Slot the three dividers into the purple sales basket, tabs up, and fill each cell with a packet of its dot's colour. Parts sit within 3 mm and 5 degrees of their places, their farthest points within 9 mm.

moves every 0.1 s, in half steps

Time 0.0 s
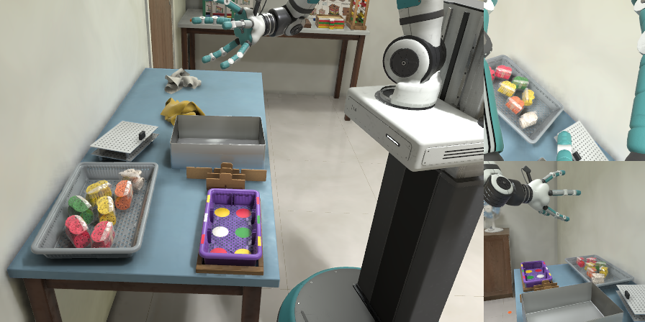C530 R486566527415507448455542579158t500410647i585472647m553573647r447573647l415472647e589484516

R502498501
B503496500
B511486500
B520476500
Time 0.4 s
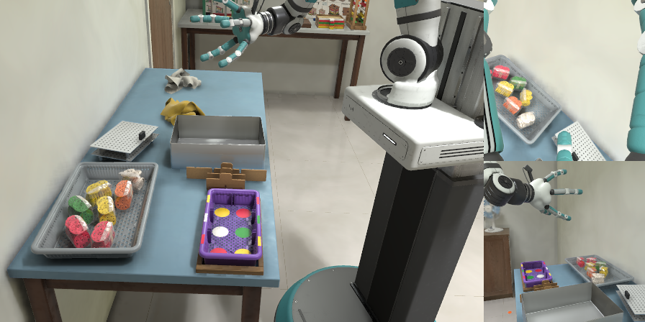C530 R483566529415507448455542579158t500410647i585472647m553573647r447573647l415472647e586484518

B524471500
R492504504 B521475500
B512486500
hold
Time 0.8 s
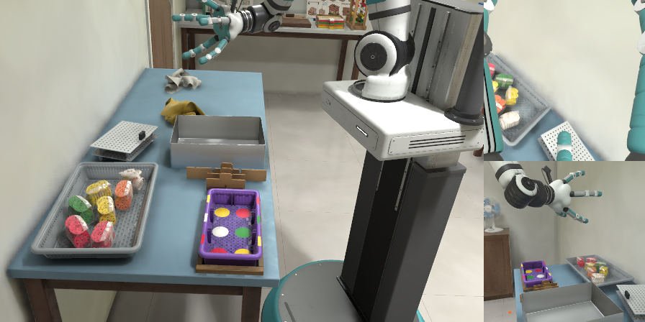C530 R471567537415507448455543579158t500410647i585472647m553573647r447573647l415472647e575484526

hold
hold
hold
hold
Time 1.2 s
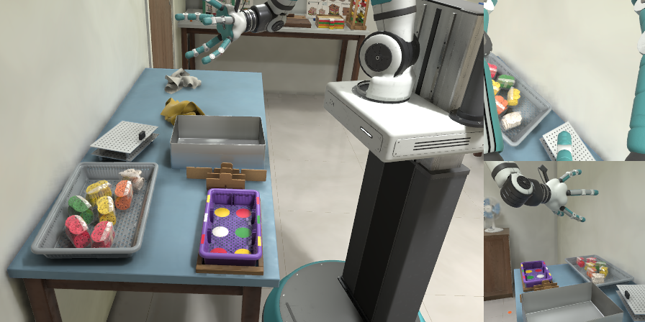C530 R473566536415507448455542579158t500410647i585472647m553573647r447573647l415472647e576484525

hold
hold
hold
R502500501
R502510501e500512500
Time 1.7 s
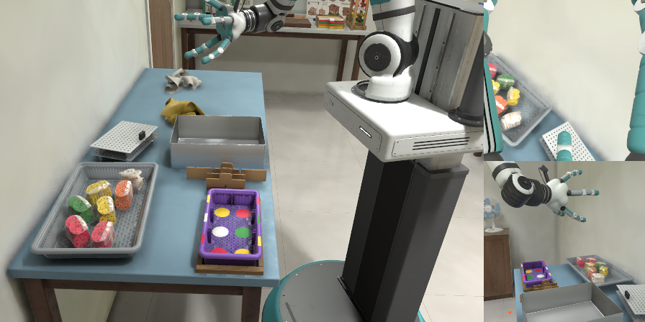C530 R473566536415507448455542579158t500410647i585472647m553573647r447573647l415472647e576484526

R500526500e500528500
R501542498e497540501
R501550498e494544504
R502548501e494544504
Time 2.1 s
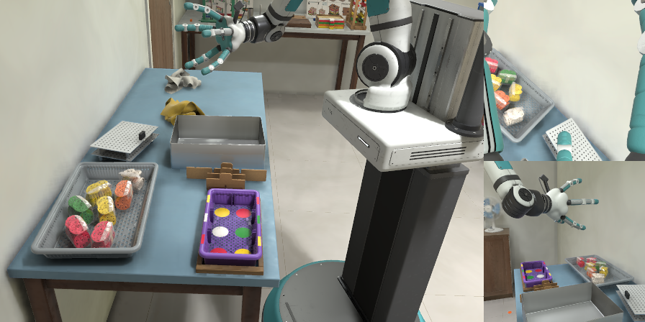C530 R473575536415507448455542579158t500410647i585472647m553573647r447573647l415472647e575492526

R502540501e499542502
R502536501e501540498
R500536500e503540499
R500530500e506538494
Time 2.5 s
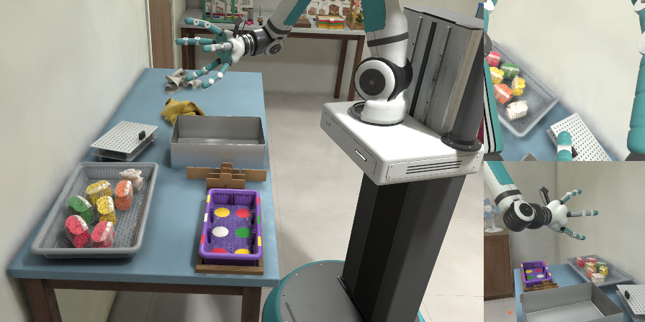C530 R473584536415507448455542579158t500410647i585472647m553573647r447573647l415472647e575501526

Re509524493
R503502499
hold
R502500501
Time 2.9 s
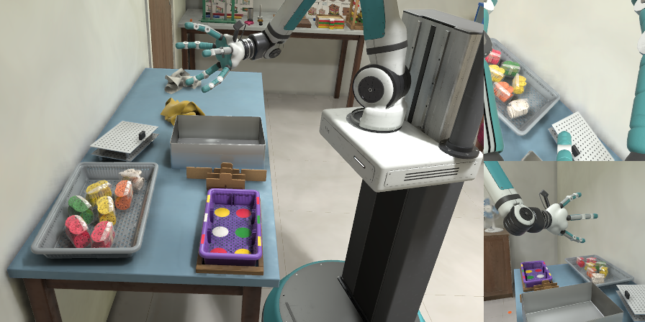C530 R473586536415507448455542579158t500410647i585472647m553573647r447573647l415472647e576504525

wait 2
Ri503499499l497499499
Ri512496494l488496494
Ri519494489l481494489
Ri516495491l484495491
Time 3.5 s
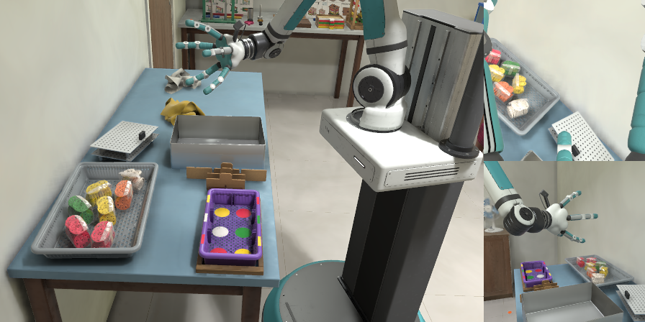C530 R473586536415507448455542579158t500410647i595469642m553573647r447573647l405469642e576504525

Ri513496491l487496491
Ri511496491l489496491
Ri505498495l495498495
Ri508498493l492498493
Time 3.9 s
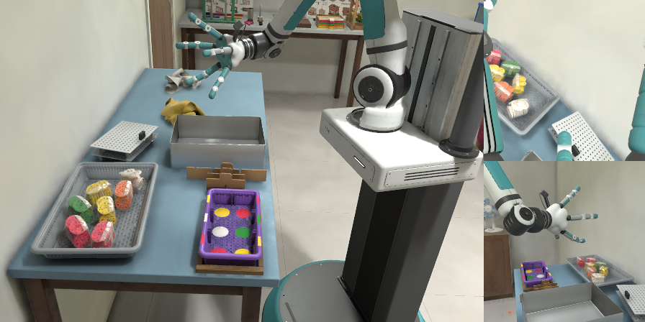C530 R473586536415507448455542579158t500410647i608465634m553573647r447573647l392465634e576504525

Rt500497499i504499497m500500499r500500499l496499497
Rt500499499m496494502r504494502
Rt500518506m491488505r509488505
Rt500523507m491488504r509488504
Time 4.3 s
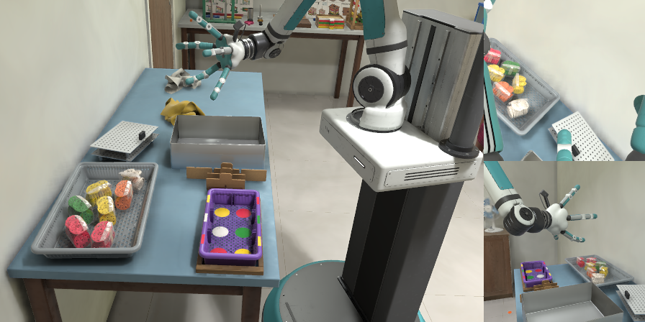C530 R473586536415507448455542579155t500412647i611464631m550568648r450568648l389464631e576504525

Rt500523506m491488503r509488503
Rt500524504m491488503r509488503
Rt500524502m491488502r509488502
Rt500524500m491488501r509488501
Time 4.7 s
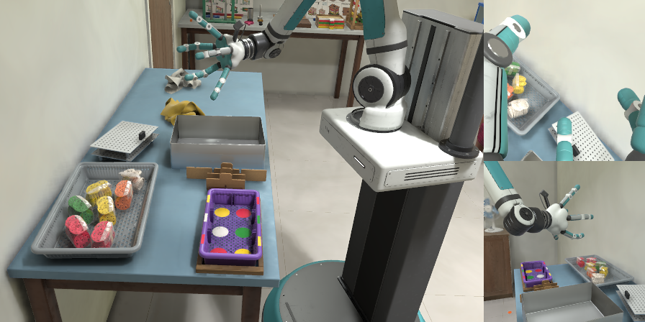C530 R473586536415507448455542579109t500444655i611464631m539553652r461553652l389464631e576504525

Rt500524498m491488500r509488500
Rt500524496m491488500r509488500
Rt500521494m491488499r509488499
Rt500515494m492488498r508488498
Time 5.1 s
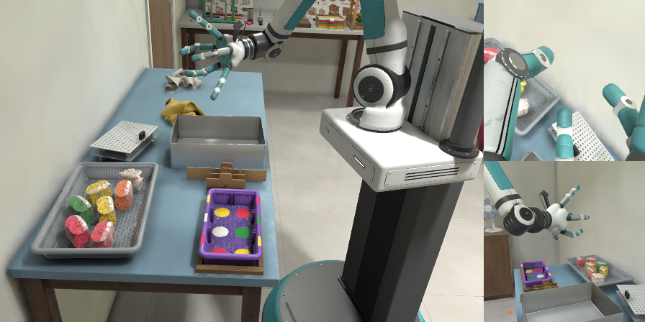C530 R473586536415507448455542579066t500474651i611464631m528539652r472539652l389464631e576504525

Rm492488498r508488498
Rm493489498r507489498
Rm493491498r507491498
Rm493491498r507491498
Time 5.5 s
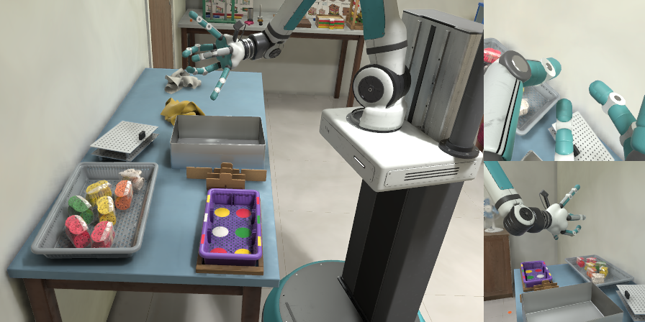C530 R473586536415507448455542579040t500481647i611464631m519526650r481526650l389464630e576504525

Rm493491498r507491498
R503498499m494492498r506492498
Rm495493498r505493498
hold
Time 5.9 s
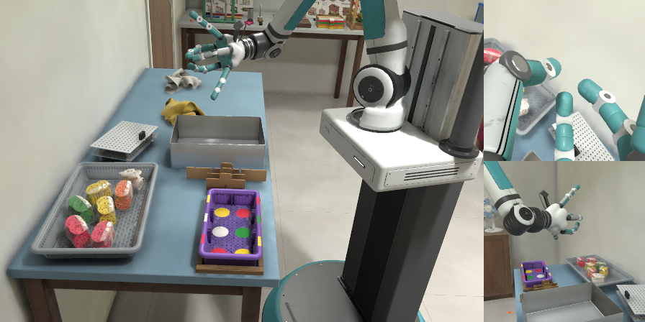C530 R473586536415507448455542579024t500481647i611464631m512517648r488517648l389464630e576504525

hold
R504508499511494500500
R510518497524490498500
R512526496535484498500
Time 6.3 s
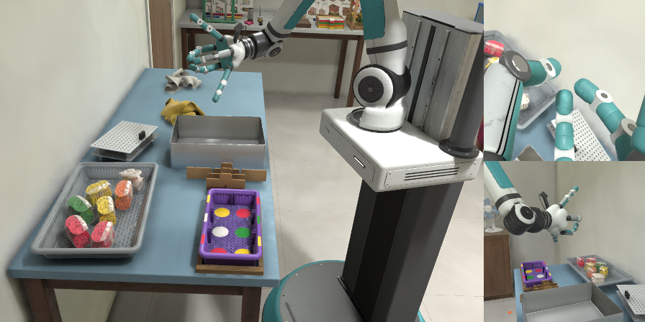C530 R474588536417512446452536580021t500481647i611464631m511515647r489515647l389464630e576504525

R513532492541480498500
R515536493546476497500
R516534491548474498500
R516534491545472499500
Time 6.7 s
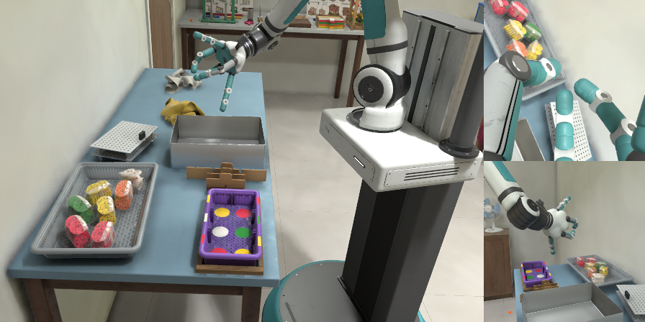C530 R477597534428533439439509578020t500481647i611464630m511515647r489515647l389464630e577504525

R514534490545470499500
R514536490544468501500
R513534492544466501500
R513532492542466500500
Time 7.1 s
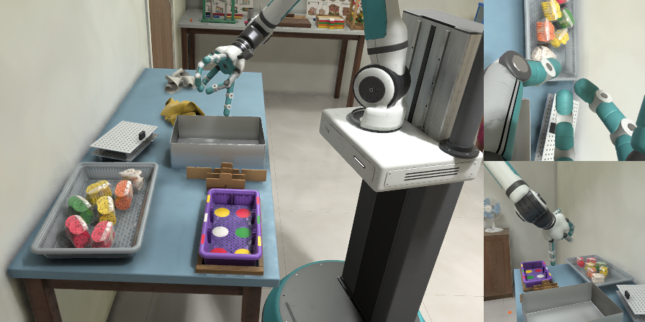C530 R480604532440551438423486563020t500481647i611464630m511515647r489515647l389464630e576504524

R514532490540464502500
R514532490539462504500
R513532492539462504500
R513532492537462503500
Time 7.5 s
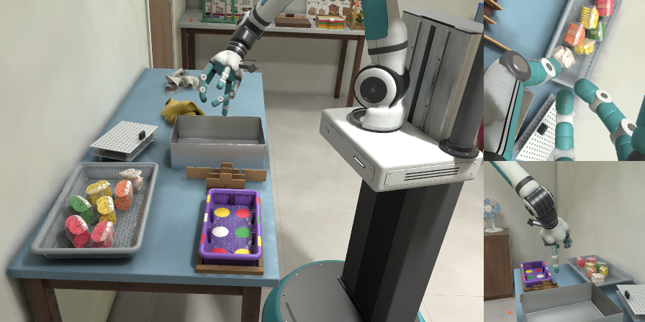C530 R484613530458571443409468527020t500481647i611464630m511515647r489515647l389464630e575504522

R514532490535460502500
R514530490535458502500
R512530490533458503500
R512532490531456503500
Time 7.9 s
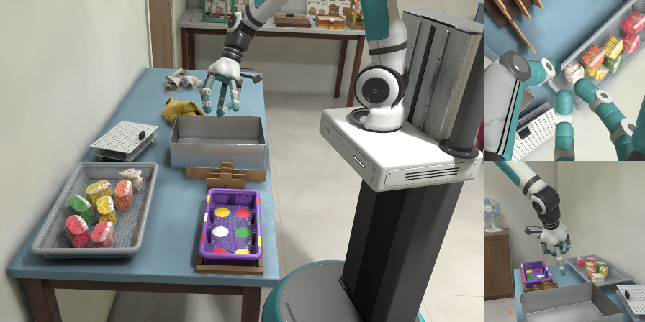C530 R487621528472584453408463488020t500481647i611464630m511515647r489515647l389464630e574504520

R513532492531456503500
R513530492531456503500
R514530490529454502500
R514530490526452503500
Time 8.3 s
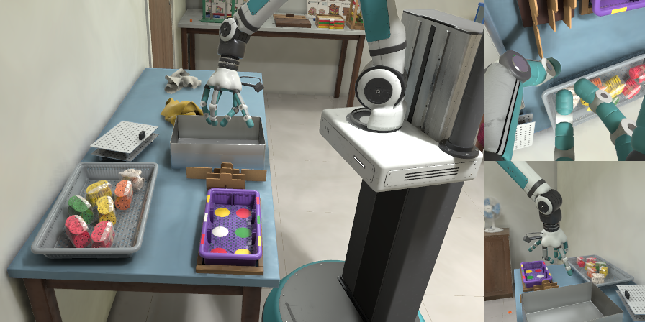C530 R490629526485593466420469449020t500481647i611464630m511515647r489515647l389464630e571504518

R514530490525452503500
R514530490523452500500
R513530492523452500500
R513532492523452502500
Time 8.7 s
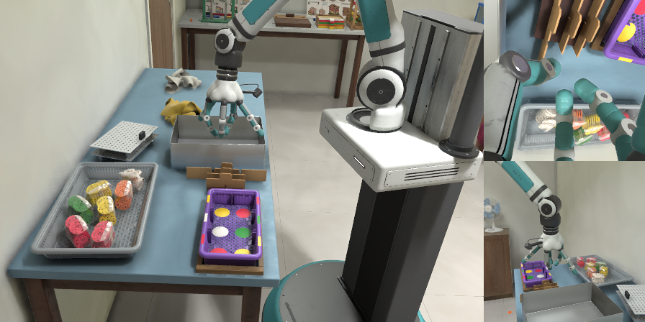C530 R493636525494598480445480419020t500481647i611464630m511515647r489515647l389464630e568505516

R514530490521450501500
R513528492519452500500
R512528491517454500500
R511524493513460498500
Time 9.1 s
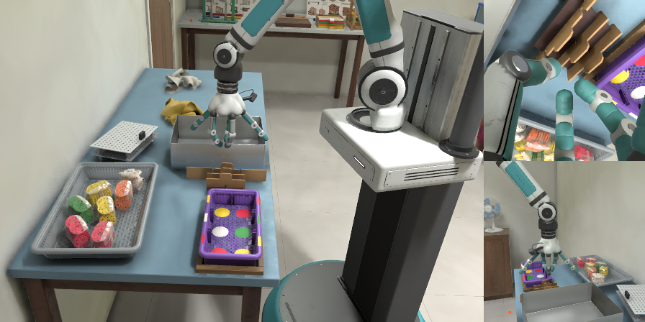C530 R496642523498600492475492403020t500481647i611464630m511515647r489515647l389464630e565506514

R510518495511468500500
R508512496508478501500
R505508498504486499500
hold
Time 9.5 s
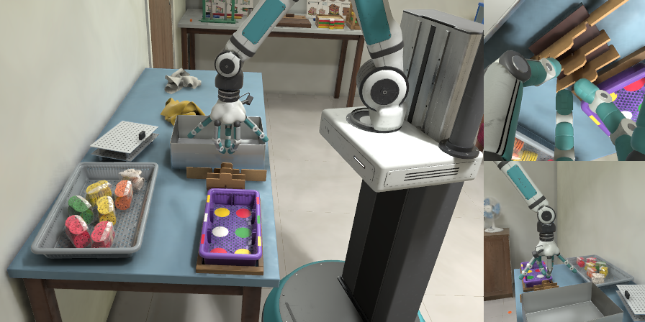C530 R497646522500600499497499400020t500481647i611464630m511515647r489515647l389464630e563507513

hold
R501498503500500500500
hold
R502502501t500501500i501499499l499499499
R503520503
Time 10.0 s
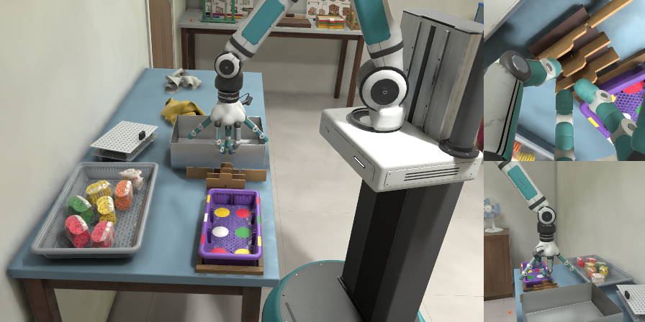C530 R497647522500600500499500400020t500482647i612463630m511515647r489515647l388463630e563507513

R502538507
R500544506
R501540504
R501532503
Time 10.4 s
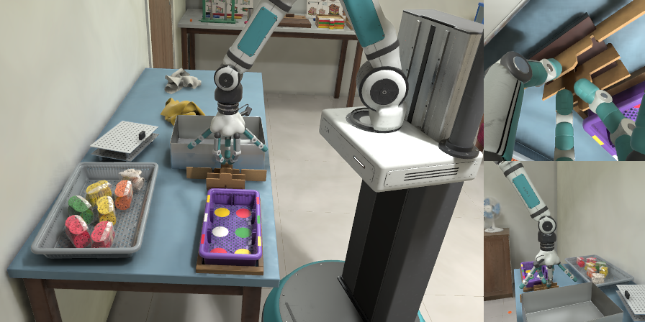C530 R497657524500600500499500400020t500482647i613463629m511515647r489515647l387463629e556510515

R502524501
R502520501
R502518501
hold
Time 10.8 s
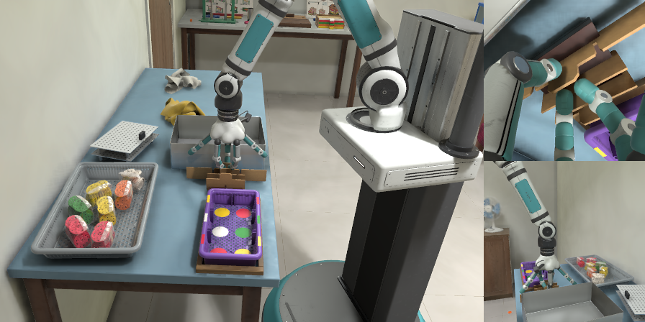C530 R497661524500600500499500400020t500482647i613463629m511515647r489515647l387463629e551512515

hold
R502498501
hold
Rt500502500m499498500r501498500
Rt500506500m497495500r503495500
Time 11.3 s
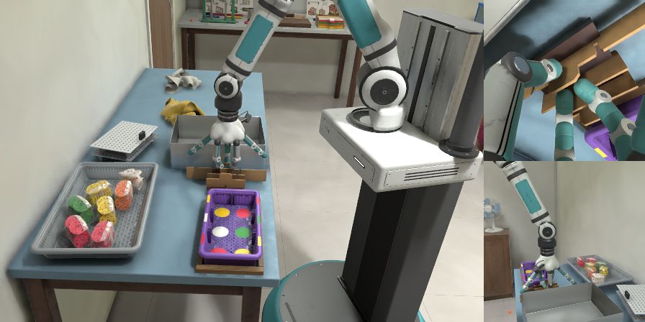C530 R497661524500600500499500400018t500483647i613463629m510514647r490514647l387463629e551513515

hold
Rt500506499m496495499r504495499
Rt500506499m496495499r504495499
Rt500505500m496495500r504495500
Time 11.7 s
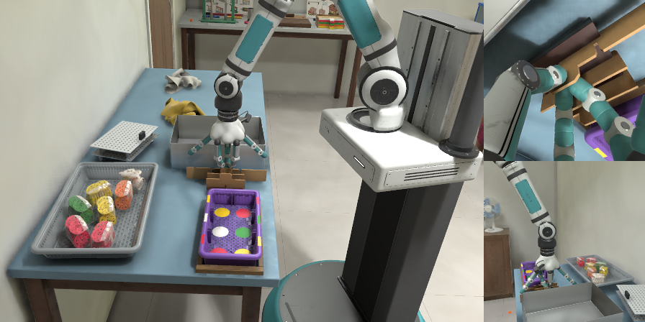C530 R497661524500600500499500400005t500491646i613463629m507509647r493509647l387463629e551513515

Rt500504500
Rt500501500m496496501r504496501
Rt500509494i499501501m494493494r506493494l501501501
Rt500518487i496502504m489486487r511486487l504502504
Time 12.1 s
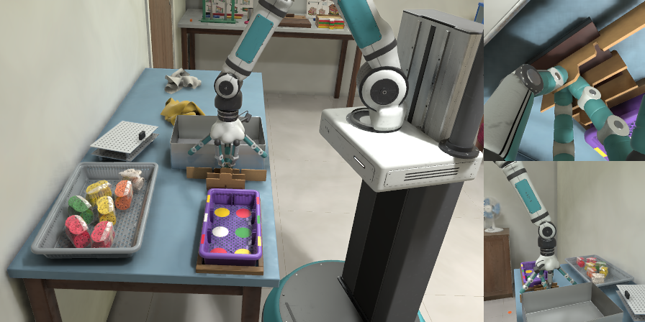C530 R497661524500600500499500400001t500492647i612463630m506507648r494507648l388463630e551512515

Rt500524481i493503506m486482481r514482481l507503506
Rt500522483m486483483r514483483
R502494501i494502505m486482484r514482484l506502505
R502474501t500521485i494502505l506502505
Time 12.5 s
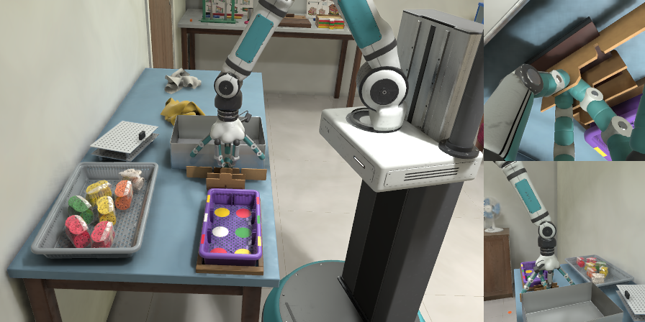C530 R497660523500600500499500400000t500494645i605466636m506507647r494507647l395466636e552512515

R502452501i494502504l506502504
R501430496502504501500
R503422486502510501500
R506434466500524500500i495502503l505502503
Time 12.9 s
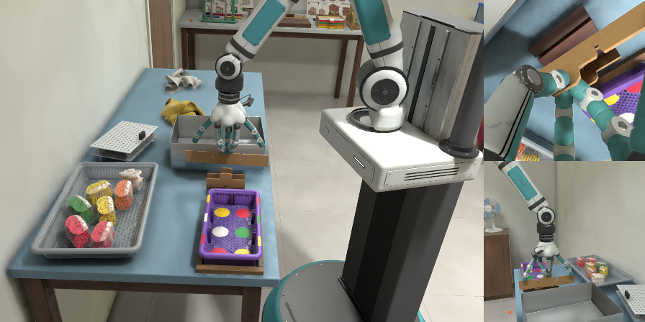C530 R497645521499600501493501400000t500494645i599468640m506507647r494507647l401468640e563507513

R508454450500538500500i493502504l507502504
R507480441502544501500
R505498438501546503500
R506506436501546503500i496501502l504501502
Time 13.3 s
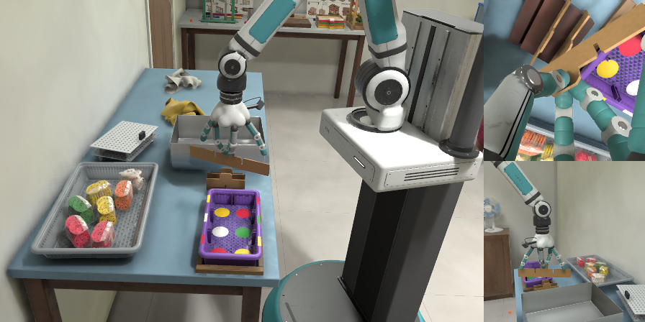C530 R499642508499600502460502408000t500494645i593470644m506507647r494507647l407470644e569505508

R508508437499546504500
R507508439499544504500
R507506439499544504500
R507506439498546506500
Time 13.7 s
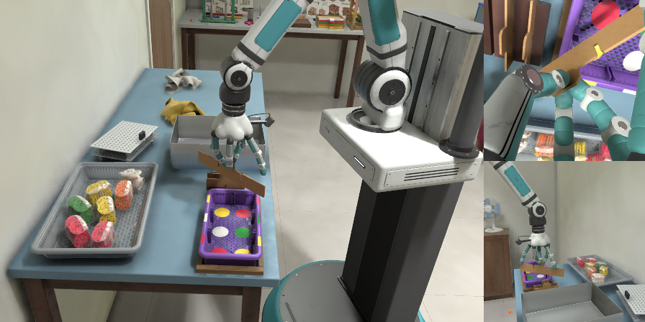C530 R500644493497600503431500427000t500494645i590471645m506507647r494507647l410471645e569505504

R507508439496546505500
R507508439496546505500
R507506439496546505500
R507506439496546505500
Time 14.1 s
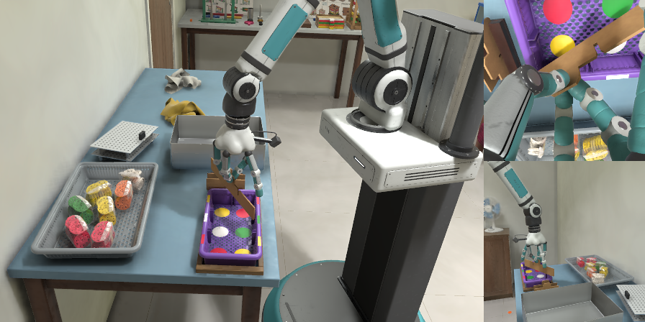C530 R502646479494600503411496456000t500494645i590471645m506507647r494507647l410471645e568505499

R507506441494546504500
R508506443494544504500
R506506447494542504500
R506504455492534504500
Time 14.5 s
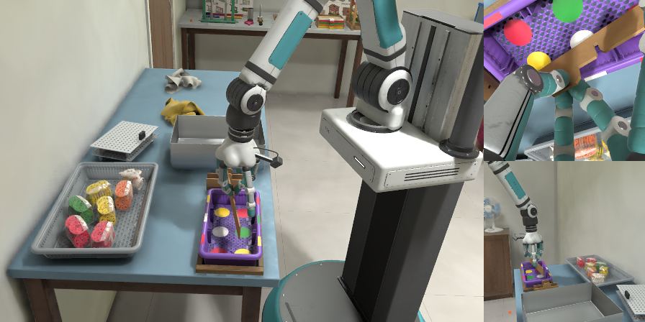C530 R503647466491600502401492487000t500494645i590471645m506507647r494507647l410471645e567506495

R506502466494528504500
R504502478495520502500
R503500486496512501500
R502498494497506501500
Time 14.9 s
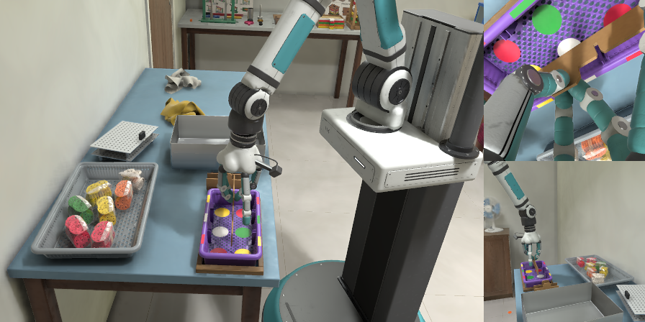C530 R503648461490600500400490501000t500494645i590471645m506507647r494507647l410471645e566507492

hold
hold
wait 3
R501498504
hold
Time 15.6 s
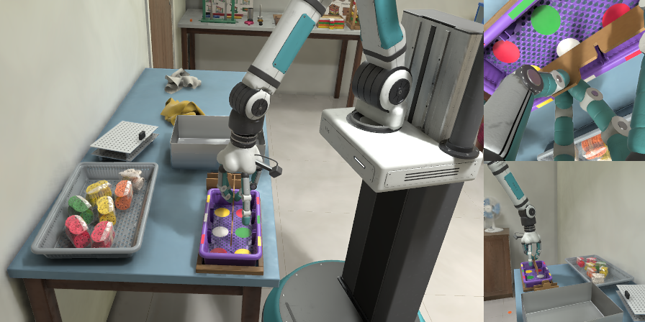C530 R503648461490599500401490501000t500494645i590471645m506507647r494507647l410471645e567507492

hold
Rt500522484i499500500m486482485r514482485l501500500
hold
R501500503
R501502504501500498500
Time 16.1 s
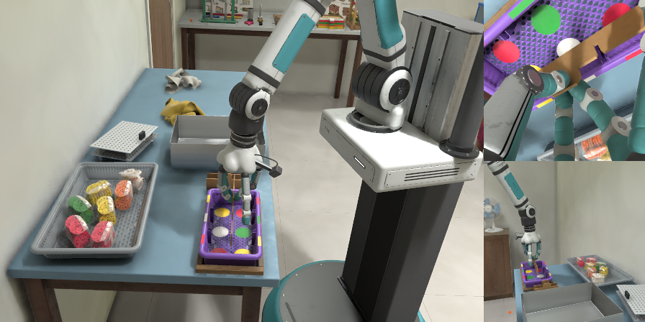C530 R503648461490599500401490501000t500495645i589471645m506508647r494508647l411471645e566507492

R500506506
R500508506
R500508506499500497500
R501508504
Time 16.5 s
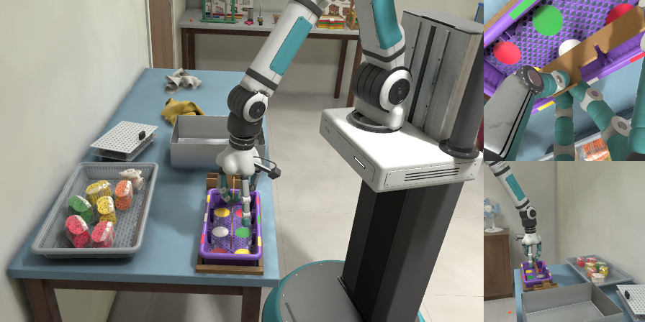C530 R503650462491600500400491501000t500495645i589471645m506508647r494508647l411471645e564508492

R501508504
R501508504
R501510503
R501510503
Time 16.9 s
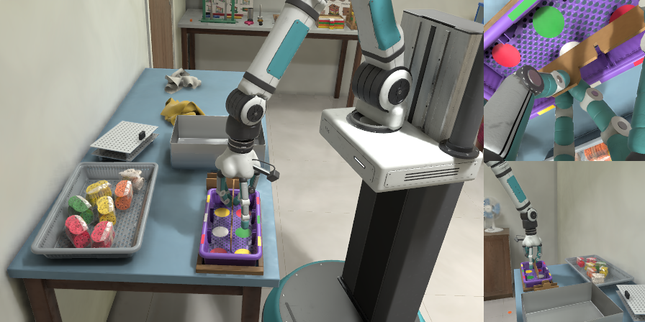C530 R503652463492600500400492501000t500495645i589471645m506508647r494508647l411471645e563509491

R501508503
R501508503
R501508503
R501508503
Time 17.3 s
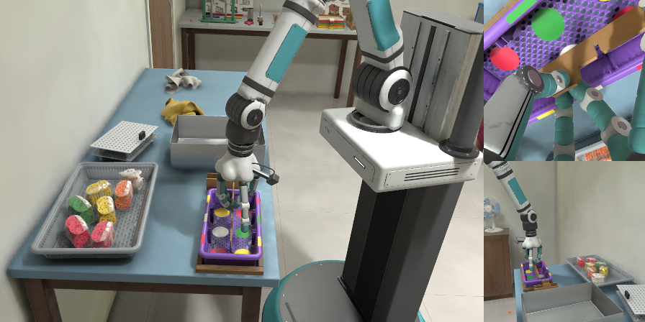C530 R503654463492600500400492501000t500495645i589471645m506508647r494508647l411471645e561509490

R503508503
R501510503
R502510501
R502510501
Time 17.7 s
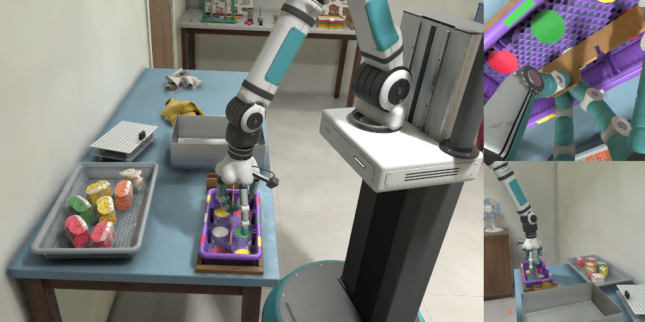C530 R503657462492600500400492501000t500495645i589471645m506508647r494508647l411471645e559510489

R501510503
R501510503
R501510503
R501510503
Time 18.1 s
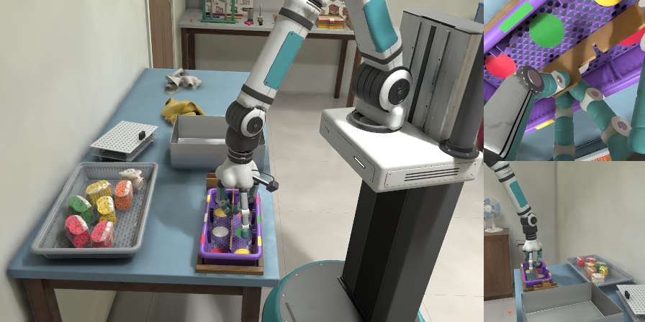C530 R503659462492600500400492501000t500495645i589471645m506508647r494508647l411471645e558511488

R501510503
R501510503
R501510503
R501510503
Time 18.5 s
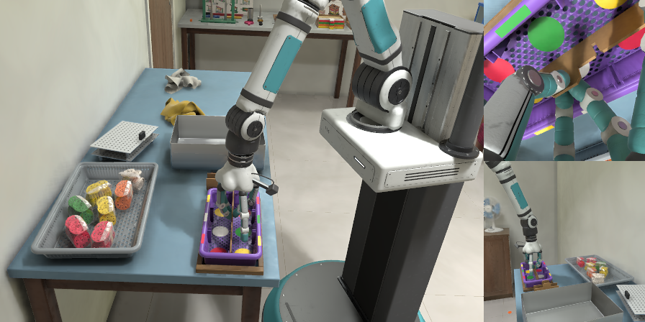C530 R503661462492600501400492501000t500495645i589471645m506508647r494508647l411471645e556512488

R501510503
R501510503
R501510503
R501510503
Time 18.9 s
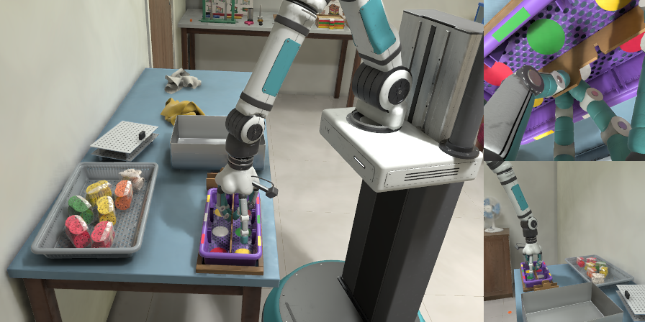C530 R503663463492600500400492501000t500495645i589471645m506508647r494508647l411471645e555513487

R501514503
R501498503
hold
hold
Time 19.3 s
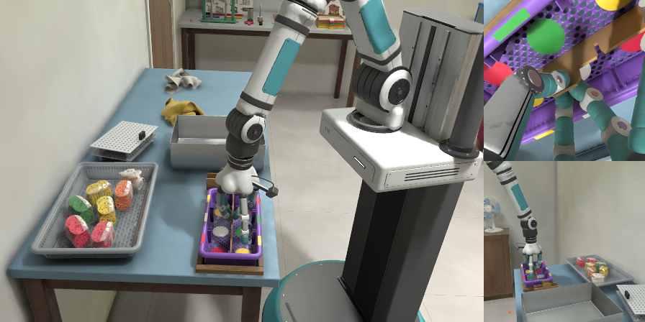C530 R503663463492600500400492501000t500495645i589471645m506508647r494508647l411471645e555513487

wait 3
Rt500511493m493490493r508490493
Rt500501500m500499500r500499500
Rt500499500m500501500r500501500
Rr500501500
Rt500499499m500500499r500500499
Rm500500499r500500499
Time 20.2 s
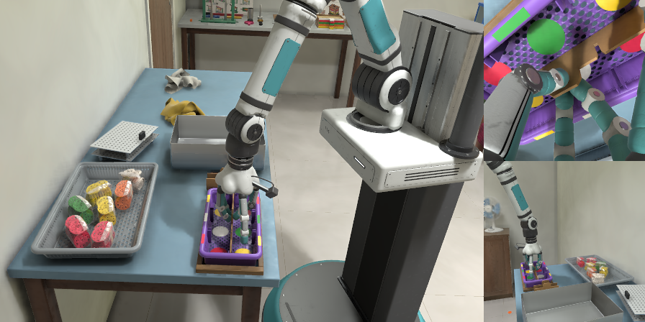C530 R503663463492600500400492501004t500493645i589471645m507510648r493510648l411471645e555513487

Rt500495500i502500499m502503499r498503499l498500499
Rt500490500i512496494m504505499r496505499l488496494
Rt500489501i513496492l487496492
Rt500494501i515495490m502503500r498503500l485495490
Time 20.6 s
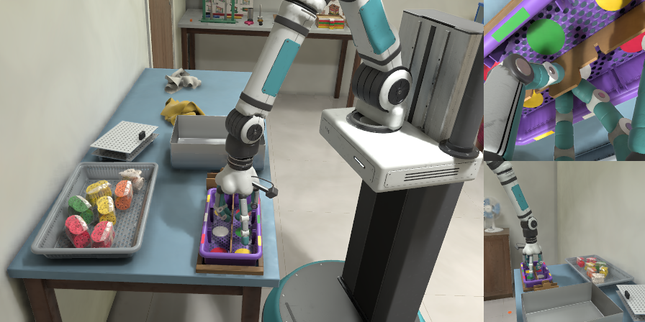C530 R503663463492600500400492501016t500484645i598468641m510513646r490513646l402468641e555513487

Ri513496490l489496492
Rt500500501l490497492
Ri507498494l493498494
hold
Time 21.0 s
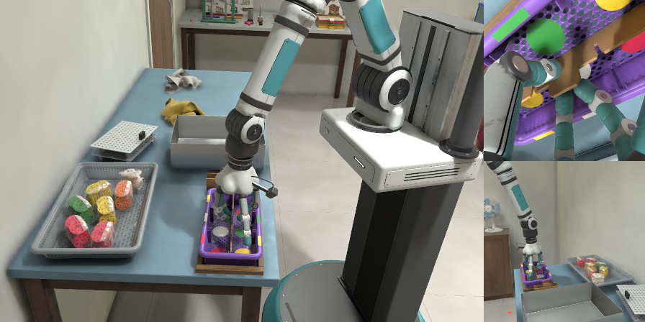C530 R503663463492600500400492501019t500482647i610464631m510514646r490514647l391464633e555513487

R501484503l498499498
R501462503
R502444507501506498500
R500432517499516497500l496499496
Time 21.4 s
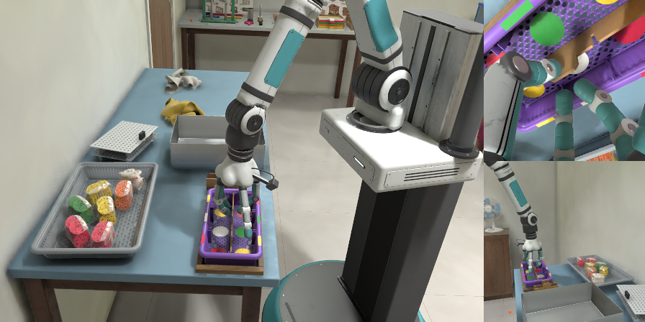C530 R503656463492600501400492502019t500482647i612464629m510514647r490514647l391464633e560510490

R497442531498528499500
R496470545499540497500
R494492551497548497500l497499498
R494500553497550497500
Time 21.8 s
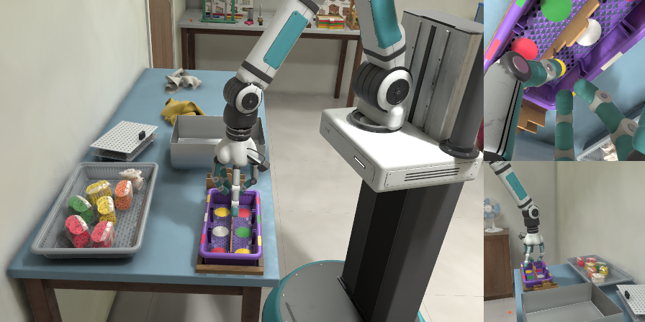C530 R502648471494600501405494531019t500482647i612464629m510514647r490514647l390464632e565507496

R495502556499550497500l496499496
R495502556499550497500l498499498
R495500554499550497500
R495500554499550497500
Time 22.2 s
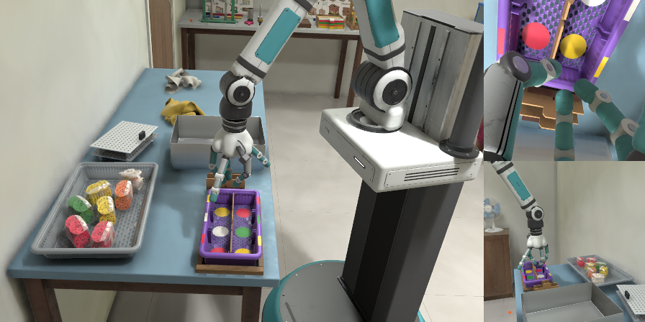C530 R501649483497600501424497565019t500482647i612464629m510514647r490514647l387463629e564507500

R495502554499550497500
R495502554499550497500
R494500553500548500500
R494500553500548500500
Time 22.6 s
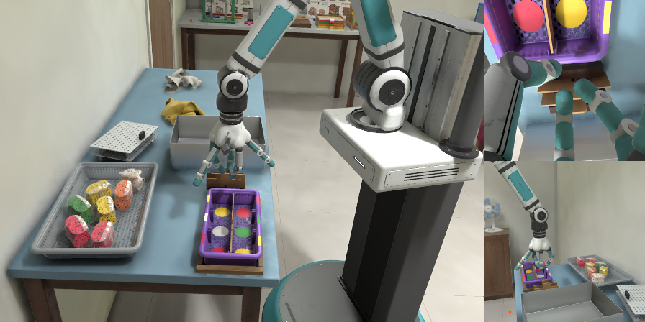C530 R499649495499600501454499589019t500482647i612464629m510514647r490514647l387463629e563507504

R496500552499548497500
R497500548499546497500
R495500543500540500500
R496500535500534500500
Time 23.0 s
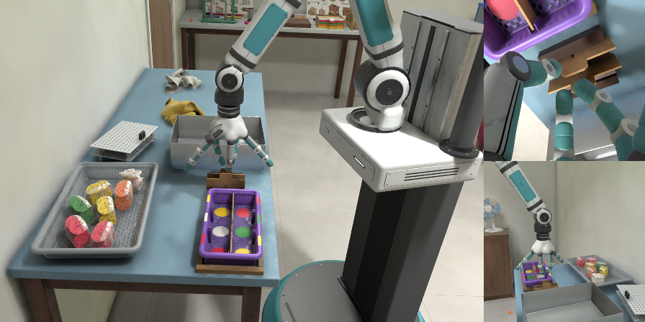C530 R498650505500600500487500599019t500482647i612464629m510514647r490514647l387463629e561507507

R499500527500524500500
R500500519500516500500
R500500511500510500500
hold
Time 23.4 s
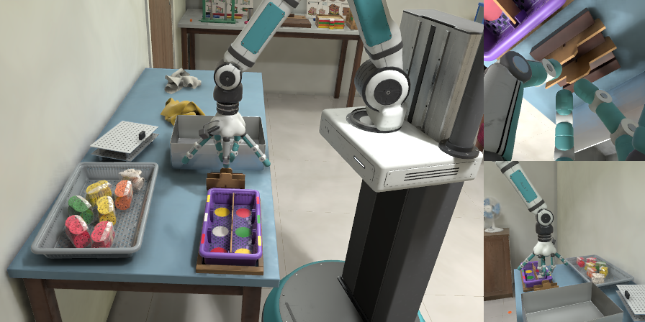C530 R497650509500600499501501600019t500482647i612464629m510514647r490514647l387463629e561508509

hold
hold
hold
R500514500504498501500
R499530497506498502500
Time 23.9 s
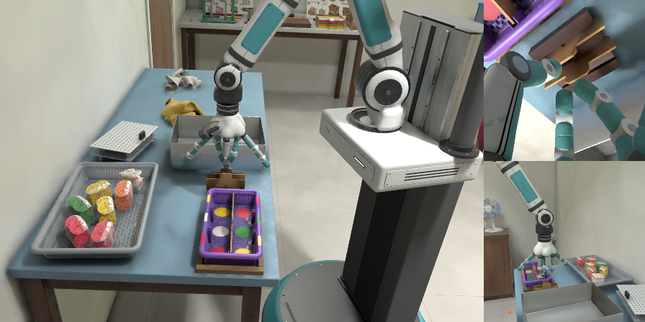C530 R497651509500600501501499600019t500482647i612464629m510514647r490514647l387463629e559508509

R499534497
R500528500502500501500
R501522503
R502518501
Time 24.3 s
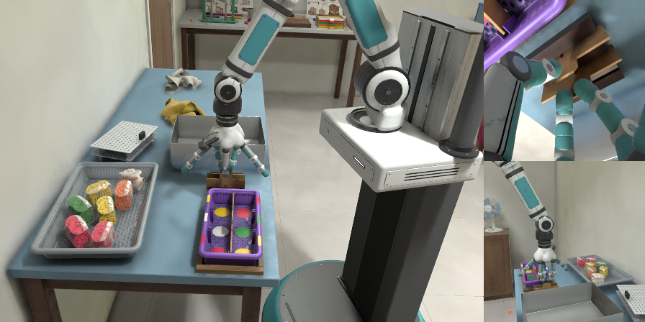C530 R497658509500600503501497600019t500482647i612464629m510514647r490514647l387463629e554511508

R502516501
R502514501
hold
hold
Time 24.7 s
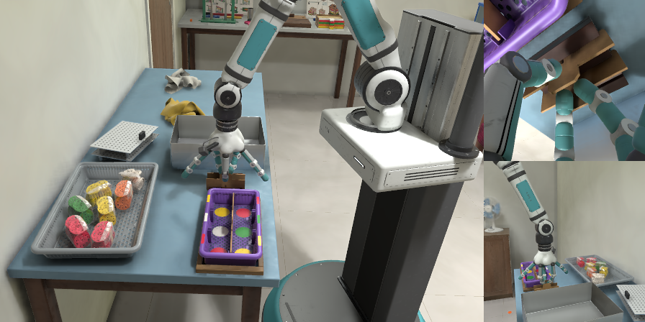C530 R497661509500600503501497600019t500482647i612464629m510514647r490514647l387463629e551512508

hold
hold
Rt500502500m499499500r501499500
R501500503t500505500m497496500r503496500
Rt500505500
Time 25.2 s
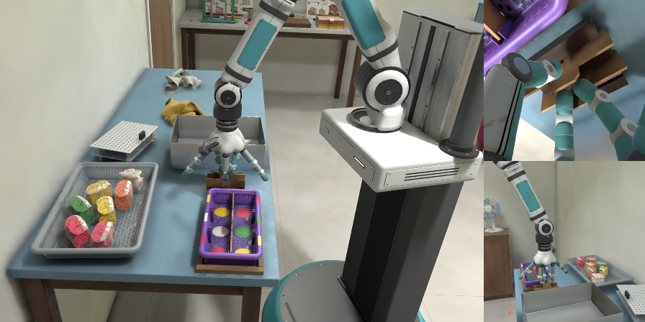C530 R497661509500600503501497600017t500484647i612464629m510513647r490513647l387463629e551512508

Rt500505500m497496500r503496500
R502498501t500505500m497496500r503495500
Rt500505500m497496500r503496500
Rt500505500m497495500r504495500
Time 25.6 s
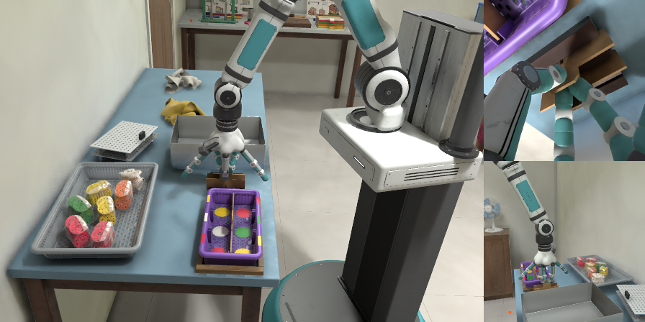C530 R497661509500600503501497600005t500490647i612464629m507509647r493509648l387463629e551512508

Rt500506500m495494502r505494502
Rt500502499
Rt500510493i498501502m493491492r507491492l502501502
Rt500518486i495501504m488484483r513484483l505502505
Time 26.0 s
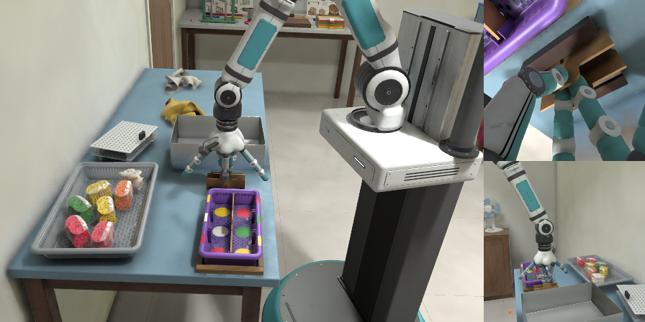C530 R497661509500600503501497600001t500492648i612464629m506506651r494506651l388463630e551512508

Rt500525481i494502505m485482479r515481479l506502505
Rt500522483i494502505r514482481l506502505
Rt500521485i494502505m485480483r515480482l506502505
R502494501i494502505l506502505
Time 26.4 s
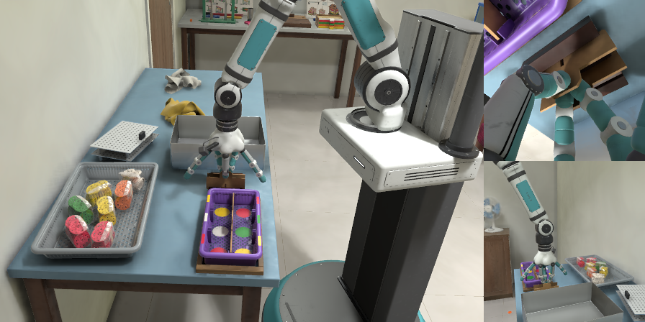C530 R497661509500600503501497600000t500495644i606466635m506508648r494508648l394466635e551512508

R502474501t500520486i494502504m486479483l506502505
R503452499i494502504
R502432494i493502504
R502422484501500498500i493502504
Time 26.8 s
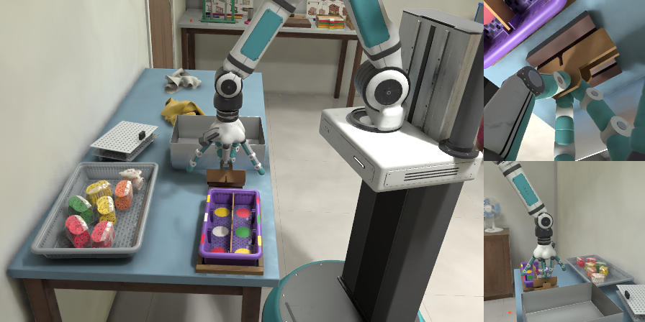C530 R497652508499600503501497600000t500496645i598468640m506508648r494508648l400467640e559508508

R505430457i493502504
R508446431503498497500i494502503
R511470412503498497500i495502503
R510490402503498497500
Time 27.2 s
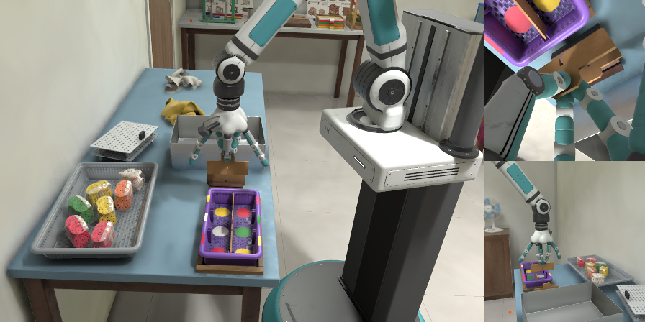C530 R498640494501600505500495600000t500496645i591470644m506508648r494508648l400468640e568505504

R511498400503498497500
R510498402503500499500
R512498402502500501500
R512500402504500501500
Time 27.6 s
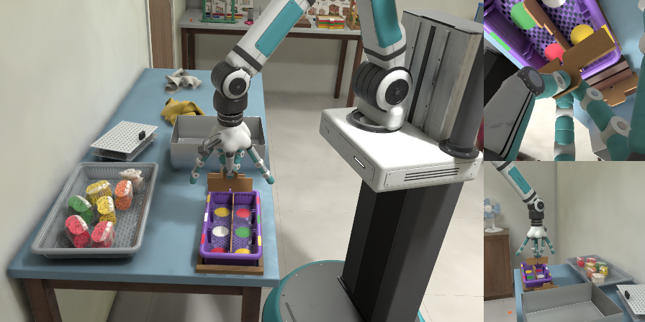C530 R501640472502600508499492600000t500496645i589471645m506508648r494508648l400468640e567506496

R510504408503502503500
R510510419501502503500
R508524443499502502500
R505536470
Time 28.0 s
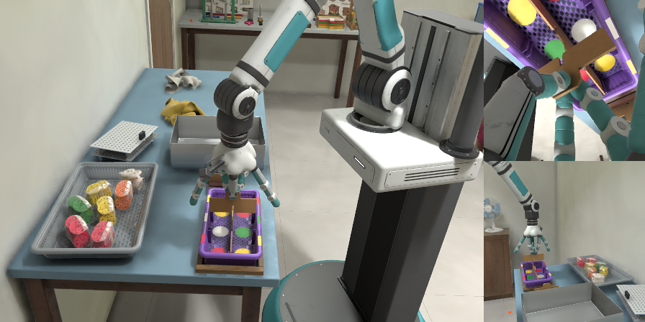C530 R503643454500599511500489599000t500496645i589471645m506508648r494508648l400468640e563509487

R503534491
R503524499
R501512503t500521485m485480483r514479483
hold
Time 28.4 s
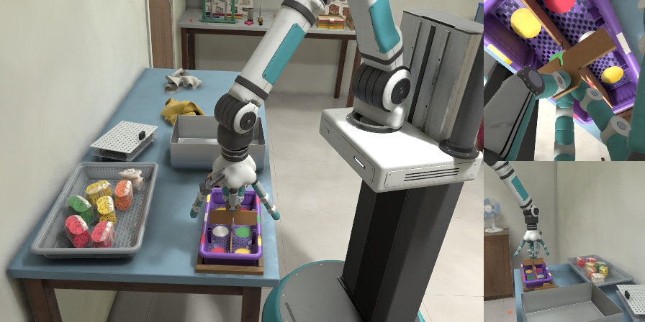C530 R503649452500599511501489599000t500496645i589471645m506508648r494508648l400468640e560511484

hold
hold
R502500501502500501500
R500506500504500499500
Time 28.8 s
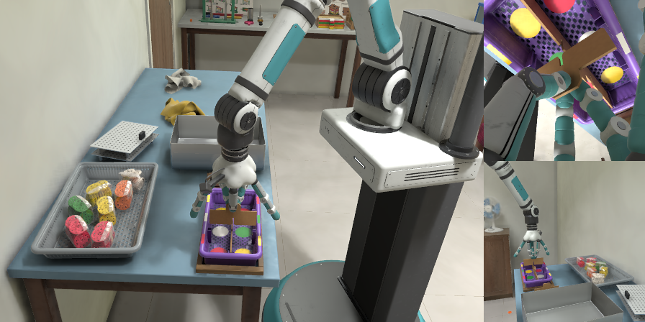C530 R503649452500599511501489599000t500496645i589471645m506509648r494508648l400468640e560511484

R498508499506500500500
R498508499506500500500
R500508500504500499500
R502510501
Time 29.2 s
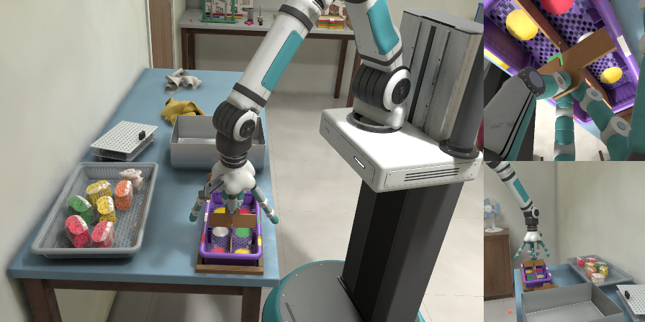C530 R502651452501599516501484599000t500496645i589471645m506509648r494508648l400468640e558513482

R502508501
R501508503500500500500
R501510503
R499510502
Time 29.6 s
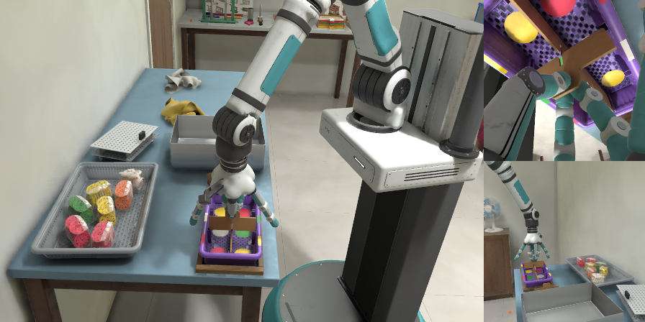C530 R503654452501599516500484599000t500496645i589471645m506509648r494508648l400468640e556514481

R501508503
R501508503
R501510503
R501510503
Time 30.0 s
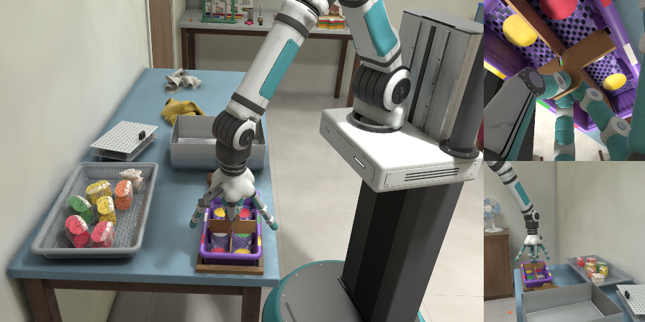C530 R502656452501599516500484599000t500496645i589471645m506509648r494508648l400468640e555515480

R501510503
R501510503
R502510501
R502510501
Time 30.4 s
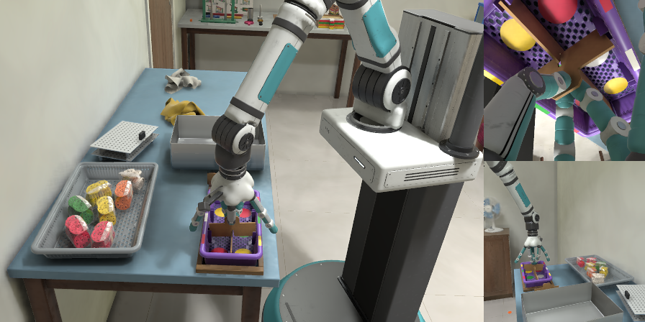C530 R502658452501599516500484599000t500496645i589471645m506509648r494508648l400468640e554517479

R501510503
R501514503
R501498503
hold
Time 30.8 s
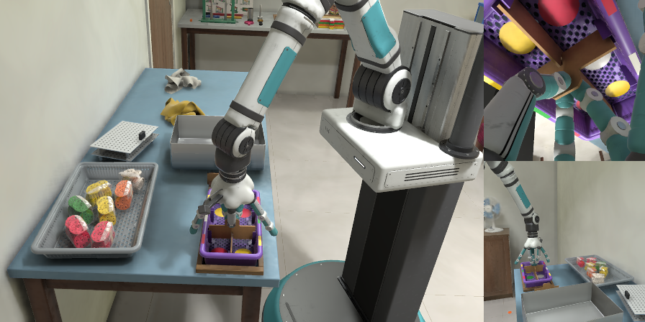C530 R502659452501599516500484599000t500496645i589471645m506509648r494509648l400468640e553517478

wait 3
Rt500521484m486480484r515479483
R501498503
R501502503
R501506503
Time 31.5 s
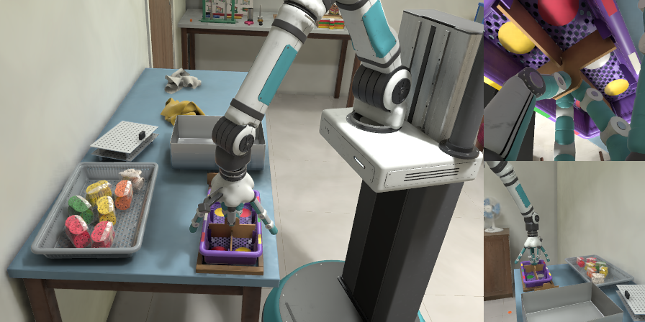C530 R502659452501599516500484599000t500497645i589471645m506509648r494509648l400468640e553517479

R501508503
R501508503
R501508503
R501510503
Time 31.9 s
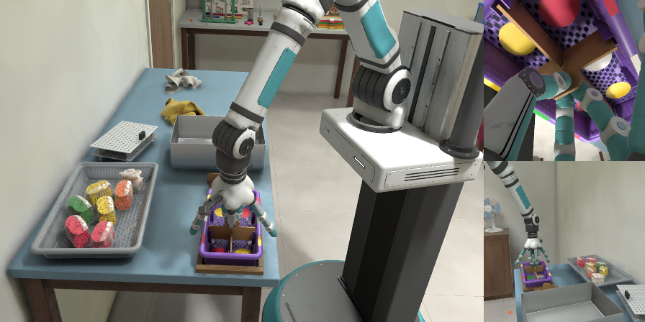C530 R502661452501599516501484599000t500497644i589471645m506509648r494509648l400468640e552518478

R501512503
R501512503
R501510503
R501510503
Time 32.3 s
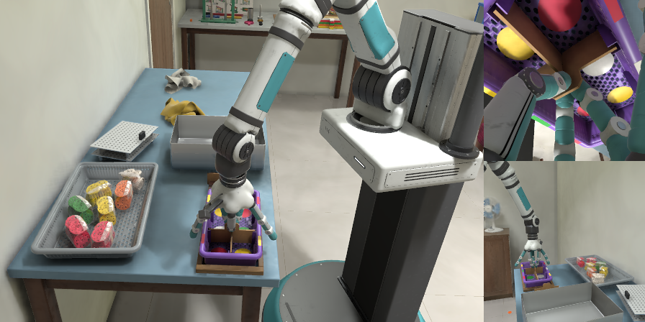C530 R502663452501599516500484599000t500497644i589471645m506509648r494509648l400468640e551519477

R503512503
R503516503r514480484
Rt500520485m485479482r515478482
hold
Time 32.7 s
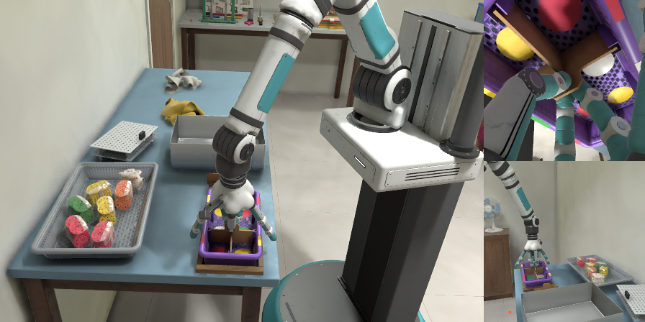C530 R502663452500599516500484599000t500497644i589471645m506509648r495509648l400468640e551519476

hold
R503508503t500514491m490486490r510485490
R503500503t500503498m497496498r502496498
R503498503t500499500m500501500r500501500
R503494503
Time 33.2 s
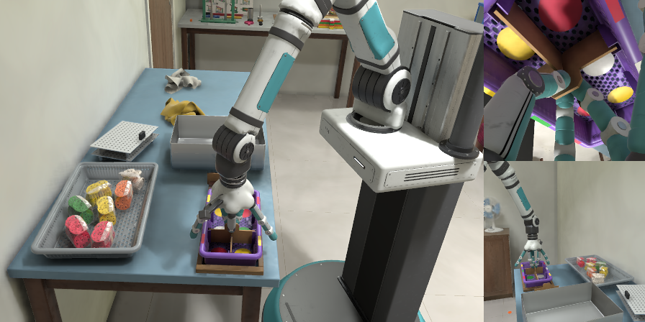C530 R503663452501599516500484599004t500495645i589471645m507511649r493510649l400468640e551519477

R503472503500500500500t500499499m500500499r500500499
R501448504500498500500m500500499r500500499
R500432511499488497500t500497499m502502499r499502499
R499432521498474495500t500491501i510497495m503504499r497504499l495498496
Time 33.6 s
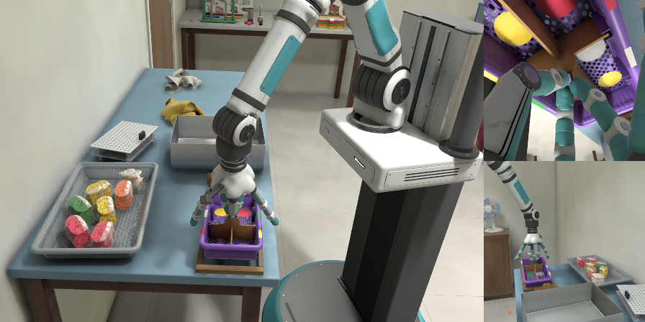C530 R502652453501599516493484599007t500493644i589471645m508512648r493511648l400467640e556514481

R498456529498462493500t500489502i513496492m503504499r496504499l491497493
R500484536497452490500i516494489r497503499l493498494
R499498538498448489500i514495489m501501499l495499496
R498500540498448489500i511496492l495498495
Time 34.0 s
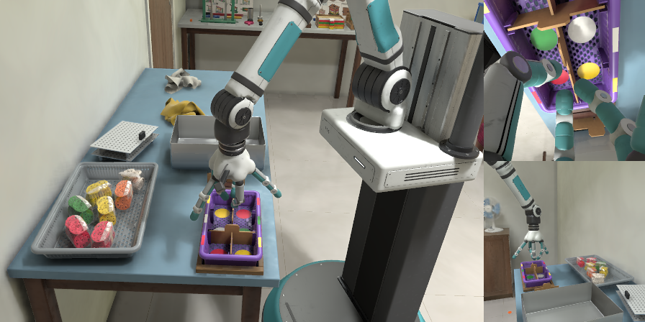C530 R502648461503599514458488590019t500483646i607465634m510515647r489515647l394465635e560511487

R498500540495448490500i507498494l494498494
R498500540495448492500i504499497l494498495
R496500539496448492500
R498500540496448492500
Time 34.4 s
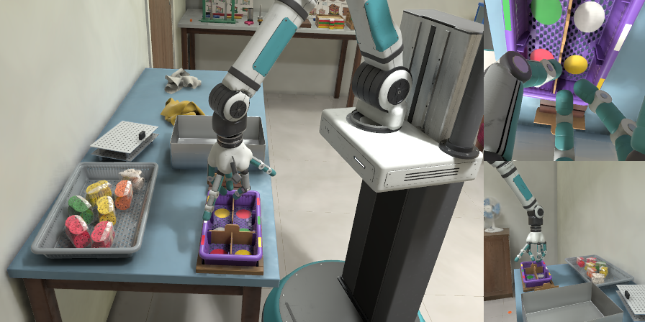C530 R501648469504599512425495566020t500482646i613463629m510514646r489515647l387463629e559510490

R498498540495448492500
R498498540494446494500
R498500540494446494500
R498500540496448494500
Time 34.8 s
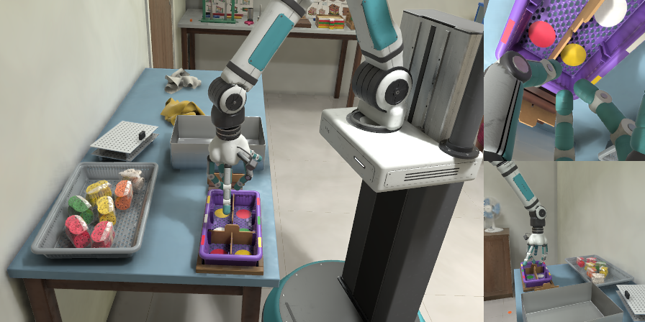C530 R501649477505599509405502531020t500482646i613463630m510514646r489515647l387463629e560509494

R498500540495448496500
R498498540493446495500
R500498542493446495500
R498500542495448496500
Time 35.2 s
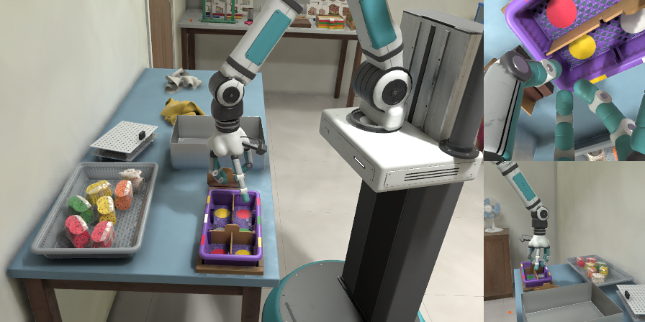C530 R500649486505600507401506490020t500482646i613464630m510514646r489515647l387463629e560508498

R498500540494448498500
R498500540494446498500
R498498540496446499500
R500500540496448499500
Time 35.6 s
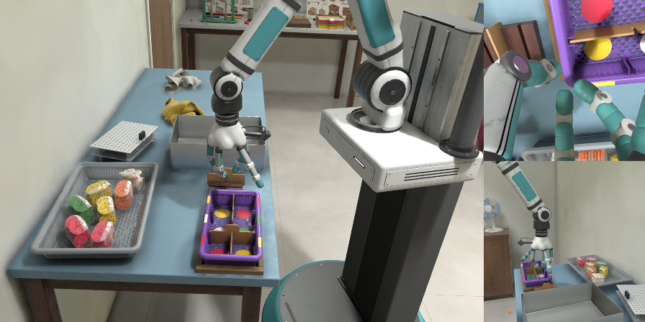C530 R499649494505600505413506451020t500482646i613464630m510514646r489515647l387463629e560508502

R500500540496448499500
R498500540496446501500
R498498540496446501500
R498498540496446501500
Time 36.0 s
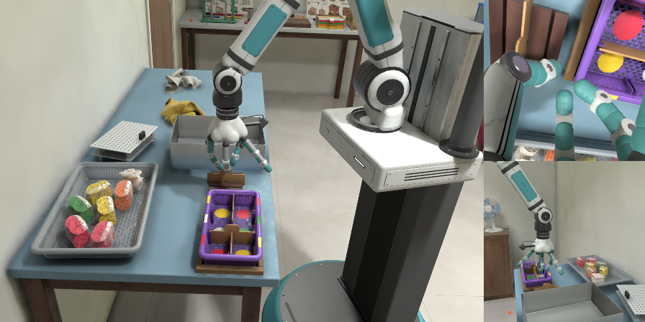C530 R498649503503600503440504420020t500482646i613464630m510514646r489515647l387463629e561508506

R498500540496446501500
R500500540497448501500
R501500539499450502500
R500500536499452504500
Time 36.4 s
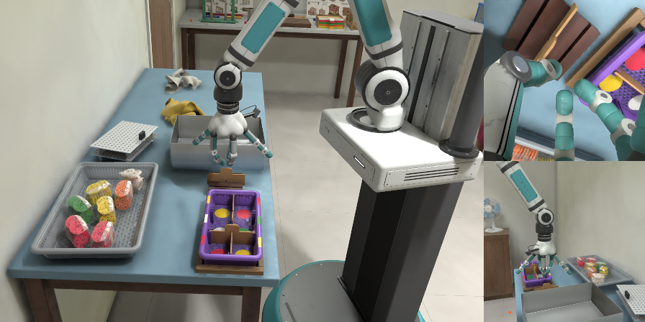C530 R498649512501600501475502403020t500482646i613464630m510514646r489515647l387463629e561507509

R499500532497458503500
R499498525499468502500
R500498517500478500500
R500498511500484500500
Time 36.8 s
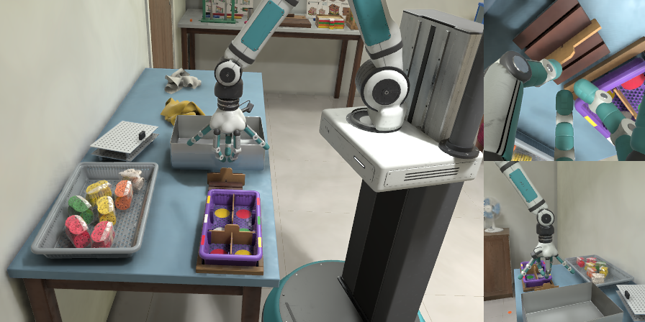C530 R498649516500600500497500400020t500482646i613464630m510514646r489515647l387463629e561507511

hold
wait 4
R502500501
hold
hold
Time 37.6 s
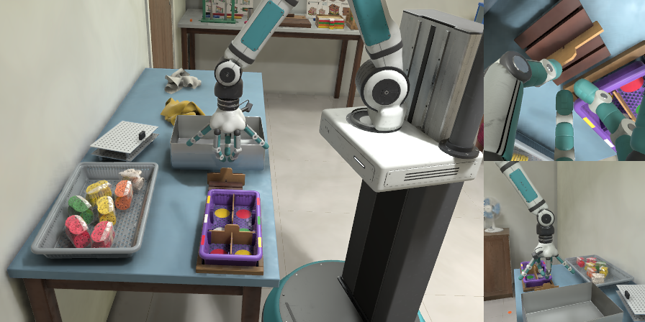C530 R497650517500600500499500400020t500482646i613464630m510514646r489515647l387463629e561507511

hold
R503514499499500502500
R501530498497500501500
R500534500
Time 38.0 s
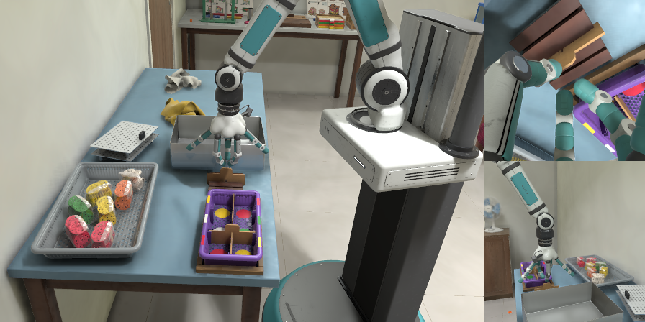C530 R497654516500600499499499400020t500482646i613464630m510514646r489515647l387463629e558509511

R499528502
R502522501
R502518501
R502516501
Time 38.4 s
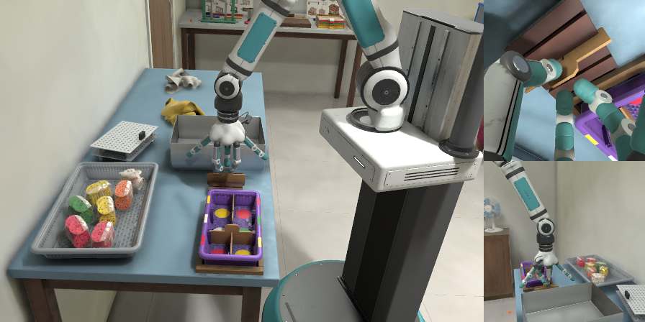C530 R497659516500600499499499400020t500482646i613464630m510514646r489515647l387463629e553511512

R502514501
R502508501
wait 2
Rt500501500m499499500r501498500
Rt500505500m497496500r503495500
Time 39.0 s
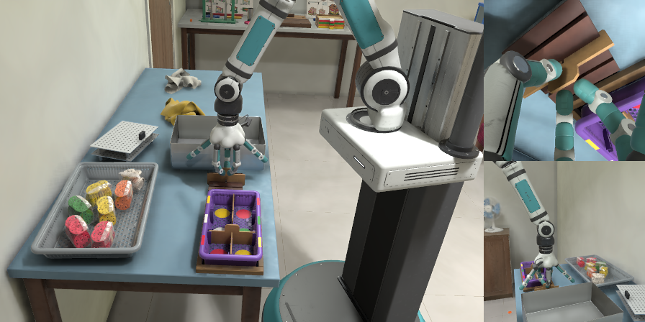C530 R497661516500600499499499400019t500483646i613464630m510514646r489515647l387463629e552512512

hold
Rt500505500m497496500r504495499
Rt500505500m497496500r504495499
Rt500505500m497496500r504495500
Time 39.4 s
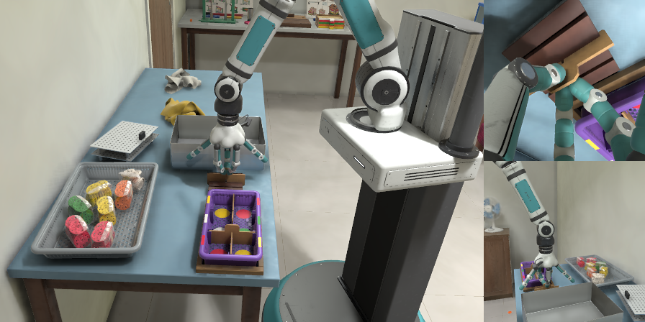C530 R497661516500600499499499400008t500488647i613464630m507510647r493509647l387463629e552512512

Rt500505500m497495500
Rt500505500m495494501r505494502
Rt500501499m495494501r503497499
Rt500509494i499500501m493492493r507491492l502501502
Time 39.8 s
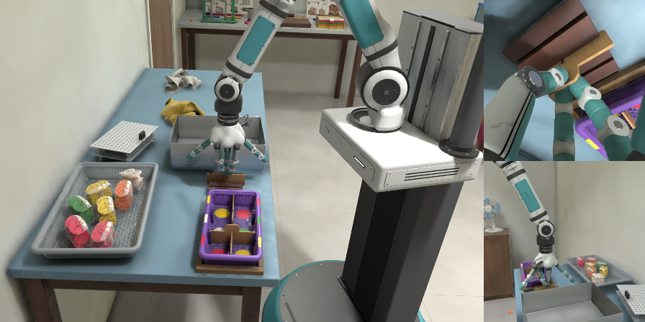C530 R497661516500600499499499400003t500492648i613464630m507508651r494507651l387463629e552512512

Rt500518487i496501503m488485485r512484484l504502504
Rt500524481i493502506m485482479r516481480l507502506
Rt500523483m486482482r515481482l507502506
Ri494502505r515480483l507502505
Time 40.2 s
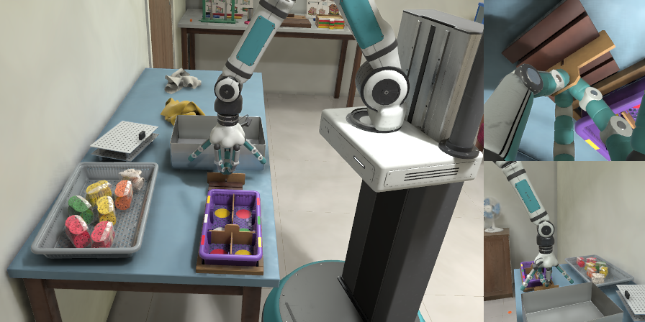C530 R497661516500600499499499400000t500494645i607465634m506507647r495507647l393465634e552512512

R501494503t500521485i494502505l506502505
R501474503i494502505m486481484l506502505
R503450499i494502504l506502504
R503430492i497501502l503501502
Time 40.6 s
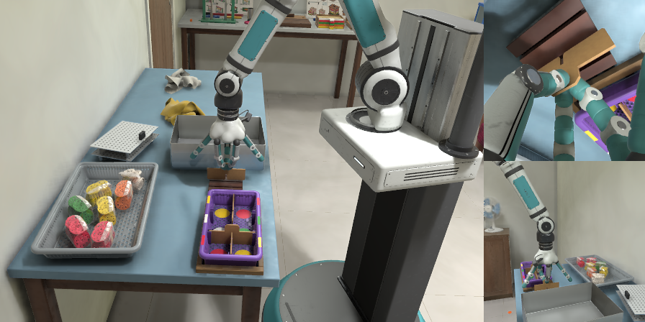C530 R497655516500600499499499400000t500494645i600467640m506507647r495507648l400467640e556510512

R503422480498500499500
R508440450496500501500i498501501r515479482l503501502
R512468419494500500500
R513494405494500500500
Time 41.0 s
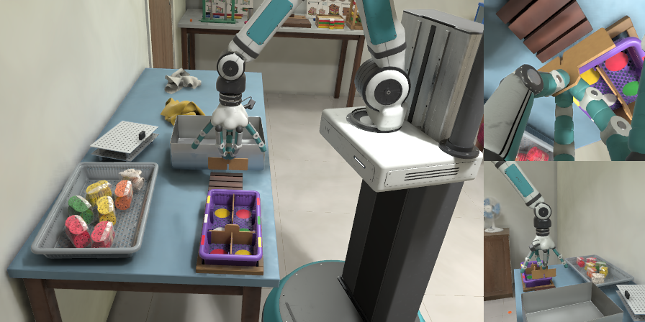C530 R499643505500600497499497400000t500494645i597469641m506507647r495507648l403469642e568505508

R512512402494500500500i497501502m486482484
R513520405492500499500
R513520411492500499500
R510516425494500500500
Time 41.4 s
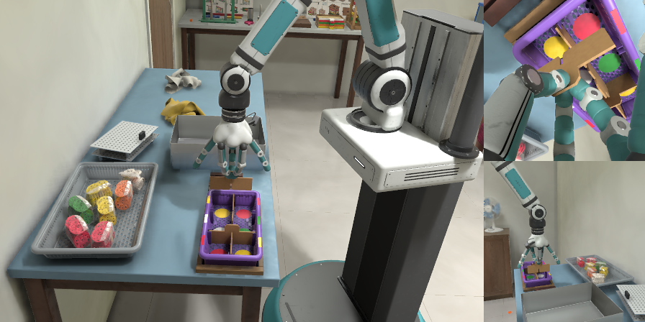C530 R501646484500600493499493400000t500494645i595469643m506507647r495507648l404469643e566506502

R509512440494500500500
R506508460
R504504476
R502502488497500501500
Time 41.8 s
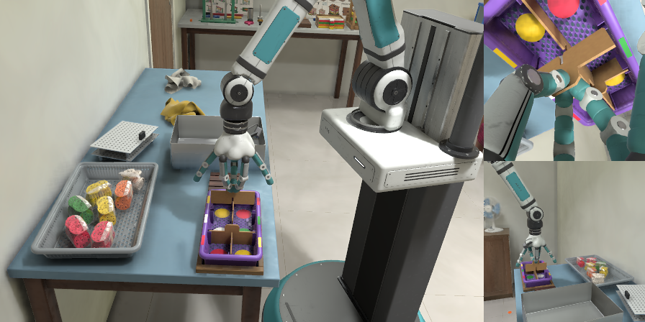C530 R503648473500600490499490400000t500494645i594469643m506507647r495507648l404469643e564507499

Rm486482485r516479481
hold
hold
hold
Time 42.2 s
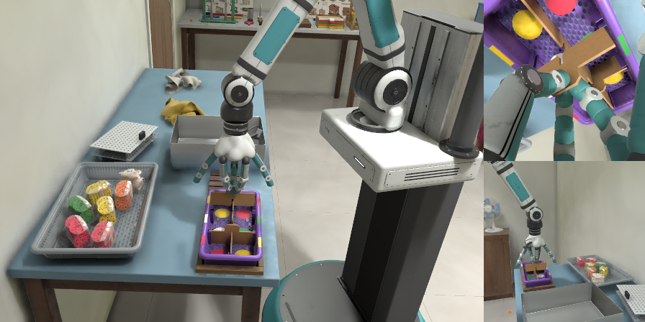C530 R503649473499599490499490401000t500494645i594469643m506507648r495507648l404469643e564507498

hold
R501498504
hold
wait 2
R502500501t501521485m486483486r516478481
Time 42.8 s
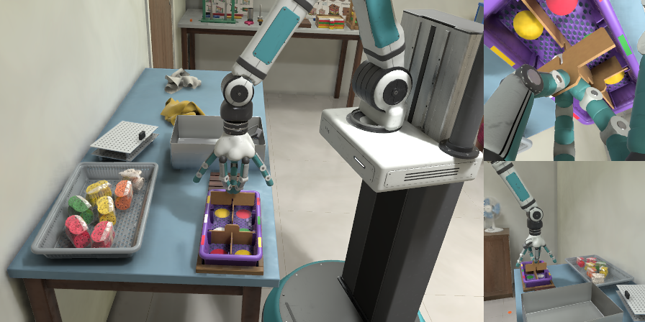C530 R503649473499599490499490401000t500494645i594469643m506507648r495507648l404469643e564507499

R503504499498500499500
R504508499
R503508499497500501500
R503508499
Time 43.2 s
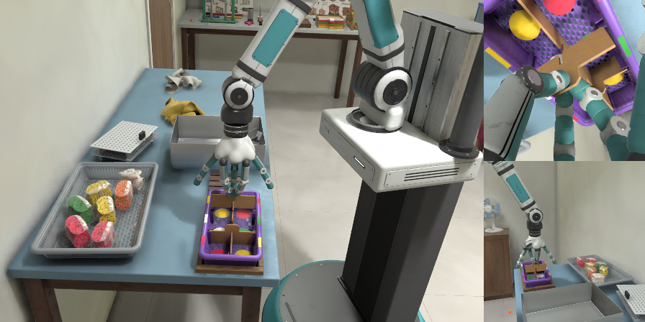C530 R503650472499599488499488401000t500495645i594470643m506507648r495507648l404469643e563507498

R504510501
R503510503
R501508503
R501508503t501521485r516477480
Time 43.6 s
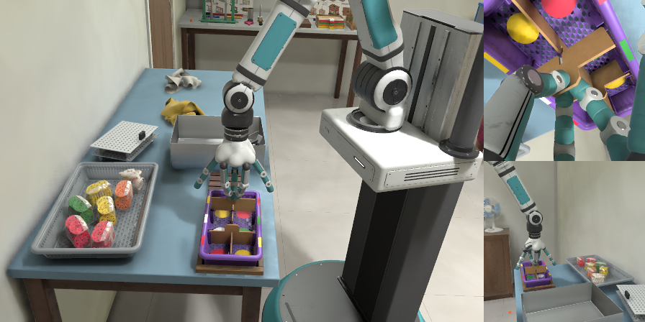C530 R503653472499599488499488401000t500495645i594470643m506507648r495507648l404469643e561508498

R501510503
R501510503
R501508503
R502510501
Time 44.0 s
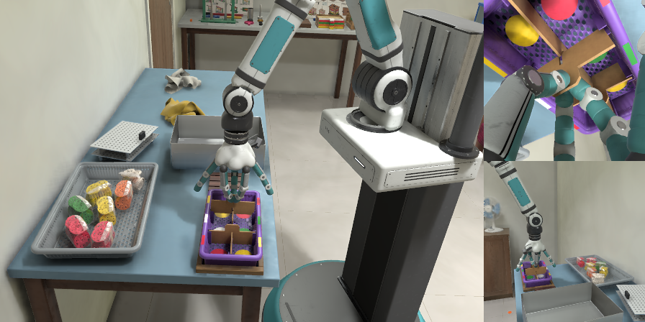C530 R503655472499599488499488401000t500495645i594470643m506508648r495507648l404469643e559509497

R502510501
R501510503
R501510503
R501510503
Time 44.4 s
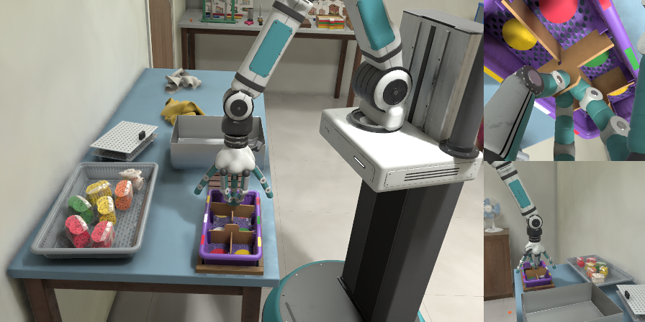C530 R503657472499599488499488401000t500495645i594470643m506508648r495507648l404469643e557510497

R501510503t501521485m486483486r517477479
R501510503t501521485
R500510500t501521485
R500510500t501520485
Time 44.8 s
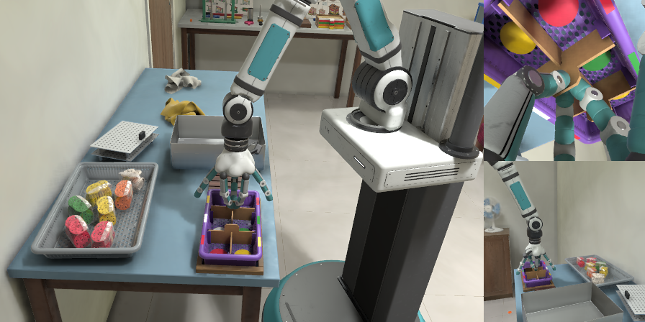C530 R503660472499599488499488401000t500495645i594470643m506508648r495507648l404469643e555511496

R501510503t501520485
R501510503t501520485
R501510503t501520485
R502510501t501520485
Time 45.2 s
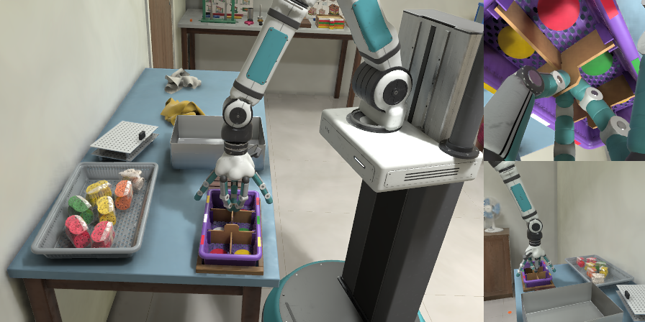C530 R503662472499599488499488401000t500495645i594470643m506508648r495507648l404469643e553512495

R502510501t502520485m486484487
R501512503t502520485
R501514503t502520485r517476478
R502516501t502520485r516476479
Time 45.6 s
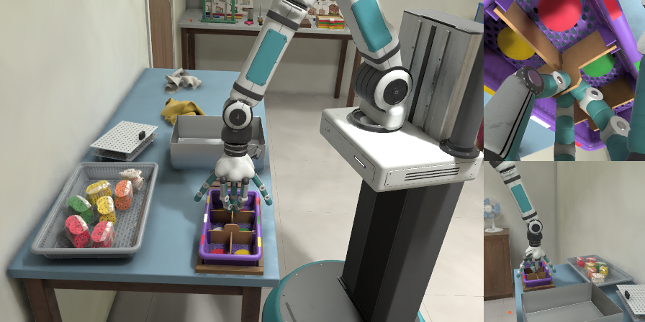C530 R503663472499599488499488401000t500496644i594469643m506508648r495508648l404469643e552513495

Rm485480483r514479483
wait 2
R501506503t500511493m492489492r508489492
R501500503t500501500m500500501r501500500
R501500503t500499500m501500500r500500499
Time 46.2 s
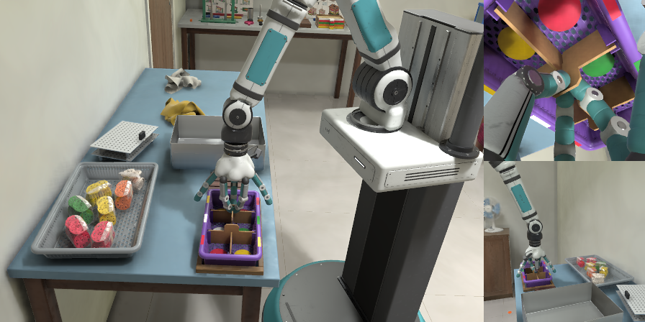C530 R503663472499599488499488401001t500495645i594470643m507509648r495509648l404469643e553513495

R501496503m500500499r500500499
R501480503t500499499m500500499
R502458501t500499499m500500499r500500499
R502440501t500496499i501500499m502503499r498503499l499500499
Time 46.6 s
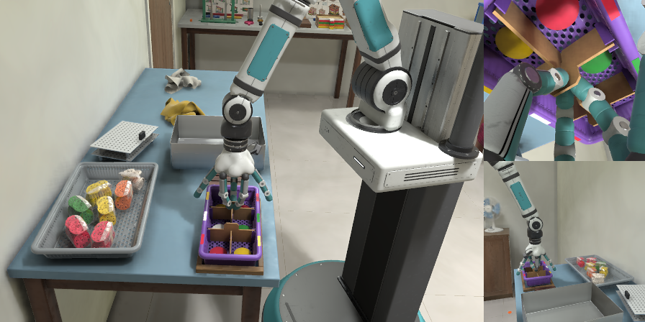C530 R503658472499599488499488401005t500492645i594470643m508510649r493510648l404469643e556510496

R501434503t500489500i510497493m503505499r496505499l491497494
R501438503t500490501i511496493m503505499l490497493
R501448503t500494502i512496491l490497493
R501470503i510496492l495498495
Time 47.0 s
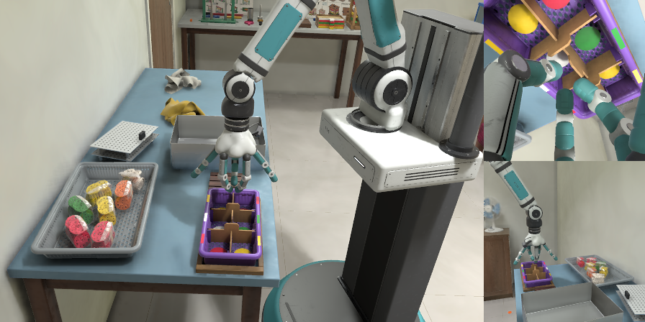C530 R503646473499599488499488401018t500483645i603467638m510514647r490514647l396466637e567506500

R501490503t500500501i508497493l496498496
Rl496499497
Ri503499497
Rt500490500i504499496m503505500r503495500l495499496
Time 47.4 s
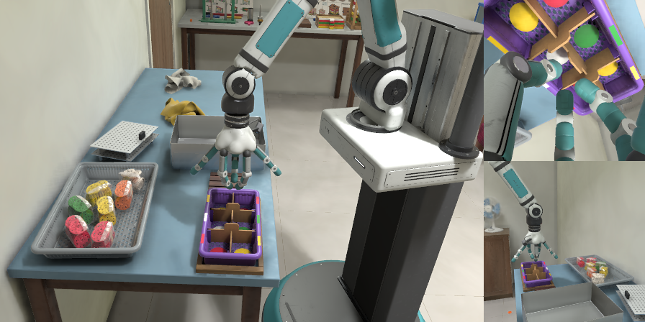C530 R503644473499599488499488401020t500483646i612463630m511515647r490515647l394466635e568505500

Rt500491499i492503506r507489493l508502506
Rt500478506i488504510m503505500r507489493l508502506
Rt500478505m504505500r508490493l513504509
Rt500478504i487504508m504505499r507490492l513504508
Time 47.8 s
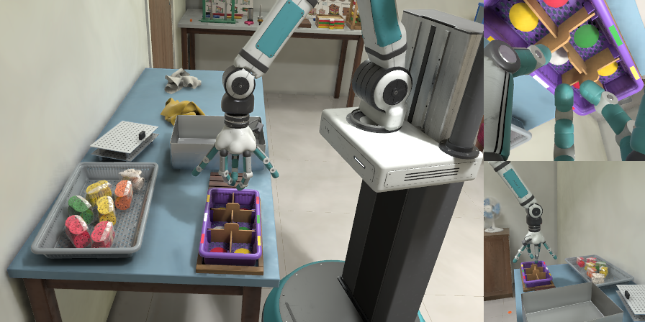C530 R503644473499599488499488401029t500462651i603466637m514520647r497504641l401468641e568505500

Rt500477501i487504508m504505499r507491491l513504508
Rt500477500i489504506m504506500r507491491l513505507
Rt500477498i490503505m505507500r506491490l514505506
Rt500479497r506492490l514505505
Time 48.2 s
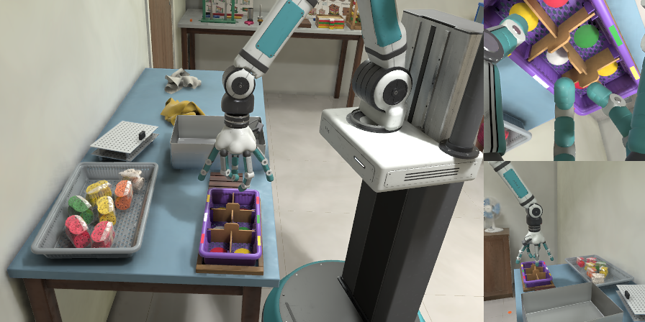C530 R503644473499599488499488401055t500434651i590471645m519527646r505494631l418474650e568505500

Rt500484497m502503500r506492489l511503504
Rt500489498i498501501r505493489l508502502
Rt500492499r504494490l506502501
Rt500494499r503496492l503501500
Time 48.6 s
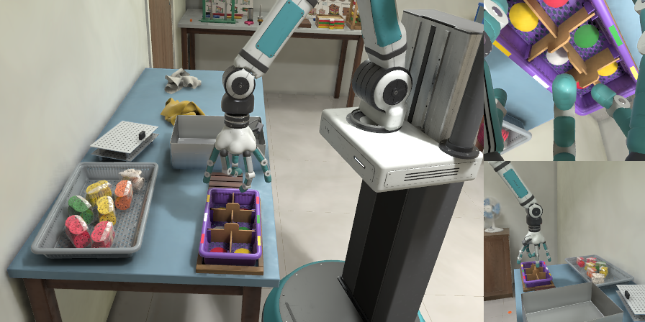C530 R503644473499599488499488401076t500417648i586472647m521529646r511485618l431477654e568505500

R497498501500498500500t500494499r502498494l504501500
R477500498504488499500t500493498r501499494l506502501
R455502496509478499500t500493498l507502501
R433502493513470498500t500495498r500499495l507502501
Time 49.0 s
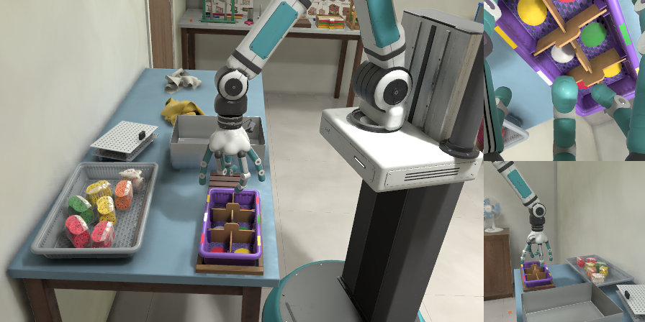C530 R498644472501600491508491401083t500409647i586472647m521529646r513483611l436479655e563507498

R418502492517462500500t500497499r500499495l505502500
R410504491522458499500r500500495l504501500
R405504491523456500500r500500495l503501500
R402504490527456501500r500500495l504501499
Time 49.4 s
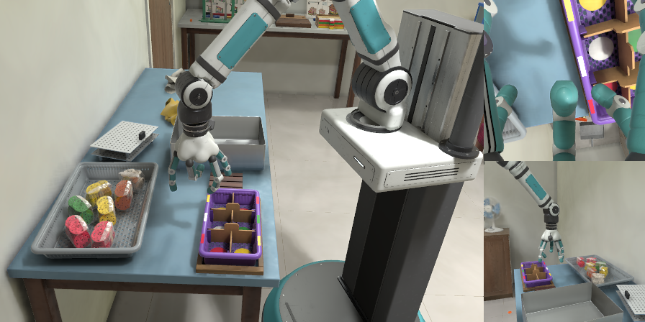C530 R478645470502600508538506408086t500406646i586472647m521529646r513482605l442481655e549516491

R402504490529458502500r500500495
R402504488531460503500r500500495l503501499
R400504489530460505500r500500495l505502499
R400504489532462505500r500501495l505502499
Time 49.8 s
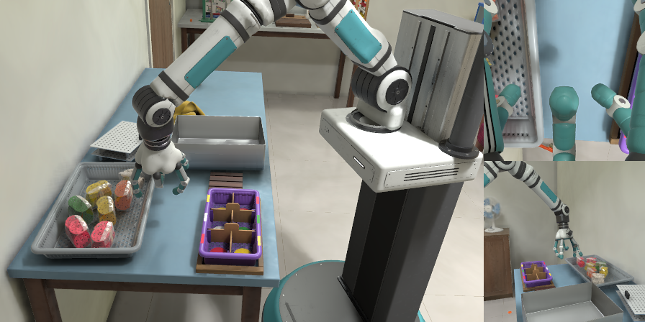C530 R455647468495595530565526428085t500406646i586472647m521529646r513482599l447482654e536529483

R402504490534466506500r500501496l505502499
R406504489536470507500r500501496l505502499
R414504492533476508500l505502499
R426504492527482508500l505502499
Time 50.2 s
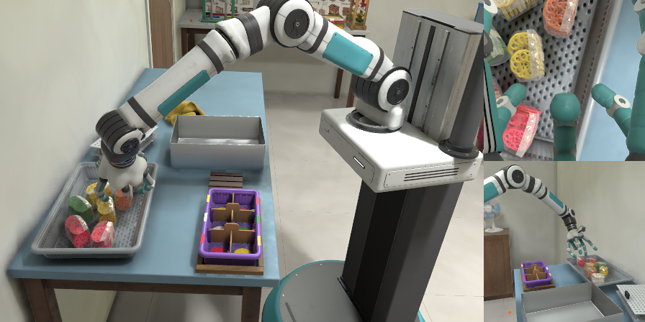C530 R434648466483584551577544454085t500406646i586472647m521529646r513483594l453485653e525547474

R443502494523486508500l504501498
R461502496516490508500l504501498
R475500499509494505500l504501498
R487498502503496503500l504501498
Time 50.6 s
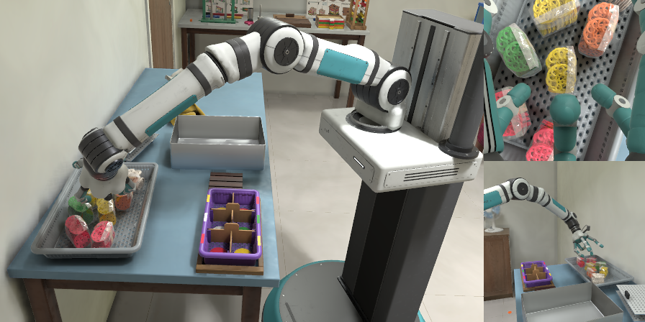C530 R424648465475576560578552466085t500406646i586472647m521529646r513483593l458486650e522558470

Rl504501498
Rl504501498
R504498501500500500500l504501498
Rl503501498
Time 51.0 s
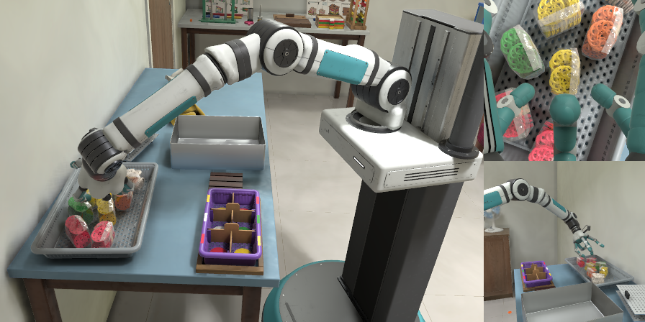C530 R423648465474576560578553467085t500406646i586472647m521529646r513483593l463488648e522558470

R501498503
hold
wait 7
R498520512500502500500
R495540519
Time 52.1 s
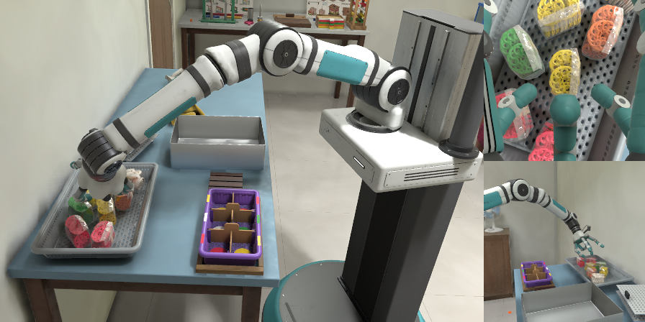C530 R423650466475576560578553466085t500406646i586472647m521529646r513483593l465488647e521559470

R494546521501502503500
R495536519501502503500
R498530516
R498522512
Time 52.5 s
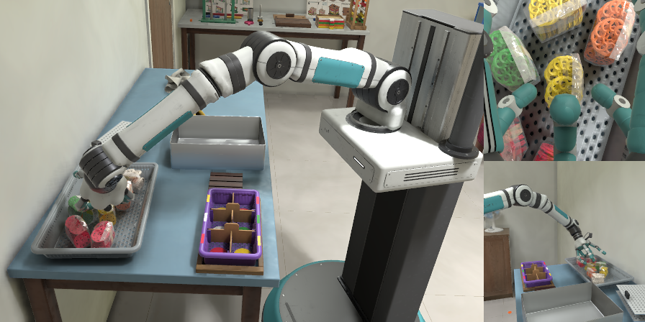C530 R421659469475575561577553466085t500406646i586472647m521529646r513483593l465488647e519565471

R499512508
hold
hold
hold
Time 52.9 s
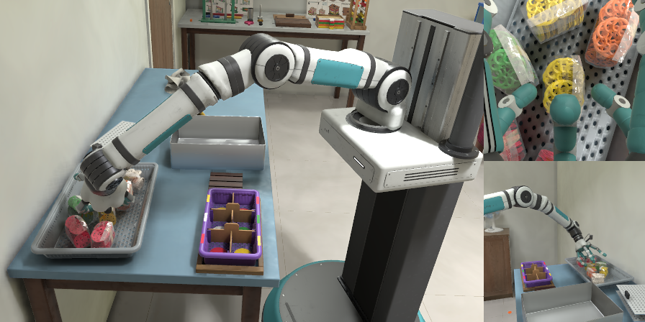C530 R421661470475575561577554466085t500406646i586472647m521529646r513483593l465488647e518566471

Rm497495501l506502501
hold
Rm497495501
Rm496495501l506502501
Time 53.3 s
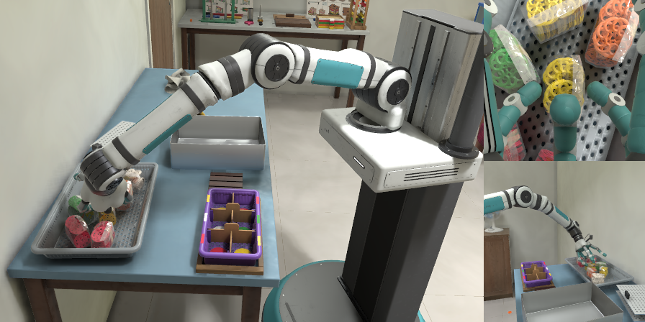C530 R421661470475575561577553466081t500406646i586472647m518525647r513483593l470490648e518566471

Rm496495501l506502501
Rm496495501l506502500
Rm495493499l508503499
Rm495493498l509503498
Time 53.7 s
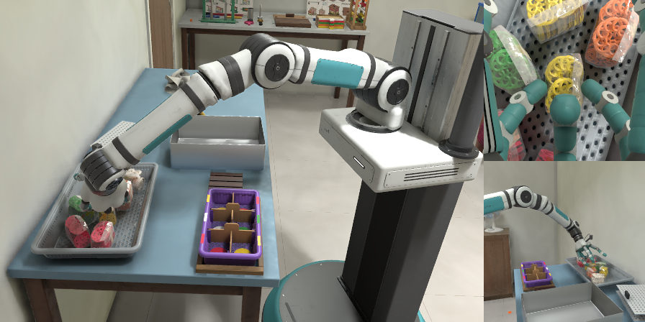C530 R421661470475575561577553466077t500406646i586472647m514519649r513483593l476492648e518566471

hold
hold
hold
hold
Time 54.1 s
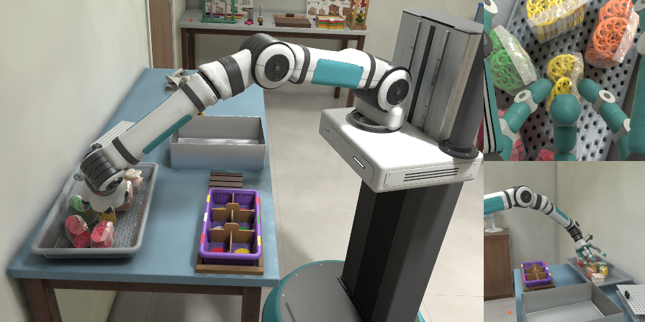C530 R421661470475575561577553466075t500406646i586472647m513517648r513483593l481493648e518566471

R501478503l502501499
R501456503m498498499
R501436503
R504424501498502499500
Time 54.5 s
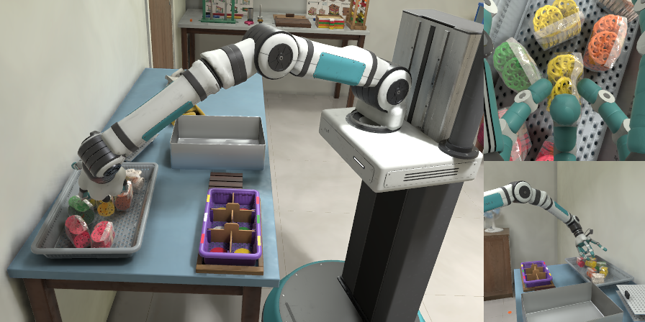C530 R421650470475575561577553466075t500406646i586472647m513517648r513483593l481493648e520561472

R511414504493508502500
R521414508486518503500
R531442509476530506500
R539478510470538506500
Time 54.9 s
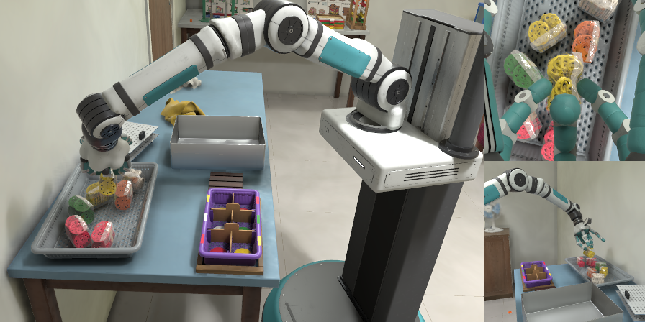C530 R426636471482582554568550446074t500406646i586472647m512516648r513483593l481493647e524548476

R543496511470542506500
R543500511470544506500
R541500511473546505500
R540500512473546503500
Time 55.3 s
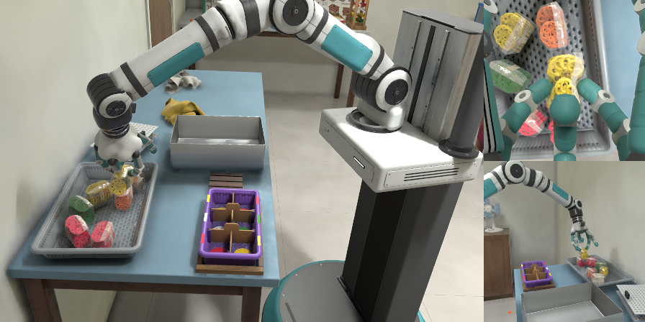C530 R436637472494592539542538417074t500406646i586472647m512516648r513483593l481493647e527540481

R541500511474546501500
R540500512477548500500
R538500512479548499500
R538500512479548499500
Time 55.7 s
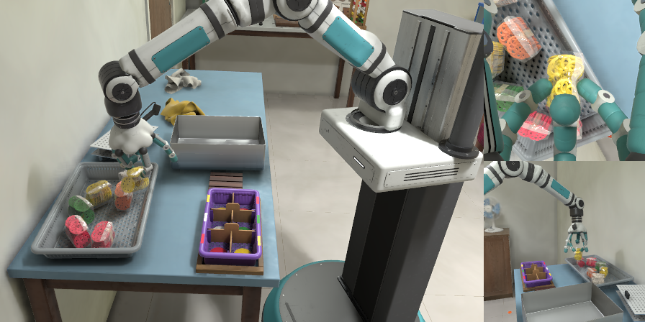C530 R445638474505597522508522403074t500406646i586472647m512516648r513483593l481493647e530534487

R541500511479548499500
R540500512480548497500
R538500512482550496500
R536502511483550494500
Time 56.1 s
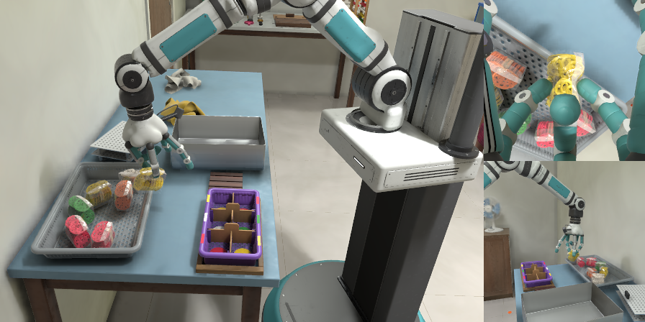C530 R453638476512599505471508405074t500406646i586472647m512516648r513483593l481493647e533528493

R537502509484548492500
R537500509484548492500
R536502511486550491500
R536502511487550489500
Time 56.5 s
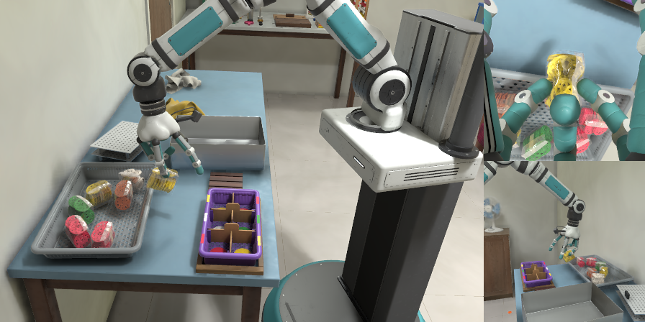C530 R461639477517598488437502422074t500406646i586472647m512516648r513483593l481493647e536524498

R536502511487550489500
R537500509487550489500
R537500509488548487500
R535502509488548485500
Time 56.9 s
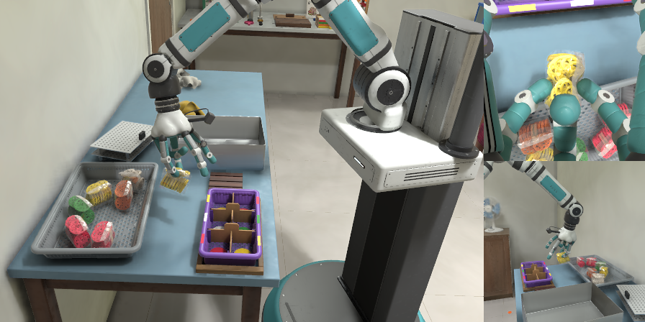C530 R469640478518594472413503451074t500406646i586472647m512516648r513483593l481493647e539521503

R537502509488548485500
R536502511489548483500
R535502509489548483500
R535502509492548482500
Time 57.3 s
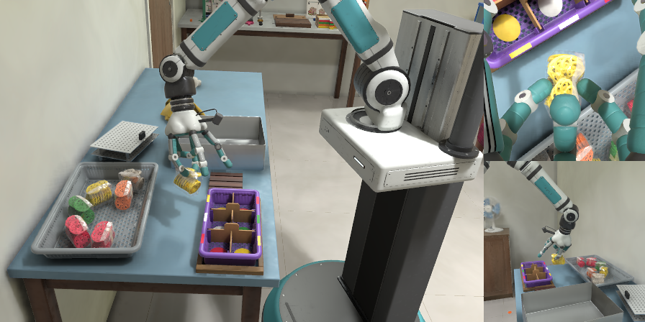C530 R477640479517589458402512486074t500406646i586472647m512516648r513483593l481493647e543518507

R535500509492548482500
R535502509490548481500
R535502509490548480500
R535502509490548480500
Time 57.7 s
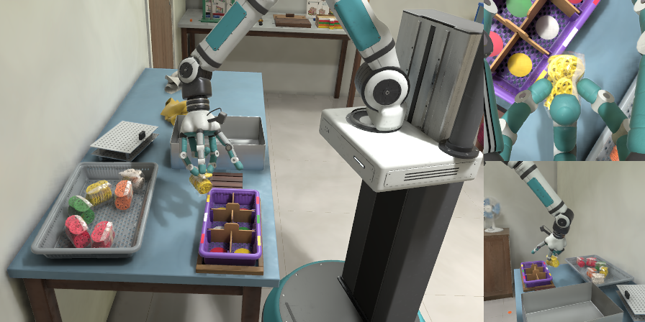C530 R484641481512584447406527522074t500406646i586472647m512516648r513483593l481493647e547515510

R535500509490546480500
R535500509491546478500
R533502508493544478500
R531502507492540480500
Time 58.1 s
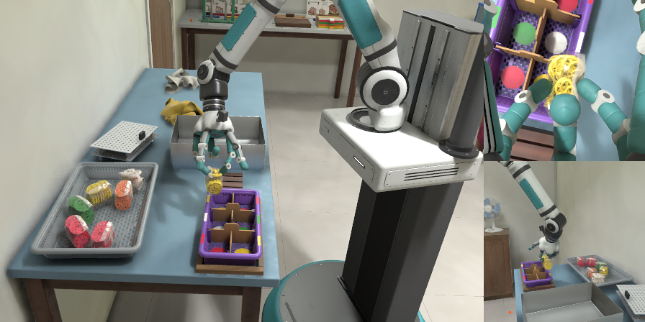C530 R491641482505579439425543550074t500406646i586472647m512516648r513483593l481493647e551513513

R526502505493534483500
R522500504495528485500
R516500504497520490500
R511500504498512495500
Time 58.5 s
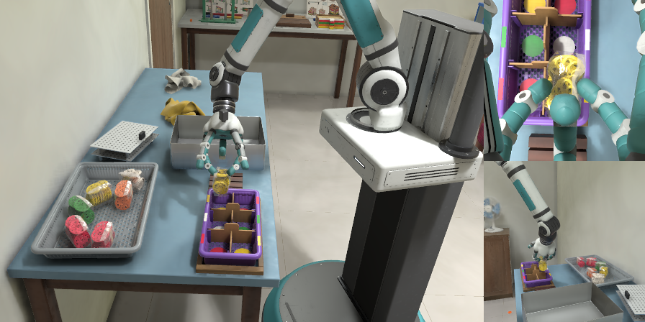C530 R495642483500576435440552561074t500406646i586472647m512516648r513483593l481493647e553511515

R506498502499506497500
hold
hold
hold
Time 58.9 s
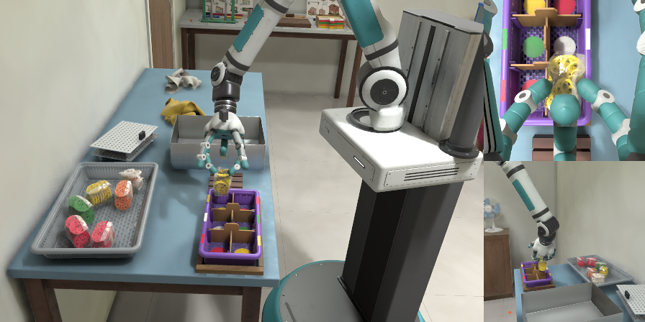C530 R495642483499576435442553562074t500406646i586472647m512516648r513483593l481493647e554511515

hold
hold
R503498499
hold
hold
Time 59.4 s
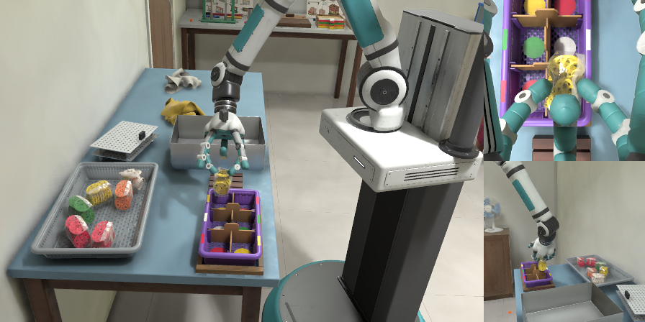C530 R495642482500576435442553562074t500406646i586472647m512516648r513483593l481493647e554511515

hold
hold
R502508505498490499500
R501520509498482499500
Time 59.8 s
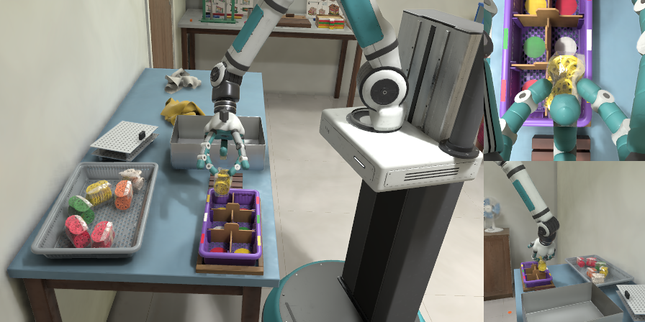C530 R496643483502576435440553560074t500406646i586472647m512516648r513483593l481493647e552512515

R499536508498484499500
R500548506499488502500
R501550503
R502544501500500500500
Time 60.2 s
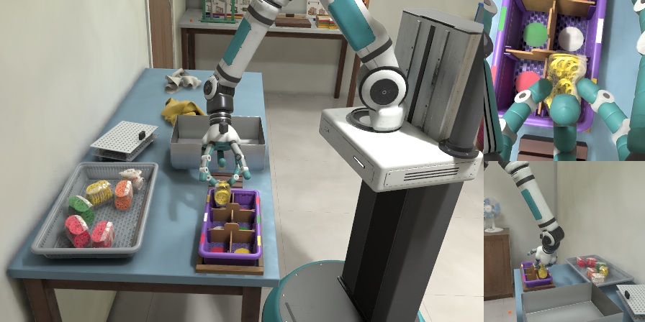C530 R495652484508575435434553554074t500406646i586472647m512516648r513483593l481494647e543518517

R503536499
R503530499
R500522500
R500516500
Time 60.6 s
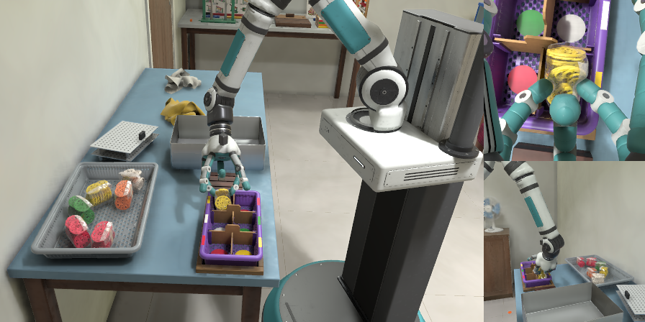C530 R496659484508575434435553554074t500406646i586472647m512516647r513483593l481494647e538522517

R502508501
hold
hold
R503498499504500501500
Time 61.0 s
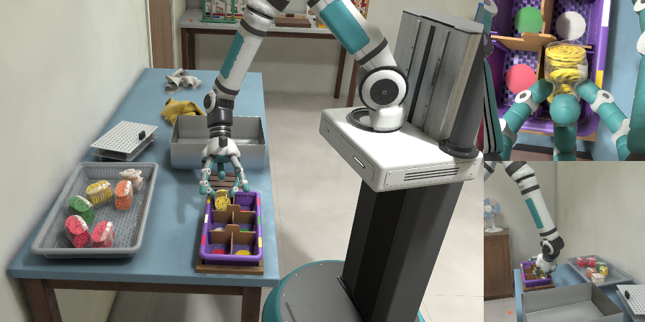C530 R495661484507575435435553554074t500406646i586472647m512516647r513483593l481494647e537523518

R503498497508500501500
R501498496508500501500
R501498496508500501500
R501498496508500501500
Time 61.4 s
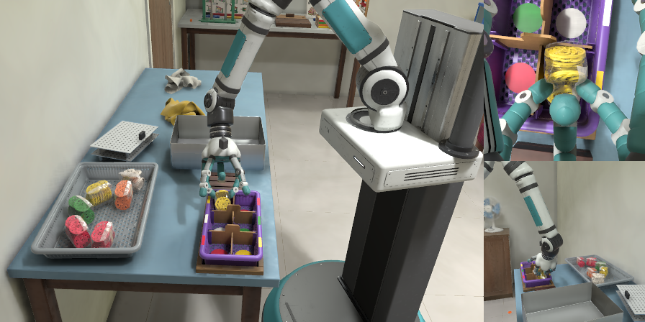C530 R496661483507579439435550557074t500406646i586472647m512516647r513483593l481494647e539521515

R501498498510500502500
R503498497510500502500
R503498497508502501500
R503498497508502501500
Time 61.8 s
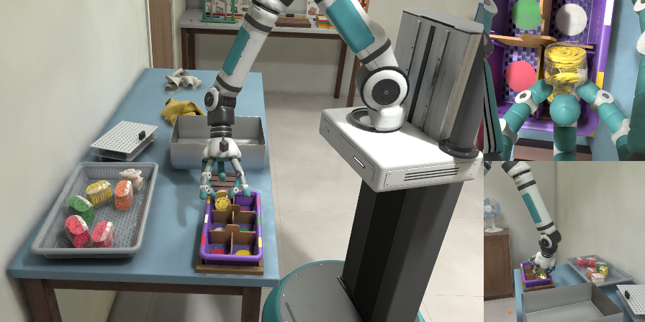C530 R496661483506583445435545561074t500406646i586472647m512516647r513483593l481494647e541519513

R501498498508500501500
R501498496508500501500
R501498496510500502500
R503498497510500502500
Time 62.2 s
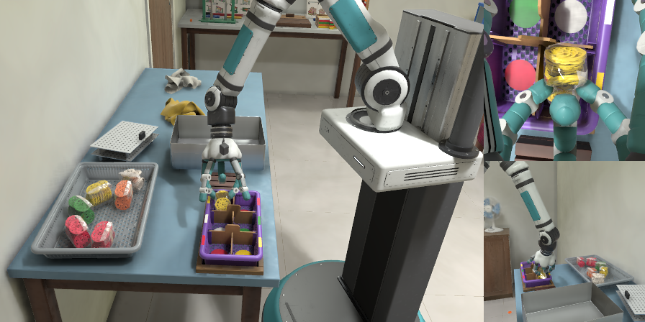C530 R496661482505586450435541564074t500406646i586472647m512516647r513483593l481494647e543518511

R503498499508502501500
R503498499508502501500
R501498496508500501500
R501498496508500501500
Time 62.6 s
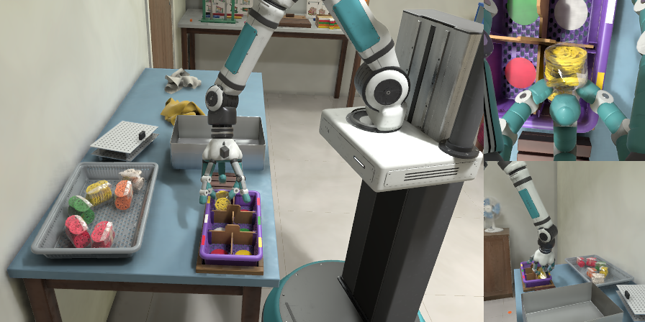C530 R496661482504590457435535567074t500406646i586472647m511516647r513483593l481494647e545516509

R501498498510500502500
R503498497510500502500
R503498497508500501500
R501498498508500501500
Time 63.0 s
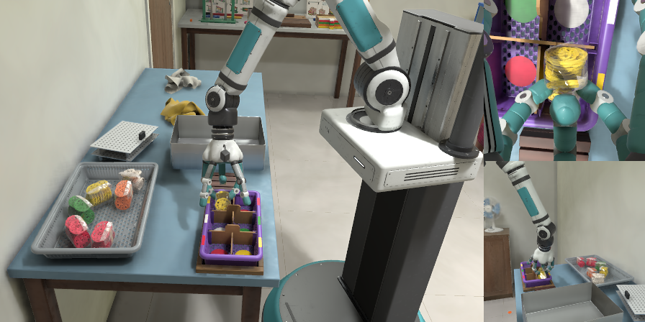C530 R496661481503593464434530569074t500406646i586472647m511516647r513483593l481494647e547515506

R501498496508500501500
R501498496508502501500
R503498499508502501500
R503498499508500501500
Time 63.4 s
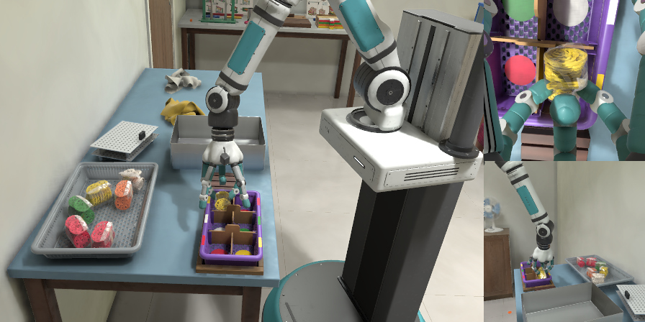C530 R496660481503595470435525572074t500406646i586472647m511516647r513483593l481494647e548514504

R501498496510500502500
R501498496510500502500
R503498497508500501500
R503498499508500501500
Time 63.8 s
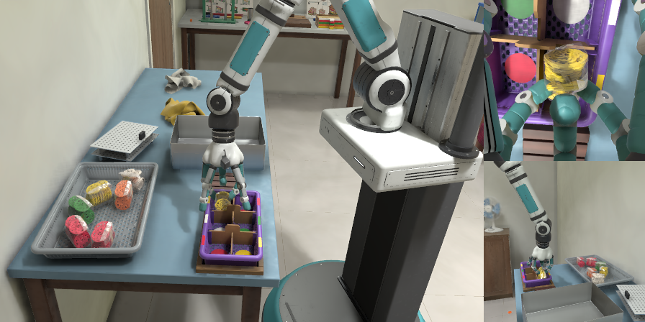C530 R496660480502597477435519573074t500406646i586472647m511516647r513483593l481494647e549514502

R501498498508500501500
R501498498506502500500
R503500499506502500500
hold
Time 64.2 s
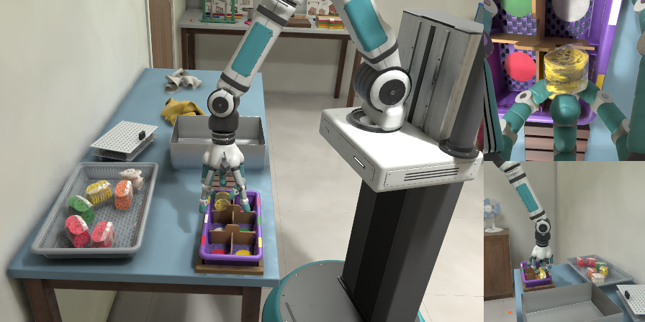C530 R496661480502598482435514575074t500406646i586472647m511516647r513483593l481494647e550513500

R502498501
hold
hold
Rt500490495i508497495
Rt500480488i511496494
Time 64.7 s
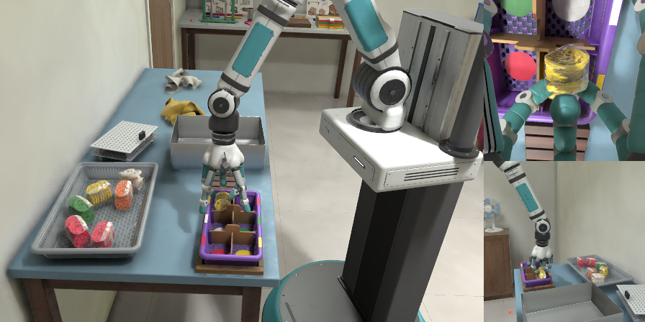C530 R496660480501598483435514575075t500404645i587472646m511516647r513483593l481494647e550513500

Rt500480486i513496493
Rt500487490i513496492
Rt500489491i511496492
Rt500490490i509497493
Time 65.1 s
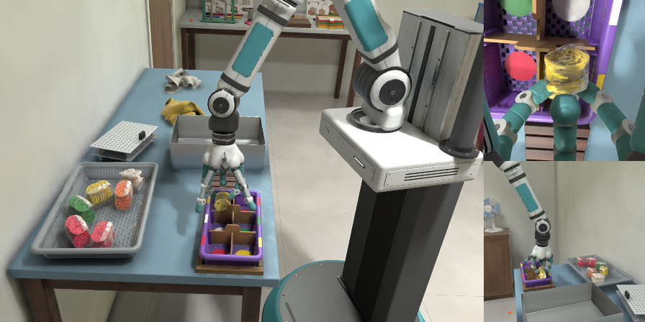C530 R496660480501598483435514575089t500383630i602467637m511516647r513483593l481494647e550513500

Ri509497492
Ri507498494
Rt500498498
hold
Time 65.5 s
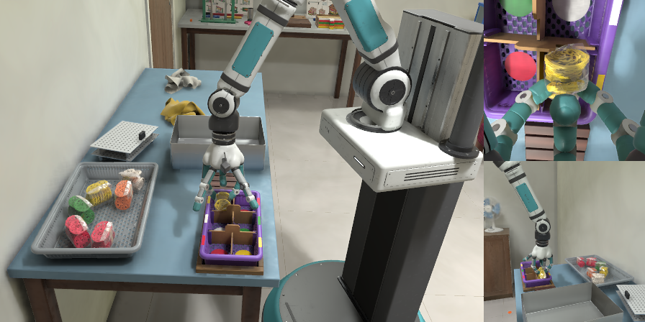C530 R496660480502598483435514575094t500375623i611464630m511516647r513483593l481494647e550513500

hold
R501492503502498501500
R501486504504498501500
R502488507504500499500
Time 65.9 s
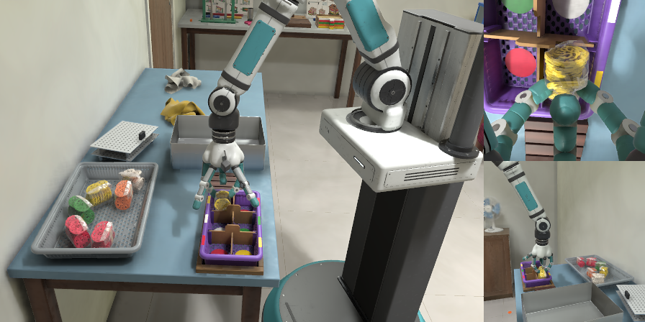C530 R496659480501599485435512575094t500375622i611464630m511516647r513483593l481494647e551513500

R502494507506500500500
R501496504506500500500
R501498504506500500500
R501498504508500503500
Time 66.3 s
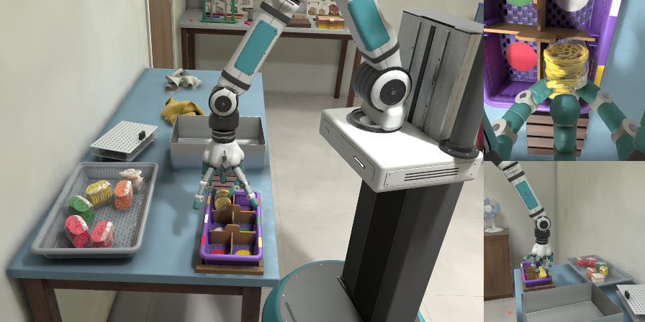C530 R496658481501599490435509575094t500375622i611464630m512516647r513483593l481494647e552512500

R501496504508500503500
R503496503506500500500
R501498503506500500500
R502500501506500500500
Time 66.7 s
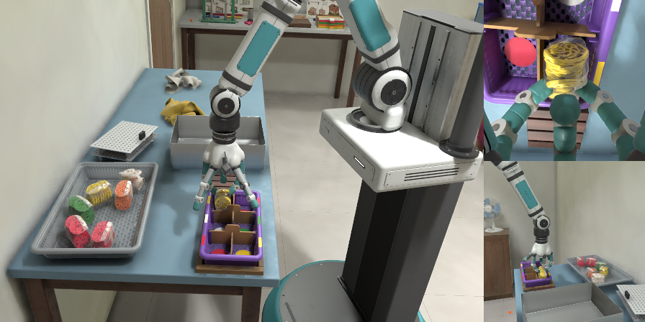C530 R496658482500600495435504576094t500375622i611464630m512516647r513483593l481494647e553512498

R502500501506500500500
R502500501508500501500
R500500500508500501500
R500500500506500500500
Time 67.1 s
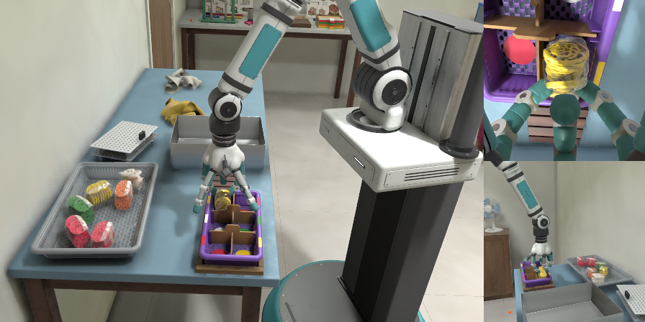C530 R496659481500600501435500576094t500375622i611464630m512516647r513483593l481494647e552512497

R502500501506500500500
R502500501506500500500
R502500501506500500500
R503500499506500500500
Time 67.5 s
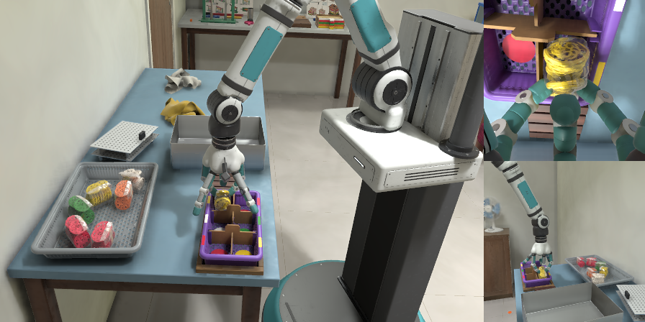C530 R496659481500600506435496576094t500375622i611464630m511516647r513483593l482494647e552513495

R503500499508500503500
R502500501508500503500
R502500501506500500500
R500500500506500500500
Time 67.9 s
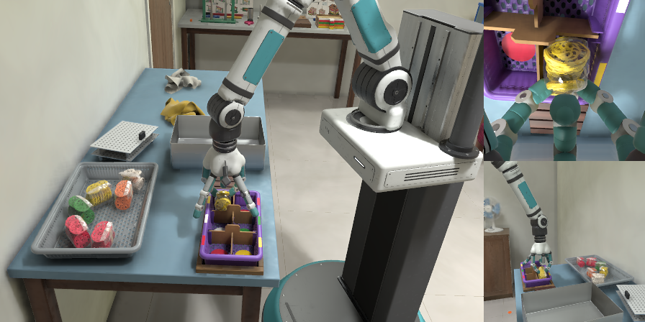C530 R496659481499599511435491575094t500375623i611464630m511516647r513483593l482494647e552513493

R500500500506500500500
R502500501506500500500
R502500501506500500500
R501502498508500501500
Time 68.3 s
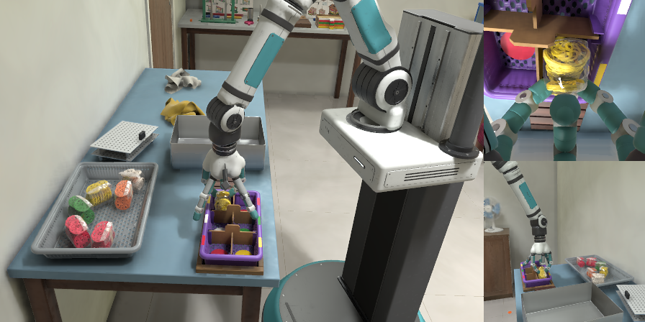C530 R496660481499599516435487575094t500375623i611464630m511516647r513483593l482494647e551514492

R501502498508500501500
R502502501506500500500
R502502501506500500500
R501502498506500502500
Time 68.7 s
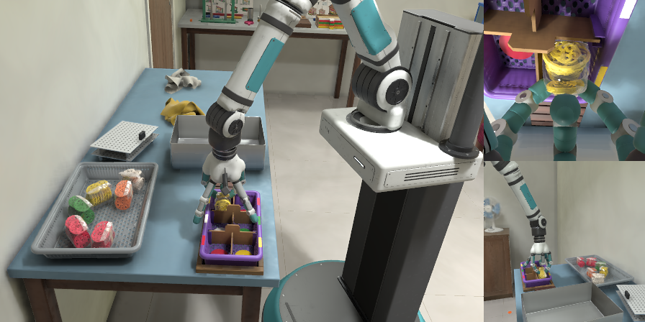C530 R496661480499598522435482574094t500375623i611464630m511516647r513483593l482494647e550515489

R501502498506500502500
R502502501506500500500
R502502501
R502502501504500499500
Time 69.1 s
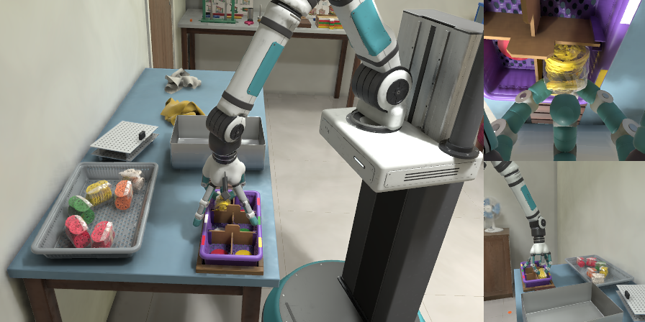C530 R496661480498597526435479573094t500375623i611464630m511516647r513483593l482494647e549516488

R502500501
R502498501502500501500
R501498503
hold
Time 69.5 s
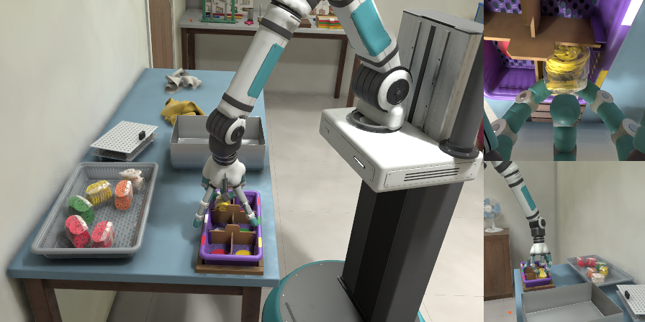C530 R496662480498596527435478573094t500375623i611464630m511516647r513483593l482494647e549517487

hold
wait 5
R501500503502502501500
R501504503502504501500
R501504503502504501500
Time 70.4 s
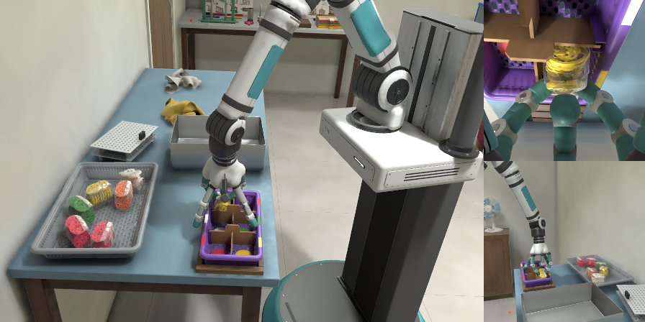C530 R496662480498596528436477574094t500375623i611464630m511516647r513483593l482494647e548517486

R501504503502504501500
R501504503502504501500
R499502504500504500500
R499500502
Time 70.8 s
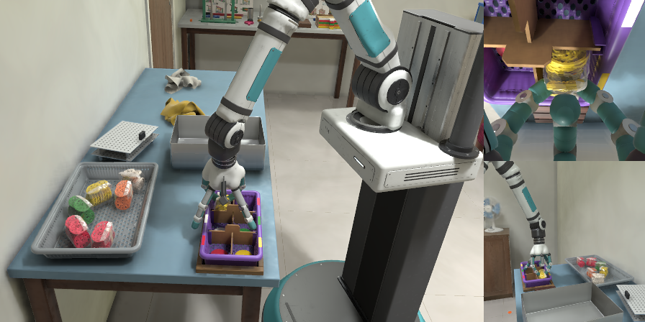C530 R496663480499596529439476575094t500375623i611464630m511515647r513483593l482494647e547518486

R501500503
hold
hold
hold
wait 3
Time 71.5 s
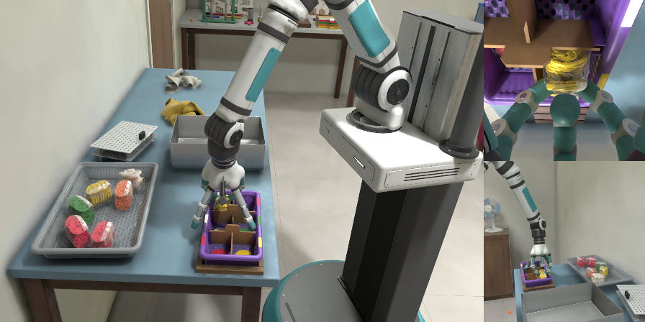C530 R496663480499596529439476576094t500375623i611464630m511515647r513483593l482494647e547518486

R501498504
hold
hold
hold
Rt500503504m503505500l494498500
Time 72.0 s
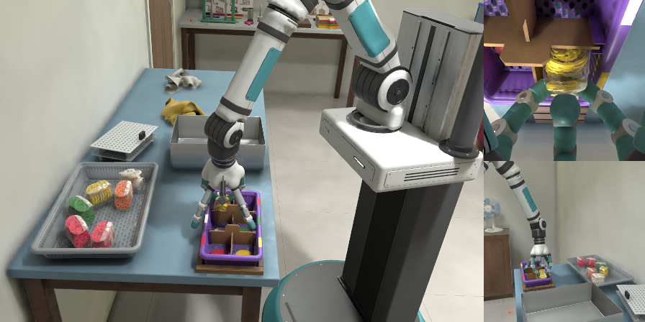C530 R496663481499596529439476576094t500375623i611464630m511515647r513483593l482494647e547518486

hold
Rm504505500
Rt500503502m504505500l494498500
Rt500501501m504505500
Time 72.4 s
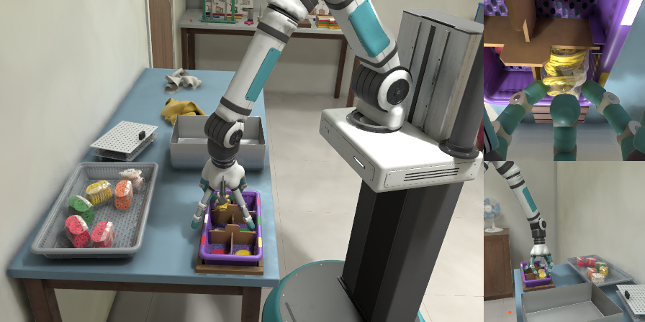C530 R496663481499596529439476576096t500379627i611464630m516521647r513483593l475492647e547518486

hold
Rt500499499
Rm502502500
Rm502503500
Rt500499499m503504500
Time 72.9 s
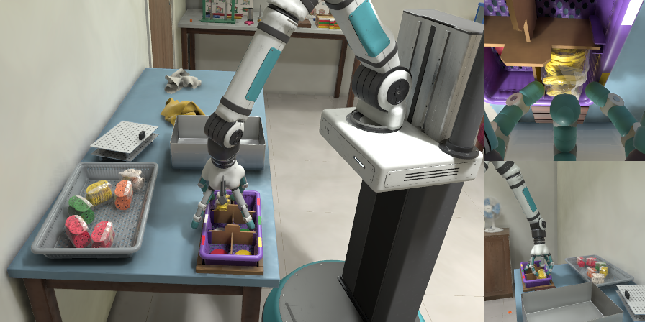C530 R496663481499596529439476576099t500379626i611464630m518525646r513483593l473491647e547518486

Rm503504500
Rm502504501
Rm501502501
Rm499500502
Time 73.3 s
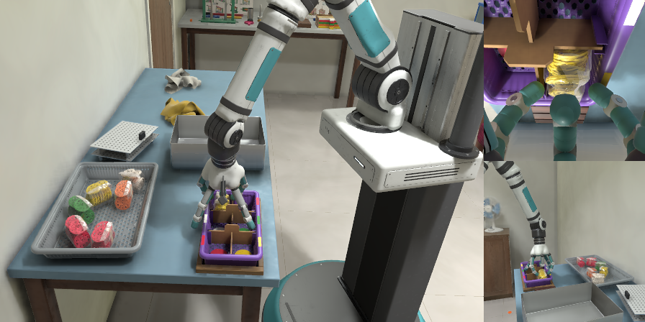C530 R496663481499596529439476576101t500378625i611464630m519527647r513483593l473491647e547518486

Rm498497501
R501494503m497495501
R501474503m497493500
R501456503496500501500m499498499
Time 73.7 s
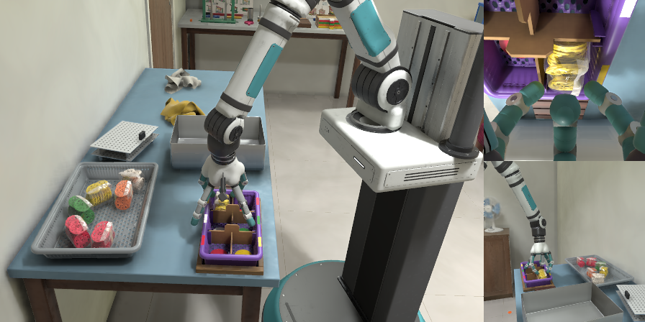C530 R496660481499596529439477576098t500378625i611464630m516522648r513483593l473491647e549517487

R502454505480502501500m501501499
R503462510467502498500m502503499
R502472511458502500500
R500478511453502500500
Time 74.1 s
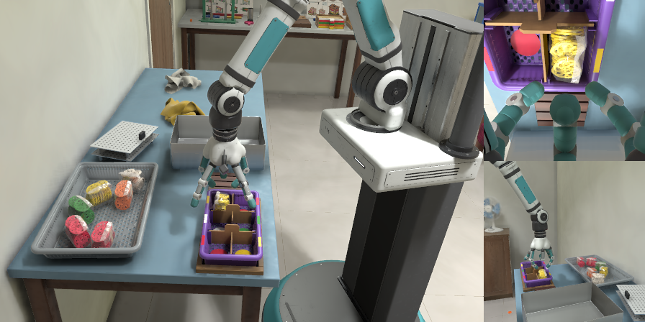C530 R496652481499600503440497580099t500378625i611464630m518524647r513483593l473491647e557510496

R500480513453502500500
R500482511453502500500
R501484509456502499500
R499484508458502500500
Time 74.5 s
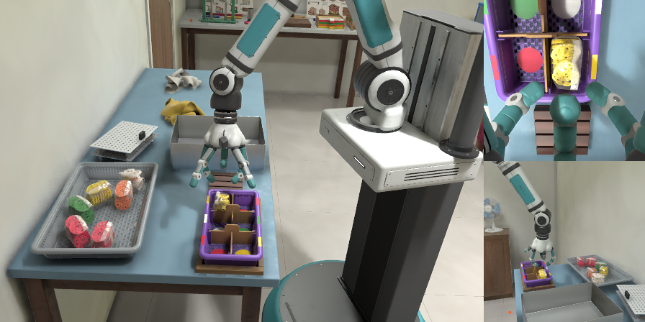C530 R496648482500595469442525577099t500378625i611464630m518524647r513483593l473491647e559508505

R502486507464502500500
R502488507472500501500
R501492504480500501500
R501494503487500500500
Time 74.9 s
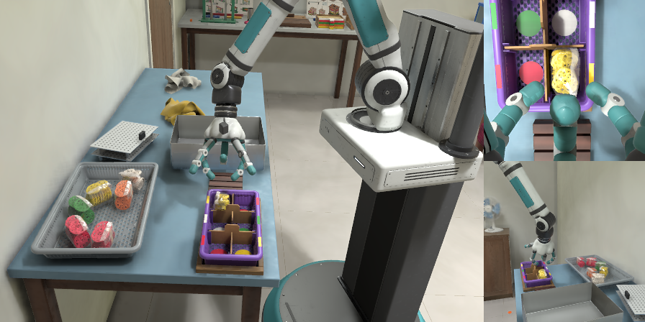C530 R496646483499587451442539571100t500378625i611464630m518524647r513483593l473491647e557509510

hold
hold
hold
hold
Rt500519515i497501503l498500500
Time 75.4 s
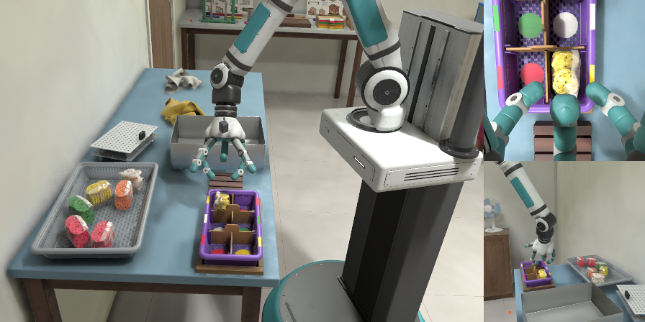C530 R496646483500587450442540571099t500378626i611464630m518524647r513483593l473491647e556510511

Rt500521516i489503508
Rt500520514i488504509
Rt500514509i488504508
Ri490503506
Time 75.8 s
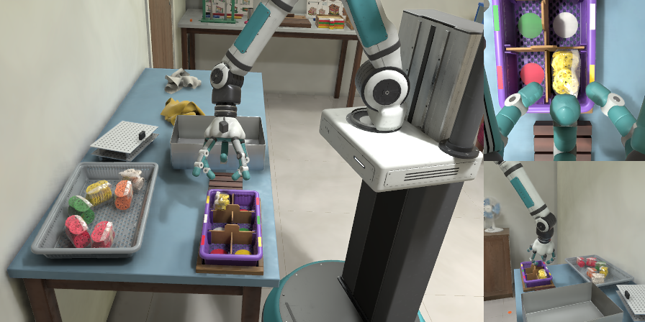C530 R496646483500587450442540571083t500402644i599468639m518524647r513483593l471491647e556510511

Ri491503506
Ri492503505
Rt500501500i492503505
Ri493502504
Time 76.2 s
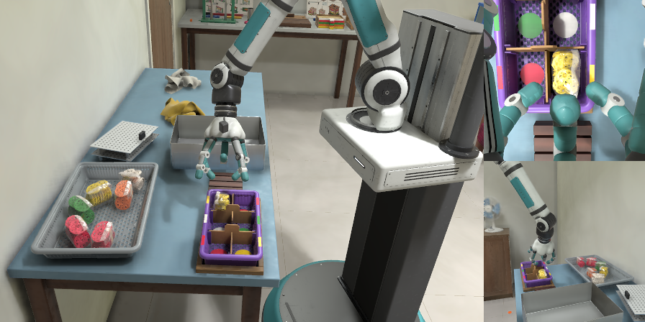C530 R496646483500587450442540571081t500406646i589471645m518524647r513483593l471491647e556510511

hold
hold
R499518496496502499500
R496536492493504495500
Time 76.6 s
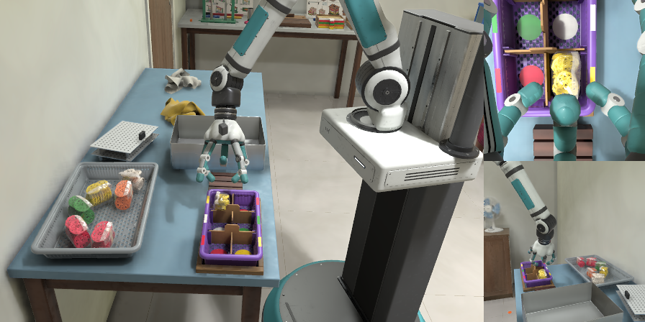C530 R496649482500586449443542571081t500406646i586472647m518524647r513483593l471491647e555510511

R496542492492504493500
R498538493493502495500
R501528496
R500520500498502499500
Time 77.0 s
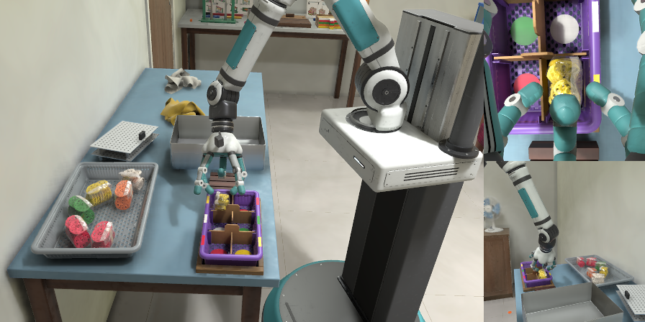C530 R495656480502584446446547570081t500406646i586472647m518524647r513483593l471491647e546516511

R502518501
R502518501500500500500
R502514501
R501510503
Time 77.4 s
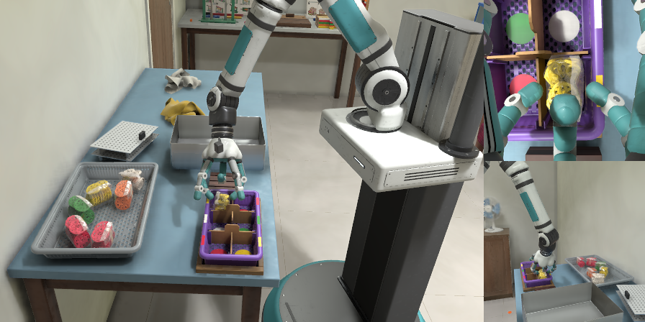C530 R495660480502584445446547570081t500406646i586472647m518524647r513483593l471491647e542518512

R501504503
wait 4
R503498499
hold
hold
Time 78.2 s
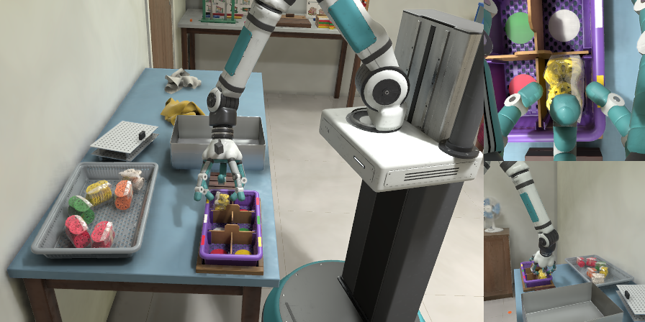C530 R495661480502584445446547570081t500406646i586472647m518524647r513483593l471491647e542518512

hold
Rm496495501l506502501
hold
hold
Rm496494500l508502499
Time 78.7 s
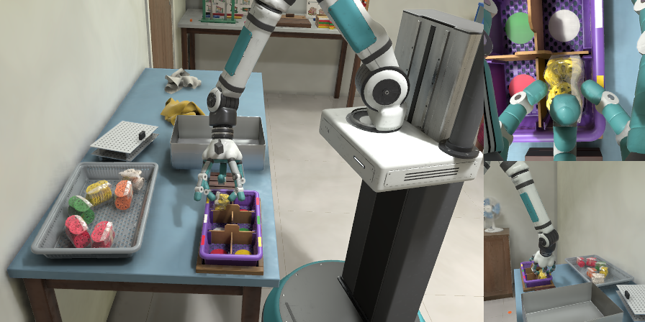C530 R495661480502584445446547570077t500406646i586472647m515520648r513483593l476493648e542518512

Rm496494499l507502499
hold
hold
hold
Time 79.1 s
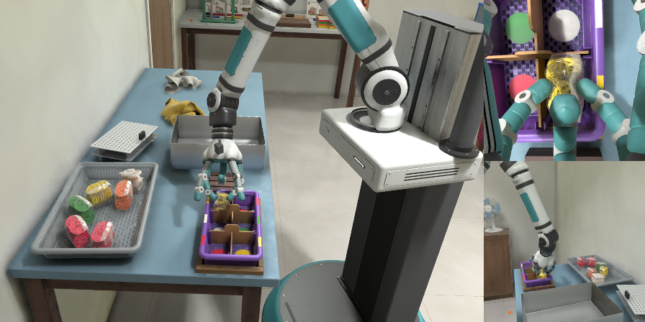C530 R495661480502584445446547570074t500406646i586472647m512516647r513483593l481494648e542518512

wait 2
R501494504500498500500
R502490507500496500500
R502492507500496500500
R502498507500496500500
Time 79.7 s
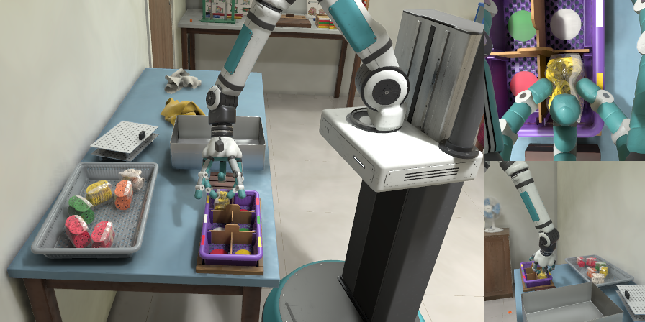C530 R495660481503584446445547569074t500406646i586472647m512516647r513483593l481494648e543518512

R502504507
R501506504500498500500
R502504501
hold
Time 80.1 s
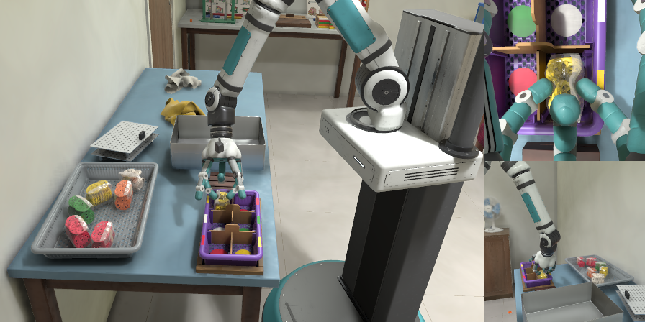C530 R495661482504584446443547568074t500406646i586472647m512516647r513483593l481494648e541519512

R502498501
hold
Rm503505500l494498500
hold
Rm503505500
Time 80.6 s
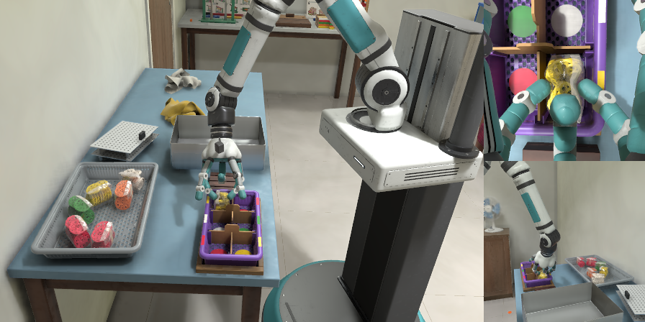C530 R495661482504584446443547568076t500406646i586472647m514518647r513483593l478493647e541519512

Rm503505499l494498499
Rm503505500l495498499
Rm503504500
hold
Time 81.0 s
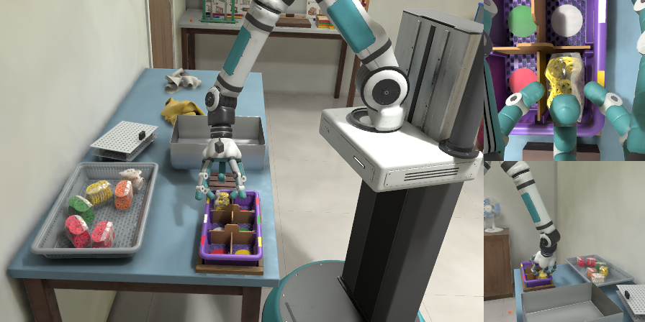C530 R495661482504584446443547568080t500406646i586472647m517524647r513483593l472491646e541519512

hold
hold
hold
R502476501
R499452502
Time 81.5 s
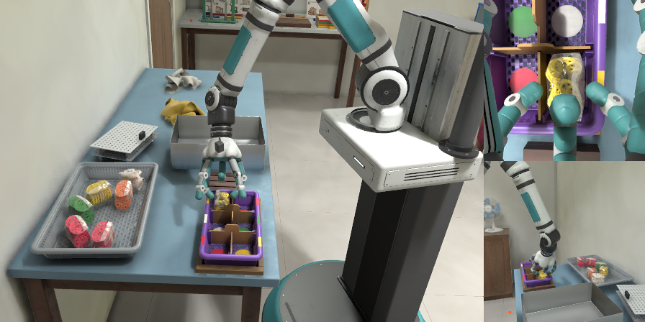C530 R495659482504584446443547568081t500406646i586472647m518525647r513483593l471490646e543518512

R481440506499506502500
R456444510497514501500
R429466513497520501500
R411490517497526503500
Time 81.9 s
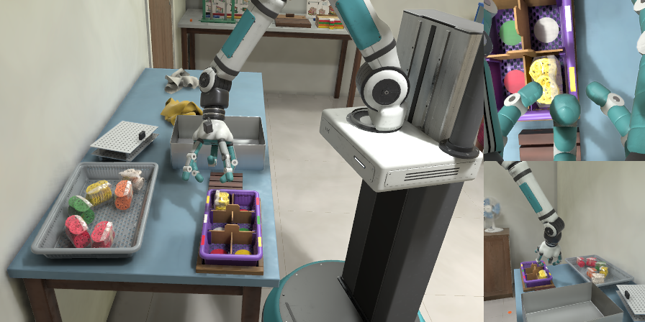C530 R486648484498583445450547572081t500406646i586472647m518525647r513483593l471490646e548515513

R402500518496528505500
R402498518496528505500
R402498518495526507500
R402498518494526506500
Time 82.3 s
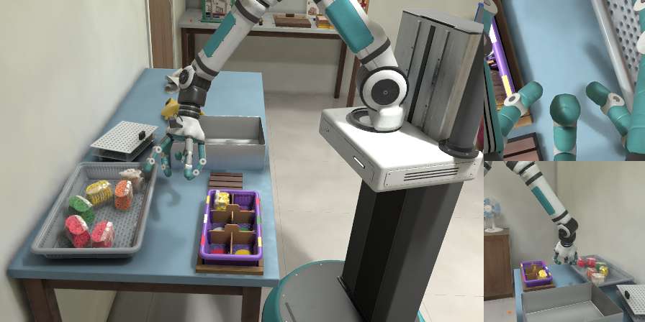C530 R463648487484581444464548580081t500406646i586472647m518525647r513483593l471490646e540520515

R402498518494526506500
R402498518494526506500
R404500518494526506500
R404500518493524508500
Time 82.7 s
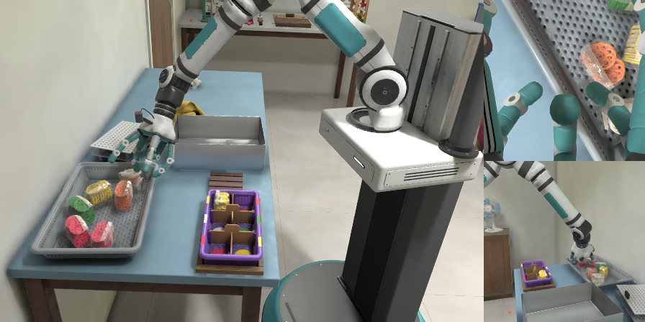C530 R440648491471578444478551583081t500406646i586472647m518525647r513483593l471490646e531528517

R407498515493522508500
R414498515491522507500
R429498513491518507500
R445498512494514506500
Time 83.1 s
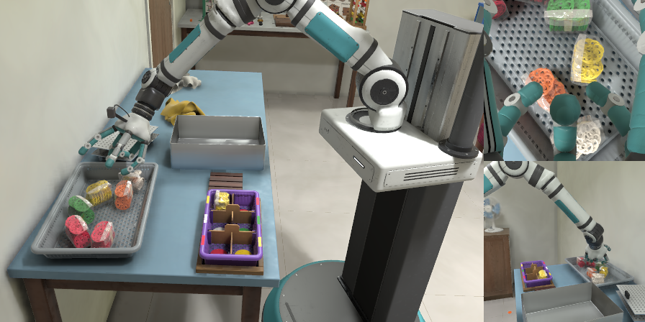C530 R421648494459573445489556582081t500406646i586472647m518525647r513483593l471490646e524537518

R461498507496510505500
R475498504499508504500
R489498502499504502500
hold
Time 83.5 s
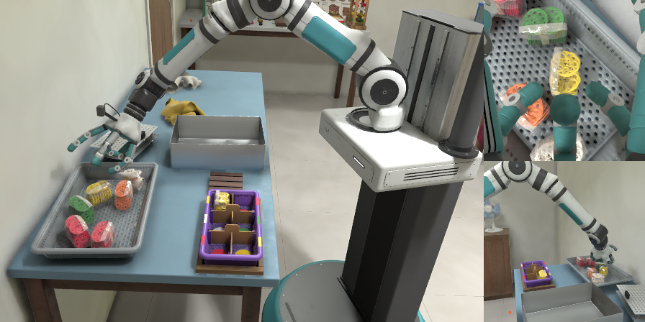C530 R414648495454571446492557581081t500406646i586472647m518525647r513483593l471490646e522540518

hold
hold
Rm504505500l494498500
hold
hold
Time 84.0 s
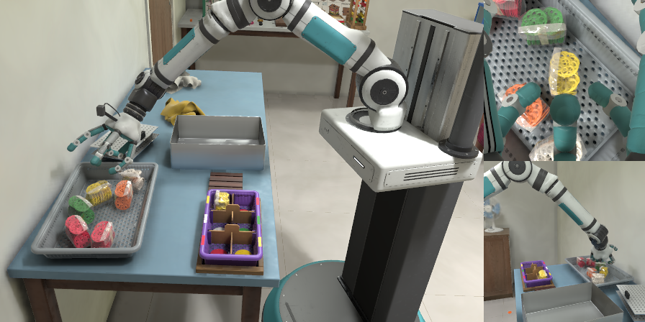C530 R414648495454570446492557581083t500406646i586472647m520528647r513483593l468489646e522540518

hold
hold
hold
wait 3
R495520490500504500500
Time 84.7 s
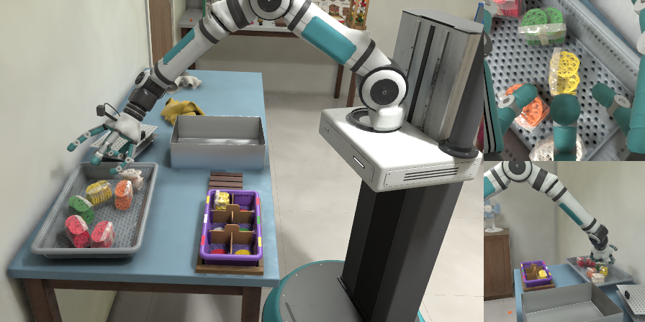C530 R414649495454570446492557582085t500406646i586472647m522530647r513483593l465488647e522540518

R486540480500508500500
R484544479
R489538483502504501500
R491530488
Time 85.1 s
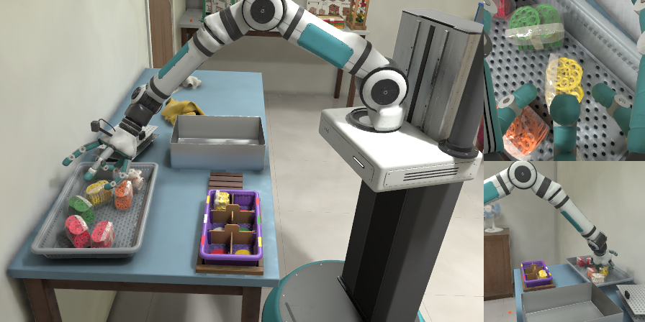C530 R411657491452571448496557582085t500406646i586472647m522530647r513483593l465488647e518546516

R495522492
R498512495
hold
hold
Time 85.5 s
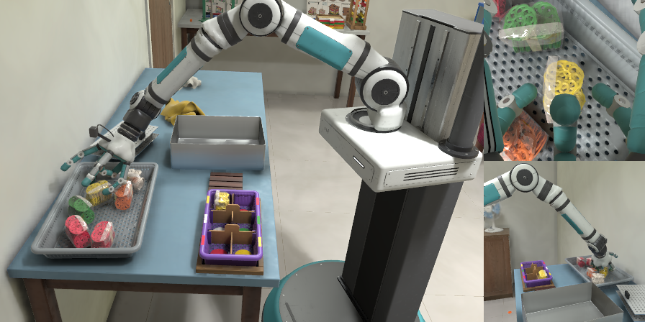C530 R410661490452571449496557582085t500406646i586472647m522530647r513483593l465488646e517549515

hold
Rm496495501l506502501
hold
hold
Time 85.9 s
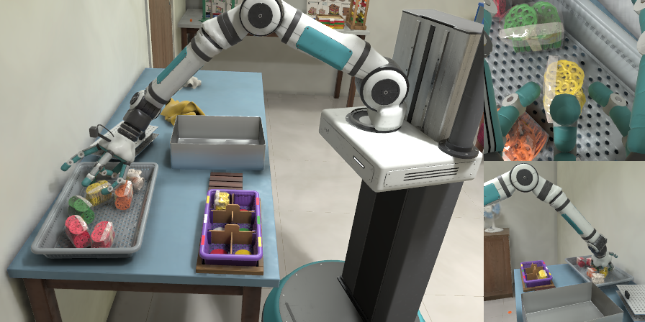C530 R410661490452571449496557582082t500406646i586472647m519526648r513483593l470490647e517549515

Rm496495501l506502501
Rm496494500l506502501
Rm495494500l506502500
Rm495493498l508503499
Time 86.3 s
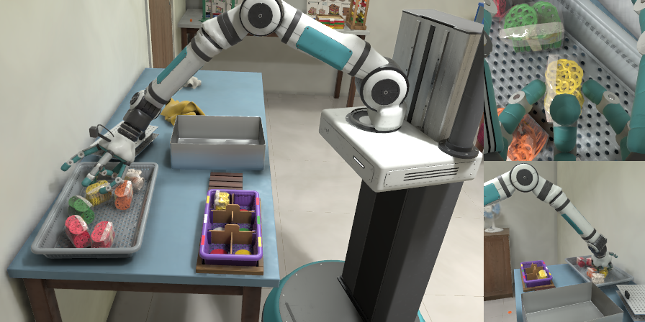C530 R410661490452571449496557582078t500406646i586472647m515521649r513483593l475491648e517549515

Rm495493498l508503498
hold
hold
hold
hold
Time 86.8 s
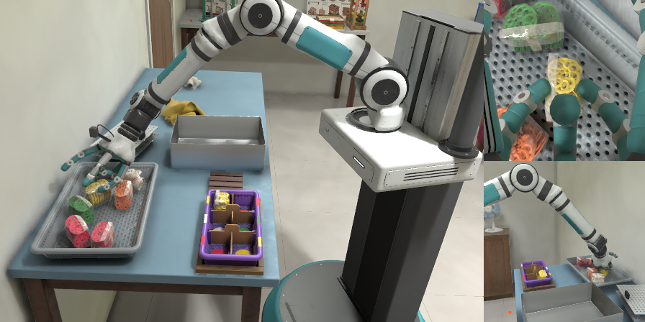C530 R410661490452571449496557582074t500406646i586472647m512516648r513483593l480493648e517549515

R502478501
R502454501498500499500
R502432501
R504420499500498500500
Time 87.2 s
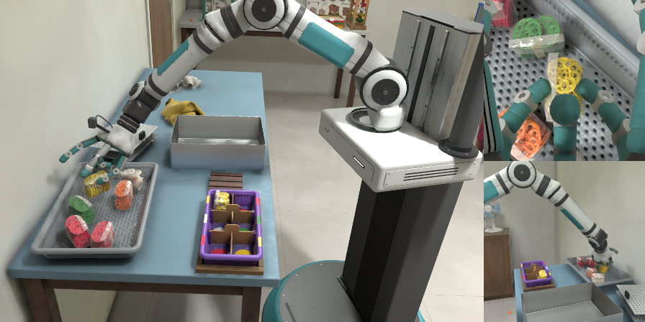C530 R410652490452571448496557582074t500406646i586472647m512516647r513483593l480493648e519544515

R520414490501496498500
R542418479501492498500
R567448467501488498500
R588482457501484496500
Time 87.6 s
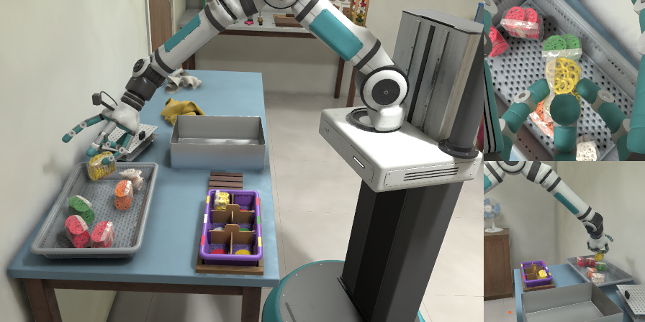C530 R419637486456571446492557582074t500406646i586472647m512516647r513483593l480493648e528531513

R597500454499482496500
R598504453499482496500
R598506453499480496500
R598506453501480498500
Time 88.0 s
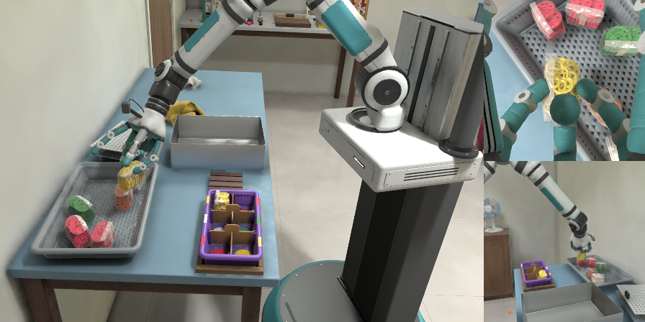C530 R440637475465573441482557580074t500406646i586472647m512516647r513483593l480493648e537522510

R598504453501480498500
R598504453499480497500
R595504454498480499500
R595504454498478499500
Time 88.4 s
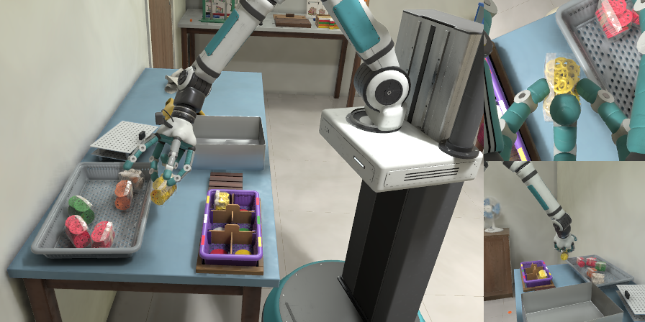C530 R462639464475573436471557577074t500406646i586472647m512516647r513483593l480493648e545516507

R597504454498478499500
R597506454498478499500
R597506454497476501500
R595504454497476501500
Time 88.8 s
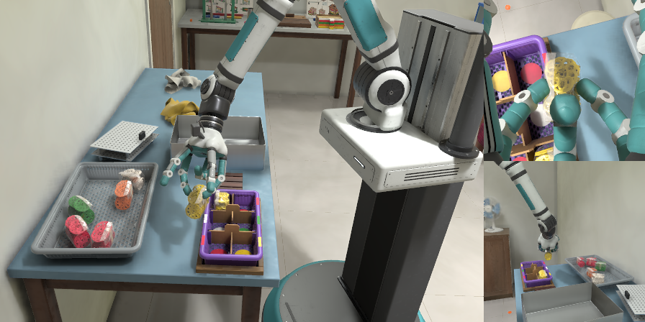C530 R484640453486572432458557570074t500406646i586472647m512516647r513483593l480493648e552512503

R593504455497476501500
R590504458497476501500
R574502465497480501500
R561502473499482502500
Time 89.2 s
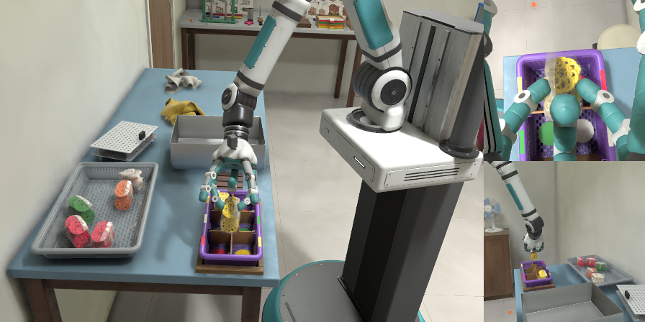C530 R503641444496571430446558561074t500406646i586472647m512516647r513483593l480493648e557510500

R543500482499486502500
R528500489497492501500
R514500497
hold
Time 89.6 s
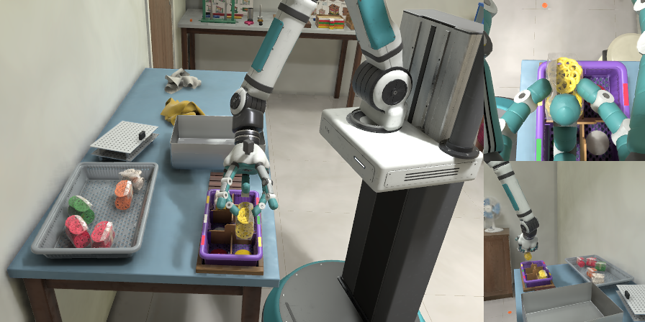C530 R510642441500570429441557557074t500406646i586472647m512516647r513483593l480493648e558509498

hold
hold
hold
hold
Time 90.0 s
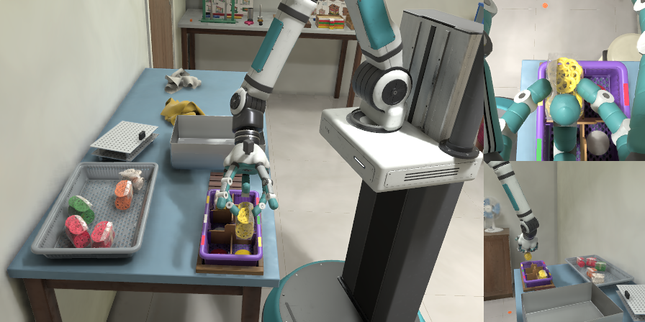C530 R510642441500570429441558557074t500406646i586472647m512516647r513483593l480493648e558509498

R501520503
R501544503
R501556503
R501554503
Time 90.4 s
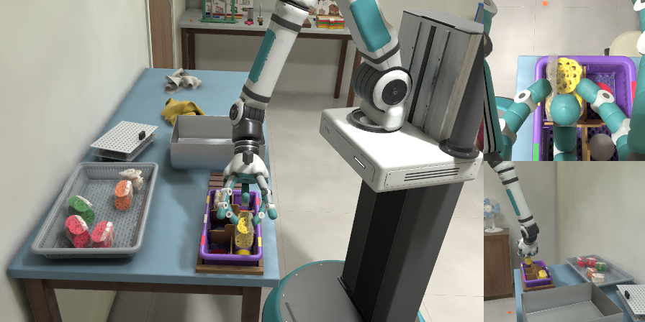C530 R510650441501570429441558557074t500406646i586472647m512516647r513483593l480493647e551513496

R501546503
R502536505
R502528505
R501520503502500501500
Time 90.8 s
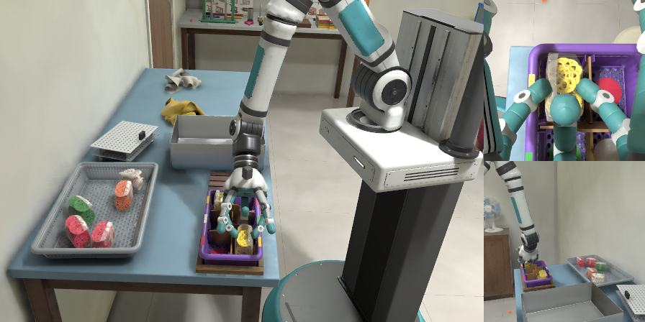C530 R510659441500570429441558557074t500406646i586472647m512516647r513483593l480493647e543519494

R500510500
R502502501
hold
hold
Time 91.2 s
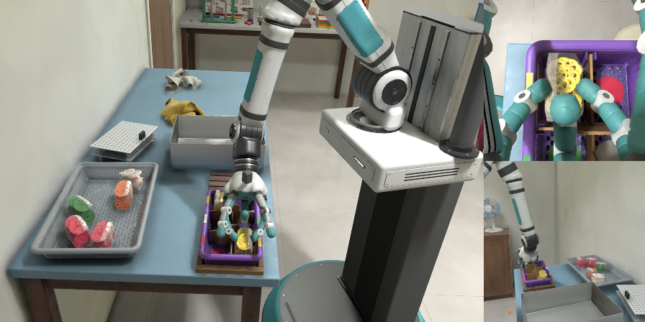C530 R510661441500571430441557557074t500406646i586472647m512516647r513483593l480493647e542520494

hold
hold
Rm503505500l494498500
hold
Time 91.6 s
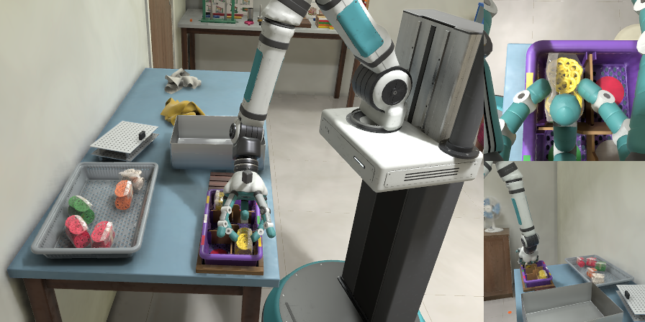C530 R510661441500571430441557557075t500406646i586472647m513518647r513483593l478493647e542520494

Rm503505500l494498499
Rm504505499l496499499
Rm503504499
hold
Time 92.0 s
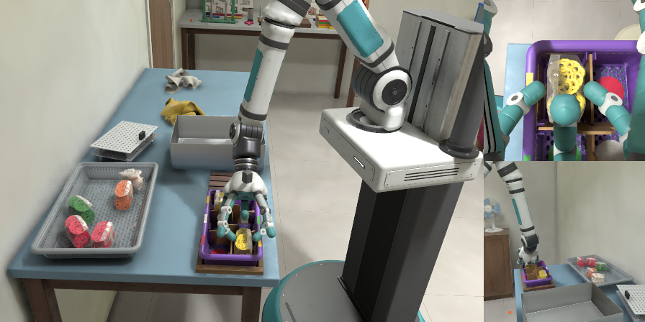C530 R510661441500571430441557557080t500406646i586472647m517523646r513483593l474491646e542520494

hold
Rm501501500
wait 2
R501472503
R497448503500502500500
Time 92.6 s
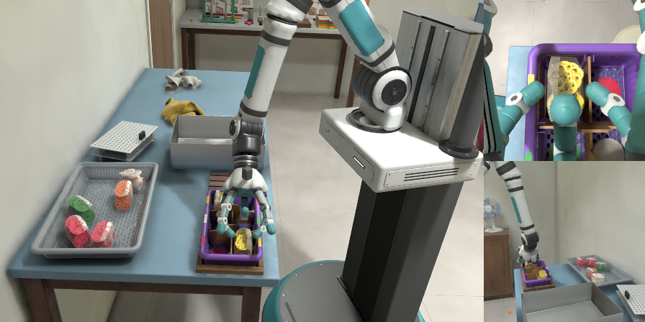C530 R510657441500571430441557557081t500406646i586472647m518524646r513483593l473491646e544518494

R480440508504514501500
R462446512510526502500
R441466517514538503500
R422486521516546504500
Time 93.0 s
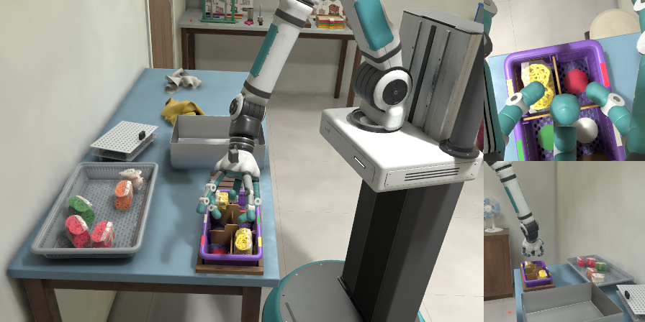C530 R499648444484576437456551574081t500406646i586472647m518524646r513483593l473491646e555511497

R415496522518550504500
R415498522516550504500
R415498522514552503500
R415498522515552501500
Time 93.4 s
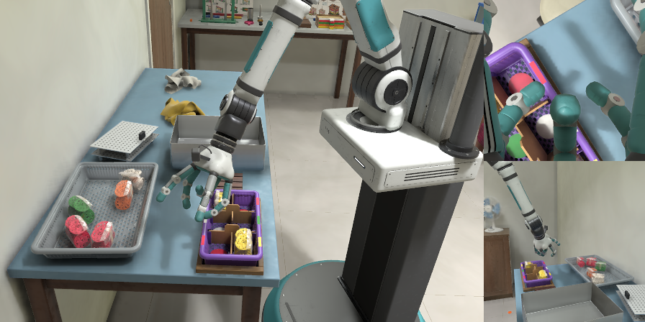C530 R479648449462582458487541590081t500406646i586472647m518524646r513483593l473491646e556511495

R415498522513552500500
R415498522511552500500
R420498522508552501500
R422496521506550502500
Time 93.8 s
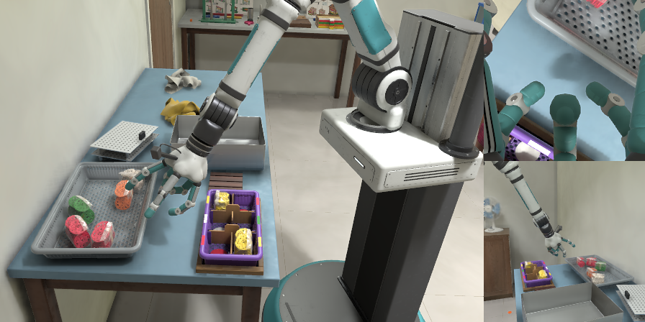C530 R460649454450585481524534591081t500406646i586472647m518524646r513483593l473491646e551515490

R423496519504550506500
R419496519504552508500
R416496521503552510500
R419496519501552509500
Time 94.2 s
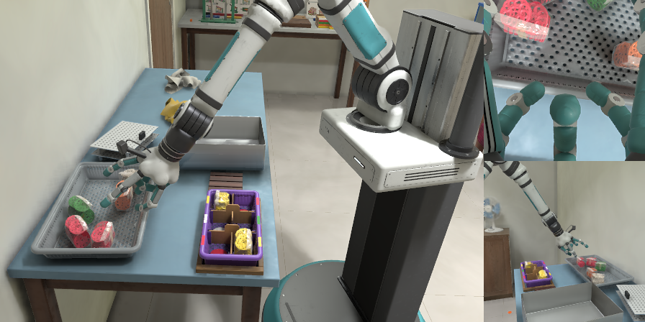C530 R442648459443582504555535576081t500406646i586472647m518524646r513483593l473491646e543521485

R421496518499554508500
R421498518497554508500
R423500519495552507500
R425500520493552508500
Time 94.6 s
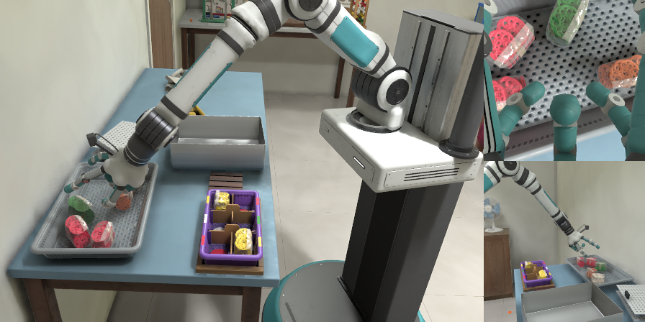C530 R425648463445580525579540546081t500406646i586472647m518524646r513483593l473491646e533532481

R429500519490550509500
R436500519490546509500
R445498516491540507500
R455498513492532505500
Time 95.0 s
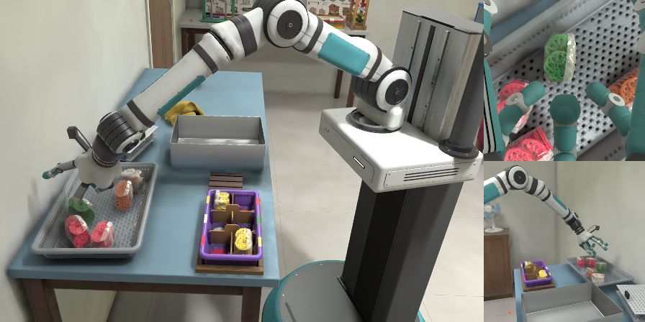C530 R411648467452580536587547515081t500406646i586472647m518524646r513483593l473491646e524546478

R469498510492522505500
R480498508494514504500
R492496505497508503500
hold
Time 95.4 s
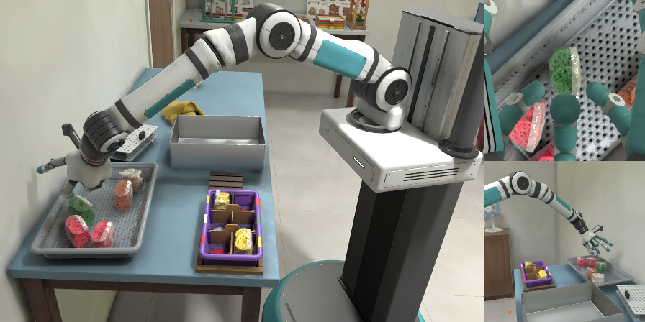C530 R407648468453580538587549504081t500406646i586472647m518524646r513483593l473491646e521552478

hold
Rm504505500l492498500
hold
Rl493498500
Rm501502500
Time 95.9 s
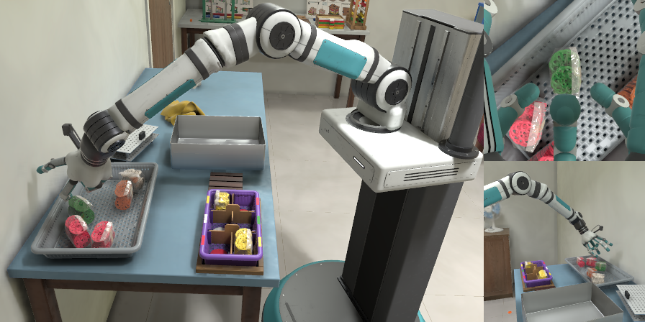C530 R407648468453580538587549504084t500406646i586472647m521529646r513483593l467489646e521551478

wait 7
R501498504
hold
hold
hold
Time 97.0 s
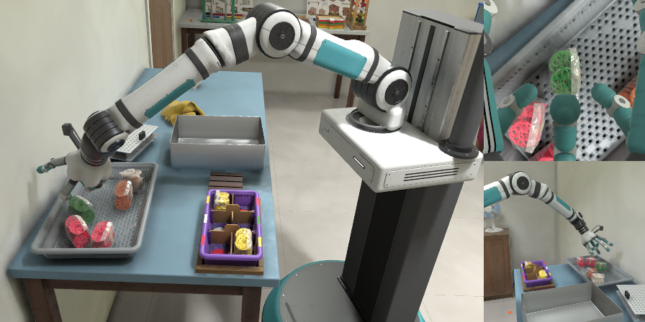C530 R407648468453580538587549504085t500406646i586472647m521529646r513483593l465489646e521551478

R497518509500494500500
R490538516501490498500
R490544516501492498500
R491536512500494500500
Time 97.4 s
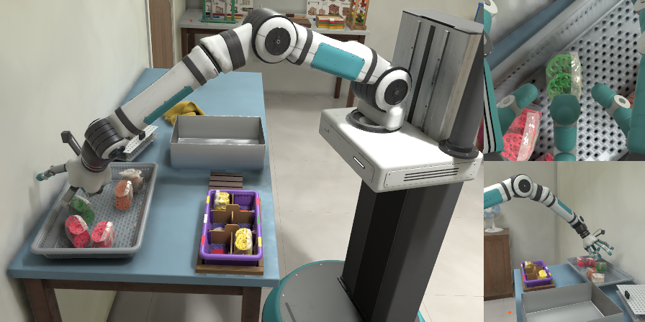C530 R405655470452580536587548509085t500406646i586472647m521529646r513483593l465489646e519555479

R494530511
R495522509
R498512506
hold
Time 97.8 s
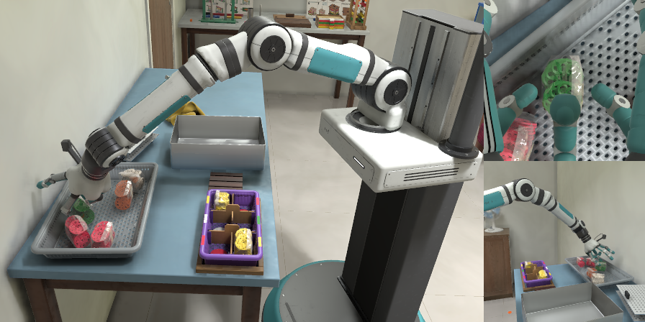C530 R404660471452580536587548510085t500406646i586472647m521529646r513483593l465489646e517559480

hold
Rm496495501l506502501
hold
hold
Rm496495501l506502501
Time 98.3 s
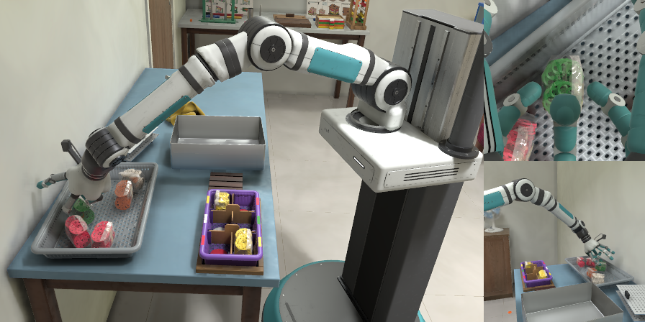C530 R404660471452580536587548510081t500406646i586472647m518525647r513483593l470491647e517559480

Rm496495501l506502501
Rm496494500l506502500
Rm495493499l508502499
Rm495493498l508503498
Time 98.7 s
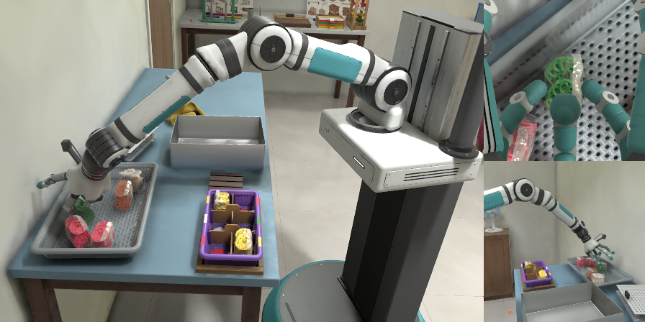C530 R404660471452580536587548510077t500406646i586472647m515520648r513483593l476492648e517559480

hold
hold
hold
Rl503501499
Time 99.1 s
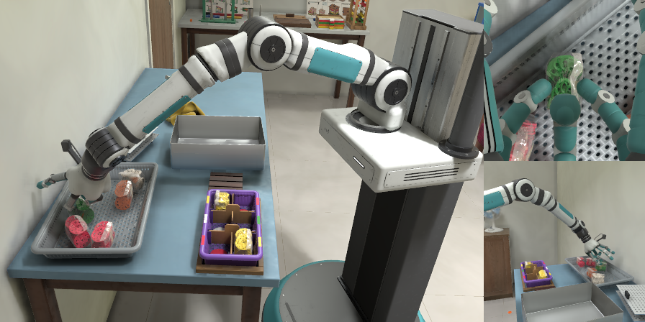C530 R404660471452580536587548510074t500406646i586472647m512517648r513483593l480494648e517559480

R501492503
R501474503
R501454503
R502432501
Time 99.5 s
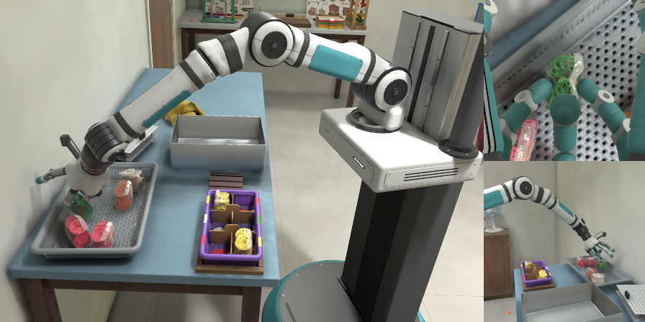C530 R404657471452580536587548510074t500406646i586472647m512516648r513483593l481493647e518556480

R506420500500502500500
R523412500496508499500
R548422498494514498500
R576452496492522497500
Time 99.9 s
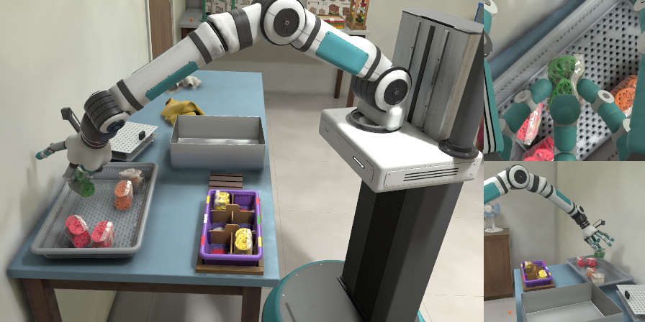C530 R409638471454581536588548504074t500406646i586472647m512516647r513483593l481493647e524543481

R596486492489530496500
R605500491491534497500
R607504492492534497500
R607506492492534497500
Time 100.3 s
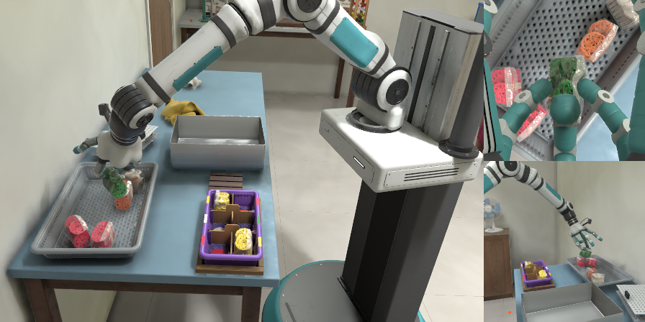C530 R431637469464584540586546480074t500406646i586472647m512516647r513483593l481493647e534532480

R606506494494532498500
R606504494496532499500
R607504492498532499500
R608506490500530500500
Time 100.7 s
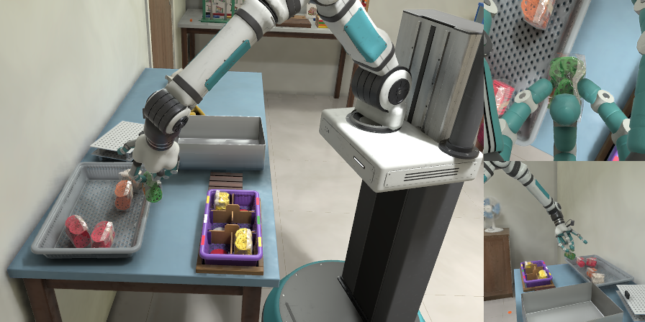C530 R455638467474586545579545459074t500406646i586472647m512516647r513483593l481493647e543524479

R607506492500530500500
R607506492501528503500
R607506492503526503500
R607506492505526504500
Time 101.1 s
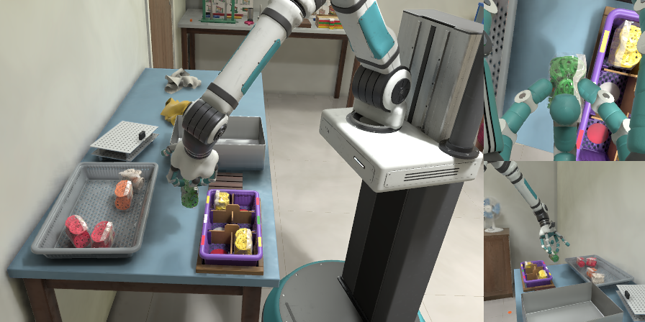C530 R479639465482585550568548444074t500406646i586472647m512516647r513483593l481493647e552518478

R605504491506524506500
R601504492506520506500
R594504494506518506500
R580504495506514506500
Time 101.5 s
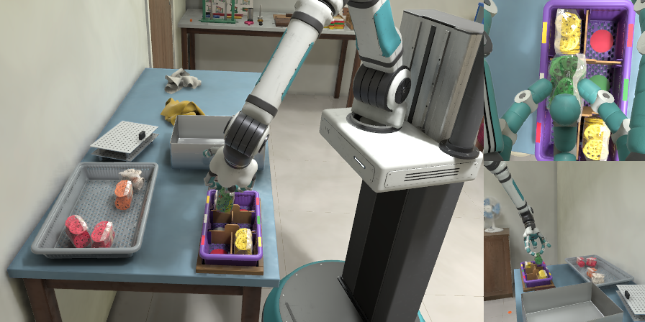C530 R501640463486581557555554437074t500406646i586472647m512516647r513483593l481493647e561515475

R562504495505510504500
R543502499504506501500
R527500501504504501500
hold
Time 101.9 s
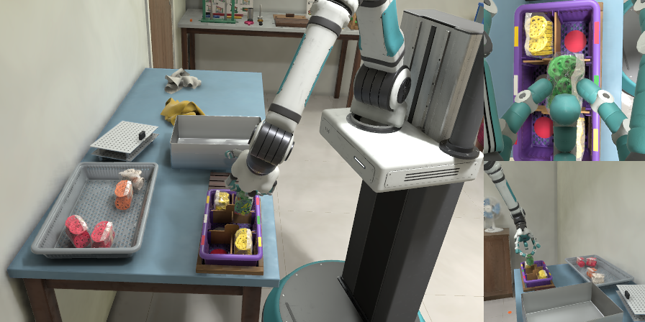C530 R512641462486578560550558436074t500406646i586472647m512516647r513483593l481493647e564514473

R504500501
hold
hold
hold
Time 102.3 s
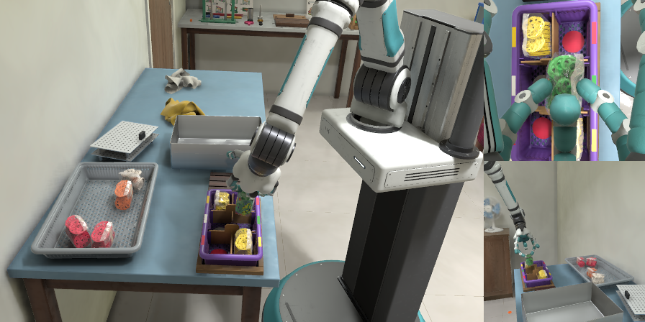C530 R512641462487578561550558436074t500406646i586472647m512516647r513483593l481493647e564514473

R502518501500492500500
R502540501500484500500
R501552503500488500500
R501556503
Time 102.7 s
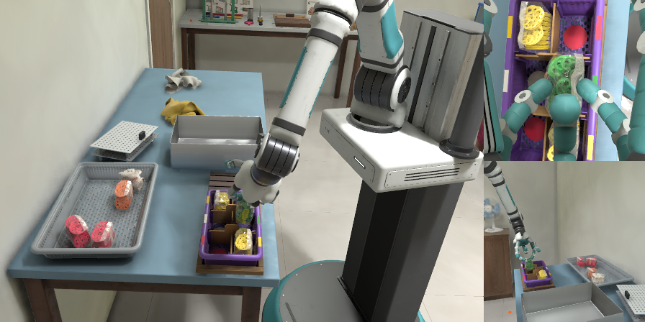C530 R512649462482578560555558440074t500406646i586472647m512516647r513483593l481493647e562517470

R501550503
R501540503
R502528505
R503520503
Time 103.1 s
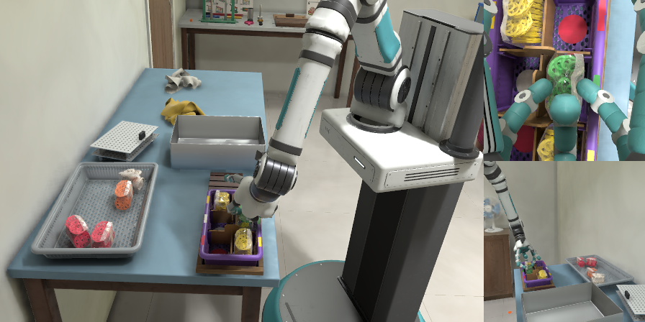C530 R512658462482578560555558440074t500406646i586472647m512516647r513483593l481493647e557522465

R501510503
hold
hold
hold
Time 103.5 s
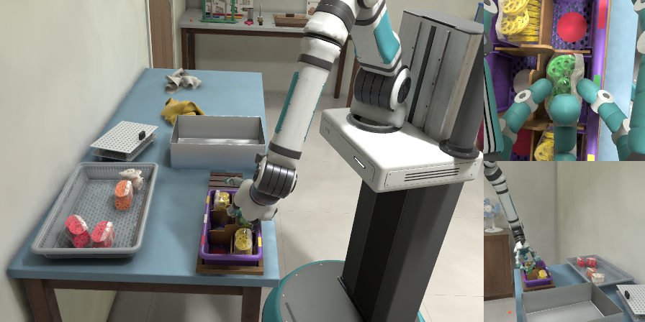C530 R512660462482578560555558440074t500406646i586472647m512516647r513483593l481493647e557523464

R502498501
Rm503505500l494498500
hold
Rm503505500l495499499
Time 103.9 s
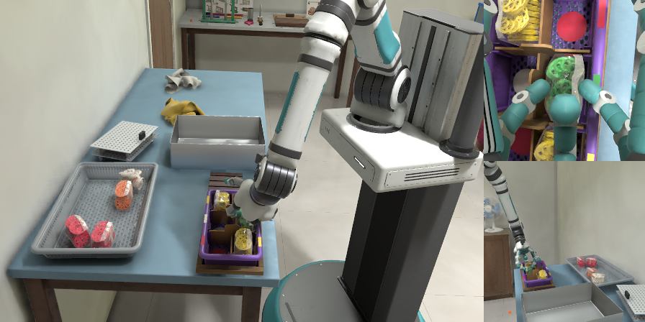C530 R512660462482578560555558440076t500406646i586472647m514519647r513483593l477492647e557523464

Rm503504499
hold
hold
hold
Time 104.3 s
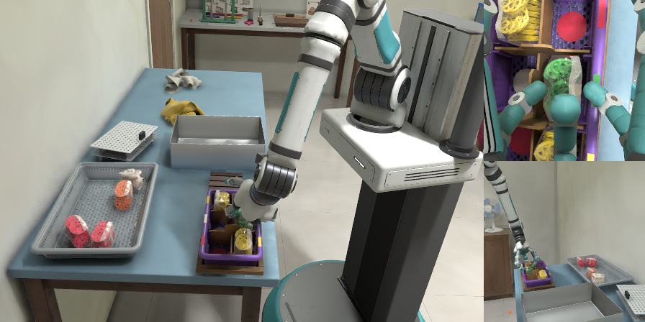C530 R512660462482578560555558440079t500406646i586472647m517523646r513483593l475492646e557523464

hold
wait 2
R501474503
R496448501500498500500
R475440497501496498500
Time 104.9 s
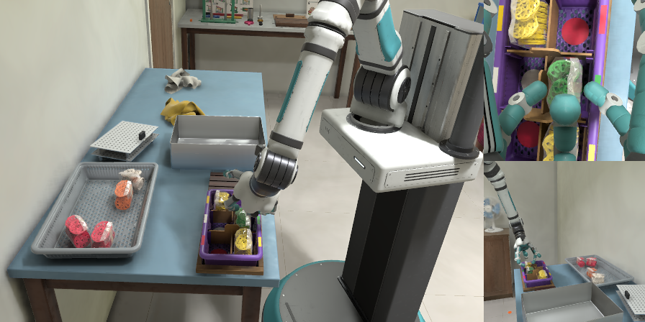C530 R511653462482578559556558441079t500406646i586472647m517523646r513483593l475492646e559520467

R447448494499492496500
R419470488500488494500
R403490486502484494500
R395500483502482494500
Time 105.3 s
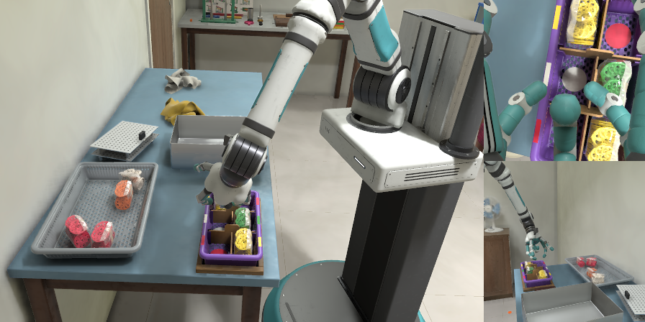C530 R492648459480579558564556447079t500406646i586472647m517523646r513483593l475492646e555521469

R395498483502482494500
R395498483504480495500
R395500483503478497500
R395500483503478497500
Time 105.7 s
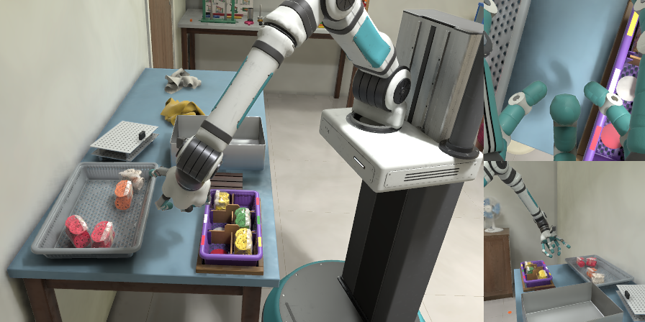C530 R468648454475578557574554459079t500406646i586472647m517523646r513483593l475492646e545529467

R395500483505476498500
R397500484504476499500
R397500484506478500500
R395498483506478500500
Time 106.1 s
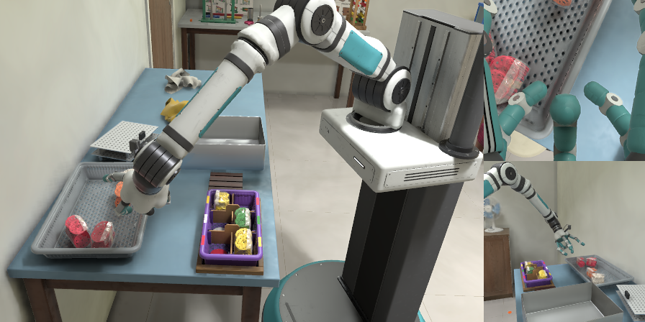C530 R448648451468577556580553472079t500406646i586472647m517523646r513483593l475492646e535541465

R396500481506476500500
R400500483508476503500
R407500486507478505500
R421500488504482506500
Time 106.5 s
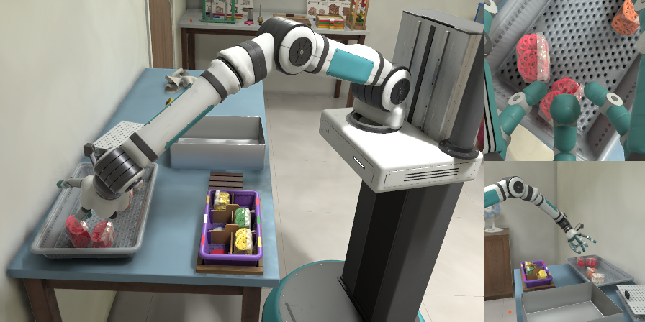C530 R423648447458573554583555490079t500406646i586472647m517523646r513483593l475492646e527555463

R438500490504486506500
R456498493503490503500
R472498494501494503500
R487498500
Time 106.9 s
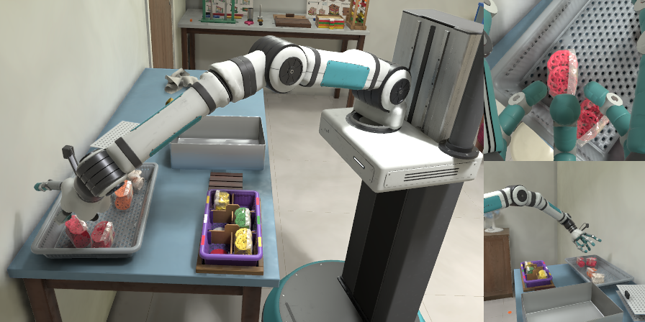C530 R414648445453571552582556497079t500406646i586472647m517523646r513483593l475492646e523565463

R497500501501498503500
hold
hold
Rm505507500l493498500
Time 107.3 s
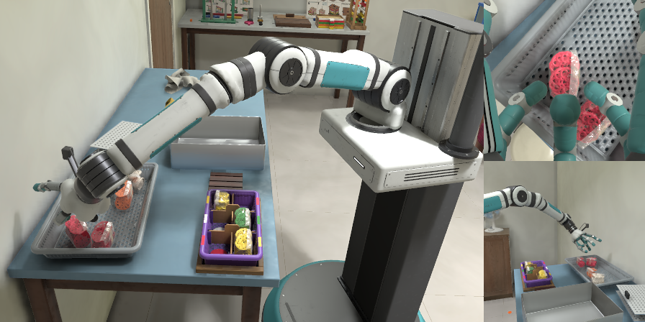C530 R413648445452571553582557497080t500406646i586472647m517523646r513483593l475492646e523565463

hold
Rl493497500
Rl494498500
hold
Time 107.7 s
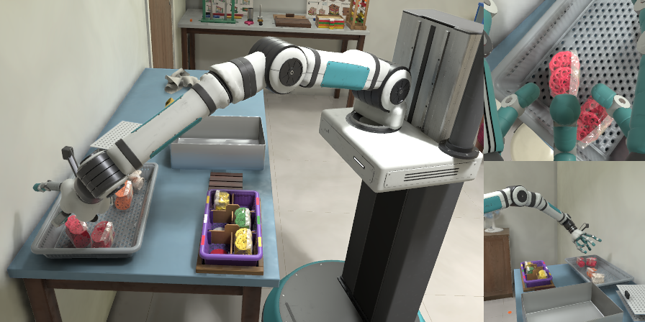C530 R413648445452571553582557497085t500406646i586472647m521530646r513483593l467489646e523565463

hold
hold
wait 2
R494518511498502499500
R487538519
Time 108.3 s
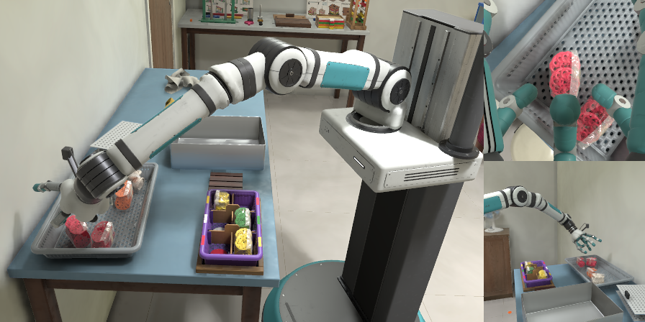C530 R413650445453571552582557497085t500406646i586472647m522530646r513483593l465489646e523567463

R486546521500502500500
R489538517499502502500
R493528514
R493520512
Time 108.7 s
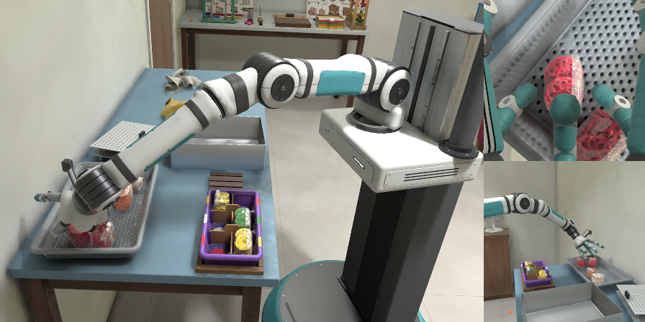C530 R410659449454571553582557495085t500406646i586472647m522530646r513483593l465489646e520574464

R497510508
R501504504
hold
hold
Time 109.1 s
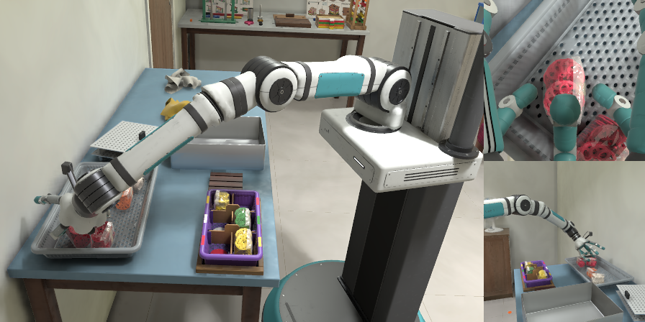C530 R409661449453571553582557495085t500406646i586472647m522530646r513483593l465489646e520576464

Rm497495501l506502501
hold
Rm497495501
Rm496495501l506502501
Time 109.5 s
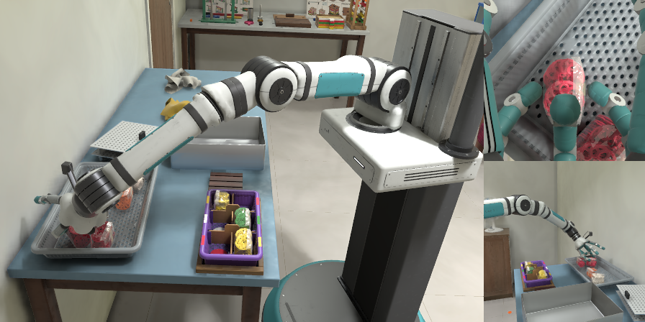C530 R409661449453571553582557495082t500406646i586472647m519526647r513483593l470490647e520576464

Rm496495501l506502501
Rm496495500l506502500
Rm495493499l508502499
Rm494493498l508503498
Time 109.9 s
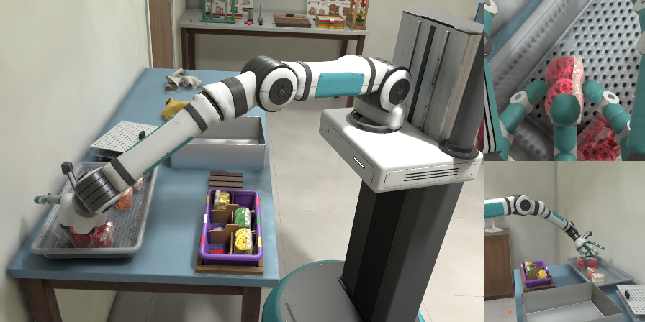C530 R409661449453571553582557495077t500406646i586472647m515520648r513483593l477492648e520576464

hold
hold
Rm498497499
Rl503501499
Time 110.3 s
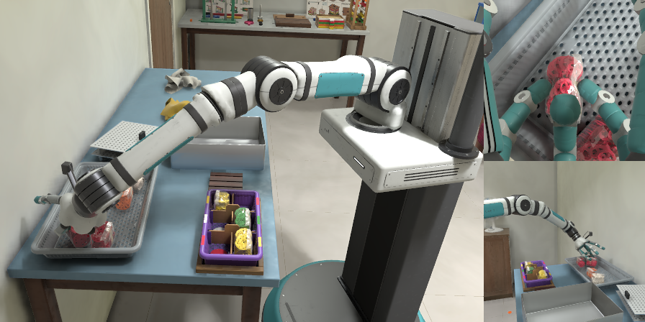C530 R409661449453571553582557495074t500406646i586472647m512517648r513483593l480494647e520576464

hold
R501484503
R501464503
R503442503
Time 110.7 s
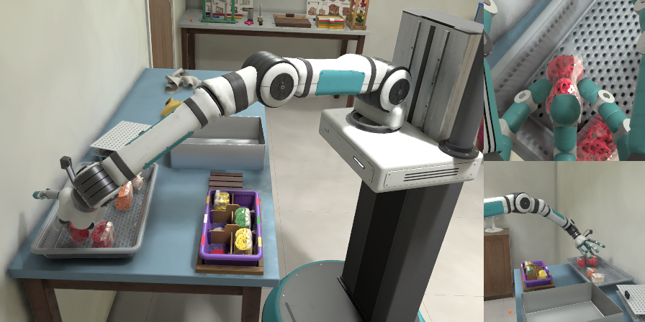C530 R409656450453571553582557496074t500406646i586472647m512516648r513483593l481494647e520574464

R504426501
R515414505499504497500
R532412512499506497500
R558434521497512497500
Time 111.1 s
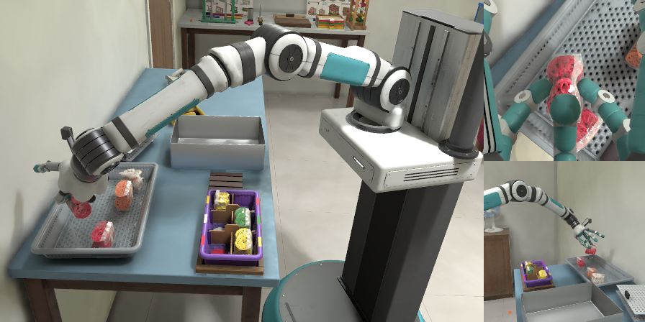C530 R414638451456572554582557492074t500406646i586472647m512516648r513483593l481493647e523559466

R585470529496518494500
R597494533495522496500
R600502534497524497500
R602504535497524497500
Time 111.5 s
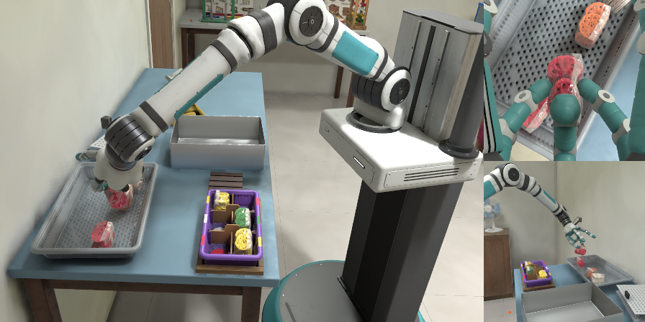C530 R435637458466575558581554477074t500406646i586472647m512516648r513483593l481493647e531542469

R602506535496524499500
R602506535497524501500
R602504535499524502500
R601504532499524502500
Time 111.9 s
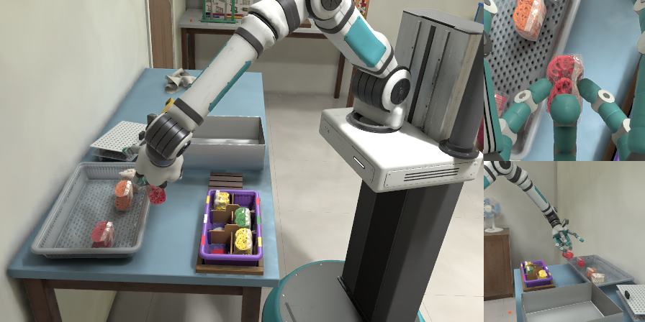C530 R458638465475575561575555463074t500406646i586472647m512516648r513483593l481493647e540530472

R601506532499524502500
R602506535499522502500
R602504535501522503500
R602504535503522503500
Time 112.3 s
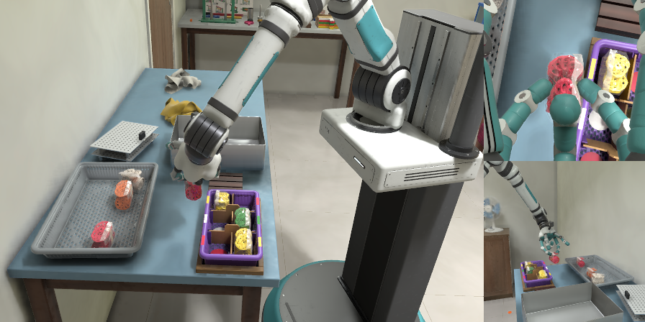C530 R481639473484574565566557451074t500406646i586472647m512516648r513483593l481493647e549522475

R600506534502522505500
R599506532502520505500
R595504530505518504500
R582504527505514504500
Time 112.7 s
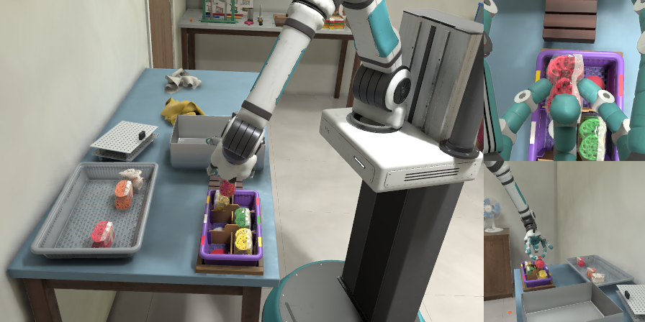C530 R502640480489572569556561445074t500406646i586472647m512516648r513483593l481493647e557516477

R566504524503512503500
R549502518503508503500
R532500512502506501500
R519500507502504501500
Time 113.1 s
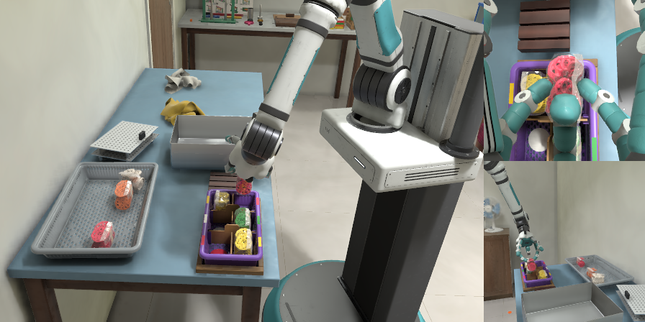C530 R511641483492571570552563443074t500406646i586472647m512516648r513483593l481493647e560514478

hold
hold
hold
R500520500498494499500
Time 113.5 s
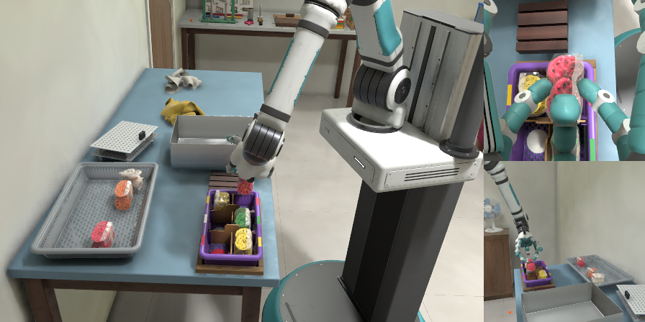C530 R512642483491570571552564443074t500406646i586472647m512516648r513483593l481493647e561514477

R498544499501488498500
R498556499501490498500
R500556500
R501548504
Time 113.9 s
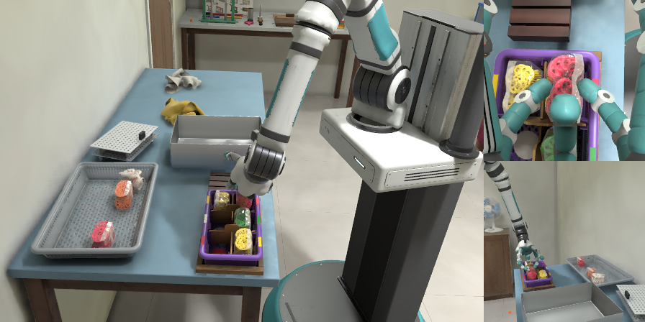C530 R511654482488570570556563446074t500406646i586472647m512516648r513483593l481493647e555519471

R501538504
R501528503
R501520503
R501510503
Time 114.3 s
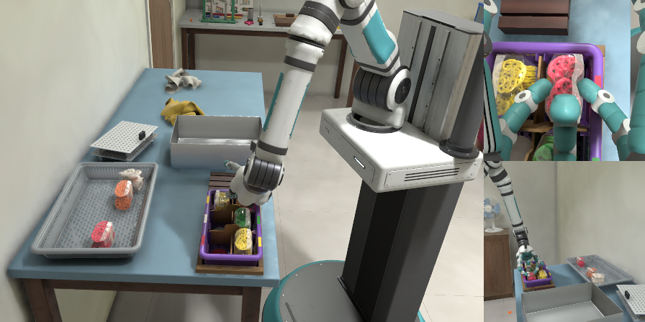C530 R511660483488570570556563446074t500406646i586472647m512516648r513483593l481493647e551524468

R502502501
hold
hold
R501498503m503505500l494498500
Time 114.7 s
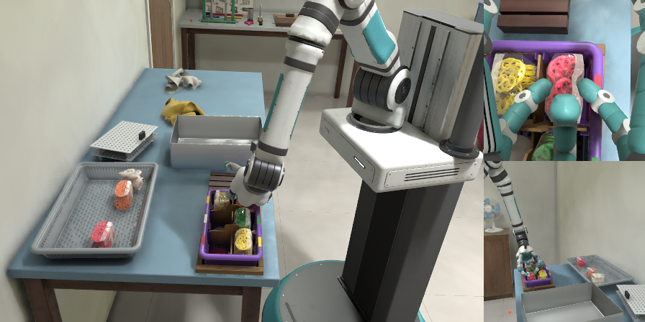C530 R511660482488570570556563446074t500406646i586472647m512516648r513483593l481493647e551524468

hold
Rm503505500l495499499
Rm503504499
hold
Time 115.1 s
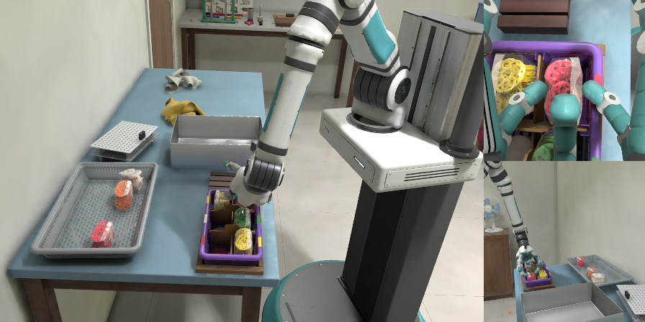C530 R511660483488570570556563446079t500406646i586472647m516522647r513483593l475492647e551524468

hold
hold
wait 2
R501474503
R497450503500498500500
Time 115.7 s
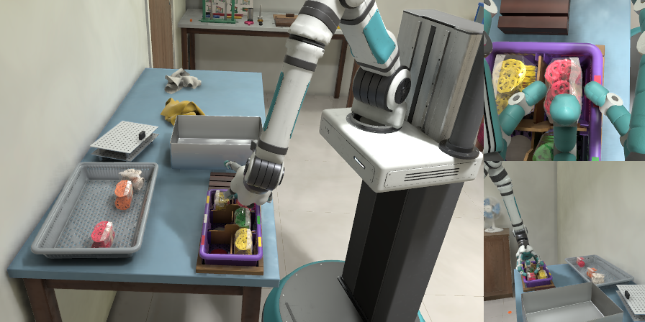C530 R511658482488570570556563446080t500406646i586472647m517523646r513483593l475492646e552523469

R481442510496492499500
R457446518491484497500
R430466528487472495500
R413488534486462493500
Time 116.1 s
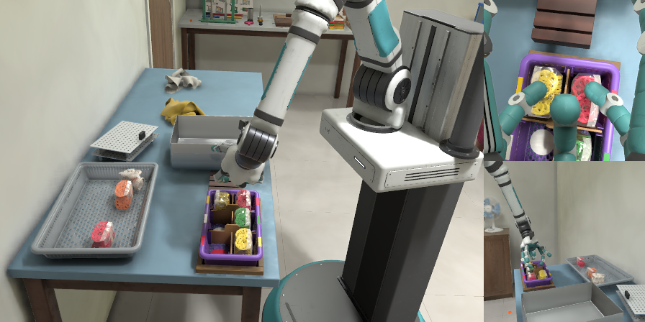C530 R501648486482575564564558450080t500406646i586472647m517523646r513483593l475492646e557515479

R406498536488458493500
R406498536489458496500
R406498536491456497500
R404498535494454498500
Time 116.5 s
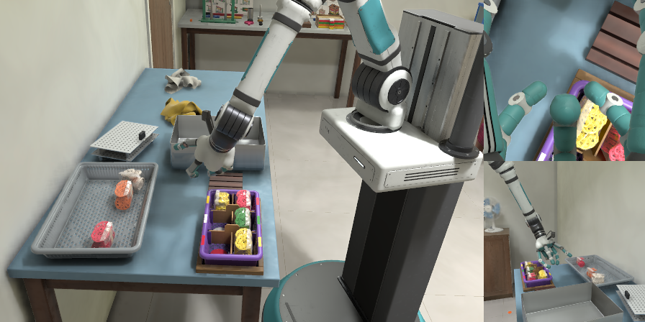C530 R480648493468581549580551469080t500406646i586472647m517523646r513483593l475492646e553514488

R404500535497452497500
R406500536499450497500
R406500536500450500500
R404500535502450501500
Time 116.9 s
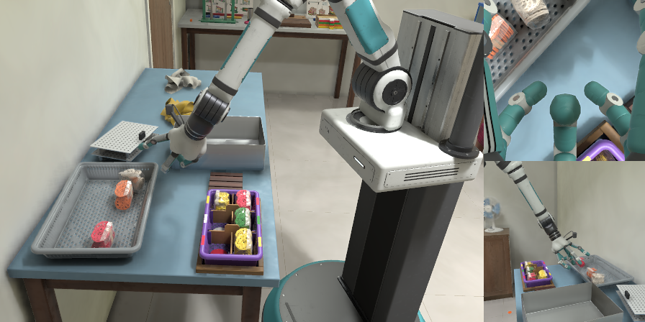C530 R458648500454583533587549499080t500406646i586472647m517523646r513483593l475492646e547516495

R409500535506452502500
R416500531505454504500
R431500526505460504500
R446500521505468504500
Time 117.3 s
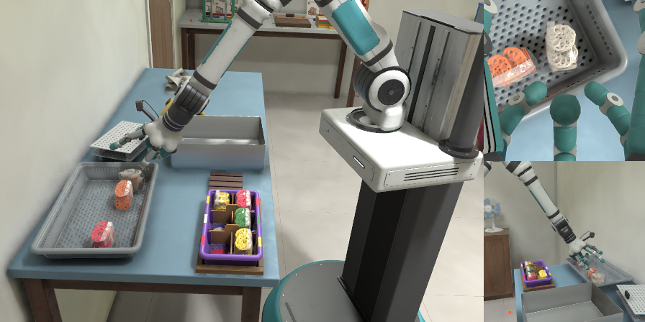C530 R440648506445581519582549531080t500406646i586472647m517523646r513483593l475492646e540520502

R463500514504478501500
R476498508504486501500
R487496506
hold
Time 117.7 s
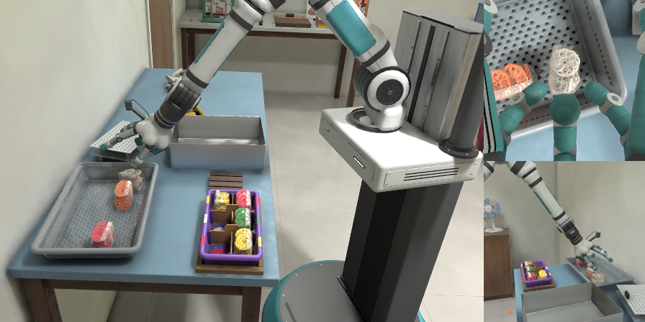C530 R433648508442580515577548541080t500406646i586472647m517523646r513483593l475492646e538522504

R502498501
hold
Rm505507500l493498500
hold
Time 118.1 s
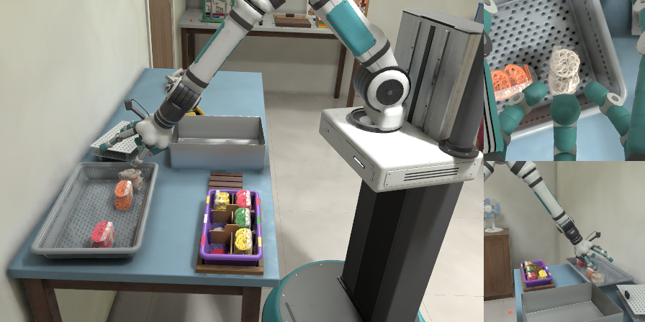C530 R433648508442580515577549541080t500406646i586472647m518524646r513483593l474492646e538522504

Rl493497500
Rl494498500
hold
hold
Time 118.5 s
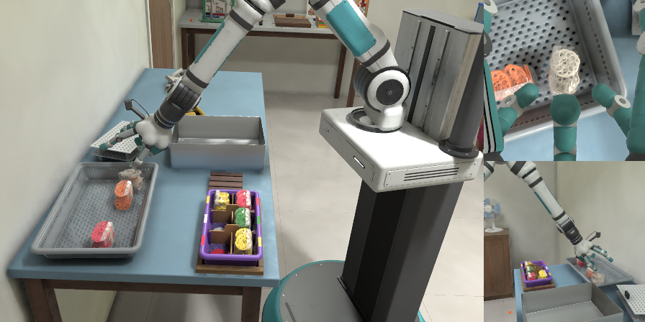C530 R433648508442580515577549541085t500406646i586472647m522530647r513483593l466489646e538522504

hold
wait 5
R503500499
hold
R502498501
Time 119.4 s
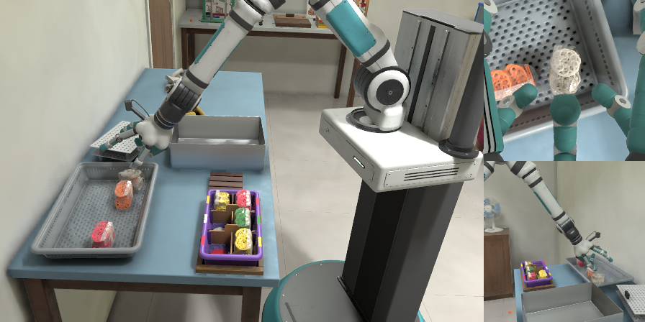C530 R433648508442580515577549541085t500406646i586472647m522530647r513483593l465489646e538522504

hold
hold
R490518503500506500500
R481540506500510500500
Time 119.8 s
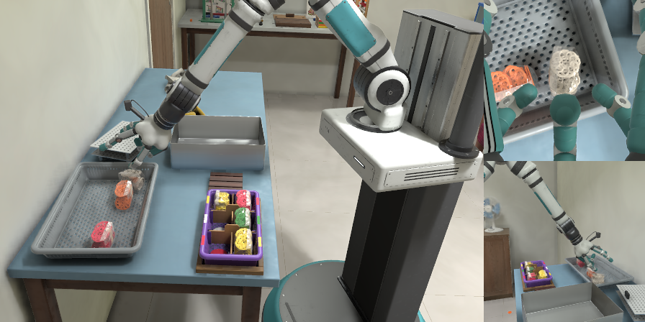C530 R432650508442580516578549540085t500406646i586472647m522530647r513483593l465489646e536523504

R481546506500508500500
R485536505499506502500
R490528505
R494522504
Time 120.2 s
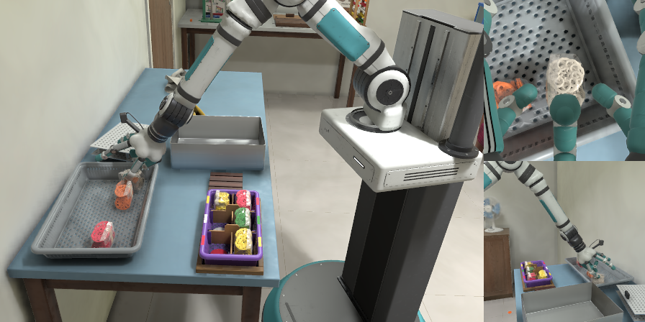C530 R429659509443580518579549536085t500406646i586472647m522530647r513483593l465489646e529530503

R497512503500500500500
hold
R502498501
hold
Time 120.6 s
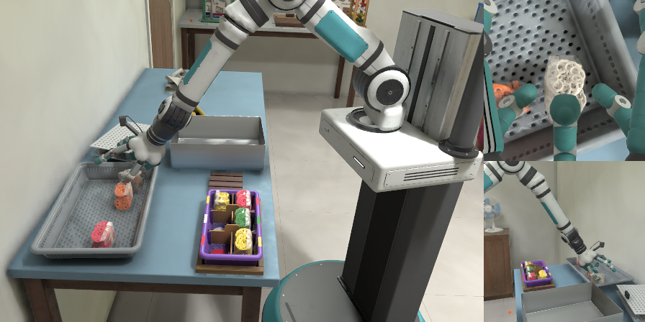C530 R428661509443580518580549536085t500406646i586472647m522530647r513483593l465489646e528531503

Rm496495501l506502501
hold
Rl506502501
Rm496495501l506502501
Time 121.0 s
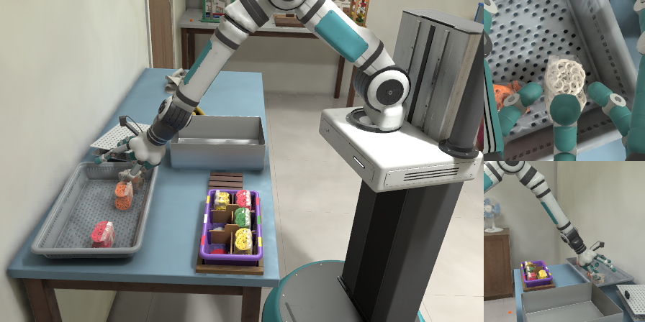C530 R428661509443580518580549536082t500406646i586472647m519526648r513483593l470491647e528531503

Rm496495501l506502501
Rm496495501l506502500
Rm495493499l508502499
Rm495492498l508502498
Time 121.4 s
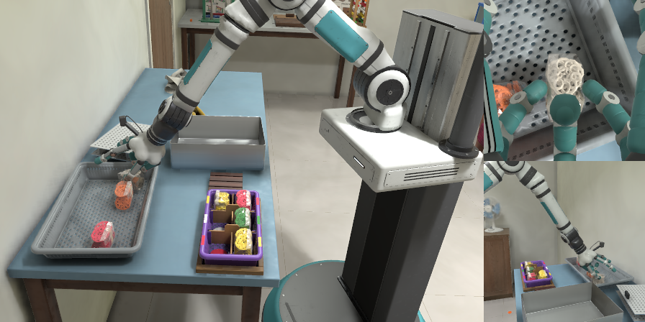C530 R428661509443580518580549536078t500406646i586472647m515521649r513483593l476492648e528531503

hold
hold
hold
Rm498498499
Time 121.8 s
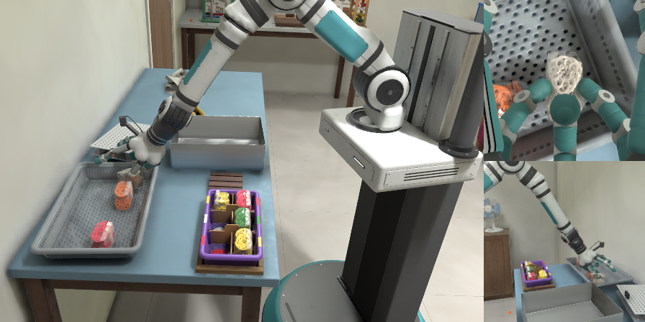C530 R428661509443580518580549536074t500406646i586472647m513516648r513483593l480493647e528531503

R502490501
R502474501502500501500
R502456501504502499500
R502442501504502499500
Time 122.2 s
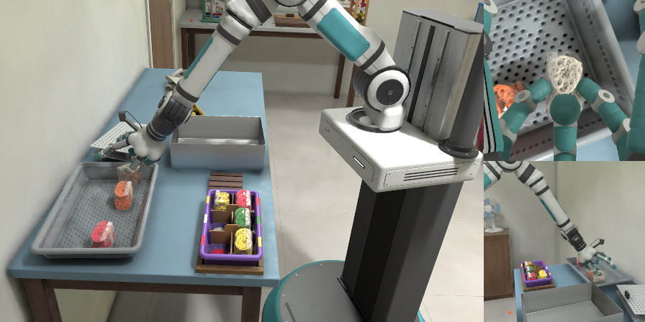C530 R428655509443580520580548536074t500406646i586472647m513516648r513483593l480493647e531529503

R504432501
R507424498500496500500
R519430490498484499500
R540446476498468499500
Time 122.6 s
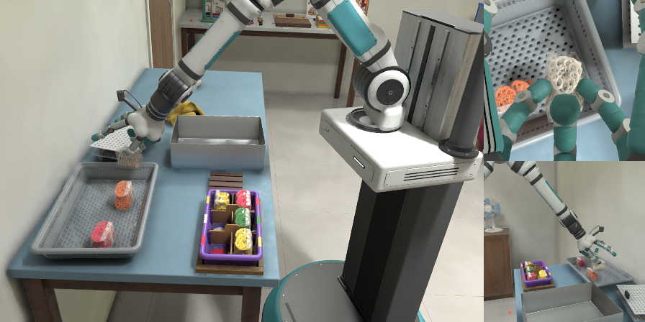C530 R430640508442579517578548540074t500406646i586472647m513516648r513483593l480493647e540520504

R557468465500456500500
R564490457503450499500
R565504456502448501500
R568508454501448503500
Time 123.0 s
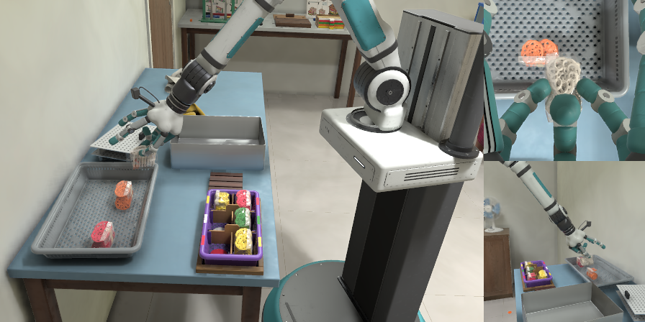C530 R443636499439579497558548566074t500406646i586472647m513516648r513483593l481493647e551512505

R572510454501448504500
R573510452498448506500
R571510451494448504500
R571510451494448500500
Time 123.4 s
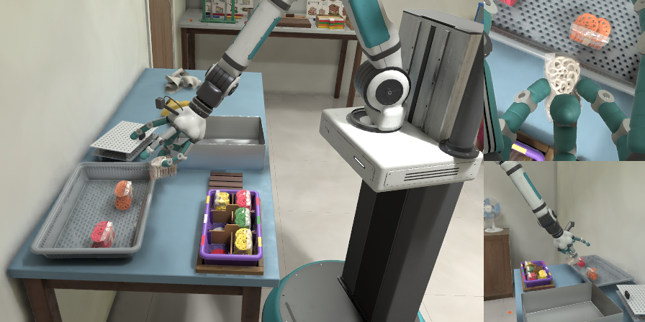C530 R458638487442576472526550583074t500406646i586472647m512516648r513483593l481493647e557509507

R570508453493450495500
R568506454490450492500
R564506457491448490500
R559506460493448489500
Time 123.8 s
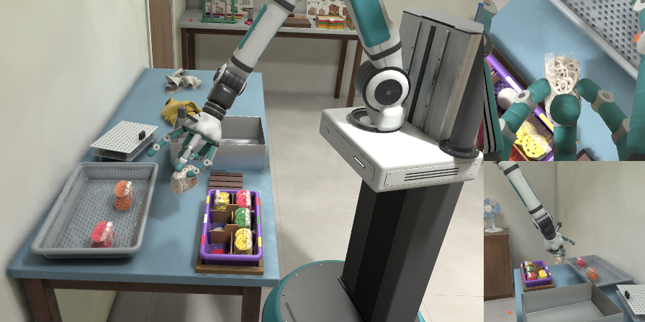C530 R473639476460576449496554584074t500406646i586472647m512516648r513483593l481493647e558509508

R555506460496448488500
R554506462498448489500
R551504465500450489500
R543504469500452487500
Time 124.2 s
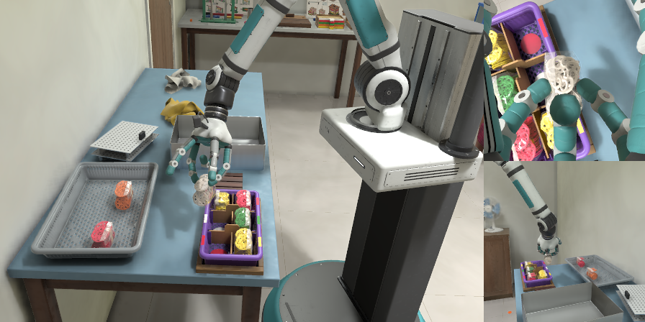C530 R485640467488577438469557576074t500406646i586472647m512516648r513483593l481493647e554511508

R535502474502458490500
R528502481503466492500
R523500485502474494500
R514500490501482496500
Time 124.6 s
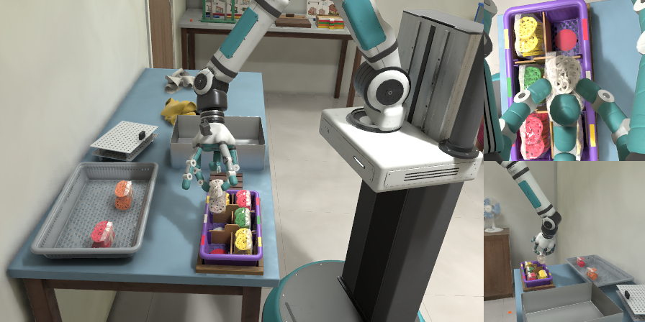C530 R492641462510579439453558567074t500406646i586472647m512516648r513483593l481493647e550513505

R510500495501490498500
hold
hold
R499498502500500500500
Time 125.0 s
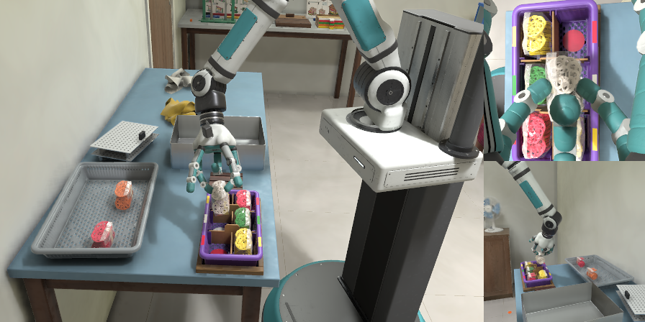C530 R494641461513579440450558565074t500406646i586472647m512516648r513483593l481493647e550513505

hold
hold
hold
R501520503502506501500
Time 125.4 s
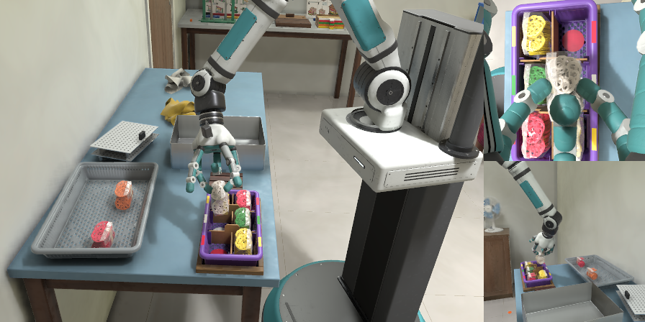C530 R493642461513579440451558565074t500406646i586472647m512516648r513483593l481493647e550513505

R501544504502510501500
R501556503502508501500
R501556503
R502546501
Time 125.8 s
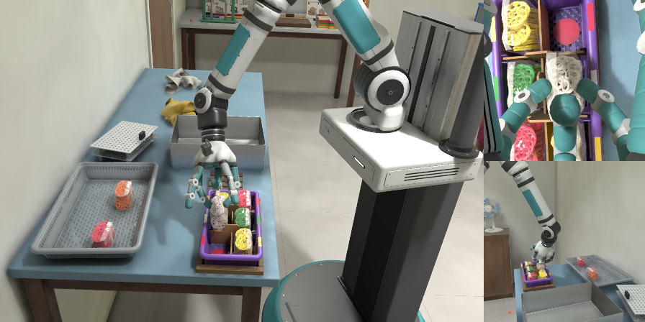C530 R493654462510580440454557568074t500406646i586472647m512516648r513483593l481493647e543518504

R501536503
R501528503
R501520503
R502510501
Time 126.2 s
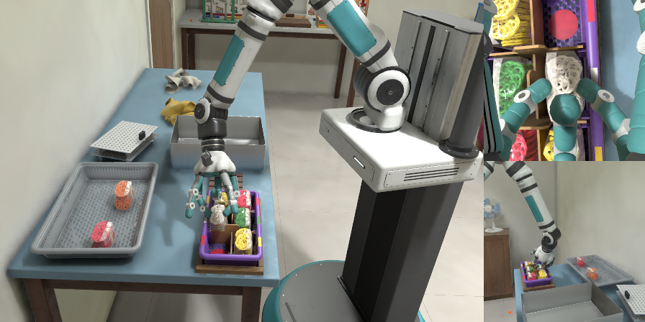C530 R493660462510580440454557568074t500406646i586472647m512516648r513483593l481493647e538522504

R502502501
hold
hold
Rm503505500l494499500
hold
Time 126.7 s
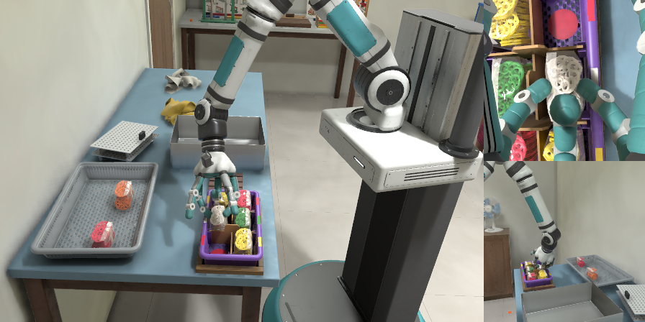C530 R493660462510580440454557568075t500406646i586472647m513517648r513483593l480493647e538522503

Rm503505500l495499499
Rm503504499
Rl498499499
Rl499500500
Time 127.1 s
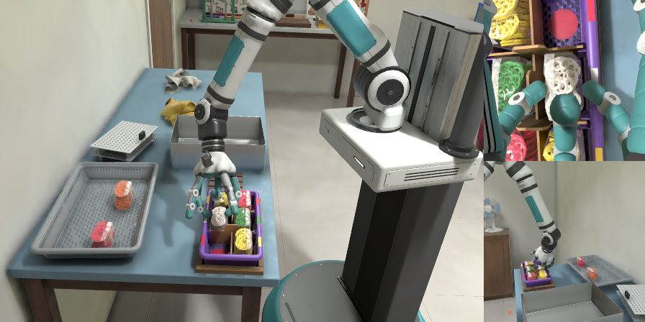C530 R493660462510580440454557568078t500406646i586472647m516521647r513483593l476492646e538522503

hold
Rl499500501
hold
Rl499500502
Rl498500502
hold
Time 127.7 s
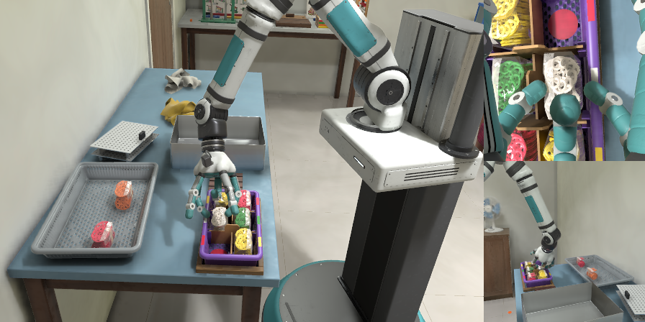C530 R493660462510580441454557568079t500406646i586472647m517523646r513483593l475492647e538522503

R502496501l498500500
R502476501l498501499
R497454501l499501498
R481442500497500501500l501500499
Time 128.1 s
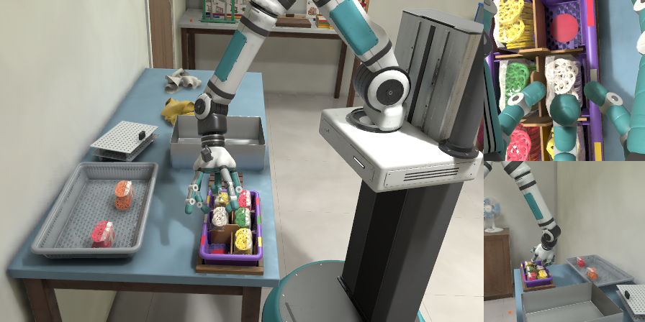C530 R493655462510580441454557568079t500406646i586472647m517523646r513483593l473492647e541519504

R460446494496500501500
R431468490493500502500
R411490487490500503500
R402498488490500505500
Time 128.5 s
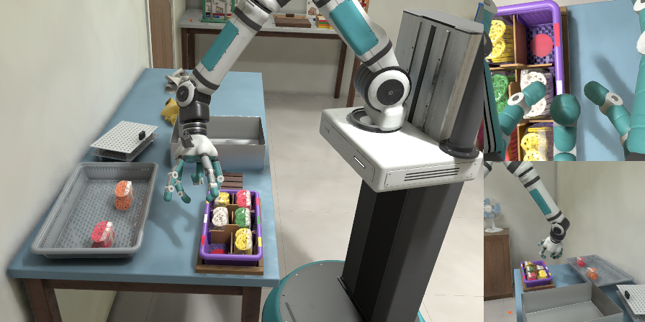C530 R479648459509577437453559565079t500406646i586472647m517523646r513483593l474492646e538522504

R402500488490498505500
R405500487491498507500
R405500487491498507500
R405498487491498507500
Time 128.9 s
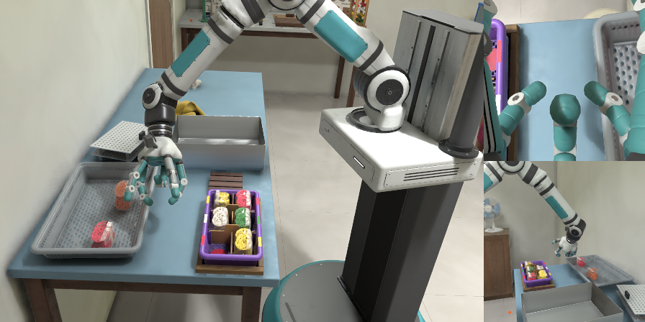C530 R456648456507573432449562560079t500406646i586472647m517523646r513483593l475492646e527533504

R405498487490498509500
R409498486491498512500
R417500487491498512500
R431500490492498510500
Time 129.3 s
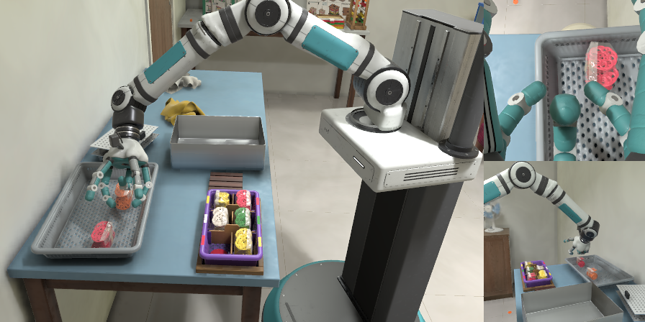C530 R436648452504569427443562555079t500406646i586472647m517523646r513483593l475492646e517547503

R445498493495500509500
R463498495497500508500
R478498496498500506500
R490498498
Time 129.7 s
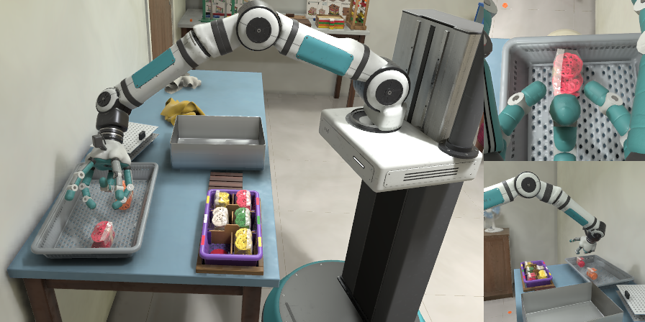C530 R427648451502567426440560553079t500406646i586472647m517523646r513483593l475492646e514555503

R497498501
hold
hold
Rm504507500l493497500
hold
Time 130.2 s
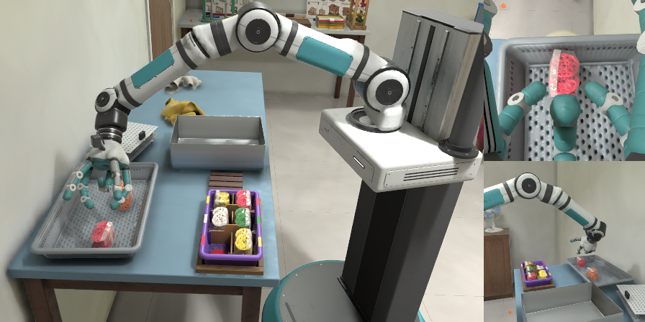C530 R426648451501567426440560553080t500406646i586472647m518524647r513483593l474492646e514555503

Rm504506500l493497500
Rl495498500
hold
hold
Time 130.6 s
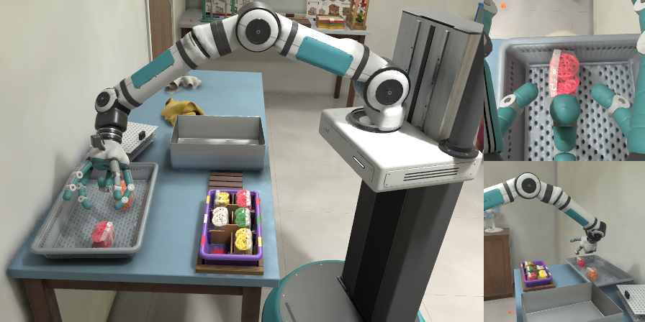C530 R426648451501567426440560553085t500406646i586472647m521529647r513483593l467489646e514555503

Rl499500500
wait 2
R502520488500504500500
R504540476500506500500
R506544472500506500500
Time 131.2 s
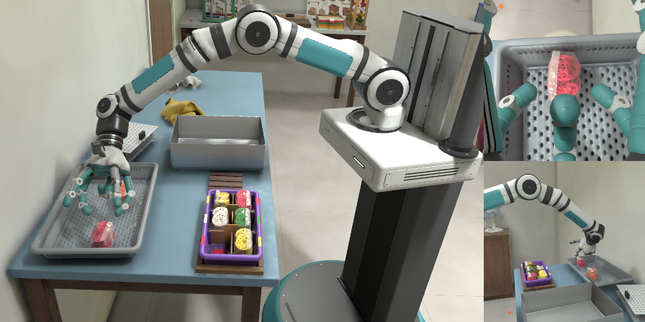C530 R426653448500567426441560554085t500406646i586472647m521530647r513483593l465489646e513557502

R504538478
R502530484500502500500
R500522487
R500510494
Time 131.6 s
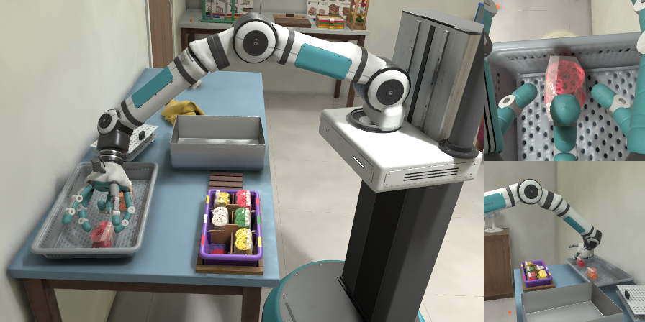C530 R426660444498567426443560555085t500406646i586472647m521530647r513483593l465489646e512561500

R503502499
hold
hold
Rm497495501l506502501
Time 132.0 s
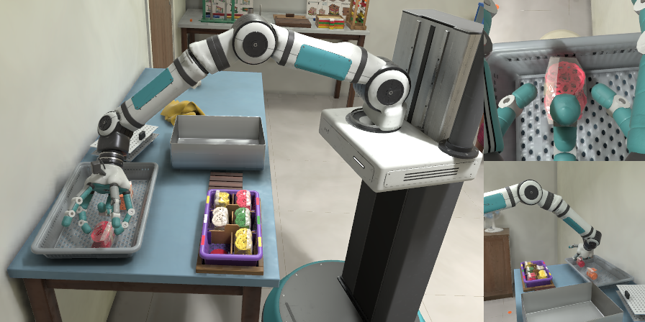C530 R426661444498567426443560555085t500406646i586472647m521530647r513483593l466489647e512562499

hold
Rm496495501
Rm496495501l506502501
Rm496495501l506502501
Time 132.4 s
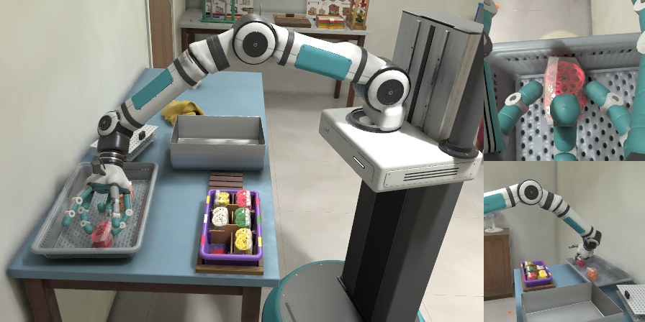C530 R426661444498567426442560555080t500406646i586472647m517524648r513483593l472491648e512562499

Rm496494500l506502500
Rm495493499l508503499
Rm495493498l508503498
hold
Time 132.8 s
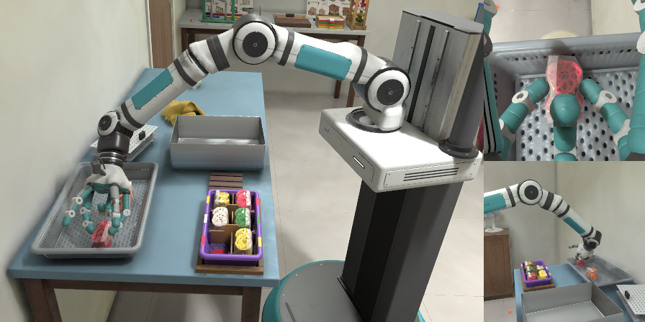C530 R426661444498567426442560555076t500406646i586472647m513518648r513483593l479493648e512562499

hold
hold
R502478501
R502458501
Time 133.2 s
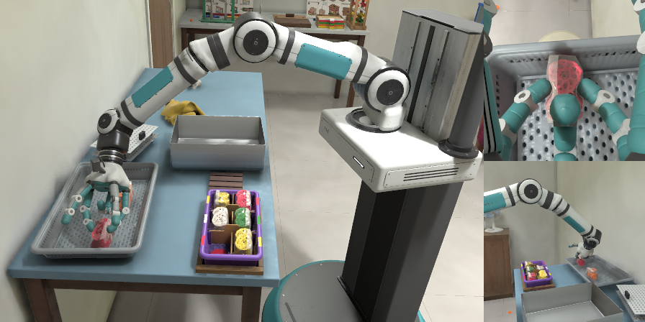C530 R426658444498567426442560555075t500406646i586472647m513517648r513483593l480493648e512560499

R501438503
R504428501
R515416501499500497500
R532416499
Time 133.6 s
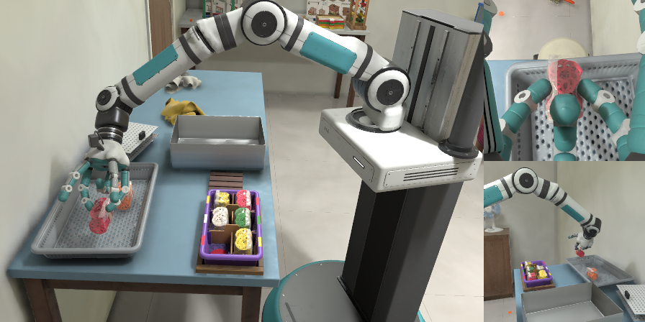C530 R428642444499567425443561555075t500406646i586472647m513517648r513483593l480493648e516550500

R562444499498500495500
R591478497499498491500
R601498496499498491500
R601504496498500493500
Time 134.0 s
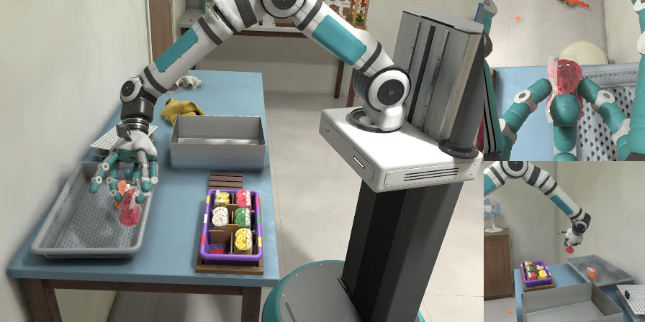C530 R448637443502566425446564555074t500406646i586472647m513517648r513483593l480493648e525535500

R601506498498500493500
R603506497
R603506497499498496500
R601506496499496496500
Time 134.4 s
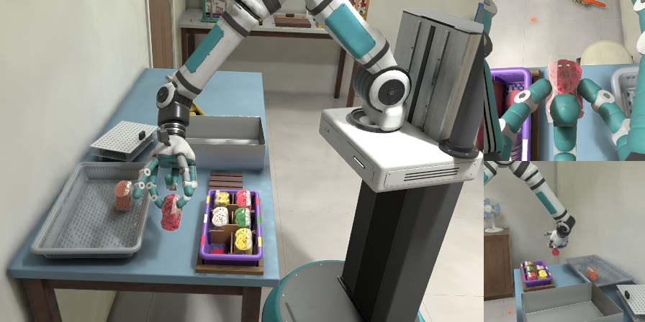C530 R470639442504565424448566554074t500406646i586472647m513517648r513483593l480493648e535525500

R596506499501496496500
R590506499
R575504498501498498500
R560502498501498498500
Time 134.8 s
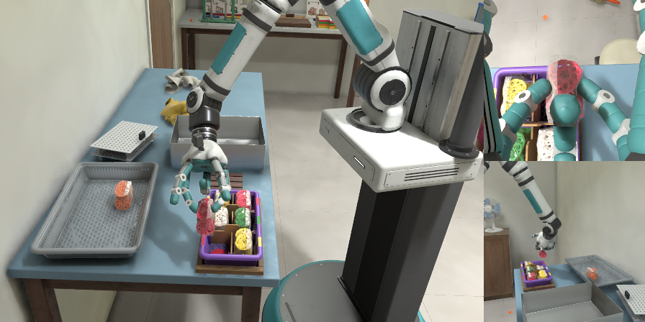C530 R489641441506566425448567554074t500406646i586472647m513517648r513483593l480493648e543518499

R542502500503498499500
R527500501
R515498501
hold
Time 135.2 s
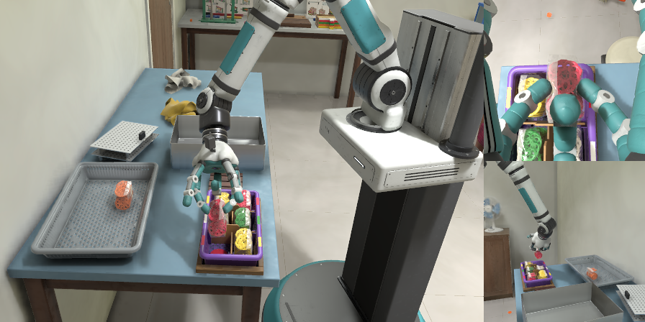C530 R494641441507567426448566554074t500406646i586472647m513517648r513483593l480493648e547516499

hold
hold
R502522501
R501544498499502497500
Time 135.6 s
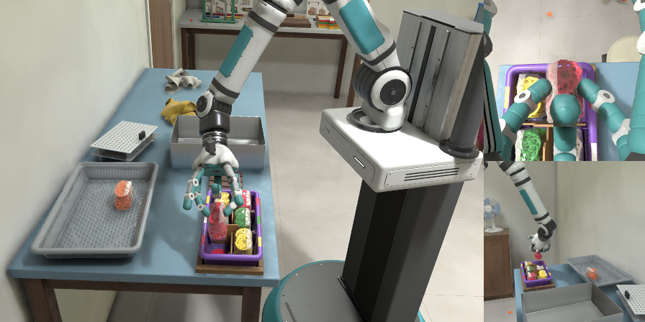C530 R494645441507567426449566554074t500406646i586472647m513517648r513483593l480493648e545517498

R500556500
R501556503500502500500
R502546505
R502536505
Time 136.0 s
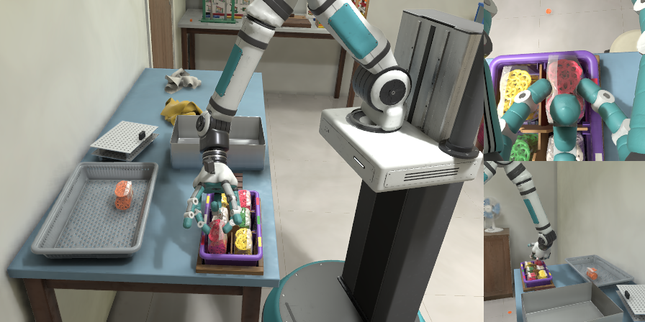C530 R494656441507566426450567555074t500406646i586472647m513517648r513483593l480493648e537524497

R501528503
R501520503
R501510503
hold
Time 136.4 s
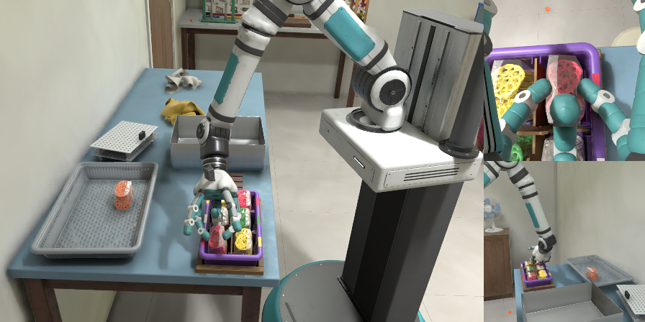C530 R494660441507566426450567555074t500406646i586472647m513517648r513483593l480493648e533527496

hold
hold
hold
Rm503505500l494498500
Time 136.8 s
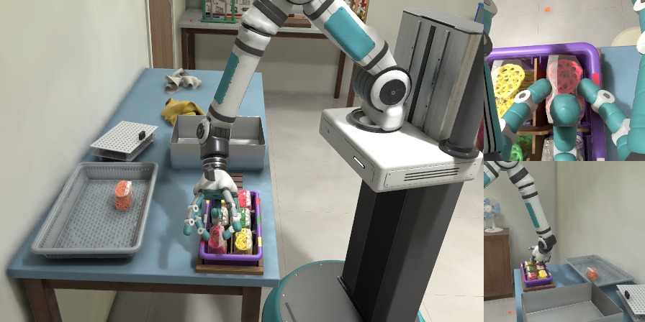C530 R494660441507566426450567555074t500406646i586472647m513517648r513483593l480493648e533527496

hold
Rm503505500l495499499
Rm503504499
hold
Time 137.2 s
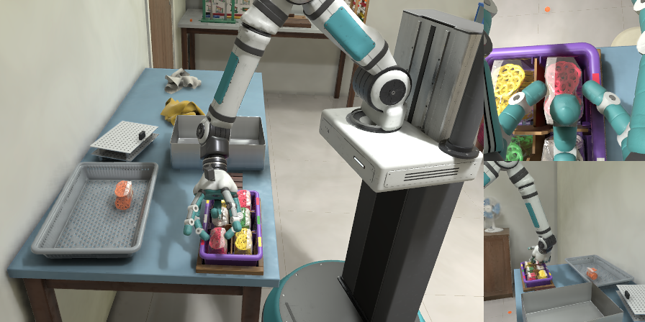C530 R494660441507566426450567555079t500406646i586472647m516522647r513483593l475492647e533527496

hold
hold
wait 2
R502472501
R501446503500502500500
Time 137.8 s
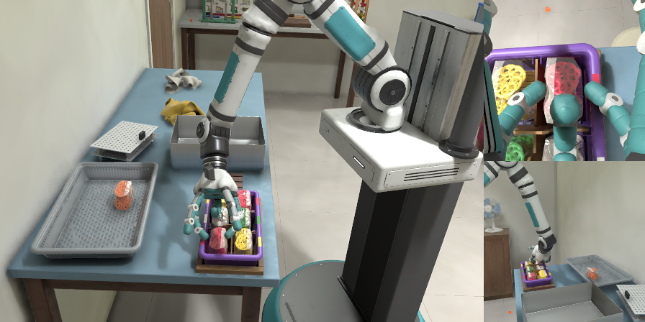C530 R494658441507566426450567555080t500406646i586472647m517523646r513483593l475492647e535526497

R508440507503516497500
R514448514506532496500
R517468517510544495500
R518490519513550494500
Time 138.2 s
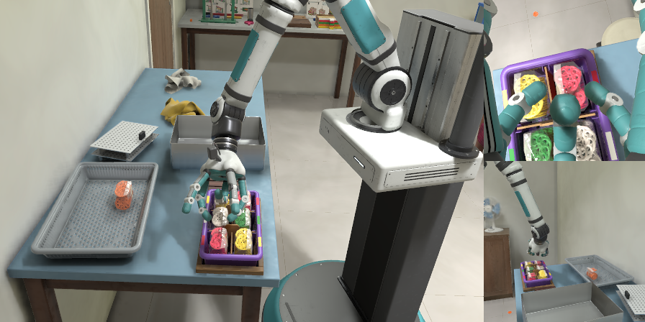C530 R495648443493570429465565567080t500406646i586472647m517523647r513483593l475492647e548515498

R522498523515552493500
R523498523517552493500
R522498523517552493500
R519500524519552494500
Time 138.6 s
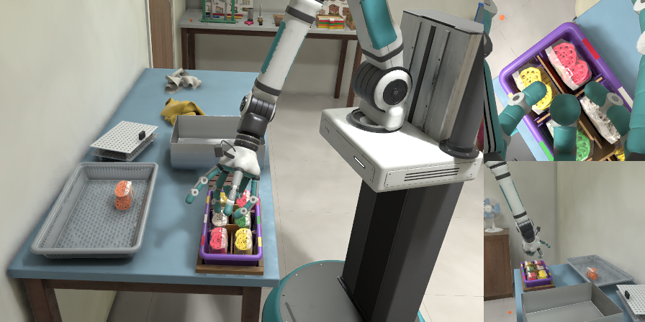C530 R499648448471579446499557582080t500406646i586472647m517523647r513483593l475492647e561508497

R513500522519550490500
R511500517517548487500
R509498516513544488500
R514498516511536487500
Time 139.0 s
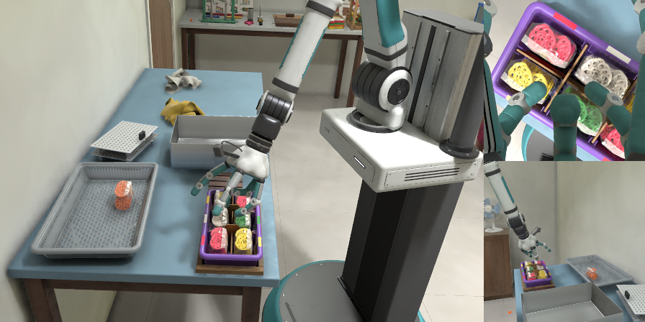C530 R501649452463587467530545584080t500406646i586472647m517523647r513483593l475492647e570505495

R517498517510534489500
R520498520510540489500
R523498523512544490500
R522498523511540493500
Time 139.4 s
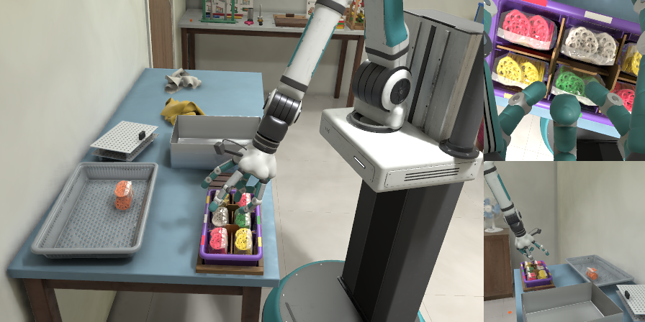C530 R506649458464592488561534571080t500406646i586472647m517523647r513483593l475492647e574504494

R520500520508532495500
R515500516506522496500
R510498512505514498500
R505500508503508499500
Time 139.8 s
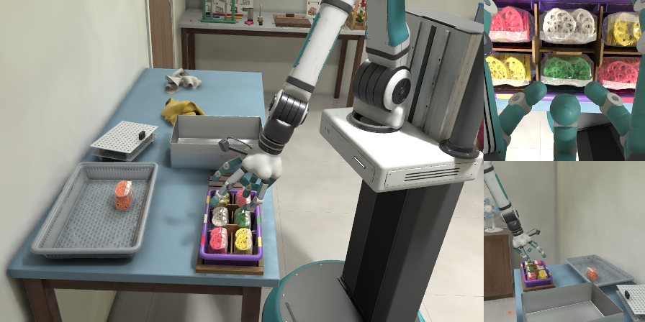C530 R509649461465594499575528560080t500406646i586472647m517523647r513483593l475492647e575504494

R503500503
hold
hold
Rm504506500l494498499
hold
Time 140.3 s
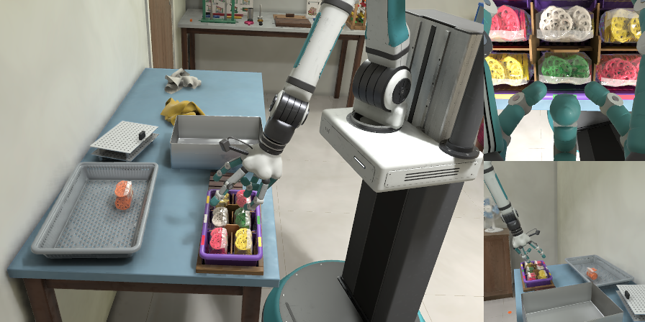C530 R510649461465594500576528559081t500406646i586472647m518524647r513483593l474492646e575504494

Rm504506500l493498500
Rm505507500l491497501
Rm505506500l491497501
Rl492497501
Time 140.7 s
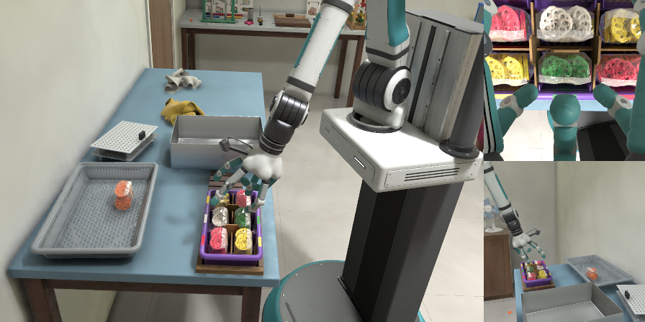C530 R510649461465594500575528559087t500406646i586472647m523532647r513483593l465489646e575504494

hold
Rl497499500
hold
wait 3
R499498504
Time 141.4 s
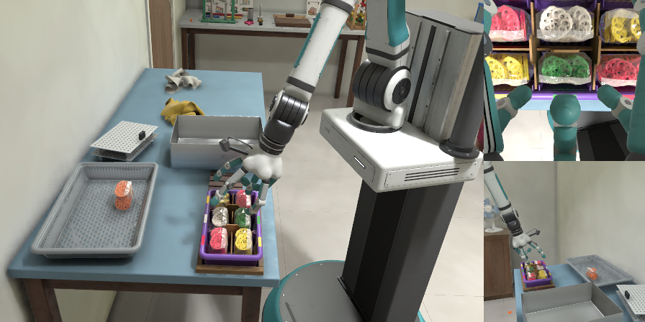C530 R510649461465594500575528559089t500406646i586472647m525534647r513483593l459487647e575504494

hold
hold
hold
R495518502
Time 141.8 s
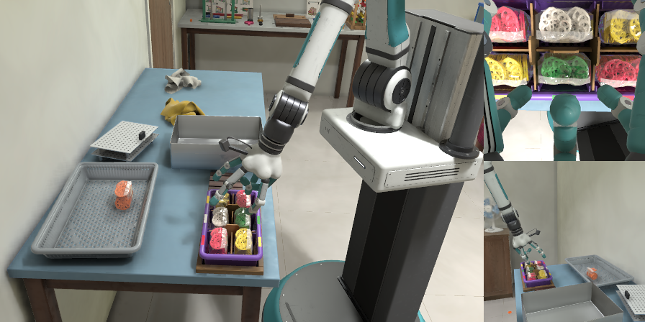C530 R509649462465594500575528559089t500406646i586472647m525534647r513483593l459487647e575504494

R489538502
R490540503
R497530503
R501522503498500499500
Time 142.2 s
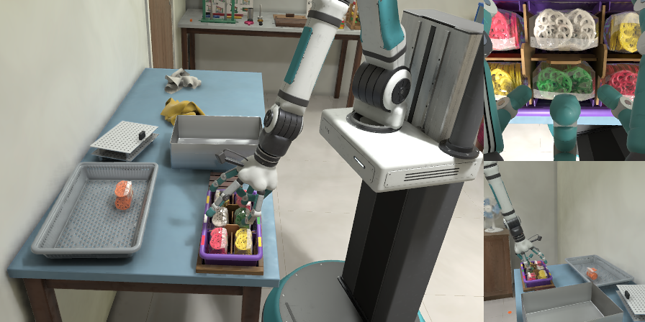C530 R508658462466594500576528559089t500406646i586472647m525534647r513483593l459487647e567507489

R501520503
R501518503500500500500
R500512500
R502506501
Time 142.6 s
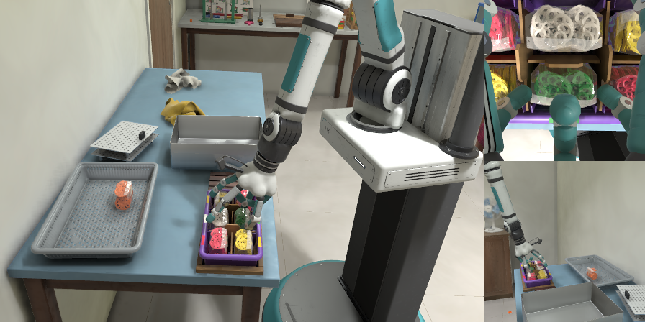C530 R508661462466594500576527559089t500406646i586472647m525534647r513483593l459487647e564509486

hold
R501498503
hold
hold
Rm495494501l507502501
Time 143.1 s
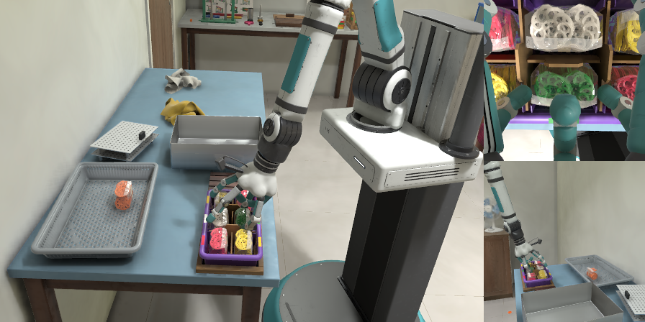C530 R508661462466594500576528559089t500406646i586472647m526534647r513483593l459487647e563509486

hold
Rm495494500l508502500
Rm495494499l508503499
Rm496495499
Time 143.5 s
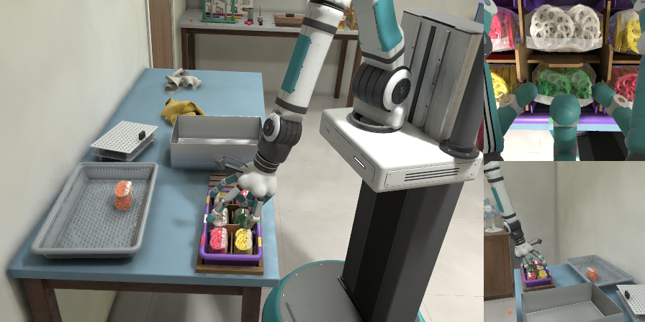C530 R508661462466594500576528559084t500406646i586472647m521529647r513483593l467489647e563509486

hold
hold
hold
hold
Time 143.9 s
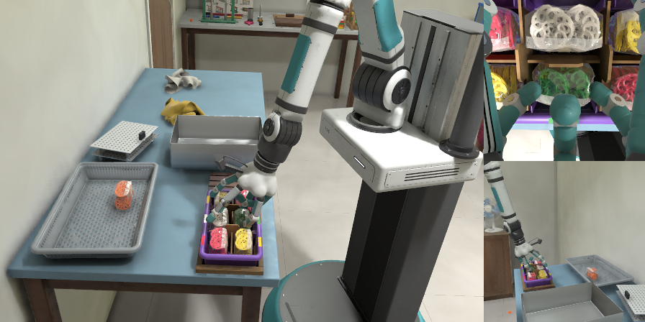C530 R508661462466594500576528559082t500406646i586472647m519526647r513483593l470490647e563509486

hold
R504496501
R506492500500502500500
R504496501
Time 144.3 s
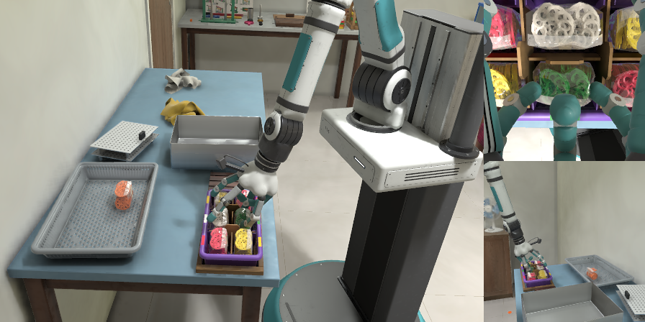C530 R508660461466594500576528559082t500406646i586472647m519526647r513483593l470490647e564509486

R501504503
hold
hold
hold
hold
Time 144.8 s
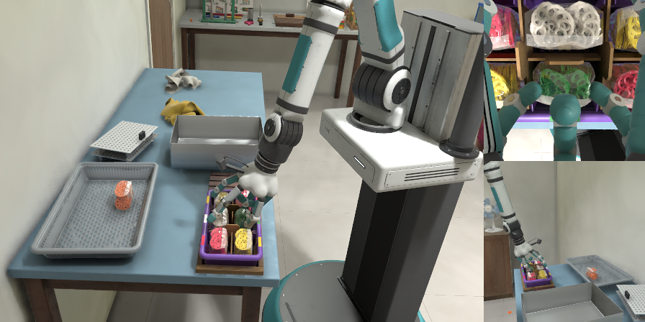C530 R508661462466594500576527559082t500406646i586472647m519526647r513483593l470490647e564509486

Rm504506500l493498500
hold
Rm504506500l493498500
Rm504506500l493498500
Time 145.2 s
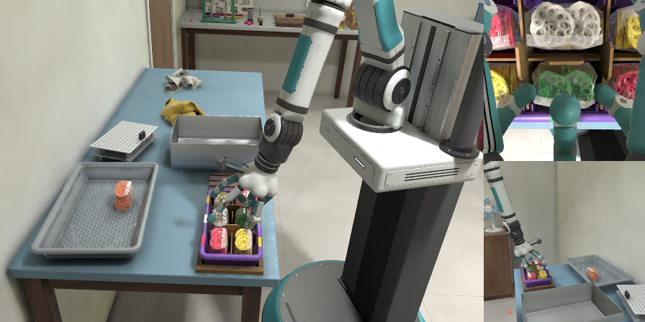C530 R508661462466594500576527559086t500406646i586472647m523531647r513483593l464488647e564509486

hold
hold
hold
hold
hold
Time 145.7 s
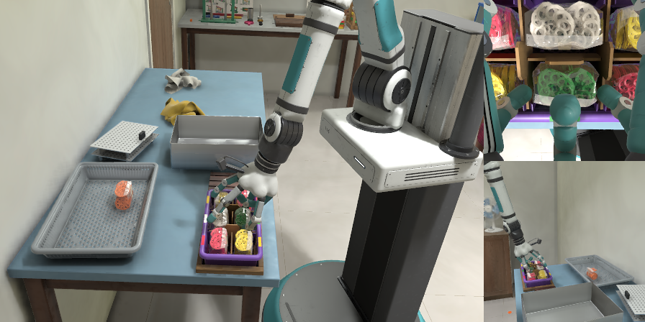C530 R508661462466594500576527559089t500406646i586472647m525535647r513483593l460487647e564509486

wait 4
R499500502
R497500503499500502500
hold
R501498503
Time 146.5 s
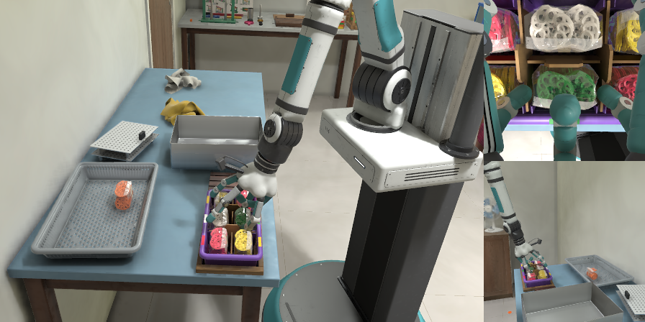C530 R508662462465594500576528559089t500406646i586472647m525535647r513483593l460487647e563510486

hold
hold
hold
Rm495493500l508503500
hold
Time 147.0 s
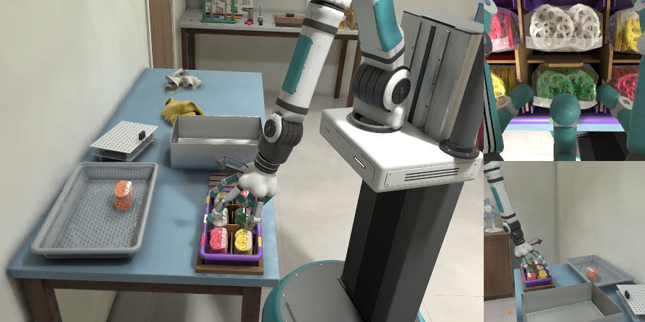C530 R508661462465594500576528559087t500406646i586472647m523532647r513483593l462488647e563510486

Rm495493500l508503500
Rm496494500l507502500
hold
hold
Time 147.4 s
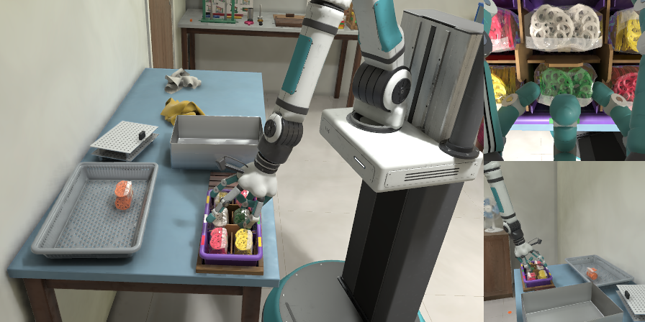C530 R508661462465594500576528559083t500406646i586472647m520527648r513483593l469489647e563510486

hold
Rm498498499l502501499
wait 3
R504492501
R506486502501500498500
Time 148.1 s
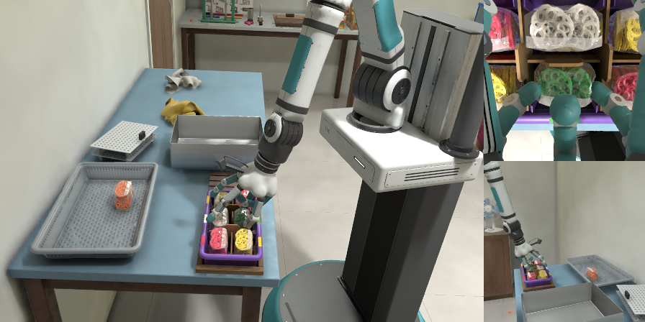C530 R508661462465594500576528559082t500406646i586472647m519526647r513483593l470490647e564509486

R506488502
R506494502
R504496501
hold
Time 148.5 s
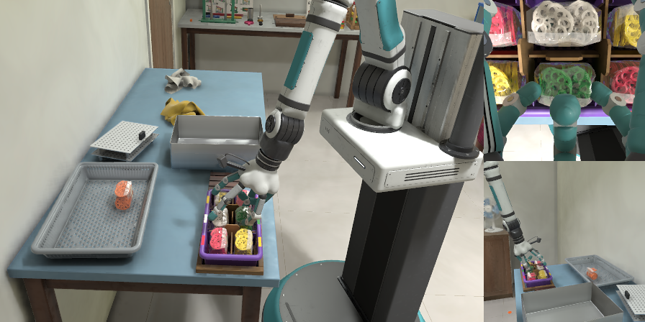C530 R509659462466594500576527559082t500406646i586472647m519526647r513483593l470490647e566508487

hold
hold
hold
hold
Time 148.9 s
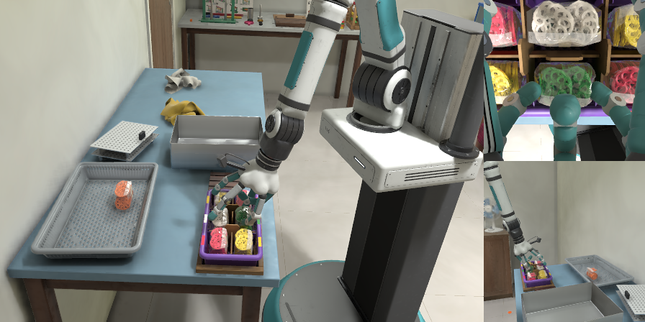C530 R509659462466594500576527559082t500406646i586472647m519526647r513483593l470490647e566508487

R501504503
R501508503
R502508501
R502506501497500501500
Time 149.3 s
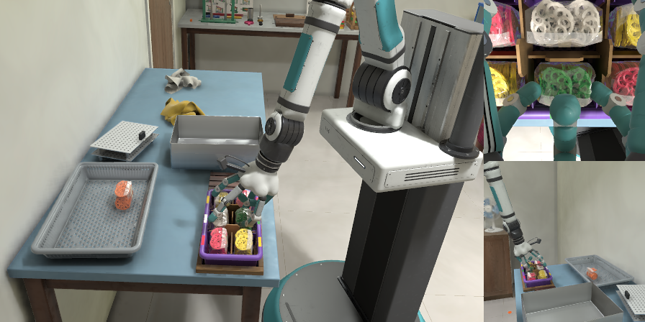C530 R509661462466594500576527559082t500406646i586472647m519526647r513483593l470490647e564509486

hold
R501500503
hold
hold
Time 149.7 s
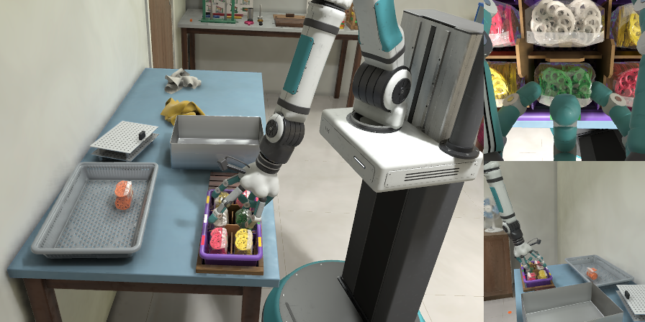C530 R509662461466594499576528559082t500406646i586472647m519526647r513483593l470490647e564509486

R501498503
Rm504506499l493498499
hold
Rm504506500l492498500
Rm503505500l494498500
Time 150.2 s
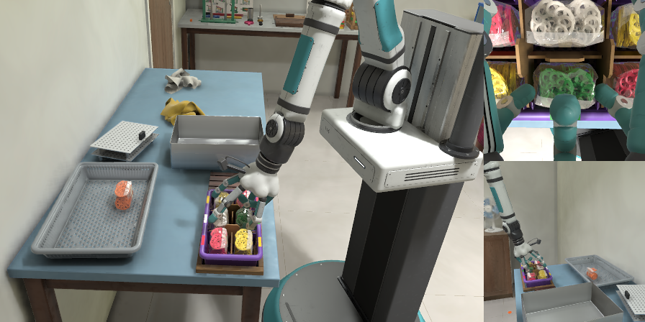C530 R509662462466594499576528559087t500406646i586472647m523531647r513483593l463488646e564509486

hold
hold
hold
hold
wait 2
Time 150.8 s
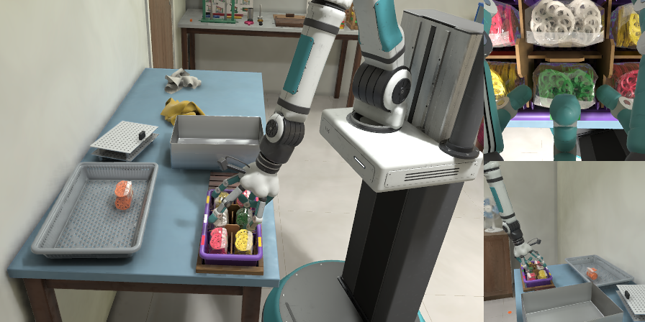C530 R509662462466594499576528559089t500406646i586472647m525534647r513483593l460487646e564509486

hold
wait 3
R500474500504498506500
R496446499507496511500
R497428497509496512500
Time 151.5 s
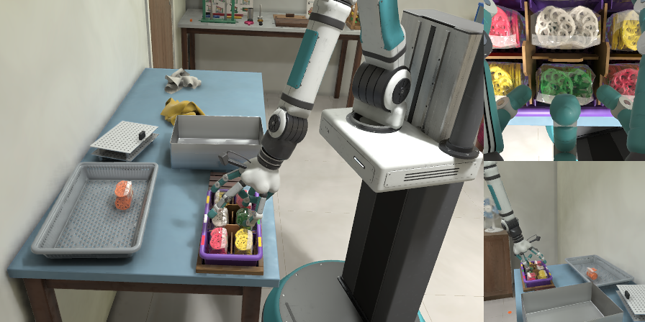C530 R508656461462592501574530561089t500406646i586472647m525534647r513483593l460487646e569507488

R496420499509496510500
R503414503507498505500
R508408507504502499500
R504404508499506496500
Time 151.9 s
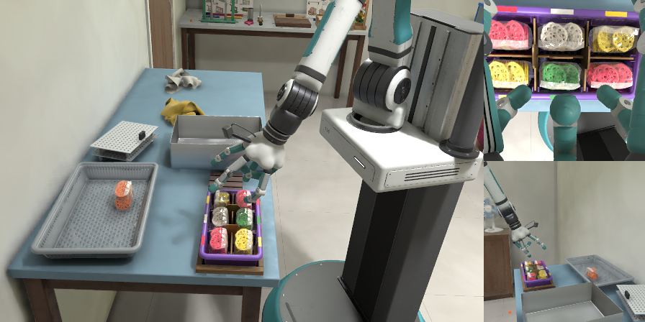C530 R509637462458591506572529563089t500406646i586472647m525534647r513483593l459486646e585502499

R494406504494512494500
R480420503492524499500
R467440503494534506500
R467468503498532510500
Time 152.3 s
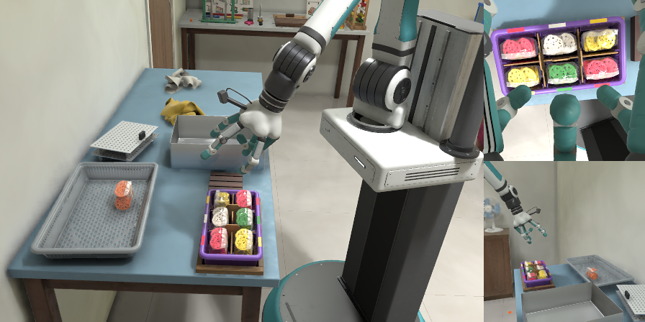C530 R505619462459591508582532548089t500406646i586472647m525534647r513483593l459486646e594500507

R474490501500522513500
R484500503500514511500
R490498503500510506500
hold
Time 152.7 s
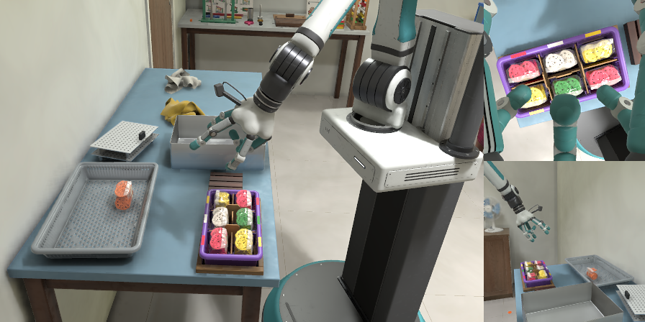C530 R500618462454588513585538537089t500406646i586472647m525534647r513483593l459486646e591501505

hold
hold
hold
Rm502502501r499501506l498500501
Rt500501501m508511504r489514533l487496504
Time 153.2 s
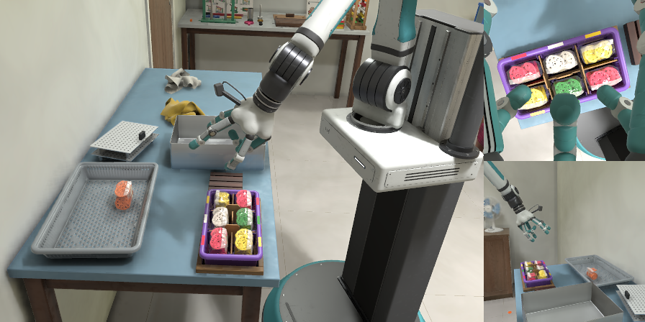C530 R500618462454588514585538537089t500406646i586472647m525534647r513483594l459486647e591501505

Rt500502501m518525504r464548557l472491504
Rt500504501m524533500r444577549l465489501
Rm521528496r445576524l467489496
Rr463551500
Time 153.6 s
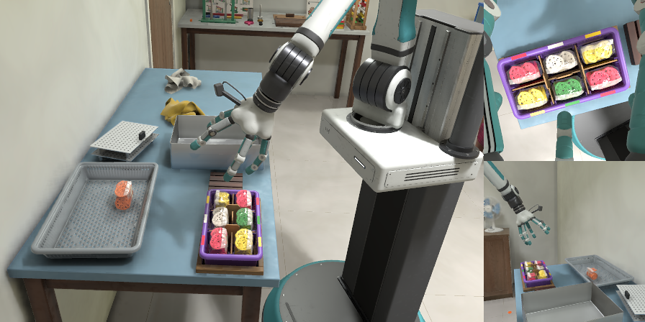C530 R500618462454588514585538537147t500410647i586472647m550568649r459556653l422474649e591501505

Rr481526493
Rm502503499
hold
Rl499500500
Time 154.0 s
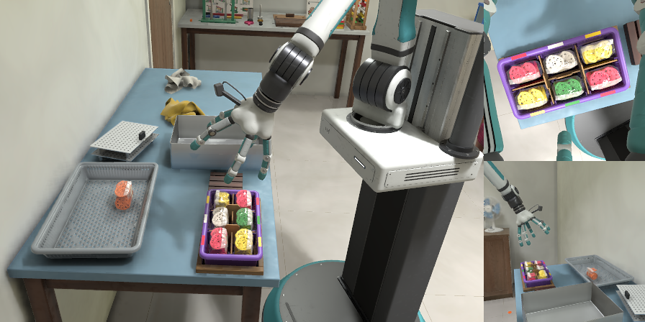C530 R500618462454588514585538537158t500410647i586472647m553573647r447573647l415472646e591501505

hold
hold
hold
hold
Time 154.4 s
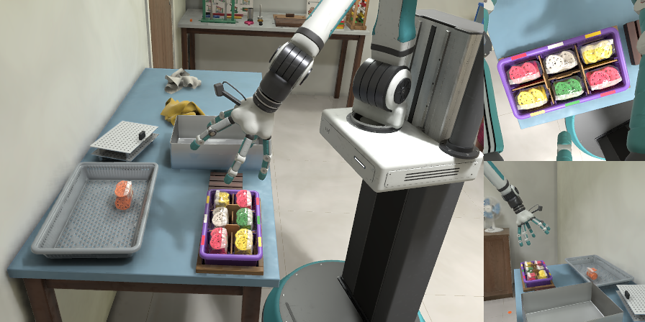C530 R500618462454588514585538537158t500410647i586472647m553573647r447573647l414472646e591501505

hold
hold
hold
hold
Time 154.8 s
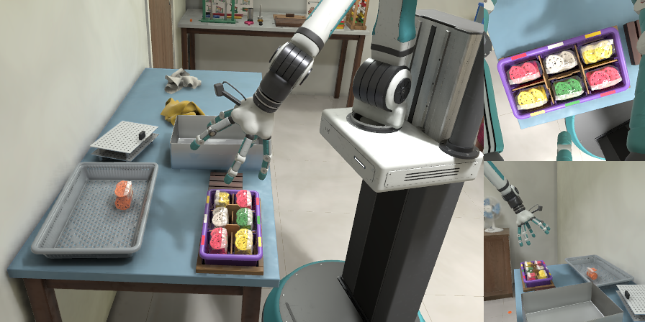C530 R500618462454588514585538537158t500410647i586472647m553573647r447573647l414472646e591501505

done
